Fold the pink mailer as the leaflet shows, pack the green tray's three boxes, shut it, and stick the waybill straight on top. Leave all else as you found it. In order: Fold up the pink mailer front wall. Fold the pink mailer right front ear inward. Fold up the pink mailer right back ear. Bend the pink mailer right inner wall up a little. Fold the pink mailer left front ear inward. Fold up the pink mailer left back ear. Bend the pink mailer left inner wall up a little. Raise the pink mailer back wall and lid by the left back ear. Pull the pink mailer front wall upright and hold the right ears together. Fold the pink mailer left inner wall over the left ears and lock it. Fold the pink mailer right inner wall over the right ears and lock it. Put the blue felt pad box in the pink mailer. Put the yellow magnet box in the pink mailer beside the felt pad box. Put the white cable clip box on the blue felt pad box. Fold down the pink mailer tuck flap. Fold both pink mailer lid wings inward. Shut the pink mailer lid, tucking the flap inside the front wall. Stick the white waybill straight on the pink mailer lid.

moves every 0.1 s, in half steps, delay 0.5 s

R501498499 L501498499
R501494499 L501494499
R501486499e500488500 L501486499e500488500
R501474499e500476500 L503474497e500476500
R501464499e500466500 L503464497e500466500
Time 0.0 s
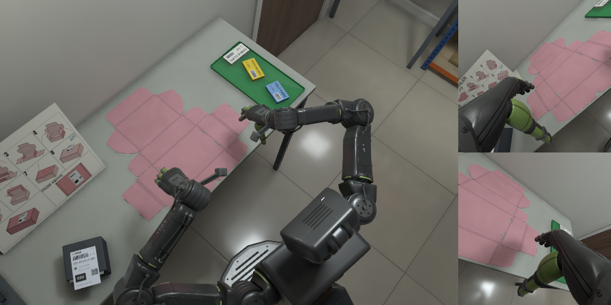C564 R537805422501600499437501578096t515488623i521606624m504606625r487607622l472604602e622780426 L479787360500600500563500422096t515512623i521394624m504394625r487393622l472396602e457766278

R501454499e500460500 L501454499e501460501
R501450499e499458499 L501450499e501458501
R501456499e500460500 L501456499e501460501
R501460499e500462500 L501460499e499462501
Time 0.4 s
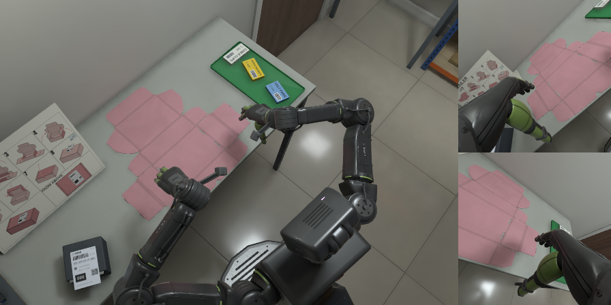C564 R537802422501600499437501578096t515488623i521606624m504606625r487607622l472604602e621778426 L479784359500600500563500422096t515512623i521394624m504394625r487393622l472396602e457764278

R501456499e500460500 L501456499e499458501
R501456499e500458500 L501456499e500456500
R503458497e500458500 L501456499e500458500
R503456497e500458500 L501456499e500458500
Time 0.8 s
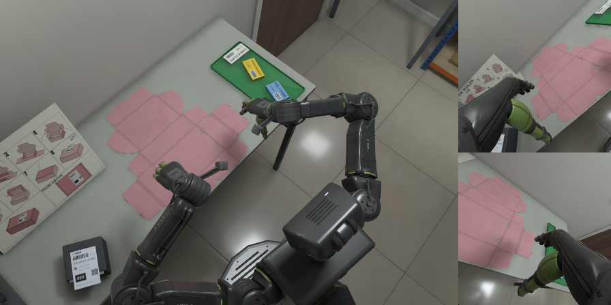C564 R537792422501600499437501578096t515488623i521606624m504606625r487607622l472604602e621769426 L479774359500600499563500422096t515512623i521394624m504394625r487393622l472396602e457755279

R501456499e500458500 L501458499e500458500
R501456499e500458500 L503458500e500458500
R501458499e500460500 L501456499e500460500
R501460499e500462500 L503458497e499462501
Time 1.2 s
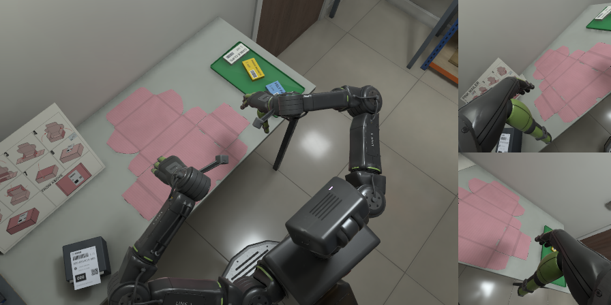C564 R537783422501600499437501578096t515488623i521606624m504606625r487607622l472604602e621759426 L479765359500600499563500422096t515512623i521394624m504394625r487393622l472396602e457745279

R501458499e500460500 L503458497e499460501
R501454499e500458500 L501456499e500458500
R501458499e500460500 L501460499e500460500
R503462497e500462500 L501460499e500462500
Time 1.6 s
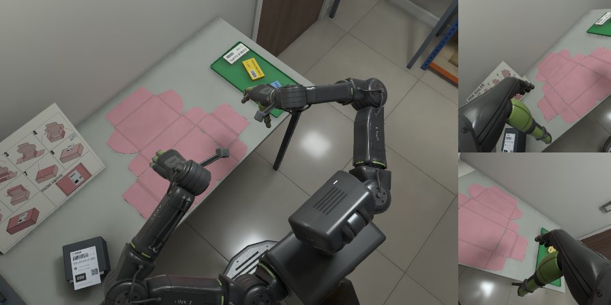C564 R537773422501600499437501578096t515488623i521606624m504606625r487607622l472604602e621750426 L479756360500600500563500422096t515512623i521394624m504394625r487393622l472396602e457736279

R503464497e501464501 L501464499e500464500
R501474499e501470501 L503474497e499468499
R501486499e501484501 L503486497e499480499
Le499496501
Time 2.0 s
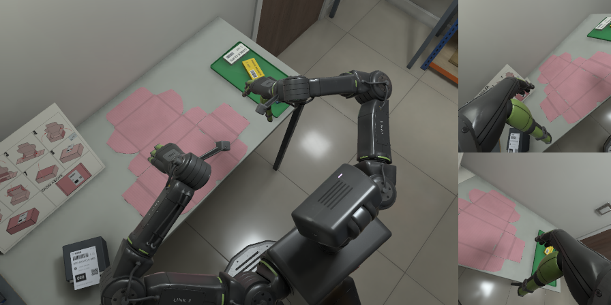C564 R537764422501600499437501578096t515488623i521606624m504606625r487607622l472604602e621741426 L479747360500600500563500422096t515512623i521394624m504394625r487393622l472396602e457727279

hold
hold
hold
hold
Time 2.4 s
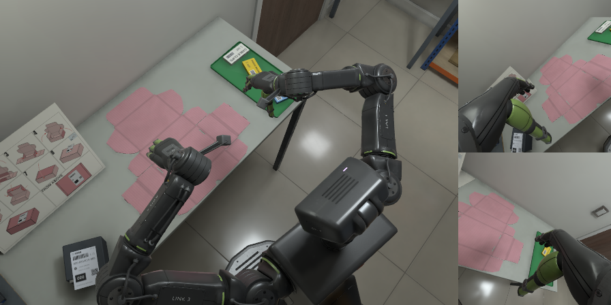C564 R537759422501600499437501578096t515488623i521606624m504606625r487607622l472604602e622735426 L479741359500600500563500422096t515512623i521394624m504394625r487393622l472396602e457721278

B502497506
B509490521
B516482538
B520477549
B520478547
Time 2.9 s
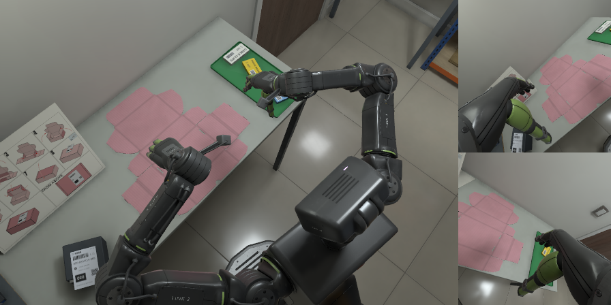C564 R537759422501600499437501578096t515488623i521606624m504606625r487607622l472604602e622735426 L479741359500600500563500422096t515512623i521394624m504394625r487393622l472396602e456721278

B515483535
B507492517
hold
hold
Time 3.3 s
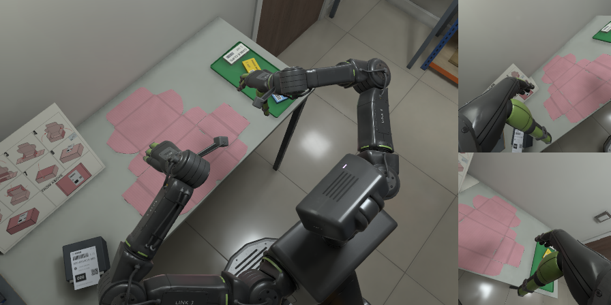C564 R529759424501600500431501572096t515488623i521606624m504606625r487607622l472604602e611735438 L476741357500600500569500428096t515512623i521394624m504394625r487393622l472396602e461721275

hold
hold
hold
hold
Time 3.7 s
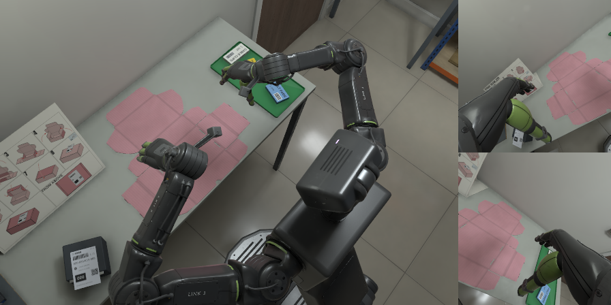C564 R521760430501600498425502566096t515488623i521606624m504606625r487607622l472604602e603735446 L473742359500600499575499434096t515512623i521394624m504394625r487393622l472396602e465721273

hold
hold
hold
hold
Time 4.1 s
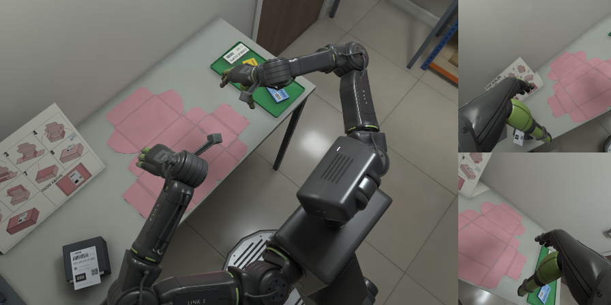C564 R521759427501600499425501566096t515488623i521606624m504606625r487607622l472604602e603735445 L473741356500600500575500434096t515512623i521394624m504394625r487393622l472396602e464721273

Li499500500m500505500r500501500
Li497500500m500529496r500518501l500505503
Li496500500m501553477r500547490l503533506
Li496500500m502551460r502561461l507560489
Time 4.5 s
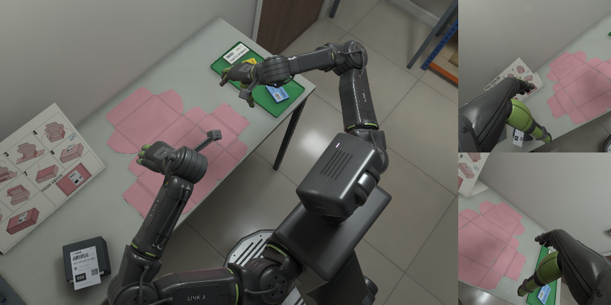C564 R521759428501600499425501566096t515488623i521606624m504606625r487607622l472604602e603735446 L473741357500600499575500434096t515512623i521394624m504394625r487393622l472396602e465721273

Li497500500m502529457r503542450l507555459
Lm501509473r502516460l502527455
R502498499 Lm500501490l500503473
Lm500500497l501500493
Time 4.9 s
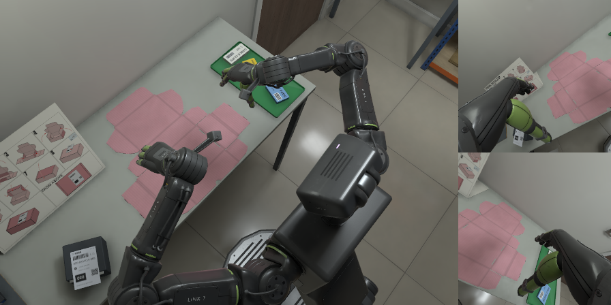C564 R521759428501600499425501566096t515488623i521606624m504606625r487607622l472604602e603735446 L473741357500600499575500434092t515512623i519394624m504415623r487406623l472400605e465721273

Lr500500497l501500496
Ri499500500m500495500r500499500 Ll501500498
Ri497500500m500471496r500482501l500495503
Ri496500500m501447477r501452490l503467506 Ll500500499
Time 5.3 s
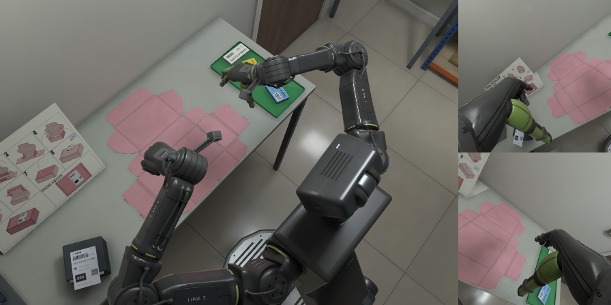C564 R521759428501600499425501566096t515488623i521606624m504606625r487607622l472604602e603735446 L473741357500600499575500434071t515512623i515396624m506456576r490460570l478462566e465721273

Ri495500500m502449460r502439461l507440489
Rm502471457r502459450l507445459
Rm501491473r501485464l502473455
Rm500499490r501498482l501496474
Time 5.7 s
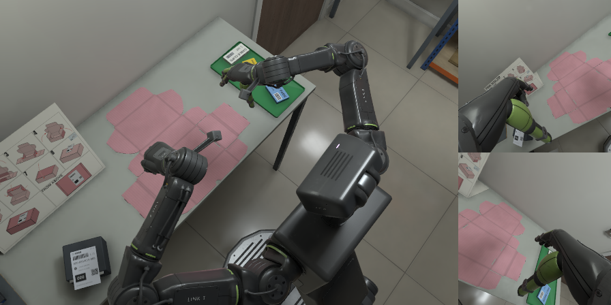C564 R521759428501600499425501566096t515488623i520606624m504595625r487601622l472603603e603735446 L473741357500600499575500434071t515512623i515396624m506456575r490460566l479461561e465721273

Rm500499497l500501491
Rr500500495l500500496
Rr500500498l500501497
hold
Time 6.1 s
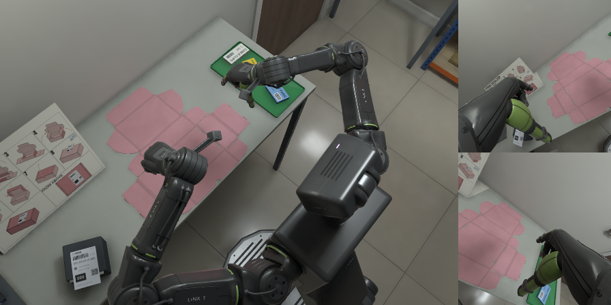C564 R521759428501600499425501566072t515488623i515605624m506544578r490541574l479538570e603735446 L473741357500600499575500434071t515512623i515396624m506456575r490460566l479461560e465721273

hold
hold
hold
hold
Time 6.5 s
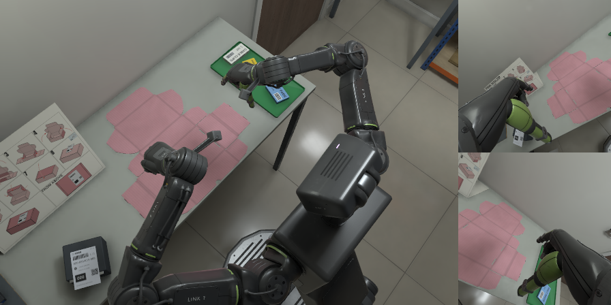C564 R521759428501600499425501566072t515488623i515605624m506543575r490540566l478539560e603735446 L473741357500600499575500434071t515512623i515396624m506456575r490460566l479461560e465721273

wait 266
R503518490484504499500 L499524518500516500500
R503538480468506497500 L497550540500530500500
R501546479462508496500 L495560546499536498500
R501542479462508496500 L495560546500538500500
R502536476465508497500 L497558545500536500500
R504532472465510497500 L500556543500536500500
R504530472462510496500 L498556544500536500500
R502528473462510496500 L496558544500536500500e492530526
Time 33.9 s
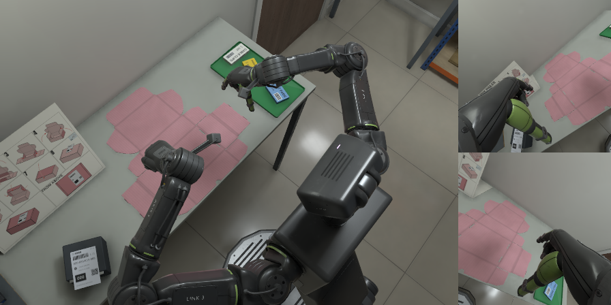C564 R521765424502599484427513568072t515488623i515605624m506543575r490540566l478539560e604740446 L473749362500600499564499423071t515512623i515396624m506456575r490460566l479461560e462727275

R502524473465512497500 L494558545500536500500e493530523
R502520473465512497500 L496556544502536499500e494532532
R502518473465512497500 L496556544502536499500e495534536
R499514473464512495500 L497558545500536500500
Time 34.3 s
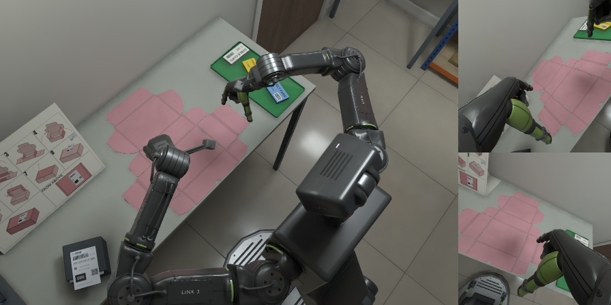C564 R521773418503590457433533566072t515488623i515605624m506543575r490540566l478539560e605746447 L471762373500600498540498408071t515512623i515396624m506456575r490460566l479461560e460735280

R499510473465512497500 L496558544501536502500
R501510474465512497500 L496560544501536502500
R500506477465512497500 L496558544500536500500
R499502478464514495500 L497556545500536500500
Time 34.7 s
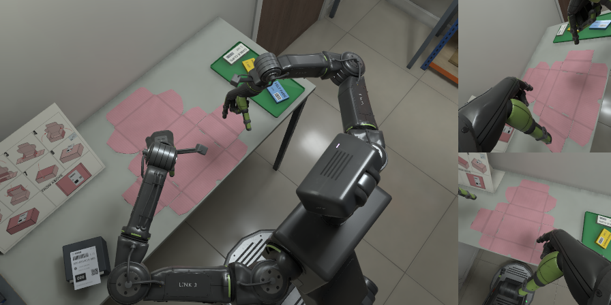C564 R521777411500575434440553560072t515488623i515605624m506543575r490540566l478539560e607752447 L470775383500600497513497401071t515512623i515396624m506456575r490460566l479461560e458741286

R497500480464514495500 L497556545500536500500
R496498478464514495500 L496554541501534502500
R495494481466514495500 L498532524503522500500
R495492484466514495500 L499510506
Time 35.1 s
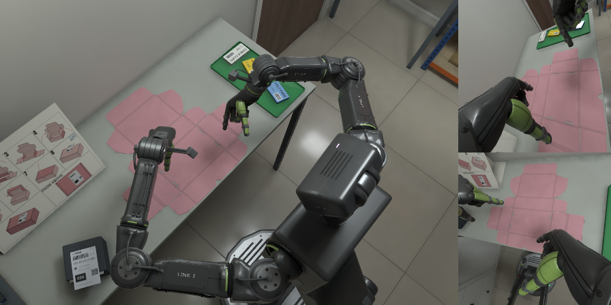C564 R520779405495554416447570549072t515488623i515605624m506543575r490540566l478539560e610757447 L469789393499600496486496401071t515512623i515396624m506456575r490460566l479461560e458749297

R496490485465516494500
R495490486465516494500
R493488488465514494500
R491488492465514494500e506510498
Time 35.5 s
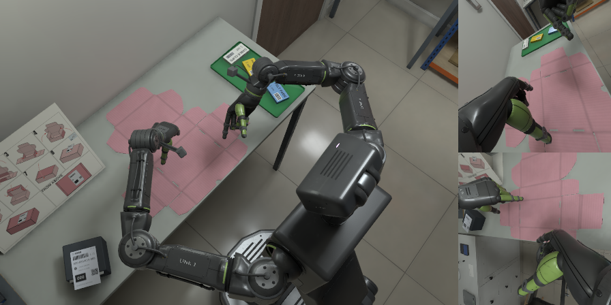C564 R519779401487530406454583533072t515488623i515605624m506543575r490540566l478539560e612762447 L468801402498600496461496408071t515512623i515396624m506456575r490460566l479461560e461757307

R492486496467514493500e509510498 Le501492504
R493486498467516493500
R492484499467516493500
R492484499465514494500
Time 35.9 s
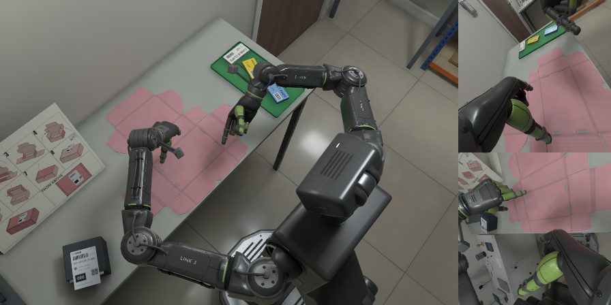C564 R517776398476505403461591515072t515488623i515605624m506543575r490540566l478539560e614766446 L468802402499600497460496409071t515512623i515396624m506456575r490460566l479461560e461757307

R490482503465514494500
R489484506467516493500
R489484508467516493500
R490482510466514491500
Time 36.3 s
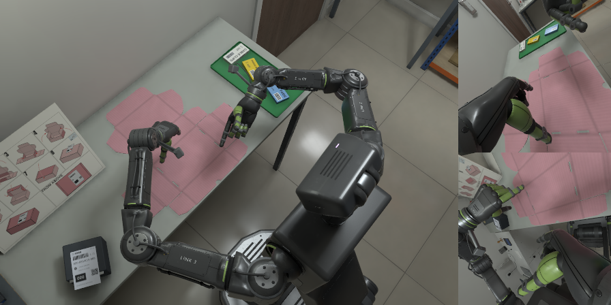C564 R515772398464482408467594495072t515488623i515605624m506543575r490540566l478539560e617769445 L468802403498600497460496409071t515512623i515396624m506456575r490460566l479461560e461756307

R491484512466514491500
R491486514467514493500
R491484517467514493500
R491486517466514491500
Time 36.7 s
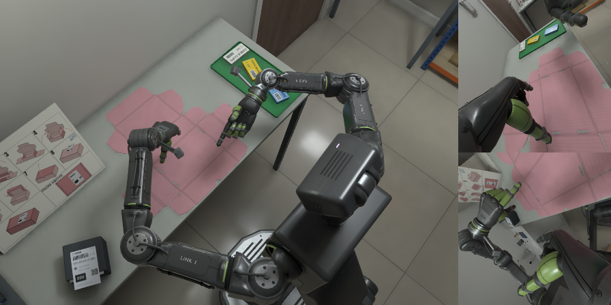C564 R512768400453462420470592474072t515488623i515605624m506543575r490540566l478539560e619773444 L468802403498600497460496409071t515512623i515396624m506456575r490460566l479461560e461756307

R491488517466514491500
R490488520466516491500
R491490524466514491500
R492492526466514491500
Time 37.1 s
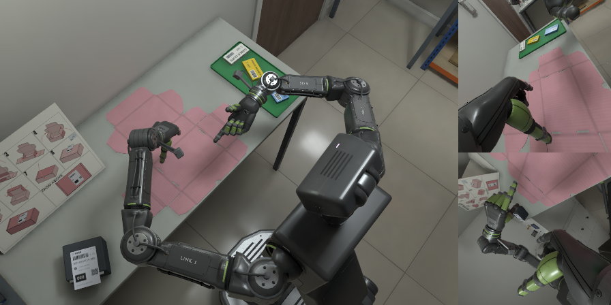C564 R509765404442447438472584454072t515488623i515605624m506543575r490540566l478539560e620776442 L468802403498600497460496409071t515512623i515396624m506456575r490460566l479461560e461756307

R491492524466514491500
R493492523468512491500
R497494512481508495500
hold
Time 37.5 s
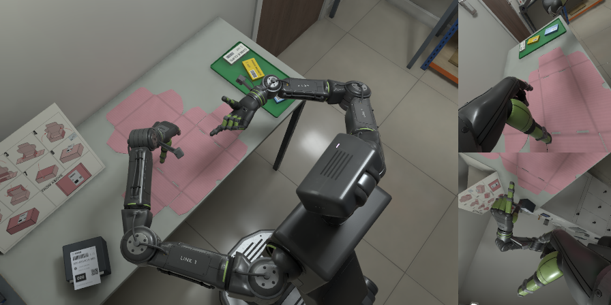C564 R506762410432438461471572436072t515488623i515605624m506543575r490540566l478539560e622779441 L468802403498600497460496409071t515512623i515396624m506456575r490460566l479461560e461756307

R500498497
hold
hold
hold
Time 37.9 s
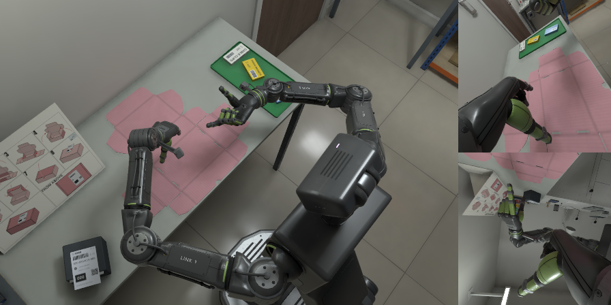C564 R504761417425436483469557424072t515488623i515605624m506543575r490540566l478539560e624782440 L468802403498600497460496409071t515512623i515396624m506456575r490460566l479461560e461756307

R502496496 L500496497
R504496495 L502494496
R502496496
hold
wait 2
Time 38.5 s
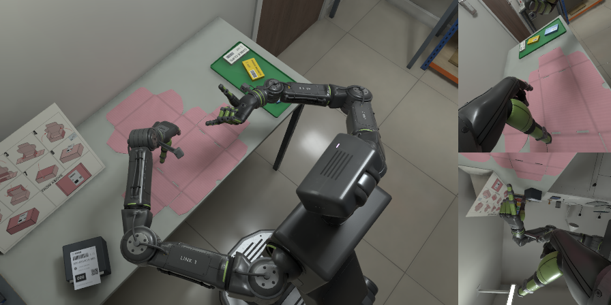C564 R504761417425436484469556423072t515488623i515605624m506543575r490540566l478539560e624782440 L468802403498600497460496409071t515512623i515396624m506456575r490460566l479461560e461756307

hold
hold
L500498497
hold
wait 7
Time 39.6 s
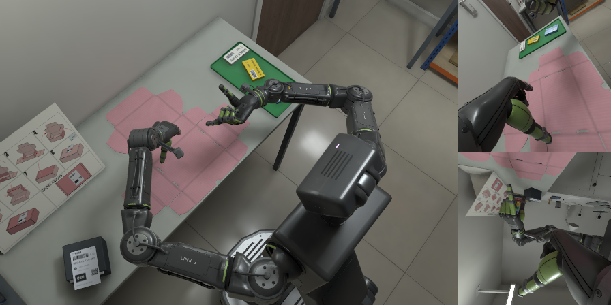C564 R504761417425436484469556423072t515488623i515605624m506543575r490540566l478539560e624782440 L468801402498600497460496409071t515512623i515396624m506456575r490460566l479461560e461756307

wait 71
R500506503486506495500
R499514508472512489500
R500516513468514487500
R500516513468514487500
R499516516466514488500
R499514516467514490500
R502516516466514488500
R504516515466514488500
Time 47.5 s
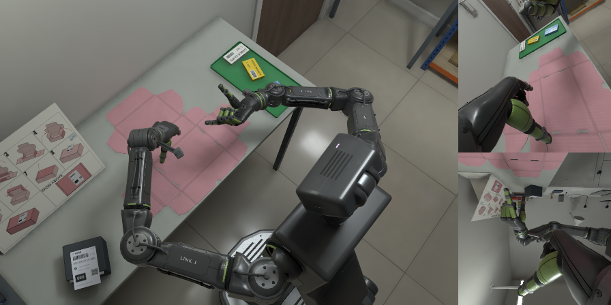C564 R504763419420440500466545417072t515488623i515605624m506543575r490540566l478539560e626784438 L468801402499600497460496409071t515512623i515396624m506456575r490460566l479461560e461756307

R505516516467512490500
R504516515467512490500
R504516515466512488500
R505516516466512488500
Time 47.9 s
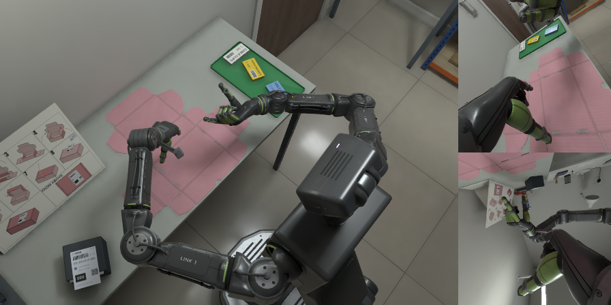C564 R503768424416450523460526412072t515488623i515605624m506543575r490540566l478539560e629788435 L468801402499600497460496409071t515512623i515396624m506456575r490460566l479461560e461756307

R507518515466512488500
R507520512466512488500
R507520510466510488500
R507520510466510488500
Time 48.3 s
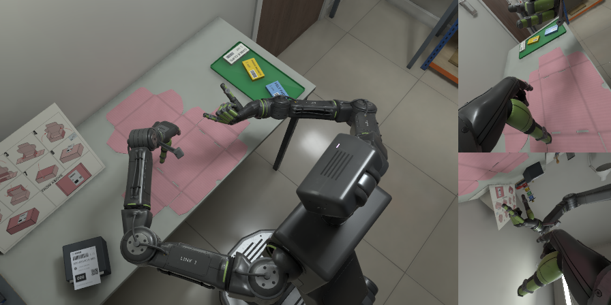C564 R504773429416466542453507412072t515488623i515605624m506543575r490540566l478539560e631792432 L468801402498600497460496409071t515512623i515396624m506456575r490460566l479461560e461756307

R509520508466510488500
R509522506466510488500
R510522503464510489500e498522481
R508522501464510489500e497522482
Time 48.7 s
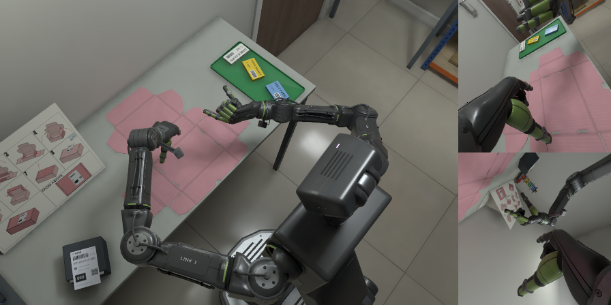C564 R505778433418487556445489417072t515488623i515605624m506543575r490540566l478539560e633796429 L468801402498600497460496409071t515512623i515396624m506456575r490460566l479461560e461756307

R509522498466508488500e498516487
R511522494465506487500e497512490
R511522492465506487500e498510491
R512522489466506485500
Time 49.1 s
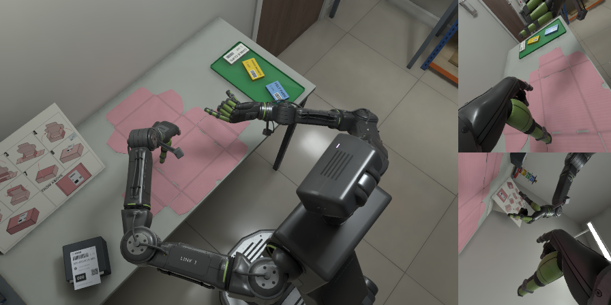C564 R508785435423510562437473427072t515488623i515605624m506543575r490540566l478539560e633800426 L468801402498600497460496409071t515512623i515396624m506456575r490460566l479461560e461756307

R512522486466504485500
R511522482465504487500
R511520479465504487500
R512518473466502485500
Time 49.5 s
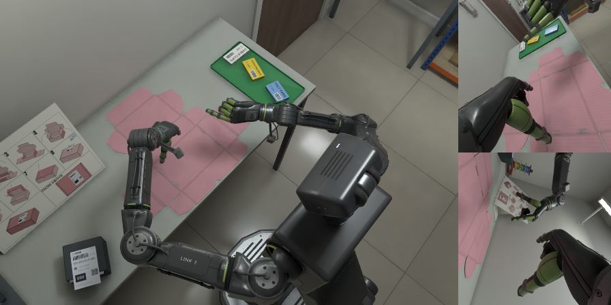C564 R510791434428535561430461440072t515488623i515605624m506543575r490540566l478539560e633803423 L468801402498600497460496409071t515512623i515396624m506456575r490460566l479461560e461756307

R514518472465500484500
R514516469465500484500
R515514463467498483500
R516512458467496483500
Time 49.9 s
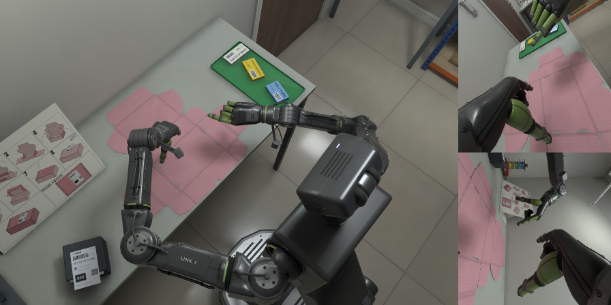C564 R513797430435557551424455454072t515488623i515605624m506543575r490540566l478539560e633804422 L468802402498600497460496409071t515512623i515396624m506456575r490460566l479461560e461756307

R519508455468496481500
R521506451468494481500
R521504449467492480500
R523500447469490479500
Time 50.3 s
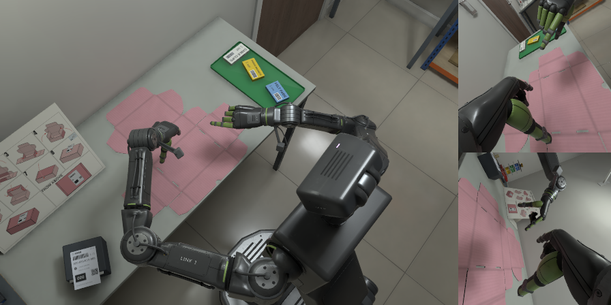C564 R516802423444575533418454466072t515488623i515605624m506543575r490540566l478539560e632803423 L468802402498600497460496409071t515512623i515396624m506456575r490460566l479461560e461756307

R526496445471488479500e489494508
R527496447473488481500e490496507
R517496467483492488500e494498505
R508498487
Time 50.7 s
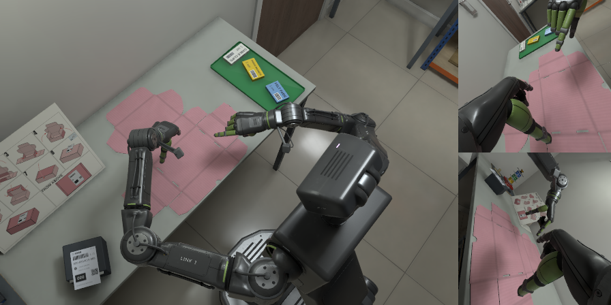C564 R521804412455589511413459473072t515488623i515605624m506543575r490540566l478539560e631801426 L468801402498600497460496409071t515512623i515396624m506456575r490460566l479461560e461756307

hold
hold
R500498500
hold
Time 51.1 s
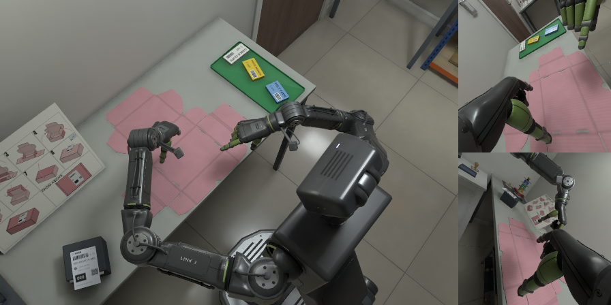C564 R526804401467594491410466474072t515488623i515605624m506543575r490540566l478539560e630800427 L468802402498600497460496409071t515512623i515396624m506456575r490460566l479461560e461756307

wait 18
R506508488495500514500 L499540498498498501500
R510516480491498527500 L497584500
R513520478491498532500 L499600498
R511518479491498532500 L499596498
R510520477490498533500 L499588498
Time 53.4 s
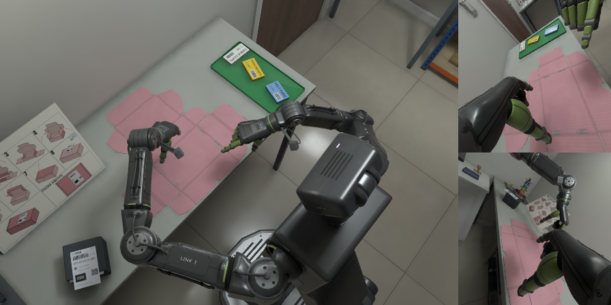C564 R526804401467594491410466473072t515488623i515605624m506543575r490540566l478539560e629800427 L468801402498600497460496409071t515512623i515396624m506456575r490460566l479461560e461756307

R510520480490498533500 L500576497e509534506
R510520480490498530500 L502554499
R509520483492500529500e526516458 L502534499
R508522481493500528500e514556409 L505518494
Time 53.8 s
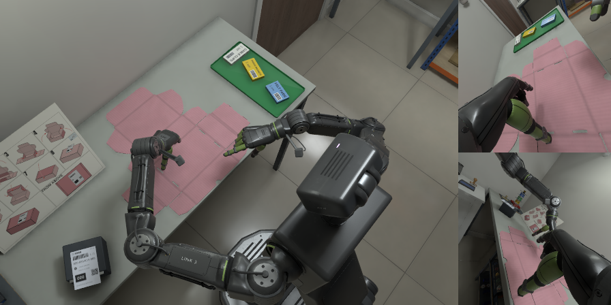C564 R528808396448584484420445475072t515488623i515605624m506543575r490540566l478539560e643802418 L468821402498600496460495408071t515512623i515396624m506456575r490460566l479461560e462766308

R507524480492500529500 L512514483i500498499
R507528482490500530500 L518514481497500500500i501498499
R506536485491500532500 L521512479
R501554494493500530500 L520518480i503499500
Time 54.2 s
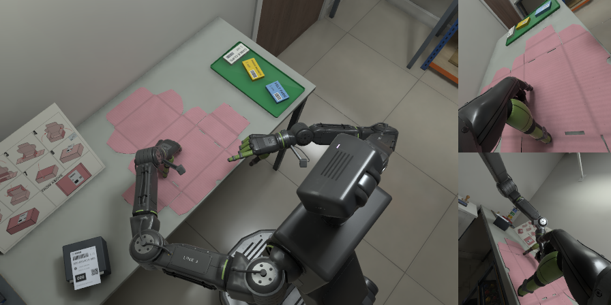C564 R529812392430568477436426479072t515488623i515605624m506543575r490540566l478539560e652803411 L468833403498600497460496408071t515512623i515396624m506456575r490460566l479461560e464771309

R496574508493504528500 L515524483t502500500i504499500
R494558509495504519500e458524454 L512526486
R496524505 L510526487t504499501i506500501
R498504501 Lt505499501
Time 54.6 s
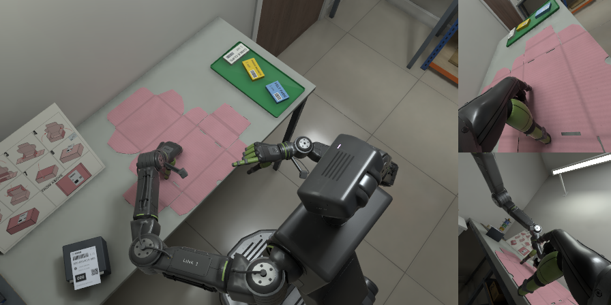C564 R530817388417548472454412486072t515488623i515605624m506543575r490540566l478539560e650818382 L470834400498600498461498408072t514512623i513394623m506456575r490460566l479461560e463772305

R500500500502500499500 L509526488494502499500t506499501i507501501
hold
Lt507500501i508503502
hold
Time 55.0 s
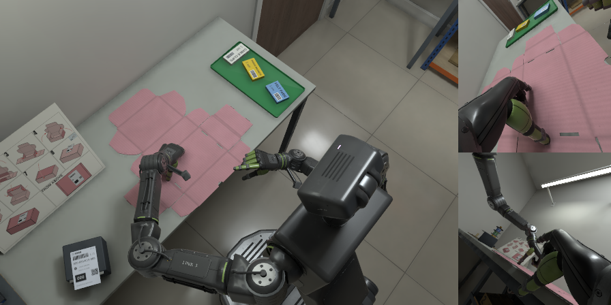C564 R529828389410533473468406491072t515488623i515605624m506543575r490540566l478539560e641824370 L471834400498600499461498408073t512513623i512393623m506456575r490460566l479461560e463772304

Lt507500501i507505503
Lt507499501i507505503
hold
Li506505503
Lt506499501i506506503
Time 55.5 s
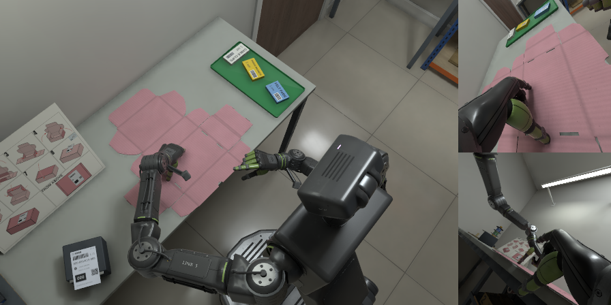C564 R529828389410534473468406490072t515488623i515605624m506543575r490540566l478539560e641824370 L471834400498600499462498408074t514512623i514392622m506456575r490460566l479461560e463772304

hold
R500498500 L513526485t505498501i505506503
L517524479i504507503
L519522478t504497501
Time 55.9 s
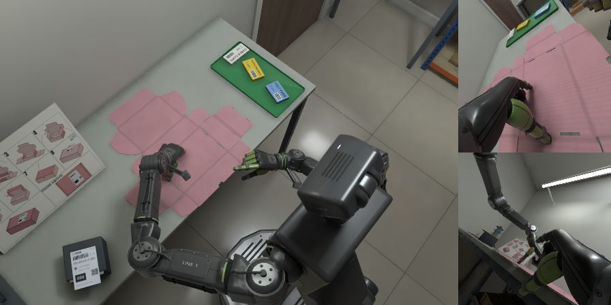C564 R529828389410534473468406490072t515488623i515605624m506543575r490540566l478539560e641823370 L471834400498600499462498408074t516513623i516392623m506456575r490460566l479461560e463772304

L520522477
L515522481t503497501i503507503
L509524486i502508503
L501524492
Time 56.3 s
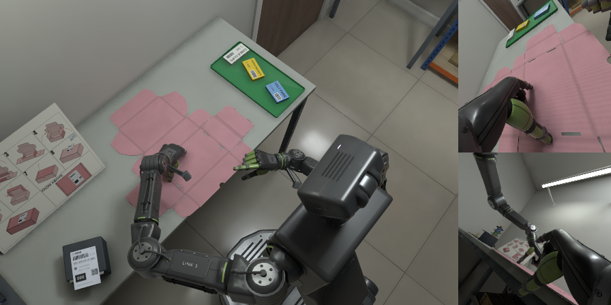C564 R529828389410534473468406490072t515488623i515605624m506543575r490540566l478539560e641823370 L472834399498600499461498408074t517513623i517393623m506456575r490460566l479461560e463772303

L496526498t502496502i502508503
L493528498i501508503
L496528495t499495502
Lt498494502
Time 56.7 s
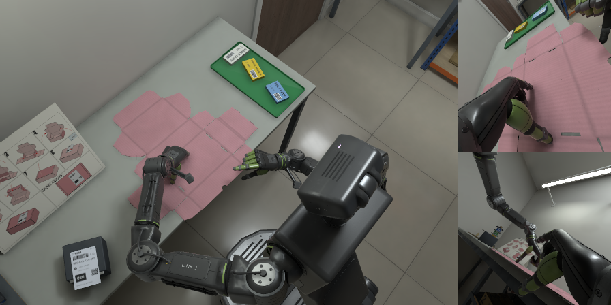C564 R529828389410534473468406490072t515488623i515605624m506543575r490540566l478539560e641823370 L474834397498600499461498408074t517514623i517393623m506456575r490460566l479461560e462772302

Lt497494502
Lt497493502i499507502
Lt496492502
Lt496492502i498506502
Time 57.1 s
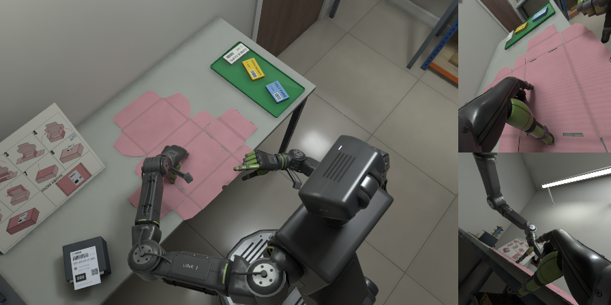C564 R529828389410534473468406490072t515488623i515605624m506543575r490540566l478539560e641823370 L474834398499600499460499408074t519515622i518395624m506456575r490460566l479461560e463773303

Lt495492502
Lt495492502i497507502
Lt495491503
Li497506502
R495500504
R482498516499504498500 Lt496490503
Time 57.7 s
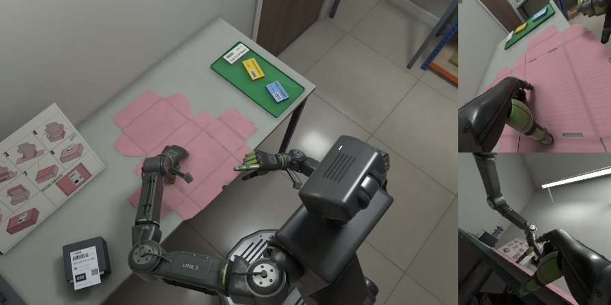C564 R529828389410534473468406490072t515488623i515605624m506543575r490540566l478539560e641823370 L474834398499600499460499408074t518514622i517394624m506456575r490460566l479461560e463773303

R468494527499506498500
R471474522 Lt495490503
R482450513
R484440512502498496500 Lt496489503
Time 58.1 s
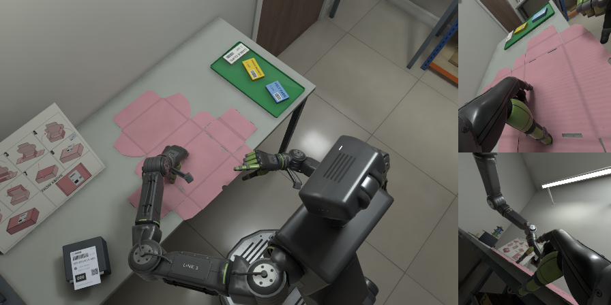C564 R529828389410534473468406490072t515488623i515605624m506543575r490540566l478539560e641824370 L474834398499600499460499408073t516514622i516395624m506456575r490460566l479461560e463773303

R477440515503498490500e508488570
R464448522503498485500t498505502e499482591
R455456530507496482500t498507502 Li500505502
R447466533507496480500t497509503 Li501505502
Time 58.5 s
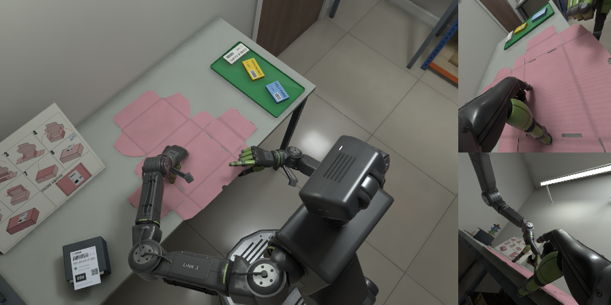C564 R525824392409534475467406491073t516487623i515605624m506543575r490540566l478539560e638824374 L474834398499600499460499408073t515514623i515395624m506456575r490460566l479461560e463773303

R443478534507496480500t497510504 Li502506502
R441492535507498480500t497510503 Li503506502
R443504534507498480500t496509503
R452512529507498482500t496509502 Li504507503
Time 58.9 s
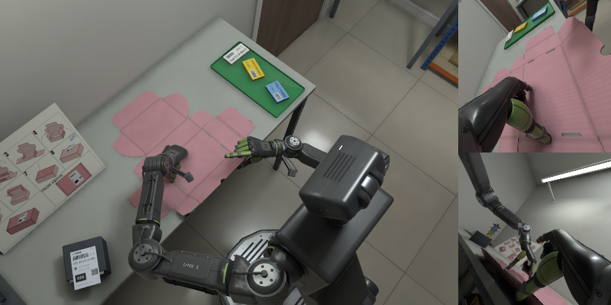C564 R519813396414543474459410488078t517481621i515605624m506543575r490540566l478539560e638821393 L474834398498600499461498408072t514512623i513395623m506456575r490460566l479461560e463772303

R460518523506498485500 Lt498491502i504508503
R466522518505498486500t496506501e468484527
R469524516504498489500e470490520 Li504509503
R472528513504498489500
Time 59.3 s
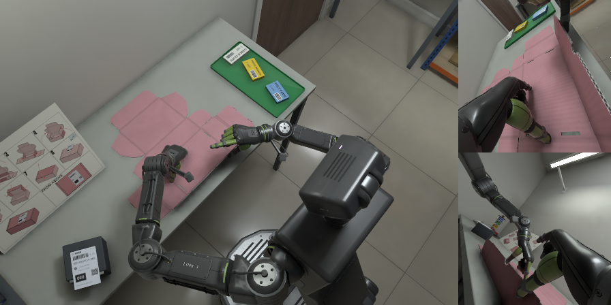C564 R509809403422558475445418482073t517487622i515605624m506543575r490540566l478539560e629812414 L474834398498600499461498408072t514512623i513393623m506456575r490460566l479461560e463772303

R474530512503498490500t495503500
R483522508502498493500t496500499 Li504510504
R494514502t494497498
R507496492501500504500t491494497
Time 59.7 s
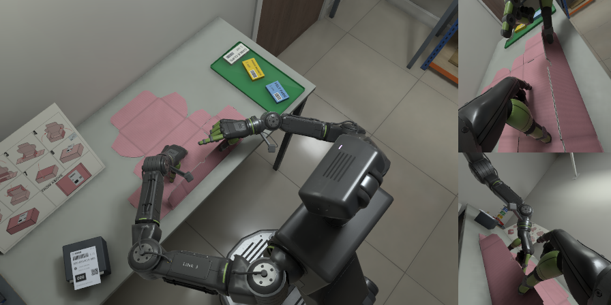C564 R502813408430568476436426478069t516491623i515605624m506543575r490540566l478539560e622807422 L473834398498600498461498408072t515512623i514393623m506456575r490460566l479461560e463772303

R524478482498500511500 Lt497492502i504510504
R545470470498498511500t494495498
R559476462498494507500t497497499
R573488460498490501500t499498499 Li503510503
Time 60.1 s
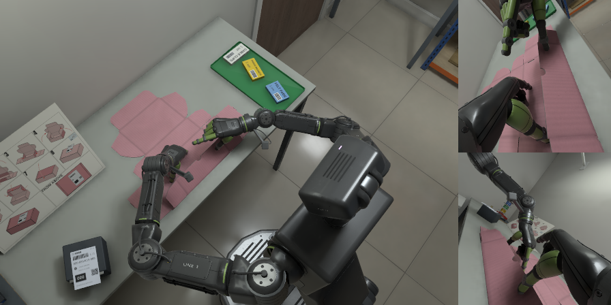C564 R499816410435572477431431477068t517491623i515605624m506543575r490540566l478539560e619806424 L473834398498600498462498408072t515512623i515393623m506456575r490460566l479461560e463772303

R582500463500486497500t500499500 L500528490
R580518479504488492500t504502502
R571536504504490489500t505503503
R544550534504494489500t504503502 Li502511504
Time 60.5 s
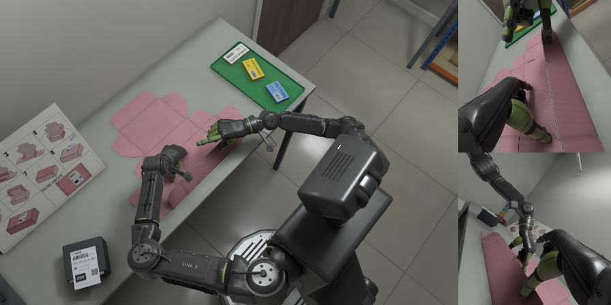C564 R506811405431568476436427477074t511485621i515605624m506543575r490540566l478539560e629805423 L473834398499600499462498408072t516512623i516394624m506456575r490460566l479461560e463772303

R512554556504496489500e502500499
R497536542504498492500 Lt495492502
R496514518
hold
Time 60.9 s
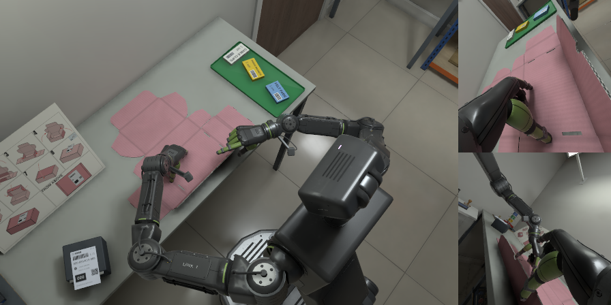C564 R523812400435571472435429471074t512486621i515605624m506543575r490540566l478539560e644801420 L473834398499600499462499408072t516512623i516394623m506456575r490460566l479461560e463772303

R499500498
hold
hold
R497500502 Lt496491502
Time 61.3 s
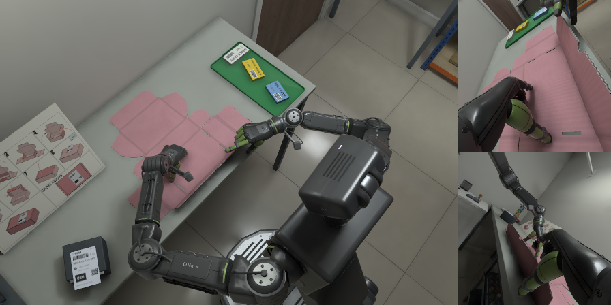C564 R527821408440575472432434468072t515488623i515605624m506543575r490540566l478539560e643801420 L473834399499600499462498408072t515512623i515394624m506456575r490460566l479461560e463772303

R495502504
hold
hold
R497500500
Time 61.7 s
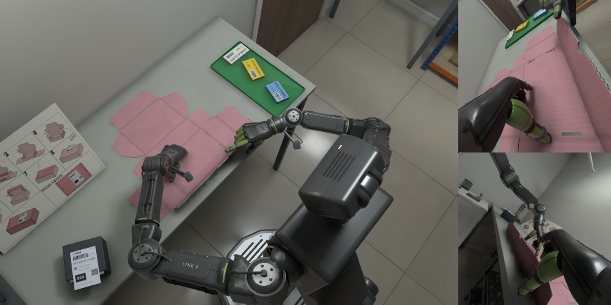C564 R527821408440575473432434468072t515488623i515605624m506543575r490540566l478539560e644801420 L473834399499600499462499408072t515512623i515394624m506456575r490460566l479461560e463772303

hold
Li502511503
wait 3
Li502512504
hold
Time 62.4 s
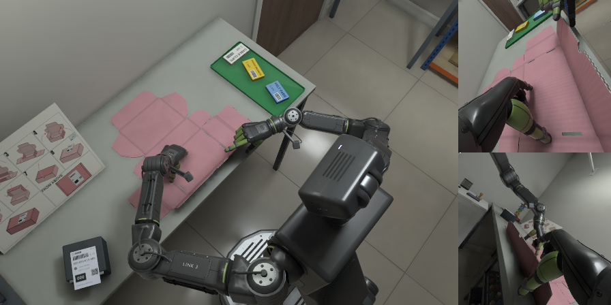C564 R527821408440575473432434468072t515488623i515605624m506543575r490540566l478539560e643801420 L473834399499600499462498408072t515512623i515394624m506456575r490460566l479461560e463772303

R489498518499498498500
R477494540499494498500
R464486545500494500500
R456480538500496500500
R451480528500496500500
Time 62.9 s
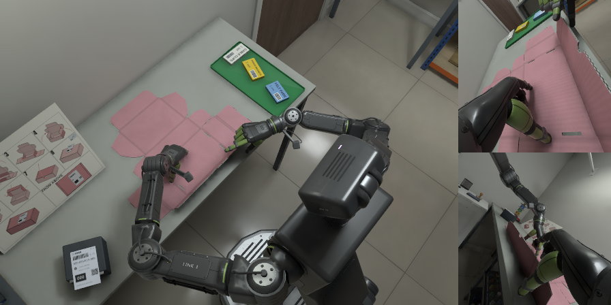C564 R526821408440575473432434468072t515488623i515605624m506543575r490540566l478539560e643801420 L473834398499600499462499408072t515512623i515394624m506456575r490460566l479461560e463772303

R445484517500496500500 Li503510503
R442488504500496503500 Lt497491502
R443494491
R449498476496498505500t497502501
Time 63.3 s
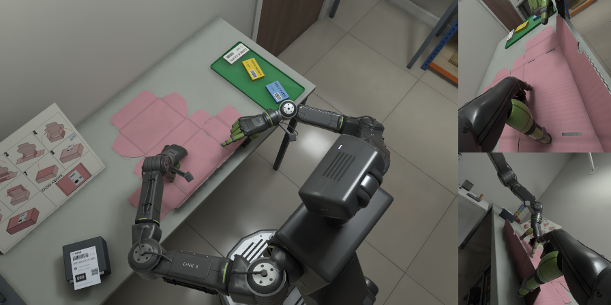C564 R521819416441575470433434466072t516488623i515605624m506543575r490540566l478539560e634803423 L473834399499600499461499408072t515512623i515395624m506456575r490460566l479461560e463772303

R457500460494496509500 Li502508503
R471506452496496511500t498503501
R486508452496498511500e496520478 Li502507502
R497508457496498508500
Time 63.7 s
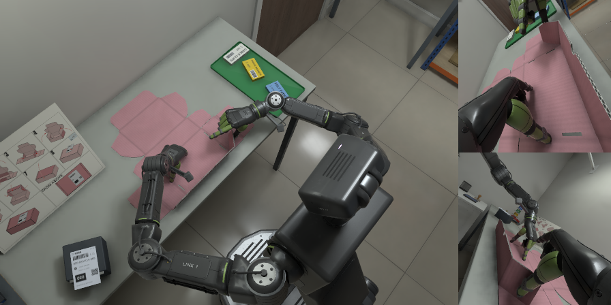C564 R510817419441574468435433464073t517486622i515605624m506543575r490540566l478539560e621805425 L473834399499600499461499408072t515513623i515396624m506456575r490460566l479461560e463772303

R505506466496498505500t501502500 Lt496492501
R510506470496498505500 Lt496493501i502509503
R512504473496498505500t502501500
R508504481 Lt496494501
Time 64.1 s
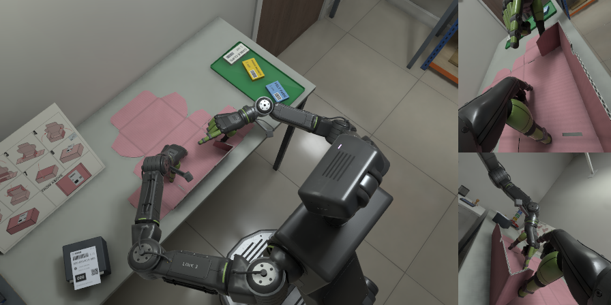C564 R502817410438570464440428465072t514487623i515605624m506543575r490540566l478539560e616809421 L473834399499600499461499408072t515513623i515395624m506456575r490460566l479461560e463772303

R502500493
R498486517499502498500t502500501 Li502510503
R495468539500506497500t502499500
R488456554504504492500t502499500 Lt496495500
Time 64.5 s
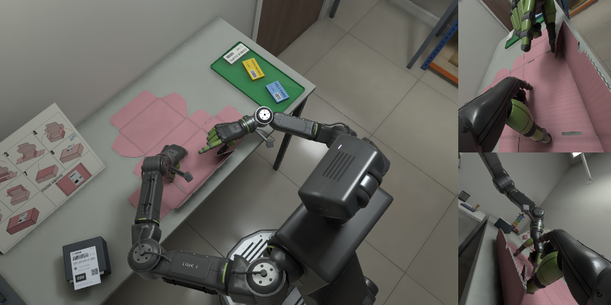C564 R503818403435566461444425466070t513489623i515605624m506543575r490540566l478539560e619812417 L473834398499600499461498408072t515512623i515394624m506456575r490460566l479461560e463772303

R483452561507502490500t502499500
R473450563509498486500t500499500
R466452561510496480500 Lt494495500
R474466542506498485500 Lt494495501
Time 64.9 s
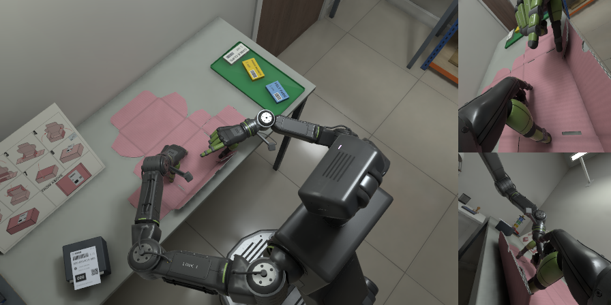C564 R504816403435565462444424467070t514489623i515605624m506543575r490540566l478539560e619811419 L473834398499600499461498408072t515512623i515394623m506456575r490460566l479461560e463772303

R489486518504500495500 Lt495495501i502511503
hold
hold
Lt496494501
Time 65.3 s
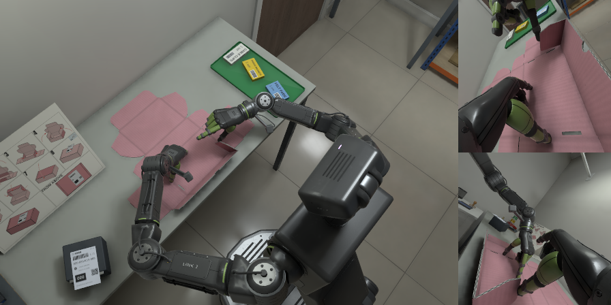C564 R500806417441573466437432463072t516488623i515605624m506543575r490540566l478539560e610800430 L473834398499600499461498408072t515512622i515394623m506456575r490460566l479461560e463772303

hold
Li502511503
Lt496494501i502513503
Li502514504
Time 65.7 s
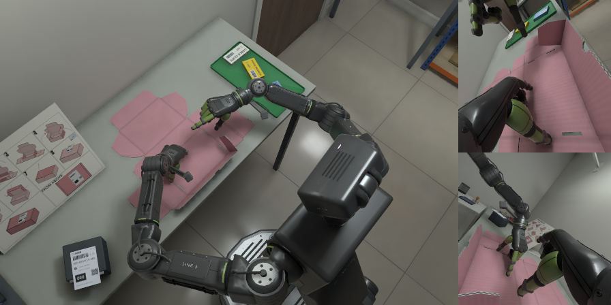C564 R498804421445577467434436461072t515487623i515605624m506543575r490540566l478539560e608798431 L473834399499600499461499408073t515513622i515395624m506456575r490460566l479461560e463772303

Li502515504
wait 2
R495506519507496490500t499510501i500484501
R491514537513492480500t499512501i500482498 Li501514504
R488516544514492479500t500513500i500486494
R488518544516494478500t500510496i501487483
R490518546516494478500t501511490i501492487
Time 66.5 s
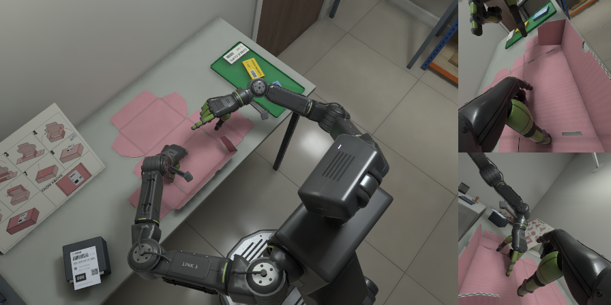C564 R498804421445577467434436461072t515488623i515605624m506543575r490540566l478539560e608798431 L473834399499600499461499408073t515513622i515394624m506456575r490460566l479461560e463772303

R491518544516492478500t501512484
R491520544516492478500t501510491i500498498
R490524543516494478500t499509501i501490496m500500498r500501498l501500498
R491534544515494481500t500501497i500500499m500501500r500501500l501500500
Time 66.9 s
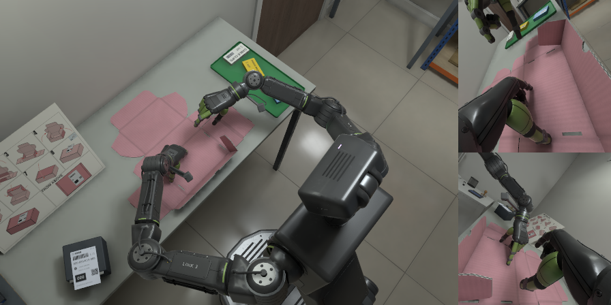C564 R496807429457586472429448452048t515502624i515585620m506543575r490540566l478539560e600792435 L473834399499600499461499408072t515513622i515395624m506456575r490460566l479461560e463772303

R491546544514496482500t500499495
R492558539510498487500m500500501r500500501
R493564533508498491500 Li502514503
R495562526505500494500
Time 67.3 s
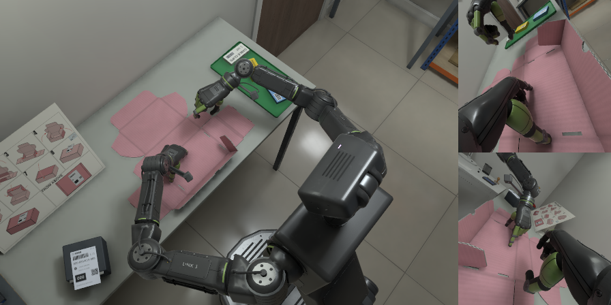C564 R495812440473594480425467443029t516516611i516577608m506543575r490540566l478539560e590784437 L473834399499600499461499408072t515513622i515395624m506456575r490460566l479461560e463772303

R496556521505500496500 Lt497494501
R498550514503500498500
R499542508
R498530504
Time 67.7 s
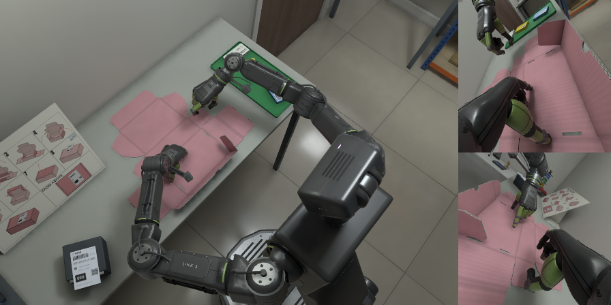C564 R494824449485598488424480439029t516516607i516578607m506544575r490541566l479539560e580781435 L473834399499600499461499408072t515513622i515395624m506456575r490460566l479461560e463772303

R497522500
R498522497
R496522495
R493522490t498499500
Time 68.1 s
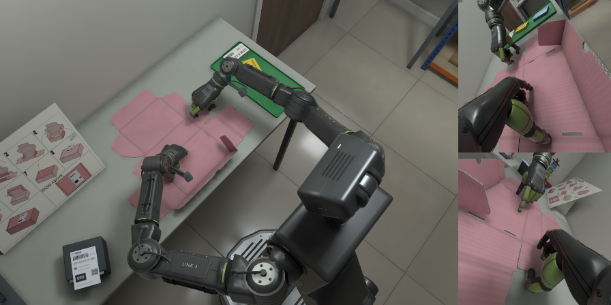C564 R494835453488599490423484438029t516516607i516578607m506543575r490541566l479539560e573781431 L473834399499600499461499408072t515513622i515395624m506456575r490460566l479461560e463772303

R489522483t498499501 Lt498495501
R488522481
R487522480t499499500 Lt499495501
hold
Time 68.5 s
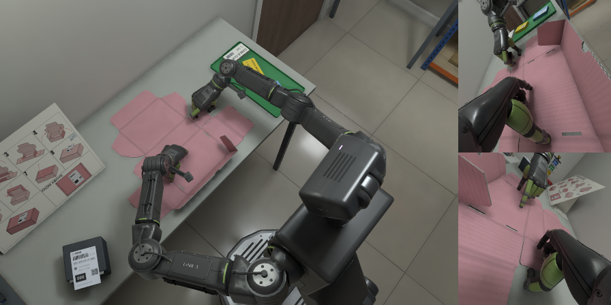C564 R493837454488599491423485438029t517517607i516578607m506543575r490541566l479539560e571780430 L474834398498600499461499408072t514512622i515394623m506456575r490460566l479461560e463772303

R489524483t500502500 Li503514504
hold
Rt500503499 Lt500494501
Rt500504499
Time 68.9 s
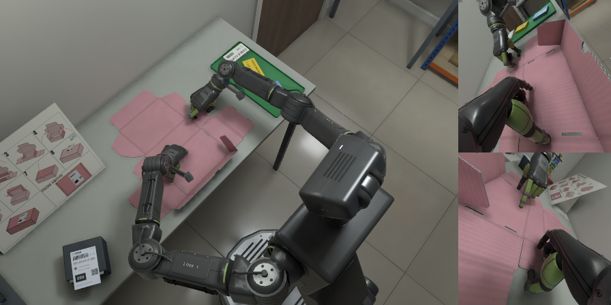C564 R492837453488599492423486438031t515515607i516578607m506543575r490541566l479539560e571780430 L474834399498600499461499408072t514513622i515395623m506456575r490460566l479461560e463772303

hold
Rt501504499
Rt501504499 Lt500495501i503513503
hold
Rt501504499
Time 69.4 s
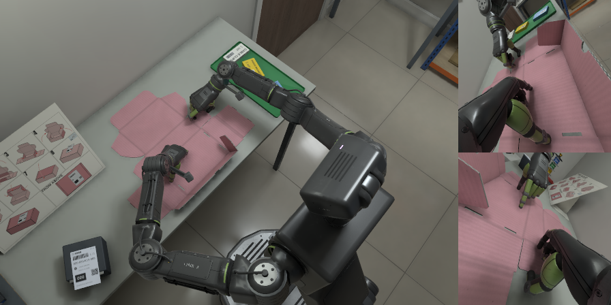C564 R492837453488599492423486438032t515514607i516578607m506543575r490541566l479539560e571780430 L474834399498600499461499408072t514513622i515395624m506456575r490460566l479461560e463772303

hold
Rt502505499 Li504512503
hold
Lt500495501
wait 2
Rt502505499
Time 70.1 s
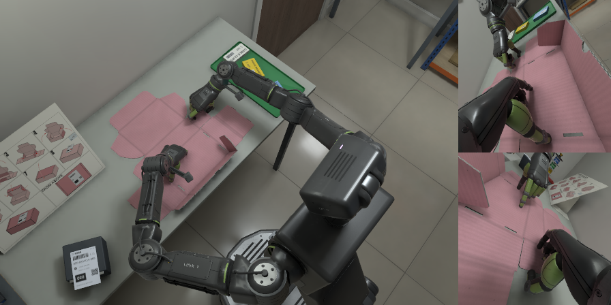C564 R492837453488599493423486438030t515516607i516578607m506543575r490541566l479539560e571780430 L473834399498600500461499408071t515512622i516396624m506456575r490460566l479461560e463772303

hold
hold
Li503512503
Rt503505499
hold
hold
Lt499495501
hold
hold
Rt503505499
Li502512503
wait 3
R492512483
R493502485t503506499
R493494485
R492488483
R489476483t504506498e512496509
R487466480e510494510
R483462475495500504500t505506497e510498503 Lt497494501
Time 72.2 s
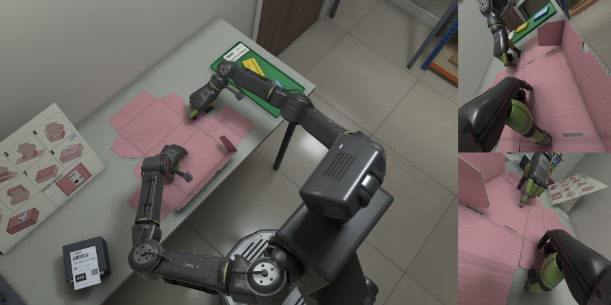C564 R492837453489599492423486438030t515516607i516578607m506543575r490541566l479539560e571781430 L473834399499600500461499408071t516512622i516397624m506456575r490460566l479461560e463772303

R481464472493500508500e508500504
R479466469490500510500e506504501
R476472465488500511500
R474478462487500512500
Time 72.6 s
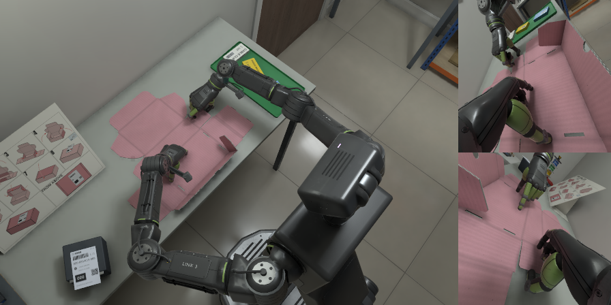C564 R492833452488599491423485438030t515516608i516578607m506543575r490541566l479539560e573780432 L473834399499600500461499408071t516513622i516397624m506456575r490460566l479461560e463773302

R473486461488500514500t503501500 Li501511503
R469494459485500517500t503498501
R466498455482500519500t502496501
R465508454479500521500t502495502
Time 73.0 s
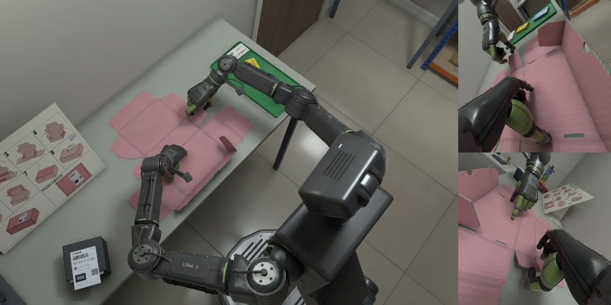C564 R488824448482597486425477439026t517520605i516578607m506543575r490541566l479539560e575779433 L473834399499600500461500408070t515512622i516398624m506456575r490460566l479461560e463772302

R466518455478500524500t501493502
R468520461479500526500t500495501
R473530468479500526500t499496500
R480538477481500525500t498498500
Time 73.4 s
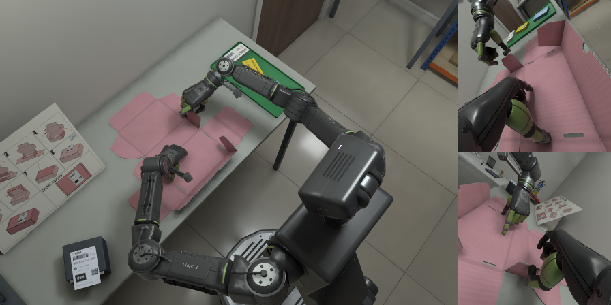C564 R481819440470592477428462442023t518523604i516578607m506543575r490541566l479539560e574782431 L473834398499600500461499408069t515511622i515397625m506456575r490460566l479461560e463772303

R489542486483500521500
R497524492490500513500t498499500
R502506499t498499500
R510488510505500494500
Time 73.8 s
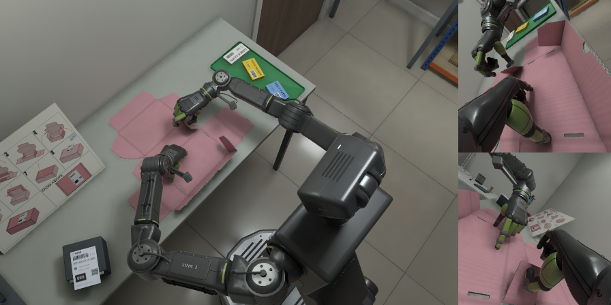C564 R474824431454580463438441449030t519516607i516578607m506543575r490541566l479539560e569789424 L473834398499600500461499408069t515511622i515397625m506456575r490460566l479461560e463772303

R520464523512500486500 Lt499496501
R533444533514500482500t499500499
R541438537515500481500e552478548
R551436541519500478500t500501500 Li502510502
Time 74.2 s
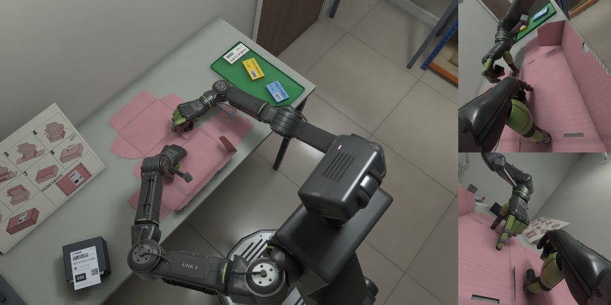C564 R473827429446572457444431455031t517515607i516578607m506543575r490541566l479539560e564788420 L473834398499600500461499408069t515511622i515397625m506456575r490460566l479461560e463772303

R560440542519500475500
R546460530512500483500
R521482514505500494500 Lt499496500
Li502511503
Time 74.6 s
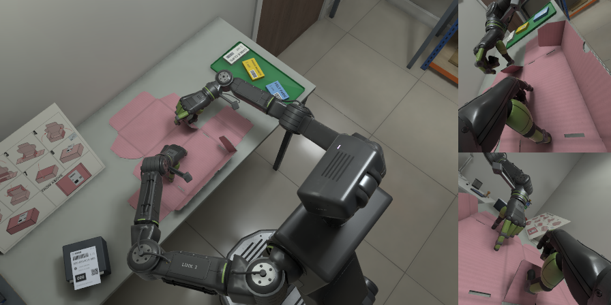C564 R479818436456583465436444448030t515515607i516578607m506543575r490541566l479539560e575788428 L473834399499600500461500408070t515512622i515398625m506456575r490460566l479461560e463772303

hold
hold
hold
hold
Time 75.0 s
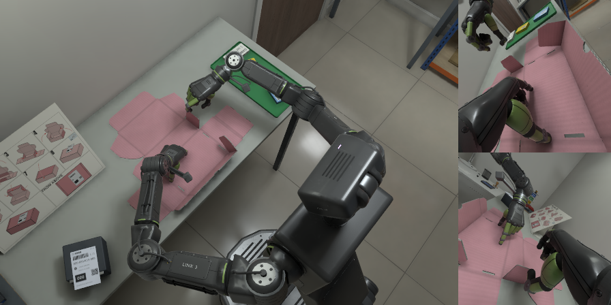C564 R489810443467591474430458443030t516516607i516578607m506543575r490541566l479539560e583783435 L473834399499600500461500408070t515512622i515398625m506456575r490460566l479461560e463772303

R503498500 Lt498496500i501511502
hold
Lt498496501
Lt498496501
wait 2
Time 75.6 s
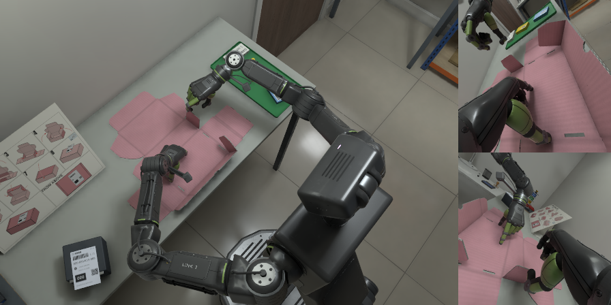C564 R489810443467591474430458443030t516516607i516578607m506543575r490541566l479539560e583783435 L473834398499600500461500408070t516512622i516397625m506456575r490460566l479461560e463772303

Li501511503
hold
hold
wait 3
R535510513505500494500
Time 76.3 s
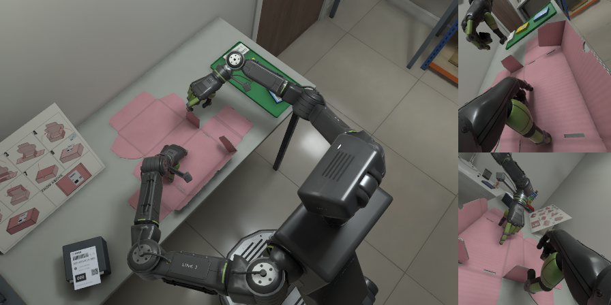C564 R489810443467591474430458443030t516516607i516578607m506543575r490541566l479539560e583783435 L473834398499600500461500408070t515512622i515398625m506456575r490460566l479461560e463772303

R572524528510500487500
R587528535512498486500
R587528535510498487500
R584532534509500486500
R579536531511500484500e558496511
R567554522510498487500e549500505
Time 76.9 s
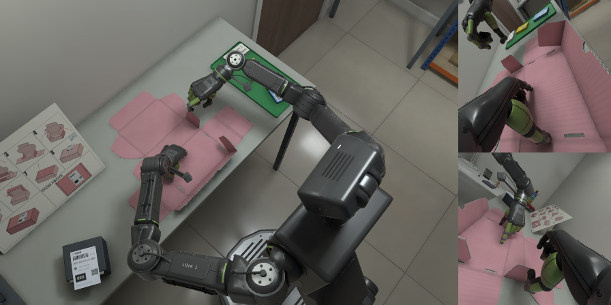C564 R494811445470592476428462442030t516516607i516578607m506543575r490541566l479539560e589783437 L473834398499600500461500408070t515512622i515398625m506456575r490460566l479461560e463772303

R551568514509498488500
R530570507506500491500
R514560502504500495500
R503544500503500498500
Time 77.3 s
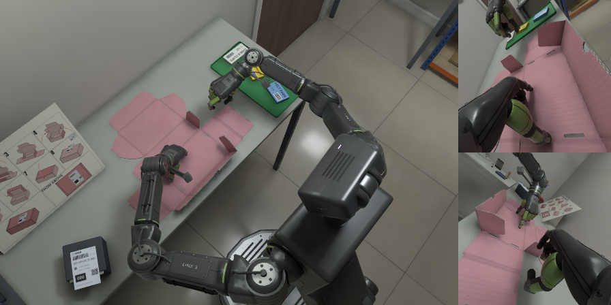C564 R513819453480597484425474439030t516516607i516578607m506543575r490541566l479539560e603784440 L473834398499600500461500408070t515512622i515398625m506456575r490460566l479461560e463772303

R499530498
R498516497
R495512494
R492512489
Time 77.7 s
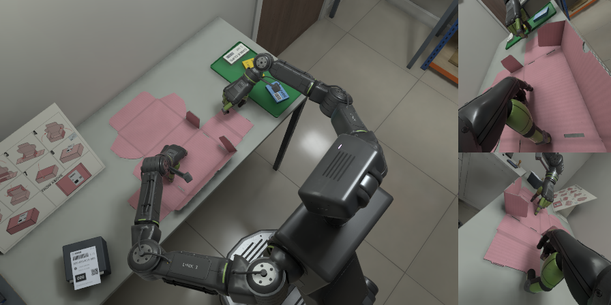C564 R523832455487599489424483437030t516516607i516578607m506543575r490541566l479539560e607787438 L473834398499600500461500408070t515512622i515398625m506456575r490460566l479461560e463772303

R486510485t501500500
R485510484
R488510484 Lt500496501
R490510487 Li503511503
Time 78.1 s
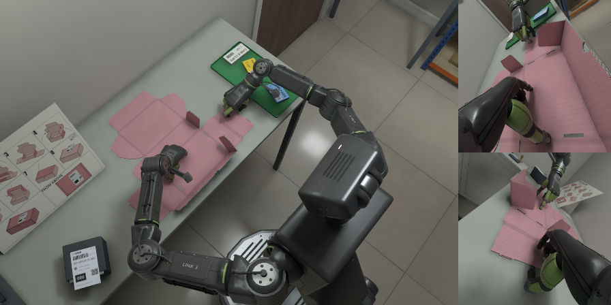C564 R524837456488599491424485437030t515516607i516578607m506543575r490541566l479539560e607788438 L473834398499600500461500408070t515512622i515398625m506456575r490460566l479461560e463772303

Rt502501500
hold
Rt502502499
Rt502502499
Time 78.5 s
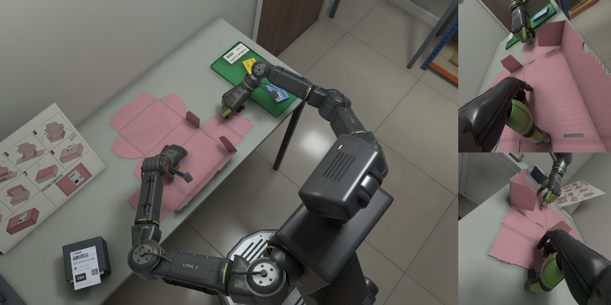C564 R522837454488599492424486437030t515516607i516578607m506543575r490541566l479539560e606788438 L473834398499600500461500408070t515512622i515398625m506456575r490460566l479461560e463772303

Li502510502
Rt502503499
R493504488
R493498488t503503499 Lt500496500
R492492489t503503499
R490484487 Li502511503
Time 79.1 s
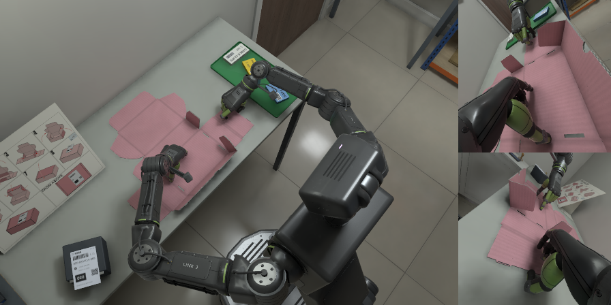C564 R522837454488599492424486437031t515515607i516578607m506543575r490541566l479539560e606788438 L473834399499600500461500408070t515512622i515398625m506456575r490460566l479461560e463772303

R489474486
R488468484497500502500t503504498
R485466481494500505500t503505497
R483466478492500509500
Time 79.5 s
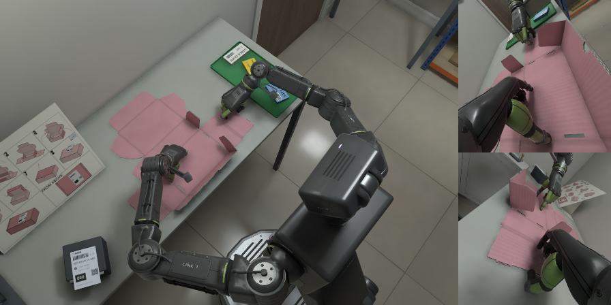C564 R522836454489599491424486437031t515515608i516578607m506543575r490541566l479539560e606788438 L473834399499600500461500408070t515512622i516398625m506456575r490460566l479461560e463772302

R481468472490500510500
R479470469488500511500
R476476465487498513500t502504498 Li501510502
R475482467487498515500
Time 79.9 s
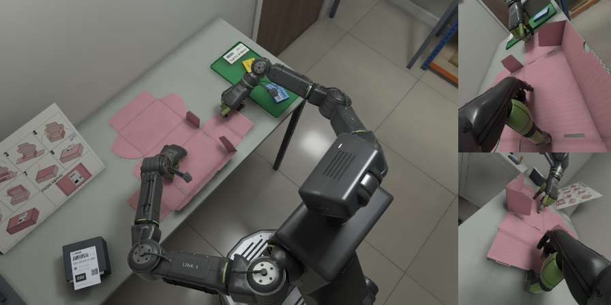C564 R521831453487599490424483437031t516515608i516578607m506543575r490541566l479539560e607787438 L473834399499600500461500408070t515512622i516398625m506456575r490460566l479461560e463772302

R473486465487500515500e502514493
R475490467484500515500t501499500e502514493
R476494468484500515500t501497501
R478490471488500514500t501496501
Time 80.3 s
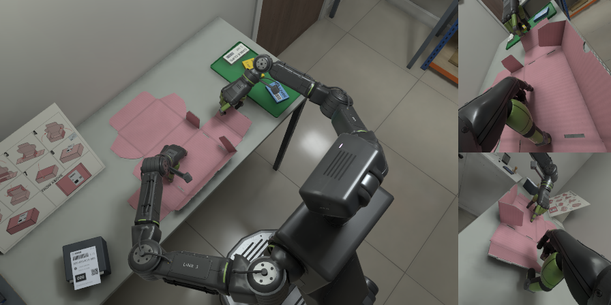C564 R518823450479596483426473438027t516518606i516578607m506543575r490541566l479539560e607787438 L473834398499600500461500408070t515512621i515398625m506456575r490460566l479461560e463773302

R481468479495500506500t501496501
R486452485502502496500t500497500
R480448477510506487500
R471452469514508482500t499498500 Lt501496501
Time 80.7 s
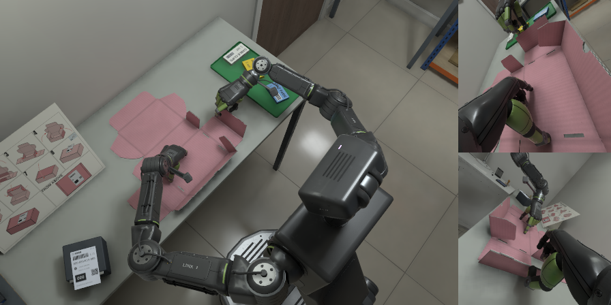C564 R513819443469591474430460442026t517520605i516578607m506543575r490541566l479539560e607789437 L473834398499600500461500408070t515512622i515397624m506456575r490460566l479461560e463773302

R466454465515508481500
R471464469512508483500t499500500
R484480482507504490500
Rt499501500
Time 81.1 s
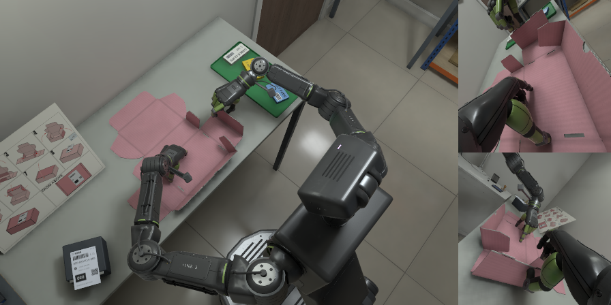C564 R509811439470592476428462442030t518516607i516578607m506543575r490541566l479539560e606787438 L473834398499600500461500408070t515512622i515397625m506456575r490460566l479461560e463773302

hold
hold
hold
hold
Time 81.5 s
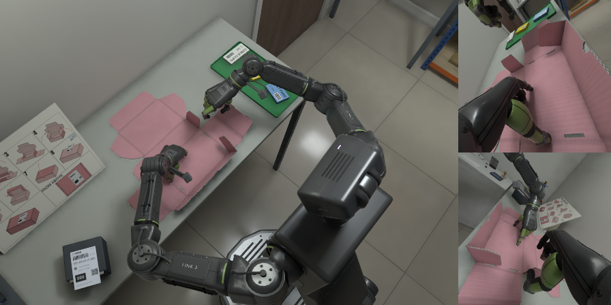C564 R504804433481597486421476443030t517516607i516578607m506543575r490541566l479539560e601781441 L473834398499600500461500408070t515512622i515398625m506456575r490460566l479461560e463773303

hold
hold
hold
hold
Rt501499501i500501502
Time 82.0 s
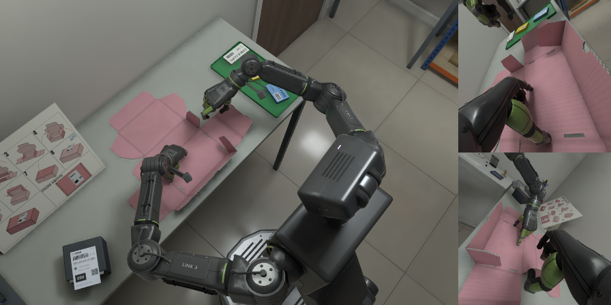C564 R504804433481597486421476443030t516516607i516578608m506543575r490541566l479539560e600781441 L473834398499600500461500408070t515512622i515398625m506456575r490460566l479461560e463773303

Rt502495508i499506510
Rt502487515i499517516
Rt498478514i499521513
Rt498479507i501515505
Ri501508500
Ri500504499
Rt499497499
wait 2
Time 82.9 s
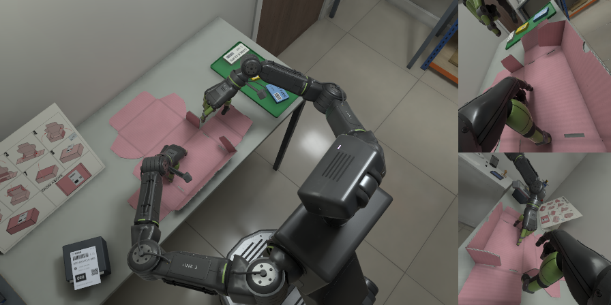C564 R504804433481597486421476443059t516497624i514600625m506543575r490541566l479539560e600781441 L473834398499600500461500408070t515512622i515398625m506456575r490460566l479461560e463773303

Rt500502501i500499501 L502522489
Rt500509502i500495501 L499488483
R496498495 L495444476i501512503e486458485
R488496471505502494500t500507501i500496501m500500499 L490408470t500501501
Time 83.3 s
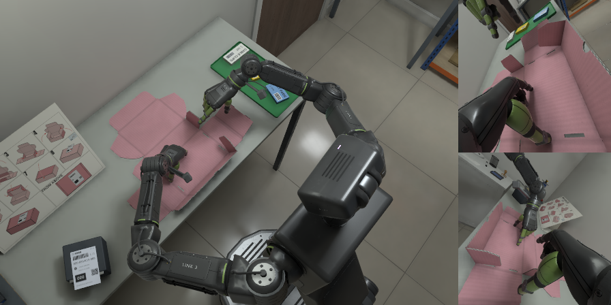C564 R504804433481597486421476443070t515488623i515603624m506543575r490541566l479539560e600781441 L473834398499600500461500408070t515512622i515398625m506456575r490460566l479461560e463773303

R476498445510504487500t500512501i500489502m500500497r500500497l500500498 L493396460500500500500t499503500i499491498
R469500436512506483500t500502501i500496501m500500499r500500499l500499500 L504408446508500497500t500503500i499487497
R466504435512506483500t500507501i500492501m500500498r500500498l500500498 L514422439518498494500t500502500i499489497
R468508439511504484500t500494499i500506499m500500502r500500502l500500501 L527448437526498491500
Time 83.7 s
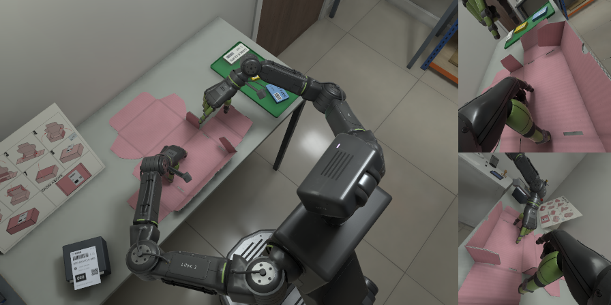C564 R504804434481597486421476443061t515495625i515599625m506543575r490541566l479539560e600781441 L472829396499600497461497408062t516508622i516407627m506456575r490460566l479461560e461769301

R469514443511504484500i500506498 L538470438530498487500
R476530455509504488500e458496487 L544480439532498486500
R484546469506504491500i500502499 L547482439533498485500
R491556479504502495500 L546482442535498486500
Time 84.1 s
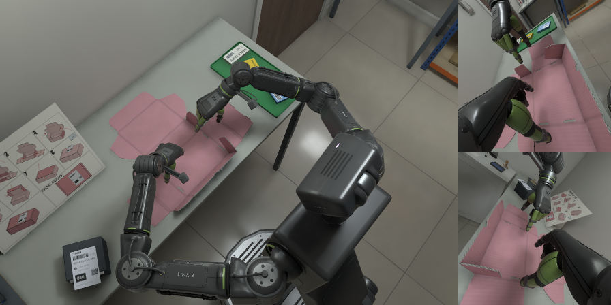C564 R498805422492600495417490445051t515502626i515591627m506543573r490540565l479539559e592779440 L472810386501600504461504408071t515512623i515396624m506456575r490460566l479461560e459761287

R495560486503500498500 L546486442533498487500
R498562494502500499500 L544496446532498486500
R500560497 L535510453532496486500
R503548500 L517536469526496491500
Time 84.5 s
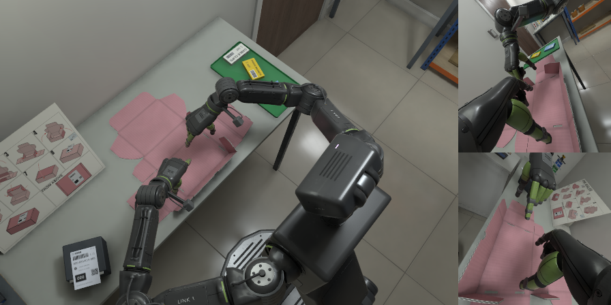C564 R492812412502600501415502447058t515497625i515597625m506543574r490540566l479539560e583778437 L481804374511595528465530411071t515512623i515396624m506456575r490460566l479461560e462764264

R503532500 L502560486521496494500e525544481
R501524502 L488572501516496495500e523564497
R501524502 L472576519510498497500e522586519
R503524500 L466568528506500498500e519586531
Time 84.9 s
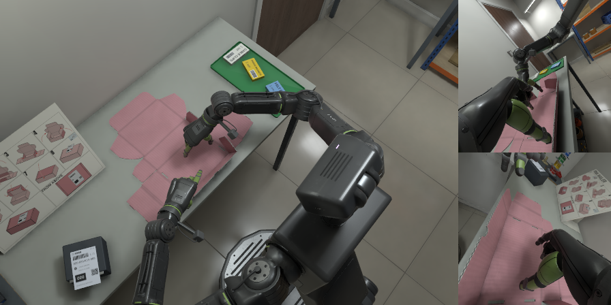C564 R491825410504600502415504447059t515497625i515597625m506543574r490540566l479539560e582784434 L490803363519584551471555421071t515512623i515396624m506456575r490460566l479461560e471765245

R503522500 L480538520e511550522
R503522500
R506522501
Ri500501500
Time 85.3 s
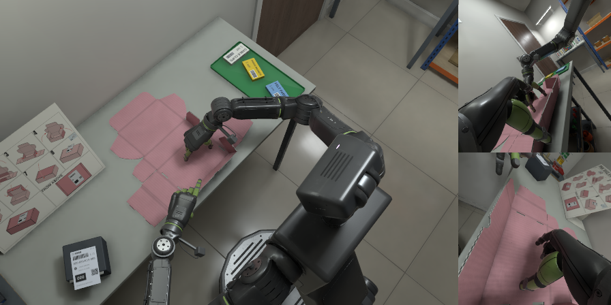C564 R491832410504600502415504447059t515497625i515597625m506543574r490540566l479539560e583787433 L488817363520576562476565428071t515512623i515396624m506456575r490460566l479461560e477779244

hold
Ri501502500
Rt501500500
hold
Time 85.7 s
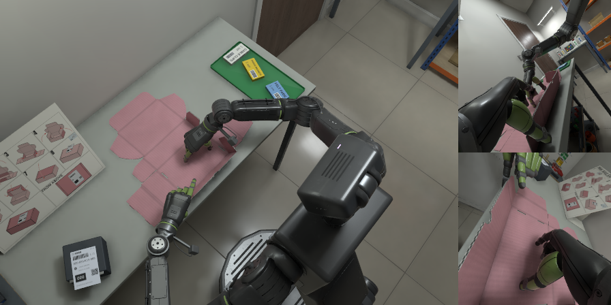C564 R491833410501600501415502447058t514496625i514596625m506543574r490540566l479539560e583788432 L485822365521575563476566429071t515512623i515396624m506456575r490460566l479461560e478785247

L500500503
hold
Ri501503500 L500500503
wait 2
Rt501499499
Rt500502500i500501500
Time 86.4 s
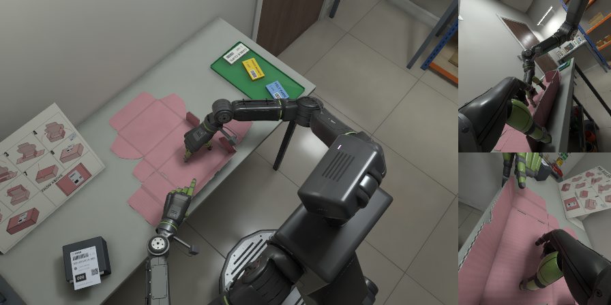C564 R491833410501600501415502447058t515496625i515596626m506543574r490540566l479539560e583788432 L485822365521575562476566429071t515512623i515396624m506456575r490460566l479461560e478785247

Rt500507501i500495501m500500498r500500498l500500498
Ri500494501m500500497r500500497
Ri500495500m500500497r500500497l501500497
Rm500500497r500500497
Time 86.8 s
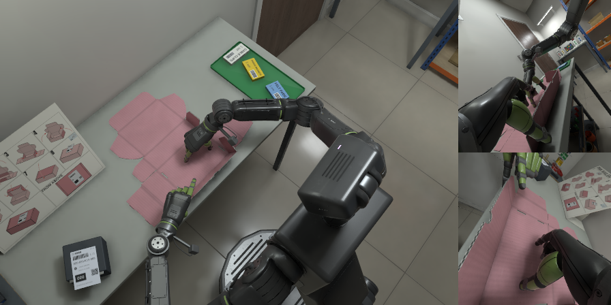C564 R491833410501600501415502447058t515497624i515596626m506543574r490540566l479539560e583788432 L485822366521575562476566429071t515512623i515396624m506456575r490460566l479461560e478785247

Rt501506501m500500497r500500497l501501498
Rt501504501i501496501m500500497r500500497l500500498 L497496502
Rt500503501i500497501r500501498l500501498 L479486509
Ri500498500r500501500l500501500 L461474517
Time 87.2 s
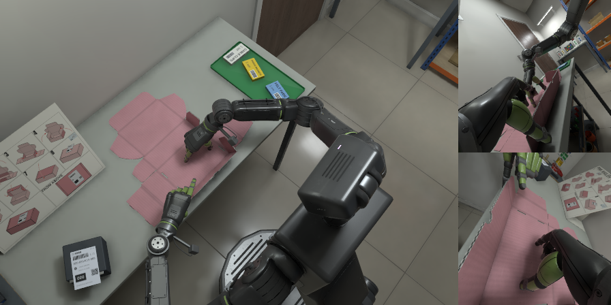C564 R491833410501600501415501447057t515497624i515596626m506544572r490540564l479539557e583788432 L485822366521575562476566429071t515512623i515396624m506456575r490460566l479461560e478785247

Rt500502500m500500501l500500501 L457468533500502500500
Rt501505501i501496501 L464470545
Rt501504500i501497501 L478478554502504499500
Rt501503501i501498501 L492484562503504500500t499499500
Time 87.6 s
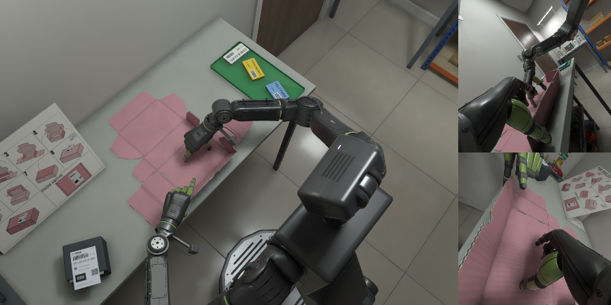C564 R491833410501600501415502447058t515497625i515596626m506544568r490540560l479540555e583788432 L483821366521575562476566429071t515512623i515396624m506456575r490460566l479461560e477785248

Rt500502500r500500501 L509490561506504498500e487518552
Ri500499500m500500501l500500501 L524496555510504497500t498498501
Rt500503500i500498500 L539504541512502496500t498497501
L549510528512502496500
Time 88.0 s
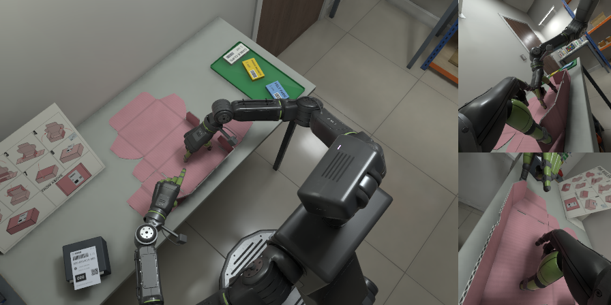C564 R491833410501600501415502447058t515497625i515596626m506544569r490541561l479540555e583788432 L476816375523575562475566429073t516514623i515396624m506456575r490460566l479461560e473786257

Rt500502501 L545510513510502497500t500497501
Ri500499501 L537508502508502497500
Rt500501500m500500501r500499501 L534510495506502498500
Rl501499501 L531510491506502498500t502499500
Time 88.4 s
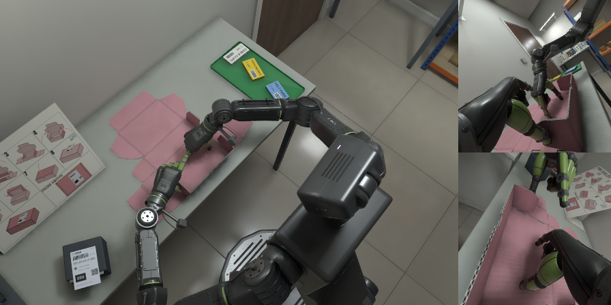C564 R491833410501600501415501447058t515497624i515596625m506544570r490541562l478540556e583788432 L480815387526570566475571434072t514514623i515396624m506456575r490460566l479461560e472792266

Rt500505500i500496500 L519506495
Rt501508501i501492501m500500498r499501498l500500498 L503498498
Rt501507501i501494501m500500497r500500497l500500498 L480478497498498501500t502500500
Rt501505501i501496501m500500497r500500497l500501498 L459460496496494501500t502501500e472458493
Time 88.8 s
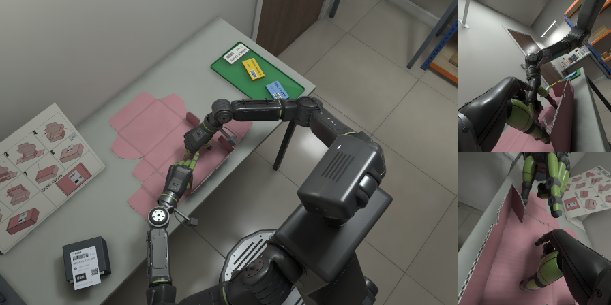C564 R491833410501600501415502447057t515497625i515596626m506544570r490541562l478540556e583788432 L489817388528566570475575439070t513511623i515396624m506456575r490460566l479461560e476798267

Rt500503501i500497501r500501499 L446452501491496502500t502501500
Ri500498500 L437450510486498505500t501501500
Rt500501500m500500502r500500501l500500501 L431452522483502508500
Rt500505500i500496500 L431458528480504507500
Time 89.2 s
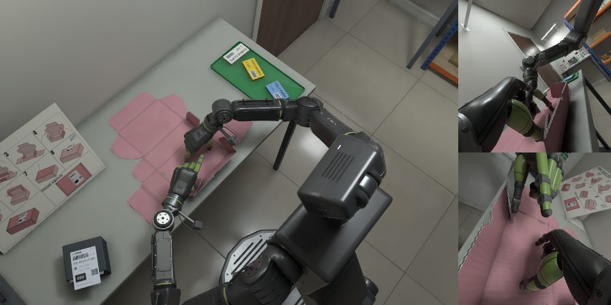C564 R491833410501600501415501447057t515497624i515596626m506544569r490541561l479539555e583788432 L490816387528565571475576440069t514510623i515396624m506456575r490460566l479461560e477798265

Rt500504501m500500501 L456474518t499500500
Rt500503501i500497501 L486490508494500502500
Ri500498501 L500498500498500501500
Rt500502500i500499500m500500501r500500501
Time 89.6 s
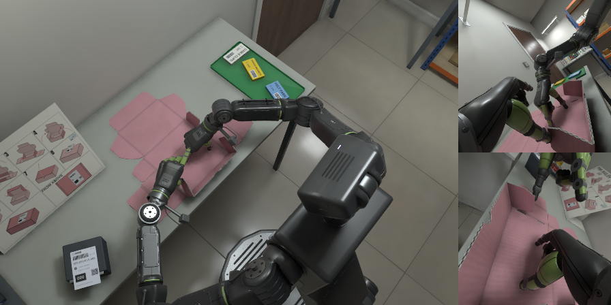C564 R491833410501600501415502447057t515497625i515596626m506544568r490541560l478540555e583788432 L476806389525572565473569433071t516512623i515396624m506456575r490460566l479461560e468785269

Rl501500501
Rt500504501i500496501l501500500
Rt500503501i500497501m500500499
Ri500498500 L503500500
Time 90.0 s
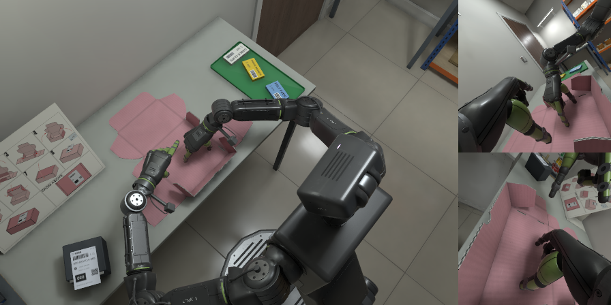C564 R491833410501600501415502447057t515497625i515596626m506544569r490541561l478540555e583788432 L470803391524577560471564429071t515512623i515396624m506456575r490460566l479461560e465781273

Ri500497500
Rt501506500i501495501r500500499 L503500500
Rt501504500i501496501m500500499l500500499
Rt500503500i500498501
Rm501500500
Rt500502500i500499500m500500501r500500501l500500501
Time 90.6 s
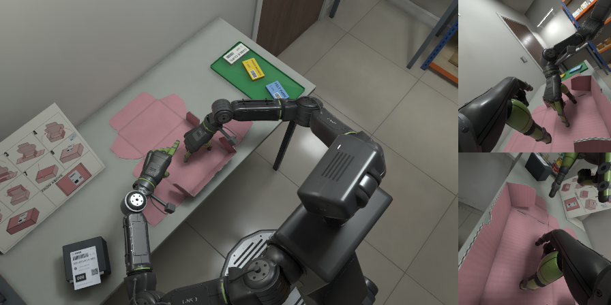C564 R491833410501600501415502447057t515497625i515596625m506544569r490541562l479540556e583788432 L470803391524576560471564429071t515512623i515396624m506456575r490460566l479461560e465781273

Rt500501500m500500502
Rm500500502r500500502l500500502
Rm500500502
hold
Rt500501500m500500501r500500501l501499501 Lt500496501i500502501
Ri500500501m500500501 L488504501492502503500t500484501i500512501
Rm500500501 L468512501483506508500t500484499
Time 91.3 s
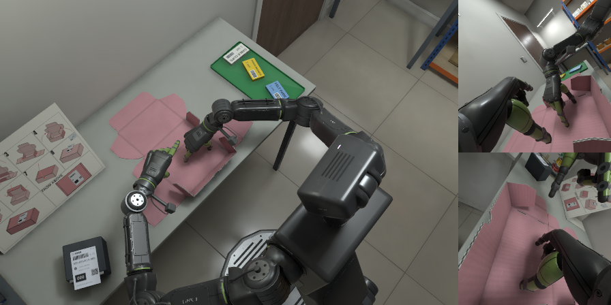C564 R491833410501600501415502447058t515497624i515596625m506543570r491541563l478540557e583788432 L470803391524576560471564429071t515512623i515396624m506456575r490460566l479461560e465781273

Rr499500501 L456514501478508511500t500488495i500511495
Rt500500501m500500501 L453518501476508511500t500490490i500511488e482466536
Rr500500501l500500501 L454516502476506511500t501489485i501512483
L454516502477506513500t501490494i500505498m500500499
Rt500504500i500497500 L454518502477508513500t499501499i499499498
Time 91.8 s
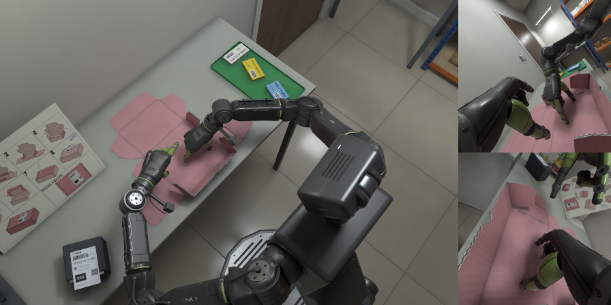C564 R491833410501600501415501447057t515497624i515596626m506543572r491541564l479539558e583788432 L467804391523580555468559426052t515498624i515407626m506456575r490460566l479461560e464779275

Rt500509501i500492501m500500498r500500498l500501498 L454522502477508513500t499500499i500501499
Rt501514501i501487501m500500497r500500497 L454532502477506513500t500491496i502512494m500501498r500499498l500499498
Rt501512501i501489501m500500497l501500497 L456544501478504511500t501479493i503520492m500500497r500500497l501500497
Rt501509501i501491501m500500497r500500497l501501498 L458554501484504509500t500504499i500496499m500501500r500500499l501500500
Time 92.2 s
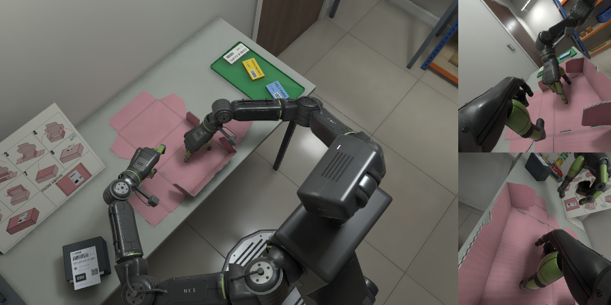C564 R491833410501600501415501447057t515497625i515595626m506543573r490540565l479539559e583788432 L457809391518591538459542419031t516484611i516421612m506456574r490460566l479461560e461773284

Rt500506501i500494501m500500497r500500497l501501498 L464564499489502506500t500509498i499490499m500500502r500500502l500500502
Rt500503500i500496500m500500497l500500498 L473562501492500503500r500500502l500500502
Rt500501500i500498500m500501498r500501498l500500498 L478558501495500504500
Ri500499500r499501500l500500499 L486550501r500500501
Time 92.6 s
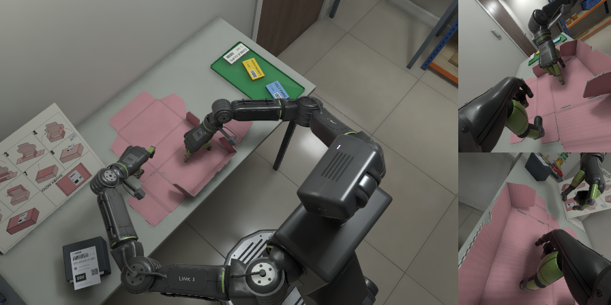C564 R491833410501600501415502447055t515499625i515595626m506543570r490541562l479540556e583788432 L446816390512597521452524416016t516475608i517432608m506456572r490460564l479461558e461770295

Rt500499500m500500502l500500501 L491544502
Ri500500501m500499503r500500502l500500502 L497534502498500501500
Rm500499503r500500503l500499503 L498524501
Rt500498500m500500503 L501514502
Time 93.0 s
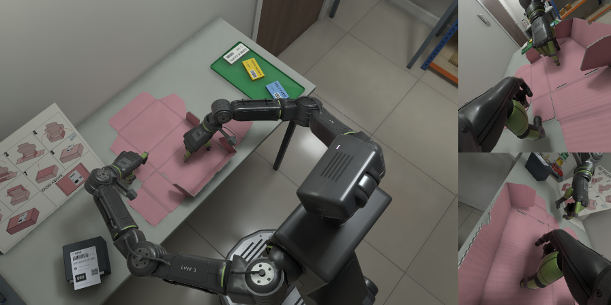C564 R491833410501600502415502447055t515500625i515595625m506544566r490541559l479540554e583788432 L439830390509599515450517415029t516484607i516422607m506456574r490460566l479461560e464774305

Rr500499502l501499502 L504514502t500501500
Rt501498500m500500502 L508514507500500500500e501500504
Rt501500500i501497500 L512514513
Rt501503500i501495500m500500498r500501498l500501498 L515514516
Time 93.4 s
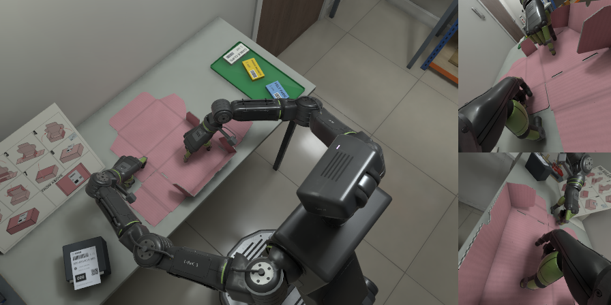C564 R491833410501600502415502447054t514500625i515595626m506543569r490541561l478540555e583788432 L438837390509599514450516415029t516483607i516422607m506456574r490460566l479461560e466777310

Rm500500497 L517514515
Rt501502501i501496501m500500497r500500497l500501498 L514514509
Rt501501501i501498501m500500498r500500498 L511514504
Rt501500500r500500499 Lt501501500
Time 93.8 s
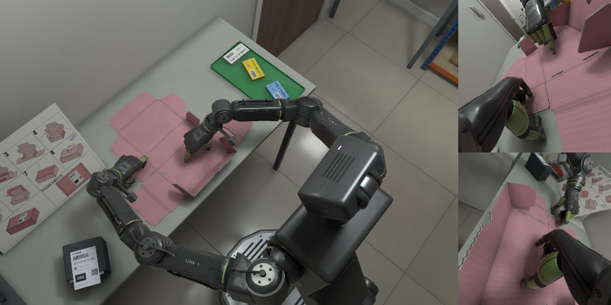C564 R491833410501600502415502447054t514500625i514595626m506543571r490540563l479539557e583788432 L438837391507599513450515415029t516483607i516422607m506456574r490460566l479461560e466776310

Rm500500501r500500501l500500501
Rt501504500i501495500m500500501
Rt501503500i501496500m500501499r500501499l500500499 L511508504t502500500
Rt501501500i501497500 L512502506
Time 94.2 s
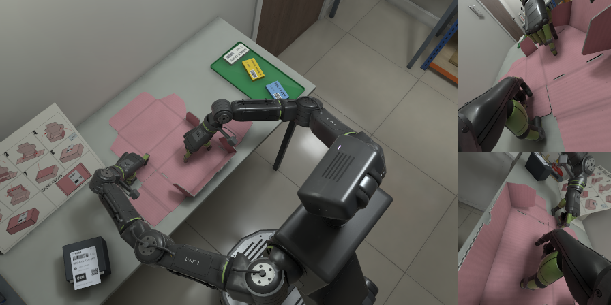C564 R491833410501600502415502447054t514500625i515595626m506544568r490541560l478540555e583788432 L439837393507599513450515415030t515484607i516422607m506456574r490460566l479461560e466776311

Ri500498501m500500499r500500499l501500499 L512494506
Rt500500501i500499500m500499501r500500501l501500501 L512488506t503499500
Rm500499502r500499502 L512478509
Rt500499500i500501500m500500503r500499502l500500502 L514466512
Rr500499502l500499502 L517460515505500496500t502497498
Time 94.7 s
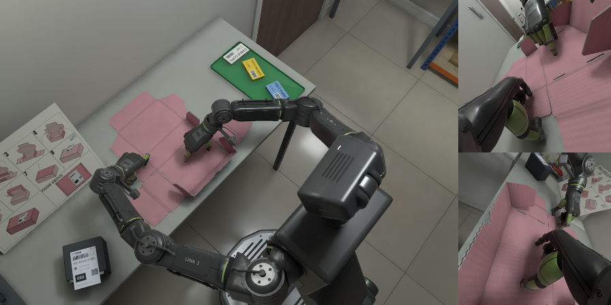C564 R491833410501600502415502447055t515499625i515595625m506544568r490541560l478540555e583788432 L440837393507599513450515415031t515485607i516422607m506456574r490460566l479461560e466776311

Rm500500502r500500502 L520458520510500493500
Rm500500502l500500501 L527462525514500492500t502496498
Rr500500501l500500501 L529466528516500491500
L535474533519500488500t502497499
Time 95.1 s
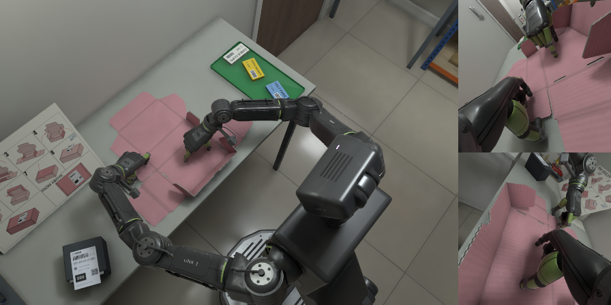C564 R491833410501600501415502447055t515499625i515594625m506543569r490541561l479540555e583788432 L440834393508599513450515415032t516486608i516422607m506456574r490460566l479461560e465774309

Rm500500501r500500501 L541480541523500485500
R506522501502500493500i501503500 L545492546525500483500
Rl501500501 L544504547527500482500t501501500e517534512
L541520544531500481500e522542519
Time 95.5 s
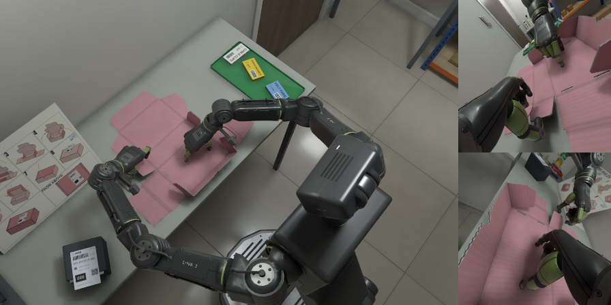C564 R491833410501600501415501447056t515497625i514594626m506544572r490541563l478539557e584788432 L443825397511597521451523416030t516485607i516422607m506456574r490460566l479461560e464774307

Rt500499500 L535532539533500480500t500505501e535552529
L525534529531500481500e540548540
Rt499500500i500501500 L515542519531500484500e543538550
Rt499501500i500500499m500500499l500500499 L507532510522498489500t499502500e532524541
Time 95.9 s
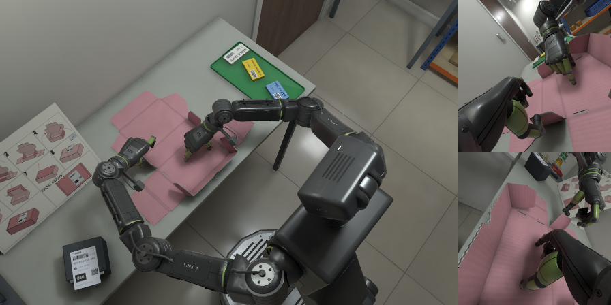C564 R491833410501600501415501448056t515498625i514594626m506544573r490540564l478539558e583788432 L451819406521591537454542422024t517478605i516422607m506456574r490460566l479461560e466778309

Rt499502500i500499500r500500499 L504514502
Rm500500498r500500498l500500498 L493484488494500505500
Rt500501500i501500500 L481458475483502511500t499501500
Ri501501500 L473438461478500511500
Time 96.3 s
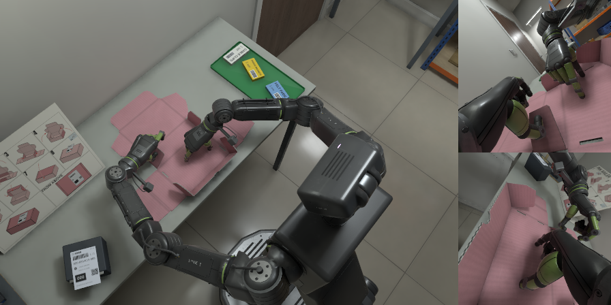C564 R491833410501600501415501447056t516498625i515594626m506544573r490541564l479539559e583788432 L458826414533576556461564434029t517483607i516422607m506456574r490460566l479461560e474788317

L471434452475500514500t499500500
Rt499500500m500500501r499500501l500500501 L470436440474500515500t500499500
Ri500502500 L469440433474500515500
Rr500500501 L478462449480502510500
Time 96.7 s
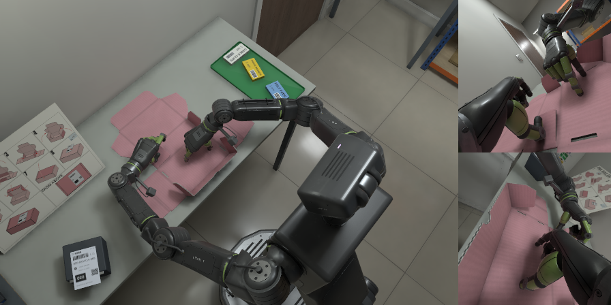C564 R491833410501600501415501447056t515498625i514594626m506544571r491541563l479539557e583788432 L458826413533575557462566435030t516484607i516422607m506456574r490460566l479461560e472787313

Rm500500501r500500501 L491482479
Rl500500501
L500500503500500500500
L500500500
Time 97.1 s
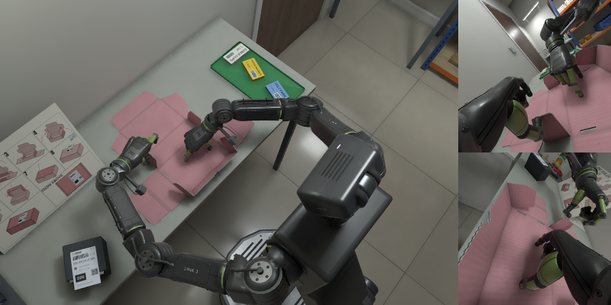C564 R491833410501600501415501447056t516498625i515594626m506544571r490540563l479539557e583788432 L450813401524587542456549425030t516484607i516422607m506456574r490460566l479461560e464777299

L494508472495500504500
Rm500500501r500500501 L486520435489500506500
L482526413486500508500
R504522499 L482526411484502509500
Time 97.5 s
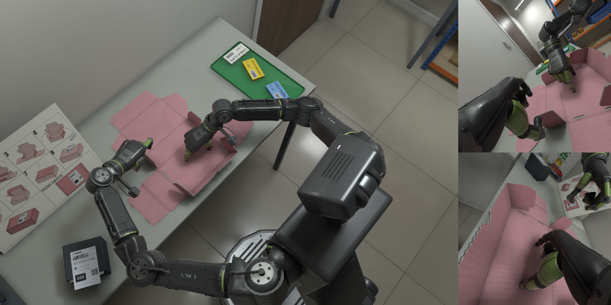C564 R491833410501600501415501447056t515498625i514594626m506544572r490540564l478539558e583788432 L448810397522591537454542422029t516484607i516422607m506456574r490460566l479461560e463775298

L481530412484502509500
L481532416484502509500e500488444
L486548425484502509500e502492453
L491564439485500507500
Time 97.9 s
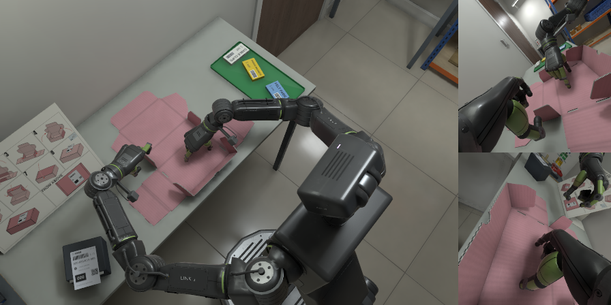C564 R491833410501600501415501447056t515498625i515594626m506544573r490540565l478539558e583788432 L445813387518593532453537420029t516484607i516422607m506456574r490460566l479461560e462775289

L498570461489500506500
L499562483494500505500
L501548494
L503536500
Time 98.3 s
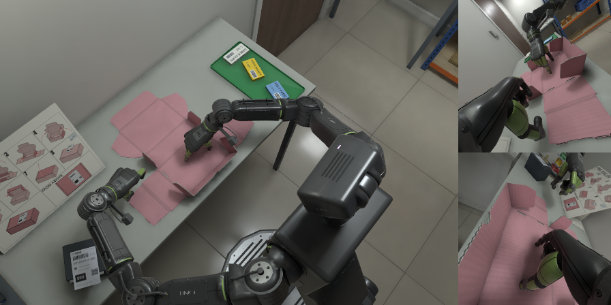C564 R491833410501600501415501447056t515498625i515594626m506544573r490540565l478539558e583788432 L441820368512597521450524417029t516484607i516422607m506456574r490460566l479461560e462773276

L502520503
L502508503
L508508507
L512508513t500501500
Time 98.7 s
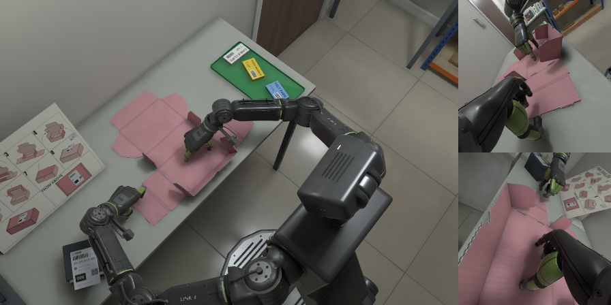C564 R491833410501600501415501447056t515497625i515594626m506544573r490540565l478539558e583788432 L440834360508599514449516416029t516484607i516422607m506456574r490460566l479461560e463777275

L514508515
L514508515
L511508512
hold
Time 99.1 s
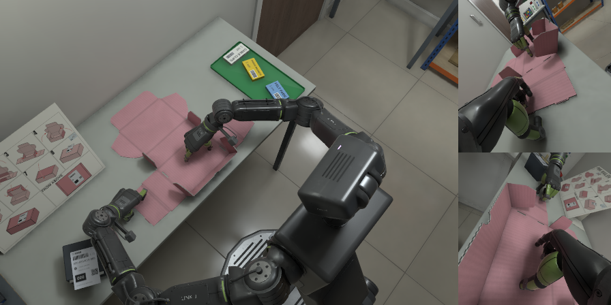C564 R491833410501600501415501447056t515497625i514594626m506544573r490540565l478539558e583788432 L440837360507599514449516415029t516483607i516422607m506456574r490460566l479461560e464778275

L504508502500500497500t501501500
L504508502
hold
L506508505t502500500
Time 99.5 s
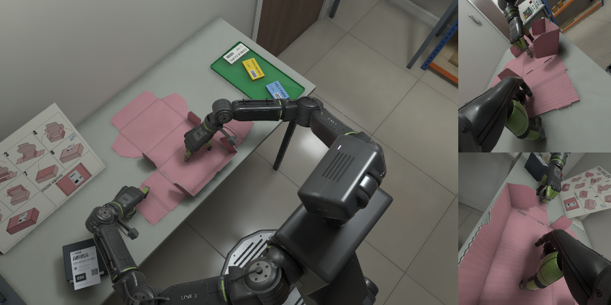C564 R491833410501600501415501447056t515498625i514594626m506544573r490540565l478539558e583788432 L443837363507599514449515415030t515484607i516422607m506456574r490460566l479461560e464779276

L510510510
L510510510
hold
hold
L510506507
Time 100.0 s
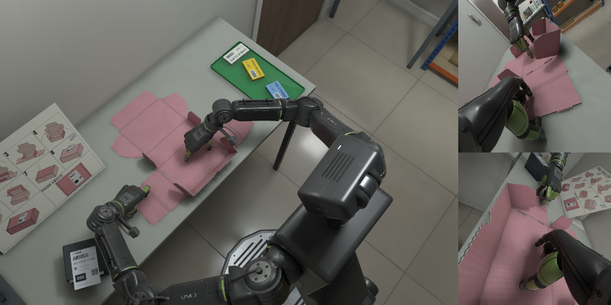C564 R491833410501600501415501447056t515498625i514594626m506544573r490540565l478539558e583788432 L443837363507599514449515415030t515484607i516422607m506456574r490460566l479461560e464779276

L512502509
L512496509
L512490509t502497499
L513478510
L515464513503500498500e495484496
L519460518508500494500t503495498
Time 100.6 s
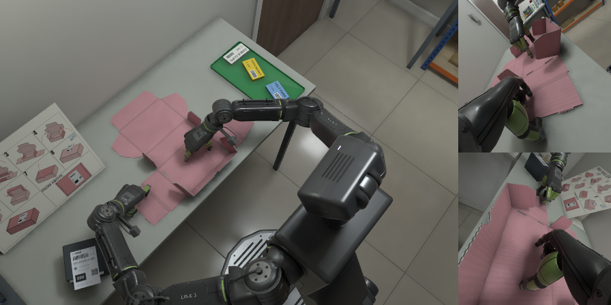C564 R491833410501600501415501447056t515497625i514593626m506544573r490540565l478539558e583788432 L443837364507599513449515415031t515486607i516422607m506456574r490460566l479461560e464779277

L523460523513500490500
L525462523516500491500t502495497
L528462527517502489500t501495497
L530470530519502488500t500495498
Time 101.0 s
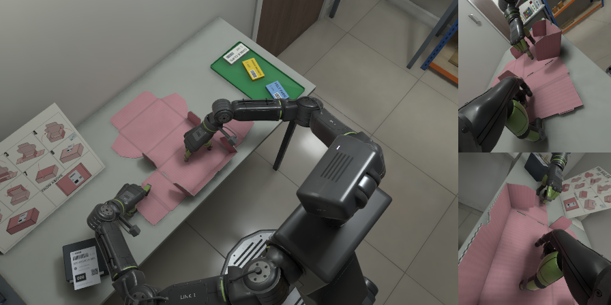C564 R491833410500600501415501447056t515497624i514593626m506544573r490540565l478539558e584788432 L443834364507599514449515415032t515487608i516422607m506456574r490460566l479461560e463777276

L534476535520502487500
L535486536519500485500
L531488534519500485500t500501500
L523476523t500503501
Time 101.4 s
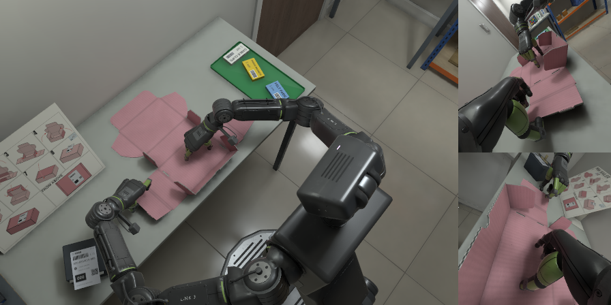C564 R491833411500600501415501448055t515497624i513591626m506544573r490540565l478539558e584788432 L446826367512597522450525417030t517485607i516422607m506456574r490460566l479461560e463776274

L515460516500500500500t499504501e493480500
L519450521488496507500t499503501
L526452531480492510500t499502501
L531456534478492511500
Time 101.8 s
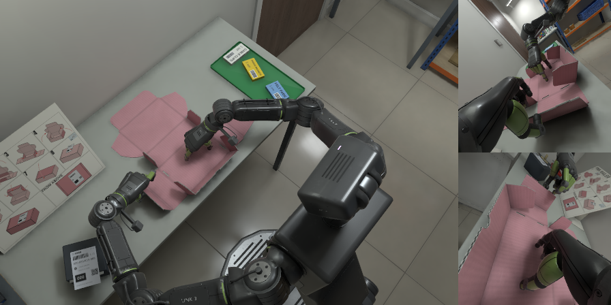C564 R491833411500600501415501448055t514498625i513592626m506544573r490540565l478539558e584788432 L452819374521591535453541422025t517479605i516422607m506456574r490460566l479461560e464779275

L528460534480492510500
L516474521488494507500
L505490506
hold
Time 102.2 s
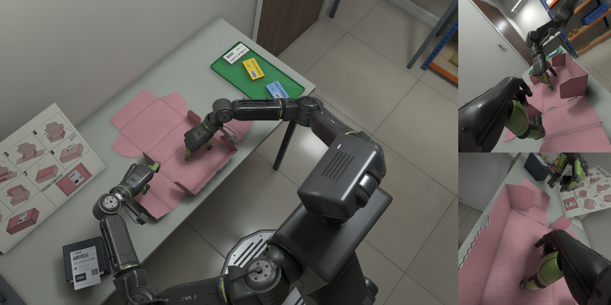C564 R491833411500600501415501448055t515498625i513592626m506544573r490540565l478539558e584788432 L456811378519593532454537420028t516483606i516422607m506456574r490460566l479461560e462773276

L500500497
Li500500501
Lt501502504i499497506
Lt502509512i498488514
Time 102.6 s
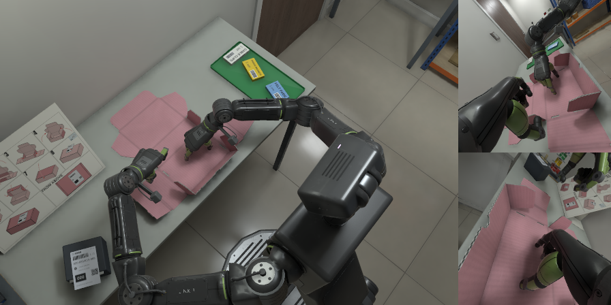C564 R491833411500600501415501448055t515498625i513592626m506544573r490540565l478539558e583788432 L460804384511597522456524414029t516484607i516422607m506456574r490460566l479461560e460768281

Lt502518516i499479515
Lt498524511i500478508
Lt500518504i501488502
Lt499508500i501496500
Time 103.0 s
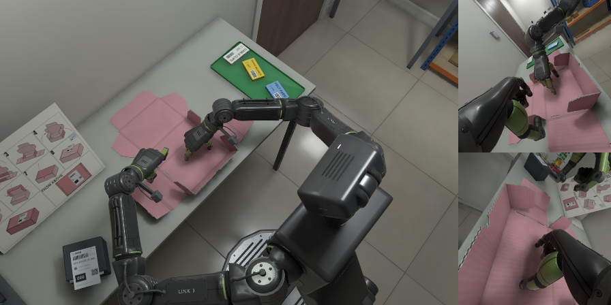C564 R491833411500600501415501448055t515498625i513592626m506544573r490540565l478539558e584788432 L460804384511597522456525414030t516484608i516421610m506456574r490460566l479461560e460768280

Lt499503499i501499500
hold
L497500502498500501500t499493501i500505501
L488504517496504505500t500486501i500511501
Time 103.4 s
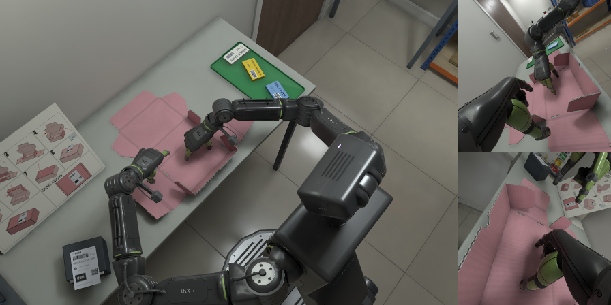C564 R491833411500600501415501448055t515498625i513591626m506544573r490540565l478539558e584788432 L460804384511597522456525414068t516509624i515395624m506456574r490460566l479461560e460768280

L479508531493506510500t500486501i500513501
L475510539492506513500i500513500
L473508541494508515500i500513500
L472510539494508515500t500497498i500513500e502486559
L472510539494506515500t500491499i500512500
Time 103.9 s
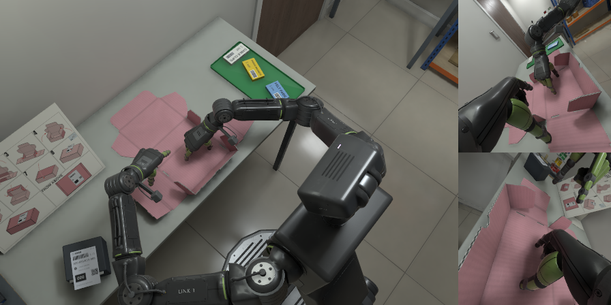C564 R491833411500600501415501448055t515498625i513591626m506544573r490540565l478539558e584788432 L460805384510597521456524414066t515508624i515399625m506456574r490460566l479461560e460768283

L472510536492506513500t500489500i500505500
L474512535494506512500t500488500i500505500
L481516527496504511500t500498500i500504500
L489520516498502507500t500487498i501517497m500500498r500500498l500500498
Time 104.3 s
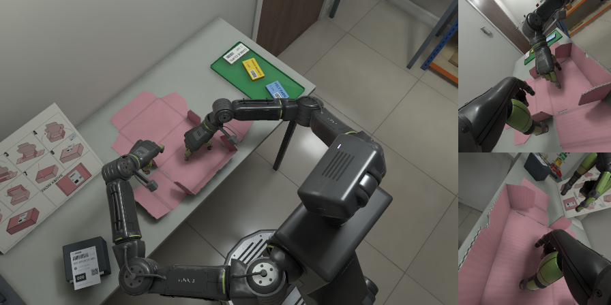C564 R491833411500600501415501448055t515498625i513591626m506544573r490540565l478539558e584788432 L454807393502599516449514415044t515496625i515417625m506456574r490460566l479461560e460766296

L492522509498502504500t500497500i500501500m500500501r500500499l500500499
L490524507498502504500t499497500m500500501r500500501l500500501
L494522505t500502501i499493501r500500501l500500501
L498520501
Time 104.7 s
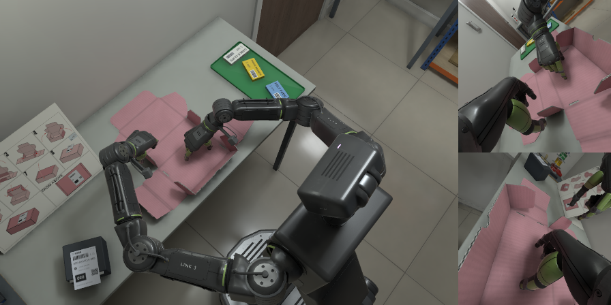C564 R491833411500600501415501448055t515498625i513592626m506544573r490540565l478539558e584788432 L448810401493599511444505417027t515483624i515426625m506456574r490460566l479461560e462764308

L500518500
L500520500
L499520498
L499520498
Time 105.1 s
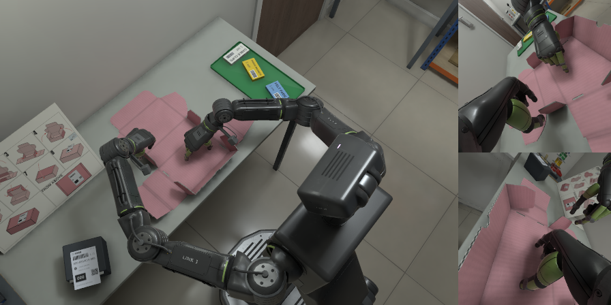C564 R491833411500600501415501448055t515498625i513592626m506544573r490540565l478539558e584788432 L446815403490599509442501418021t515479624i516429625m506457574r490460566l479461560e464766312

L500518500
L500518500
L499512498
hold
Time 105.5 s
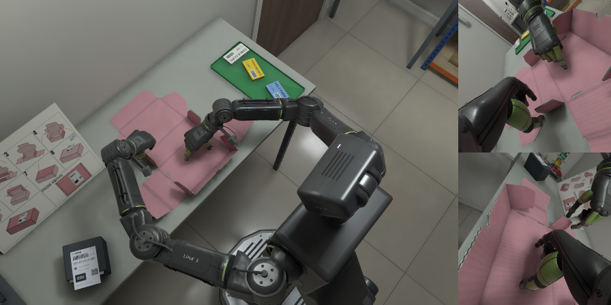C564 R491833411500600501415501448055t515498625i513592626m506544573r490540565l478539558e584788432 L446820403489599509442501418022t515479625i515428625m506456574r490460566l478461560e464768312

hold
hold
hold
L498496497
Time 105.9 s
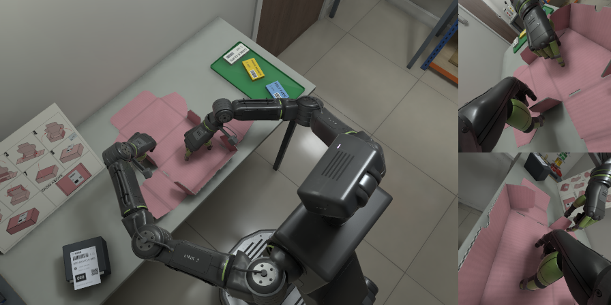C564 R491833411500600501415501448055t515498625i513592626m506544573r490540565l478539558e584788432 L446824403489599509442501418022t515479625i515428625m506456574r490460566l478461560e465770313

hold
L498498497
hold
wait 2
Lt500494500i500504500
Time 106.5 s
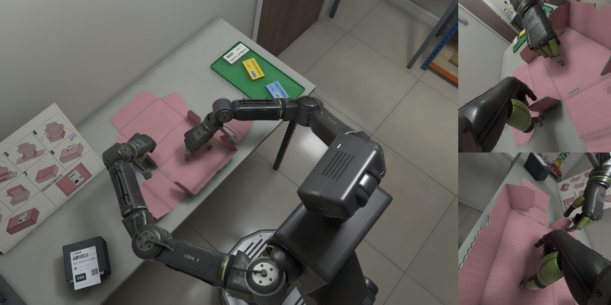C564 R491833411500600501415501448055t515498625i513592626m506544573r490540565l478539558e584788432 L445824403489599509442501418022t515479625i515428625m506456574r490460566l478461560e465770313

hold
Lt500494500i500504500
Lt500495500i500504500
Lt500496500i500504500
Lt500496500i500504500
Lt500496500i500505500
Lt499495500i500505500
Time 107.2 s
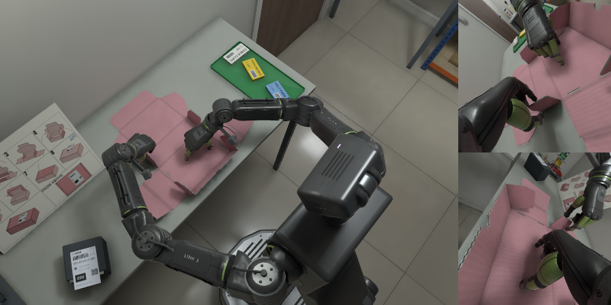C564 R491833411500600501415501448055t515498625i513592626m506544573r490540565l478539558e584788432 L445824403489599509442501418015t515474625i515431625m506457574r490460566l478461560e465770313

Lt499495500i500505500
Lt500495500i501505500
Lt500495500i500505500
Lt500495500i500505500
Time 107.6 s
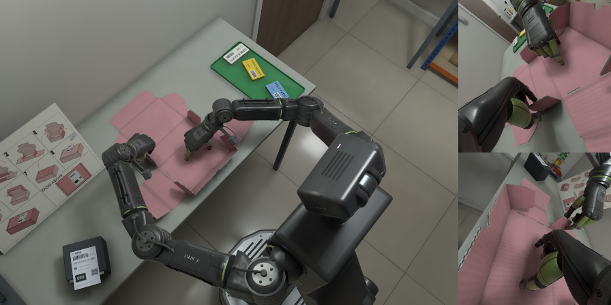C564 R491833411500600501415501448055t515498625i513592626m506544573r490540565l478539558e584788432 L445824403489599509442501418008t516469625i516436625m506457574r490460566l478461560e465770313

Lt500495500i501505500
Lt500498500
Lt501491497i502508497m500500499r500500499l501500499
Lt502484493i503515493m500500497r500500497l501500497
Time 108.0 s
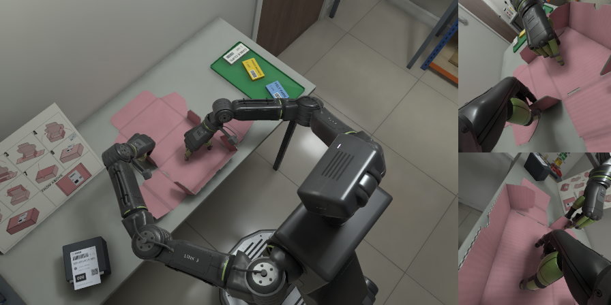C564 R491833411500600501415501448055t515498625i513592626m506544573r490540565l478539558e584788432 L445824403489599509442501418000t515463625i516442626m506457574r490460566l478461560e465770313

Lt502479491i503519491
Lt502481492m500500497r500500497l501500497
Lt502481492i502520491m500500497r500500497
Lm500500497r500500497l501500498
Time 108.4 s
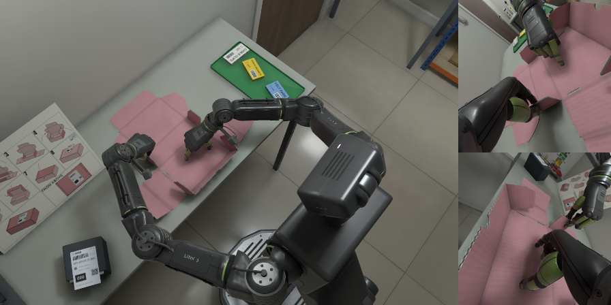C564 R491833411500600501415501448055t515498625i513592626m506544573r490540565l478539558e584788432 L445823403489599509442501418000t515460625i517445626m506457574r490460566l478461560e465770313

Lm500500497r500500497l500500498
hold
Lm500500497r500499497l500500498
L500498497
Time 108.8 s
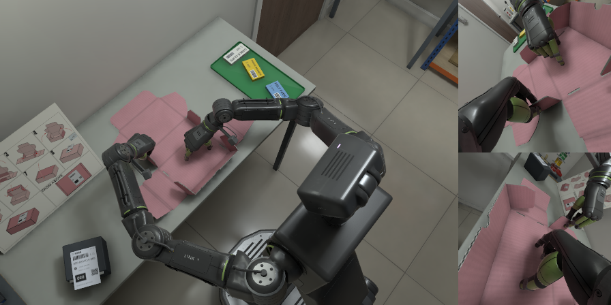C564 R491833411500600501415501448055t515498625i513592626m506544573r490540565l478539558e584788432 L445824403489599509442501418000t515458624i517446625m506456571r490460562l479461556e465770313

Lt503481492m500500497l500499498
hold
Lm500499498r499499499l500499499
hold
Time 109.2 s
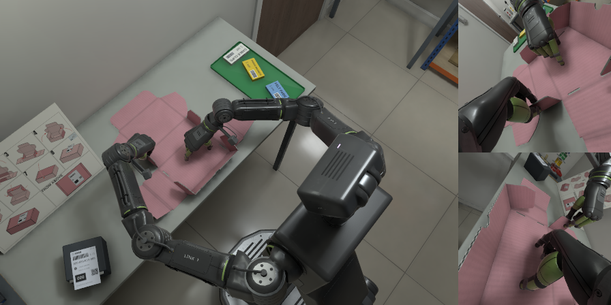C564 R491833411500600501415501448055t515498625i513592626m506544573r490540565l478539558e584788432 L445824403489599509442501418000t515458624i518446625m506456567r491460559l479461553e465770313

hold
Lr500498499l500499499
L506494491505500506500
L515484481512500516500e480494440
L527480472516500521500
L534482469519500521500
R506522498 L537486469519500521500
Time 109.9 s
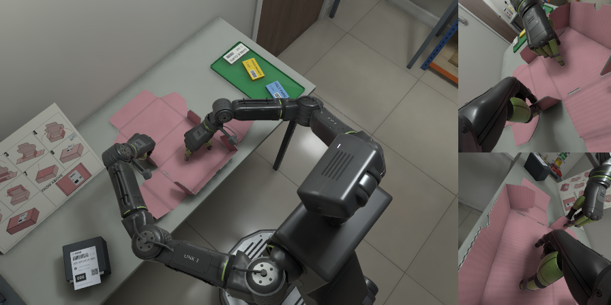C564 R491833411500600501415501448055t515498625i513592626m506544573r490540565l478539558e584788432 L445824403489599509442501418000t515458624i518446625m506455563r490459557l478460551e465770313

L539492473519500521500
L542498473519500521500
L543506470517500522500t505481492
L541516471517500522500
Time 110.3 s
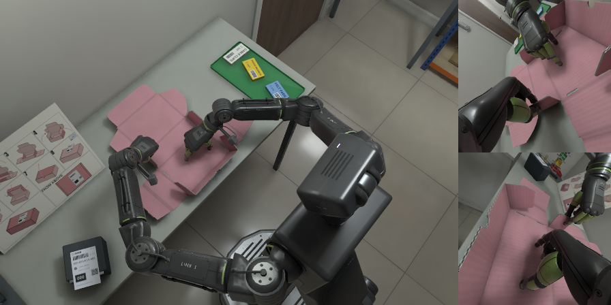C564 R491833410501600501415501447055t515498625i515592626m506544573r490540565l478539558e583788432 L448821400478596518442502418000t515458624i518446626m506455563r490457556l478459551e461769297

L539526473517502519500
L537534472516502521500
L533542475516500521500
L524540482511500514500
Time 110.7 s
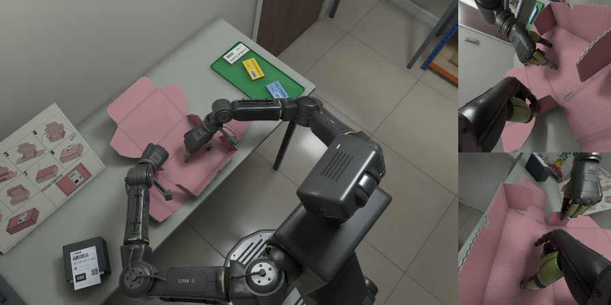C564 R491833410501600501415501447055t514498625i516593626m506544573r490540565l478539558e583788432 L454819394462587532442504418000t514458624i518446626m506455563r490457556l478459551e460770284

L510530490
hold
Lt507482493
hold
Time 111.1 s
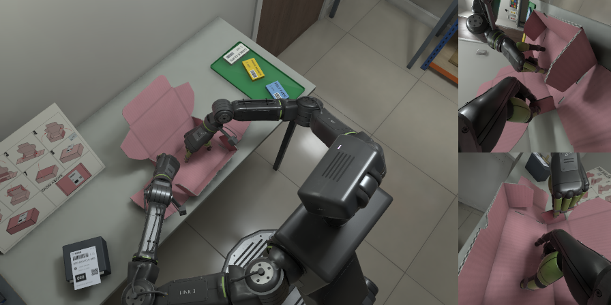C564 R491833410501600501415501447055t514499625i516594626m506544573r490540565l478539558e583788432 L462821390448573544441506420000t514457624i517446626m506455563r490457556l478459551e464777274

R504520502
R507490500 L494518499497498500500
R512446496
R511404492t501498500i501501500m500500501r500500501l501500501 L494516499
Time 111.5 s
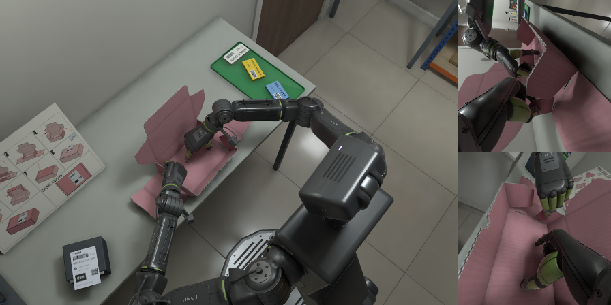C564 R491833410501600501415501447055t514499625i515594626m506544573r490540565l478539558e583788432 L464823388445569548440507420000t514457624i517446626m506455563r490457556l478459551e465780272

R516390491500502500500i500501500e501450524
R523410497490508503500 L500510497497500500500
R529436508480516507500
R529460515474520509500 L500510500
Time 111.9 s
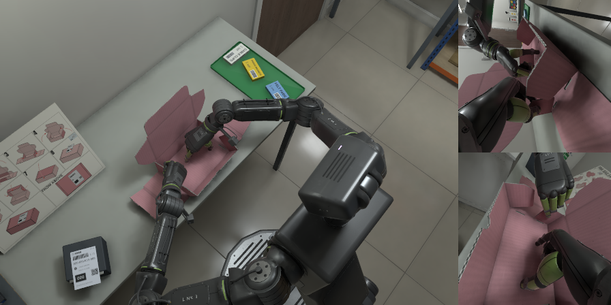C564 R492831410503600502415503447057t514498625i515596626m506544573r490540565l478539558e583786433 L464824388445568548440507420000t515457624i518446626m506455563r490457556l478459551e465781272

R529478518470522510500
R529484518470522510500
R529486515473522511500 Lt507482492
R529486515473522511500
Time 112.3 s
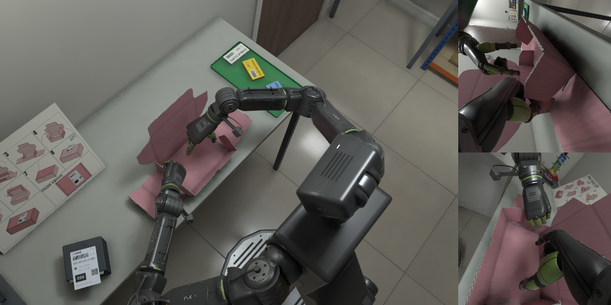C564 R496811409501600497413500451059t515496625i515597626m506544574r490540566l479539559e588780438 L464824388445569547440507420000t515457624i518446626m506455563r490457556l478459551e465780272

R529486518471522512500
R529486518471522512500
R529486515471522512500
R529488515473522511500
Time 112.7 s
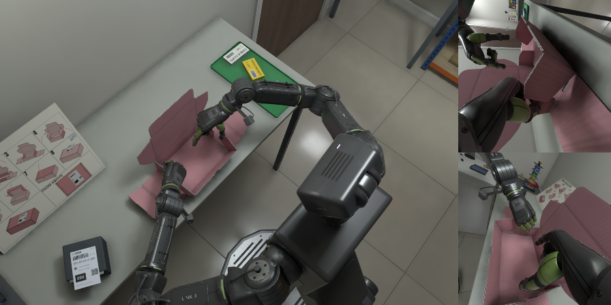C564 R501806412491597477407484468059t515496625i515597626m506544574r490540566l479539559e601783440 L464824388445569547440507420000t515457624i518446626m506455563r490457556l478459551e465780272

R529488515473522511500
R528488514471522512500
R528488514471522512500
R528490514470522510500 Lt508482493
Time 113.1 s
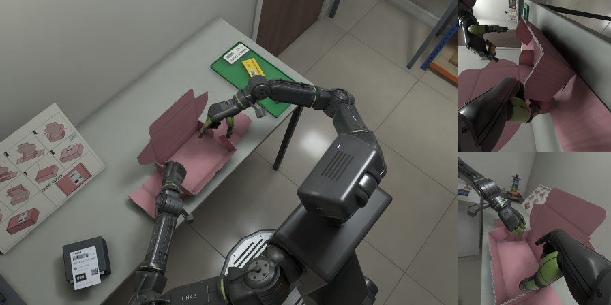C564 R507802415477589460405471490059t515496625i515597626m506544574r490540566l479539559e615787438 L464824388445569547440507420000t515457624i518446626m506455563r490457556l478459551e465780272

R524492512470520510500
R515500506469516509500
R504512502466512505500
R494520499464510505500
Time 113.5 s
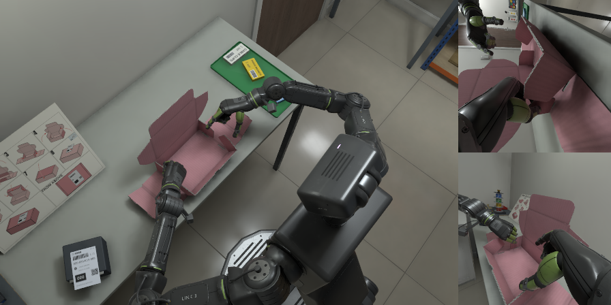C564 R513799418462576448408463513059t515496625i515597626m506544574r490540566l479539559e628788436 L464824388445569547440507420000t515457624i518446626m506455563r490457556l478459551e465780272

R490522497462508503500
R490524497464508502500e493534478
R489524496465506504500e493534475
R489524496464506505500
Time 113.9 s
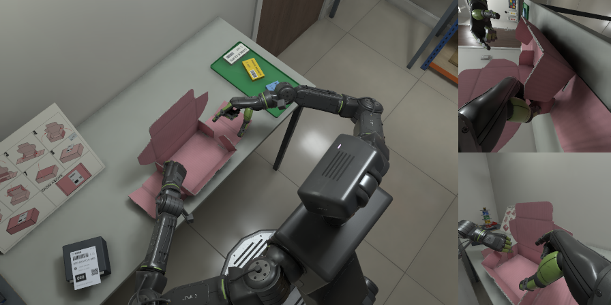C564 R516798419449560438414463535059t515496625i515597626m506544574r490540566l479539559e635791432 L464824388445569547440507420000t516458624i518446626m506455563r490457556l478459551e465780272

R489524496464508505500
R492536496470506503500
R495546496478504501500
R498538497486502501500
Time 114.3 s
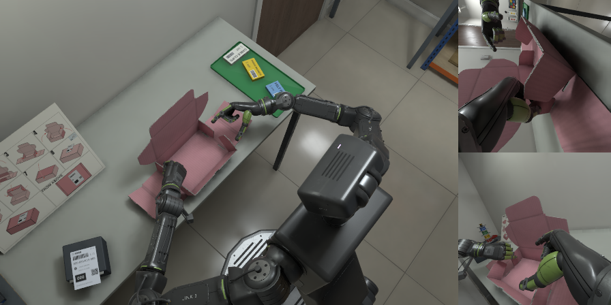C564 R514802419443539428418473550059t515496625i515597626m506544574r490540566l479539559e634799426 L464824388445569547440507420000t516458624i518446626m506455563r490457556l478459551e465780272

hold
R499502498
hold
R500498500
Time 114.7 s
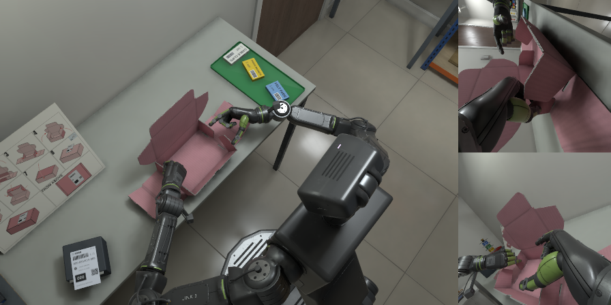C564 R512809418439519423421484559059t515496625i515597626m506544574r490540566l479539559e632808418 L464824388445569547440507420000t516458624i518446626m506455563r490457556l478459551e465780272

hold
hold
R500496500
hold
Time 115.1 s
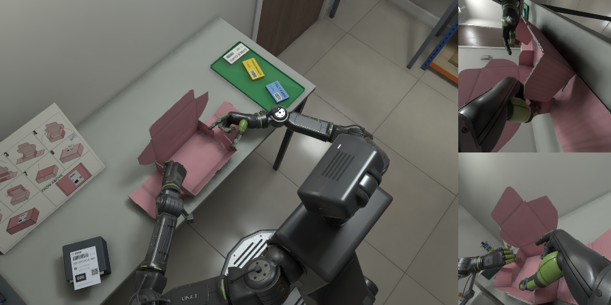C564 R512812417438515423421486560059t515496625i515597626m506544574r490540566l479539559e631810416 L464824388445569547440507420000t516458624i518446626m506455563r490457556l478459551e465780272

hold
R497512500500504500500
R493524500500506500500
R485518507
R478506511
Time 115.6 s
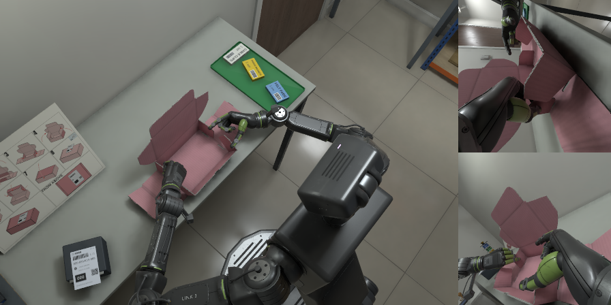C564 R512812418438515423421486560059t515496625i515597626m506544574r490540566l479539559e631810416 L464824388445569547440507420000t516458624i518446626m506455563r490457556l478459551e465780272

R474500515503502500500
R475500517t499500500
R475504517501500502500 Lt509482493
R475508514
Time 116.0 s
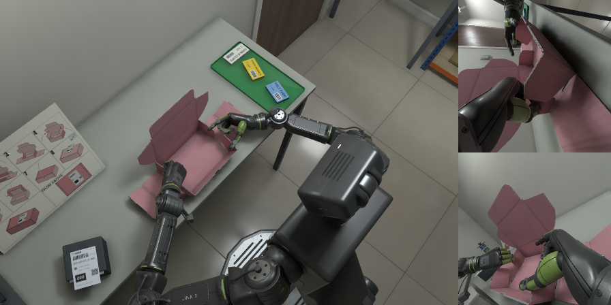C564 R510815418436515424423486562059t515496625i515597626m506544574r490540566l479539559e629812414 L464824388445569547440507420000t516458624i518446626m506455563r490457556l478459551e465780272

R482514509t498501500
R490520503
R497522500496500495500t495500499
R499524498492500489500t491499499
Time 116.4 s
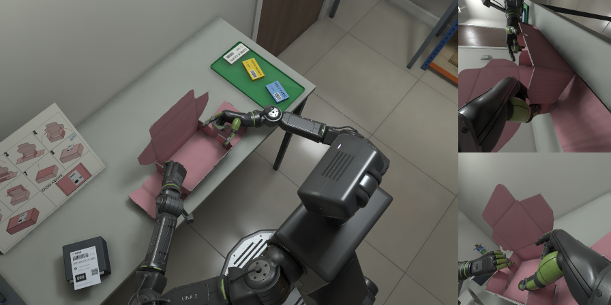C564 R504816422436516425423485562060t516496625i515597626m506544574r490540566l479539559e623813415 L464824388445569547440507420000t516458624i518446626m506455563r490457556l478459551e465780272

R500526497492500486500t488499499e508488517
R502526499492500486500t486498499
R502522499t484498499
R503520498498500497500t482498498
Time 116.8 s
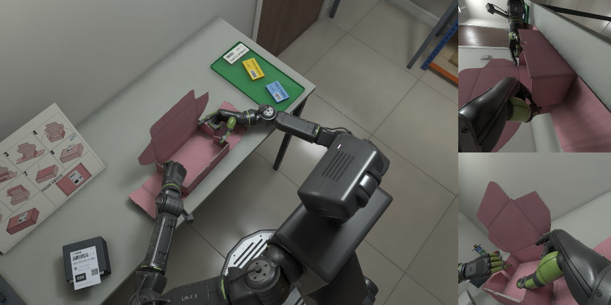C564 R502818424436515424423487562058t523498625i515597626m506544574r490540566l479539559e619814415 L464824388445569547440507420000t517458624i518446626m506455563r490457556l478459551e465780272

Rt480499498i497501499
Rt479499498
Rt478498498i496502499 Lt506487495i502516494
Rt477498498 Lt502495498i500505498
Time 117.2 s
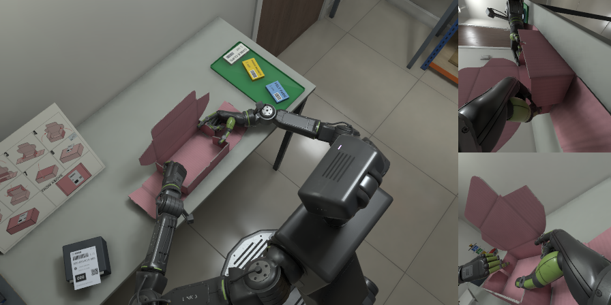C564 R501820424438516423422497563058t524497625i518596626m506544574r490540566l479539559e620810419 L464825388445569547440507420000t517458624i518446626m506455563r490457556l478459551e465780272

Rt476498497i495502499 Lt500501500i499499500
Rt476499496i495502498 Lt500503500i498497500
R502524499t475500496 Lt500505500i499495500
Ri495502499 Lt500518500i499484499m500501505r500502504l500500503
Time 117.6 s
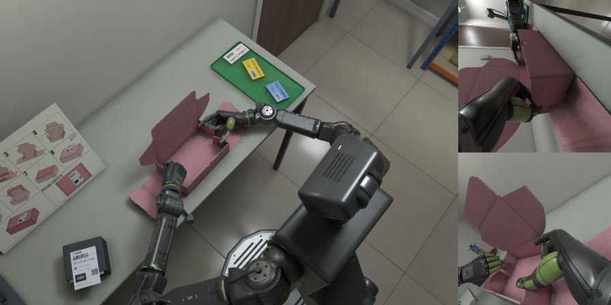C564 R501820424438515423422499563058t522497625i517596626m506544574r490540566l479539559e620810420 L464825388445569547440507420000t517458624i519446626m506455563r490457556l478459551e465780272

Rt476500496 Lt499519500i498485499m500501504r500501504l500501503
Lt499513500m500501507r500502507l501502506
Lt499505500m500500506l500501504
Ri495499500 Lm500500506r500500503l500500503
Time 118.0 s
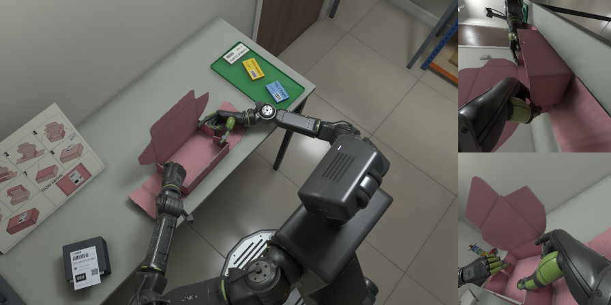C564 R501819424438515423422499563060t519496624i516597625m506544574r490540566l479539559e620810420 L464826388445569547441507420000t517461624i518442626m506455563r490457556l478459551e465781273

Rt477501497m500500501 Lr500500502l500500502
Rt478501497i496498500 Lr500500502
Ri496497500 L501494502
L504468499r500500501l501500501
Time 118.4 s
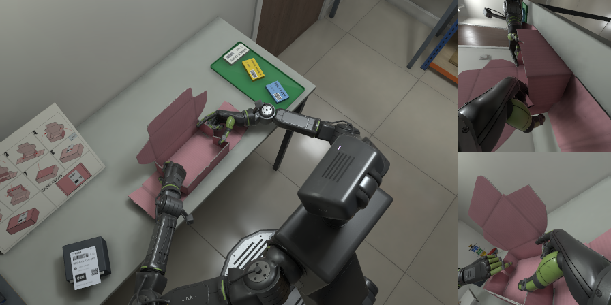C564 R501819424438515423422499563061t517495624i515599625m506544574r490540566l479539559e620810420 L464826388445569547440507420021t516479625i516428625m506457571r490460563l478461556e465781273

Rt478502497 L509438496499500498500
Rt478503497m500500499 L509426488497502492500
Ri496498499 L504430479493502485500
L496452468489504476500
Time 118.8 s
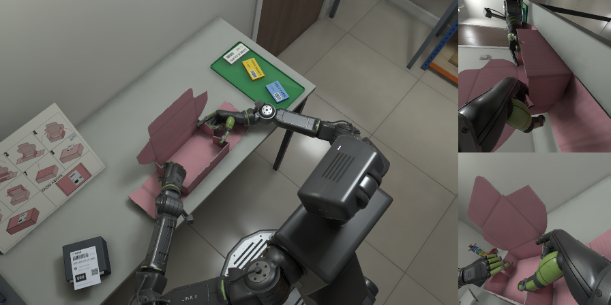C564 R501819424438515423422499563061t517495624i515598625m506543575r490540566l479539559e620810420 L464825388445569547440507420022t515479625i516427625m506457574r490459565l478461558e465780273

L491470462484506469500
L484476459485506467500
Rm500500501 L484480462485504464500
L486482468487504470500
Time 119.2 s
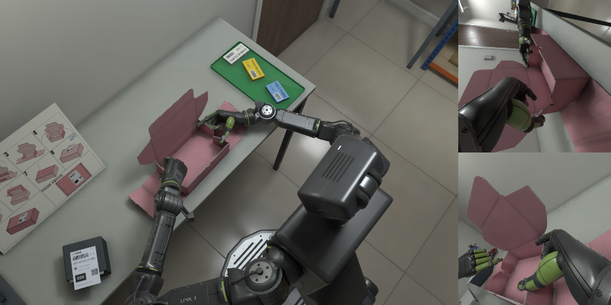C564 R501819424438515423422499563060t518495624i515597625m506544574r490540566l479539559e620810420 L465811385449573545440508420022t515479625i516427625m506457574r490459566l479461559e462772270

Ri497501500 L495490484
hold
L501500504499500498500
hold
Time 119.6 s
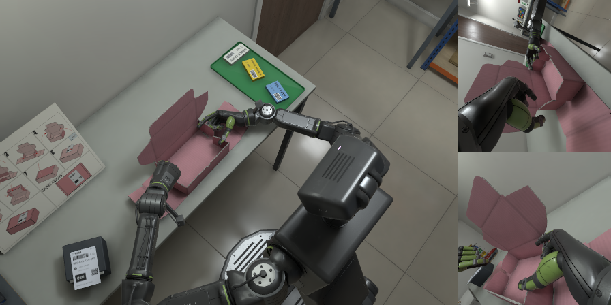C564 R501819424438515423422499563059t518496624i515596625m506543574r490540566l479539559e620810420 L463806375470588538440514421022t515479625i516427625m506457574r490459566l479461559e462763264

Rt477503497
R500500503500500500500
hold
Rt481503497
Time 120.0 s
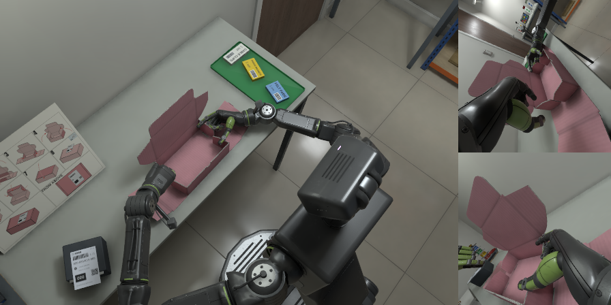C564 R501819424438515423422499563060t518496624i515597625m506543575r490540566l479539559e620810420 L463805373477591535440515421022t515479625i516427625m506457574r490459566l479461559e462762263

hold
Rt486505498i499499500m500500499
Rt487506498i500499500
R504516502501500502500t488506499
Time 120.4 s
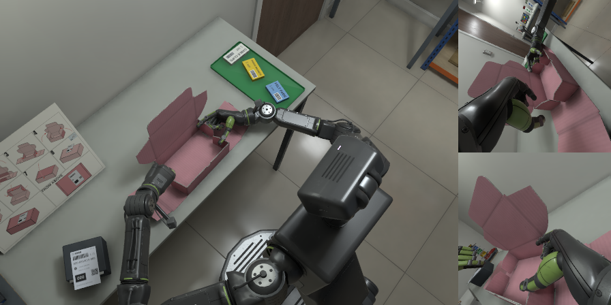C564 R501818424438516423422500563062t511494624i513598625m506544575r490540566l479539559e620808421 L462805373477591535440515421022t515479625i516427625m506457574r490459566l479461559e462762263

R504520502500500500500t489506499
R506524501499500498500t489506499i500499500
R506528501498498497500t489506500
R504530502t489505500
R504534502498500497500m499500501
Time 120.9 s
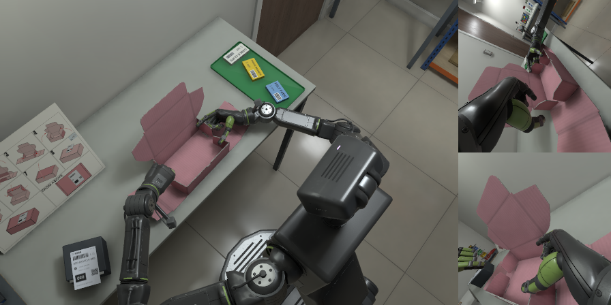C564 R500818424438515423422500563061t511495623i514598625m506544574r490540566l479539559e620809421 L462805373477591535440515421022t515479625i516427625m506457574r490459566l479461559e462762263

R504534502t488506499i496500500
hold
Rt486506499i495501500
Ri494501499
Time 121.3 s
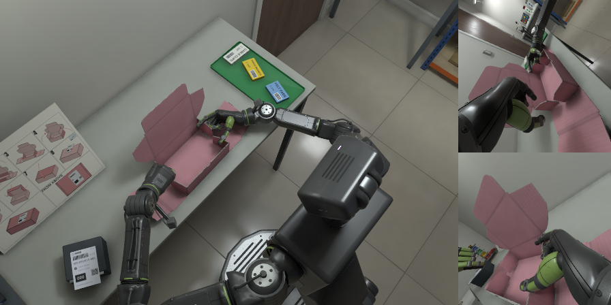C564 R501819424438515423422502562060t514495624i518597626m506544574r490540566l479539559e620809421 L463805373477591535440515421022t515479625i516427625m506457574r490459566l479461559e462762263

Rt485505499i493502499m501500500
Rt491503500i501502500
hold
hold
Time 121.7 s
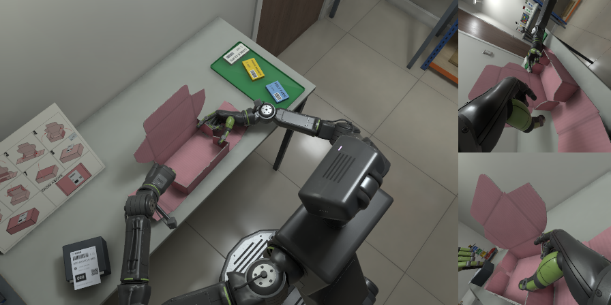C564 R501820424438515423422503563058t517497624i519596626m505543574r490540566l479539559e620809421 L463805373477591535440515421022t515479625i516427625m506457574r490459566l479461559e462762263

Ri497500499
hold
Rt491503500i497501499
hold
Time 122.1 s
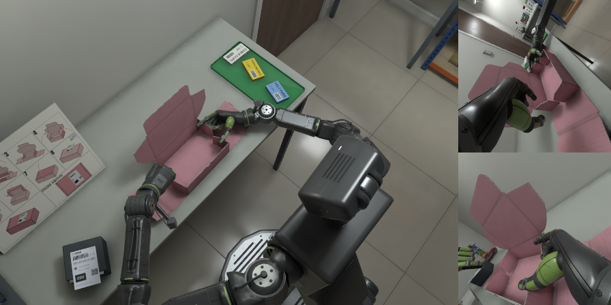C564 R501820424438515423422503563060t520496625i523598627m506543574r490540566l479539559e620809421 L463805373477591535440515421022t515479625i516427625m506457574r490459566l479461559e462762263

hold
hold
R502526499
R503530498
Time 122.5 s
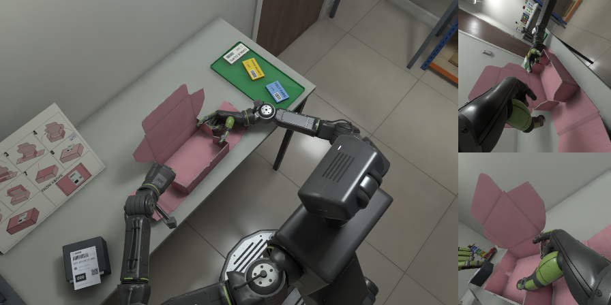C564 R501820424438515423422503563060t521496625i525597626m506543574r490540566l479539559e620809421 L463805373477591535440515421022t515479625i516427625m506457574r490459566l479461559e462762263

R506532495
R511532492
R513532490
R514532489
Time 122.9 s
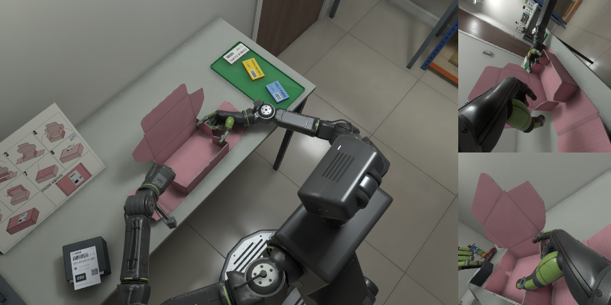C564 R501821424438515423422503563060t522496625i526598626m506543574r490540566l479539559e619809420 L463805373477591535440515421022t515479625i516427625m506457574r490459566l479461559e462762263

R514532489
R514532489
R513532490
hold
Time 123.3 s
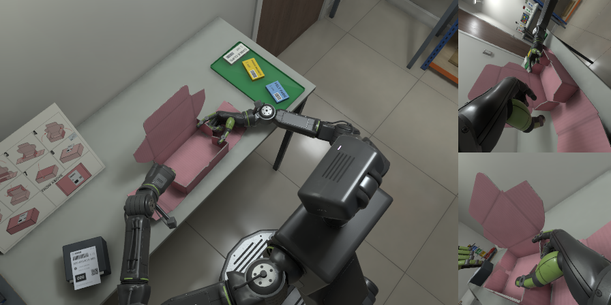C564 R502821423438515423422502563055t525500625i527598626m506543574r490540566l479539559e620810420 L462805373477591535440515421022t515479625i516427625m506457574r490459566l479461559e462762263

hold
Rt487497500
Rt488495499i496501500
hold
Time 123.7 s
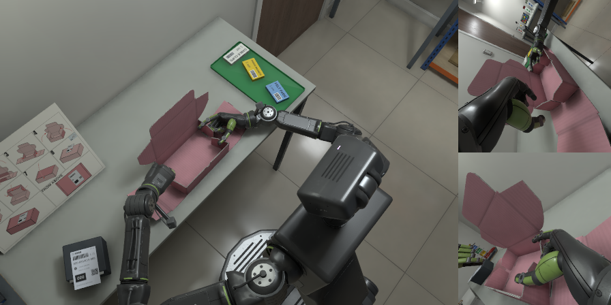C564 R503822422438515423422503563053t529503625i527597626m506543574r490540566l479539559e622810419 L462805373477591535440515421022t515479625i516427625m506457574r490459566l479461559e462762263

hold
hold
hold
Rt491497500i496500500
hold
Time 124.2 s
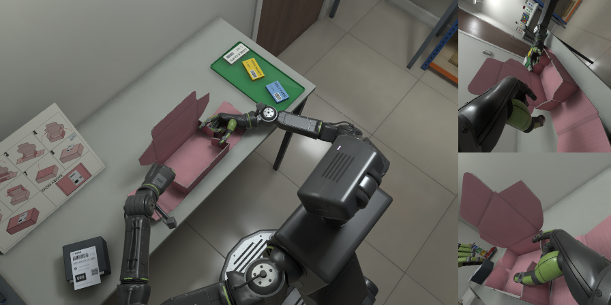C564 R503822422438515423422503563053t532502625i528598626m506543574r490540566l479539559e622810419 L462805373477591535440515421022t515479625i516427625m506457574r490459566l479461559e462762263

hold
hold
hold
R505522496t480501501i485494500
R503522498
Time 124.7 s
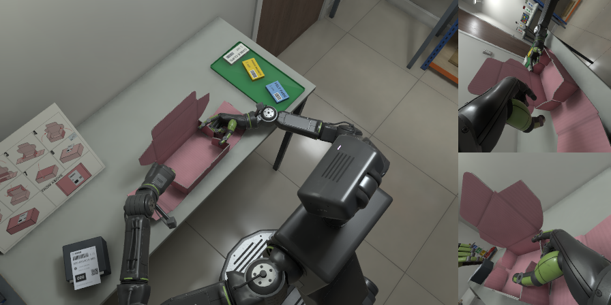C564 R503822422438515423422503563055t534501624i529599626m506543574r490540566l479539559e622810419 L462805373477591535440515421022t515479625i516427625m506457574r490459566l479461559e462762263

R503524500t482501500
R503528500t485501500i491496500
R503528500t488510500i493487500m500500497r500500498l500500498
R504528499t489519499i494478499r500500497
Rm500500497r500500497l501500497
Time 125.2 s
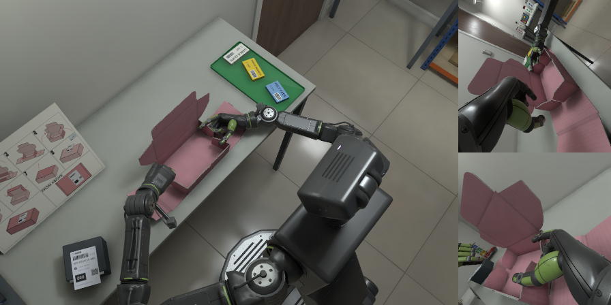C564 R503821422438515423422502563052t530503625i524595626m506543574r490540566l479539559e622810419 L462805373477591535440515421022t515479625i516427625m506457574r490459566l479461559e462762263

Rt490507499i495491499m500500497r500500497
Rt490498500i495501500m500500497r500500497l501501498
Rt489494501i494504500m500500497r500500497l500500498
R506528498t489493501i494505500m500500497r500500497l500500498
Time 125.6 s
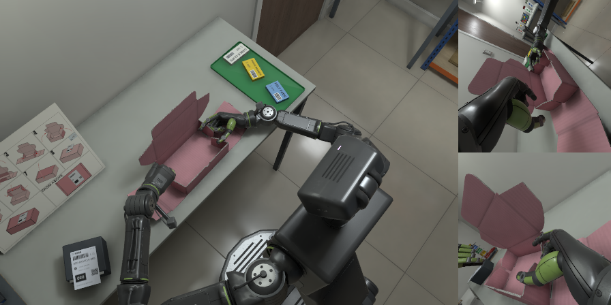C564 R502821423438515423422501563037t526511625i522584626m506543572r490540564l479539558e621810419 L462805373477591535440515421022t515479625i516427625m506457574r490459566l479461559e462762263

Rt489492500i494505499r500501498l500501498
Rt490492499i495505499r500502500l500501500
Ri495506499m500500502r500501501l500500501
Rt489492500m500500503r500500502l500499502
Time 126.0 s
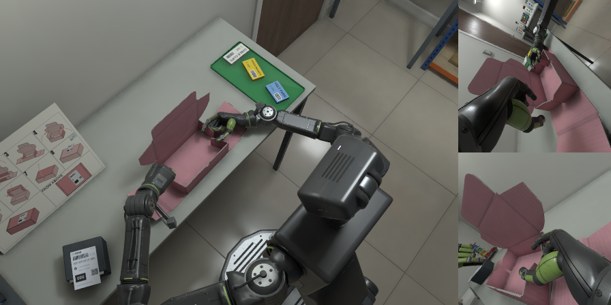C564 R502821423438515423422501563032t526515625i521581626m506544568r490540561l479540555e621810419 L462805373477591535440515421022t515479625i516427625m506457574r490459566l479461559e462762263

Rm500500503r500499503l500499502
Rt489493500i494505499m500500503l501500502
Ri494505499 L494500495499500496500
Rm500500502r500500501l500500501 L474502472499502483500
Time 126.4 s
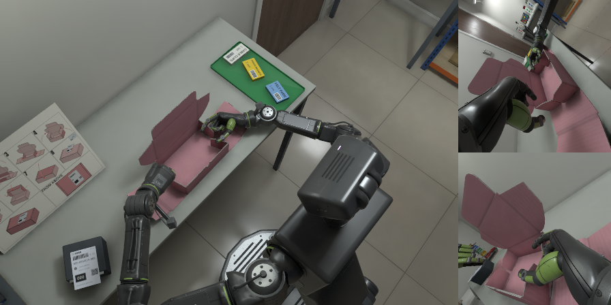C564 R502821422438515423422501563037t526512624i521583626m506544567r490541560l479540554e621810419 L462805373477591535440515421022t515479625i516427625m506457574r490459566l479461559e462762263

Ri494505499r500500501l500500501 L455504451500506470500
Rt488493499r500500501 L446504443502506466500
Rm500500501r500500501l500500501 L446504443502506466500
L448504444500506467500
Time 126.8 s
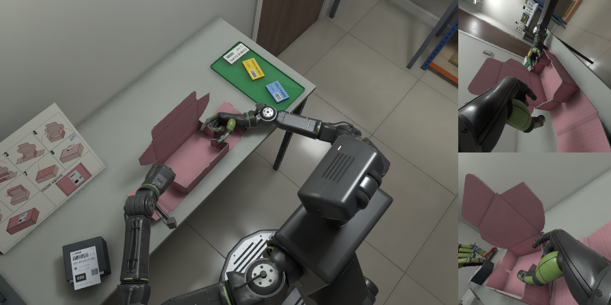C564 R502821422438515423422501563039t526510625i521585626m506543571r490541563l479540556e621810419 L462805372478591535440516421022t515479625i516427625m506457574r490459566l479461559e462762263

L448510444500506467500
Rr500500501 L450528448503506468500
L457548457505504474500e499522518
Rt488494500 L471566475507502482500
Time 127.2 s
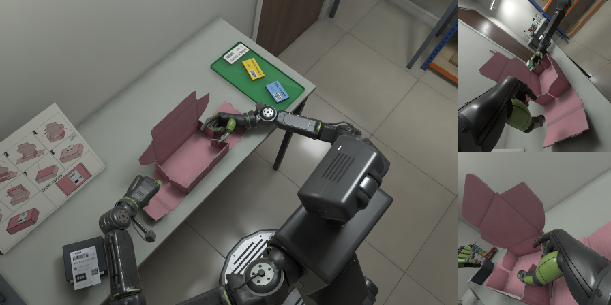C564 R502821422438515423422501563040t527510625i521585626m506543572r490541564l479540557e621810419 L452806360501593536443531424022t515479625i516427625m506457574r490459566l479461559e465765257

L488570494506500491500
L507556515
L520538530500500500500
L527530535
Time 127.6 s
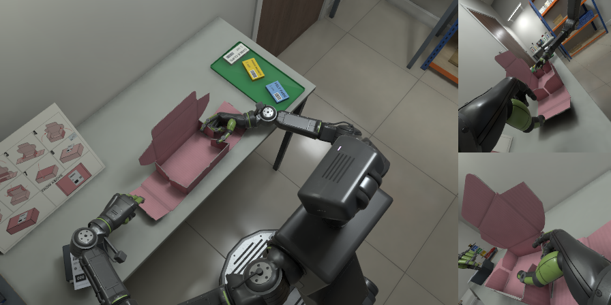C564 R502821422438515423422502563040t527509624i521585626m506543572r490540565l478540558e621810419 L443812347524589538449545427022t515479625i516427625m506457574r490459566l479461559e465769259

L521524531
L512514519
hold
hold
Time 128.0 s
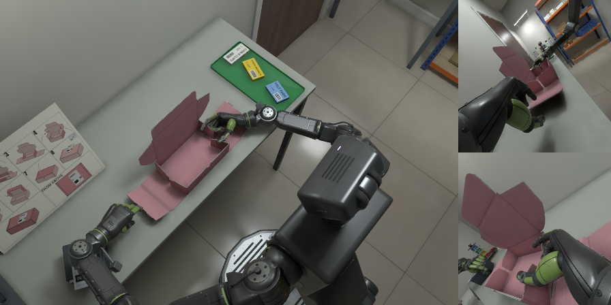C564 R502821422438515423422501563041t527509625i521585626m506543572r490540565l478540558e621810419 L444824349529587541451550429022t515479625i516427625m506457574r490459566l479461559e466776263

hold
hold
hold
L500500507
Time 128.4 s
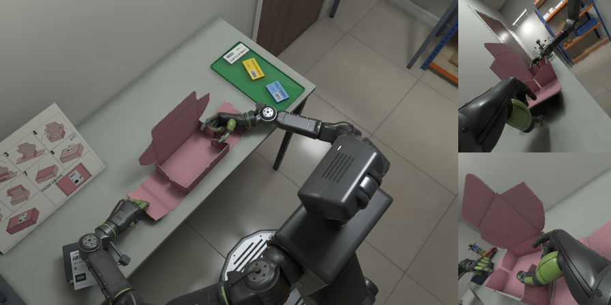C564 R502821422438515423422501563041t527509625i521585626m506543572r490540565l478540558e621810419 L447828353528587541451550429022t515479625i516427625m506457574r490459566l479461559e466778265

hold
L499500506
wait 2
L504500509t499494500i499503501
L510500513
L510500513t500495500i500505500
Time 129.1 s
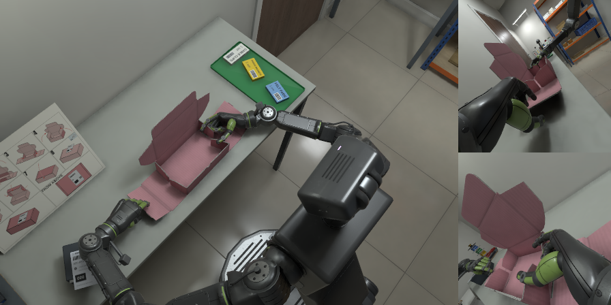C564 R502821422438515423422501563041t527509625i521585626m506543572r490540565l478540558e621810419 L447828353528587541451550429022t515479625i516427625m506457574r490459566l479461559e466778265

L510500513t500495500i500507500
L509500516t500495500i500507500
L508500514t500495500i500506500
L504500509t500495500i501507500
Lt500495500i501507500
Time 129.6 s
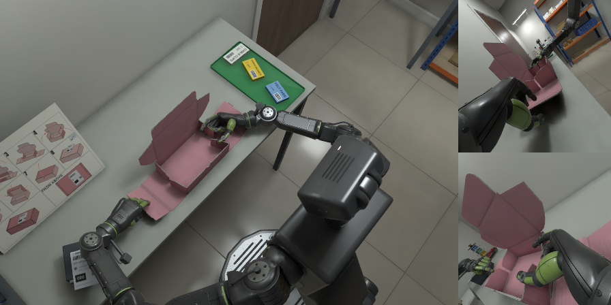C564 R502821422438515423422501563041t527508625i521585626m506543572r490540565l478540558e621810419 L448828354528587541451550429016t515474625i515429626m506457574r490459566l479461559e466778265

Lt500495500i501507500
Lt500495500i501507500
Lt500494499i501506499
L501496504t500498499i500504499
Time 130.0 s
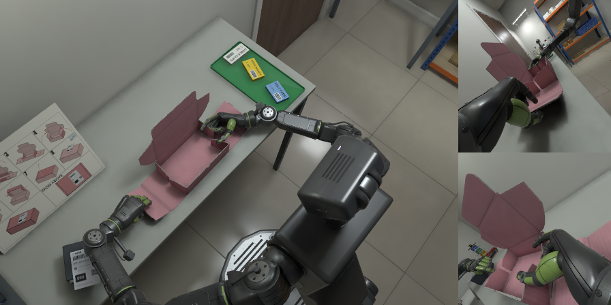C564 R502821422438515423422501563041t527508625i521585626m506543572r490540565l478540558e621810419 L450828357528587541451550429006t515468625i515437626m506457574r490459566l479461559e466778266

L508480511t501491497i501510496m500500499r500500499e496486495
L516464521t502484494i503517493m500500497r500500497l500500497e494476492
L519456525495500504500t503480492i504520491e492476496
L522456526489500506500t502481492m500500497r500500497
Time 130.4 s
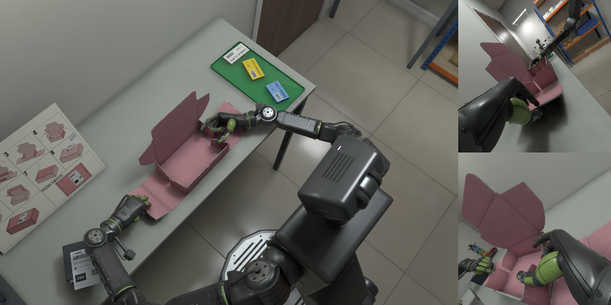C564 R502821422438515423422501563041t527508625i521585626m506543572r490540565l478540558e621810419 L450828357528587541451550429000t515463625i516445626m506457574r490459566l479461559e466779266

L526458531484500509500t502482493m500500497r500500497l501499498
L529462535481500512500m500500497l501499498
L530464540478500514500m500500497r500500497l500499498
L533468540478500514500m500500497l500500498
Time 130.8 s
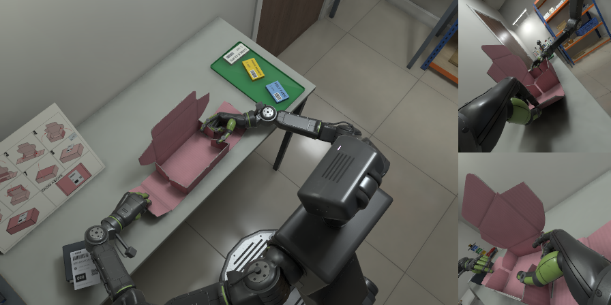C564 R502821422438515423422501563041t527508625i521585626m506543572r490540565l478540558e621810419 L452823359528587540450549428000t515461624i517448625m506457572r490459564l479460557e465775265

L534472542478500514500m500500497r500499497l500500498
L536478543478502514500
L538482549477502515500m500499498l500499498e487466555
L540490550475500514500t504483493m500499498r499499498e488466564
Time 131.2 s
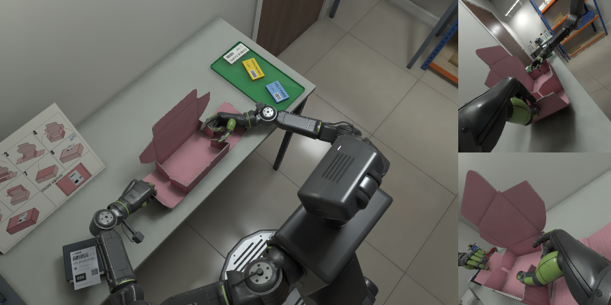C564 R502821422438515423422501563041t527508625i521586626m506543572r490540565l478540558e621810419 L457814365520593529447536423000t514460623i517448625m506456568r490460561l479460555e462768268

L540496550475500514500e492468569
L540504550474500515500
L542510551475502517500
L536514548477502515500
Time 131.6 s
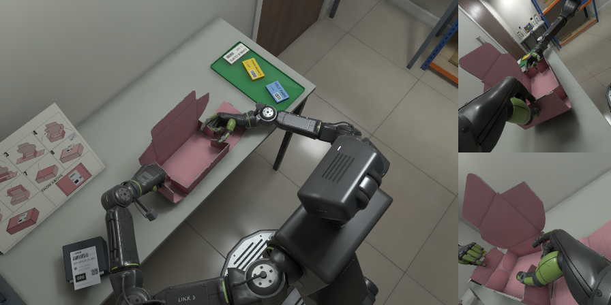C564 R502821422438515423422501563042t527507625i521586626m506543572r490540565l478540558e621810419 L463808373509599513444516419000t514460623i516448625m506456565r490459558l479459552e459762278

L523514530486500508500
hold
hold
hold
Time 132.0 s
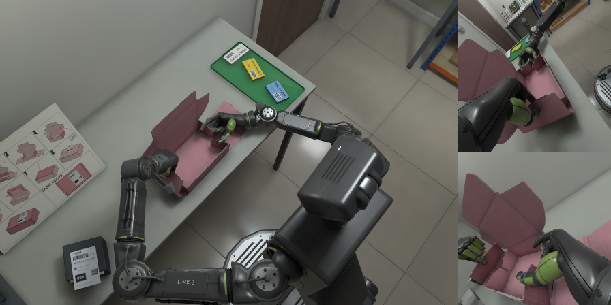C564 R502821422438515423422502563042t527508625i521586626m506543572r490540565l478540558e621810419 L470806382495600494444492418000t513462624i517448625m506455563r490458556l478458551e458754294

Lt506479493i503518492r500499500
Lt506480493
Lt503491497i501509497
Lt499501500i498501500r500501500
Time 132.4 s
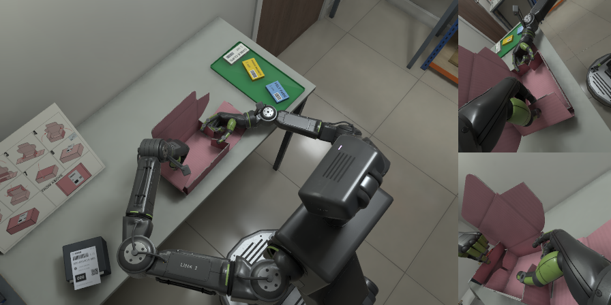C564 R502821422438515423422501563042t527508625i521586626m506543572r490540565l478540558e621810419 L474806386488598485445481419000t513463624i517448625m506455563r490458556l478458551e459752301

Lt499503500i498499500
Lt500504500i499498499
Lt501511500i498488498m500500502r500501502l500501501
L500504503t502517500i498479498m500500504r500501504l500501503
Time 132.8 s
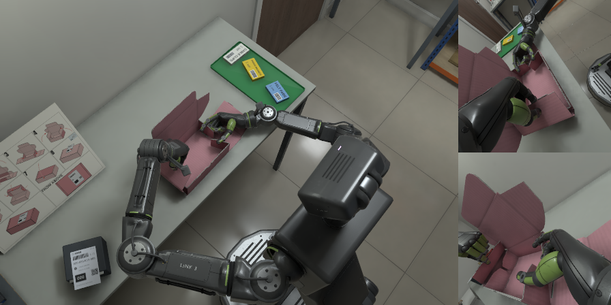C564 R502821422438515423422501563042t527508625i521586626m506543572r490540565l478540558e621810419 L474806387488598485445481419000t515463624i519447626m506455563r490457556l478458551e459752301

L500502503499500498500t503517500i499485500m500501504l501503504
Lt504512499m500501507r500500506l501501505
Lt503506499i500500501m500501507
Lr500500504l500500503
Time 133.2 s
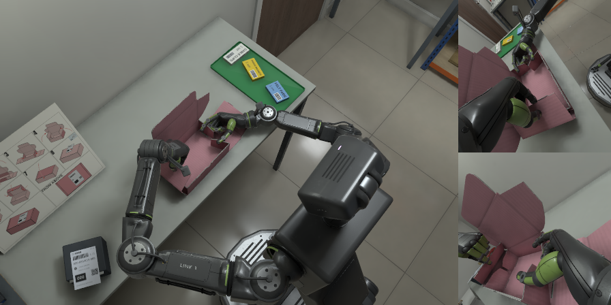C564 R502821422438515423422501563042t527508625i521586626m506543572r490540565l478540558e621810419 L474808386489598486444482419003t513468624i516444626m506455563r490459556l478459551e459753300

Lt501499500i500501500
Lt501497501r500500502l500500502
L491486492503500498500t501495501
L476464475511500494500t501494501
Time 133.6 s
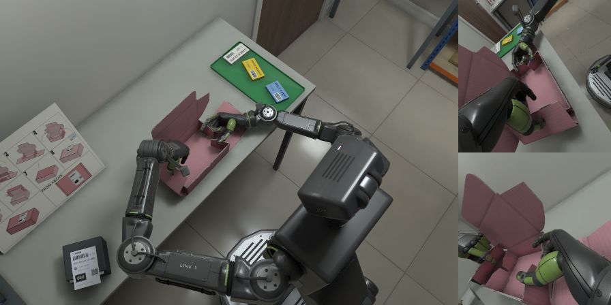C564 R502821422438515423422501563042t527508625i521586626m506543572r490540565l478540558e621810419 L474808387490598485444482419031t515487624i515427625m506457570r490460562l479461556e459753301

L462454456519500488500t501494501
L450464440523500485500t500494500
L439478426528500481500t499497500e503520395
L434490420530500480500e512522390
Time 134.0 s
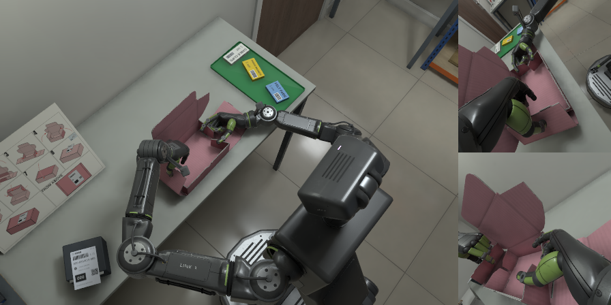C564 R502821422438515423422501563042t527508625i521586626m506543572r490540565l478540558e621810419 L474808386490598485444482419031t516488624i515427625m506457574r490460566l478461559e459753299

L433502418531500479500t499498500e517528407
L433512422530500477500e522532420
L439534430529500478500e519532445
L448562442530500480500
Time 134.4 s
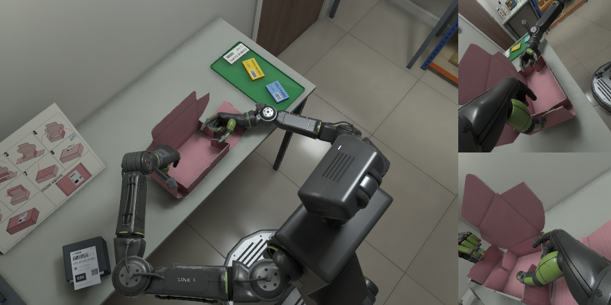C564 R502821422438515423422501563042t527508625i521586626m506543572r490540565l478540558e621810419 L466799376500600500443500418024t516481625i515427625m506457574r490459566l478461559e458755280

L472576473527500482500
L502572509520500487500
R507528502496500495500 L527554539514502492500
L540538553508502494500e505542524
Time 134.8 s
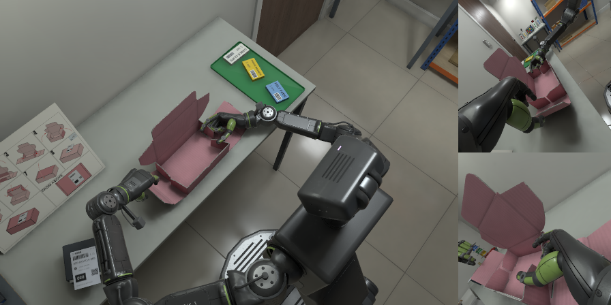C564 R502821422438515423422502563042t527508625i521586626m506543572r490540565l478540558e621810419 L452801358516596524446529421022t515479624i515427625m506457574r490459566l478461559e462762262

L542518556505500496500
L541496554
L540482553502500499500
L540482550505500496500
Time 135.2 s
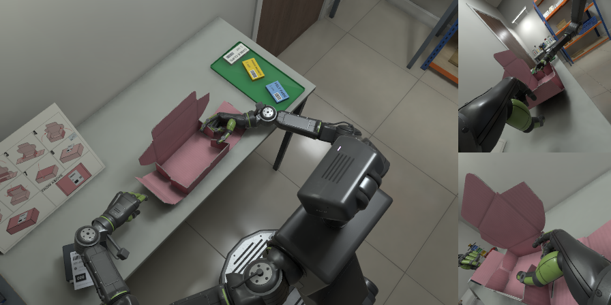C564 R502821422438515423422502563042t527508625i521586626m506543572r490540565l478540558e621810419 L449816355528587541451549428022t515479624i515427625m506457574r490459566l478461559e465772262

L536490548510500493500
L531498544513500490500
L528506544514500489500e514544525
R506530501 L526510541516500491500i500498501e519554525
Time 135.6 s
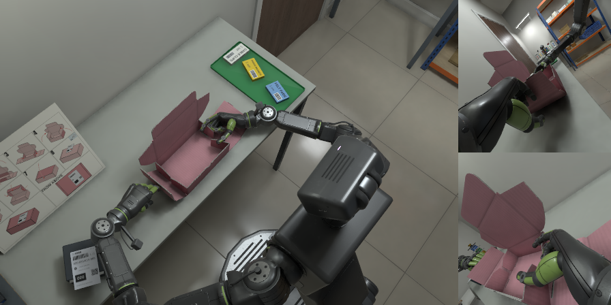C564 R502821422438515423422502563042t527508625i521586626m506543572r490540565l478540558e621810419 L458818366530585544452553430021t515479624i515428625m506457574r490459566l478461559e465776267

L521512534506500495500e513534520
L518510527494500505500i500496501
L511508522480500513500i500498500
L509508516472500519500i499499500
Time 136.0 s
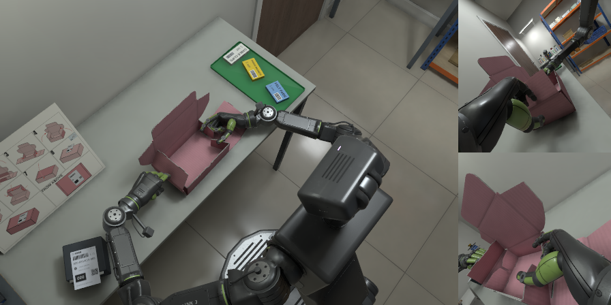C564 R502821422438515423422502563042t527508625i521586626m506543572r490540565l478540558e621810419 L466815376535579550455561435021t515479624i515429625m506457574r490459566l478461559e466783272

L507506512467500523500
L507506512467500523500
L507508512469502521500
L508510511469506521500i500501500
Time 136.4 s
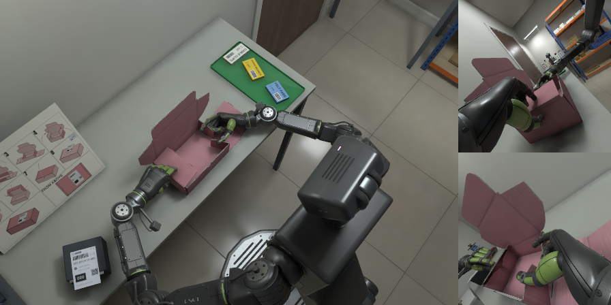C564 R502821422438515423422502563042t527508625i521586626m506543572r490540565l478540558e621810419 L470817382535578551455562436022t515479624i515426626m506457574r490459566l478461559e466785276

L510512510469510521500
L509512508470512523500
L506516508470508523500e492464549
L506520508470504523500
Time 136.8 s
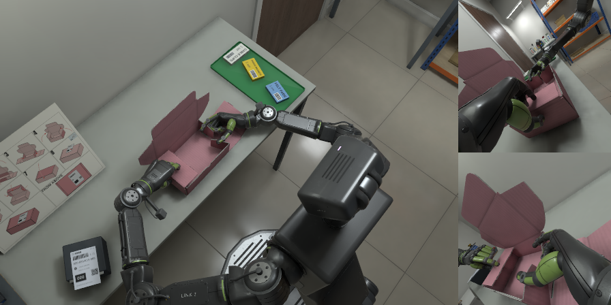C564 R502821422438515423422501563042t527508625i521586626m506543572r490540565l478540558e621810419 L471819383521593531447537424022t515479624i515426626m506457574r490459566l478461559e462776280

L503524508470502523500i501501499
L502526506470500523500
L501520504476500518500
L501508502489500508500i500501500
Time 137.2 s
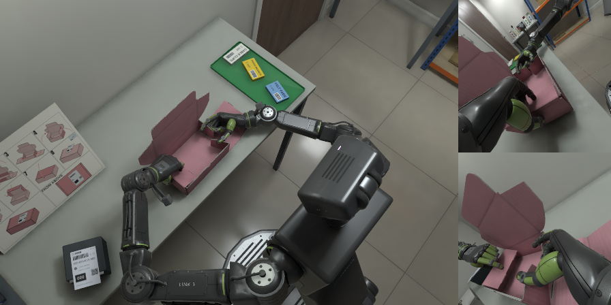C564 R502821422438515423422501563042t527508625i521586626m506543572r490540565l478540558e621810419 L472821384506600508437510423023t515479625i514427626m506457574r490459566l478461559e460768290

hold
hold
Li500501501
hold
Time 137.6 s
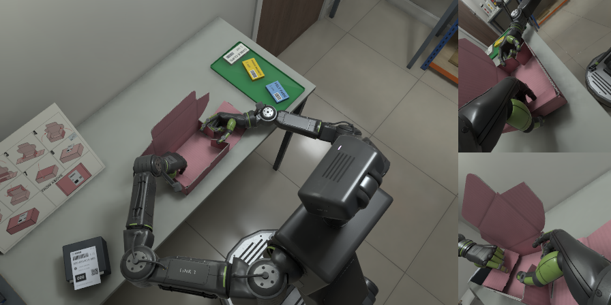C564 R502821422438515423422501563042t527508625i521586626m506543572r490540565l478540558e621810419 L472826384489598486437482424022t515479624i515427625m506457574r490459566l478461559e460764301

Lt500498500i500499501
L496498501502500499500t500495500
L490494500503500498500t500495500i500499500
L487492500505500496500t500495500
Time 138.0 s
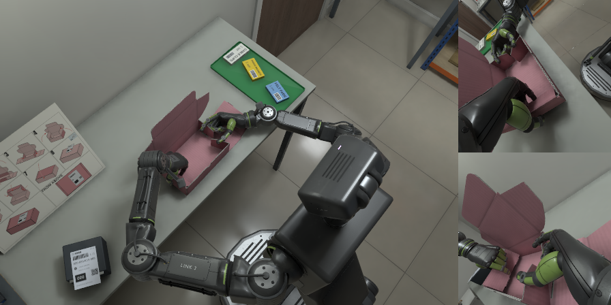C564 R502821422438515423422501563042t527508625i521586626m506543572r490540565l478540558e621810419 L472826384487598483438479425022t515479624i515427625m506457574r490459566l478461559e460764301

L490494497505498496500t500496500
L492494496506498495500t500496500
L494494495508500494500t500496500
L494496495506500495500t500496500
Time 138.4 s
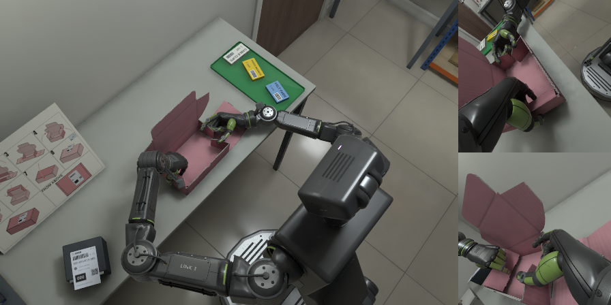C564 R502821422438515423422501563042t527508625i521586626m506543572r490540565l478540558e621810419 L471825384487598485438480424019t515475624i515425626m506457574r490459566l478461559e460764300

L494498495506500495500i500502499
L492498493513500488500t499496500
L491498492521500481500i500501500
L487500490526500478500t500500499
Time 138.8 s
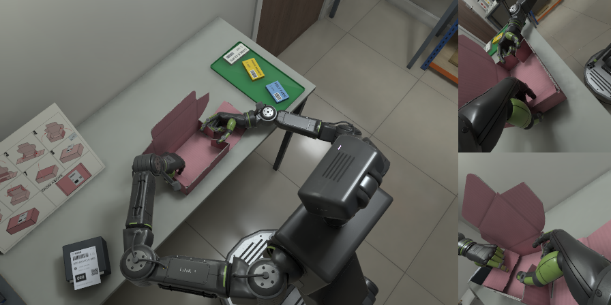C564 R502821422438515423422501563042t527508625i521586626m506543572r490540565l478540558e621810419 L470824383491599490437487423015t515470624i515423626m506457574r490459566l478461559e460765297

L487502490527500477500t501495498i501509499r500500499l501500499e507532457
L487504490529498478500t501494498i501512499m500501497r500500497l501500498e508530461
L486506488527498479500t501493498i501511499m500500497l500500497e509532466
L487512490516500485500m500500497r500500497
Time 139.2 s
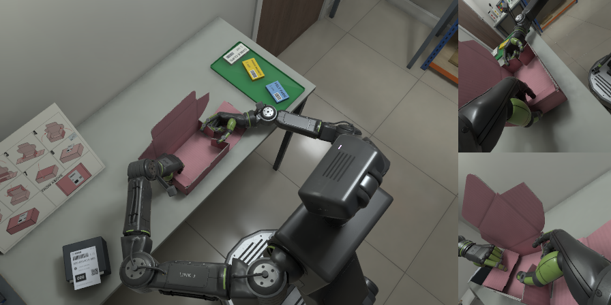C564 R502821422438515423422501563042t527508625i521586626m506543572r490540565l478540558e621810419 L470823383500600500437500423014t515467625i515421626m506456575r490459566l478461559e460768291

L492520496507500492500m500501497l500499498
L494526499497498500500t500498500i501511499r500499498
L496530498494498505500
L497534500488500507500t500497499i501510499m500501500
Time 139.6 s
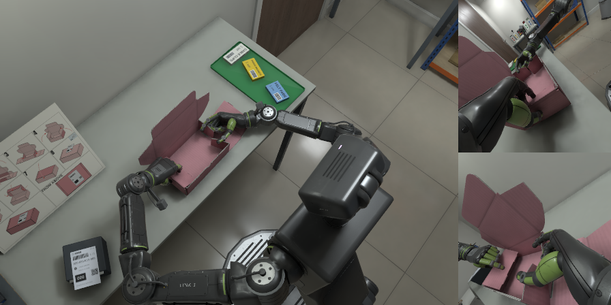C564 R502821422438515423422501563042t527508625i521586626m506543572r490540565l478540558e621810419 L469823382516596521439526426013t516466624i515422626m506455572r490460564l479461557e461774284

L497540500483500508500
L497544500481500512500
L497548500480500513500
L498550497478500511500
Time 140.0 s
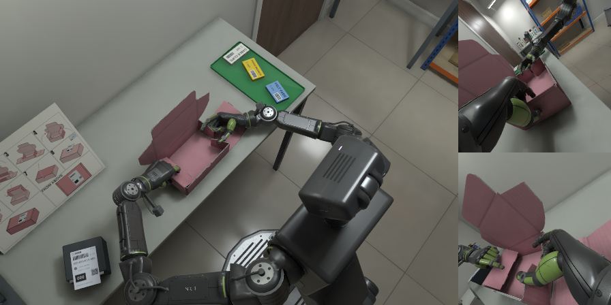C564 R503821422438515423422501563042t527508625i521586626m506543572r490540565l478540558e621810419 L469823382518596524439529426011t516464624i515420626m506455569r490459561l479460555e462776283

L498550497477500510500
L496552495477500510500
L496554495479498509500
L496558495479498509500t500493498i500505499m500502505r500500499l500500499
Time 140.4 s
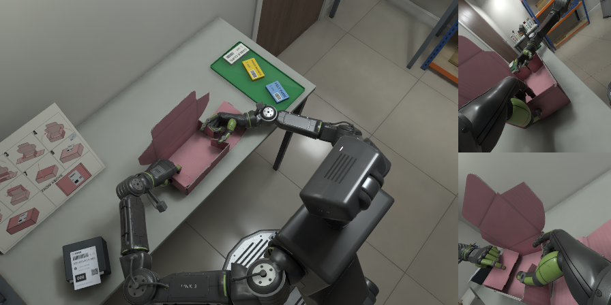C564 R503821422438515423422502563042t527508625i521587626m506543572r490540565l478540558e621810420 L469824382510598515437518424010t516464623i516424625m506454565r490459561l479460555e461773286

R495504504500500500500 L495504504500500500500t500492498i500506499m500501506r500500498
Lt500490498i500507499m500500506l500500498
L494506502t500489497i501508499m500500503r500499498
Lt500488496i501510498m500500501l500499498
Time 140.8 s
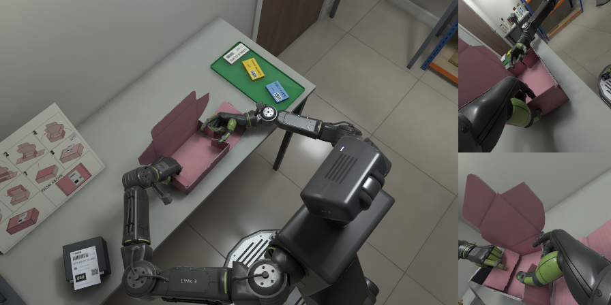C564 R503821422438515423422502563042t527508625i521587626m506543572r490540565l478540558e621810420 L469825383501600505437504423008t516464623i516428625m506455561r490459561l479460555e460769291

Lt500486496i501512498r500499498
Li501512497m500500499r499499498
R502512499 L500508500499500498500t501485495l500500499
Lr500499499
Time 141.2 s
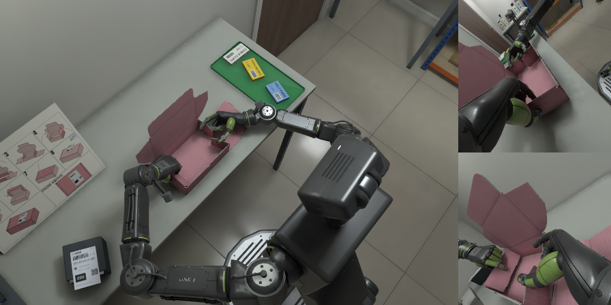C564 R502820423438515423422501563046t523505625i518588626m506543572r490540565l478540558e621810420 L468824383500600505437504423006t516463624i515430625m507455564r490459559l478460553e460769290

hold
Lt501486495r500500499
R503514500 L502508503494500502500t500493498i500505499
R504516499 L505510506488500507500t500501500i500499500r499500500
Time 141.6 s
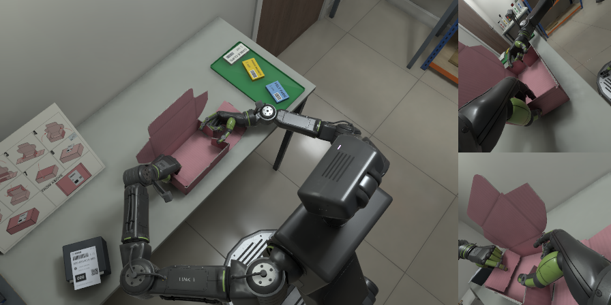C564 R502820423438515423422501563046t523505625i518588626m506543572r490540565l478540558e621810420 L469824383500600505437504423005t516463624i515431625m507455563r490457557l478459552e460769290

R504520499 L508510507483500508500t500502500i500498500r500500501
R504522499 L509512508482500509500t500502500i500497500m500500501
R504524499 L509510508480502510500
R506526498498500497500 L509508508481502512500
R506526498 L508506507486500508500
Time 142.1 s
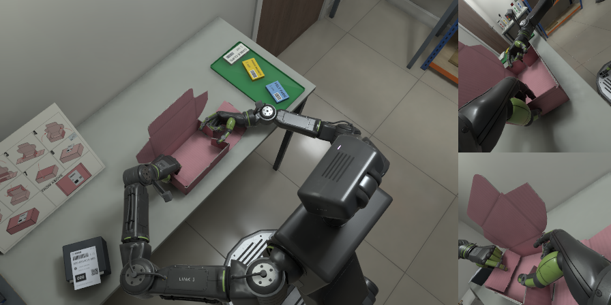C564 R502820423438515423422501563046t523505625i518588626m506543572r490540565l478540558e621810420 L469824383499600502437501423006t516463624i515430625m507455562r490457556l478459551e460768292

R506526498 L505504504492500503500
Lt501495498
hold
Lt501497499i501498501m500500502r500501502l500501502
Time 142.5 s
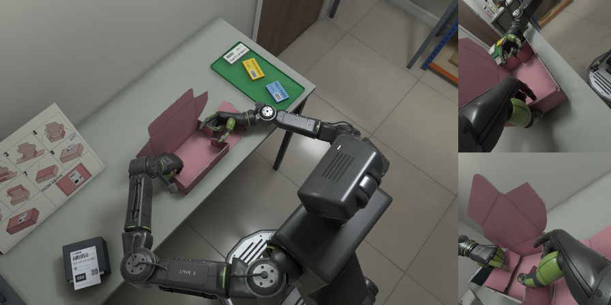C564 R502820423438515423422500563044t524506625i519588626m506543572r490540565l478540558e621810419 L469825384492599489437486424013t515469625i515427625m507455563r490457557l478459551e460766299

Lt501486496i501511499m500502509r500503508l501502507
L503502500t503475491i503524494m500501506r500502505l501501504
L500500500502500499500t504466485i504532489m500500501r500500499l501499500
L499498498505500496500i504528490m500500497r500500497l501499498
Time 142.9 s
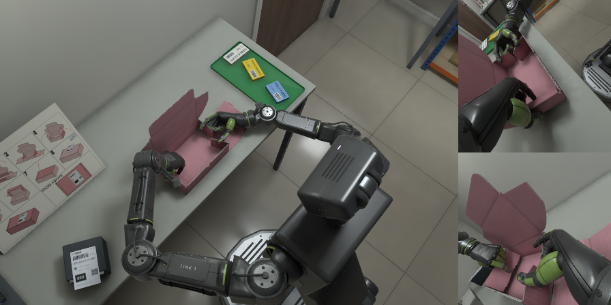C564 R502820423438515423422500563044t525507625i519587626m506543572r490540565l478540558e621811419 L470826384489598485437481424014t515470624i515427625m507455563r490457557l478459551e460765301

L499496498506500495500t504467485i504526490m500500497r500500497l501499498
L498496497508500494500t505467485m500500497r500499497l500499498
L496496495508500494500m500500497
L494496495508498494500m500500497r500499497l500500498e497496482
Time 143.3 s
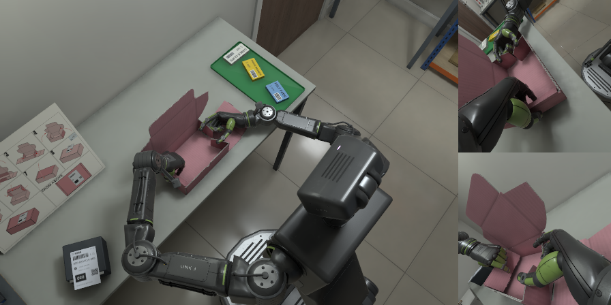C564 R502820423438515423422500563044t525507625i519587626m506543572r490540565l478540558e621811419 L470826384489598485437482424008t515467624i515432624m507456570r490459562l479460556e460765300

L494496495506498495500e497498487
hold
Lm500501498r500499499l500499499
hold
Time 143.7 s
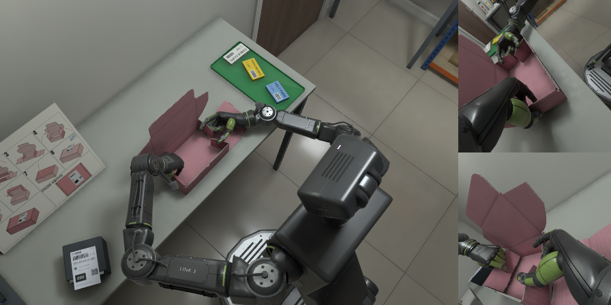C564 R502820423438515423422500563043t525507625i519587626m506543572r490540565l478540558e621811419 L470826384493599490436488424008t515467624i515434624m506454567r490458558l478459553e460767298

Lt505469486i504523491m500501499
L499498498498500501500t502485495i502511497
L504498505492500506500t500501500i500499500m500501500r500501500l500501500
L506504508487498510500t500503500i500498500
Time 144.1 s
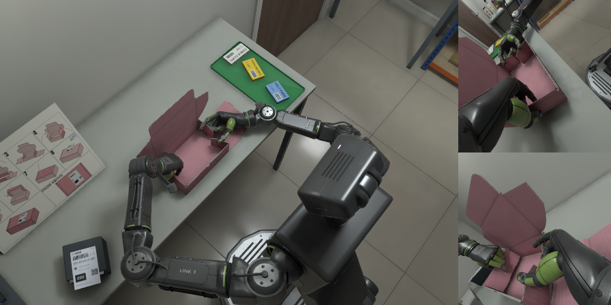C564 R502820423438515423422500563043t525507625i519587626m506543572r490540565l478540558e621811419 L469826384494600492436490424008t515466624i515434624m506452567r490457556l478458551e460766297

L508510511484500512500t500504500i500497500
L507516510482500513500t500502499i500496500m500499500
L507518510484500512500
L505514506489500508500
hold
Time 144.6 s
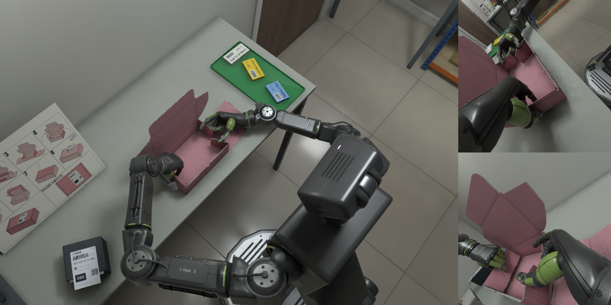C564 R502820422438515423422500563043t525507625i519587626m506543572r490540565l478540558e621811419 L470826384491599488436485424011t514469624i515432624m506453566r490458556l478458551e460765300

Lt501498500i500498501m500505508r500502510l501502509
Lt501493499i500503500m500505507r500502509l501502508
Lt501488498i501509499m500503501r499500504l501500503
Lt502483496i502515497r500500497l501499497
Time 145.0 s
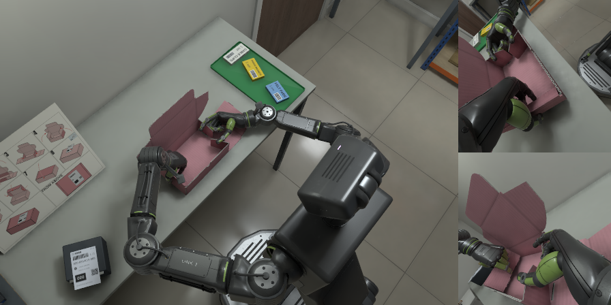C564 R502820422438515423422500563043t525507625i519587626m506543572r490540565l478540558e621811419 L471828385482595476439470427021t514476624i515428624m506452566r490458556l478459551e462763307

Lt503472491i504525493m500500497r500500497l501500497
L502504499t504462484i505533487m500500497r500500497l500500498
L500506497t504462483m500500497r500500497l500500498
L500506497t505461483i504528487m500500497l500500498
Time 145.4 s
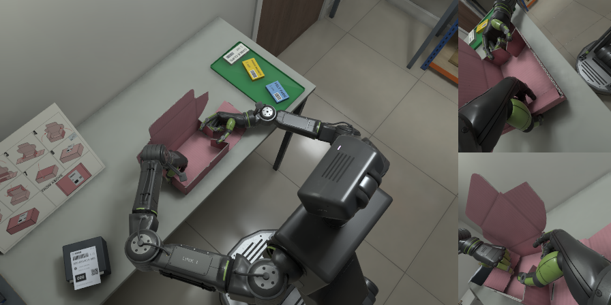C564 R502820422438515423422500563043t525507625i519587626m506543572r490540565l478540558e621811419 L471828385481595475439469427018t515476624i515428624m506457573r490460564l479461558e462763307

L502508499m500500497r500499498l500499498
L502510499t505465484i504527487m500500497r500499498l500499498
L499514498498500501500m500499498
L499516498497500502500m500499498r499499498l500499499
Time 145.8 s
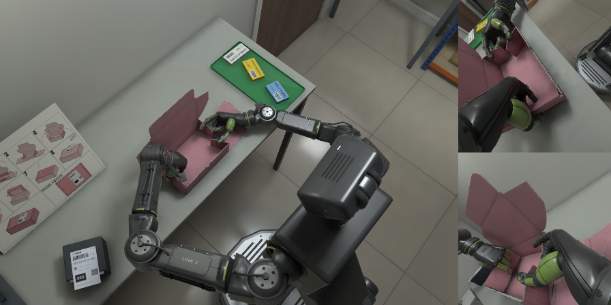C564 R502820422438515423422500563043t525507625i519587626m506543572r490540565l478540558e621811419 L470829385481595475439469427008t515470623i517438623m506457568r490460560l479460555e461764306

L500518497
L500518497496500501500
L500518497r500499499
L500516497
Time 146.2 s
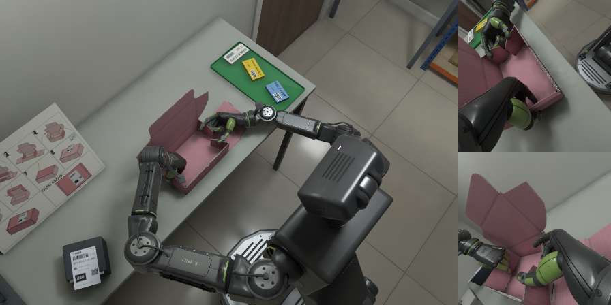C564 R502820422438515423422500563043t525507625i519587626m506543572r490540565l478540558e621811419 L469829384481595475439469427004t515467623i516438623m507456564r490459558l478459552e461764306

hold
Lt505468484i503523489m500499500
hold
L502518499496500501500
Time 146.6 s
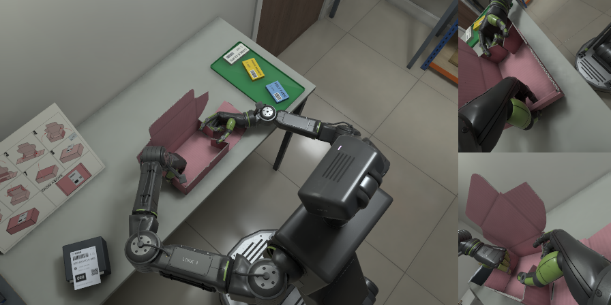C564 R502820422438515423422500563043t525507625i519587626m506543572r490540565l478540558e621811419 L469830384479594473440466428002t515466622i517441622m507456563r490458556l478458551e462764307

L502522499491500504500
L504524499488502507500
L506524501488502507500
L506522501491500504500
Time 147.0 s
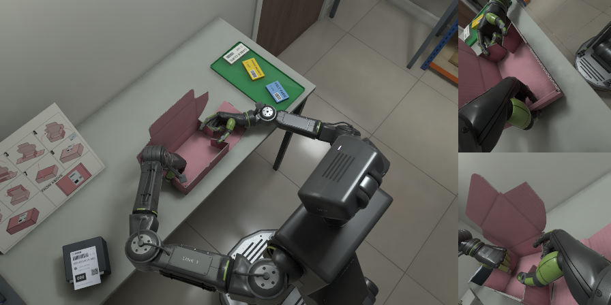C564 R502820423438515423422500563043t525507625i519587626m506543572r490540565l478540558e621811419 L469830384479594473440466428002t515465622i517442622m507455563r490457555l478458551e462764307

hold
hold
hold
L504510499496502501500t502482493i501511495
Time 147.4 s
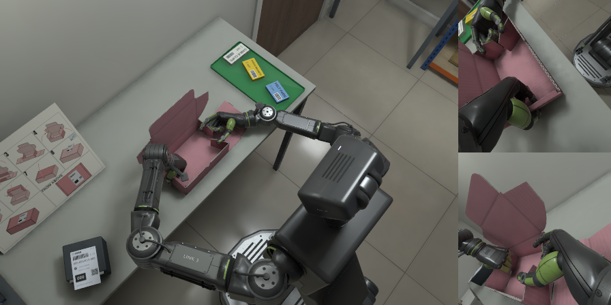C564 R502820422438515423422500563043t525507625i519587626m506543572r490540565l478540558e621811419 L469831384474591468441459430000t516464622i518445621m507455563r490457556l478458551e463763311

L504502499499502498500t500498500i500501500
L504494499504500495500t500502500i500498500e496494491
L503484500508500491500t500503500i500497500
L499472498517500487500
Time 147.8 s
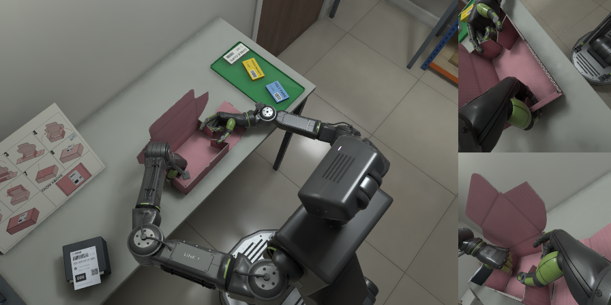C564 R502820422438515423422500563043t525507625i519588626m506543573r490540565l478540558e621811419 L469831384474591467442458430000t516465622i518445621m507455563r490457556l478458551e463763311

L498466497522500483500
L492470493525498481500i501502500
L486474488527498477500t501498499
L483482485529498475500t501494498i501504499r500501499
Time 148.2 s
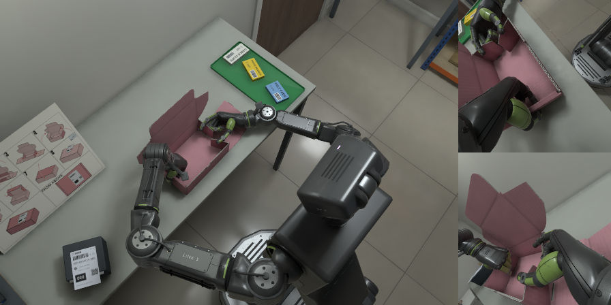C564 R502820423438515423422500563043t525507625i519587626m506543572r490540565l478540558e621811419 L469830384478593471440464429005t515468622i517441622m507455563r490457556l478458551e462763308

L483490485529498478500t501491498
L487496490519498485500t501491497
Lt500501501i498495502m500503510r500503510l501503508
Lt499501501i498499501m500502509r500502508l501502506
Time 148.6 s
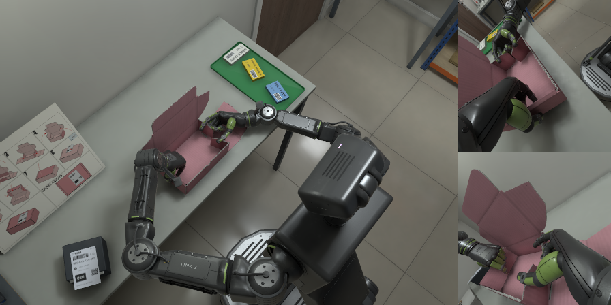C564 R502821423438514423422500563042t526508625i520586626m506543572r490540565l478540558e621811419 L470824384492599488436486425014t515475623i518439623m507454563r490456556l478458551e460765299

Lt499499501m500501503r500500502l500500502
Lm500500497r500500497l501499498
Lt500499500i500501500r500500497
Lt500500501i499500501m500500498l500500499
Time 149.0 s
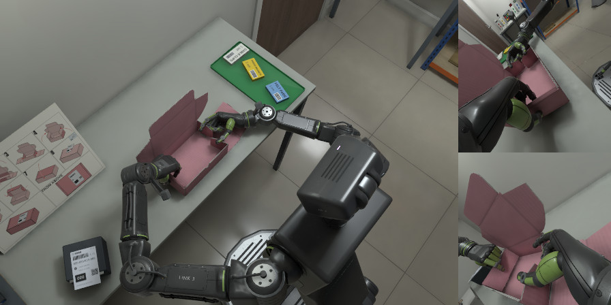C564 R501821422438515423422500562042t526508625i520586626m506543572r490540565l478540558e620811419 L468823382503600502436503423008t516469622i518438623m507456565r490458558l478460553e460769291

L500500500502498499500t500498500i500503500m500500501r500499500
L499500496506498495500t501493498i501508498m500500501
L498500494513498490500t501492498i501509498
L497500492518500487500t501491498i502511497m500499499
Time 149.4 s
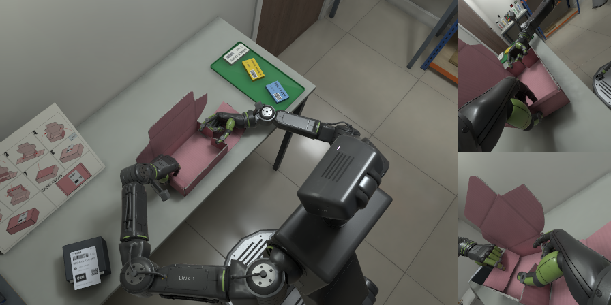C564 R501821422439515423422500562042t526508625i520586626m506543572r490540565l478540558e620811419 L468823382503600502436504423009t515470623i516436624m507457568r490459560l479460555e460769291

L496500491519500483500t501491498i502511497e505518474
L494502492521500481500t501490497i501512496r500500499
L495504494519500485500t501491497i501513496l501500499
L496508495511500492500t502490497i502514495m500500499
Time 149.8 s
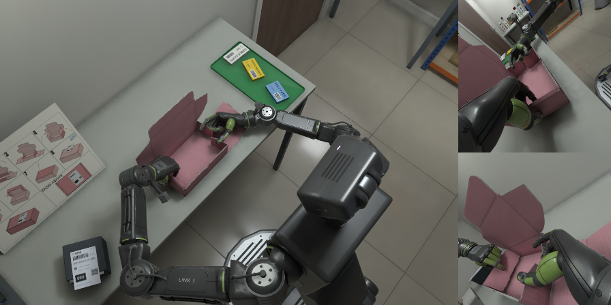C564 R501821422439515422422500562042t526508625i520586626m506543572r490540565l478540558e620811419 L468823382507599507437510423006t515467623i516437624m507457568r490458560l478460554e460771288

L498514497t502490497i503516494r500500499l500499499
L500520500496500501500t502489497i503518494
L500526500491500504500t502488496i503519493m500501499l500499499
L500530500486500508500t502486495r500499499
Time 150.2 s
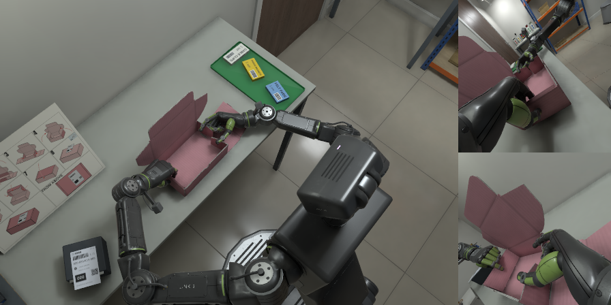C564 R502821422439515422422500562042t526508625i520586626m506543572r490540565l478540558e620811419 L468824381519596522439529426001t515463622i516439624m507455567r490458559l478460554e462776283

L503536500483500511500t502484494i502519492m500501499
L503540500481500512500
L503542500480500510500t502483494i503519492m500501500r499500499l500500499
L503544500480500510500t502482493r499500498
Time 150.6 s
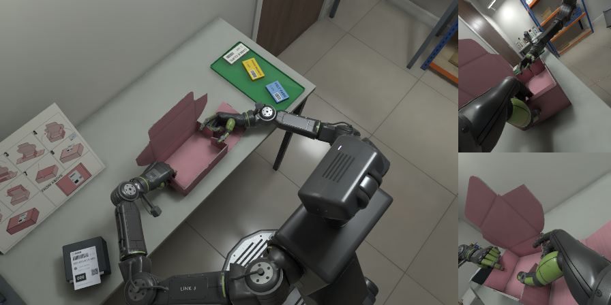C564 R502821422439515422422500562042t526508625i520586626m506544572r490540565l478540558e620811419 L468824381519596522439529426000t515462622i517441625m507454565r490458559l478459553e462776284

L504548502480500510500i504519492m500501501r500499498
L506550501480502510500
L506550501480502507500
L504550499485500504500
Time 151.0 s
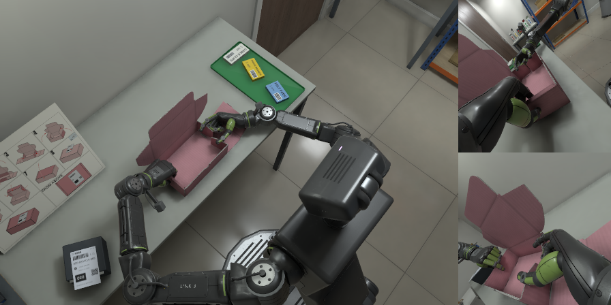C564 R502821422439515422422500562042t526508625i520587626m506544572r490540565l478540558e620811419 L468825381510599513438516424000t516461622i516443624m507454563r490458558l478459552e461773286

hold
L504548495492502499500
hold
L504546495
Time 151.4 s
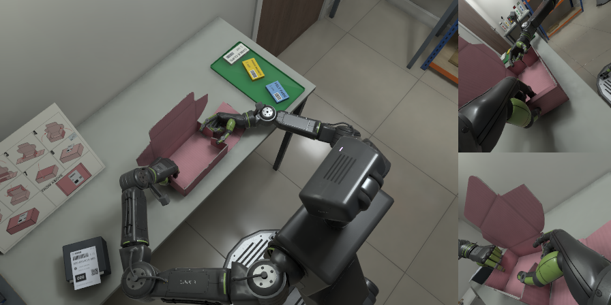C564 R502821422439515422422500562042t526508625i519587626m506543572r490540565l478540558e620811419 L467825382502600504437504422000t517462622i522444624m507454560r490457556l478459552e460770290

hold
R504518505t491494500i497503500m500500501l501499501 L504542495495502496500
R504504505t491493500i497505500 L504530495496502495500
R504490505t491492499i497506499m500500502r500500501l500500501 L502522493498502494500e501504494
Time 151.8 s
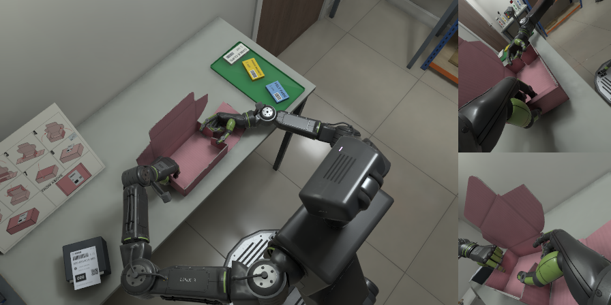C564 R502821422439515422422500562042t526508625i520587626m506543572r490540565l478540558e620811419 L467825382500600502437502422000t517463622i523445624m507454560r490457556l478459552e460769291

R504476502t492492499i497506499l500500501 L504522495
R503470500t493493499i498505499
R502478499i498502500
Rt499499500
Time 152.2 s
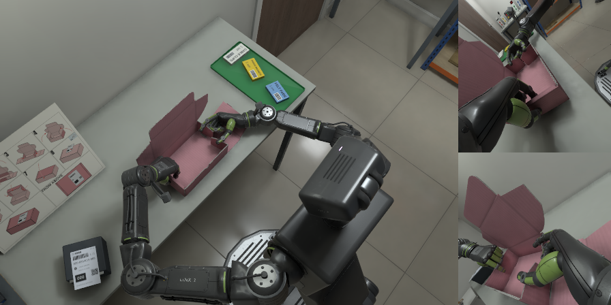C564 R502820422439515422422501562044t524507625i519589626m506543573r490540565l479539559e621810420 L467825382501600503437503422000t517463622i523444624m507454561r490457556l478459552e460770290

hold
Ri500499500
hold
hold
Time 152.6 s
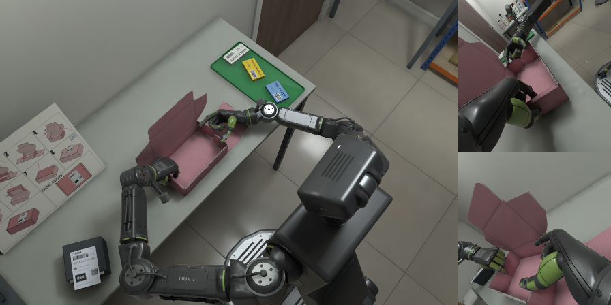C564 R502816423438515423422502563055t515499624i516595625m506543574r490540566l479539560e623807422 L467825382502600503437504422000t517463622i523444624m507454561r490457556l478459552e460769290

R499500496
hold
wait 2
R506486505517500502500t500510500i500493500
R511470512532500503500t500513500i500489500
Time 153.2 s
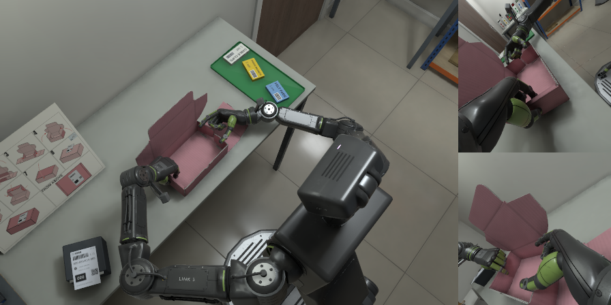C564 R502816422438515423422502563055t515499624i515594626m506543574r490540566l479539560e623808422 L467825382503600503437504422000t517463622i523444624m507454561r490457556l478459552e460769290

R512464513538502504500t500513500i500489500
R514468512538500504500t500512500i500489500
R518474511538496504500t500510500i500489500
R520480513536492505500t500504500i500495500l500500499e516482511
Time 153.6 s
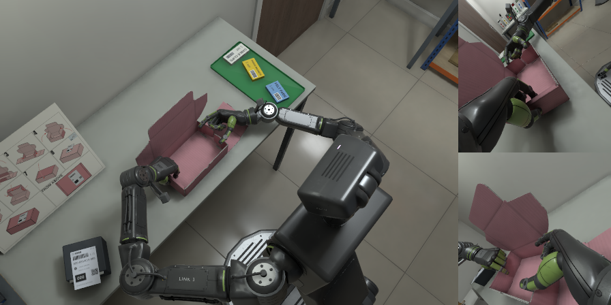C564 R503815423438518423422499563052t515501624i515592626m506543574r490540566l479539560e623807423 L467825382503600503437504422000t517463622i523444624m507454561r490457556l478459552e460769290

R522484513536488505500i500496500l500501500
R524486515535488506500t500502500l500500501
R524488512535486506500t500506499i501491498m500500499l501500500
R524490512535486506500t500502500i500499500m499500500
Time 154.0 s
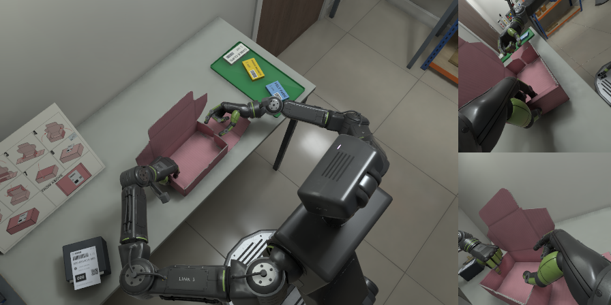C564 R506809426438537431422479559028t515517624i515577626m506543574r490540566l479539560e627801427 L467825382503600503437504422000t517463622i523444624m507454561r490457556l478459552e460769290

R522488513535486506500
R524488512534486505500m500500501
R524488512534488505500
R524488512535488506500
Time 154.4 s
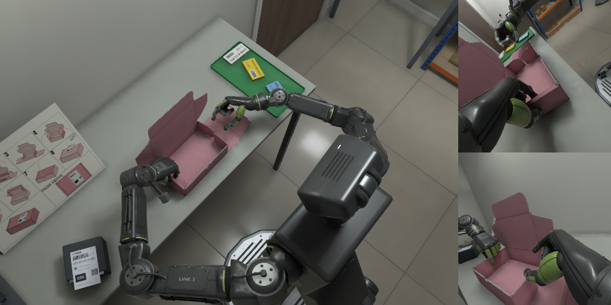C564 R511807429442552437418461543021t515521624i515571625m506543574r490540566l479539560e630799428 L467825382503600503437504422000t517463622i523444624m507454561r490457556l478459552e460769290

R524490512536486505500
R524492515534484505500
R525496523531480504500
R525504533528474504500
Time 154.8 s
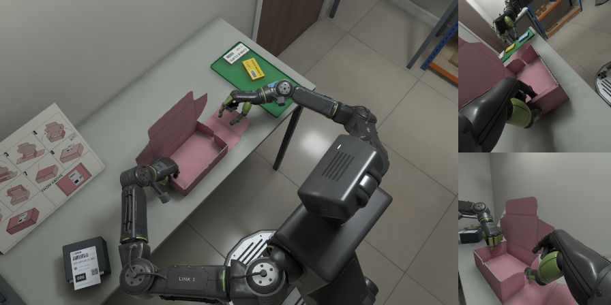C564 R517805433446565447417449522022t515521624i515572626m506543574r491540566l479539559e632797429 L467825382503600503437504422000t517463622i523444624m507454561r490457556l478459552e460769290

R523508537524472502500
R525510539521470501500
R526512541521468501500
R524514542521468501500
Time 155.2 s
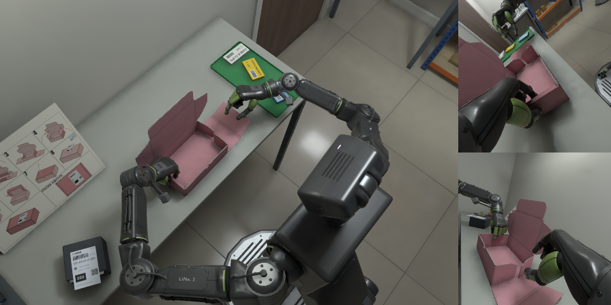C564 R523804437449575459418443497022t515521624i515572626m506543574r491540566l479539559e633795430 L467825382503600503437504422000t517463622i523444624m507454561r490457556l478459552e460769290

R523512540523468500500
R523518537521468501500
R516536531512472506500
R503556518504476509500
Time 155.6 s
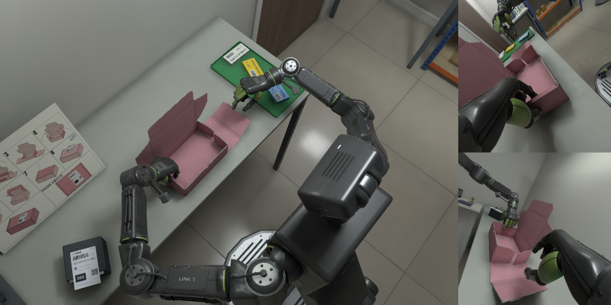C564 R529806446456581461424443469022t515521624i515572626m506543574r491540566l479539559e626794433 L467825382503600503437504422000t517463622i523445624m507454561r490457556l478459552e460769290

R489556496500486507500
R479546476500494503500e484514492
R476540468
R475532471
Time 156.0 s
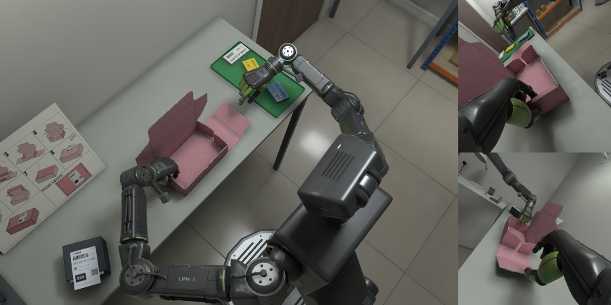C564 R534812455462584462435446446022t515521624i515572626m506543574r491540566l479539559e616791436 L467825382502600503437504422000t517463622i523444624m507454561r490457556l478459552e460769290

R485520481
R494506492
R499498498
hold
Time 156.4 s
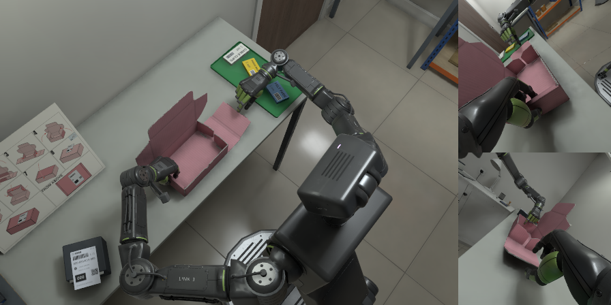C564 R530823452461583459442444441022t515521624i515572626m506543574r491540566l479539559e610794435 L467825382502600503437504422000t517463622i523444624m507454561r490457556l478459552e460769290

hold
hold
R498502497502500499500t500505500i500494500
R495506494503500498500
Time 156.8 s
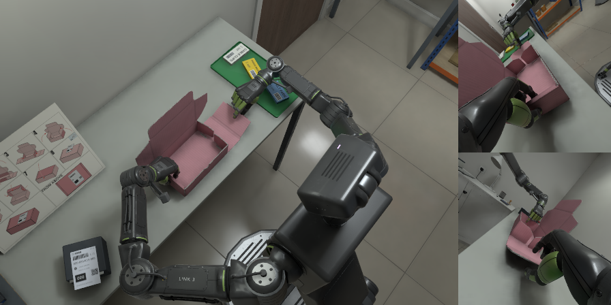C564 R528825449462583459441444441022t515521624i515572626m506543574r491540566l479539559e610795434 L467825382503600503437504422000t517463622i523444624m507454561r490457556l478459552e460769290

R494508492503500498500t500505500i500494500
R494508492503500498500t500504500i500494500
R493508490505500496500t500504500i500494500
R494506492t499504500i500493500
R496504495502500499500t500504500i501493500
Rt500504500i501493500
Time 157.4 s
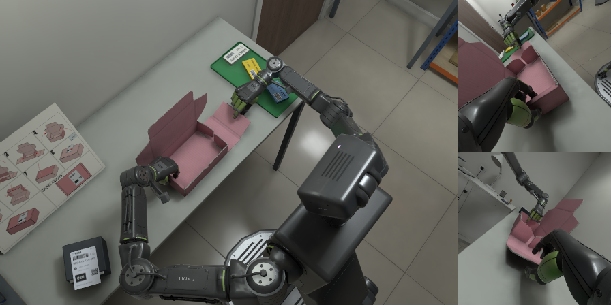C564 R528826449462584461441446441015t515525624i515567626m506543574r491540566l479539559e610796433 L467825382503600503437504422000t517463622i523444624m507454561r490457556l478459552e460769290

Rt500504500i501493499
Rt500505500i501494499
Rt500505500i500498500
R499496498t500504499i501494498m500500499
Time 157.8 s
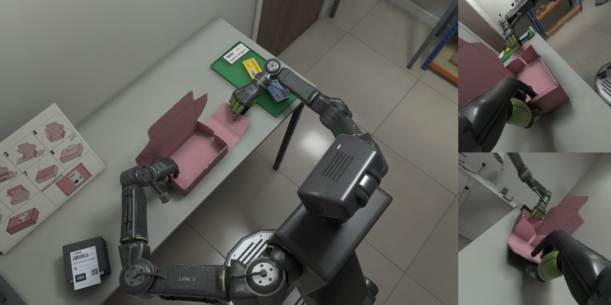C564 R527828447464585463440448439007t515530624i515560626m506543574r491540566l479539559e609796433 L467825382503600503437504422000t517463622i523444624m507454561r490457556l478459552e460769290

R493478490t501510496i502486494m500500497r500500498l500500498
R485460481502500499500t502517493i504479490r500500497
R482452476504500495500t502517493m500500497l500500497
R478452474507500492500t502517493i503483492m500500497r499500497
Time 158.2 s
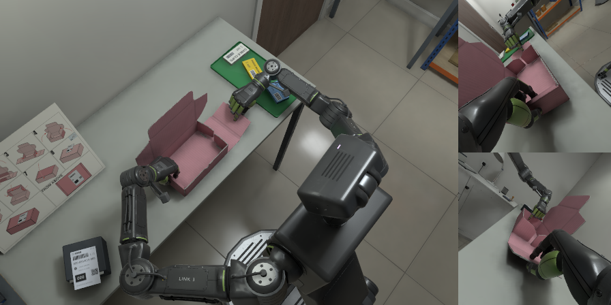C564 R527828447464586463440448439000t515534625i516555626m506543574r491540566l479539559e609796433 L467825382503600503437504422000t517463622i523444624m507454561r490457556l478459552e460769290

R475454471513500488500t502516494m500500497r499500497l501500498
R473456468518500484500m500500497r500500497l501501498
R472460463519500483500i502482492m500500497r500501497l500501498
R470464460518500481500
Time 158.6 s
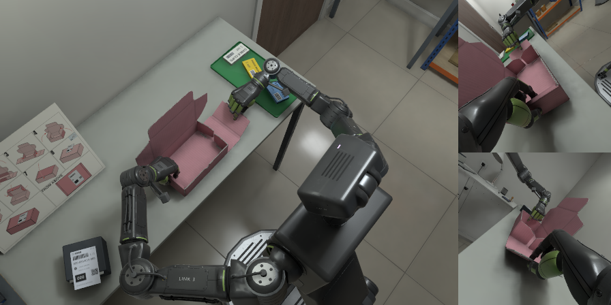C564 R525823445465586463439449439000t515537623i517550625m506543572r491540563l479539558e610795434 L467825382503600503437504422000t517463622i523445624m507454561r490457556l478459552e460769290

R466468458517500482500t501514495m500500497r500501497l500500498
R464472457517498482500
R462478453520498480500t502514495m500501498r500501498l500501498
R461486452521500479500
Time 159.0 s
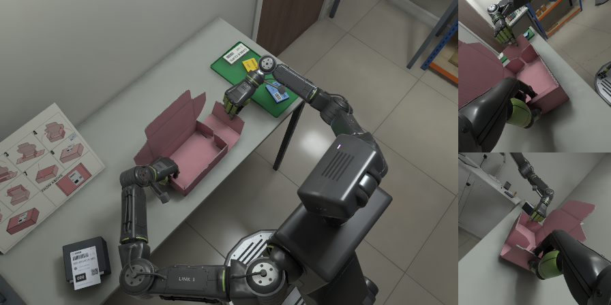C564 R519814439475593473435463434000t516539623i518551625m506543568r490540560l479540555e608791436 L467825382503600503437504422000t517463622i523445624m507454561r490457556l478459552e460769289

R461492449521500479500e443472501
R461500449521500479500m500501499r499501499l500501499
R461506449520498480500
R465512454517498479500
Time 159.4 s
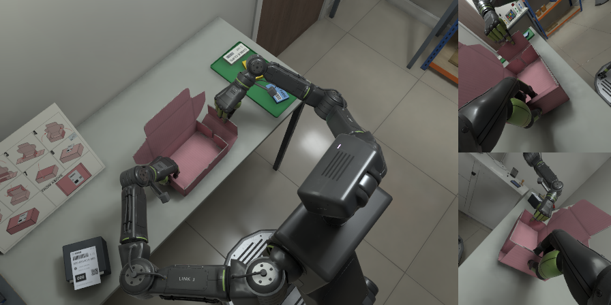C564 R513808431489599487431483430000t515538623i518551625m506544564r490541557l479540552e599786438 L467825382503600503437504422000t517463622i523445624m507454561r490457556l478459552e460769290

R477512470510500487500
hold
Rt504516494
hold
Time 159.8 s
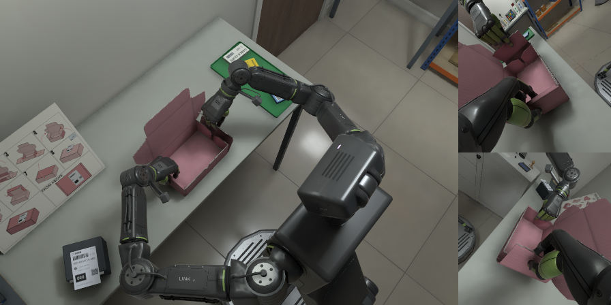C564 R505806422505600505430507429000t515537623i518550625m506545563r490542556l478542551e585779438 L467825382503600503437504422000t517463622i523445624m507454561r490457556l478459552e460769290

R502510499
Rt503512496i501487494
Rt501504499i500495498
Rt500499500i500501500
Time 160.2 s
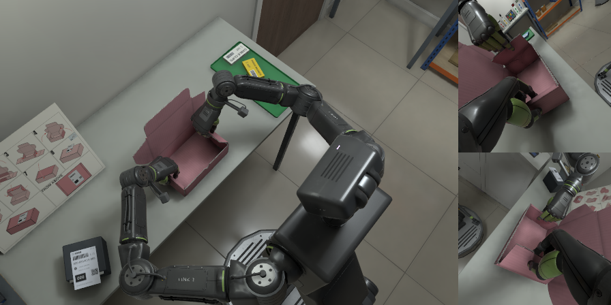C564 R501806418513598513431518430000t515537623i518550625m506545563r490543556l478542551e579777436 L467825382503600503437504422000t517463622i523445624m507454562r490457556l478459552e460769290

Rt500497500i500503500
Rt501495500i501504500
Rt501482501i500521499m500500502r500500503l500498503
Rt501480501i498522499m500497505r500499504l500499503
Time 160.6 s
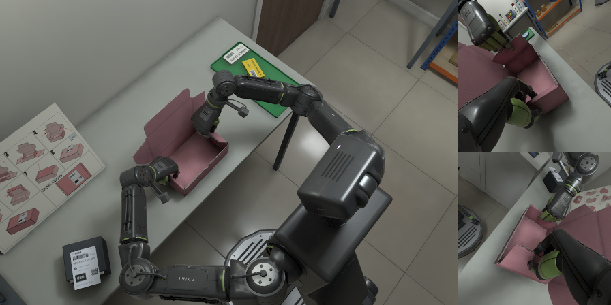C564 R501806417513598513431518430000t515537623i517550625m506545563r490543556l478542551e579777436 L467825382503600503437504422000t517463622i523444624m507454561r490457556l478459552e460769290

R503500500500500500500t501481501i498514500m500500506r500498507l501498506
Rt501489500i498503501m500500506r500500504l501500504
Rm500500506r500501503
Rt501499500r500500502l500500502
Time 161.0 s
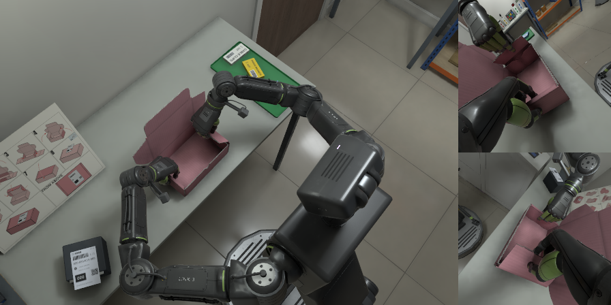C564 R501807417513598512431517430003t514532623i518555625m506545563r490543556l478542551e580778436 L467825382503600503437504422000t517463622i523445624m507454561r490457556l478459552e460769290

Rt501502500m500500502r500500502
Rt501504500m500500501
Rt501506501r500499501l501500501
Rt501506501
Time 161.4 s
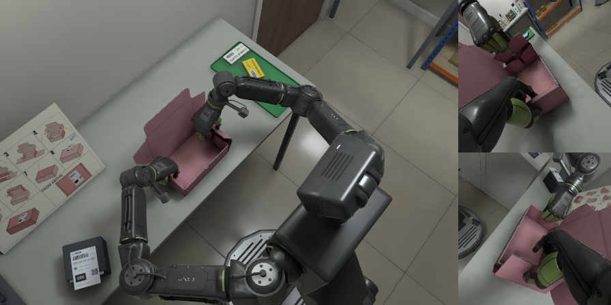C564 R502807417513598512431518430034t515510624i515574625m506544570r490542562l478540557e580778436 L467825382503600503437504422000t517463622i523445624m507454561r490457556l478459552e460769290

Rt501506500r500499501l501499501
Rt500506500
hold
Rt500504500
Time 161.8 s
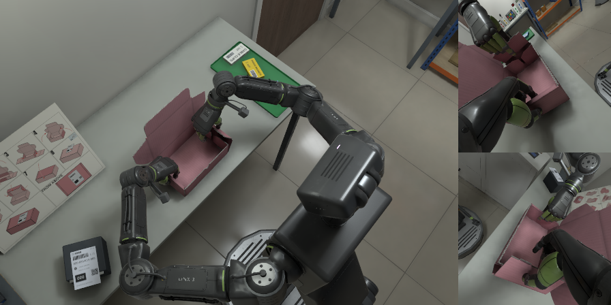C564 R502807417513598512431517430033t515510624i515573626m506543574r490542564l478540558e580778436 L467825382503600503437504422000t517463622i523445624m507454561r490457556l478459552e460769290

hold
hold
hold
R501496502
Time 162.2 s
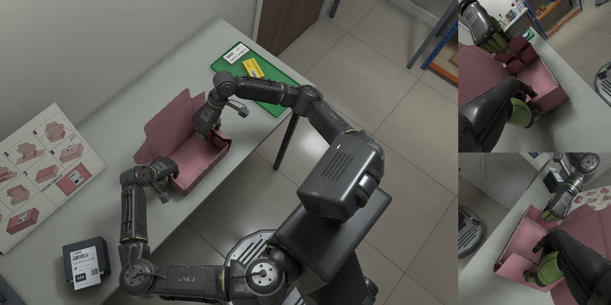C564 R502807417513598512431517430027t515516624i515573626m506543574r490540566l479539560e580778436 L467825382503600503437504422000t517463622i523445624m507454561r490457556l478459552e460769290

R512476516494500505500
R528456534488500511500
R546456553483500518500t499500500
R558470566479500521500
R568484579474500525500t500499500
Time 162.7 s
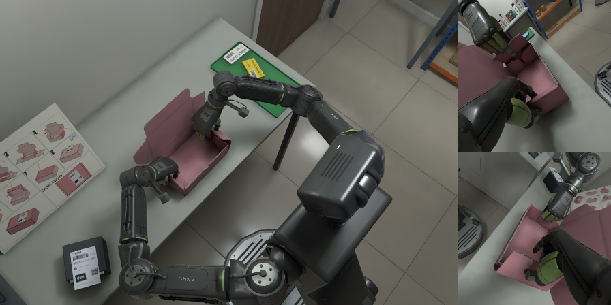C564 R502807417513598512431517430025t516518625i515573626m506543574r490540566l479539560e580778436 L467825382503600503437504422000t517463622i523445624m507454561r490457556l478459552e460769290

R570496582472500526500t500499500
R570508582472500526500t500503500
R568522579474500525500t500503500
R556550568475500524500
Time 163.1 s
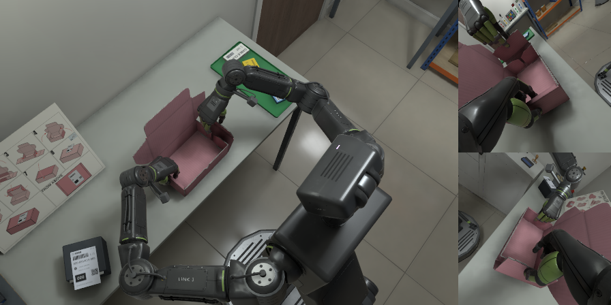C564 R508799426503600502430503429025t515519625i515573626m506543574r490540566l479539560e592779440 L467825382503600503437504422000t517463622i523445624m507454561r490457556l478459552e460769290

R543574550475500524500
R512576513479500519500e510536480
R483562478485500514500
R464546457492500509500
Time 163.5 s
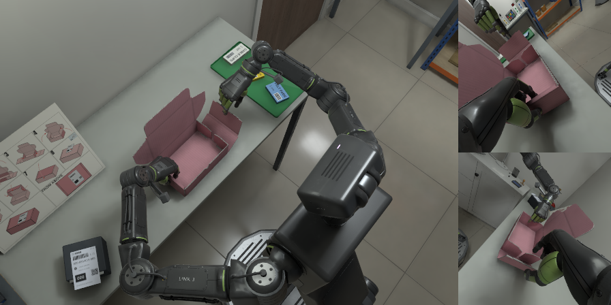C564 R523799442482597481432474431024t515520625i515573626m506543574r490540566l479539560e609784440 L467825382503600503437504422000t517463622i523445624m507454562r490457556l478459552e460769290

R457528447495500506500
R456504446
R457486447498500501500
R458480449497500502500
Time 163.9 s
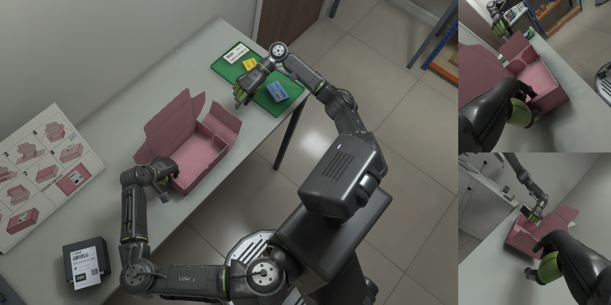C564 R529813449467588465438452438022t515521625i515573626m506543574r490540566l479539560e612792436 L467825382503600503437504422000t517463622i523445624m507454562r490457556l478459552e460769290

R461484452495500506500
R463492455490500510500
R468498461487500512500
R469504466485500514500e484520482
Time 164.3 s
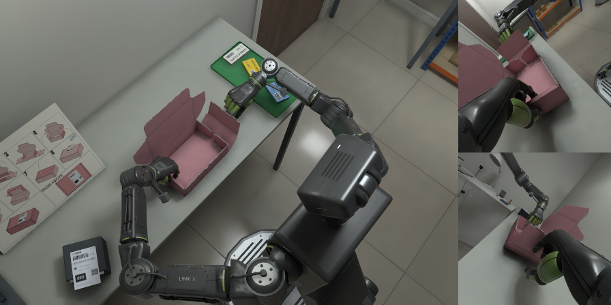C564 R519818438463585462440447440022t515521625i515573626m506543574r490540566l479539560e609797433 L467825382503600503437504422000t517463622i523445624m507454562r490457556l478459552e460769290

R470510467488500511500i499502500
R475510474498500501500
R481508479512500489500
R488504487523500480500
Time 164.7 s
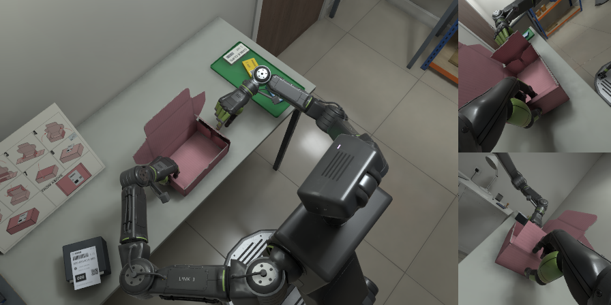C564 R511815428459580457443441443022t515521625i515572626m506543574r490540566l479539560e605801429 L467825382503600503437504422000t517463622i523445624m507454561r490457556l478459552e460769290

R492504489526500475500
R492504489528500474500
R492506489528498474500
R492508489528494474500
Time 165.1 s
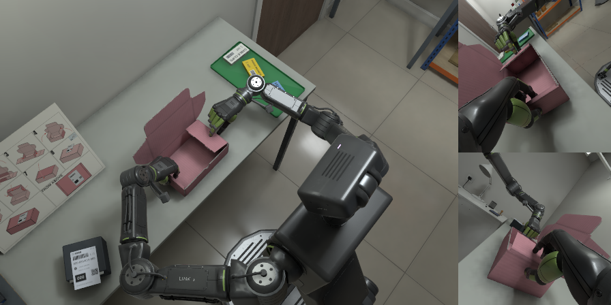C564 R505816422456576453446436446022t515521625i515573625m506543574r490540566l479539560e602802428 L467825382503600503437504422000t517463622i523445624m507454561r490457556l478459552e460769290

R493510490528492474500
R494510489528490474500t500502500
R496512488528490474500
R497516490529494475500
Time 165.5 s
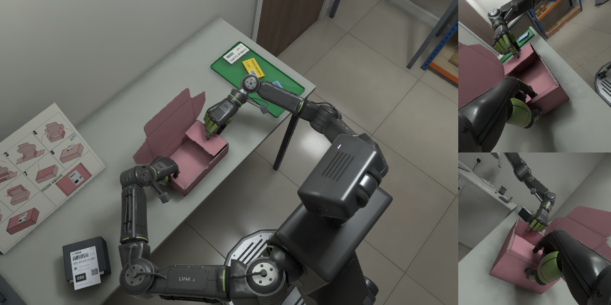C564 R504818421471591470436458435023t515520625i515573625m506543574r490540566l479539560e599796432 L467825382503600503437504422000t517463622i523445624m507454561r490457556l478459552e460769290

R497520492529496475500i501500500
R497524492529498475500t501504499
R498524494527500477500
R499514496516500485500
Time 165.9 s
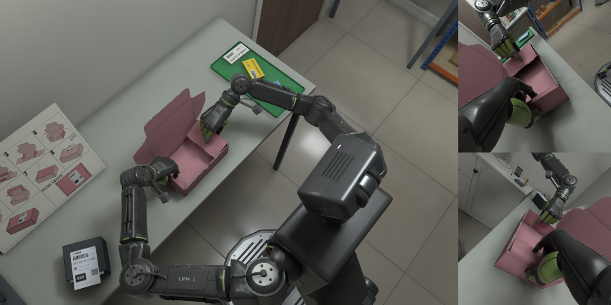C564 R504820420491599489435486425024t515519625i515573625m506543574r490540566l479539560e591789435 L467825382503600503437504422000t517463622i523445624m507454561r490457556l478459552e460769290

R499504498t500505500i500497500
Rt500509499i500493499m500500498r500500498l500500498
Rt501513498i501489498m500500497r500500497
Rt501511498i501492498m500500497r500500497l501500497
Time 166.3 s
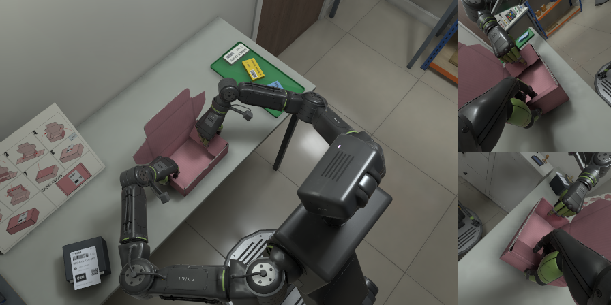C564 R504824420510599511437515424024t515519624i515573625m506543574r490540566l479539560e583785434 L467825382503600503437504422000t517463622i523445624m507454561r490457556l478459552e460769290

Rt500508499i500498500m500500497r500500497l501501497
Rt501506499i500502500m500500497r500500497
R498500497500500500500t501509499i500499500m500500497r500500497l500500498
R496504501503500498500t502521495i502487497r500501498l500501498
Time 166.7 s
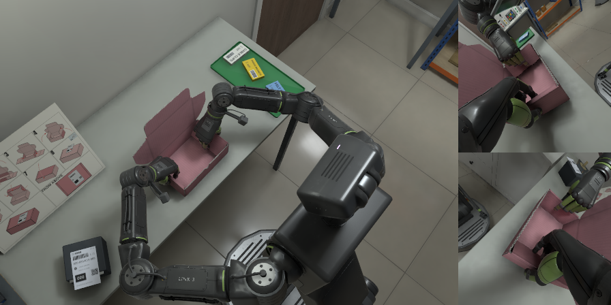C564 R504825420514598516438521424021t515520624i515570625m506543573r490540565l479539559e582785434 L467825382503600503437504422000t517463622i523445624m507454561r490457556l478459552e460769290

R494510505508500494500t503534488i503474490m500501498
R494514502510500493500t503539484i504471487m500501498r500501498l500501498
R496516501510500493500t502540483i505473487m500500497r500501498
R497518500t502539483i505474488m500501497r500501498l500501498
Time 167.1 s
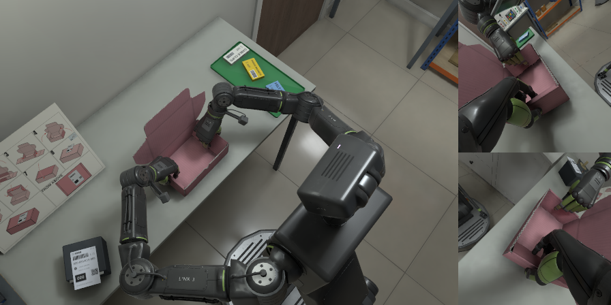C564 R504825420515598516438521425019t515521624i516568624m506544569r490540561l479540555e582785434 L467825382503600503437504422000t517463622i523445624m507454561r490457556l478459552e460769290

R499518498502498499500r500501498
R500518500
R501518502t502535485i504477487r500501499
R500520503502500499500i504477488
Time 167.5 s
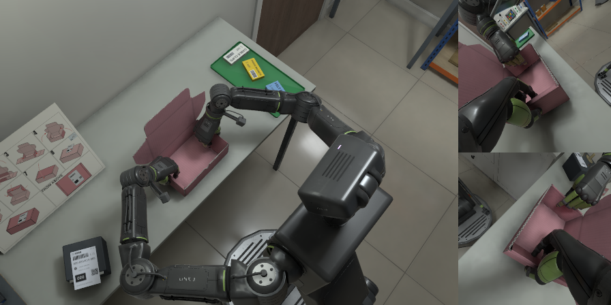C564 R504827422519596522439529426010t518527623i517559623m507544566r490541558l478541553e579783433 L467825382502600503437504422000t517463622i523445624m507454562r490457556l478459552e460769290

R500522500504500495500
R500522500507500492500
R500524500508500491500
R499524498508500491500
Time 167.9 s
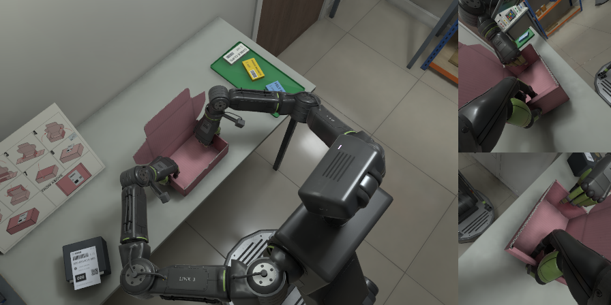C564 R505828422520595524440531427005t517530622i517555622m507545563r490542556l478542551e579784433 L467825382503600503437504422000t517463622i523445624m507454562r490457556l478459552e460769290

R500524497508500491500t503532486i503483491
R500524497
hold
hold
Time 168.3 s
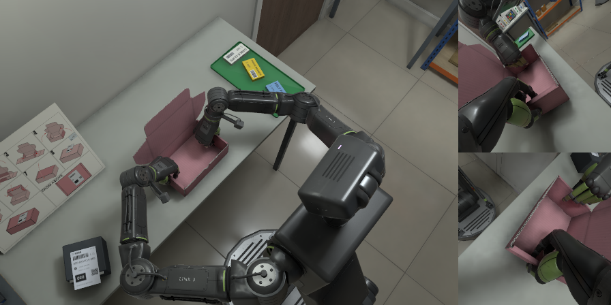C564 R505829423524593528441537428001t517532622i518550620m507545563r490543556l478542551e577783433 L467825382503600503437504422000t517463622i523445624m507454562r490457556l478459552e460769290

R501514502502500496500t501517495i502491496
R502506503500500497500t500499500i500499500
R504498502497500502500t500498500i500502500
R503488500490500507500t499497500i499503500
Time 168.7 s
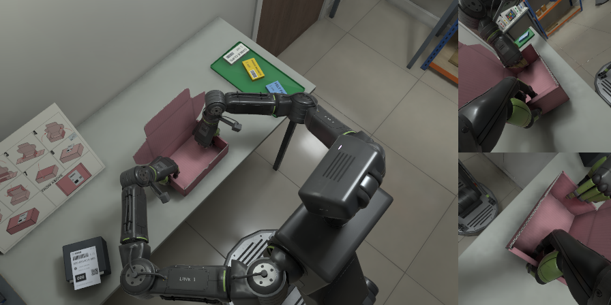C564 R505830423526592531442540429002t516531622i518550620m507545563r490543556l478542551e576783432 L467825382503600503437504422000t517463622i523445624m507454562r490457556l478459552e460769290

R502476503482500513500t500499500
R502470503479500519500
R504470505474500522500e537504512
R508476507473500523500i501497499
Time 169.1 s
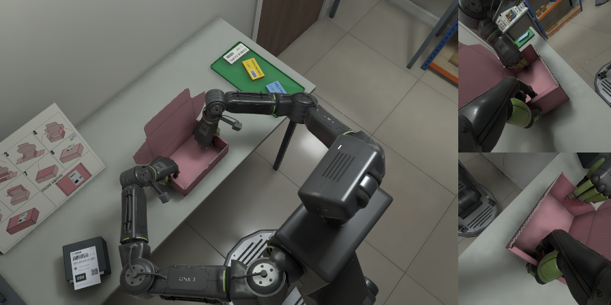C564 R505830423525592529442539428004t517529622i518551620m507545563r490543556l478542551e578783433 L467825382503600503437504422000t517463622i523445624m507454561r490457556l478459552e460769290

R507484510473500523500i501496499
R506492508473500521500i501495499
R505496506482502513500i501494498
Ri501493497
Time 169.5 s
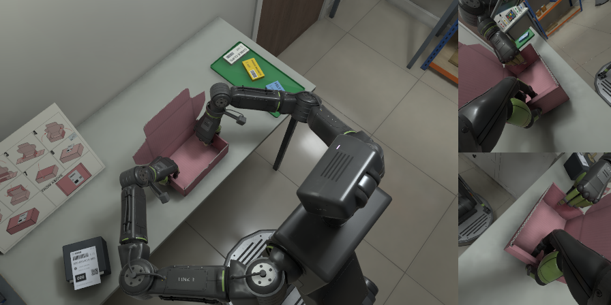C564 R504825422514598516438522424008t516527623i517556621m507545563r490543556l478542551e584784435 L467825382503600503437504422000t517463622i523444624m507454561r490457556l478459552e460769290

Ri501492497
hold
R502498503498500501500t498501502i498508503m500498511r500497510l501497508
R505498506488500511500i498511504
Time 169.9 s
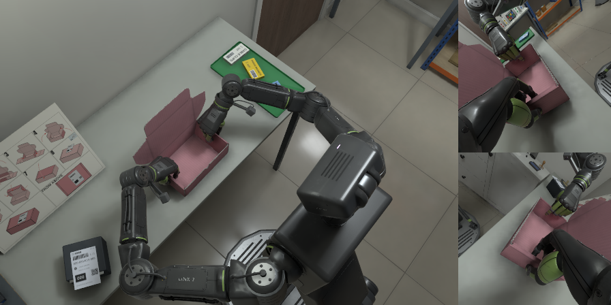C564 R505823423499600496437496423009t517528622i517557622m507545563r490543556l478542551e590788435 L467825382503600503437504422000t517463622i523445624m507454561r490457556l478459552e460769290

R508500511477500520500t499502501
R510504513474500522500t500505500l500500502
R508506511477500520500t500506500i500501500
R505512506486500511500
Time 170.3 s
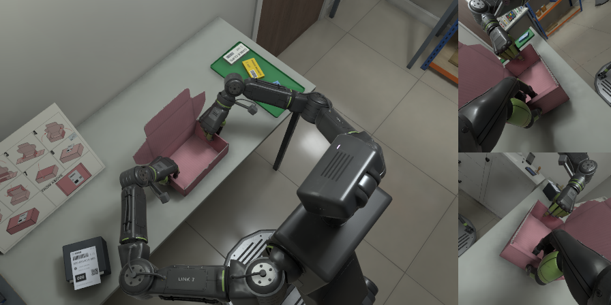C564 R505823423498600495436495423008t517528623i517557622m507545563r490543556l478542552e591788435 L467825382503600503437504422000t517463622i523444624m507454561r490457556l478459552e460769290

R502518503t500504500
R501524502502500496500t500503499i500492498
R502528499507500492500t501513495i502482495m500500499r500501498l500501498
R502534499510500490500t502522491i503474492m500500498r500500497l501500497
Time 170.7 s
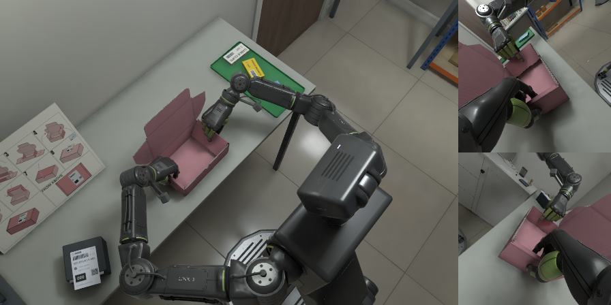C564 R506822424484597480438474425010t515531624i515570626m507543573r490540566l479539559e596793433 L467825382503600503437504422000t517463622i523445624m507454562r490457556l478459552e460769290

R502536499512500486500t503525490i504474491m500500498r500500497l501500497
R502538499512500483500m500500498r500500497l501500498
R500540497512500483500r500500497l500500498
R500542497512500483500m500499500r500500497l500500498
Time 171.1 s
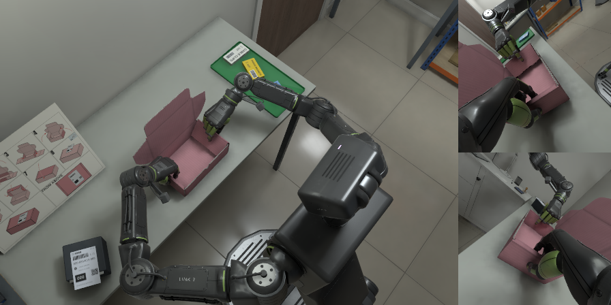C564 R505823424481595477440470426008t515534624i515569625m507544571r490540566l479539559e596793433 L467825382503600503437504422000t517463622i523444624m507454562r490457556l478459552e460769290

R502542496512502483500m500498500r500500497l500500498
R501544494512502483500m500498500r500500497l500501498
R501544494511500484500
R502544496508500487500m500498500r499501498l500501498
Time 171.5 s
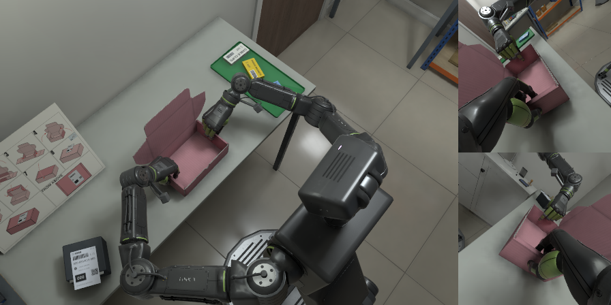C564 R505824424488598487438482424000t516538623i516557623m506548566r490540562l479539556e593791434 L467825382503600503437504422000t517463622i523444624m507454562r490457556l478459552e460769290

hold
hold
Rm500498500r500502499l500501499
Rt501519492i502489496
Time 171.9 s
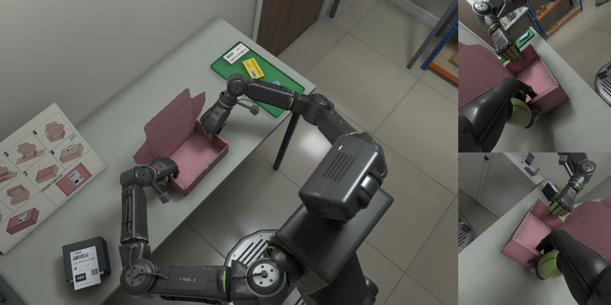C564 R505825424496600498436496423000t516538623i516556622m507548563r491540558l479540553e591789435 L467825382503600503437504422000t517463622i523444624m507454562r490457556l478459552e460769290

Rt501516494i501493498
Rt501513496i501495499
R504542499501500494500t500512497i500498500
R504542499504500492500t500511497i500499500m500499502
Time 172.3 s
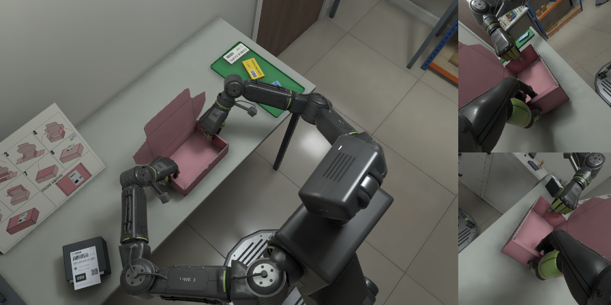C564 R505825424499600500436500423000t516537623i517555622m507547562r490541557l478541551e590788435 L467825382503600503437504422000t517463622i523444624m507454562r490457556l478459552e460769290

R504542499506500491500t500511497i500501500
R504542499503500490500t500511497
R506540498501500492500t500510497
Ri500501501
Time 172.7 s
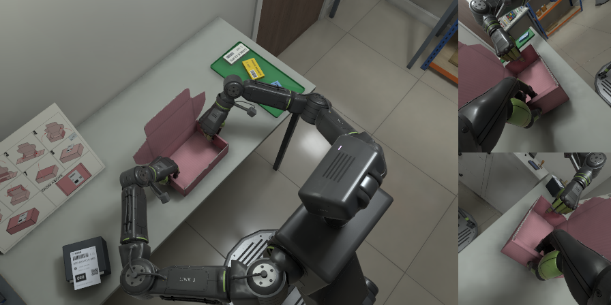C564 R505825424500600501436501423000t516535624i517554622m507546560r490542556l478542551e589788435 L467825382503600503437504422000t517463622i523444624m507454562r490457556l478459552e460769290

hold
hold
hold
Rt501510497
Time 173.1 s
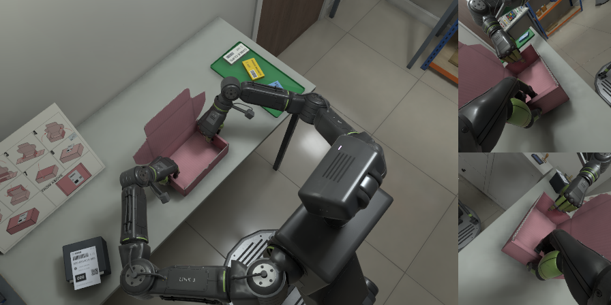C564 R504826424503600506436507423001t516534624i517555622m507545558r490542556l478542551e588787434 L467825382503600503437504422000t517463622i523444624m507454562r490457556l478459552e460769290

Ri500501500
hold
hold
hold
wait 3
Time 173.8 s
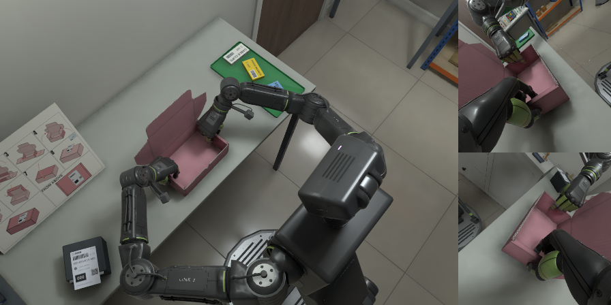C564 R504826424504600506436507423003t516534624i517557623m507545558r490542556l478542551e588787434 L467825382503600503437504422000t517463622i523444624m507454562r490457556l478459552e460769290

hold
hold
hold
hold
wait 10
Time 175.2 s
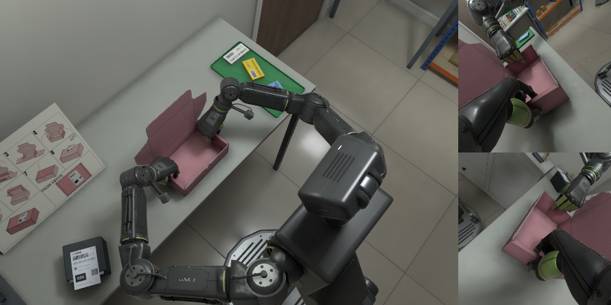C564 R504826424504600506436507423003t516534624i517557623m507545558r490542556l478542551e588787434 L467825382503600503437504422000t517463622i523444624m507454562r490457556l478459552e460769290

hold
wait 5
R508524501494500499500t500509498 L506528495t501483493i497515492m500501501l500499499
R510514503491500502500t500503499i499504501m500499505r500499502l500499501 L506532495493502500500t500486495i496512494
R510504503488500504500t500494500i499511502m500498509r500498507l501499503 L506536495491502504500t500489497i497509496
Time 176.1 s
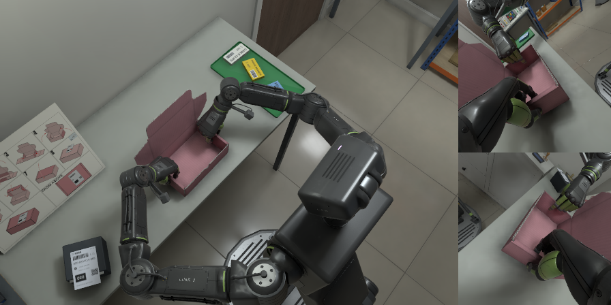C564 R504826424504600506436507423003t516534624i517557623m507545558r490542556l478542551e588787434 L467825382503600503437504422000t517463622i523444624m507454562r490457556l478459552e460769290

R508496504486500505500t500488500i499513502m500498513r500499506l501498507 L505540496489500506500t500491497i499507497
R507490502486500508500t500488500i499510501m500499510r500499503 L505544496489500506500t500492498i499506498
R504488502489500508500m499500507r500500502 L504546495489500506500t500492498i499504499
R501490502492500506500t500497500m499500505r500500502l500500502 L504546492490502503500t500492498i500503499
R498492501495500504500r500500502l500500502 L504542492491502502500i500502500
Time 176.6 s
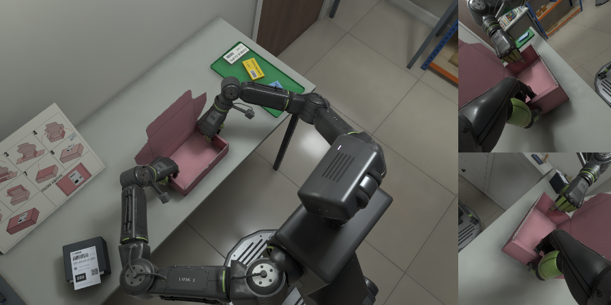C564 R505826424502600503437504423004t515533624i516560624m507545560r490542557l478541552e589788435 L467825382502600502437503423000t517463622i518445623m507454560r490457556l478458551e460768291

R497494500r500500502 Lt500491498i500501500
Rm500501501r500500502 Lt500491498
hold
hold
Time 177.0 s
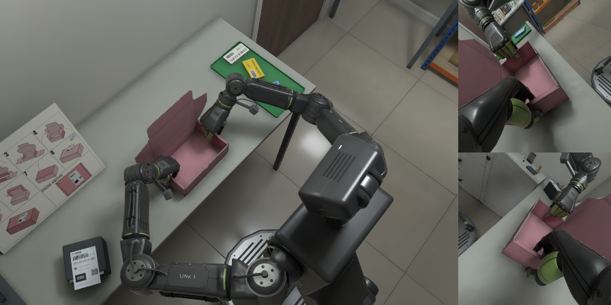C564 R506823424496600495436494423021t515521624i515572625m506543572r490540563l479539558e592789435 L468826383497600497437496422001t516466624i517446623m507455557r490457556l478458551e460768293

Lt500491497
hold
R497502500
Li500499500
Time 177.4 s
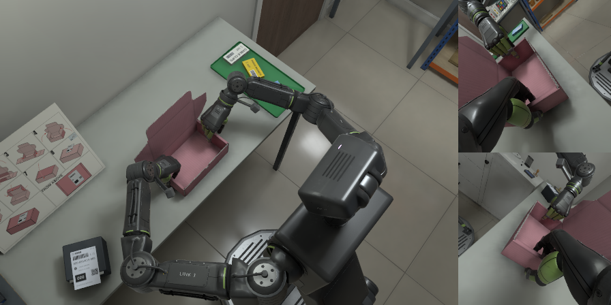C564 R506822424495600493437492423022t515521624i515573625m506544574r490541566l479539560e592789435 L468827383495600496437494423002t516468624i517447623m507456557r490457556l478458551e460767294

hold
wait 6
Rm501500500
R499498498e501494504 Lt500491498m500500504
R499476498e499486508 L499526488501500492500t500494499i500497501r500501501l501501501
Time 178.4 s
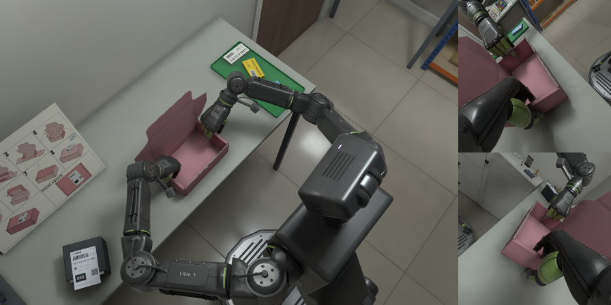C564 R506822424495600493437492423022t515521624i515573625m506544574r490541566l479539560e592789435 L468827383495600496437493423003t516468624i517446623m507456557r490457556l478458551e460767294

R500446500498500501500e497478512 L498512487508500487500t500502500i499490502m500501509r500502504l501501503
R519432505498506501500m499500500 L498498487513500485500t499509500i498484502m499501513r500501506l501503506
R548434511498512501500 L499488488516500485500t499510500i498486501m499501513r500502508l500502505
R575446516497520502500 L500492490510500490500m499500511
R591458521495524504500 Li500497500m500500507l500500502
R599464525496526505500 Lm500499507r500500502
R601464524498526504500 L503502498m500499508l501500502
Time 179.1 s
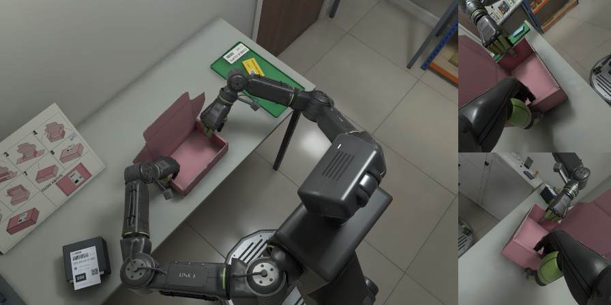C564 R506815424495600493436491423022t515521624i515573625m507544574r490541566l479539560e593785437 L467826382500600500436500423007t516470624i516439624m507456559r490458558l478459553e460769290

R597466522497526502500 L503482498m500498508
R595466523495526504500 L502454496m500498508
R599466525495526504500e626428477 L500432487502496499500m500500502
R598466523497524502500 L499426473502494499500m500502497
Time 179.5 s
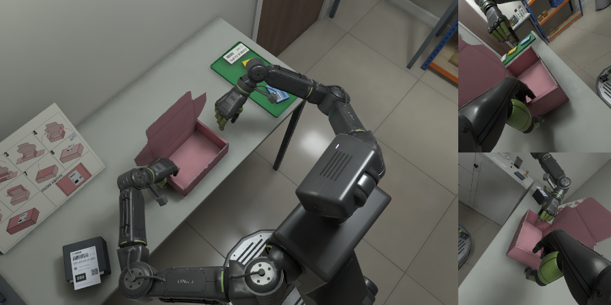C564 R522804429491599492425488435022t515521624i515572625m506543574r490541566l479539560e615782441 L467824381506600506437509423021t515478624i515428625m506457571r490460565l478461558e460770288

R565474513498516501500 L498436444502488499500m500501495e497464437
R525488503 L494448416503480498500m500500497
L489456403503476498500m500500498
L489458403503476498500
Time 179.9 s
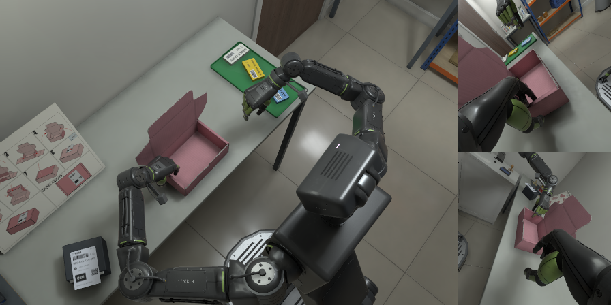C564 R543797434486599492414484452022t515521624i515572625m506543574r490541566l479539560e643771437 L467818381507600506437509423022t514479624i515428625m506455579r490460566l479461559e459767286

L492458403505476496500
L495458404505476496500
L496458402503476498500
L495458408503478498500
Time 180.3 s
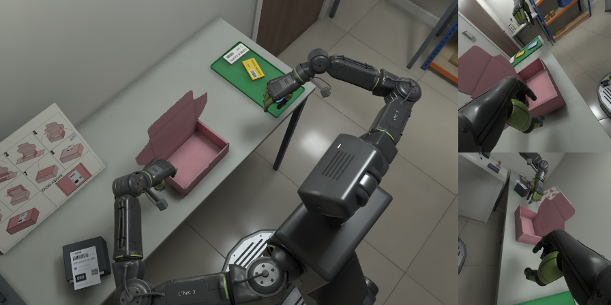C564 R555793437485599492410483460022t515521624i515572625m506543574r490541566l479539560e653762434 L466805367507599509447511416022t514479624i515428625m506456575r490460566l479461559e461760267

L496470438502484499500
L499490476
hold
hold
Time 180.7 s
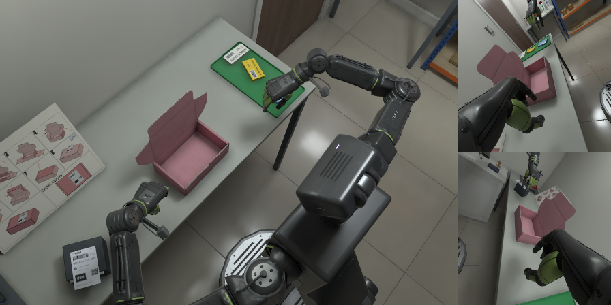C564 R554793437485599492410483460022t515521624i515572625m506543574r490541566l479539560e653762434 L464795347506599514464515408022t514479624i515428625m506457574r490460566l479461559e471754243

hold
hold
L502498496
R505496496 L502498493
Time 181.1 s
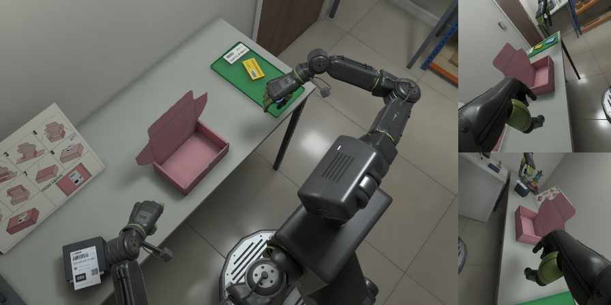C564 R554793436485599492410483460022t515521624i515572625m506543574r490541566l479539560e653762434 L463791336506599516473517405022t514479624i515428625m506457574r490460566l479461559e477752235

hold
hold
L502498499
hold
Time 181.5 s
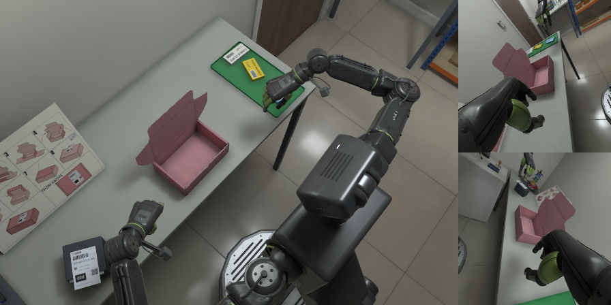C564 R554793437485599492410483460022t515521624i515572625m506543574r490541566l479539560e653762434 L463791336506599516473517405022t514479624i515428625m506457574r490460566l479461559e476752235

hold
B508499502
B521497507
B533495511
B538495512
B535496510
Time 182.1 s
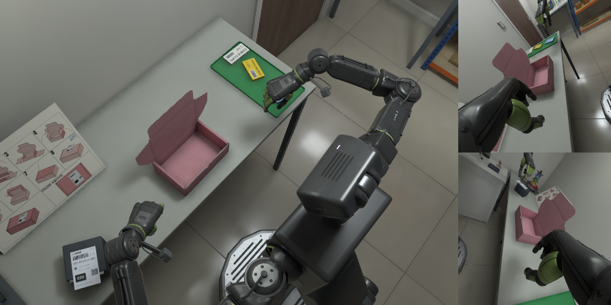C564 R555792436485599492410483460022t515521624i515572625m506543574r490541566l479539560e653761434 L463791335506599516473517405022t514479624i515428625m506457574r490460566l479461559e477752235

B522497507
hold
hold
hold
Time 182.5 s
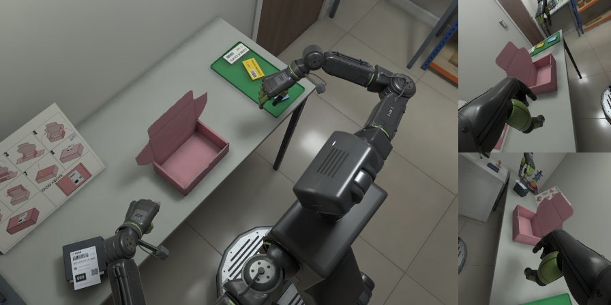C564 R546792443485599492411483458022t515521624i515572625m506543574r490541566l479539560e642762445 L457790340505599516475517405022t514479624i515428625m506457574r490460566l479461559e471752242

hold
hold
hold
hold
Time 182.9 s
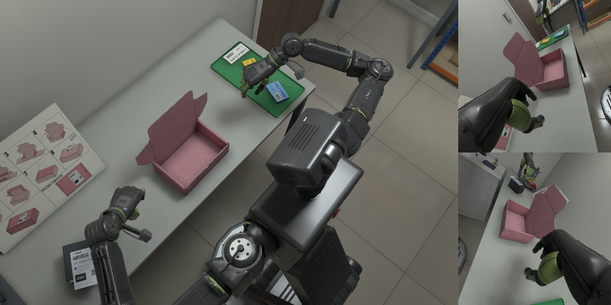C564 R537793450486599491411483457022t515521624i515572625m506543574r490541566l479539560e638760450 L450791345505599515477516404022t514479624i515428625m506457574r490460566l479461559e469751243

hold
hold
hold
Ri500501500
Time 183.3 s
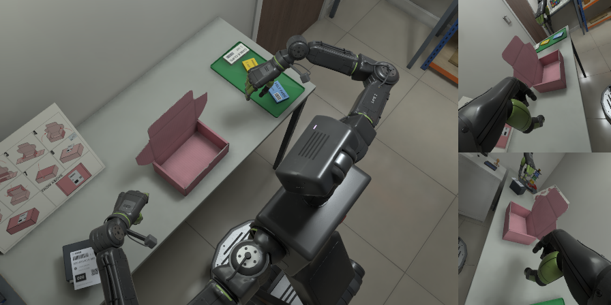C564 R539792449485599492411483457022t515521624i515572625m506543574r490541566l479539560e637761450 L451791344505599516476517404022t514479624i515428625m506457574r490460566l479461559e469752244

Rt500495501i501508501m500500508
Rt500483502i502516502m499506527
Rt500474500i505526500m498532545
Rt500474497i505521498m499554539
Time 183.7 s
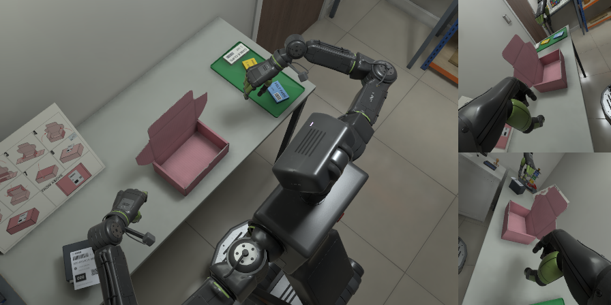C564 R538792449485599492411483457022t515521624i515572625m506543574r490541566l479539560e637761450 L451791344505599516476517404022t514479624i515428625m506457574r490460566l479461559e469752244

Rt500483497i506515497m501549520
Rm502532504
Rm502514500
hold
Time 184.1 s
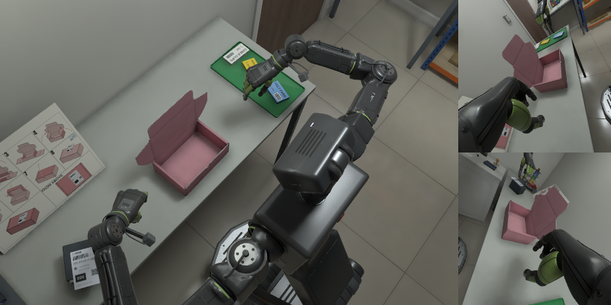C564 R538793449485599492411483457041t515509626i517586627m505546595r490541566l479539560e637761450 L451791344505599516476517404022t514479624i515428625m506457574r490460566l479461559e469752244

Rm500502500
R506502505t500509502i500495501m500495500
R524514527502498496500m500495500
R544528549504498492500t500507501i500493501m500495500
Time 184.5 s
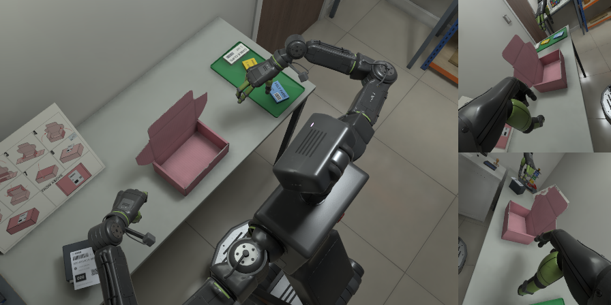C564 R538792449485599492411483457096t515488623i523606624m506603625r490541566l479539560e637761450 L451791344505599516476517404022t514479624i515428625m506457574r490460566l479461559e469752244

R554534560504498492500t500501500i500497500m499500500
R552534561505498494500t500504500i500498500m500498500r500500499l500500499
R552534561507496493500t500499500i500501500m500499500r500499500l501500500
R553534558506496491500t500504500i500498500m500497500
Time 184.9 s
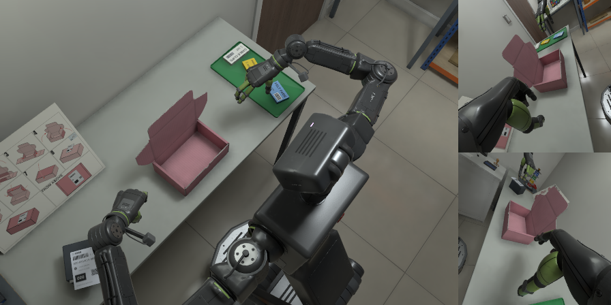C564 R539793450486599492411484456096t515492624i524602625m507603625r490541566l479539560e638760450 L451791344505599516476517404022t514479624i515428625m506457574r490460566l479461559e469752244

R553534558506498491500t500499500i500499500r500500501
R551534559506498491500m500498500
R551534559504496492500
R547530553504498492500
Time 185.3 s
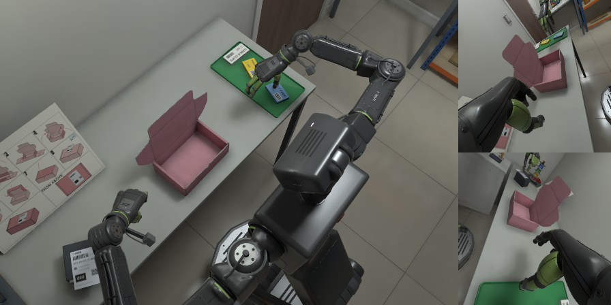C564 R551801463491599495412490454086t515498625i523598625m506600625r490540566l479539559e642755448 L451791344505599516476517404022t514479624i515428625m506457574r490460566l479461559e469752244

R529516531
hold
R500498497
hold
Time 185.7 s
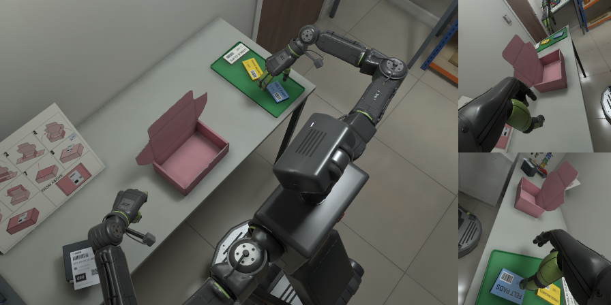C564 R562808476497600498412497452085t515497625i523597625m506598625r490540566l479539560e642756448 L451791344505599516476517404022t514479624i515428625m506457574r490460566l479461559e469752244

hold
hold
hold
R500496500
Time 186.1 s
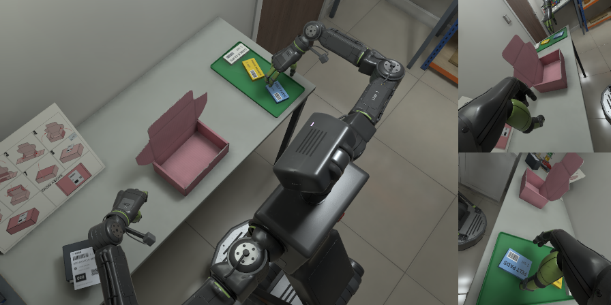C564 R567812482500600500413500451086t515497625i523597625m506597625r490540566l479539560e641757448 L451791344505599516476516404022t514479624i515428625m506457574r490460566l479461559e469752244

hold
R499498498
hold
Ri500499500m500499500
R502520496500498500500t500504500i500495500m500495500
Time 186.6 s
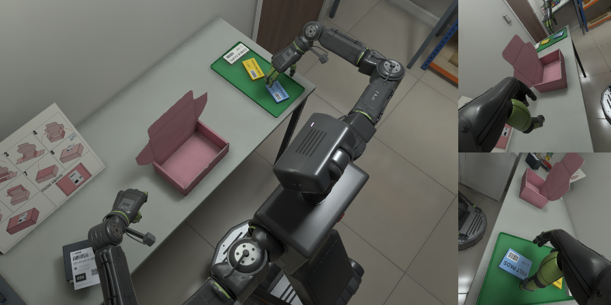C564 R567812482500600500413500451086t515497625i523597625m506597625r490540566l479539560e641757448 L451791344505599516476517404022t514479624i515428625m506457574r490460566l479461559e469752244

R503554493
R500570493t500504500i500496500m500495500
R501568494t500504500i500496500m500495500
R502554496i500496500m500495500
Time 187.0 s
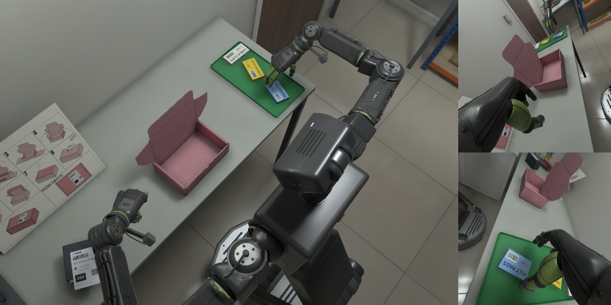C564 R567812482500600500413500451085t515497625i523597625m506597625r490540566l479539560e641757448 L451791344505599516476517404022t514479624i515428625m506457574r490460566l479461559e469752244

R500542497t500503500i500496500m500495500
R499526498t500503500i500495500m500495500
Rt500503500i500495500m500495500
R502500499t500503500i500495500m500495500
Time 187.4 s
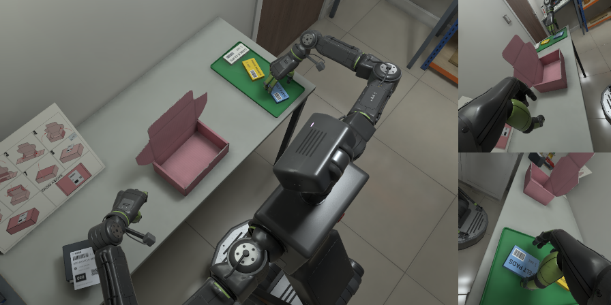C564 R567825481500600500413500451074t515502625i523591625m506591625r490540566l479539560e640762448 L451791344505599516476517404022t514479624i515428625m506457574r490460566l479461559e469752244

Rt500504500i500495500m500495500
Ri500495500m500495500
Rt500504500i500495500m500495500
Rt500499500i500495500m500499500
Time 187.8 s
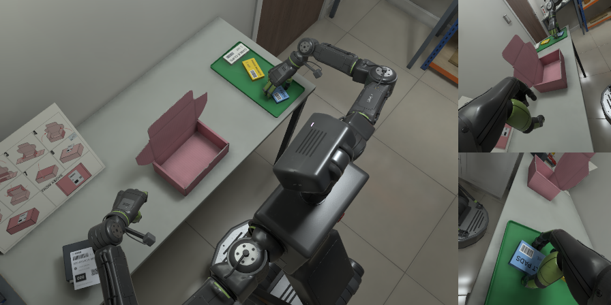C564 R567832481500600500413500451064t515505625i523585625m506584625r490540566l479539560e639765448 L451791344505599516476517404022t514479624i515428625m506457574r490460566l479461559e469752244

Rt500500499i501500500
Rt500507500i500499500m500497499r500500499l500500499
Rt501514499i500496499m500494498r500500497l500500497
Rt501516499i499493499m500493498
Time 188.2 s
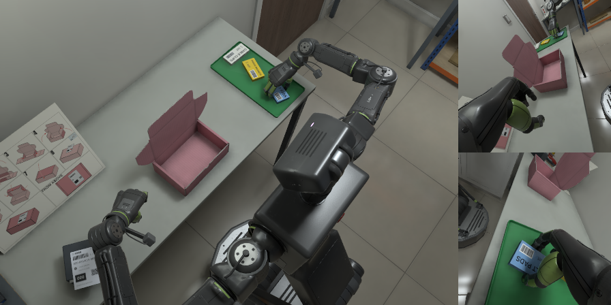C564 R567832481500600500413500451056t515508625i523579626m506579626r490540566l479539560e639765448 L451791344505599516476517404022t514479624i515428625m506457574r490460566l479461559e469752244

Rt501514499r500500497l500500497
Rt500515499i499491499m500491499r500500497
Rr500500497l501501498
Rr500500497l501501498
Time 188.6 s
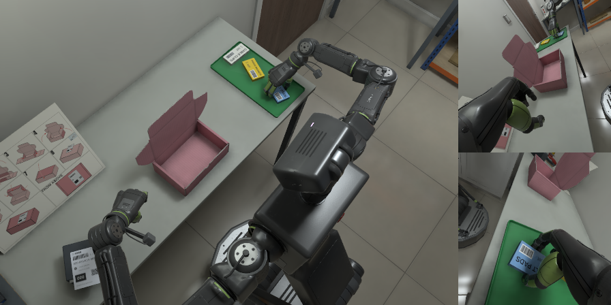C564 R567832481500600500413500451054t515509624i524578625m506578625r490540565l479539558e639765448 L451791344505599516476517404022t514479624i515428625m506457574r490460566l479461559e469752244

R499478496
R497448492500498500500t501516499i500493499r500501497l500500498
R490422485502496499500
R480406475500494500500l500500498
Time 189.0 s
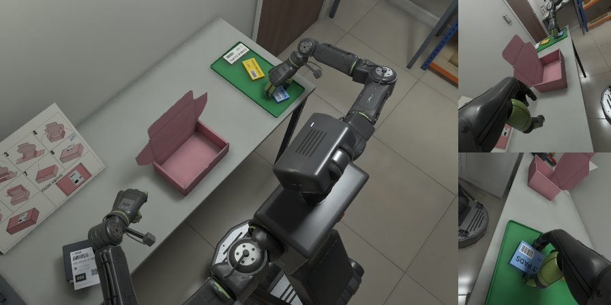C564 R567832481500600500413500451052t515510624i523577625m506577625r490540561l479540555e639765448 L451791344505599516476517404022t514479624i515428625m506457574r490460566l479461559e469752244

R468406461500492500500i499493499r499501498
R457414452500492500500
R442434441498490501500r499501499l500501499
R430460434498488501500
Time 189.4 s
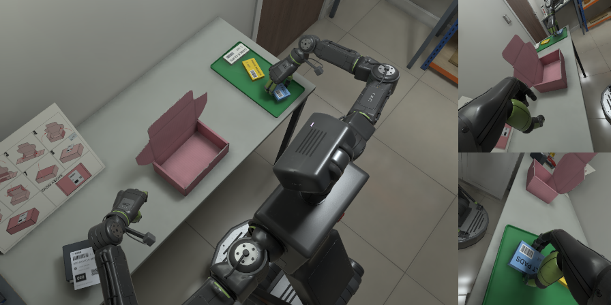C564 R566822480500600500414500449052t515509624i524577625m506577625r491541558l479540553e641760448 L451791344505599516476516404022t514479624i515428625m506457574r490460566l479461559e469752244

R421478429500486500500e440554522
R420490427500486500500r500502499l500501500
R418494425498488501500
R418494425498488501500
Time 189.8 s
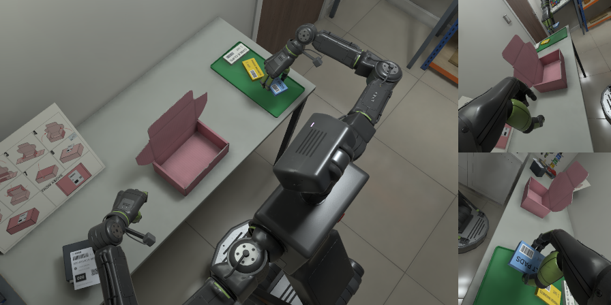C564 R557805470500600500417500444052t515509624i524577625m506577626r490542556l479541551e638761450 L451791344505599516476517404022t514479624i515428625m506457574r490460566l479461559e469752244

R418494425500488500500
R421496426501490502500
R423496425500490503500
R422498423498492501500
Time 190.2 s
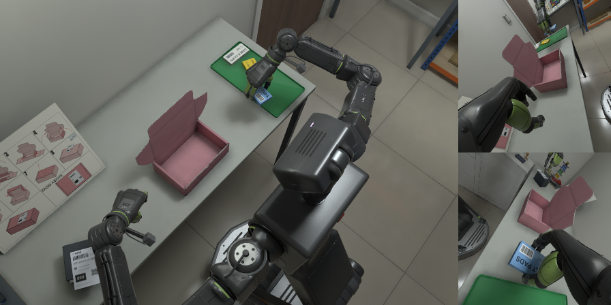C564 R539802455500600500423500436052t515509624i524577625m506577626r490543556l478542551e624773454 L451791344505599516476516404022t514479624i515428625m506457574r490460566l479461559e469752244

R424498423498494501500
R426498422498494501500
R427500424501494502500
R427500424501496502500
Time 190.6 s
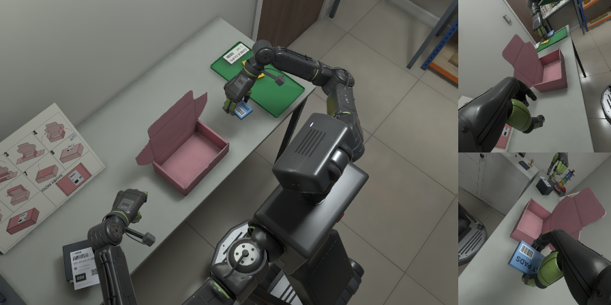C564 R521801438500600500429500430052t515509624i524577625m506577626r490543556l478542551e604781456 L451791344505599516476516404022t514479624i515428625m506457574r490460566l479461559e469752244

R426500422498496501500 L503498500
R426500422498494501500
R428504426
R433512429501496502500
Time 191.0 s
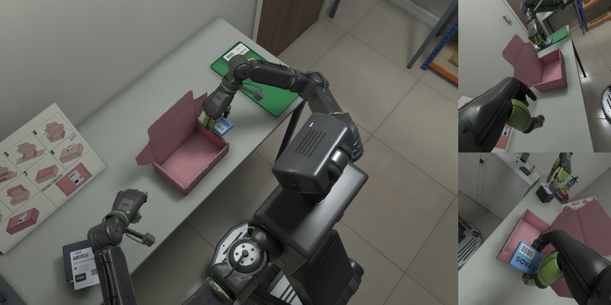C564 R503802422500600500432501426052t515509624i524577625m506577626r490543556l478542551e583784453 L451791344505599516476517404022t514479624i515428625m506457574r490460566l479461559e469752244

R448532443
R470556467
R489574488
R502580499
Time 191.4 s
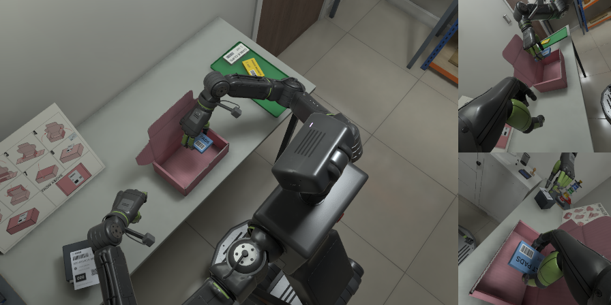C564 R487803405501600500435500424052t515509624i524577625m506577626r490543556l478542551e564785446 L451791344505599516476517404022t514479624i515428625m506457574r490460566l479461559e469752244

R504572502
R503564500
R503552500
R503538500
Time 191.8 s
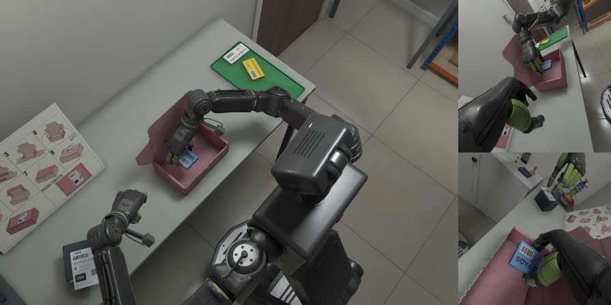C564 R478815396501600501436501423052t515509624i524577625m506577626r490543556l478542551e558790440 L451791344505599516476517404022t514479624i515428625m506457574r490460566l479461559e469752244

R503522500
R503508500
hold
hold
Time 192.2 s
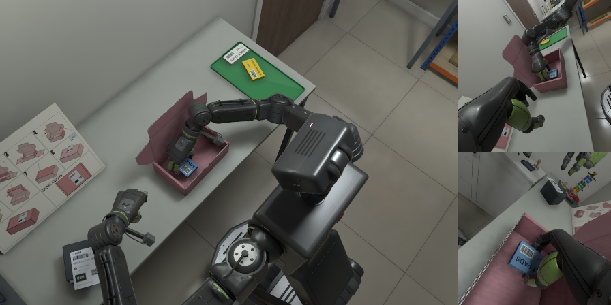C564 R478829396500600500436500423052t515509624i524577625m506577626r490543556l478542551e561796437 L451791344505599516476517404022t514479624i515428625m506457574r490460566l479461559e469752244

R503496500
hold
hold
R504496502
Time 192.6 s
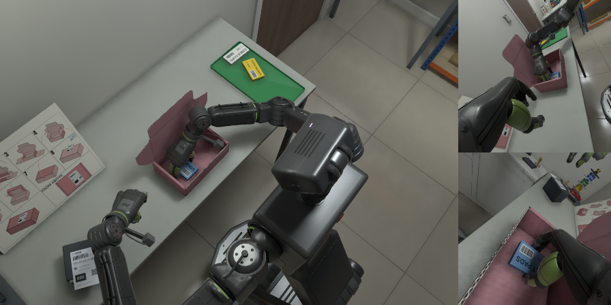C564 R479832396500600500436500423052t515509624i524577625m506577626r490543556l478542551e562798437 L451791344505599516476517404022t514479624i515428625m506457574r490460566l479461559e469752244

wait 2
Rt502515499
Rt501507500i500497500m500496499
Rt499500500i500501500m500501500
Rt499498500i500502500m500503500
Rt499496500i500504500m500504500
Rt500490500i500514500m500514500r500498502l500499502
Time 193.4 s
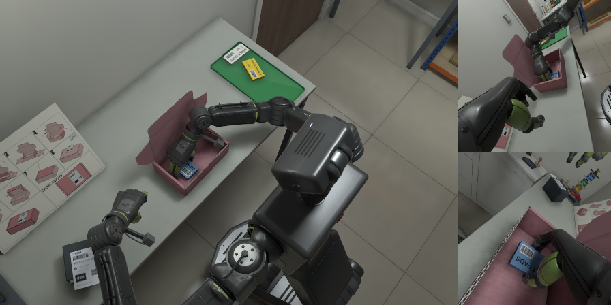C564 R479832397500600500436500423052t515509624i524577625m506577626r490543556l478542551e562797437 L451791344505599516476517404022t514479624i515428625m506457574r490460566l479461559e469752244

Rt500488500i500516500m500516500r500499504l500499503
Rt500494500r500498507l501498505
Rl500499503
R503480500t500502500r500500503l501498503
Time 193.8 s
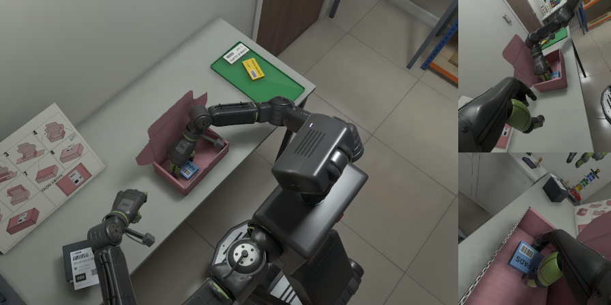C564 R479832397500600500436500423057t515507624i524579625m506579626r490543556l478542551e562797437 L451791344505599516476517404022t514479624i515428625m506457574r490460566l479461559e469752244

R503452500r500500502l501499503
R505424504r500500502
R506406505r500500502
R517406517501500502500l500500501
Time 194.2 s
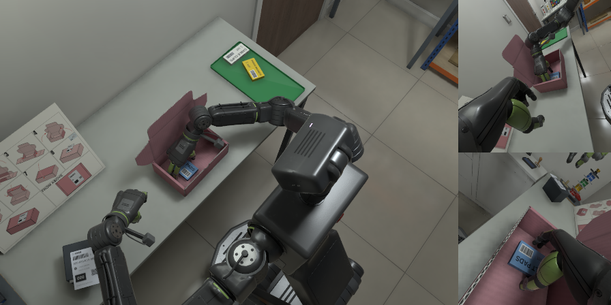C564 R479832397500600500436500423083t515496625i524595626m506595626r490541561l478540555e562797437 L451791344505599516476517404022t514479624i515428625m506457574r490460566l479461559e469752244

R534416535502500503500r500499501l500500501e515460536
R552444554503502505500
R565472569506504505500
R573492576507504507500
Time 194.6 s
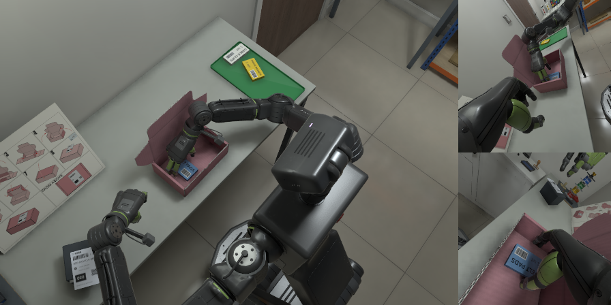C564 R479820397500600500436500423082t515498625i524595625m506596626r490541564l479539558e560792440 L451791344505599516476517404022t514479624i515428625m506457574r490460566l479461559e469752244

R574496575507504507500
R574494575507504507500
R573494576507504507500
R573494576507504507500
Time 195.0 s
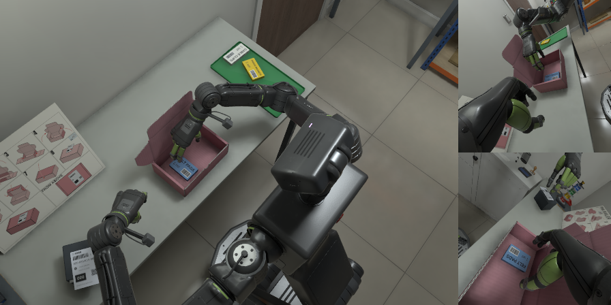C564 R487805406497600503435500424082t515498625i524595625m506596626r490540566l479539559e569786448 L451791344505599516476517404022t514479624i515428625m506457574r490460566l479461559e469752244

R574494578507506507500
R573496576507506507500
R571496577507504507500
R566498581506506505500
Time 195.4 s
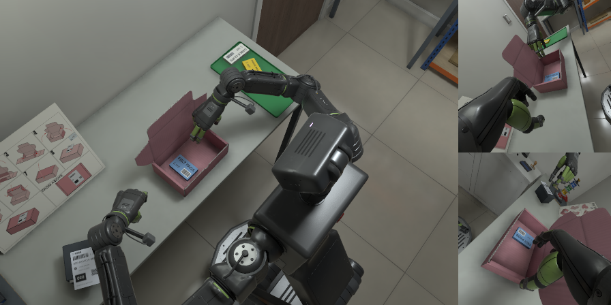C564 R502804423491599509433500426082t515498625i524595625m506596626r490540566l479539559e590785454 L451791344505599516476517404022t514479624i515428625m506457574r490460566l479461559e469752244

R560500585505508504500
R552504588505510504500
R544508591504512502500
R538510596501514502500
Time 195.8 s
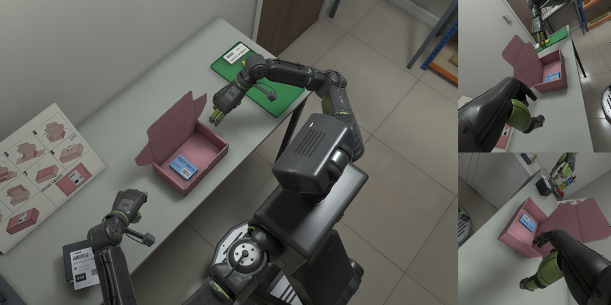C564 R518803440486598515430500429082t515498625i524595625m506596626r490540566l479539559e611780455 L451791344505599516476517404022t514479624i515428625m506457574r490460566l479461559e469752244

R532512597500514500500
R527512598502516499500
R526514597502516499500e491498504
R526514599501516502500e485500506
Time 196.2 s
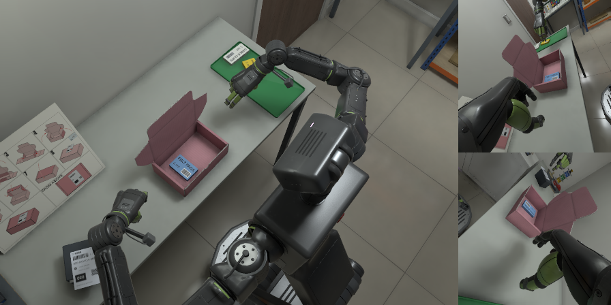C564 R530804459483597519425500433082t515498625i524595625m506596626r490540566l479539559e625774453 L451791344505599516476517404022t514479624i515428625m506457574r490460566l479461559e468752244

R524514598501516502500
R525512595502516499500
R526512597502516499500
R519508569502512499500
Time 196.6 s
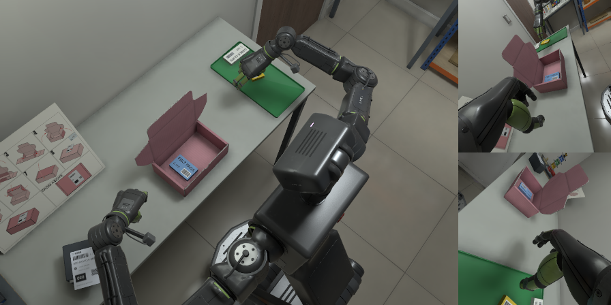C564 R537807481485597521418500442082t515498625i524595625m506596626r490540566l479539559e625773453 L451791344505599516476517404022t514479624i515428625m506457574r490460566l479461559e468752244

R509502530
hold
hold
hold
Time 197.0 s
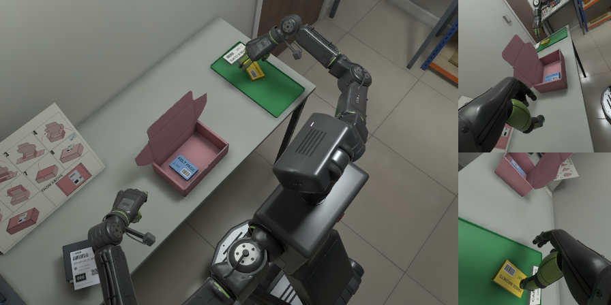C564 R542810503487597522412500452082t515498625i524595625m506596626r490540566l479539559e618774455 L451791344505599516476516404022t514479624i515428625m506457574r490460566l479461559e469752244

hold
hold
R499500498
hold
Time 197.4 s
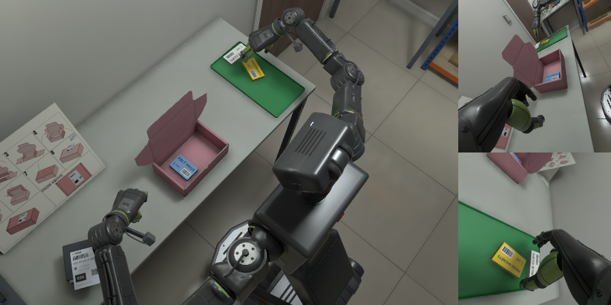C564 R544811510489597523410500456082t515498625i524595625m506596626r490540566l479539559e616774456 L451791344505599516476516404022t514479624i515428625m506457574r490460566l479461559e469752244

hold
R500504497i500499500m500499500
R501532494t500504500i500495500m500495500
R503562493
R503570493500502500500t500504500i500495500m500495500
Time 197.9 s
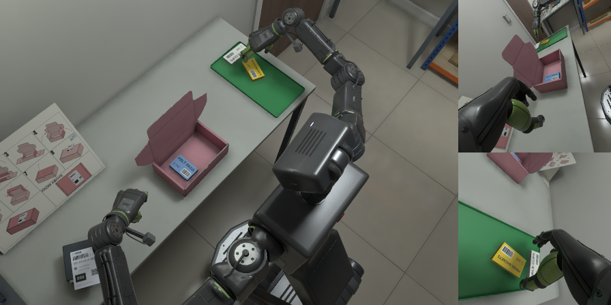C564 R544812509489597523410500456082t515498625i524595625m506596626r490540566l479539559e616774456 L451791344505599516476516404022t514479624i515428625m506457574r490460566l479461559e469752244

R501564494t500504500i500495500m500495500
R502550496i500495500m500495500
R502536499t500504500i500495500m500495500
R502518499t500503500i500495500m500495500
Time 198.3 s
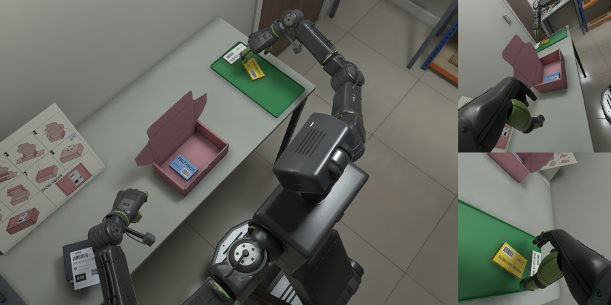C564 R544817509489597523410500456077t515500625i524592625m506593626r490540566l479539559e616777455 L451791344505599516476517404022t514479624i515428625m506457574r490460566l479461559e469752244

Rt500504500i500495500m500495500
Rt500503500i500495500m500495500
Rt500504500i500495500m500495500
Rt500504500i500495500m500495500
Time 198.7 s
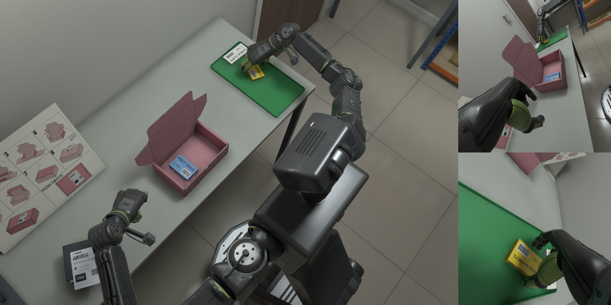C564 R544830508489597523410500456066t515505625i524586625m506586626r490540566l479539559e616782453 L451791344505599516476517404022t514479624i515428625m506457574r490460566l479461559e469752244

Rt500504500i500495500m500494500
Rt500502500i500499500m500499500
Rt500508500i500497500m500497499r500500499l500500499
Rt501514499i499495499m500495498r500500497l501500497
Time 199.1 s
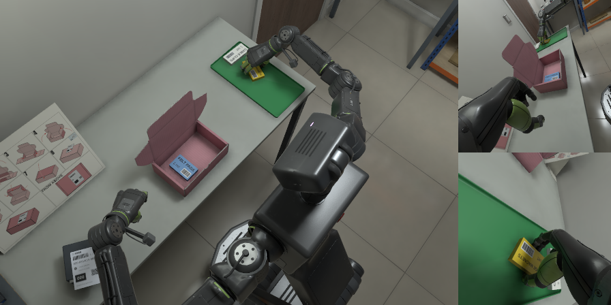C564 R544831508489597523410500456056t515509625i524580625m506580626r490540566l479539559e616782453 L451791344505599516476517404022t514479624i515428625m506457574r490460566l479461559e469752244

Rt501515498i499494499m500494498
Rt501516498i499492499m500491498r500500497l501501497
R500498497i499491499r500500497
Rl500500498
Rt500515498r500500497l500500498
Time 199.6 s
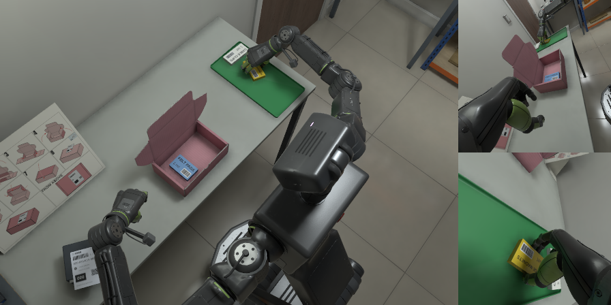C564 R544831508489597523410500456051t515511625i524577626m506577626r490540565l479539558e616782453 L451791344505599516476517404022t514479624i515428625m506457574r490460566l479461559e469752244

R502494499
R501470494i500492499r500501497l500501498
R504440488
R509420471501496502500e535464505
R512410455500492500500r500501499l500501499e543456502
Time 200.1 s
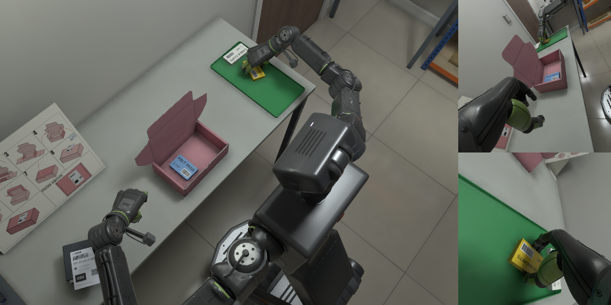C564 R544832508489597523410500456050t515512624i523576625m506576625r490540560l479540554e616782453 L451791344505599516476517404022t514479624i515428625m506457574r490460566l479461559e469752244

R509412443499490498500
R502418433497490500500
R493440420494486499500r499501499l500501499
R483458409493484497500
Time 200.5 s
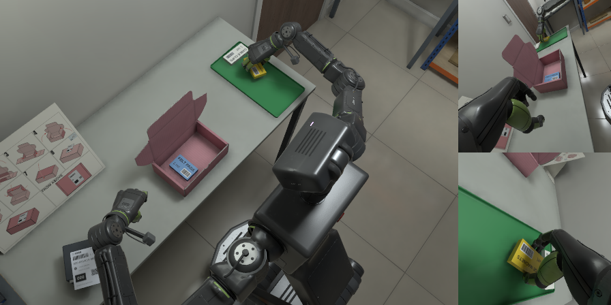C564 R545821505488596524411500455050t515511624i524576626m507576625r490541557l478541552e621777454 L451791344505599516476516404022t514479624i515428625m506457574r490460566l479461559e469752244

R475474405492484496500
R471484403494482495500
R467490401494482495500
R464492400492484496500
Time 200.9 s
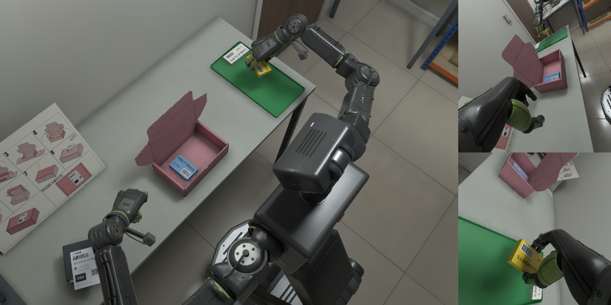C564 R545804491488597521415501448050t515511624i524576626m507576625r490542557l478542551e628770453 L451791344505599516476517404022t514479624i515428625m506457574r490460566l479461559e469752244

R458492405493486497500
R452494407497486500500
R446496413498488501500
R440500418500492503500
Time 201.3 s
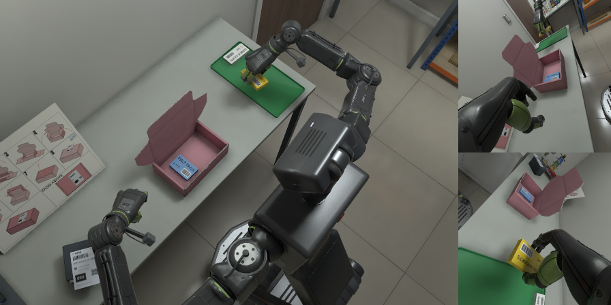C564 R538801470489598515422501437050t515511624i524576626m507576625r490542556l478542551e627770453 L451791344505599516476516404022t514479624i515428625m506457574r490460566l479461559e468752244

R434500419502494503500
R431500422503494505500
R430502424505494507500
R430502424505494507500
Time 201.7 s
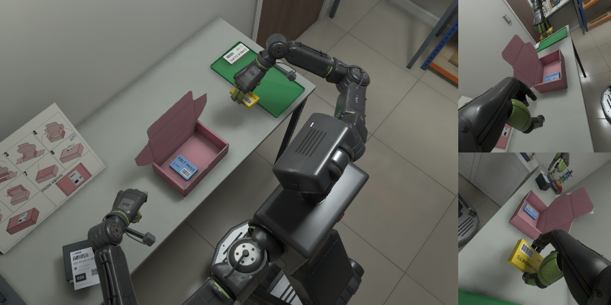C564 R528800449489599512429501430050t515511624i524576626m507576625r490542556l478542551e617776455 L451791344505599516476516404022t514479624i515428625m506457574r490460566l479461559e468752244

R430502424505494507500t502516498r500501500
R431504426503494505500
R437516432502496506500
R446530440502496506500
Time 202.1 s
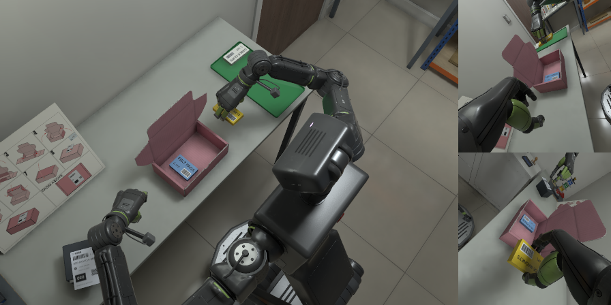C564 R512801433486598514432501427050t515511624i524576626m507576625r490542556l478542551e600783455 L451791344505599516476517404022t514479624i515428625m506457574r490460566l479461559e469752244

R466550462502496503500
R486566483
R499574496
R503574500
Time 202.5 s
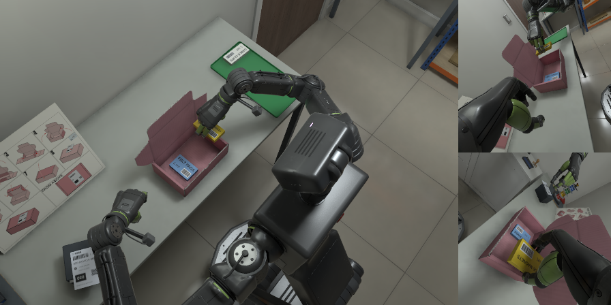C564 R496803417482597516435500424049t516512624i524576626m507576625r490543556l478542551e582787452 L451791344505599516476517404022t514479624i515428625m506457574r490460566l479461559e469752244

R504566502
R503556500
R503542500
R503528500
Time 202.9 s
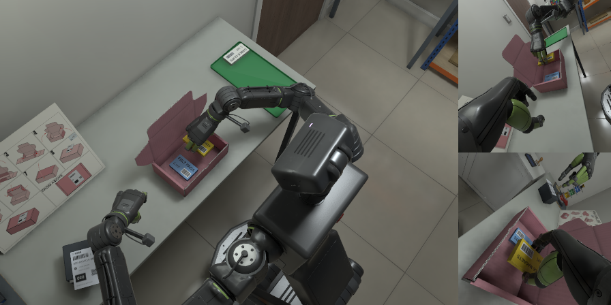C564 R491817411481597517436501423049t516512624i524576626m507576625r490543556l478542551e580794447 L451791344505599516477517404022t514479624i515428625m506457574r490460566l479461559e469752244

R503514500
Rt500516498m499493498
R503498500
hold
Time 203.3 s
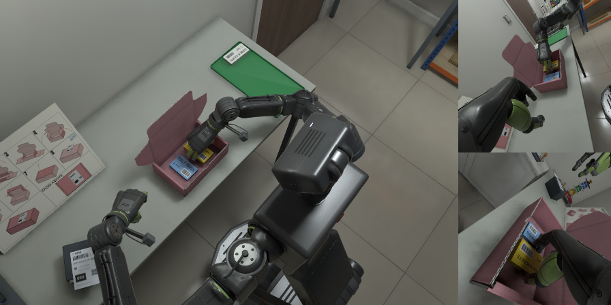C564 R491830411481597516437500423049t516512624i524576626m507576625r490543556l478542551e583799445 L451791344505599516476517404022t514479624i515428625m506457574r490460566l479461559e469752244

hold
hold
hold
R504496502
hold
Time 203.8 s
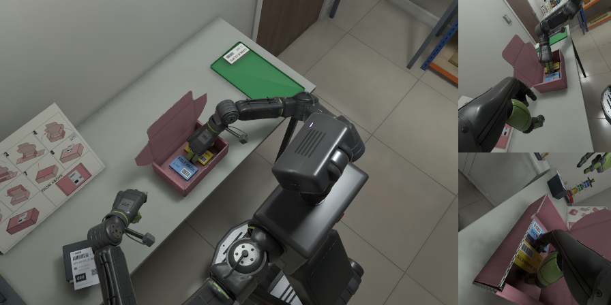C564 R491832411481597516437500423049t516512624i524576626m506576625r490543556l478542551e584799444 L451791344505599516476517404022t514479624i515428625m506457574r490460566l479461559e469752244

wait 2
Rt500508499i499496499m500496499
Rt501500500i500499500m500499500
Rt500498500i500502500m500502500
Rt500497500i500504500m500505500
Rt499491500i500513500m500513500r500499502l500499501
Rt499489500i500515500m500514500r500500504l501498505
Rt499495500i500510500r500499504l500499503
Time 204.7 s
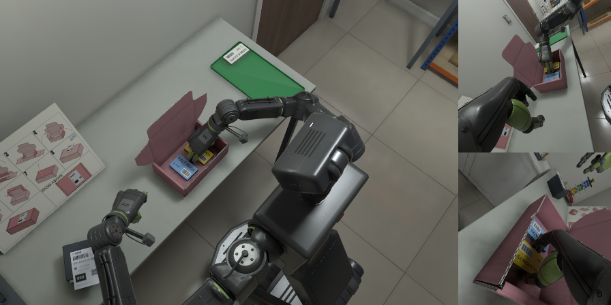C564 R492832412481597516437500423051t516510624i524576625m506576625r490543556l478542551e584799444 L451791344505599516476517404022t514479624i515428625m506457574r490460566l479461559e469752244

Rl501498505
R503484500t500502500m500501500r500497504l500500503
R503454500r500498504
R504424502r500499504l500500502
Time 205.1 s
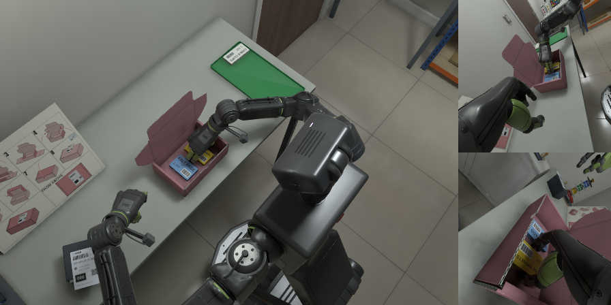C564 R492832412480597516437500423072t515501624i524589626m506588626r490542558l478541553e584799444 L451791344505599516476517404022t514479624i515428625m506457574r490460566l479461559e469752244

R506404505
R518404519499504498500
R538420540495512496500
R554446560491516494500l501500501
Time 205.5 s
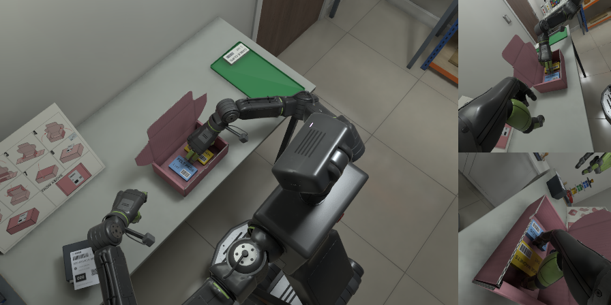C564 R492828412480597516437500423076t515501624i524592626m506592626r490540563l478540557e583798445 L451791344505599516476517404022t514479624i515428625m506457574r490460566l479461559e469752244

R566470573489520491500
R573488580489524491500l501499501
R573494580489524491500
R573492580489524491500e586468511
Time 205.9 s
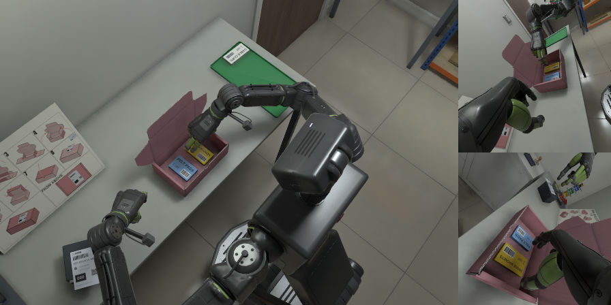C564 R495808416482597516433500426076t515502624i524592626m506592626r490540565l478540559e583790451 L451791344505599516476517404022t514479624i515428625m506457574r490460566l479461559e469752244

R569492581489524491500e578464507
R564496585489526491500
R556498590490532492500
R543500592491536494500
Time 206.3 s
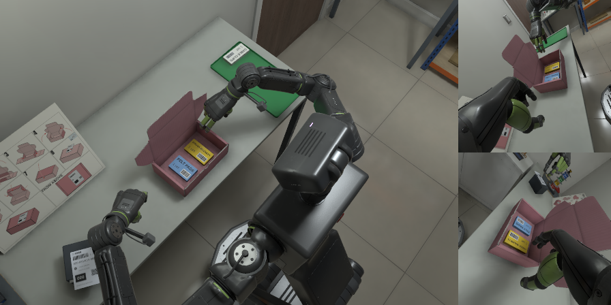C564 R511804433491599510422499438076t515502624i524592626m506592626r490540566l479539560e600784455 L451791344505599516476517404022t514479624i515428625m506457574r490460566l479461559e469752244

R527502591495536496500
R514506586499536498500
R504506583500538500500
R500508580500538500500
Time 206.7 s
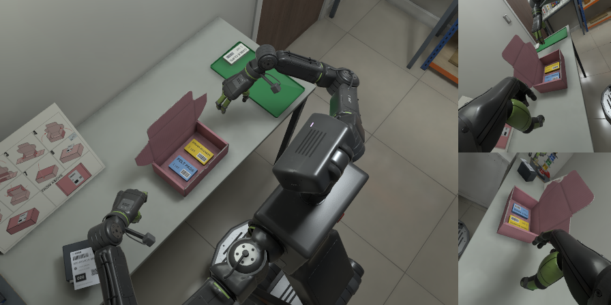C564 R524803451498600503410499456076t515502624i524592626m506592626r490540566l479539560e616777455 L451791344505599516476517404022t514479624i515428625m506457574r490460566l479461559e469752244

R498506577500538500500
R501506578500538500500
R501508578501538502500
R498508577501538502500
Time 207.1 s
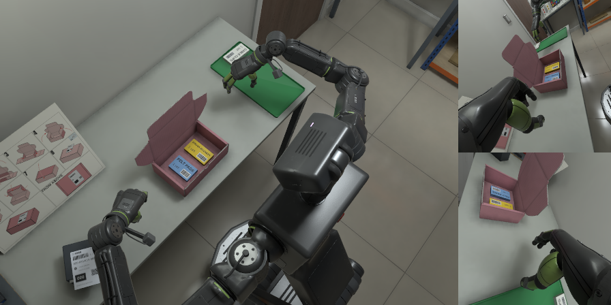C564 R528805470500600500402500483076t515502624i524592626m506592626r490540566l479539560e620775455 L451791344505599516476517404022t514479624i515428625m506457574r490460566l479461559e468752244

R498506577502538499500
R499506579502538499500
R499508579501536502500
R499508579501536502500
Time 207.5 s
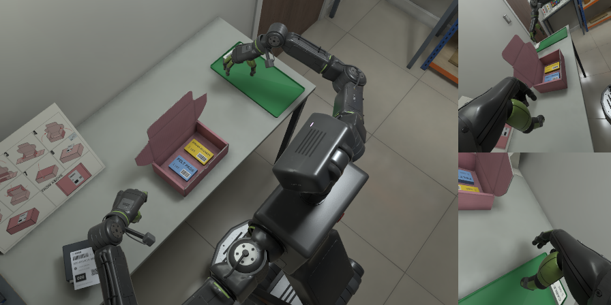C564 R528807488500600499401500512076t515502624i524592626m506592626r490540566l479539560e617776455 L451791344505599516476517404022t514479624i515428625m506457574r490460566l479461559e469752244

R499508579500538500500
R498506577502538499500
R496506578503538500500
R498504560503530500500
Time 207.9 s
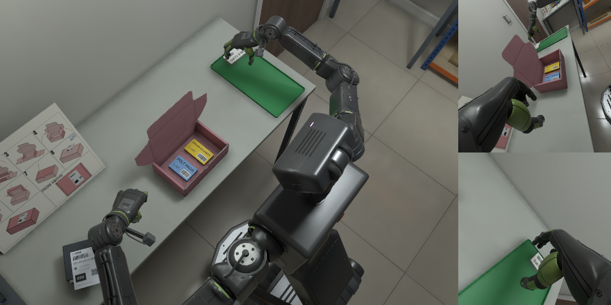C564 R527809506500600500408500539076t515502624i524592626m506592626r490540566l479539560e610776457 L451791344505599516476517404022t514479624i515428625m506457574r490460566l479461559e469752244

R500500527
hold
R502496496500500500500
R502498496
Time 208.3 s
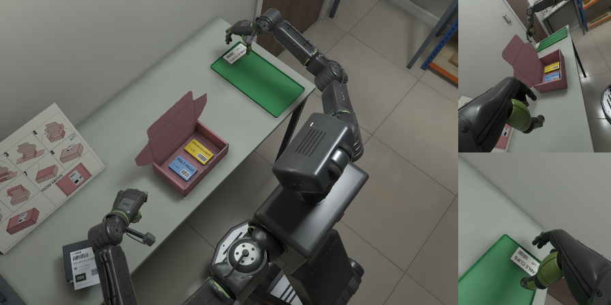C564 R527811523500600500423500564076t515502624i524592626m506592626r490540566l479539560e600776458 L451791344505599516476517404022t514479624i515428625m506457574r490460566l479461559e469752244

hold
R500498500
R500504500t500505500i500496500m500495500
R500532500
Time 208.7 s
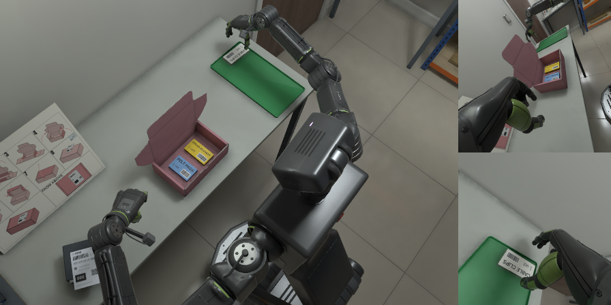C564 R527812527500600500427500569076t515502624i524592626m506592626r490540566l479539560e597775458 L451791344505599516476517404022t514479624i515428625m506457574r490460566l479461559e469752244

R500562500t500505500m500495500
R500568500t500505500i500496500m500495500
R500558500501502502500t500505500m500495500
R503546500t500505500i500496500m500495500
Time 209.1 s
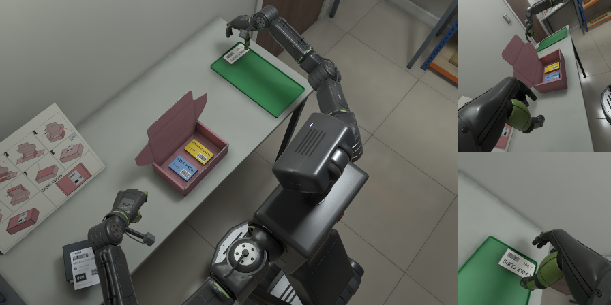C564 R526812527500600500427500569073t515503624i524591626m506591626r490540566l479539560e597775458 L451791344505599516476517404022t514479624i515428625m506457574r490460566l479461559e469752244

R502534499t500504500i500496500m500495500
R500518497t500504500i500496500m500495500
Rt500504500i500495500m500495500
R502498499t500504500i500495500m500495500
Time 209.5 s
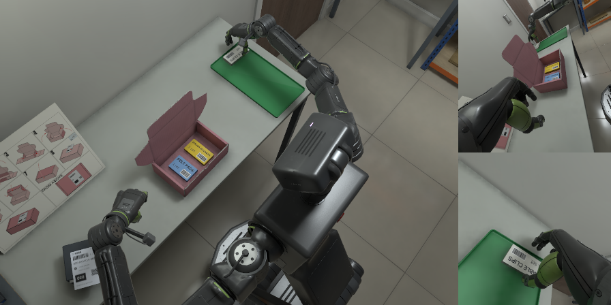C564 R526826527500600500428500569061t515509624i524586626m506584626r490540566l479539560e596780456 L451791344505599516476517404022t514479624i515428625m506457574r490460566l479461559e469752244

Rt500504500i500495500m500498500
R502498499t500499500i500495500m500500499
Ri500494500
Rt500505499i500498499m500496499l500500499
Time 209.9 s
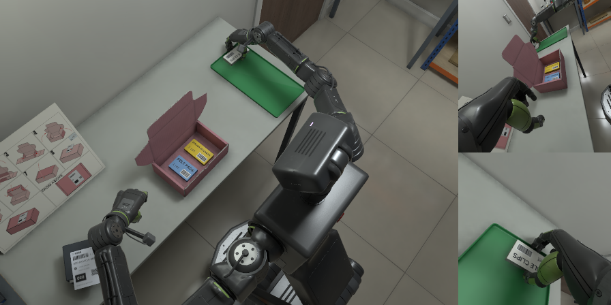C564 R526831527499600500428499569050t515514624i524581626m506578626r490540566l479539560e595782456 L451791344505599516476517404022t514479624i515428625m506457574r490460566l479461559e469752244

Rt501513499i499497499m500494499r500501498l500500498
Rt501518498i499495499m500493499r500500497l501500497
Rt501516498r500500497
Ri499492499m500492498r500500497l501501497
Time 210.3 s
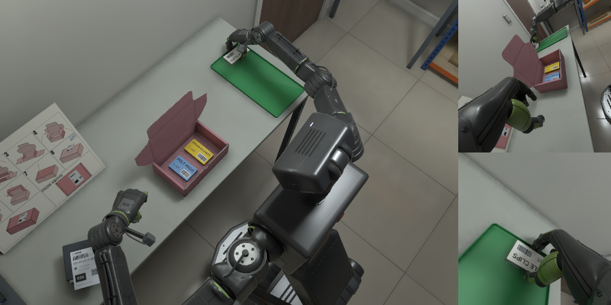C564 R526831527500600500428500569048t515513624i524576626m506577625r490540566l479539560e595782456 L451791344505599516476517404022t514479624i515428625m506457574r490460566l479461559e469752244

Rm500491498r500500497
Rr500500497l500500498
Rr500501497l500500498
hold
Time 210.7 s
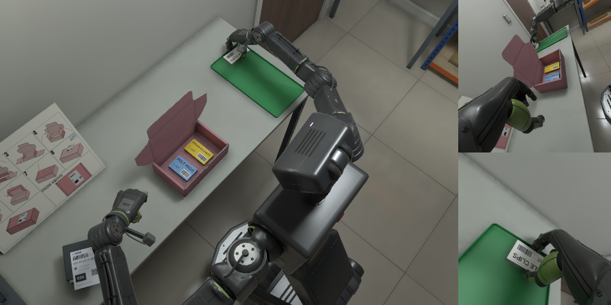C564 R526831527500600500428500569045t515516624i524576625m506576625r490540563l479539557e595782456 L451791344505599516476517404022t514479624i515428625m506457574r490460566l479461559e469752244

Ri500493499r500501498l500501498
hold
R500498497r500501498l500501498
hold
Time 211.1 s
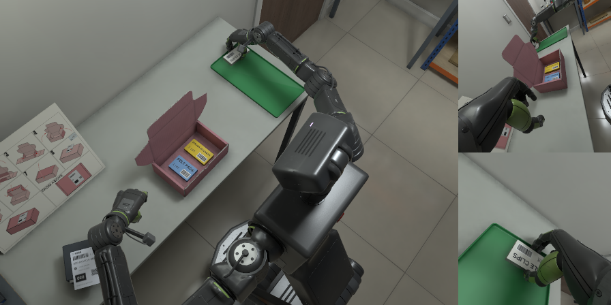C564 R526831527500600500428500569044t516516624i523576625m506576625r490540559l479540554e595782456 L451791344505599516476517404022t514479624i515428625m506457574r490460566l479461559e469752244

hold
Rr499501499l500501500
hold
R503484493500498500500
R505458487500492500500e519484506
R508440470500484500500e535480508
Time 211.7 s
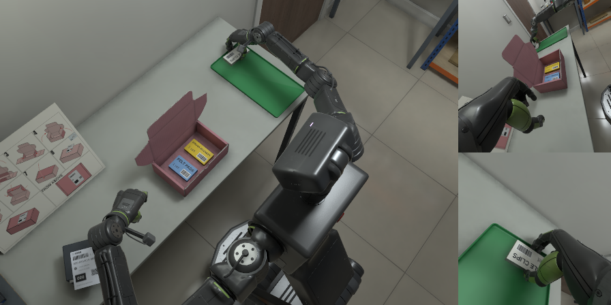C564 R526831527500600500428500569044t516516624i524576625m506576625r490542556l478541551e595782456 L451791344505599516476517404022t514479624i515428625m506457574r490460566l479461559e469752244

R513438449502472499500e549482504
R515446434502464499500
R514454426500462500500
R511464422498462501500
R510472420498462501500
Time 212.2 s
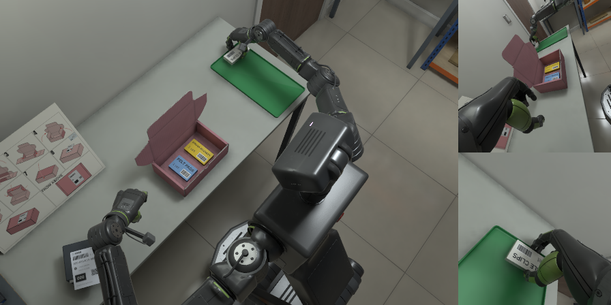C564 R527824524500600500424500565044t516516624i524576625m506576625r490542556l478542551e600780457 L451791344505599516476517404022t514479624i515428625m506457574r490460566l479461559e469752244

R507478419499462498500
R508480417499460498500
R508480417500462500500
R508478417500462500500
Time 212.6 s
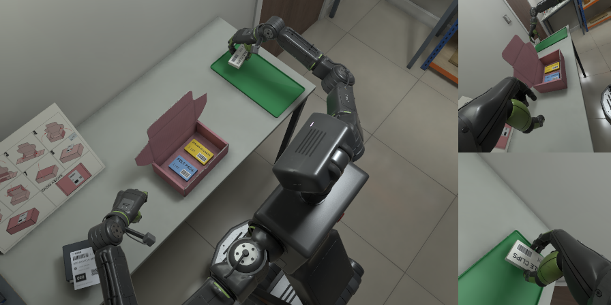C564 R529814509500600501409500541044t516516624i524576625m506576625r490542556l478542551e612777456 L451791344505599516476517404022t514479624i515428625m506457574r490460566l479461559e469752244

R507480419498462501500
R508480417498460501500
R508480417500462500500
R506480418499462498500
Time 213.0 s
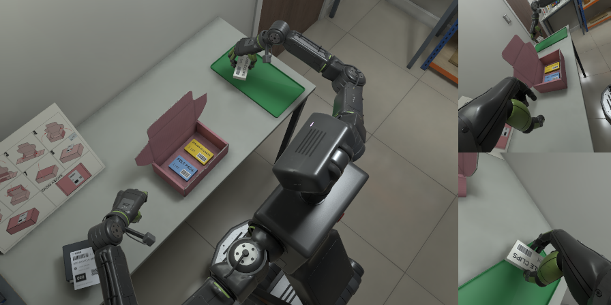C564 R531810491500600501401500513044t516516624i524576625m506576625r490542556l478542551e619775455 L451791344505599516476517404022t514479624i515428625m506457574r490460566l479461559e469752244

R499482415499462498500
R490482409500462500500
R475486405500466500500
R458488405498470501500
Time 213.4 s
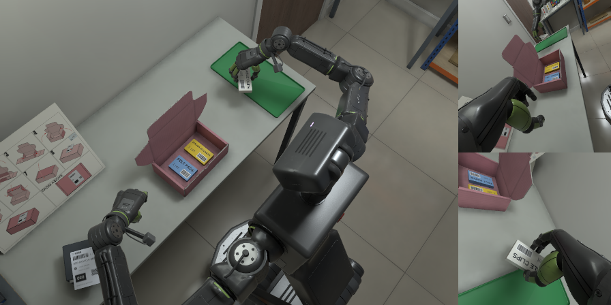C564 R532806473500600501401500484044t516516624i524576625m506576625r490542556l478542551e624773454 L451791344505599516476517404022t514479624i515428625m506457574r490460566l479461559e469752244

R442492411498476501500
R433496415499480498500
R428498418499482498500
R428500421500484500500
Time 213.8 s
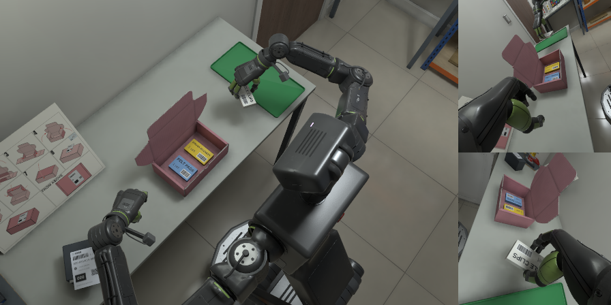C564 R530802454500600501409501457044t516516624i524576625m506576625r490542556l478542551e620775454 L451791344505599516476517404022t514479624i515428625m506457574r490460566l479461559e468752244

R429500420500486503500
R431498422500486503500
R429498423500484500500
R429498423500484500500
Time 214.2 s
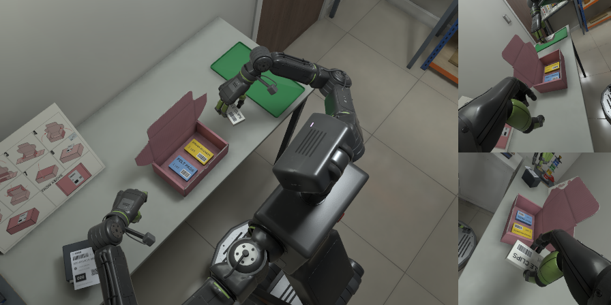C564 R515802435501600500418501443044t516516624i524576625m506576625r490542556l478542551e602782456 L451791344505599516476516404022t514479624i515428625m506457574r490460566l479461559e468752244

R429500423498484501500
R430500424500486503500
R435510428501486502500
R448528439501488502500
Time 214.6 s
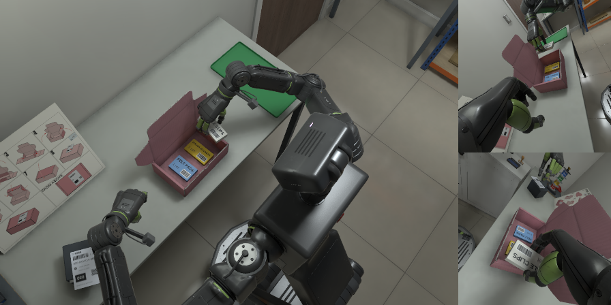C564 R499802418501600500425501434044t516516624i524576625m506576625r490542556l478542551e580785452 L451791344505599516476517404022t514479624i515428625m506457574r490460566l479461559e469752244

R466550458498492501500
R486568480498496501500
R499572496
R504562502
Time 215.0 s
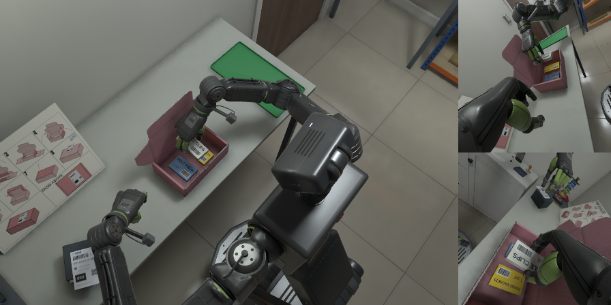C564 R483804402501600501433501426044t516516624i524576625m506576625r490542556l478542551e561785444 L451791344505599516476517404022t514479624i515428625m506457574r490460566l479461559e469752244

R504550502
R503538500
R502524499
hold
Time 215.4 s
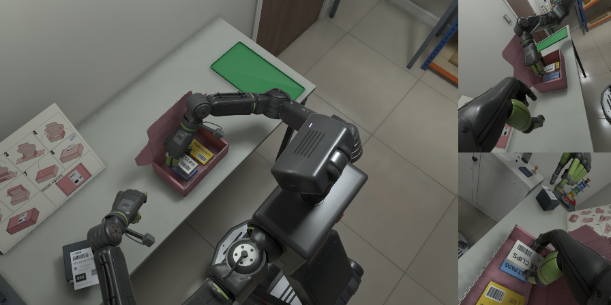C564 R478817396501600500436500423044t516516624i524576625m506576625r490542556l478542551e558791439 L451791344505599516476517404022t514479624i515428625m506457574r490460566l479461559e469752244

R503498500
hold
hold
hold
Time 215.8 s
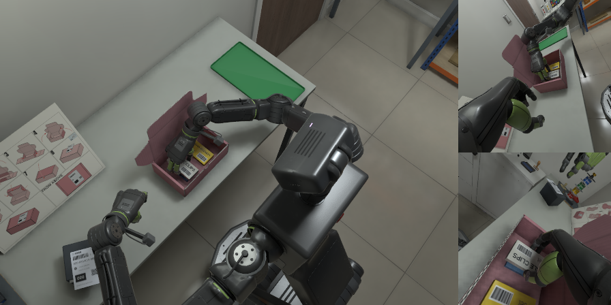C564 R478827396500600500436500423044t516516624i524576625m506576625r490542556l478542551e560795438 L451791344505599516476517404022t514479624i515428625m506457574r490460566l479461559e469752244

hold
R504498502
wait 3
Rt500507499i500497500m500496499 L512474521496490505500
R503494500t501500500i500499500m500499500 L519454545491480509500
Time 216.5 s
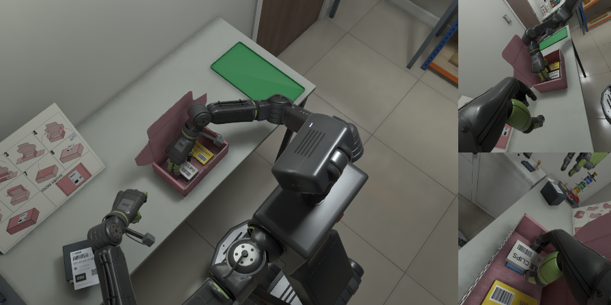C564 R478827396500600500436500423044t516516624i524576625m506576625r490542556l478542551e561795438 L451791344505599516476517404022t514479624i515428625m506457574r490460566l479461559e469752244

R503472500t500498500i500502500m500502500 L514458566493472507500
R504446502t500497500i500504500m500504500 L502474579500468503500
R506424505t499491500i500511500m500511500r500499502l500499501e487462519 L498480587506468501500
R512412514500502500500t499490500i500511500m500512500r501497503l501498505 L496480586508470501500
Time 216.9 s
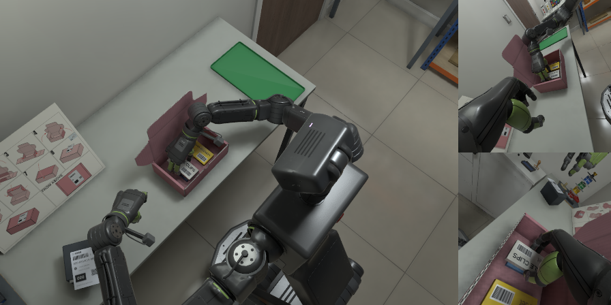C564 R478827396500600500436500423045t516516624i524576625m506576625r490542556l478542551e561795438 L451789346504599515479515403022t514479624i515428625m506457574r490460566l479461559e468752245

R527422532498510501500t500493500m500508500r500499506l500499503 L501486553507482503500
R546438548498516504500t500498500r500499504l501498503 L504492519
R558456562496520505500l501498503
R563468569495522503500r500500502
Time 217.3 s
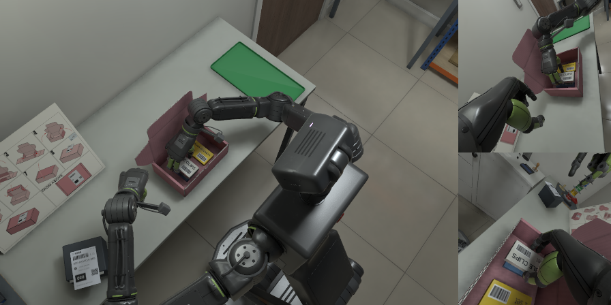C564 R479817397500600500436500423056t516511625i524582626m506581625r490542556l478542551e559791440 L452782362497599513500513401022t514479624i515428625m506457574r490460566l479461559e459753258

R564472570495524503500r500500502
R563474568495522503500r500500502l500500502
R562474571496522505500r500500502
R558476565498522504500r500500502
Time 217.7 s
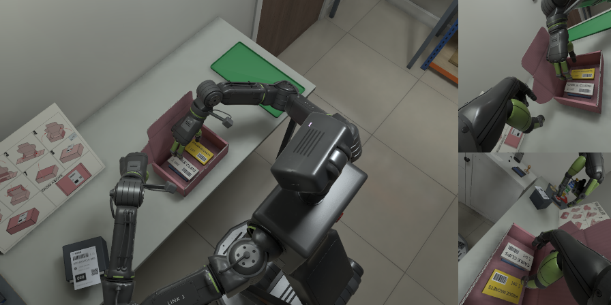C564 R487803406497600499428497430070t515504625i524589626m506589625r490540562l478539556e567786448 L452781369495599516508516402022t514479624i515428625m506457574r490460566l479461559e456753263

R538484540498514501500l501501501
R514494512
hold
hold
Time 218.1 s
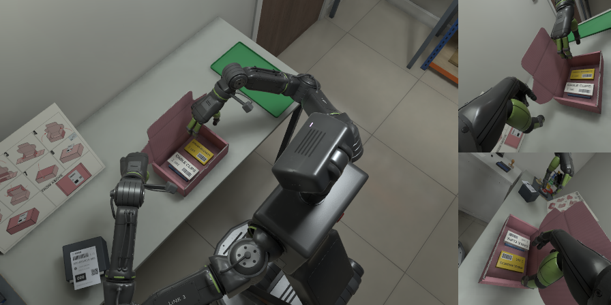C564 R500797422493600496417492444070t515504625i524589626m506589625r490540564l478538559e586785454 L451781369495599516508516402022t514479624i515428625m506457574r490460566l479461559e456753263

hold
L504498499
hold
L504498499
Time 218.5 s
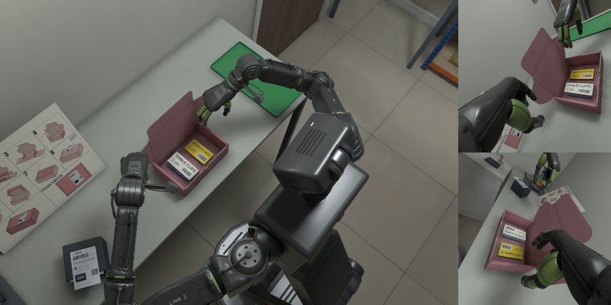C564 R505795427492600496414491450070t515504625i524589626m506589625r490540566l479539560e593783455 L452781369495599516508516402022t514479624i515428625m506457574r490460566l479461559e456753263

hold
L503498500
hold
hold
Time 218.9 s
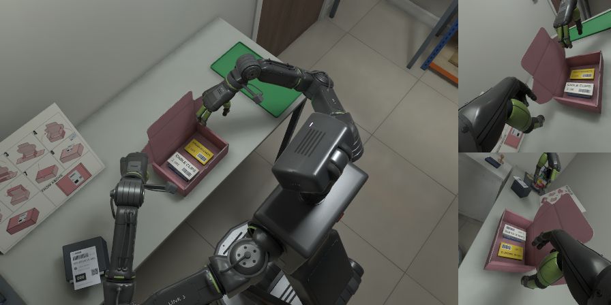C564 R505795427493600496414492450070t515504625i524589626m506589625r490540566l479539560e592783455 L452781369495599516508516402022t514479624i515428625m506457574r490460566l479461559e456753263

B496500500
B485500500
B469501500
B456501500
B448501500
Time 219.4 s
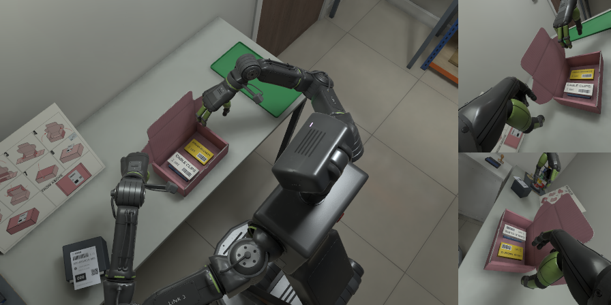C564 R504795427493600496414492450070t515504625i524589626m506589625r490540566l479539560e592783455 L452781370495599516508516402022t514479624i515428625m506457574r490460566l479461559e456753263

B448501500
B456501500
B468500500
B485500500
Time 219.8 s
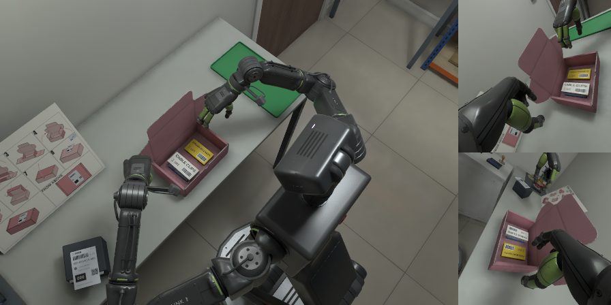C564 R510796422493600495414492450070t515504625i524589626m506589625r490540566l479539560e602783447 L458781365495599515508516402022t514479624i515428625m506457574r490460566l479461559e465753255

hold
hold
hold
hold
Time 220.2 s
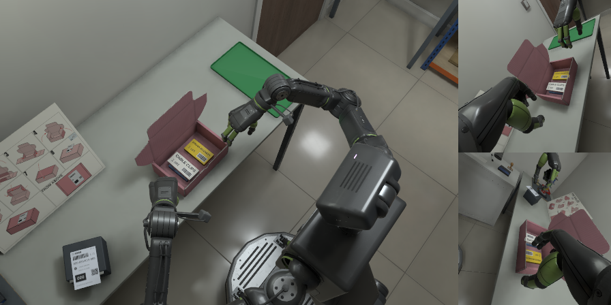C564 R529795406492600496414491450070t515504625i524589626m506589625r490540566l479539560e616783435 L476780349494598516508517402022t515479624i515428625m506457574r490460566l479461559e479753243

hold
hold
hold
hold
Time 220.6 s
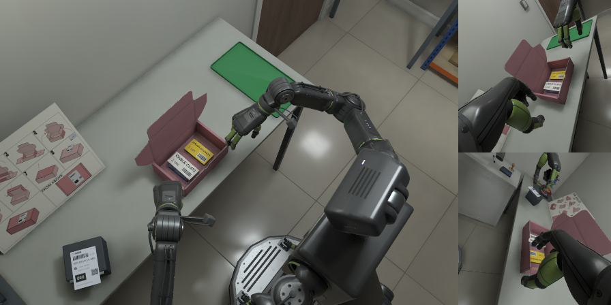C564 R528796407493600496414492450070t515504625i524589626m506589625r490540566l479539560e616783434 L475781350495599516508516402022t514479624i515428625m506457574r490460566l479461559e480753243

hold
hold
Lt500502501i500497501m500500502
Lt500510502i501488502m499498516
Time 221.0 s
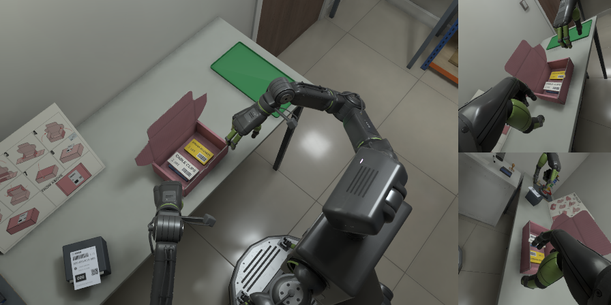C564 R529795406493600496414492450070t515504625i524589626m506589625r490540566l479539560e617783434 L477780348495599516508516402022t514479624i515428625m506457574r490460566l479461559e480753242

Lt500522501i502478501m498481538
Lt501527499i504476499m497452546
Lt501522497i507480497m499442531
Li506489498m502462510
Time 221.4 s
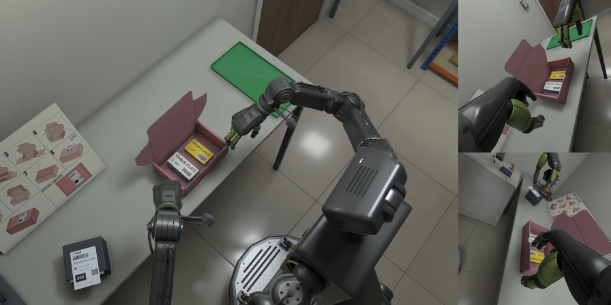C564 R529795406493600496414492450070t515504625i524589626m506589625r490540566l479539560e617783434 L476781349495599516508516402022t514479624i515427625m506457574r490460566l479461559e480753242

Lm503481500
hold
Lt500501500
hold
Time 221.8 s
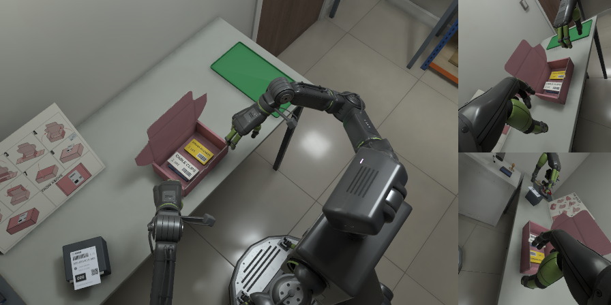C564 R529795406493600496414492450070t515504625i524589626m506589625r490540566l479539560e617783434 L476781349495599516508516402076t515504625i518402626m504424622r490460566l479461559e480753242

hold
R490508510507490510500t500503500i500497500m500496500 L500478539503488498500t500493502i501503501m500503500
R479516519513482518500t500511500i500489500m500488500 L500458580505478497500t500488502i501512501m500512500
R475520527515478521500t500511500i500489500m500488500 L499450600507474495500t500489501i500511500m500512500
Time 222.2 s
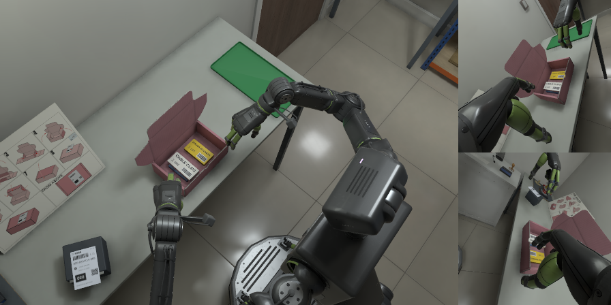C564 R529795406493600496414492450070t515504625i524589626m506589625r490540566l479539560e617783434 L476781349495599516508516402096t515512623i523396625m506394625r490460566l479461559e480753242

R476520529515478521500t500510500i500489500m500488500 L498452599507474495500t500489500i500508499m500512500
R476520524516478523500t500510500i500490500m500495500 L500450595508474497500t500491499i500508499m500512500
R476520522515480521500t500509500i500494500m500495500 L500450590508474497500t500490500i500511500m500512500
R476524522515480519500t500503500i500496500m500496500 L498450592508474497500t500489500i500512500m500512500
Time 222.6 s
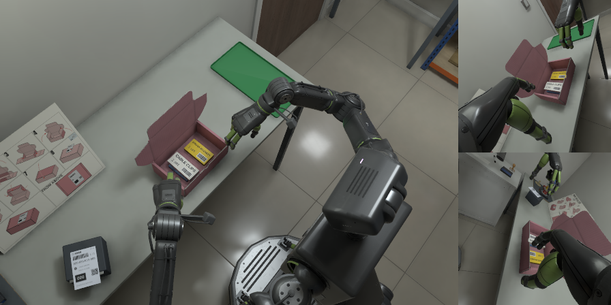C564 R527796407488599499417489445065t515506625i524587626m506587625r490540566l479539560e617785434 L476778354495598517514518403096t515509624i524398626m506396625r490460566l479461559e476752251

R475532520514482517500m500499500 L497454593506472498500t500489500i500512500m500512500e507464607
R479540515508488511500t500505499i499496499m500498499l500500499 L490460590502466499500t500490500i500505500m500505500e516458606
R482544510t500501500i500499500m500499500l499500500 L481468581500464500500t500498500i500505500m500504500
R486544508501500502500t500504499i500498499m500497499l500500499 L476478570497464502500t500497500m500502500
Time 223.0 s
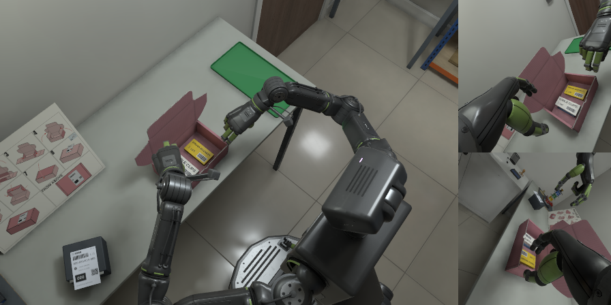C564 R520801414472596506430484431038t515520625i524572626m506574625r490540566l479539560e617788432 L475768377495598521533521408065t515494624i524413625m506414625r490460566l479461559e472748274

R486542505t500499500i500501500m500499500l500500501 L474486560495462503500r500500499
R485542503l501500500 L476504549495466503500t500493499i500504499m500504499r500500497l500500499
R487538502 L479524539497474502500t500498500i500500499m500501500r499500500l500500501
R493524500 L486544522498484501500i500499500r500500501l500500501
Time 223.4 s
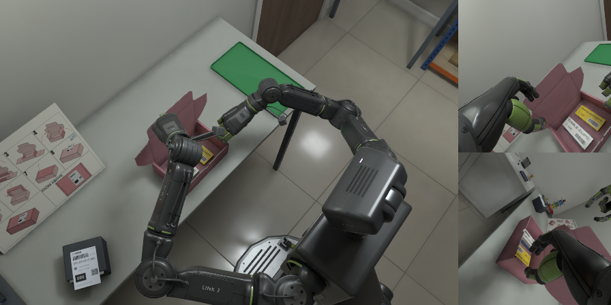C564 R515809418462592509440482422030t515525624i524568625m506570625r490540566l479539559e615792430 L473758397491597521554522419041t515481625i524425625m506425625r490460566l479461559e475740296

L495552503
L499534496m500499500
hold
hold
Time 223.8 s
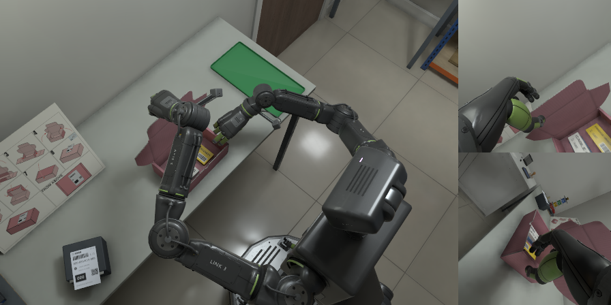C564 R511819419461592509440482422029t515524624i524569625m506569625r490540566l479539559e613795427 L468758410485598515573521435033t515477624i524430625m506429625r490460565l479461559e482737313

hold
L500498497
hold
L499498496
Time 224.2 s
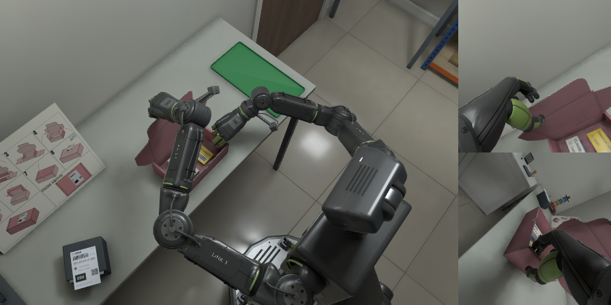C564 R510822420461592509440482422030t515524624i524569625m506569625r490540566l479539559e613796427 L466766412484598513576521438035t515478625i524428625m506428625r490460566l479461560e481741314

R498496494 L497498495
L497498495
hold
hold
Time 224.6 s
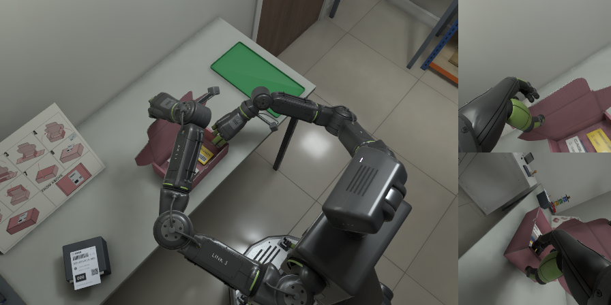C564 R511822420461592509440482422030t515524624i524569625m506569625r490540566l479539559e613796427 L466766412484598514576521438035t515478625i524428625m506428625r490460566l479461560e481741314

Rt500502500i500499500m500499500 L504502495501500502500t500497500i500502500m500502500
Rt500505500i500496500m500496500 L505506494t500494500i500504500m500505500
L505508494501500502500i500504500m500505500
Rt500504500i500496500m500496500 L504508495502500503500t500495500i500504500m500505500e497500492
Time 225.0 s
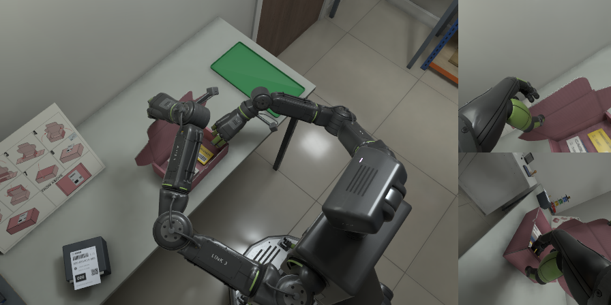C564 R510821419461592509440482422030t515524624i524569625m506569625r490540566l479539559e613796427 L466766411484598514576521438035t515478625i524428625m506428625r490460566l479461560e481741313

Rt500504500i500496500m500496500 L503510493t500495500i500504500m500505500
Ri500496500m500496500 L504508492501500502500t500495500i500504500m500505500
Rt500504500i500496500m500496500 Lt500496500i500505500m500505500
Rt500504500i500496500m500496500 Lt499495500i500505500m500505500
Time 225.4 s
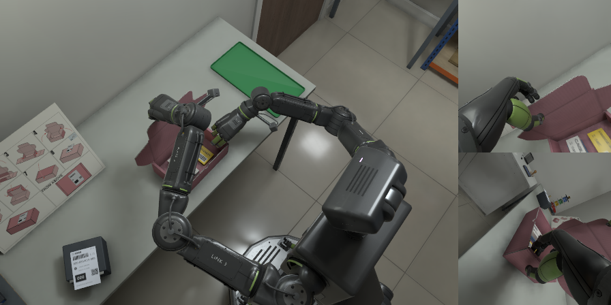C564 R510821419461592509440482422023t515528624i524566625m506566625r490540566l479539559e613796427 L466767411483597514575522438027t515473625i524431625m506432625r490460566l479461560e481742313

Rt500504500i500496500m500496500 Lt499495500i500505500m500505500
Rt500504500i500495500m500496500 Lt500495500i500505500m500506500
Rt500499500i500495500m500501500 Lt500495500i500505500m500506500
Rt500506498i499497499m500497499 L502498496501500502500t500495500i500505500m500506500
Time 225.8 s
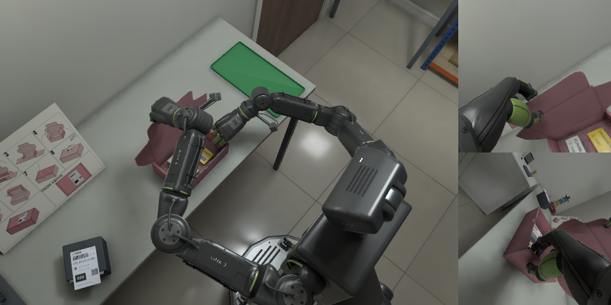C564 R510821419461592509440482422014t515532624i524561625m506561625r490540566l479539559e613796427 L467769410481597515575524438016t516468625i524436625m506438625r490460566l479461560e480742311

Rt502522491i498491496m499490495r500501498l500500498 L505500494511500512500t500495500i500505500m500501500
Rt504535483i496485493m499484492r500500497 L509504489519500523500t500499499i500505500
R500498497t505537480i496482491m499482490r500500497l501500497 L512504486521498527500t502484494i498506497m499509495r500500499l500500499
Rr500500497 L512506486521498527500t503470486i496514493m498517491r500500497l500500497
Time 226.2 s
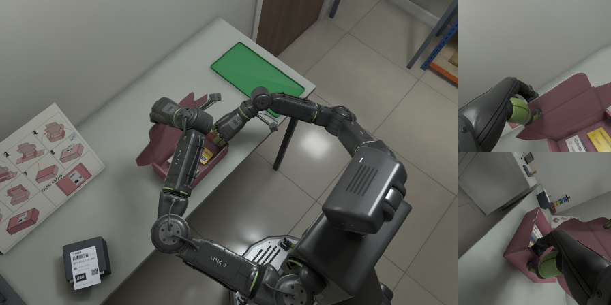C564 R510821419461592509440482422008t515534625i524557626m506558625r490540566l479539559e613796427 L467769410481597515575524438003t515462625i524443625m506444626r490460566l479461560e480742311

Ri499481491r500500497l501501498 L511506488524500527500t506460477i495519490m498521488l501500497
Rr500500497l500500498 L512506486524500527500r500500497
Rr500500497l500500498 L512508486522500528500m496521487r500500497l501499498e496520491
L511510488522500528500t505463479l500500498
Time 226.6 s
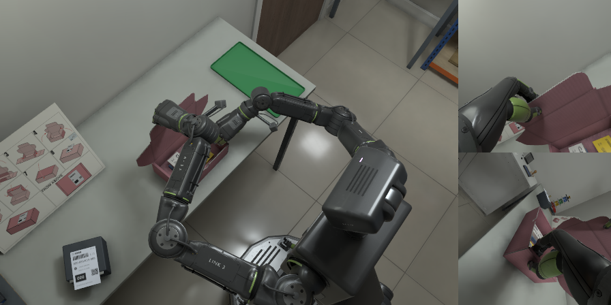C564 R511822419461592509440483422004t514538623i521556625m506557625r490540563l479539557e613796427 L468770409468591526570541442000t515460625i524446626m506446626r490460566l479461560e478745308

Ri502480491r500501498l500501498 L512514486522498528500r500500497l500500498
L511518485522498528500l500500498
L510520486522498528500r500500497l500499498
Rt507535481r500501498l500501499 L510524486522498528500e503536500
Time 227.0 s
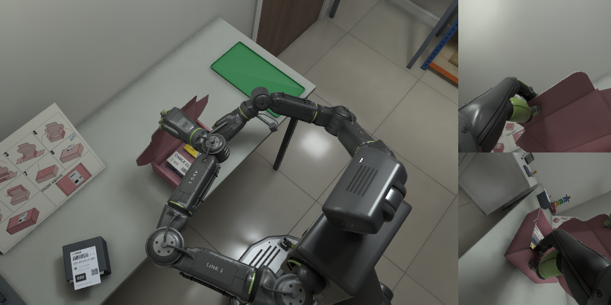C564 R510822419461592509440483422003t513538623i518556625m504557625r490540560l479539554e613796427 L470770408451577540559564451000t515457624i524446625m506446626r491460562l479460556e476749304

L510530486522498528500r499499498l500499498e506538505
L508536487522498528500e507540507
Ri503479490r499502499l500501499 L505544487522498528500e510546508
L504546488518498526500t505465480i494521490m498523486r500499499l500499499e512544511
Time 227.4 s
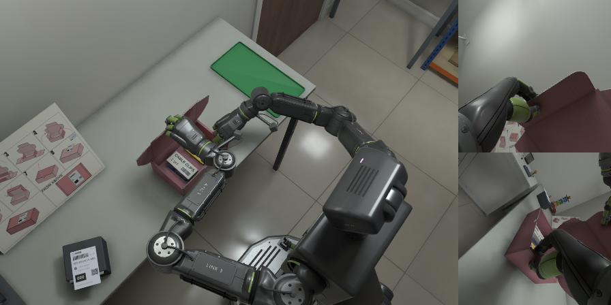C564 R510821419461592509440483422003t513538623i517556625m504557625r490541558l479540552e613796427 L473772406437557552545582464000t515457624i524445625m506445626r491460559l479460553e476757303

L500534493510498515500
L497518495
Rt506534482i500480491 Lt505464478i494519490r500498499
hold
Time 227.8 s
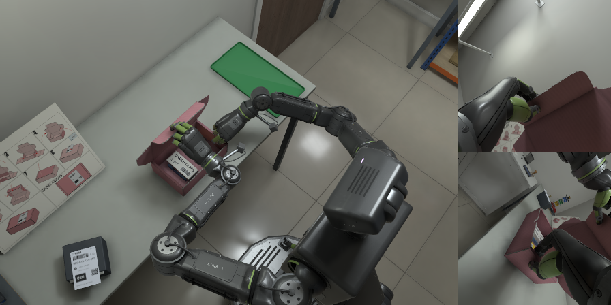C564 R510821419461592509440482422003t512538623i518556625m504557625r490542556l478541551e613796427 L476776403427532561525595480000t515456624i525445625m506445626r490459557l478459552e478764305

Ri498481491 L495510496498498501500t504471485i496514493m498516491r500499500
Rt504535481i495484492 L498522494500498503500t501490496i500505498m499506497r500501500
L500534493501498502500t500501500i502499500m499499500
L499540496502500503500t500503500i501497500m499497500r500501500
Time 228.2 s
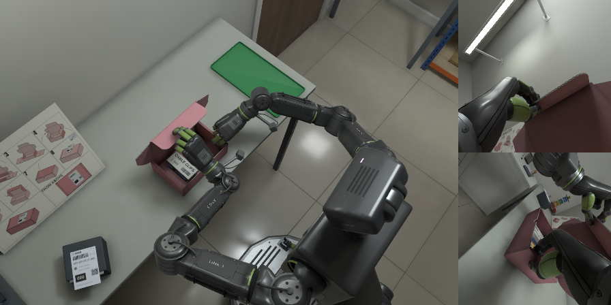C564 R510821419461592509440482422003t514538623i522556625m504557625r490543556l478542551e613796427 L477779403425524562519597485000t515458624i525446625m507446625r490458556l478458551e479768306

L496540498502500503500t500504500i500496500m500496500
Rt504534482i495482492 L494540499502498503500t500518500i499486500m500486499r500502503l500502504e510522508
L491538501501498504500t500519499i499486499m499487498r500501506l500501503e511518512
L487536506501498504500t500511499i498489498m499491497r500501505l501502505e511516512
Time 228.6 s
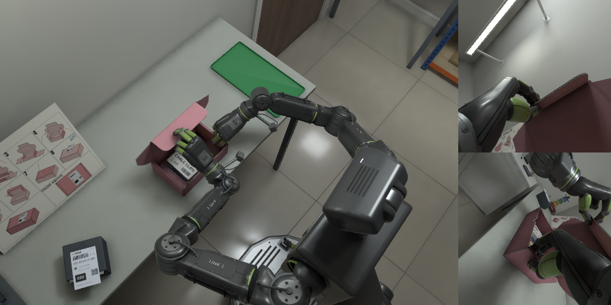C564 R510821419461592509440482422003t515538623i525556625m504557625r490543556l478542551e613796427 L477782402425521562517598487000t516459624i525444625m507444626r490458556l478458551e480770306

Ri500480490m501481489 L482532510502498503500t500502500i497496498m499498498l500500503
L480530509502498503500i497501499m499503499r500500502l500500503
L480526509502498503500i498504500m499507499r500500502l500500502
Ri493484493 L481518511502500503500i499506500m499510499r500500502
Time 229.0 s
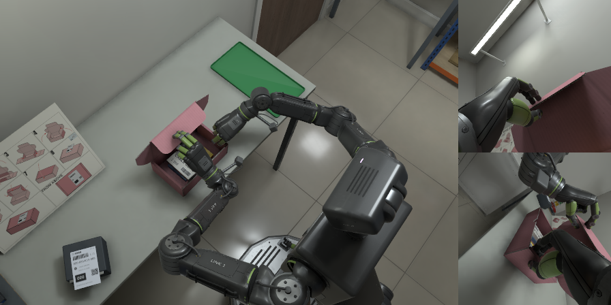C564 R510821419461592509440483422003t513538623i519557625m504557625r490543556l478542551e613796427 L477790403424517563513599489032t516474624i526427626m507427626r490460559l478459554e482775308

L486510508502500503500i499506500m500511499r500500502l500500501
L507490493499500498500i500506500m500511499r500500502
Ri497481491 L527468476494500492500m500510499l501500501
L533448467489500488500i501503501r500500501l501501501e476464476
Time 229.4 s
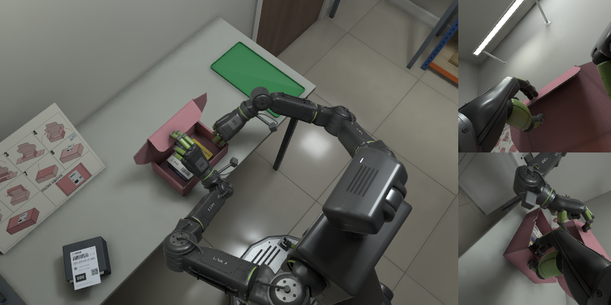C564 R510821419461592509440482422003t516537624i528555625m505556625r490543556l478542551e613796427 L473795405423512563510599492040t516476624i523422624m506420625r490460563l478460558e484778310

L529440465488500486500i501501501e474456474
Ri500480490 L520428466487500485500e475454471
L514426471486500483500m500501500e477454470
L507452483492500489500m501498501e487468485
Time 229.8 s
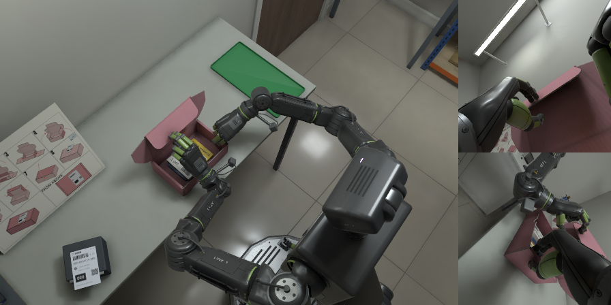C564 R510822419461592509440483422003t513538623i521556625m505557625r490543556l478542551e613796427 L475793404424514563511599491031t516476624i522430624m506430625r490460565l478460559e483778309

Ri496482492 L503482493m501497501
hold
Lm500498500
hold
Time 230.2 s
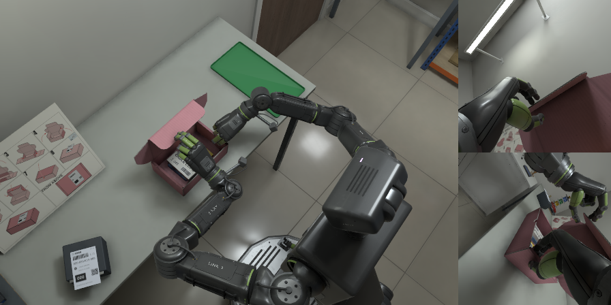C564 R510822419461592509440483422003t514538623i524556625m505557625r490543556l478542551e613796427 L480780397426529561522596481028t516476624i523431625m506434624r490460566l479461559e478768302

Ri498481491
L502498496
L503498498
hold
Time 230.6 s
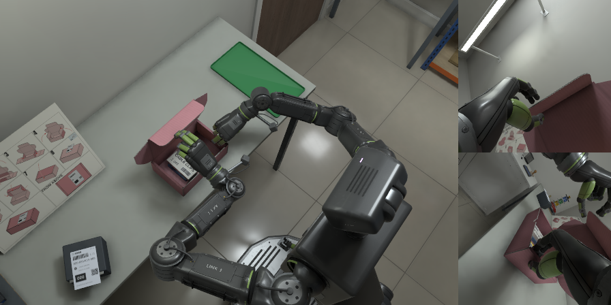C564 R510822419461592509440483422003t514538623i522556625m505557625r490543556l478542551e613796427 L480778397426531560524595480030t516476624i523431625m507431625r490460566l479461559e477766302

hold
hold
Rt502518493i499490496m500490495 L501490487492502489500t499503500i500497500m500497500
Rt500501500i500499500m500499500 L501484477484506474500
Rt500498500i500502500m500502500 L502482472481506469500
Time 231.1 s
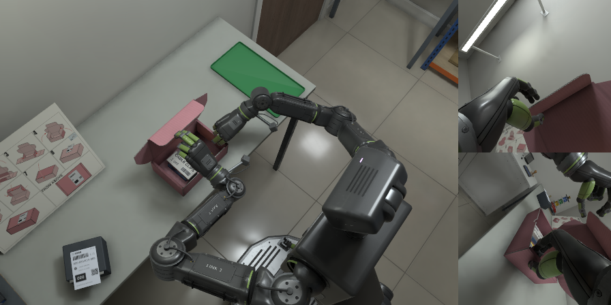C564 R510822419461592509440483422003t514538623i522556625m505557625r490543556l478542551e613796427 L480778397426531560524595481030t516476624i523431625m506430625r490460566l479461559e477766302

R502492496t500497500i500504500m500504500 L502484472481506469500t500501500e485468461
R513466494t501490500i500511500m500510500r500499502l500499501 L502482474481506469500e486462463
R520436491t501485500i501515500m501514500r501497503l501497503 L500482476481506469500e489464464
R525426494496506501500t501489500i501510500m501510500r500499505l500499504 L502484474482506471500e491470462
R525430504488512501500m501505500r500499503l500500504 L502486474482506471500e493470466
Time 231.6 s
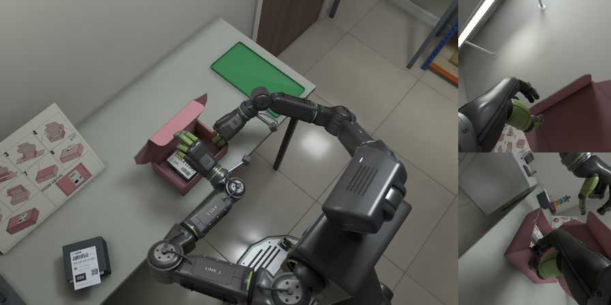C564 R510821419461592509440482422006t513536624i522557626m504558625r490543556l478542551e613796427 L480777394432544559535590473035t515478624i523428625m506428625r490460566l479461559e475763296

R521450520481518501500i501501500m501501500r500500506l501499504e523486508 L500484476481506469500
R517470532477524502500r500499505l501499504 L500484476480508468500
R515478539475528503500r500500504l501499503 L498484477481506469500
R515486539472528502500r500500502 L494494475483506468500
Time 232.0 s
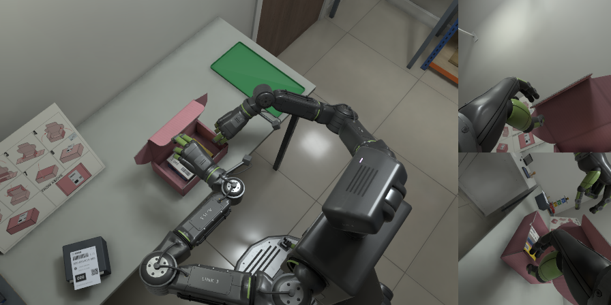C564 R513813418461592509439482423031t514524624i522570625m505570625r490541558l478540553e615792429 L480775389448567553552574459036t515479624i523428625m506428625r490460566l479461559e473755288

R515482539472528502500l500500501 L479496471488508469500
R515482536474528501500 L458506461494508467500
R514480534475526503500 L436518454504508468500
R512480535475528503500 L418528452511508470500
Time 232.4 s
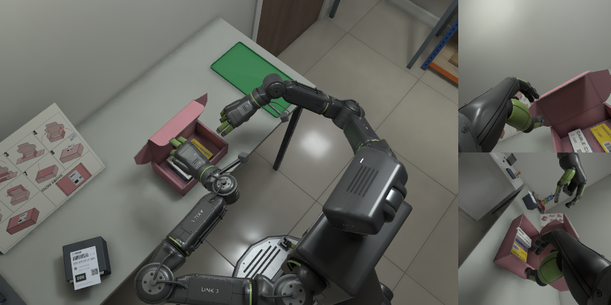C564 R517803423461592502428471437036t515521624i523572625m506572625r490540565l479539558e621790431 L481772383468584544565554447036t515479624i523428625m506427625r490460566l479461559e472748281

R512482535474528501500 L411532453514508471500
R512482535474526501500 L409534454515508472500
R505486531474524501500 L413534459516508474500
R498490528471524501500 L415532462518506473500
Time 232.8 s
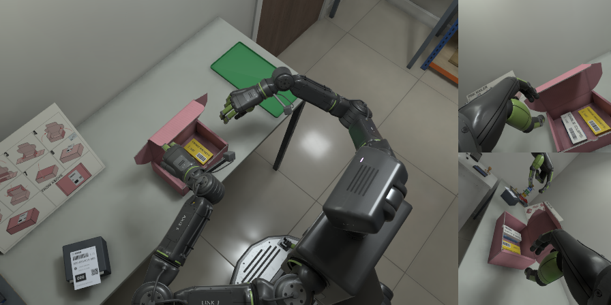C564 R520800431459591492417460460036t515521624i523572625m506572625r490540566l478539559e627790430 L475773376491592539573533440036t515479624i523428625m506427625r490460566l479461559e473749266

R492492523468522500500 L427526480519502472500
R487492519467522499500 L444520497521496471500e497514510
R484492519470520499500 L461516515521492471500
R484494519470520499500 L471514525519490472500
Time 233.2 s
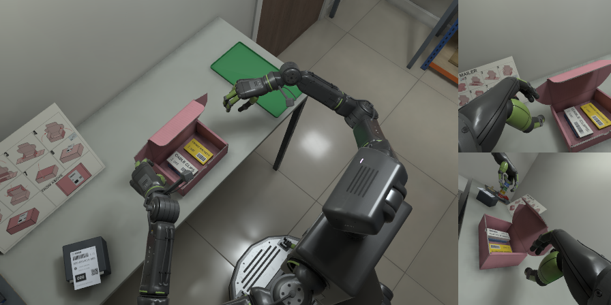C564 R522796439456588483413453487036t515521624i523572625m506572625r490540566l478539560e631790430 L456781367514587547575522438036t515479624i523428625m506427625r490460566l479461559e477754250

R485494518468520500500 L479512532520490473500
R484494516467520499500 L479512532520488473500
R483494517467520499500 L479512532519488472500
R484494516468520500500 L481512528519490475500
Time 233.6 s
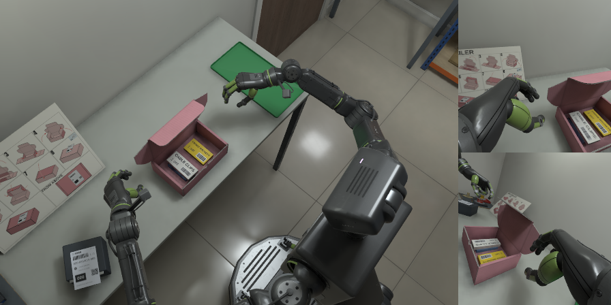C564 R519794444452583471412454514036t515521624i523572625m506572625r490540566l478539560e629791430 L441787364531574560579514441036t515479624i523428625m506427625r490460566l479461559e477758250

R485496518468520500500 L490506517513494484500
R484494516470520499500 L498500504
R484494516469520497500
R486494515467520499500
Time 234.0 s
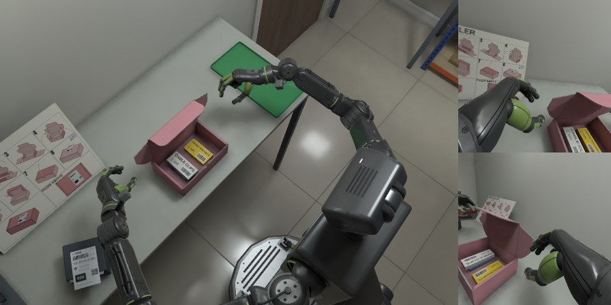C564 R515793447448575459416462537036t515521624i523572625m506572625r490540566l478539560e625792430 L436790371540557572586505449036t515479624i523428625m506427625r490460566l479461559e475764257

R484494516468520500500
R484496516468522500500e487494502
R484494516467522499500
R487494516472518498500
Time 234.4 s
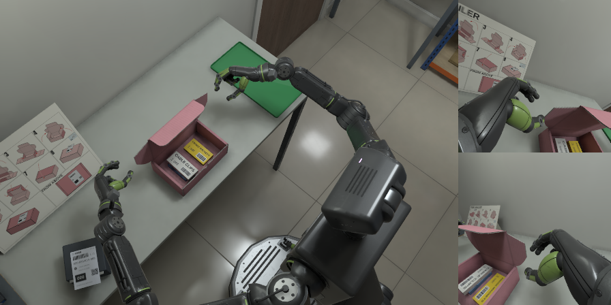C564 R511792451441564451423474558036t515521624i523572625m506572625r490540566l478539560e622792430 L434791375542547578588500452036t515479624i523428625m506427625r490460566l479461559e475768260

R493496507483510500500
R500498500493504500500
R502498499
hold
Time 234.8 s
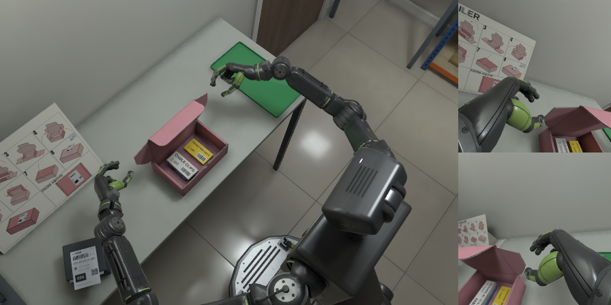C564 R507791455434552447433491574036t515521624i523572625m506572625r490540566l478539560e620791430 L434791375542547578588500452036t515479624i523428625m506427625r490460566l479461559e475767260

hold
hold
L503498500
R504498499
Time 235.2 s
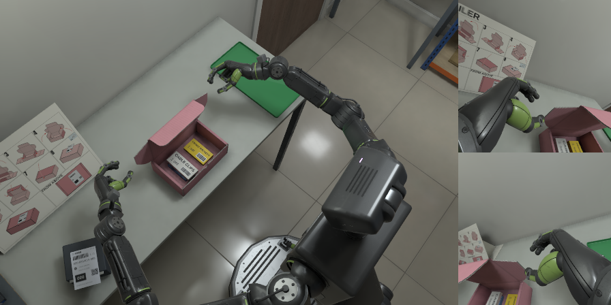C564 R505791456430547446439500579036t515521624i523572625m506572625r490540566l478539560e619791430 L434791375542547578588500452036t515479624i523428625m506427625r490460566l479461559e475767260

L503496500
hold
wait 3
Le503520505
Le507534507
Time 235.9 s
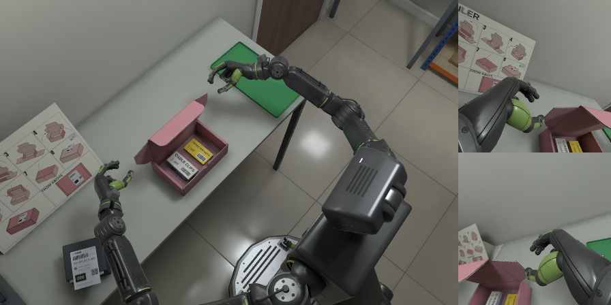C564 R505791456430547446439500579036t515521624i523572625m506572625r490540566l478539560e619791430 L434791375542547578588500452036t515479624i523428625m506427625r490460566l479461559e475767260

Le509538509
L502496499e510538510
Le509538513
L502496499e510536515
L502496499500500503500e513540518
Le514540520
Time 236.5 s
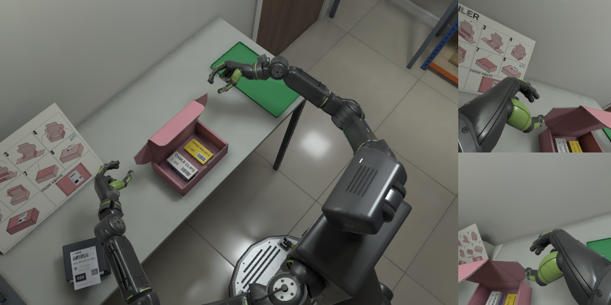C564 R505791456430547446439500579036t515521624i523572625m506572625r490540566l478539560e619791430 L434791375542547578588500452036t515479624i523428625m506427625r490460566l479461559e477773261

L503498498e513540522
L500498497e511528519
hold
hold
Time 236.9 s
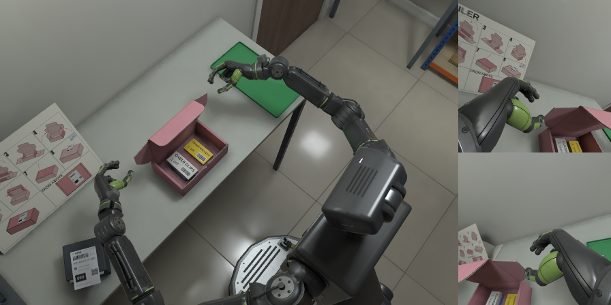C564 R505791456430547446439500579036t515521624i523572625m506572625r490540566l478539560e619791430 L434791375542547578588500452036t515479624i523428625m506427625r490460566l479461559e479781263

hold
hold
R487496478 L520496518
R472496456500502500500 L538498537
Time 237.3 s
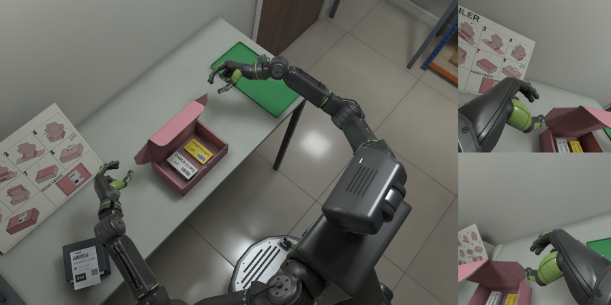C564 R505791456430547446439500579036t515521624i523572625m506572625r490540566l478539560e619791430 L434791375542547578588500452036t515479624i523428625m506427625r490460566l479461559e481787266

R464496449 L543498543
R466498455 L539498541
R478496472 L526498526
hold
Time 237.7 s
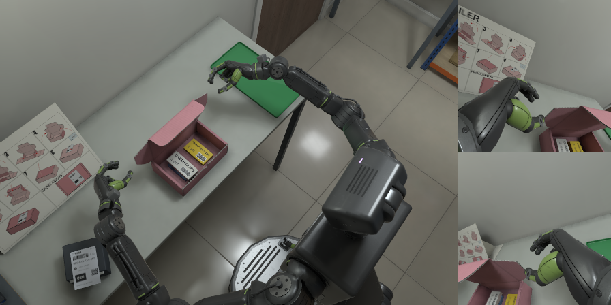C564 R504791455430547446439500579036t515521624i523572625m506572625r490540566l478539560e618792430 L436791377542547578588500452036t515479624i523428625m506427625r490460566l479461559e481787267

hold
hold
hold
R500498497t500504500i500495500m500495500 L504498502t500495500i500505500m500504500
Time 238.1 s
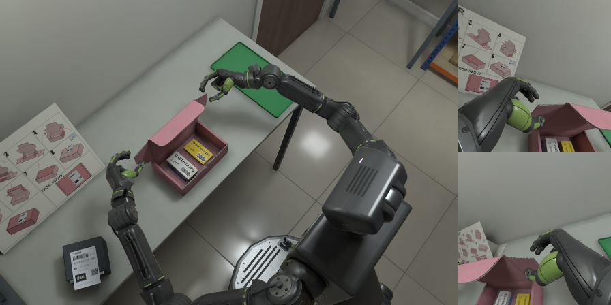C564 R497791446430547446440500580036t515521624i523572625m506572625r490540566l478539560e614793429 L443791385542547578588500452036t515479624i523428625m506427625r490460566l479461559e481788271

R498500494 L505498504
R496498491i500495500m500495500 L508496504t500495500i500505500m500504500
R497498492t500503501i500495500m500495500 L508496504t500496500i500506500m500504500
R498496494i500495500m500495500 Lt500496500i500505500m500504500
Rt500504500i500495500m500495500 Lt500496500i500506500m500504500
Rt500506500i500495500m500495500 Lt500496500i500506500m500504500
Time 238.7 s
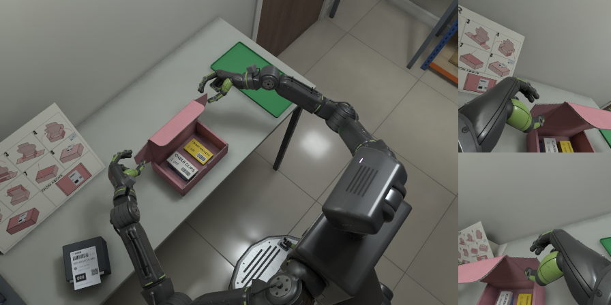C564 R497791446430547447440500580032t515523624i523570625m506570625r490540566l478539560e614793428 L443791386542547578588500452031t515476624i523430626m506430625r490460566l479461559e481788271

Rt500506500i500495500m500495500 Lt500496500i500506500m500504500
Rt500505500i500494500m500495500 Lt500496500i500506500m500504500
Rt500505500i500494500m500495500 Lt500496500i500506500m500505500
Rt500505500i500494500m500495500 Lt500496500i500506499m500505500
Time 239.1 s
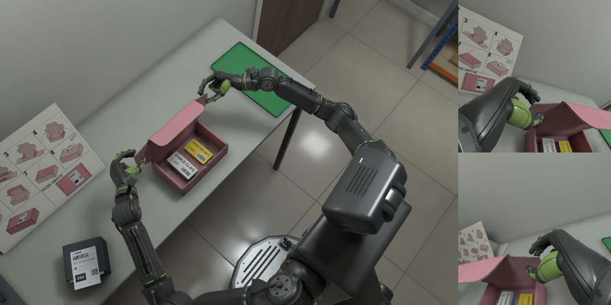C564 R496791445430547447440500580022t515527625i523563626m506563625r490540566l478539560e613794428 L444791386542547578588500452020t515471624i523437626m506435625r490460566l479461559e481788271

R503498498500502500500t500505500i500494500m500495500 L503498498500498500500t500496500i500505499m500505500
R507500493500514500500t500506500m500495500 L509500496499486498500t500495500m500505500
R511500485500528500500t500505498i499497498m500497498 L516500491499472498500t499500500i500501500m500505500
R513498481500534500500t501514495i498493497m499493496r500500498l500500498 L522500490500466500500t500496498i499503499m500502499
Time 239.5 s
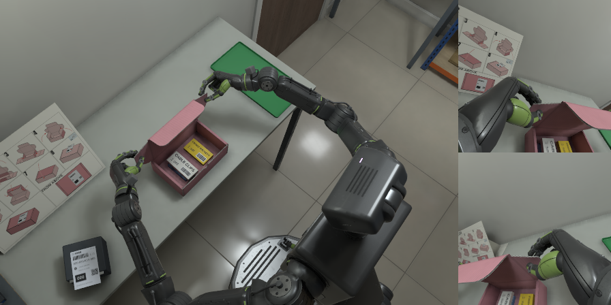C564 R496791445430547447440500580009t515533625i524557626m506557625r490540566l478539560e613794428 L444791386542547578588500452009t515466624i524444626m506440625r490460566l479461559e481788271

R511498480500536500500t503523490i497490495m499489493r500500497l501500497 L521500492500466500500t501486495i498507497m499506496r500499498l500500498
R509500481498536501500t504525489i497489495m499487493r500500497 L521500495500466500500t503477490i497511495m499510494r500500497
R510500479498536501500i497488495m499486492r500500497l501501497e481538467 L524502496500464500500t503475489i497512494m499512493l501500497
R512502472500536500500m498485492r500500497 L530504494500464500500i497512495r500500497
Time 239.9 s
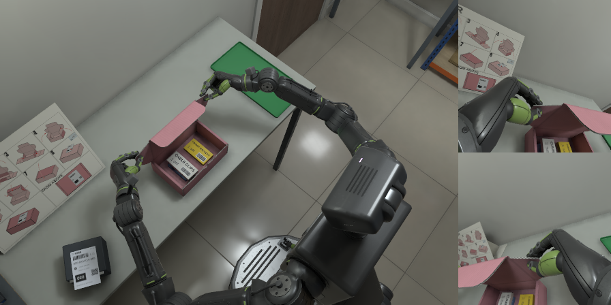C564 R496791444426547452446500584000t515537625i524551626m506553627r490540566l478539560e615796427 L445791386536547580591500459001t515462625i524448626m507445626r490460566l479461559e482789268

R514502464500536500500r500500497l500500498 L537504494502464499500t503478491i496512495m498513493r500500497l501499498
R512502458498534501500r500500497l500500498 L541506493502464499500r500500497l500500498
R508504455498534501500 L542506497500464500500r499500497l500500498
R500506454498536501500m496485491r500501497l500501498 L543508506502464499500e535534556
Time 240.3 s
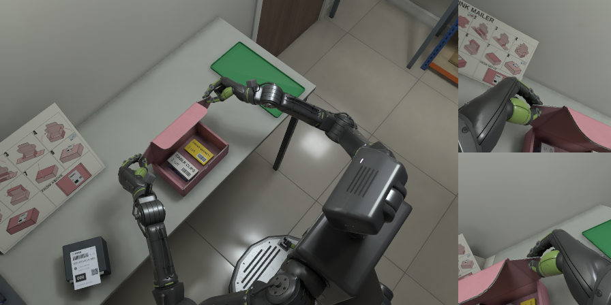C564 R498791442416547474470500595000t514540624i523551625m507554626r490540563l479539557e614804420 L448791384514547587599500484000t515460624i524449625m507445625r490460564l479461558e487797269

R492506450500534503500 L546510514503466498500t504479491i496514494r500499497l500499498
R484508445499530506500e447518449 L548512523504470499500
R482512447500524507500m502490495r499501499l500501499e461510461 L548516527507476503500
R498524455502512513500e501516470 L547528511511486505500t501476490m499508496r499499499l500499499
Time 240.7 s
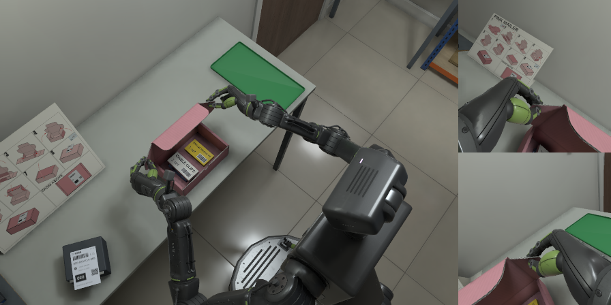C564 R502791436412547498497499600000t515540624i524551626m509554626r490540559l479540554e607812410 L454791382489547588599501512000t515459623i524449626m506445625r491460560l479461555e495807276

R519540460503502518500t501526489m503493497r500501499e542528473 L542540490516496506500t500475489m500505497
R526548464503498518500e560530475 L539548480516502506500
R523552467504496517500t500526489i496485494m501490495r500501499e562526476 L535552480515504507500t499475488i492515493r500498499l500499499
R518556473503496515500e560520478 L528554488515504507500
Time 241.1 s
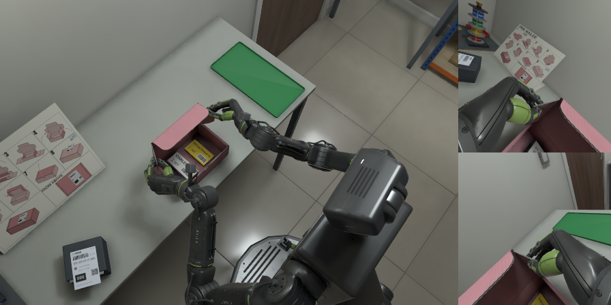C564 R501792427412543520522500597000t517538624i524552626m502549623r490541557l478541552e597816400 L462792384467543584593500536000t518461624i527448626m506449623r490459557l479460552e503813288

R512556479502496513500 L523556491513504505500
R510558483502496513500 L518558490512504504500
R510556483504494512500 L516554491510504503500e522508465
R505538489 L512538496506504501500
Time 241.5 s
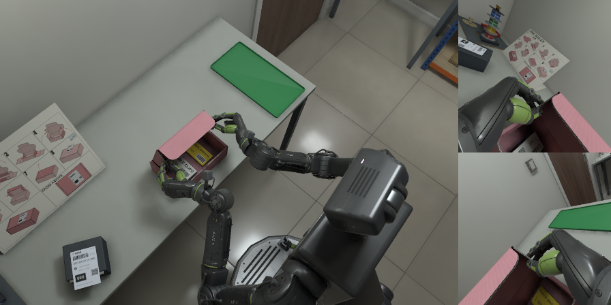C564 R506798421408530527528500596000t517538625i525552626m507552625r490542556l478542551e609822394 L469798380460529587591500541000t518462625i528448626m507449624r490458557l478459552e511820279

R499518496499496498500
Rt504528487i493488494
R498508497
Lt502481493i499512495m499506497
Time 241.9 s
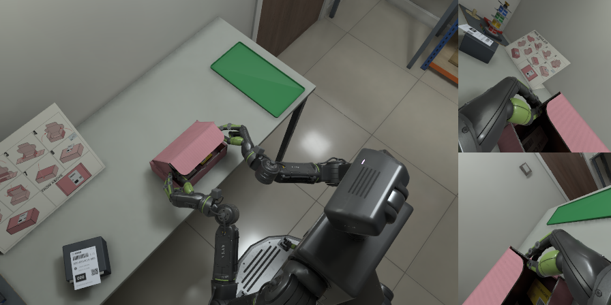C564 R509808417405516527528500596000t515537625i527551626m509552625r490543556l478542551e619825389 L474808377460517590591500541000t515462624i522448626m507447624r490457556l478458551e518823271

Lt501493498i500504499m499502499
Lt500501500i499499500m500499500
L502506503497502500500t500503500i499497500m500496500
Rt506528488m497489494 Lt500505500i500495500m501494500
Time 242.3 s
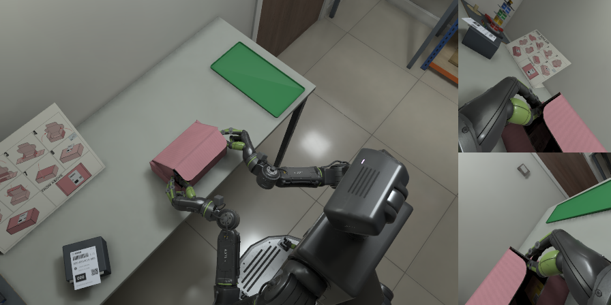C564 R510810417405514527527500596000t515537625i526551626m509552625r490543556l478542551e620825389 L474810376460514591591500540000t515462624i522448626m507447624r490457556l478458551e519823270

Lt500516500i500481499m500483501r500502504l501502502
Lt500526500i500471498m500475501r500501503l500501503
Lt500521500i500474499m499478501r500502506l501502505
Li501487500m499487500r500500504l500501503
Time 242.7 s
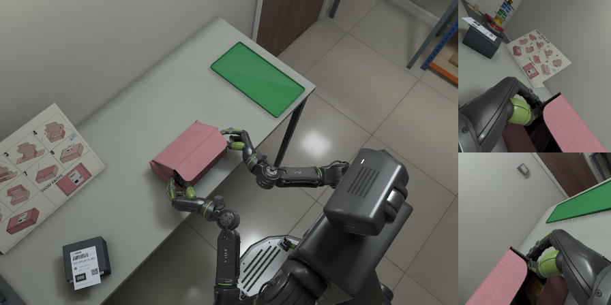C564 R510810417405514527527500596000t514537625i525551625m509552625r490543556l478542551e620825389 L474811376460515591592500540003t515464624i522446626m507446624r490457556l478458551e519823270

Li501498501r500500504l501502503
Li501501500r500500502l501501503
Lr500500502
Lr500500502
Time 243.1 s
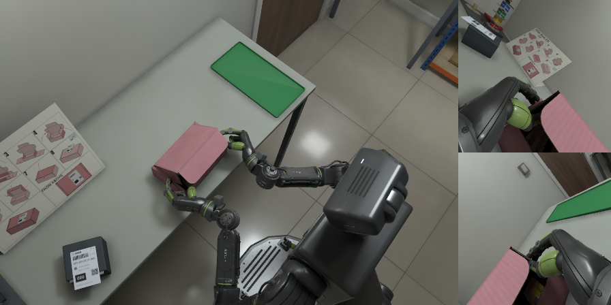C564 R510810416405514526527500596000t515537625i525551625m509552625r490543556l478542551e620825389 L475812377461515591592500540046t515484625i522422625m507424625r490458559l478459553e519823270

Ll500500501
Rt507528488m497488494 L504496495r500501501
L519492475499502498500r500501501
L530488452496504498500
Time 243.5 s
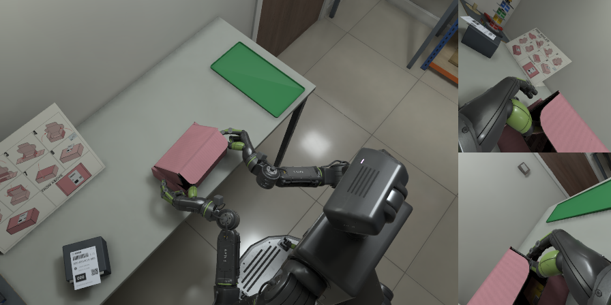C564 R510810416405514526526500596000t515537625i525551625m509552625r490543556l478542551e620825389 L475812377461516591592500540060t515491625i523416625m506416625r490459564l479461558e519823270

L520478442485504496500e487486450
L504470446474504491500e466476462
L489468456469504487500e456472482
L480468465466504487500e449470497
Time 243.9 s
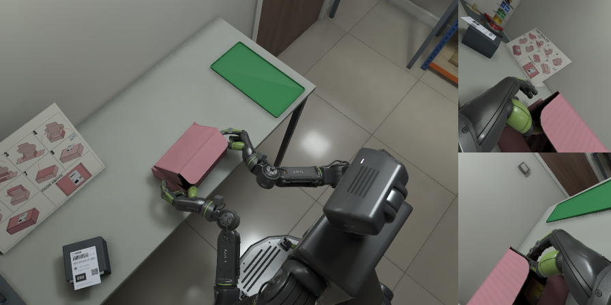C564 R510810416405514526526500596000t515537625i525551625m509552625r490543556l478542551e620825389 L476811375462516591592500539060t515491625i523416625m506416625r490460566l479461559e519823268

Rt507527488i496488495m496487493 L477466470463506489500e445466505
L477464474464510491500e443462506
L484466484471518496500e448458495
L489470498478528503500e453456482
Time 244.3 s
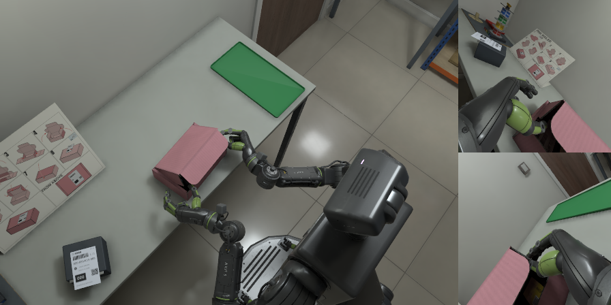C564 R510810416405514526526500596000t515538625i525551625m509552625r490543556l478542551e620825389 L477806363466533588593500537060t515491625i523416625m506416625r490460566l479461559e514818259

L493470507484534509500e460454474
L495472511487536509500e466454472
L495474513490536510500e469454473
L496474515490536510500e470454475
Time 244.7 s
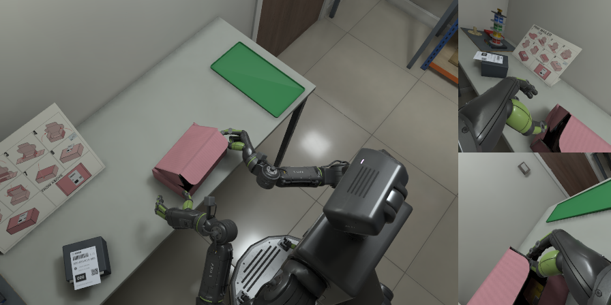C564 R510810416405514526526500597000t516538625i525551625m509552625r490543556l478542551e620825389 L473800357475556579596502529060t515491625i523415625m506416625r490460566l479461559e502810259

Rt508528487m496487492 L498474514490536510500
L496474512490534510500
L496474512490534510500
L496472515490536510500
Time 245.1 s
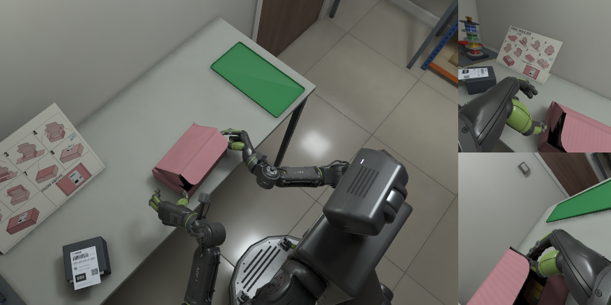C564 R510810416405514526526500596000t516538625i525551625m509552625r490543556l478542551e620825389 L471795359492564577599511502060t515491625i523415625m506416625r490460566l479461559e494801253

L496472515490536510500
Rm498488493 L498474514490536510500
L500474517490536510500
L503476522487534506500
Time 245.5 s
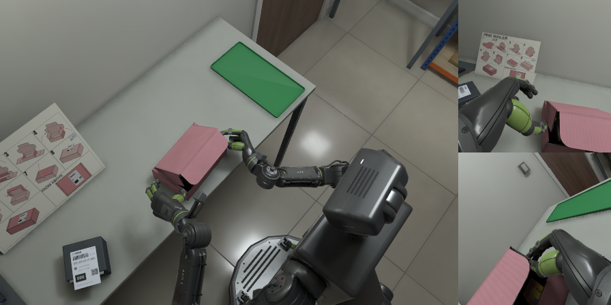C564 R510810416405514526526500596000t516538625i525551626m508552625r490543556l478542551e620825389 L470790362507570571595517474060t515491625i523415625m506416625r490460566l479461559e488791250

Rm496487492 L525486543483528497500
L550496565480520489500
L566506576480510482500
Rm498489494 L571512580480504478500
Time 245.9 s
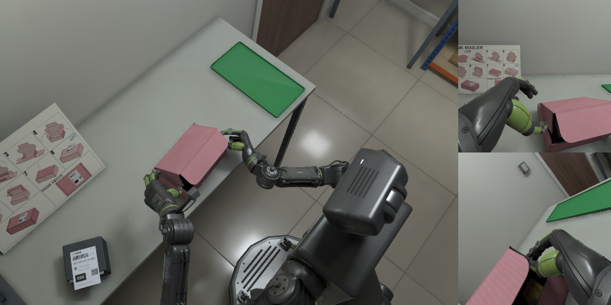C564 R510811416405515526526500596000t517538625i525551626m509552625r490543556l478542551e620825389 L470785365520576562583520448060t515491625i523415625m506416625r490460566l479461559e483783251

R502502499 L573514580478500476500
Rt506527487m499490495 L569516578481498479500e503492605
Rm501491496 L553524568
L529530553502500503500
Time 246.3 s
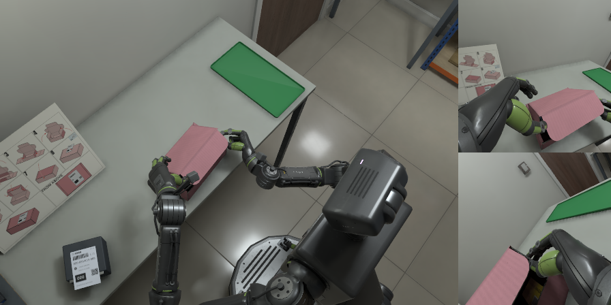C564 R510811416405515526526500597000t517538624i525551626m506551624r490543556l478542551e620825389 L479784377534582546574506434060t515491625i523415625m506416625r490460566l479461559e478781269

L507536534515500514500
Rt505527488m499490495 L489538520520500522500
L490522507517500517500
L497506500
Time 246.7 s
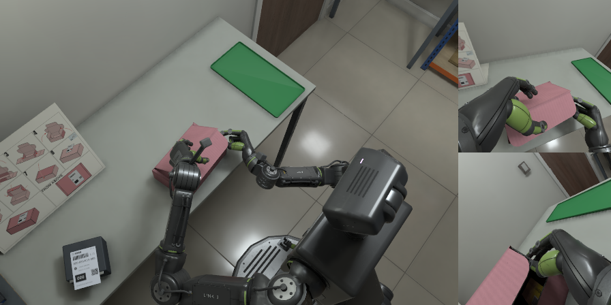C564 R510811416405515526526500597000t517538624i525551626m505551624r490543556l478542551e620825389 L494789394545582536574488434060t515491625i523415625m506416625r490460566l479461559e479781291

hold
hold
Rt504527488
Lt499499500
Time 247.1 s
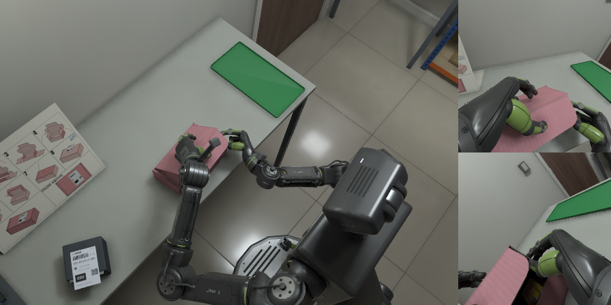C564 R510811416405515526526500597000t518538624i525552626m506552625r490543556l478542551e620825389 L493796399536582545574504433060t515491625i523415625m506416625r490460566l479461559e482787290

hold
L500500500
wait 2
Rt503527488 L502498499
Lt499498499
Rt501514495i498494498m499495498
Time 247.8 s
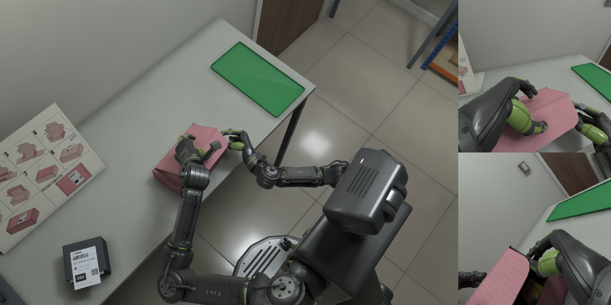C564 R510811416405515526526500597000t517538624i525552626m506552625r490543556l478542551e620825389 L493796399536582545574505433061t515491625i523415625m506416625r490460566l479461559e482788290

Rt501500500i500499500m500499500
Rt500498500i500502500m500502500
Rt500496500i500504500m500504500
Rt499491499i500512500m500512500r500499502l500499501
Rt499489500i499517500m500513500r500498506l500499504 Lt499499501
Rt499494500i499510499r500498506l500499503
Rt499499500i499503499r500499502l501499505
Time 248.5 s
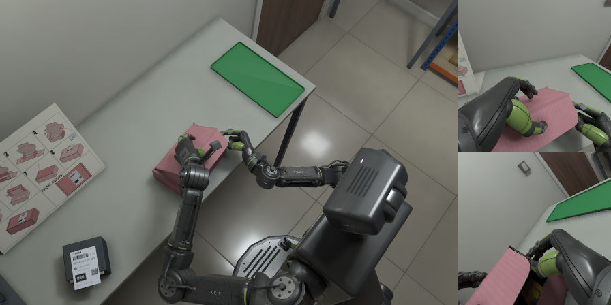C564 R510811416405515526526500597001t517536625i526552626m506552625r490543556l478542551e620825389 L493796399536582545574505433060t515491624i523415625m506416625r490460566l479461559e482788290

Rt499501500r500499503
Ri499499500r500499503l501499504 Lt499499500
Rr500500502l500500502
Rr500500502
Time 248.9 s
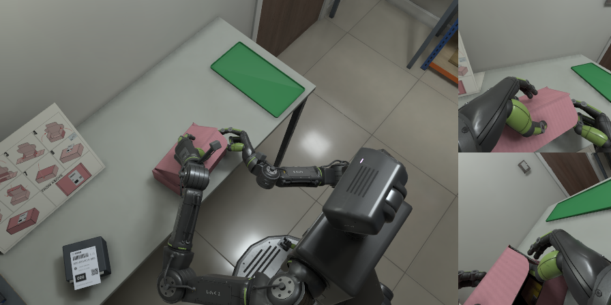C564 R510811416405516525526500597024t516527625i525567626m506565625r490541560l478541554e620825389 L493796399536582545574505433060t515491624i523415625m506416625r490460566l479461559e482788290

R516496491500496500500l500500501
R540490477500486497500r500500502
R554482479499482491500r500501501e562484532
R553474495496486481500e548476547
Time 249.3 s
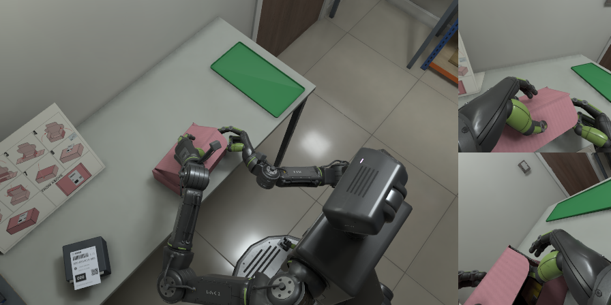C564 R510811416405516525526500597025t515527625i524567625m506567625r490539564l479539558e620825389 L493796399536582545574505433060t515491625i523415625m506416625r490460566l479461559e482788290

R542470512497490471500
R532468524496494466500
R523468530495496465500
R520470532496494463500
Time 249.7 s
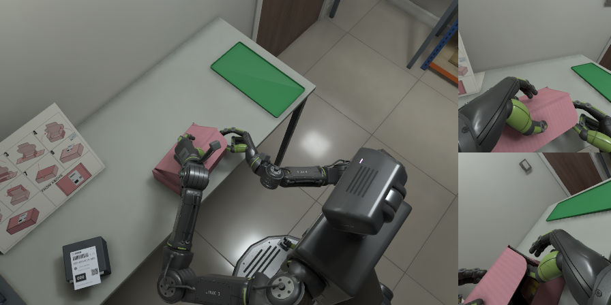C564 R515810413403518519519500598024t515527625i523566625m506567625r490540566l479539560e629824392 L493796399536582545574505433060t515490625i523415625m506416625r490460566l479461559e482788290

R510476535496488466500
R494486536494480470500e483454563
R478494538492474474500e484452558 Lt500500499
R466498538491470480500e486456546
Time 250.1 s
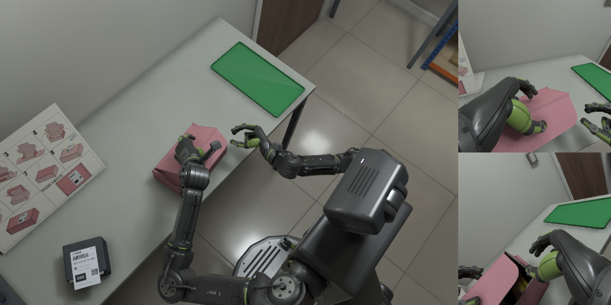C564 R524805416409539512513500599024t515527625i523566625m506567625r490540566l479539560e630818403 L493796400536582545574505433059t515490625i523415625m506416625r490460566l479461559e482788290

R460502538489470484500e484460540
R459504536489468484500
R458504534490468485500
R458504534490468485500 Lt500500501
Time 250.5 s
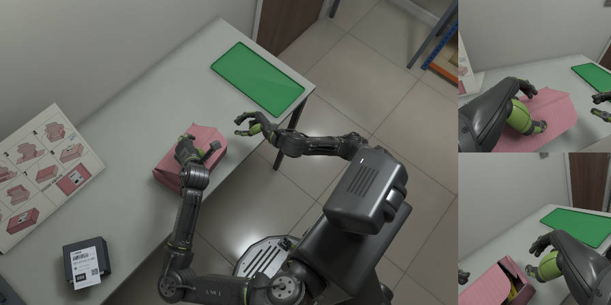C564 R524802424420561500501502600024t515527625i523566625m506567625r490540566l479539560e627809416 L493796400536582545574505433060t515490625i523415625m506416625r490460566l479461559e482788290

R458506534490468482500
R456506535491468484500
R456506535491468484500
R458506534491470484500
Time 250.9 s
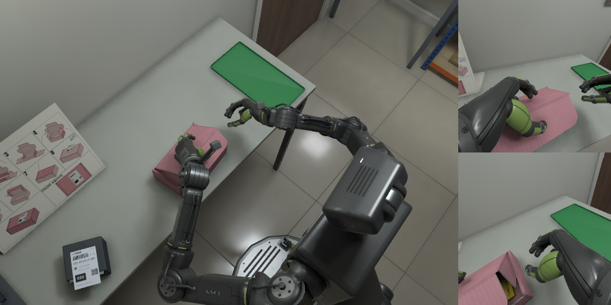C564 R516803432432570477479512597024t515527625i523566625m506567625r490540566l479539560e622800424 L493796400536582545574505433060t515490624i523415625m506416625r490460566l479461559e482788290

R458506534491470484500 Lt499500500
R456508535490468482500
R448510527492472486500
R438514512495480489500
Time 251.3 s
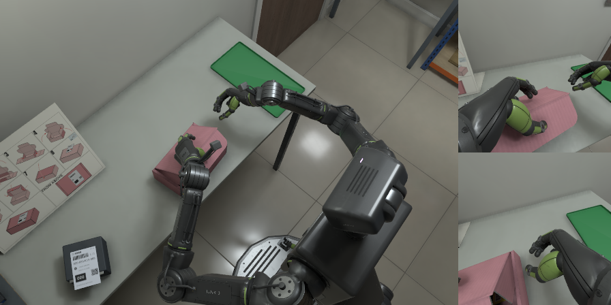C564 R507805439449574456458523588024t515527625i523566625m506567625r490540566l479539560e611793429 L493796400536582545574505433060t515491625i523415625m506416625r490460566l479461559e482788290

R430522498497486492500
R426528478499492496500
R425534462
R437538449
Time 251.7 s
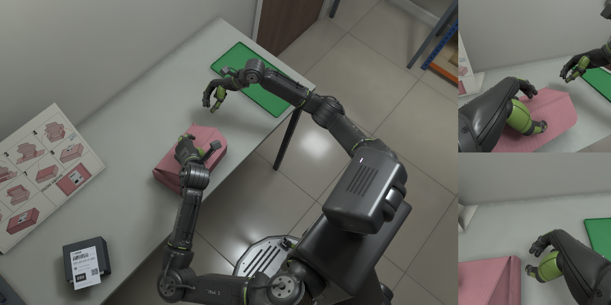C564 R498807447471574440442536573024t515527625i523566625m506567625r490540566l479539560e592782429 L493796400536582545574505433060t515491625i523415625m506416625r490460566l479461559e482788290

R454538437
R468538437
R477534443
R491524455
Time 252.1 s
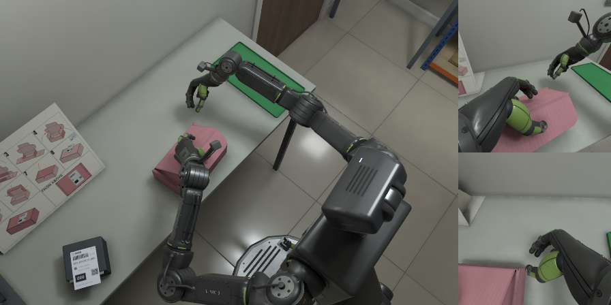C564 R483812444481573435437541565024t515527625i523566625m506567625r490540566l479539560e572773420 L493796400536582545574505433060t515491625i523415625m506416625r490460566l479461559e482788290

R500514466
R506506481
hold
R505500497
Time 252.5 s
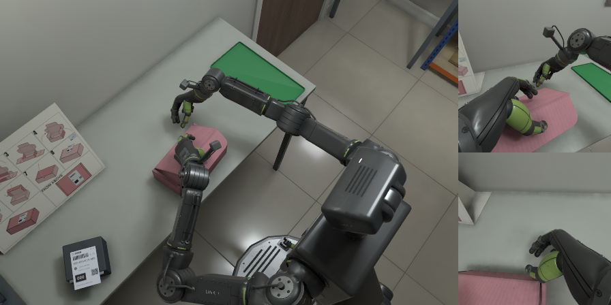C564 R472821432481574436437541566024t515527625i523566625m506567625r490540566l479539560e567778414 L493796399536582545574505433060t515491625i523415625m506416625r490460566l479461559e482788290

hold
Rt498498500 L502500499501498502500
R503500498 L502508496505488507500
Rt498497500 L504516495508478511500
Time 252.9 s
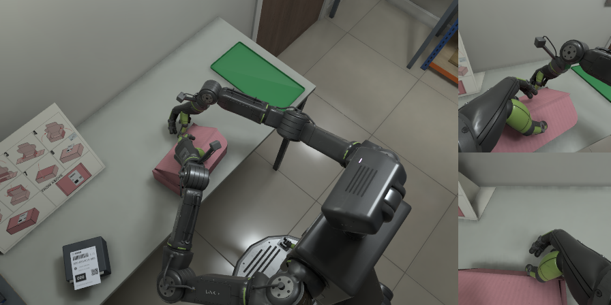C564 R472824426480574436437541567023t516529624i523566625m506567625r490540566l479539560e569781413 L493796399536582545574505433061t515491625i523415625m506416625r490460566l479461559e482788290

L500520500507480510500
Rt497497500 L493526505506488508500t500499499
L493534505506494508500t500498499
Rt497496500 L500538503507498510500t500496500
L504536499508500511500
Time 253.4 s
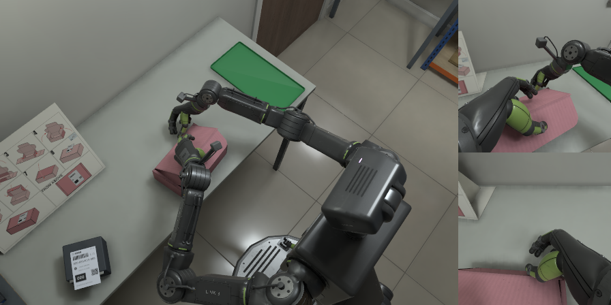C564 R472824426480574436437541566023t516528624i523566625m506567625r490540566l479539560e569781413 L492797399530582549578508438061t515491625i523415625m506416625r490460566l479461559e483790289

L508532494508500511500t500494500e513522481
Rt497495501 L508530494508498511500t500493500e513520481
L509528496508498511500t500492500
Rt497494501 L505518497506500508500l500499501
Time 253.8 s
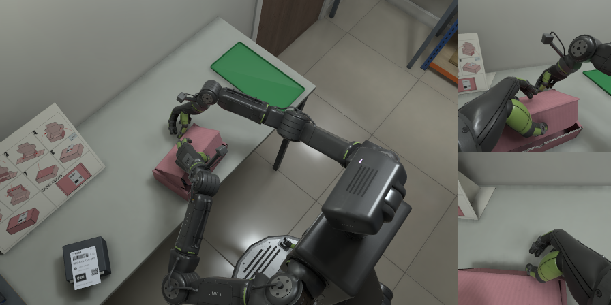C564 R472824426480574436437541566023t516529624i523566625m506567625r490540566l479539560e569781413 L491803400521581555582516445063t515494624i523415625m506416625r490460566l479461559e486795287

Lt500491501
Lt500491501
L500502500t500490500
Lt500490500
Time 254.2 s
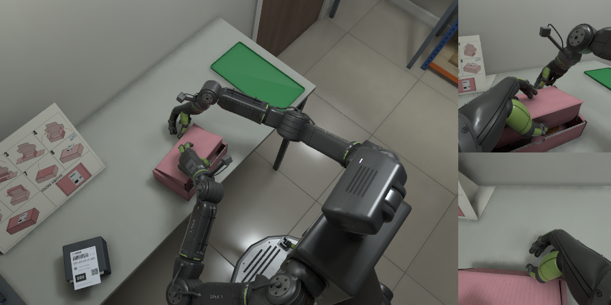C564 R472824426480574436437541566023t515529624i523566625m506567625r490540566l479539560e568781413 L492810399515579559580526446064t515494624i523415625m506416625r490460566l479461559e489800283

Lr499500501
Lt501491500
hold
L500502500500498500500t501499501i500493500m500492500r500500502l501501500
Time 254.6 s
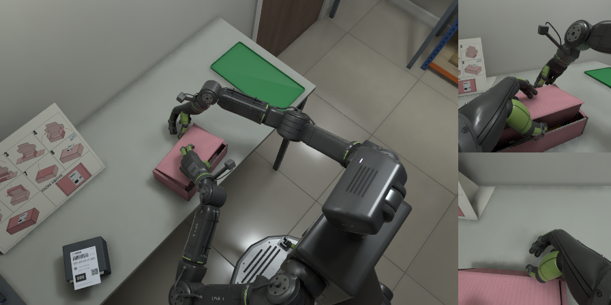C564 R472824426480574436437541566024t515528624i523566625m506567625r490540566l479539560e568781413 L493811399513579560579529446062t515493624i523415625m506416625r490460565l479461560e489800282

Rt497495500 L501502502494498495500t501509501i500485500m500485500
L507502503489500491500t501511501i500488500
L508500501485500489500t501510500i500493500
Rt499496500 L509502499484500487500t501506499
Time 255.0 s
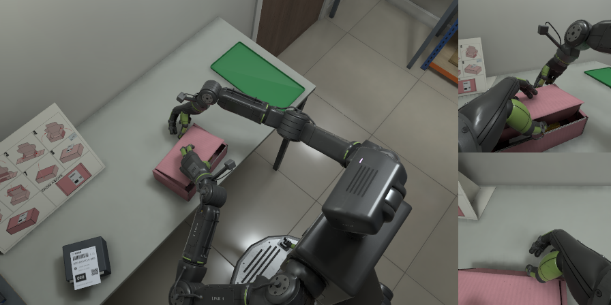C564 R472824426480574436437541566024t515528624i523566625m506567625r490540566l479539560e568781413 L493811399513579560579529446061t514491624i523415625m506416625r489460565l479460560e489800282

L509502499484500487500t500502499
Rt501499500 L509504496482500488500r501500500
Rt501500501 L508508497482500488500r500500499
L509510499481502487500m498504501r500500499
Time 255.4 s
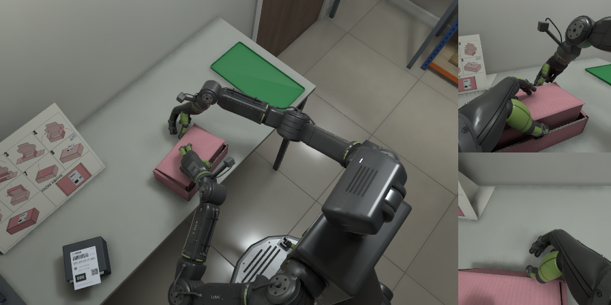C564 R472824426480574436437541566026t513525624i523566625m506567625r490540566l479539560e569781413 L493812399516582555580522445086t515503625i523402625m506402625r490460567l479461560e488799286

Rt501501500 L507510500480502485500m498505502
Rt501503499 L507510500480500485500m498507502
L506510501481500487500m498508502
L504510499483500490500m498509501l500499500
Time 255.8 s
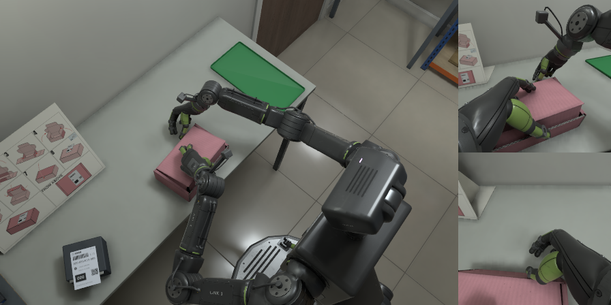C564 R472824426480574436437541566028t513524624i523566625m506567625r490540566l479539560e569781413 L495812398523586545582508443092t515506624i524400625m508397624r490460567l479461560e487796290

L506516498489502491500m497509501
L506518498493502493500m496510501
Lm496511502
Lm496511502
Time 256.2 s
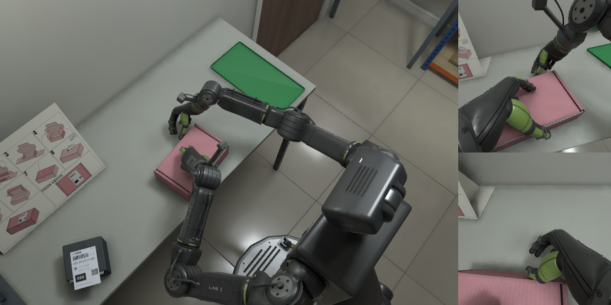C564 R472824426480574436437541566026t514526624i523566625m506567625r490540566l479539560e569781413 L495813398530589534582494443093t515506624i524400625m508396625r490460566l479461560e486792295

Lm496512502
L509518496m495512503
R503490500 L508512494m495513503
R502464506 L511490488
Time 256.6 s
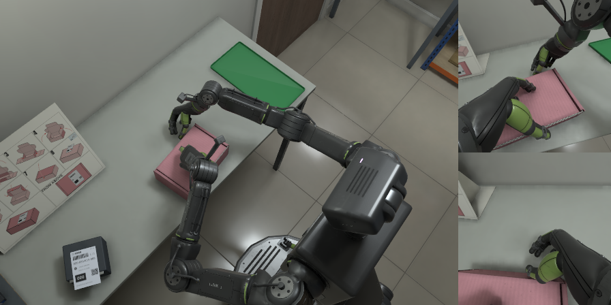C564 R472824426480574436437541566025t515527624i523566625m506567625r490540566l479539560e569781413 L495813398532590530582490443092t515506624i524400625m508397624r490460566l479461560e486791297

R502438513 L510466483m496514502e487478502
R509426513502496503500 L503442481499500498500m498506500
R522428514504494509500 L496434473502500503500m502494499
R540444511510488518500e551512538 L479444456508502514500m503490499
R555462505513484522500 L461460442511504526500m503492499
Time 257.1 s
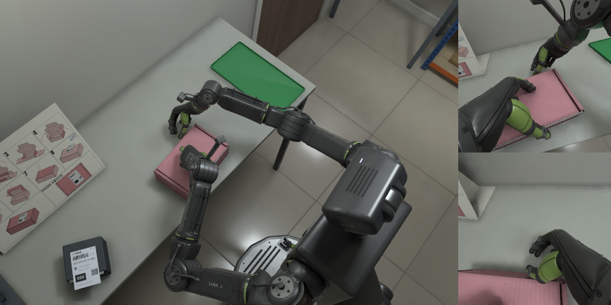C564 R472821427480574436437541566025t515527624i523566625m506567625r490540566l479539560e569780414 L496812397533590528581488443088t515506624i523400625m505405626r490460566l479461560e485791297

R563472502514482524500 L450470432516504533500
R563474502513482525500 L447476432519504533500
R558474503513482525500 L447478432519504533500
R558474503513482525500 L447478432516504533500
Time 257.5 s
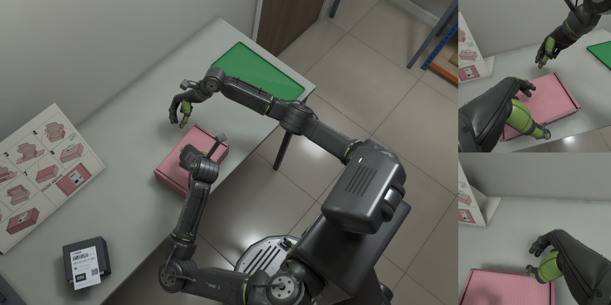C564 R476807430478575438431533565025t515527624i523566625m506567625r490540566l479539560e574779420 L493800391529591530582493443089t515506624i523400625m505405626r490460566l479461560e481785293

R558474503514482524500 L447478435516504533500e509478394
R559476505514482524500 L448480436517504535500
R559476505513482525500 L447480435517504535500
R554478504510484522500 L453482440516504530500
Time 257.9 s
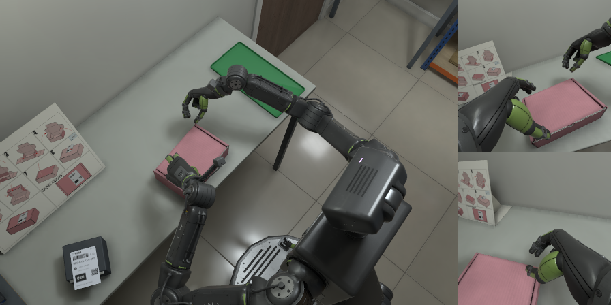C564 R488802431472577443419513557025t515527624i523566625m506567625r490540566l479539560e592787426 L481794377508591542578521441090t515506624i523400625m507401626r490460566l479461560e479784271

R533484501506490513500 L472486463510502518500
hold
hold
R500500500500500500500 L501500502
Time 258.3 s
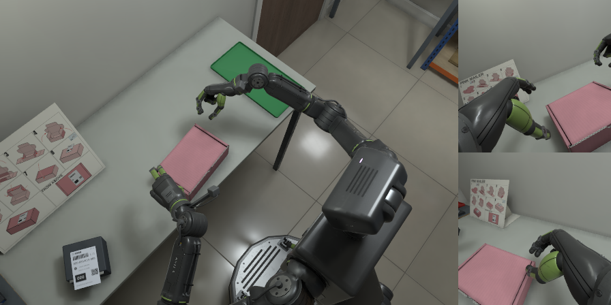C564 R501796432465577447411491546025t515527624i523566625m506567625r490540566l479539560e607792428 L468790363487584553568547443090t515506624i523400625m507401626r490460566l479461560e483779248

hold
hold
hold
hold
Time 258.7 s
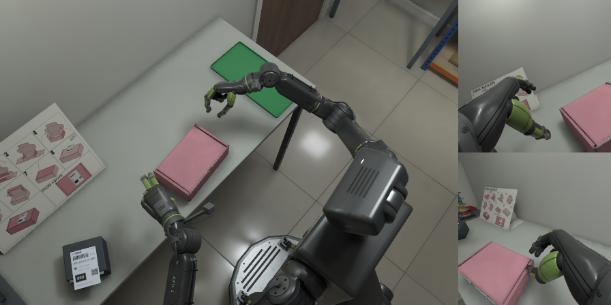C564 R504795432463577448410485541025t515527624i523566625m506567625r490540566l479539560e611793429 L464788359481580556563554445090t515506624i523400625m507401626r490460566l479461560e485777241

B497504497
B490515491
R502496496 B482528482
B476538476
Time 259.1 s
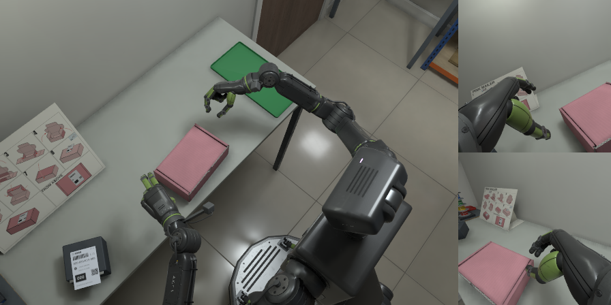C564 R504795432463577448410484541025t515527624i523566625m506567625r490540566l479539560e611793429 L464788359481580556563554445090t515506624i523400625m507401626r490460566l479461560e485777241

B472544473
B472544473
B477537477
B484525484
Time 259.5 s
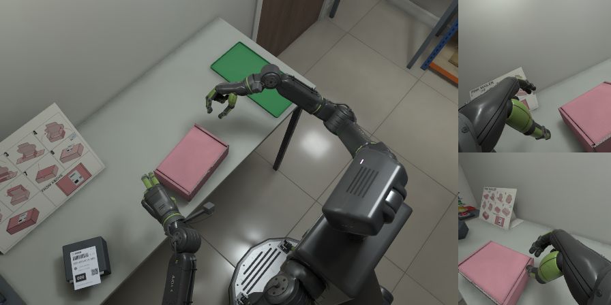C564 R507796429461576448411485544025t515527624i523566625m506567625r490540566l479539560e613793421 L465789357482581556562554442090t515506624i523400625m507401626r490460566l479461560e483776237

B492512492
hold
hold
hold
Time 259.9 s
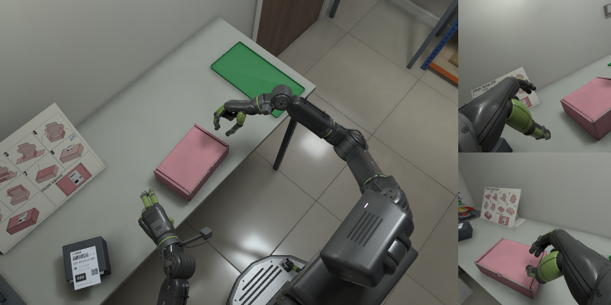C564 R513794411457577453415484550025t515527624i523566625m506567625r490540566l479539560e619793398 L465788342487580559557554439090t515506624i523400625m507401626r490460566l479461560e474777225

hold
hold
hold
hold
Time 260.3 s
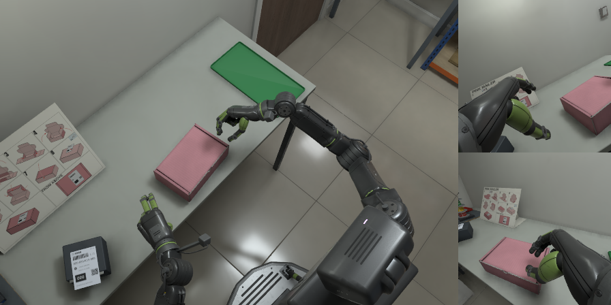C564 R515795411457576452416485552025t515527624i523566625m506567625r490540566l479539560e620793394 L465788343488580558556554437090t515506624i523400625m507401626r490460566l479461560e472777224

hold
hold
L476512465507502507500t500496500i500503500m500503500
L451524431512506513500t500487500i500512500m500511500
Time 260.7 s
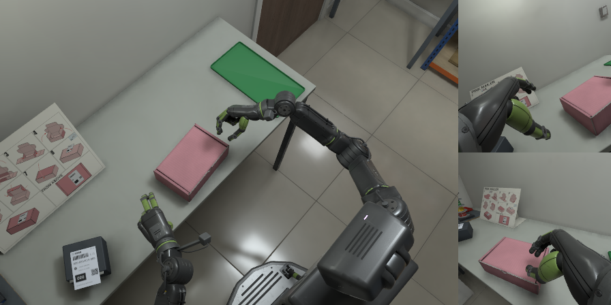C564 R514795410457577453416484552025t515527624i523566625m506567625r490540566l479539560e619793394 L465788341488580558556554437090t515506624i523400625m507401626r490460566l479461560e472777223

L450526426513508515500m500511500
L459522440512506513500t500489500i500511500m500512500
L463522450509504510500t500488500i500511500m500512500e524474457
L468518459507506510500t500488500i500511500m500512500e520484469
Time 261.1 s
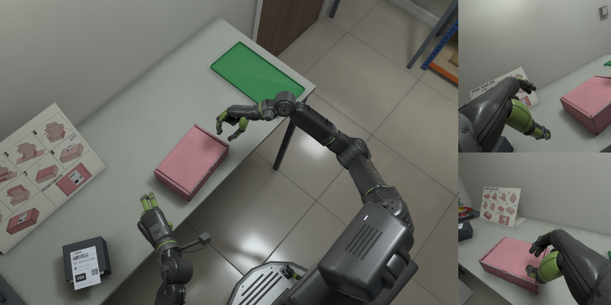C564 R514795411457577452416485552025t515527624i523566625m506567625r490540566l479539560e619793394 L462790339486579560555556438088t515505624i523401626m507402626r490460566l479461560e474775218

L474516465507506510500t500490500i500511500m500513500e524508473
L475516463508504509500t500491500i500511500m500506500e532538476
L473516457508504509500t500496500i500506500m500506500
L457520440511506512500t500497500i500504500
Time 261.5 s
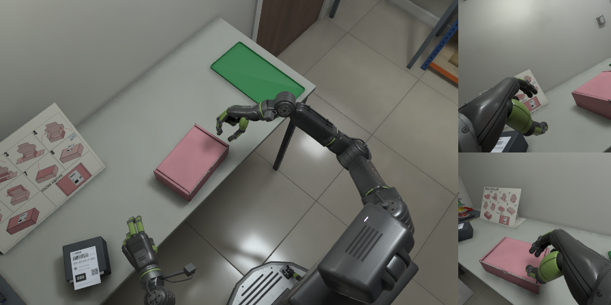C564 R514795410457577453416484552025t515527624i523566625m506567625r490540566l479539560e619793394 L452795325482572567546567441057t515489625i523417626m506417626r490460566l479461560e480766203

L441526422513506518500m500502499
L435532413513506518500t500491498i500506499m500504498r500500498l500500499
L438532413513506518500t500497499i500502499m500502499r500500499l500501500
L441532416513506518500t499500500i500499500m500500501
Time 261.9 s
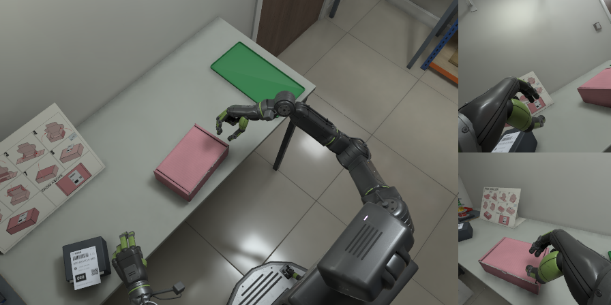C564 R514795410457577453416485552025t515527624i523566625m506567625r490540566l479539560e619793394 L445800317480567571539572443033t515478625i523430626m506429626r490460566l479461560e488774197

L439532417516508518500t500503501r500500501
L439532417516508518500
L445530423512506516500
L469518453507504510500l500499500
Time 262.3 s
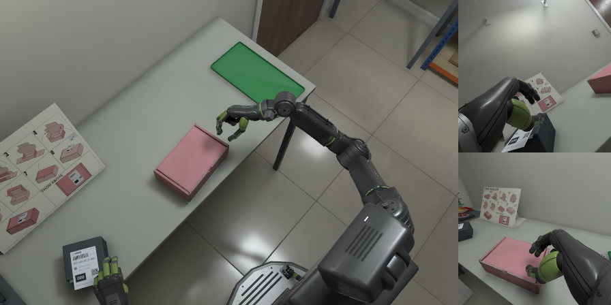C564 R514795410457577453416484552025t515527624i523566625m506567625r490540566l479539560e619793394 L432807299476557578528581449023t515472623i523435625m506433624r490460565l479461559e505801201

L492504485
L503498500
hold
hold
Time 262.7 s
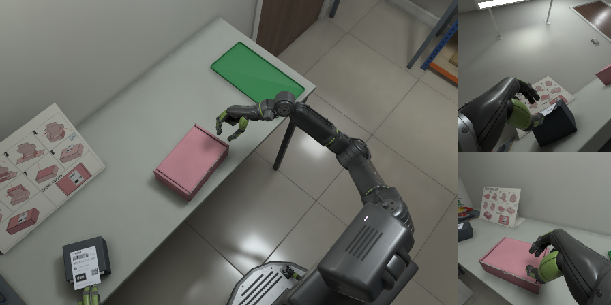C564 R514795410457577453416485552025t515527624i523566625m506567625r490540566l479539560e619793394 L419814282474545585514589457028t515475624i523432625m506432626r490460566l479462560e503808211

hold
hold
L504496502
hold
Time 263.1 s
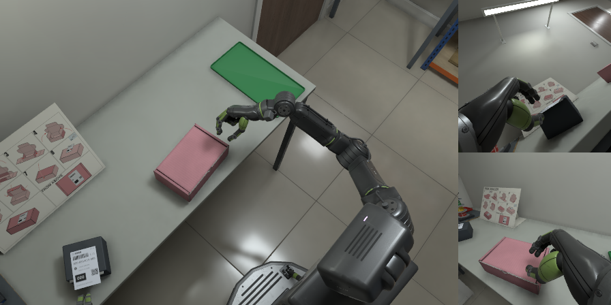C564 R514795410457577453416484552025t515527624i523566625m506567625r490540566l479539560e619793394 L417815280474544586512590458028t515475624i523432625m506432626r490460566l478461560e501807212

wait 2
L498504515
L494510532
L492512539
L492512536
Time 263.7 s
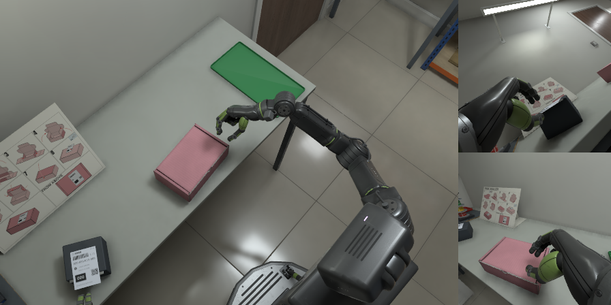C564 R514795410457577453416485552025t515527624i523566625m506567625r490540566l479539560e619793394 L417815280474544586513590458028t515475624i523432625m506432626r490460566l478461560e501807212

L494512535
L494510532
L497506521
hold
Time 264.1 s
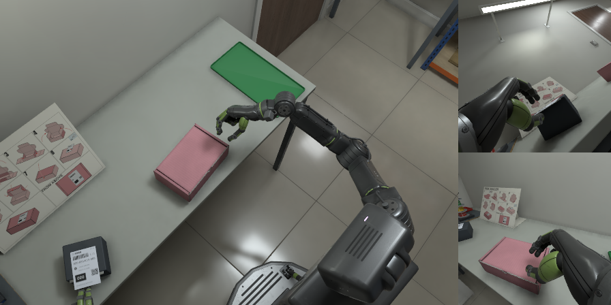C564 R514795410457577453416485552025t515527624i523566625m506567625r490540566l479539560e619793394 L416817286474544586512590458028t515475624i523432625m506432626r490460566l478461560e499808216

hold
hold
hold
hold
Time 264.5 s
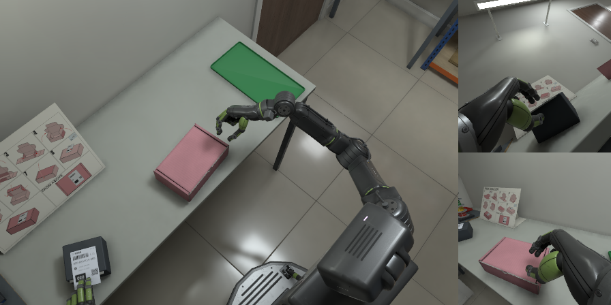C564 R514795410457577453416485552025t515527624i523566625m506567625r490540566l479539560e619793394 L414820293474544586512590458028t515475624i523432625m506432626r490460566l478461560e497809221

L501494499
hold
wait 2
Lt500495500i500505500m500506500
hold
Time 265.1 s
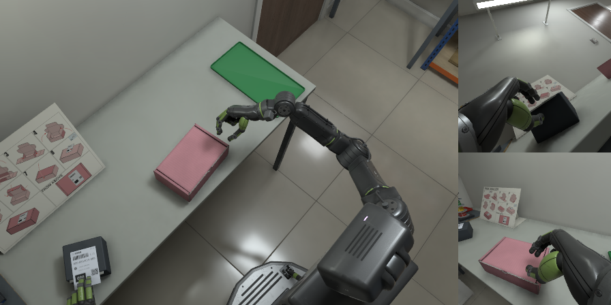C564 R514795410457577453416485552025t515527624i523566625m506567625r490540566l479539560e619793394 L414820293474544586512590458028t515475624i523432625m506432626r490460566l478461560e497809221

Lt500495500i500505500m500506500
Lt500495500i500505500m500506500
Li500505500m500506500
Lt500495500i500506500m500506500
Lt500495500i500506500m500506500
Lt500495500i500506500m500506500
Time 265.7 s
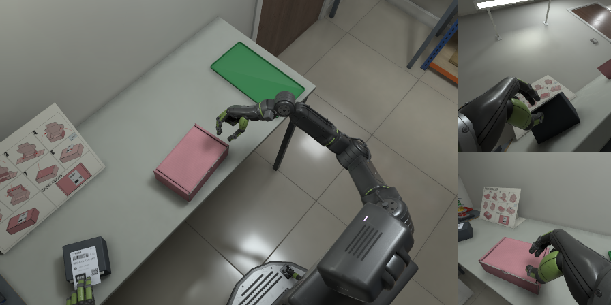C564 R514795410457577453416485552025t515527624i523566625m506567625r490540566l479539560e619793394 L414820293474544586512590458019t515471624i523436625m506437626r490460566l478461560e497809221

Lt499495500i500506500m500501499
Lt499495500i500501500
L503500500t500497499i499503499m499504499
Lt501492497i498506497m499507498r500500498l501500498
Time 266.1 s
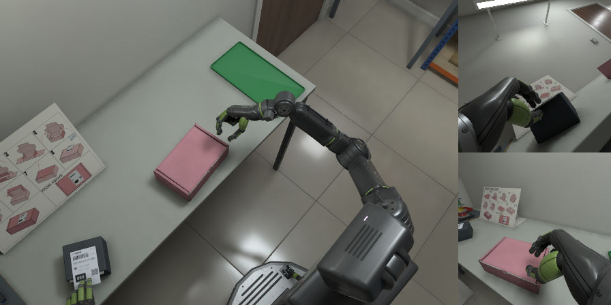C564 R514795410457577453416485552025t515527624i523566625m506567625r490540566l479539560e619793394 L414820293474544586512590458007t515466625i524443626m507444626r490460566l478461560e497809221

Lt501487495i498508497m499509497r500500497
Lt502484494i499507497m500508496r500500497l501500497
Li499506497r500500497
Li499505497r500500497l501500498
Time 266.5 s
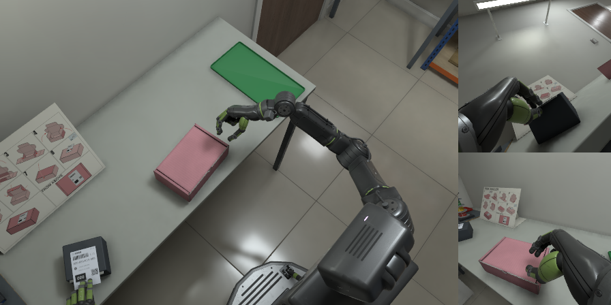C564 R514795410457577453416484552025t515527624i523566625m506567625r490540566l479539560e619793394 L415819292474544586512590458001t515462625i524447627m507446626r490460566l478461560e497809221

Lt501485494r500500497l500500498
Li499505497r500500497l500500498
Ll500500498
Lr500499497l500499498
L504494499e503504503
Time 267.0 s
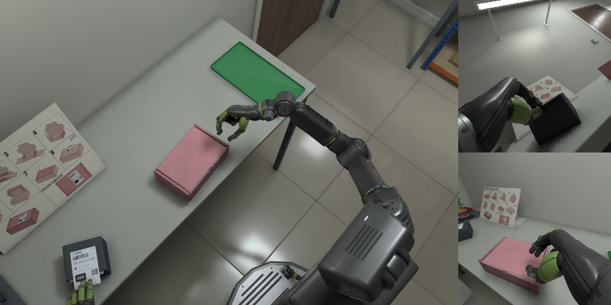C564 R514795410457577453416485552025t515527624i523566625m506567625r490540566l479539560e619793394 L414819293474543586512590458000t516462625i524449626m507448626r490460562l479461556e497809221

L504480499e504500496
L506466497r500499499l500499498
L507454493500500500500
L511446482
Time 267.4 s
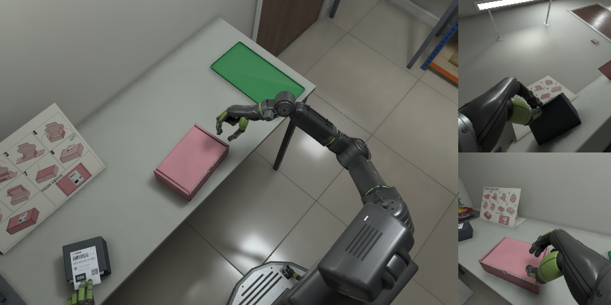C564 R514795410457577453416484552025t515527624i523566625m506567625r490540566l479539560e619793394 L414819293474543586512590458000t516462624i524450626m507449625r490460559l479460553e497809221

L514440474i499503498r499499499
L516434470
L517434468
L528436486500498500500
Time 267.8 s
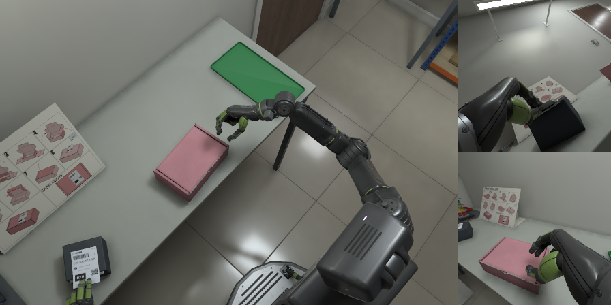C564 R514795410457577453416485552025t515527624i523566625m506567625r490540566l479539560e619793394 L415813292474544586513590458000t515461624i524451625m507449625r490459557l478459551e498808219

L546444518500494500500
L560460551500490500500
L562480576500488500500e530518495
L564494590501486499500
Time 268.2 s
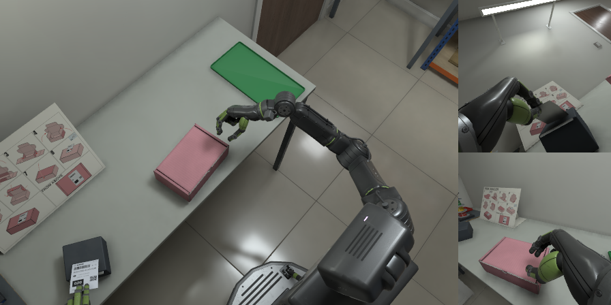C564 R514795410457577453416485552025t515527624i523566625m506567625r490540566l479539560e619793394 L417800285473544586513590458000t515461624i524451625m507449625r490458556l478459551e500804209

L563498591501484499500
L562498590500486500500
L562496590501486501500
L563494591503484500500
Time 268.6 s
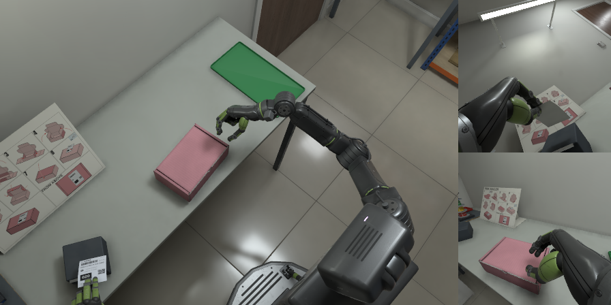C564 R514795410457577453416484552025t515527624i523566625m506567625r490540566l479539560e619793394 L427791295467544583516590458000t515461624i524451625m507449625r490458556l478459551e506804204

L562496590501484499500
L559498587500484500500
L559500587499484499500
L559502587499484499500
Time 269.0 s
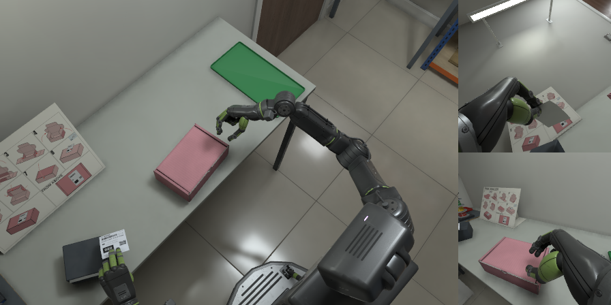C564 R514795410457577453416484552025t515527624i523566625m506567625r490540566l479539560e619793394 L440791315458544580520590461000t515461624i524451625m507449625r490458556l478459551e504803205

L559500587500484500500
L560498588500486500500e513556617
L560498588499486499500e523548622
L557500588499486499500t503486495i499502498r500499500e537544625
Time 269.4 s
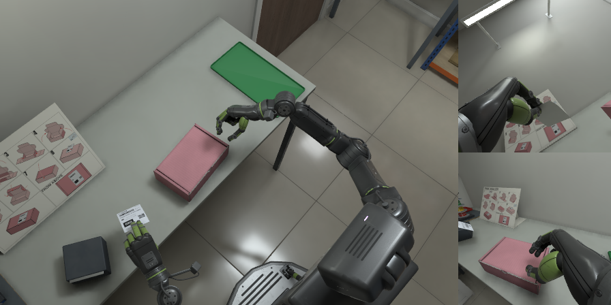C564 R514795410457577453416485552025t515527624i523566625m506567625r490540566l479539560e619793394 L453790335449544574525590464000t515461624i524451625m507449625r490458556l478459551e493802215

L559500590500484500500e548538626
L559498590500484500500e554526623
L560496591501486499500e560514621
L559498590501486499500e560502615
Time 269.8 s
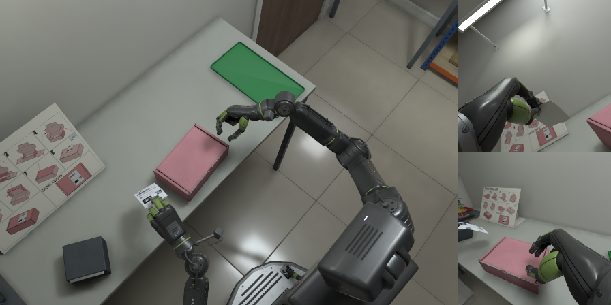C564 R514795410457577453416485552025t515527624i523566625m506567625r490540566l479539560e619792394 L466790355441544568529590467000t515461624i524451625m507449625r490458556l478459551e495814240

L558498588500486500500e561490610
L559498590499486499500e546472609
L560498591500486497500e522450609
L546498569501488499500e508452584
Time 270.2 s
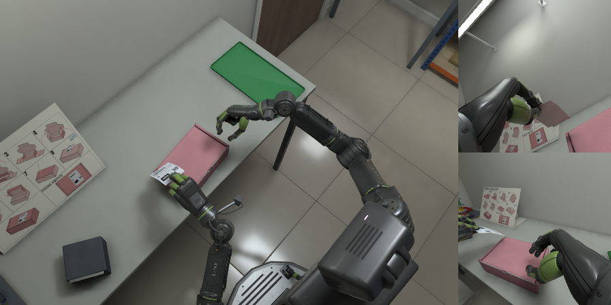C564 R514795410457577453416485552025t515527624i523566625m506567625r490540566l479539560e619792394 L479789375434544561532590470000t515461624i523451625m507449625r490457556l478459551e507820267

L518498529e502474538
hold
hold
L500498494
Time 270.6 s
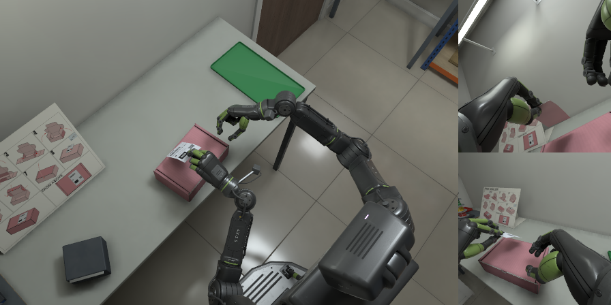C564 R515795410457577453416484552025t515527624i523566625m506567625r490540566l479539560e619792394 L493789395427544553536590474000t515461624i523451625m507449625r490457556l478459551e517814291

hold
hold
hold
L499498496
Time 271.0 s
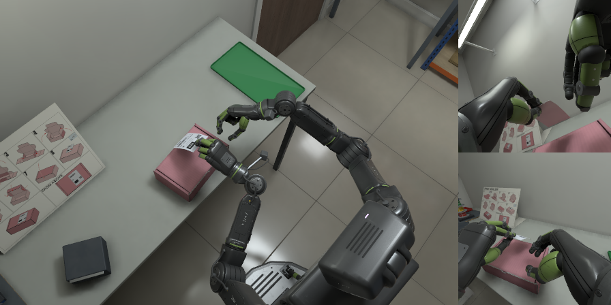C564 R514795410457577453416484552025t515527624i523566625m506567625r490540566l479539560e619792394 L495789399426544551536590475000t515461624i523451625m507449625r490457556l478459551e517811296

hold
hold
hold
Rt500502500i500498500m500498500 L505522506503498497500e495492510
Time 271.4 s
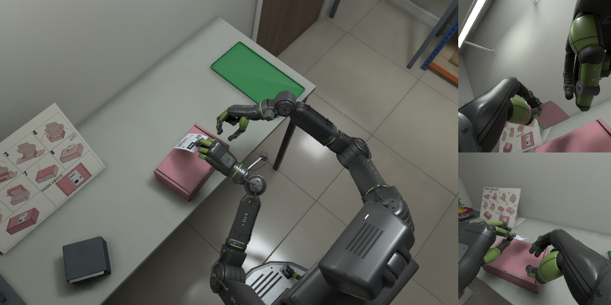C564 R514795410457577452416484552025t515527624i523566625m506567625r490540566l479539560e619792394 L495789399426544551536590475000t515461624i523451625m507449625r490457556l478459551e517811296

Rt501505499m500498499l500500499 L509544513509494495500e492484518
Rt500502500m500498500l501500500 L505542509e492486515
Rt501507499i500496499m500497499r500500499l500500499 L501530501e491492505
Rt500498501i500501500m500501501r499500500l500500501 L503526495e490492501
R493500495t500505499i500497499m500498499r500500499l500500499 L506526492e487492501
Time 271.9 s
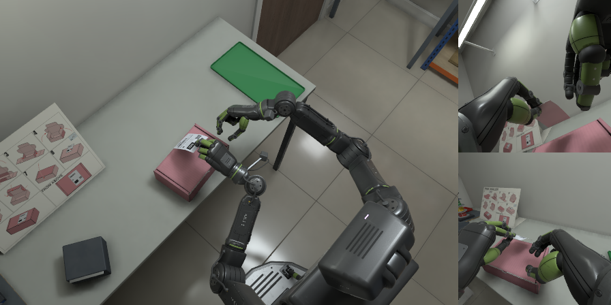C564 R514795410457577453416484552025t515527624i523566625m506567625r490540566l479539560e619793394 L495789399426544551537590476000t515461624i523451625m507449625r490457556l478459551e517810296

R463512495500494500500t500497501i500501501m500501501r500500501l500500501 L509526489e486492502
R429524496501488501500 L512528489e489494502
R412528495501486501500t500497501m500501501 L512530489e493492504
R414530494503488500500 L512530489e493492504
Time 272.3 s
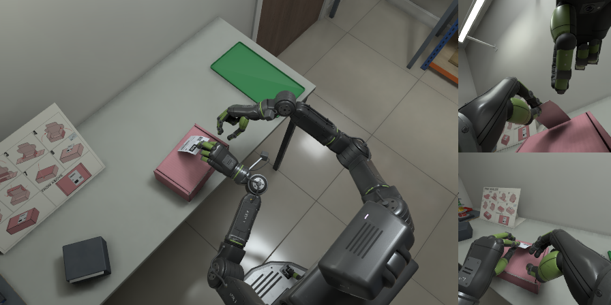C564 R514795411457577452416485552016t515532623i523563625m506564624r490540565l479539559e619793394 L496798401426543551539590480000t515461624i523451625m507449625r490457556l478459551e515808298

R424532493503488500500 L512528489e493492507
R437532492501490501500 L510524491e495492507
R458532489 L506512495e497494505
R477532489
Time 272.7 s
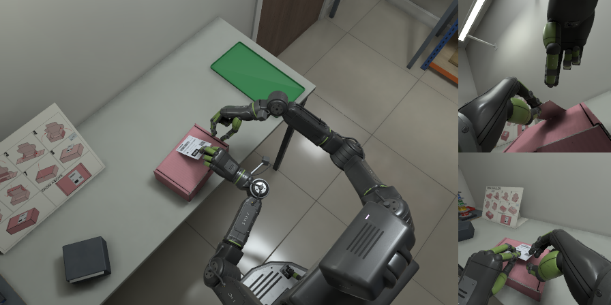C564 R504799410459576450413484546019t515530624i524564626m506564625r490540566l478539560e606792392 L499805400426543551538590480000t515461624i523451625m507449625r490457556l478459551e512807298

R491530490503500500500 L502498496499500499500
R493526490
R495526488 L500498497
R496524490
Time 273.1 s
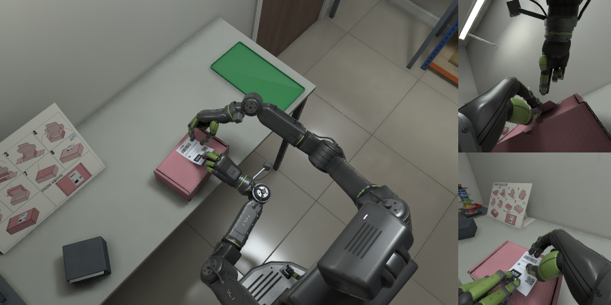C564 R489806409463576447409483539020t515530625i524564626m506565625r490540566l478539560e592789389 L501811398426543551538590480000t515461624i523451625m507449625r490457556l478459551e510805299

R496514493
Rt498499500
Rt497498500
R500508494t496498500
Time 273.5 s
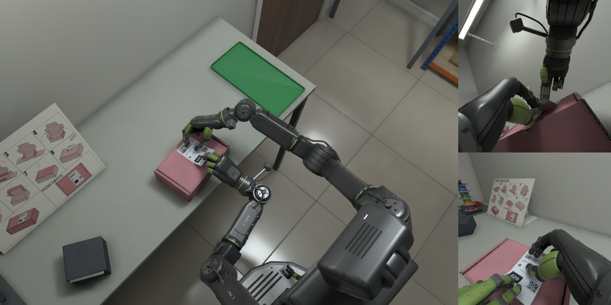C564 R486813407463577448409482538020t515530625i524564626m506565625r490540566l478539560e590792387 L501811398426544551539590479000t515461624i523451625m507449625r490457556l478459551e510805299

Lt503489496i500501499m499505497
Rt495498500 L503494497t501496499i500501500m499502499
L503492497t500501500i500499501m500499500e495490507
L504490496t500503500i500495501m500497500e490486509
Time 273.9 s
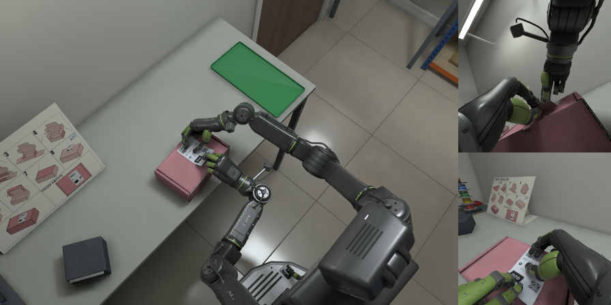C564 R486815407463577448409482538019t517530624i524564626m506564625r490540566l478539560e590792386 L501811398426544551539590479000t515461624i523451625m507449625r490457556l478459551e510805299

Rt494497501 L503490495t500504500i500492502m501495500e491488508
Lt500512500i501484501m500486500r500501502l500500503e496492504
Lt500512499i500489500r500502506l500501503
Rt493497500 Lt500510499i500491499m499492500r500501504l501502506
Lt501506499i500495499l500501504
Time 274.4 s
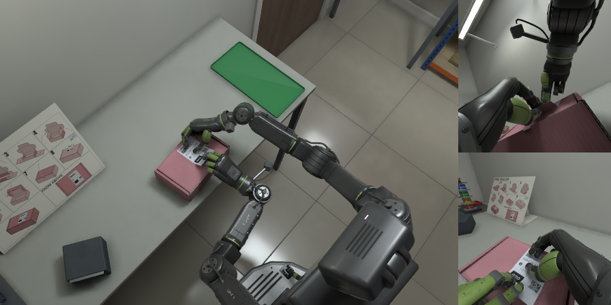C564 R485814407463577448409482538019t517530624i524564626m506564625r490540566l478539560e590792386 L501811398426544551539590479000t515464625i523451625m507448625r490457556l478459551e509804300

Rt493497500 Lr500500502
Ll500500502
Rt493496501 Lr500500502
Rt492496501 Lr500500502
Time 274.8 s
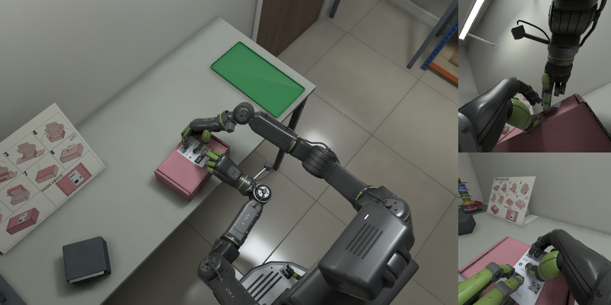C564 R485814407463577447409482538019t517530624i524564626m506564625r490540566l478539560e590792386 L501810398426543551539590480024t515475624i523438626m507435625r490459561l478460555e508803300

Rt492496500 L509502495r500500502l501500501
L512502492t500506501r500500502
L515502489t499506501
L516502488r500501501
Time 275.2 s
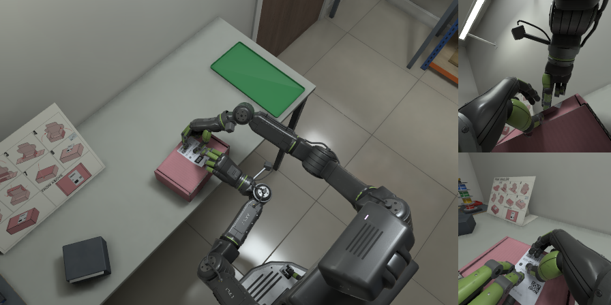C564 R485814407463576447409482538019t516530624i524564626m506564625r490540566l478539560e590792386 L501809398426543551539590480025t515475623i523434626m506434625r490459563l478460558e508803300

Rt492497500 L518500487r500501501
Rt492498500 L515500489
L509502492
Rt492497500 L506502492t500503501
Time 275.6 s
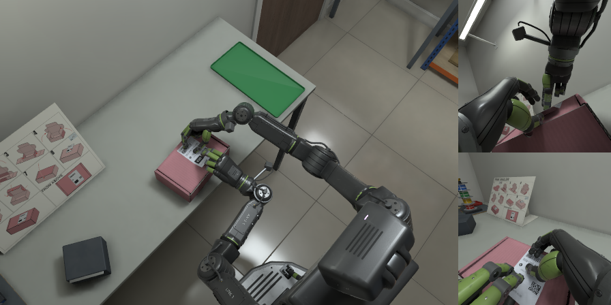C564 R485814407463576447409482538021t516529624i524564626m506564625r490540566l478539560e590792386 L501809397426543551539590480026t515476624i523434626m506434625r490459565l479460559e508803300

hold
Rt491497500 L500500497
L500500497t499504501
hold
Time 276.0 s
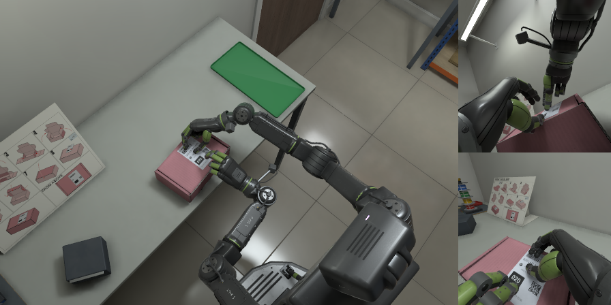C564 R486814406463576447409482538020t516529624i524564626m506564625r490540566l478539560e590792386 L505809395426543551539590480027t515477624i523434626m506434625r490460566l479460559e509804299

R501508499 L500498494
R503490497 L510482475t499504500
R506470495 L518466454
R522464483 L509460435t499497500
R538472471t505501500 L494466425t500493500e455502459
R549488464t507502500 L485472417e455506449
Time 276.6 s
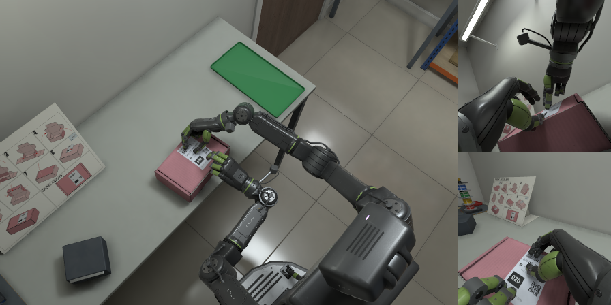C564 R485814406463576447409482538020t515529624i524564626m506564625r490540566l478539560e590792386 L506809395426544551539590480026t515476625i523434626m506434625r490460566l479460559e509804299

R544496466t506502500 L480474418e468518437
R531510478 L477474421e477524432
R515524489 L478476428e484524434
R503532495t501501500 L487486455e494516457
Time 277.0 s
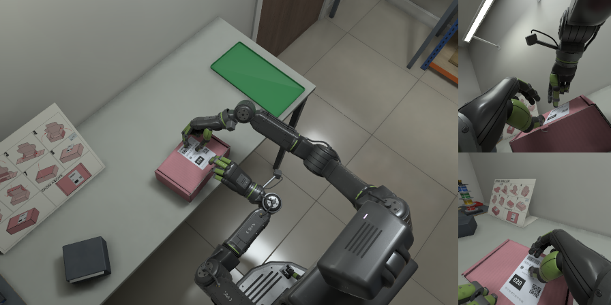C564 R488810405463577448409483538022t507527624i524564626m506564625r490540566l478539560e596793388 L507803385426544551539590479028t514477625i523434626m506434625r490460566l479460559e503806292

R500530497 L495494483
R500518497
R501506499
hold
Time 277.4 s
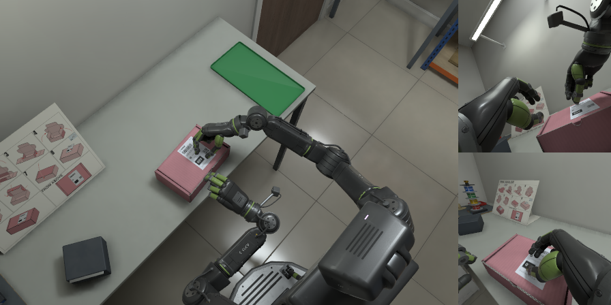C564 R497811399463577448409482539021t514529624i524564626m506564625r490540566l478539560e604798387 L503798367426544551539590479023t515472625i523434626m506434625r490460566l479460559e497810278

hold
Rt498499500
hold
Rm500499500 L499498499
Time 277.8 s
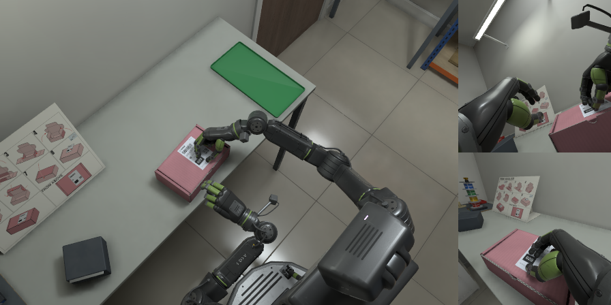C564 R497815399463577448409482538020t516530624i524564626m506565625r490540566l478539560e604800386 L502797364426544551539590479023t515472625i523434626m506434625r490460566l479460559e497811276

hold
Rt497499501 L499498499
hold
Rt497499500
Rt496498500
R500492497t496486500i500511500m500512500 L492484485t500512500i500488500m500488500e499506484
R503468500t496471498i500523499m499525499 L477456462501500501500t500523500i500477500m500477500e489506464
R511444506500500500500t497465497i500524500m500526499 L465434446t500522500i500478500m500478500e473494457
R522430515t501483499m500515500 L462426440t500514499e461482462
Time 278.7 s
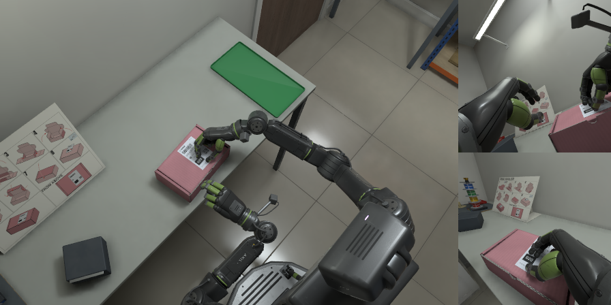C564 R497815399463577448409482538019t516530625i524564626m506564625r490540566l478539560e604799386 L502797364426544551539590480023t515472625i523434626m506434625r490460566l479460559e497811276

R537434532t502498501i500506500 L474444453
R551440548t502505501m500500501 L488474478
R561446559m500499500 L497492494
R562448560
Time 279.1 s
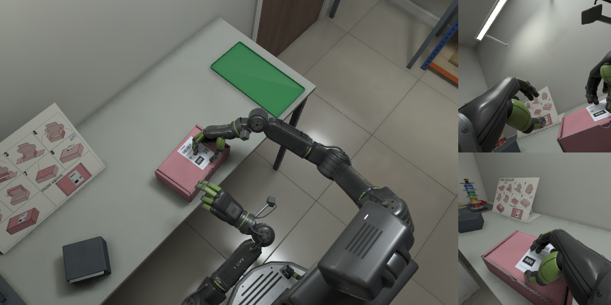C564 R498809400463577447409483539067t512504624i524585626m506586625r490540566l478539560e604797388 L497789357426544551539590480063t515491625i524414626m507414626r490460566l479460559e494811270

R561448559
R562446557
R561448556
R561446556
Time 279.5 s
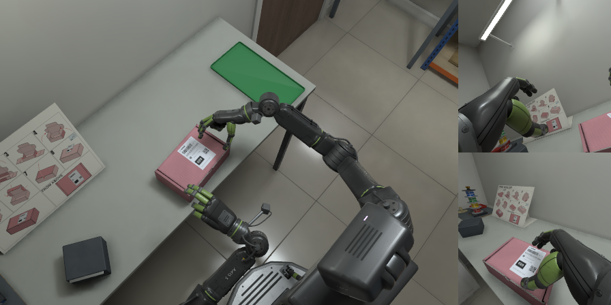C564 R508796410463577448409483539073t515503624i524591626m506591626r490540566l478539560e610791394 L493782351426544551539590480072t515497624i524410626m507409625r490460566l479460559e490809266

R547458544
R523478520
hold
hold
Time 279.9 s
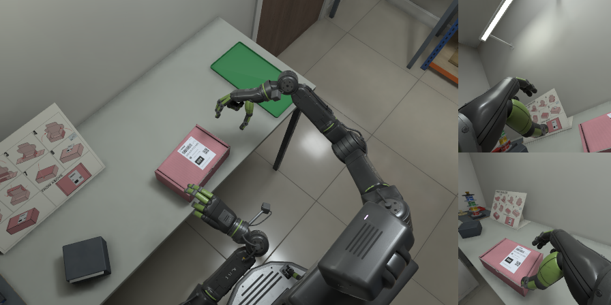C564 R521785423463577447409483539073t515503624i524591626m506591625r490540566l478539560e615784398 L493782352426544551539590480072t515497624i524410626m507409625r490460566l479460559e490809266

hold
hold
R499498496
hold
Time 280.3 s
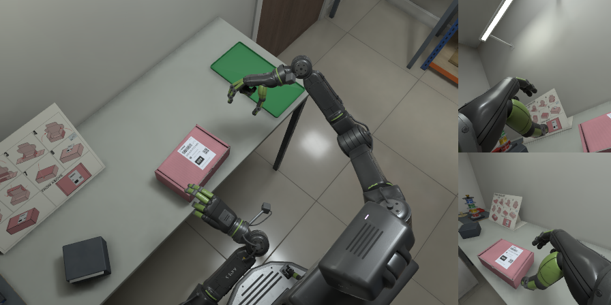C564 R528780429463576447409483539073t515503624i524591626m506591625r490540566l478539560e616780400 L493782352426544551539590480072t515497624i524410626m507409625r490460566l479460559e490809266

hold
hold
hold
hold
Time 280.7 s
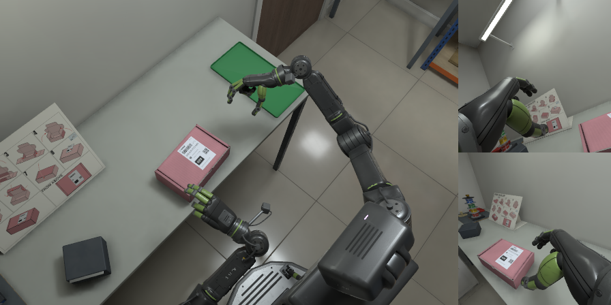C564 R527780429463577447409483538073t515503624i524591626m506591625r490540566l478539560e616780400 L493782352426544551539590480072t515497624i524410626m507409625r490460566l479460559e490809266

hold
hold
hold
hold
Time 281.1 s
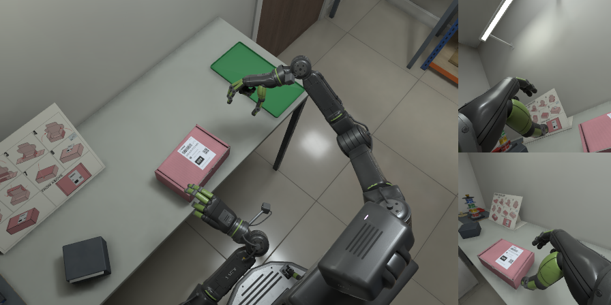C564 R527780429463577447409483538073t515503624i524591626m506591625r490540566l478539560e616780400 L493782352426544551539590480072t515497624i524410626m507409625r490460566l479460559e490809266

hold
hold
hold
hold
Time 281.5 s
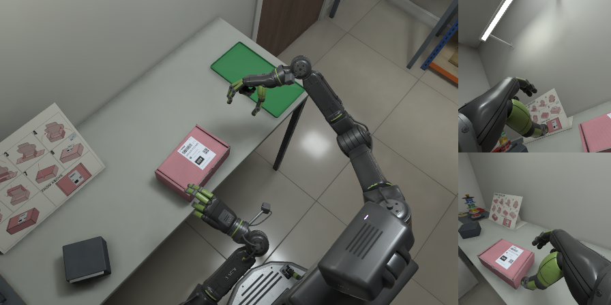C564 R527780429463577447409483538073t515503624i524591626m506591625r490540566l478539560e616780400 L493782352426544551539590480072t515497624i524410626m507409625r490460566l479460559e490809266

done
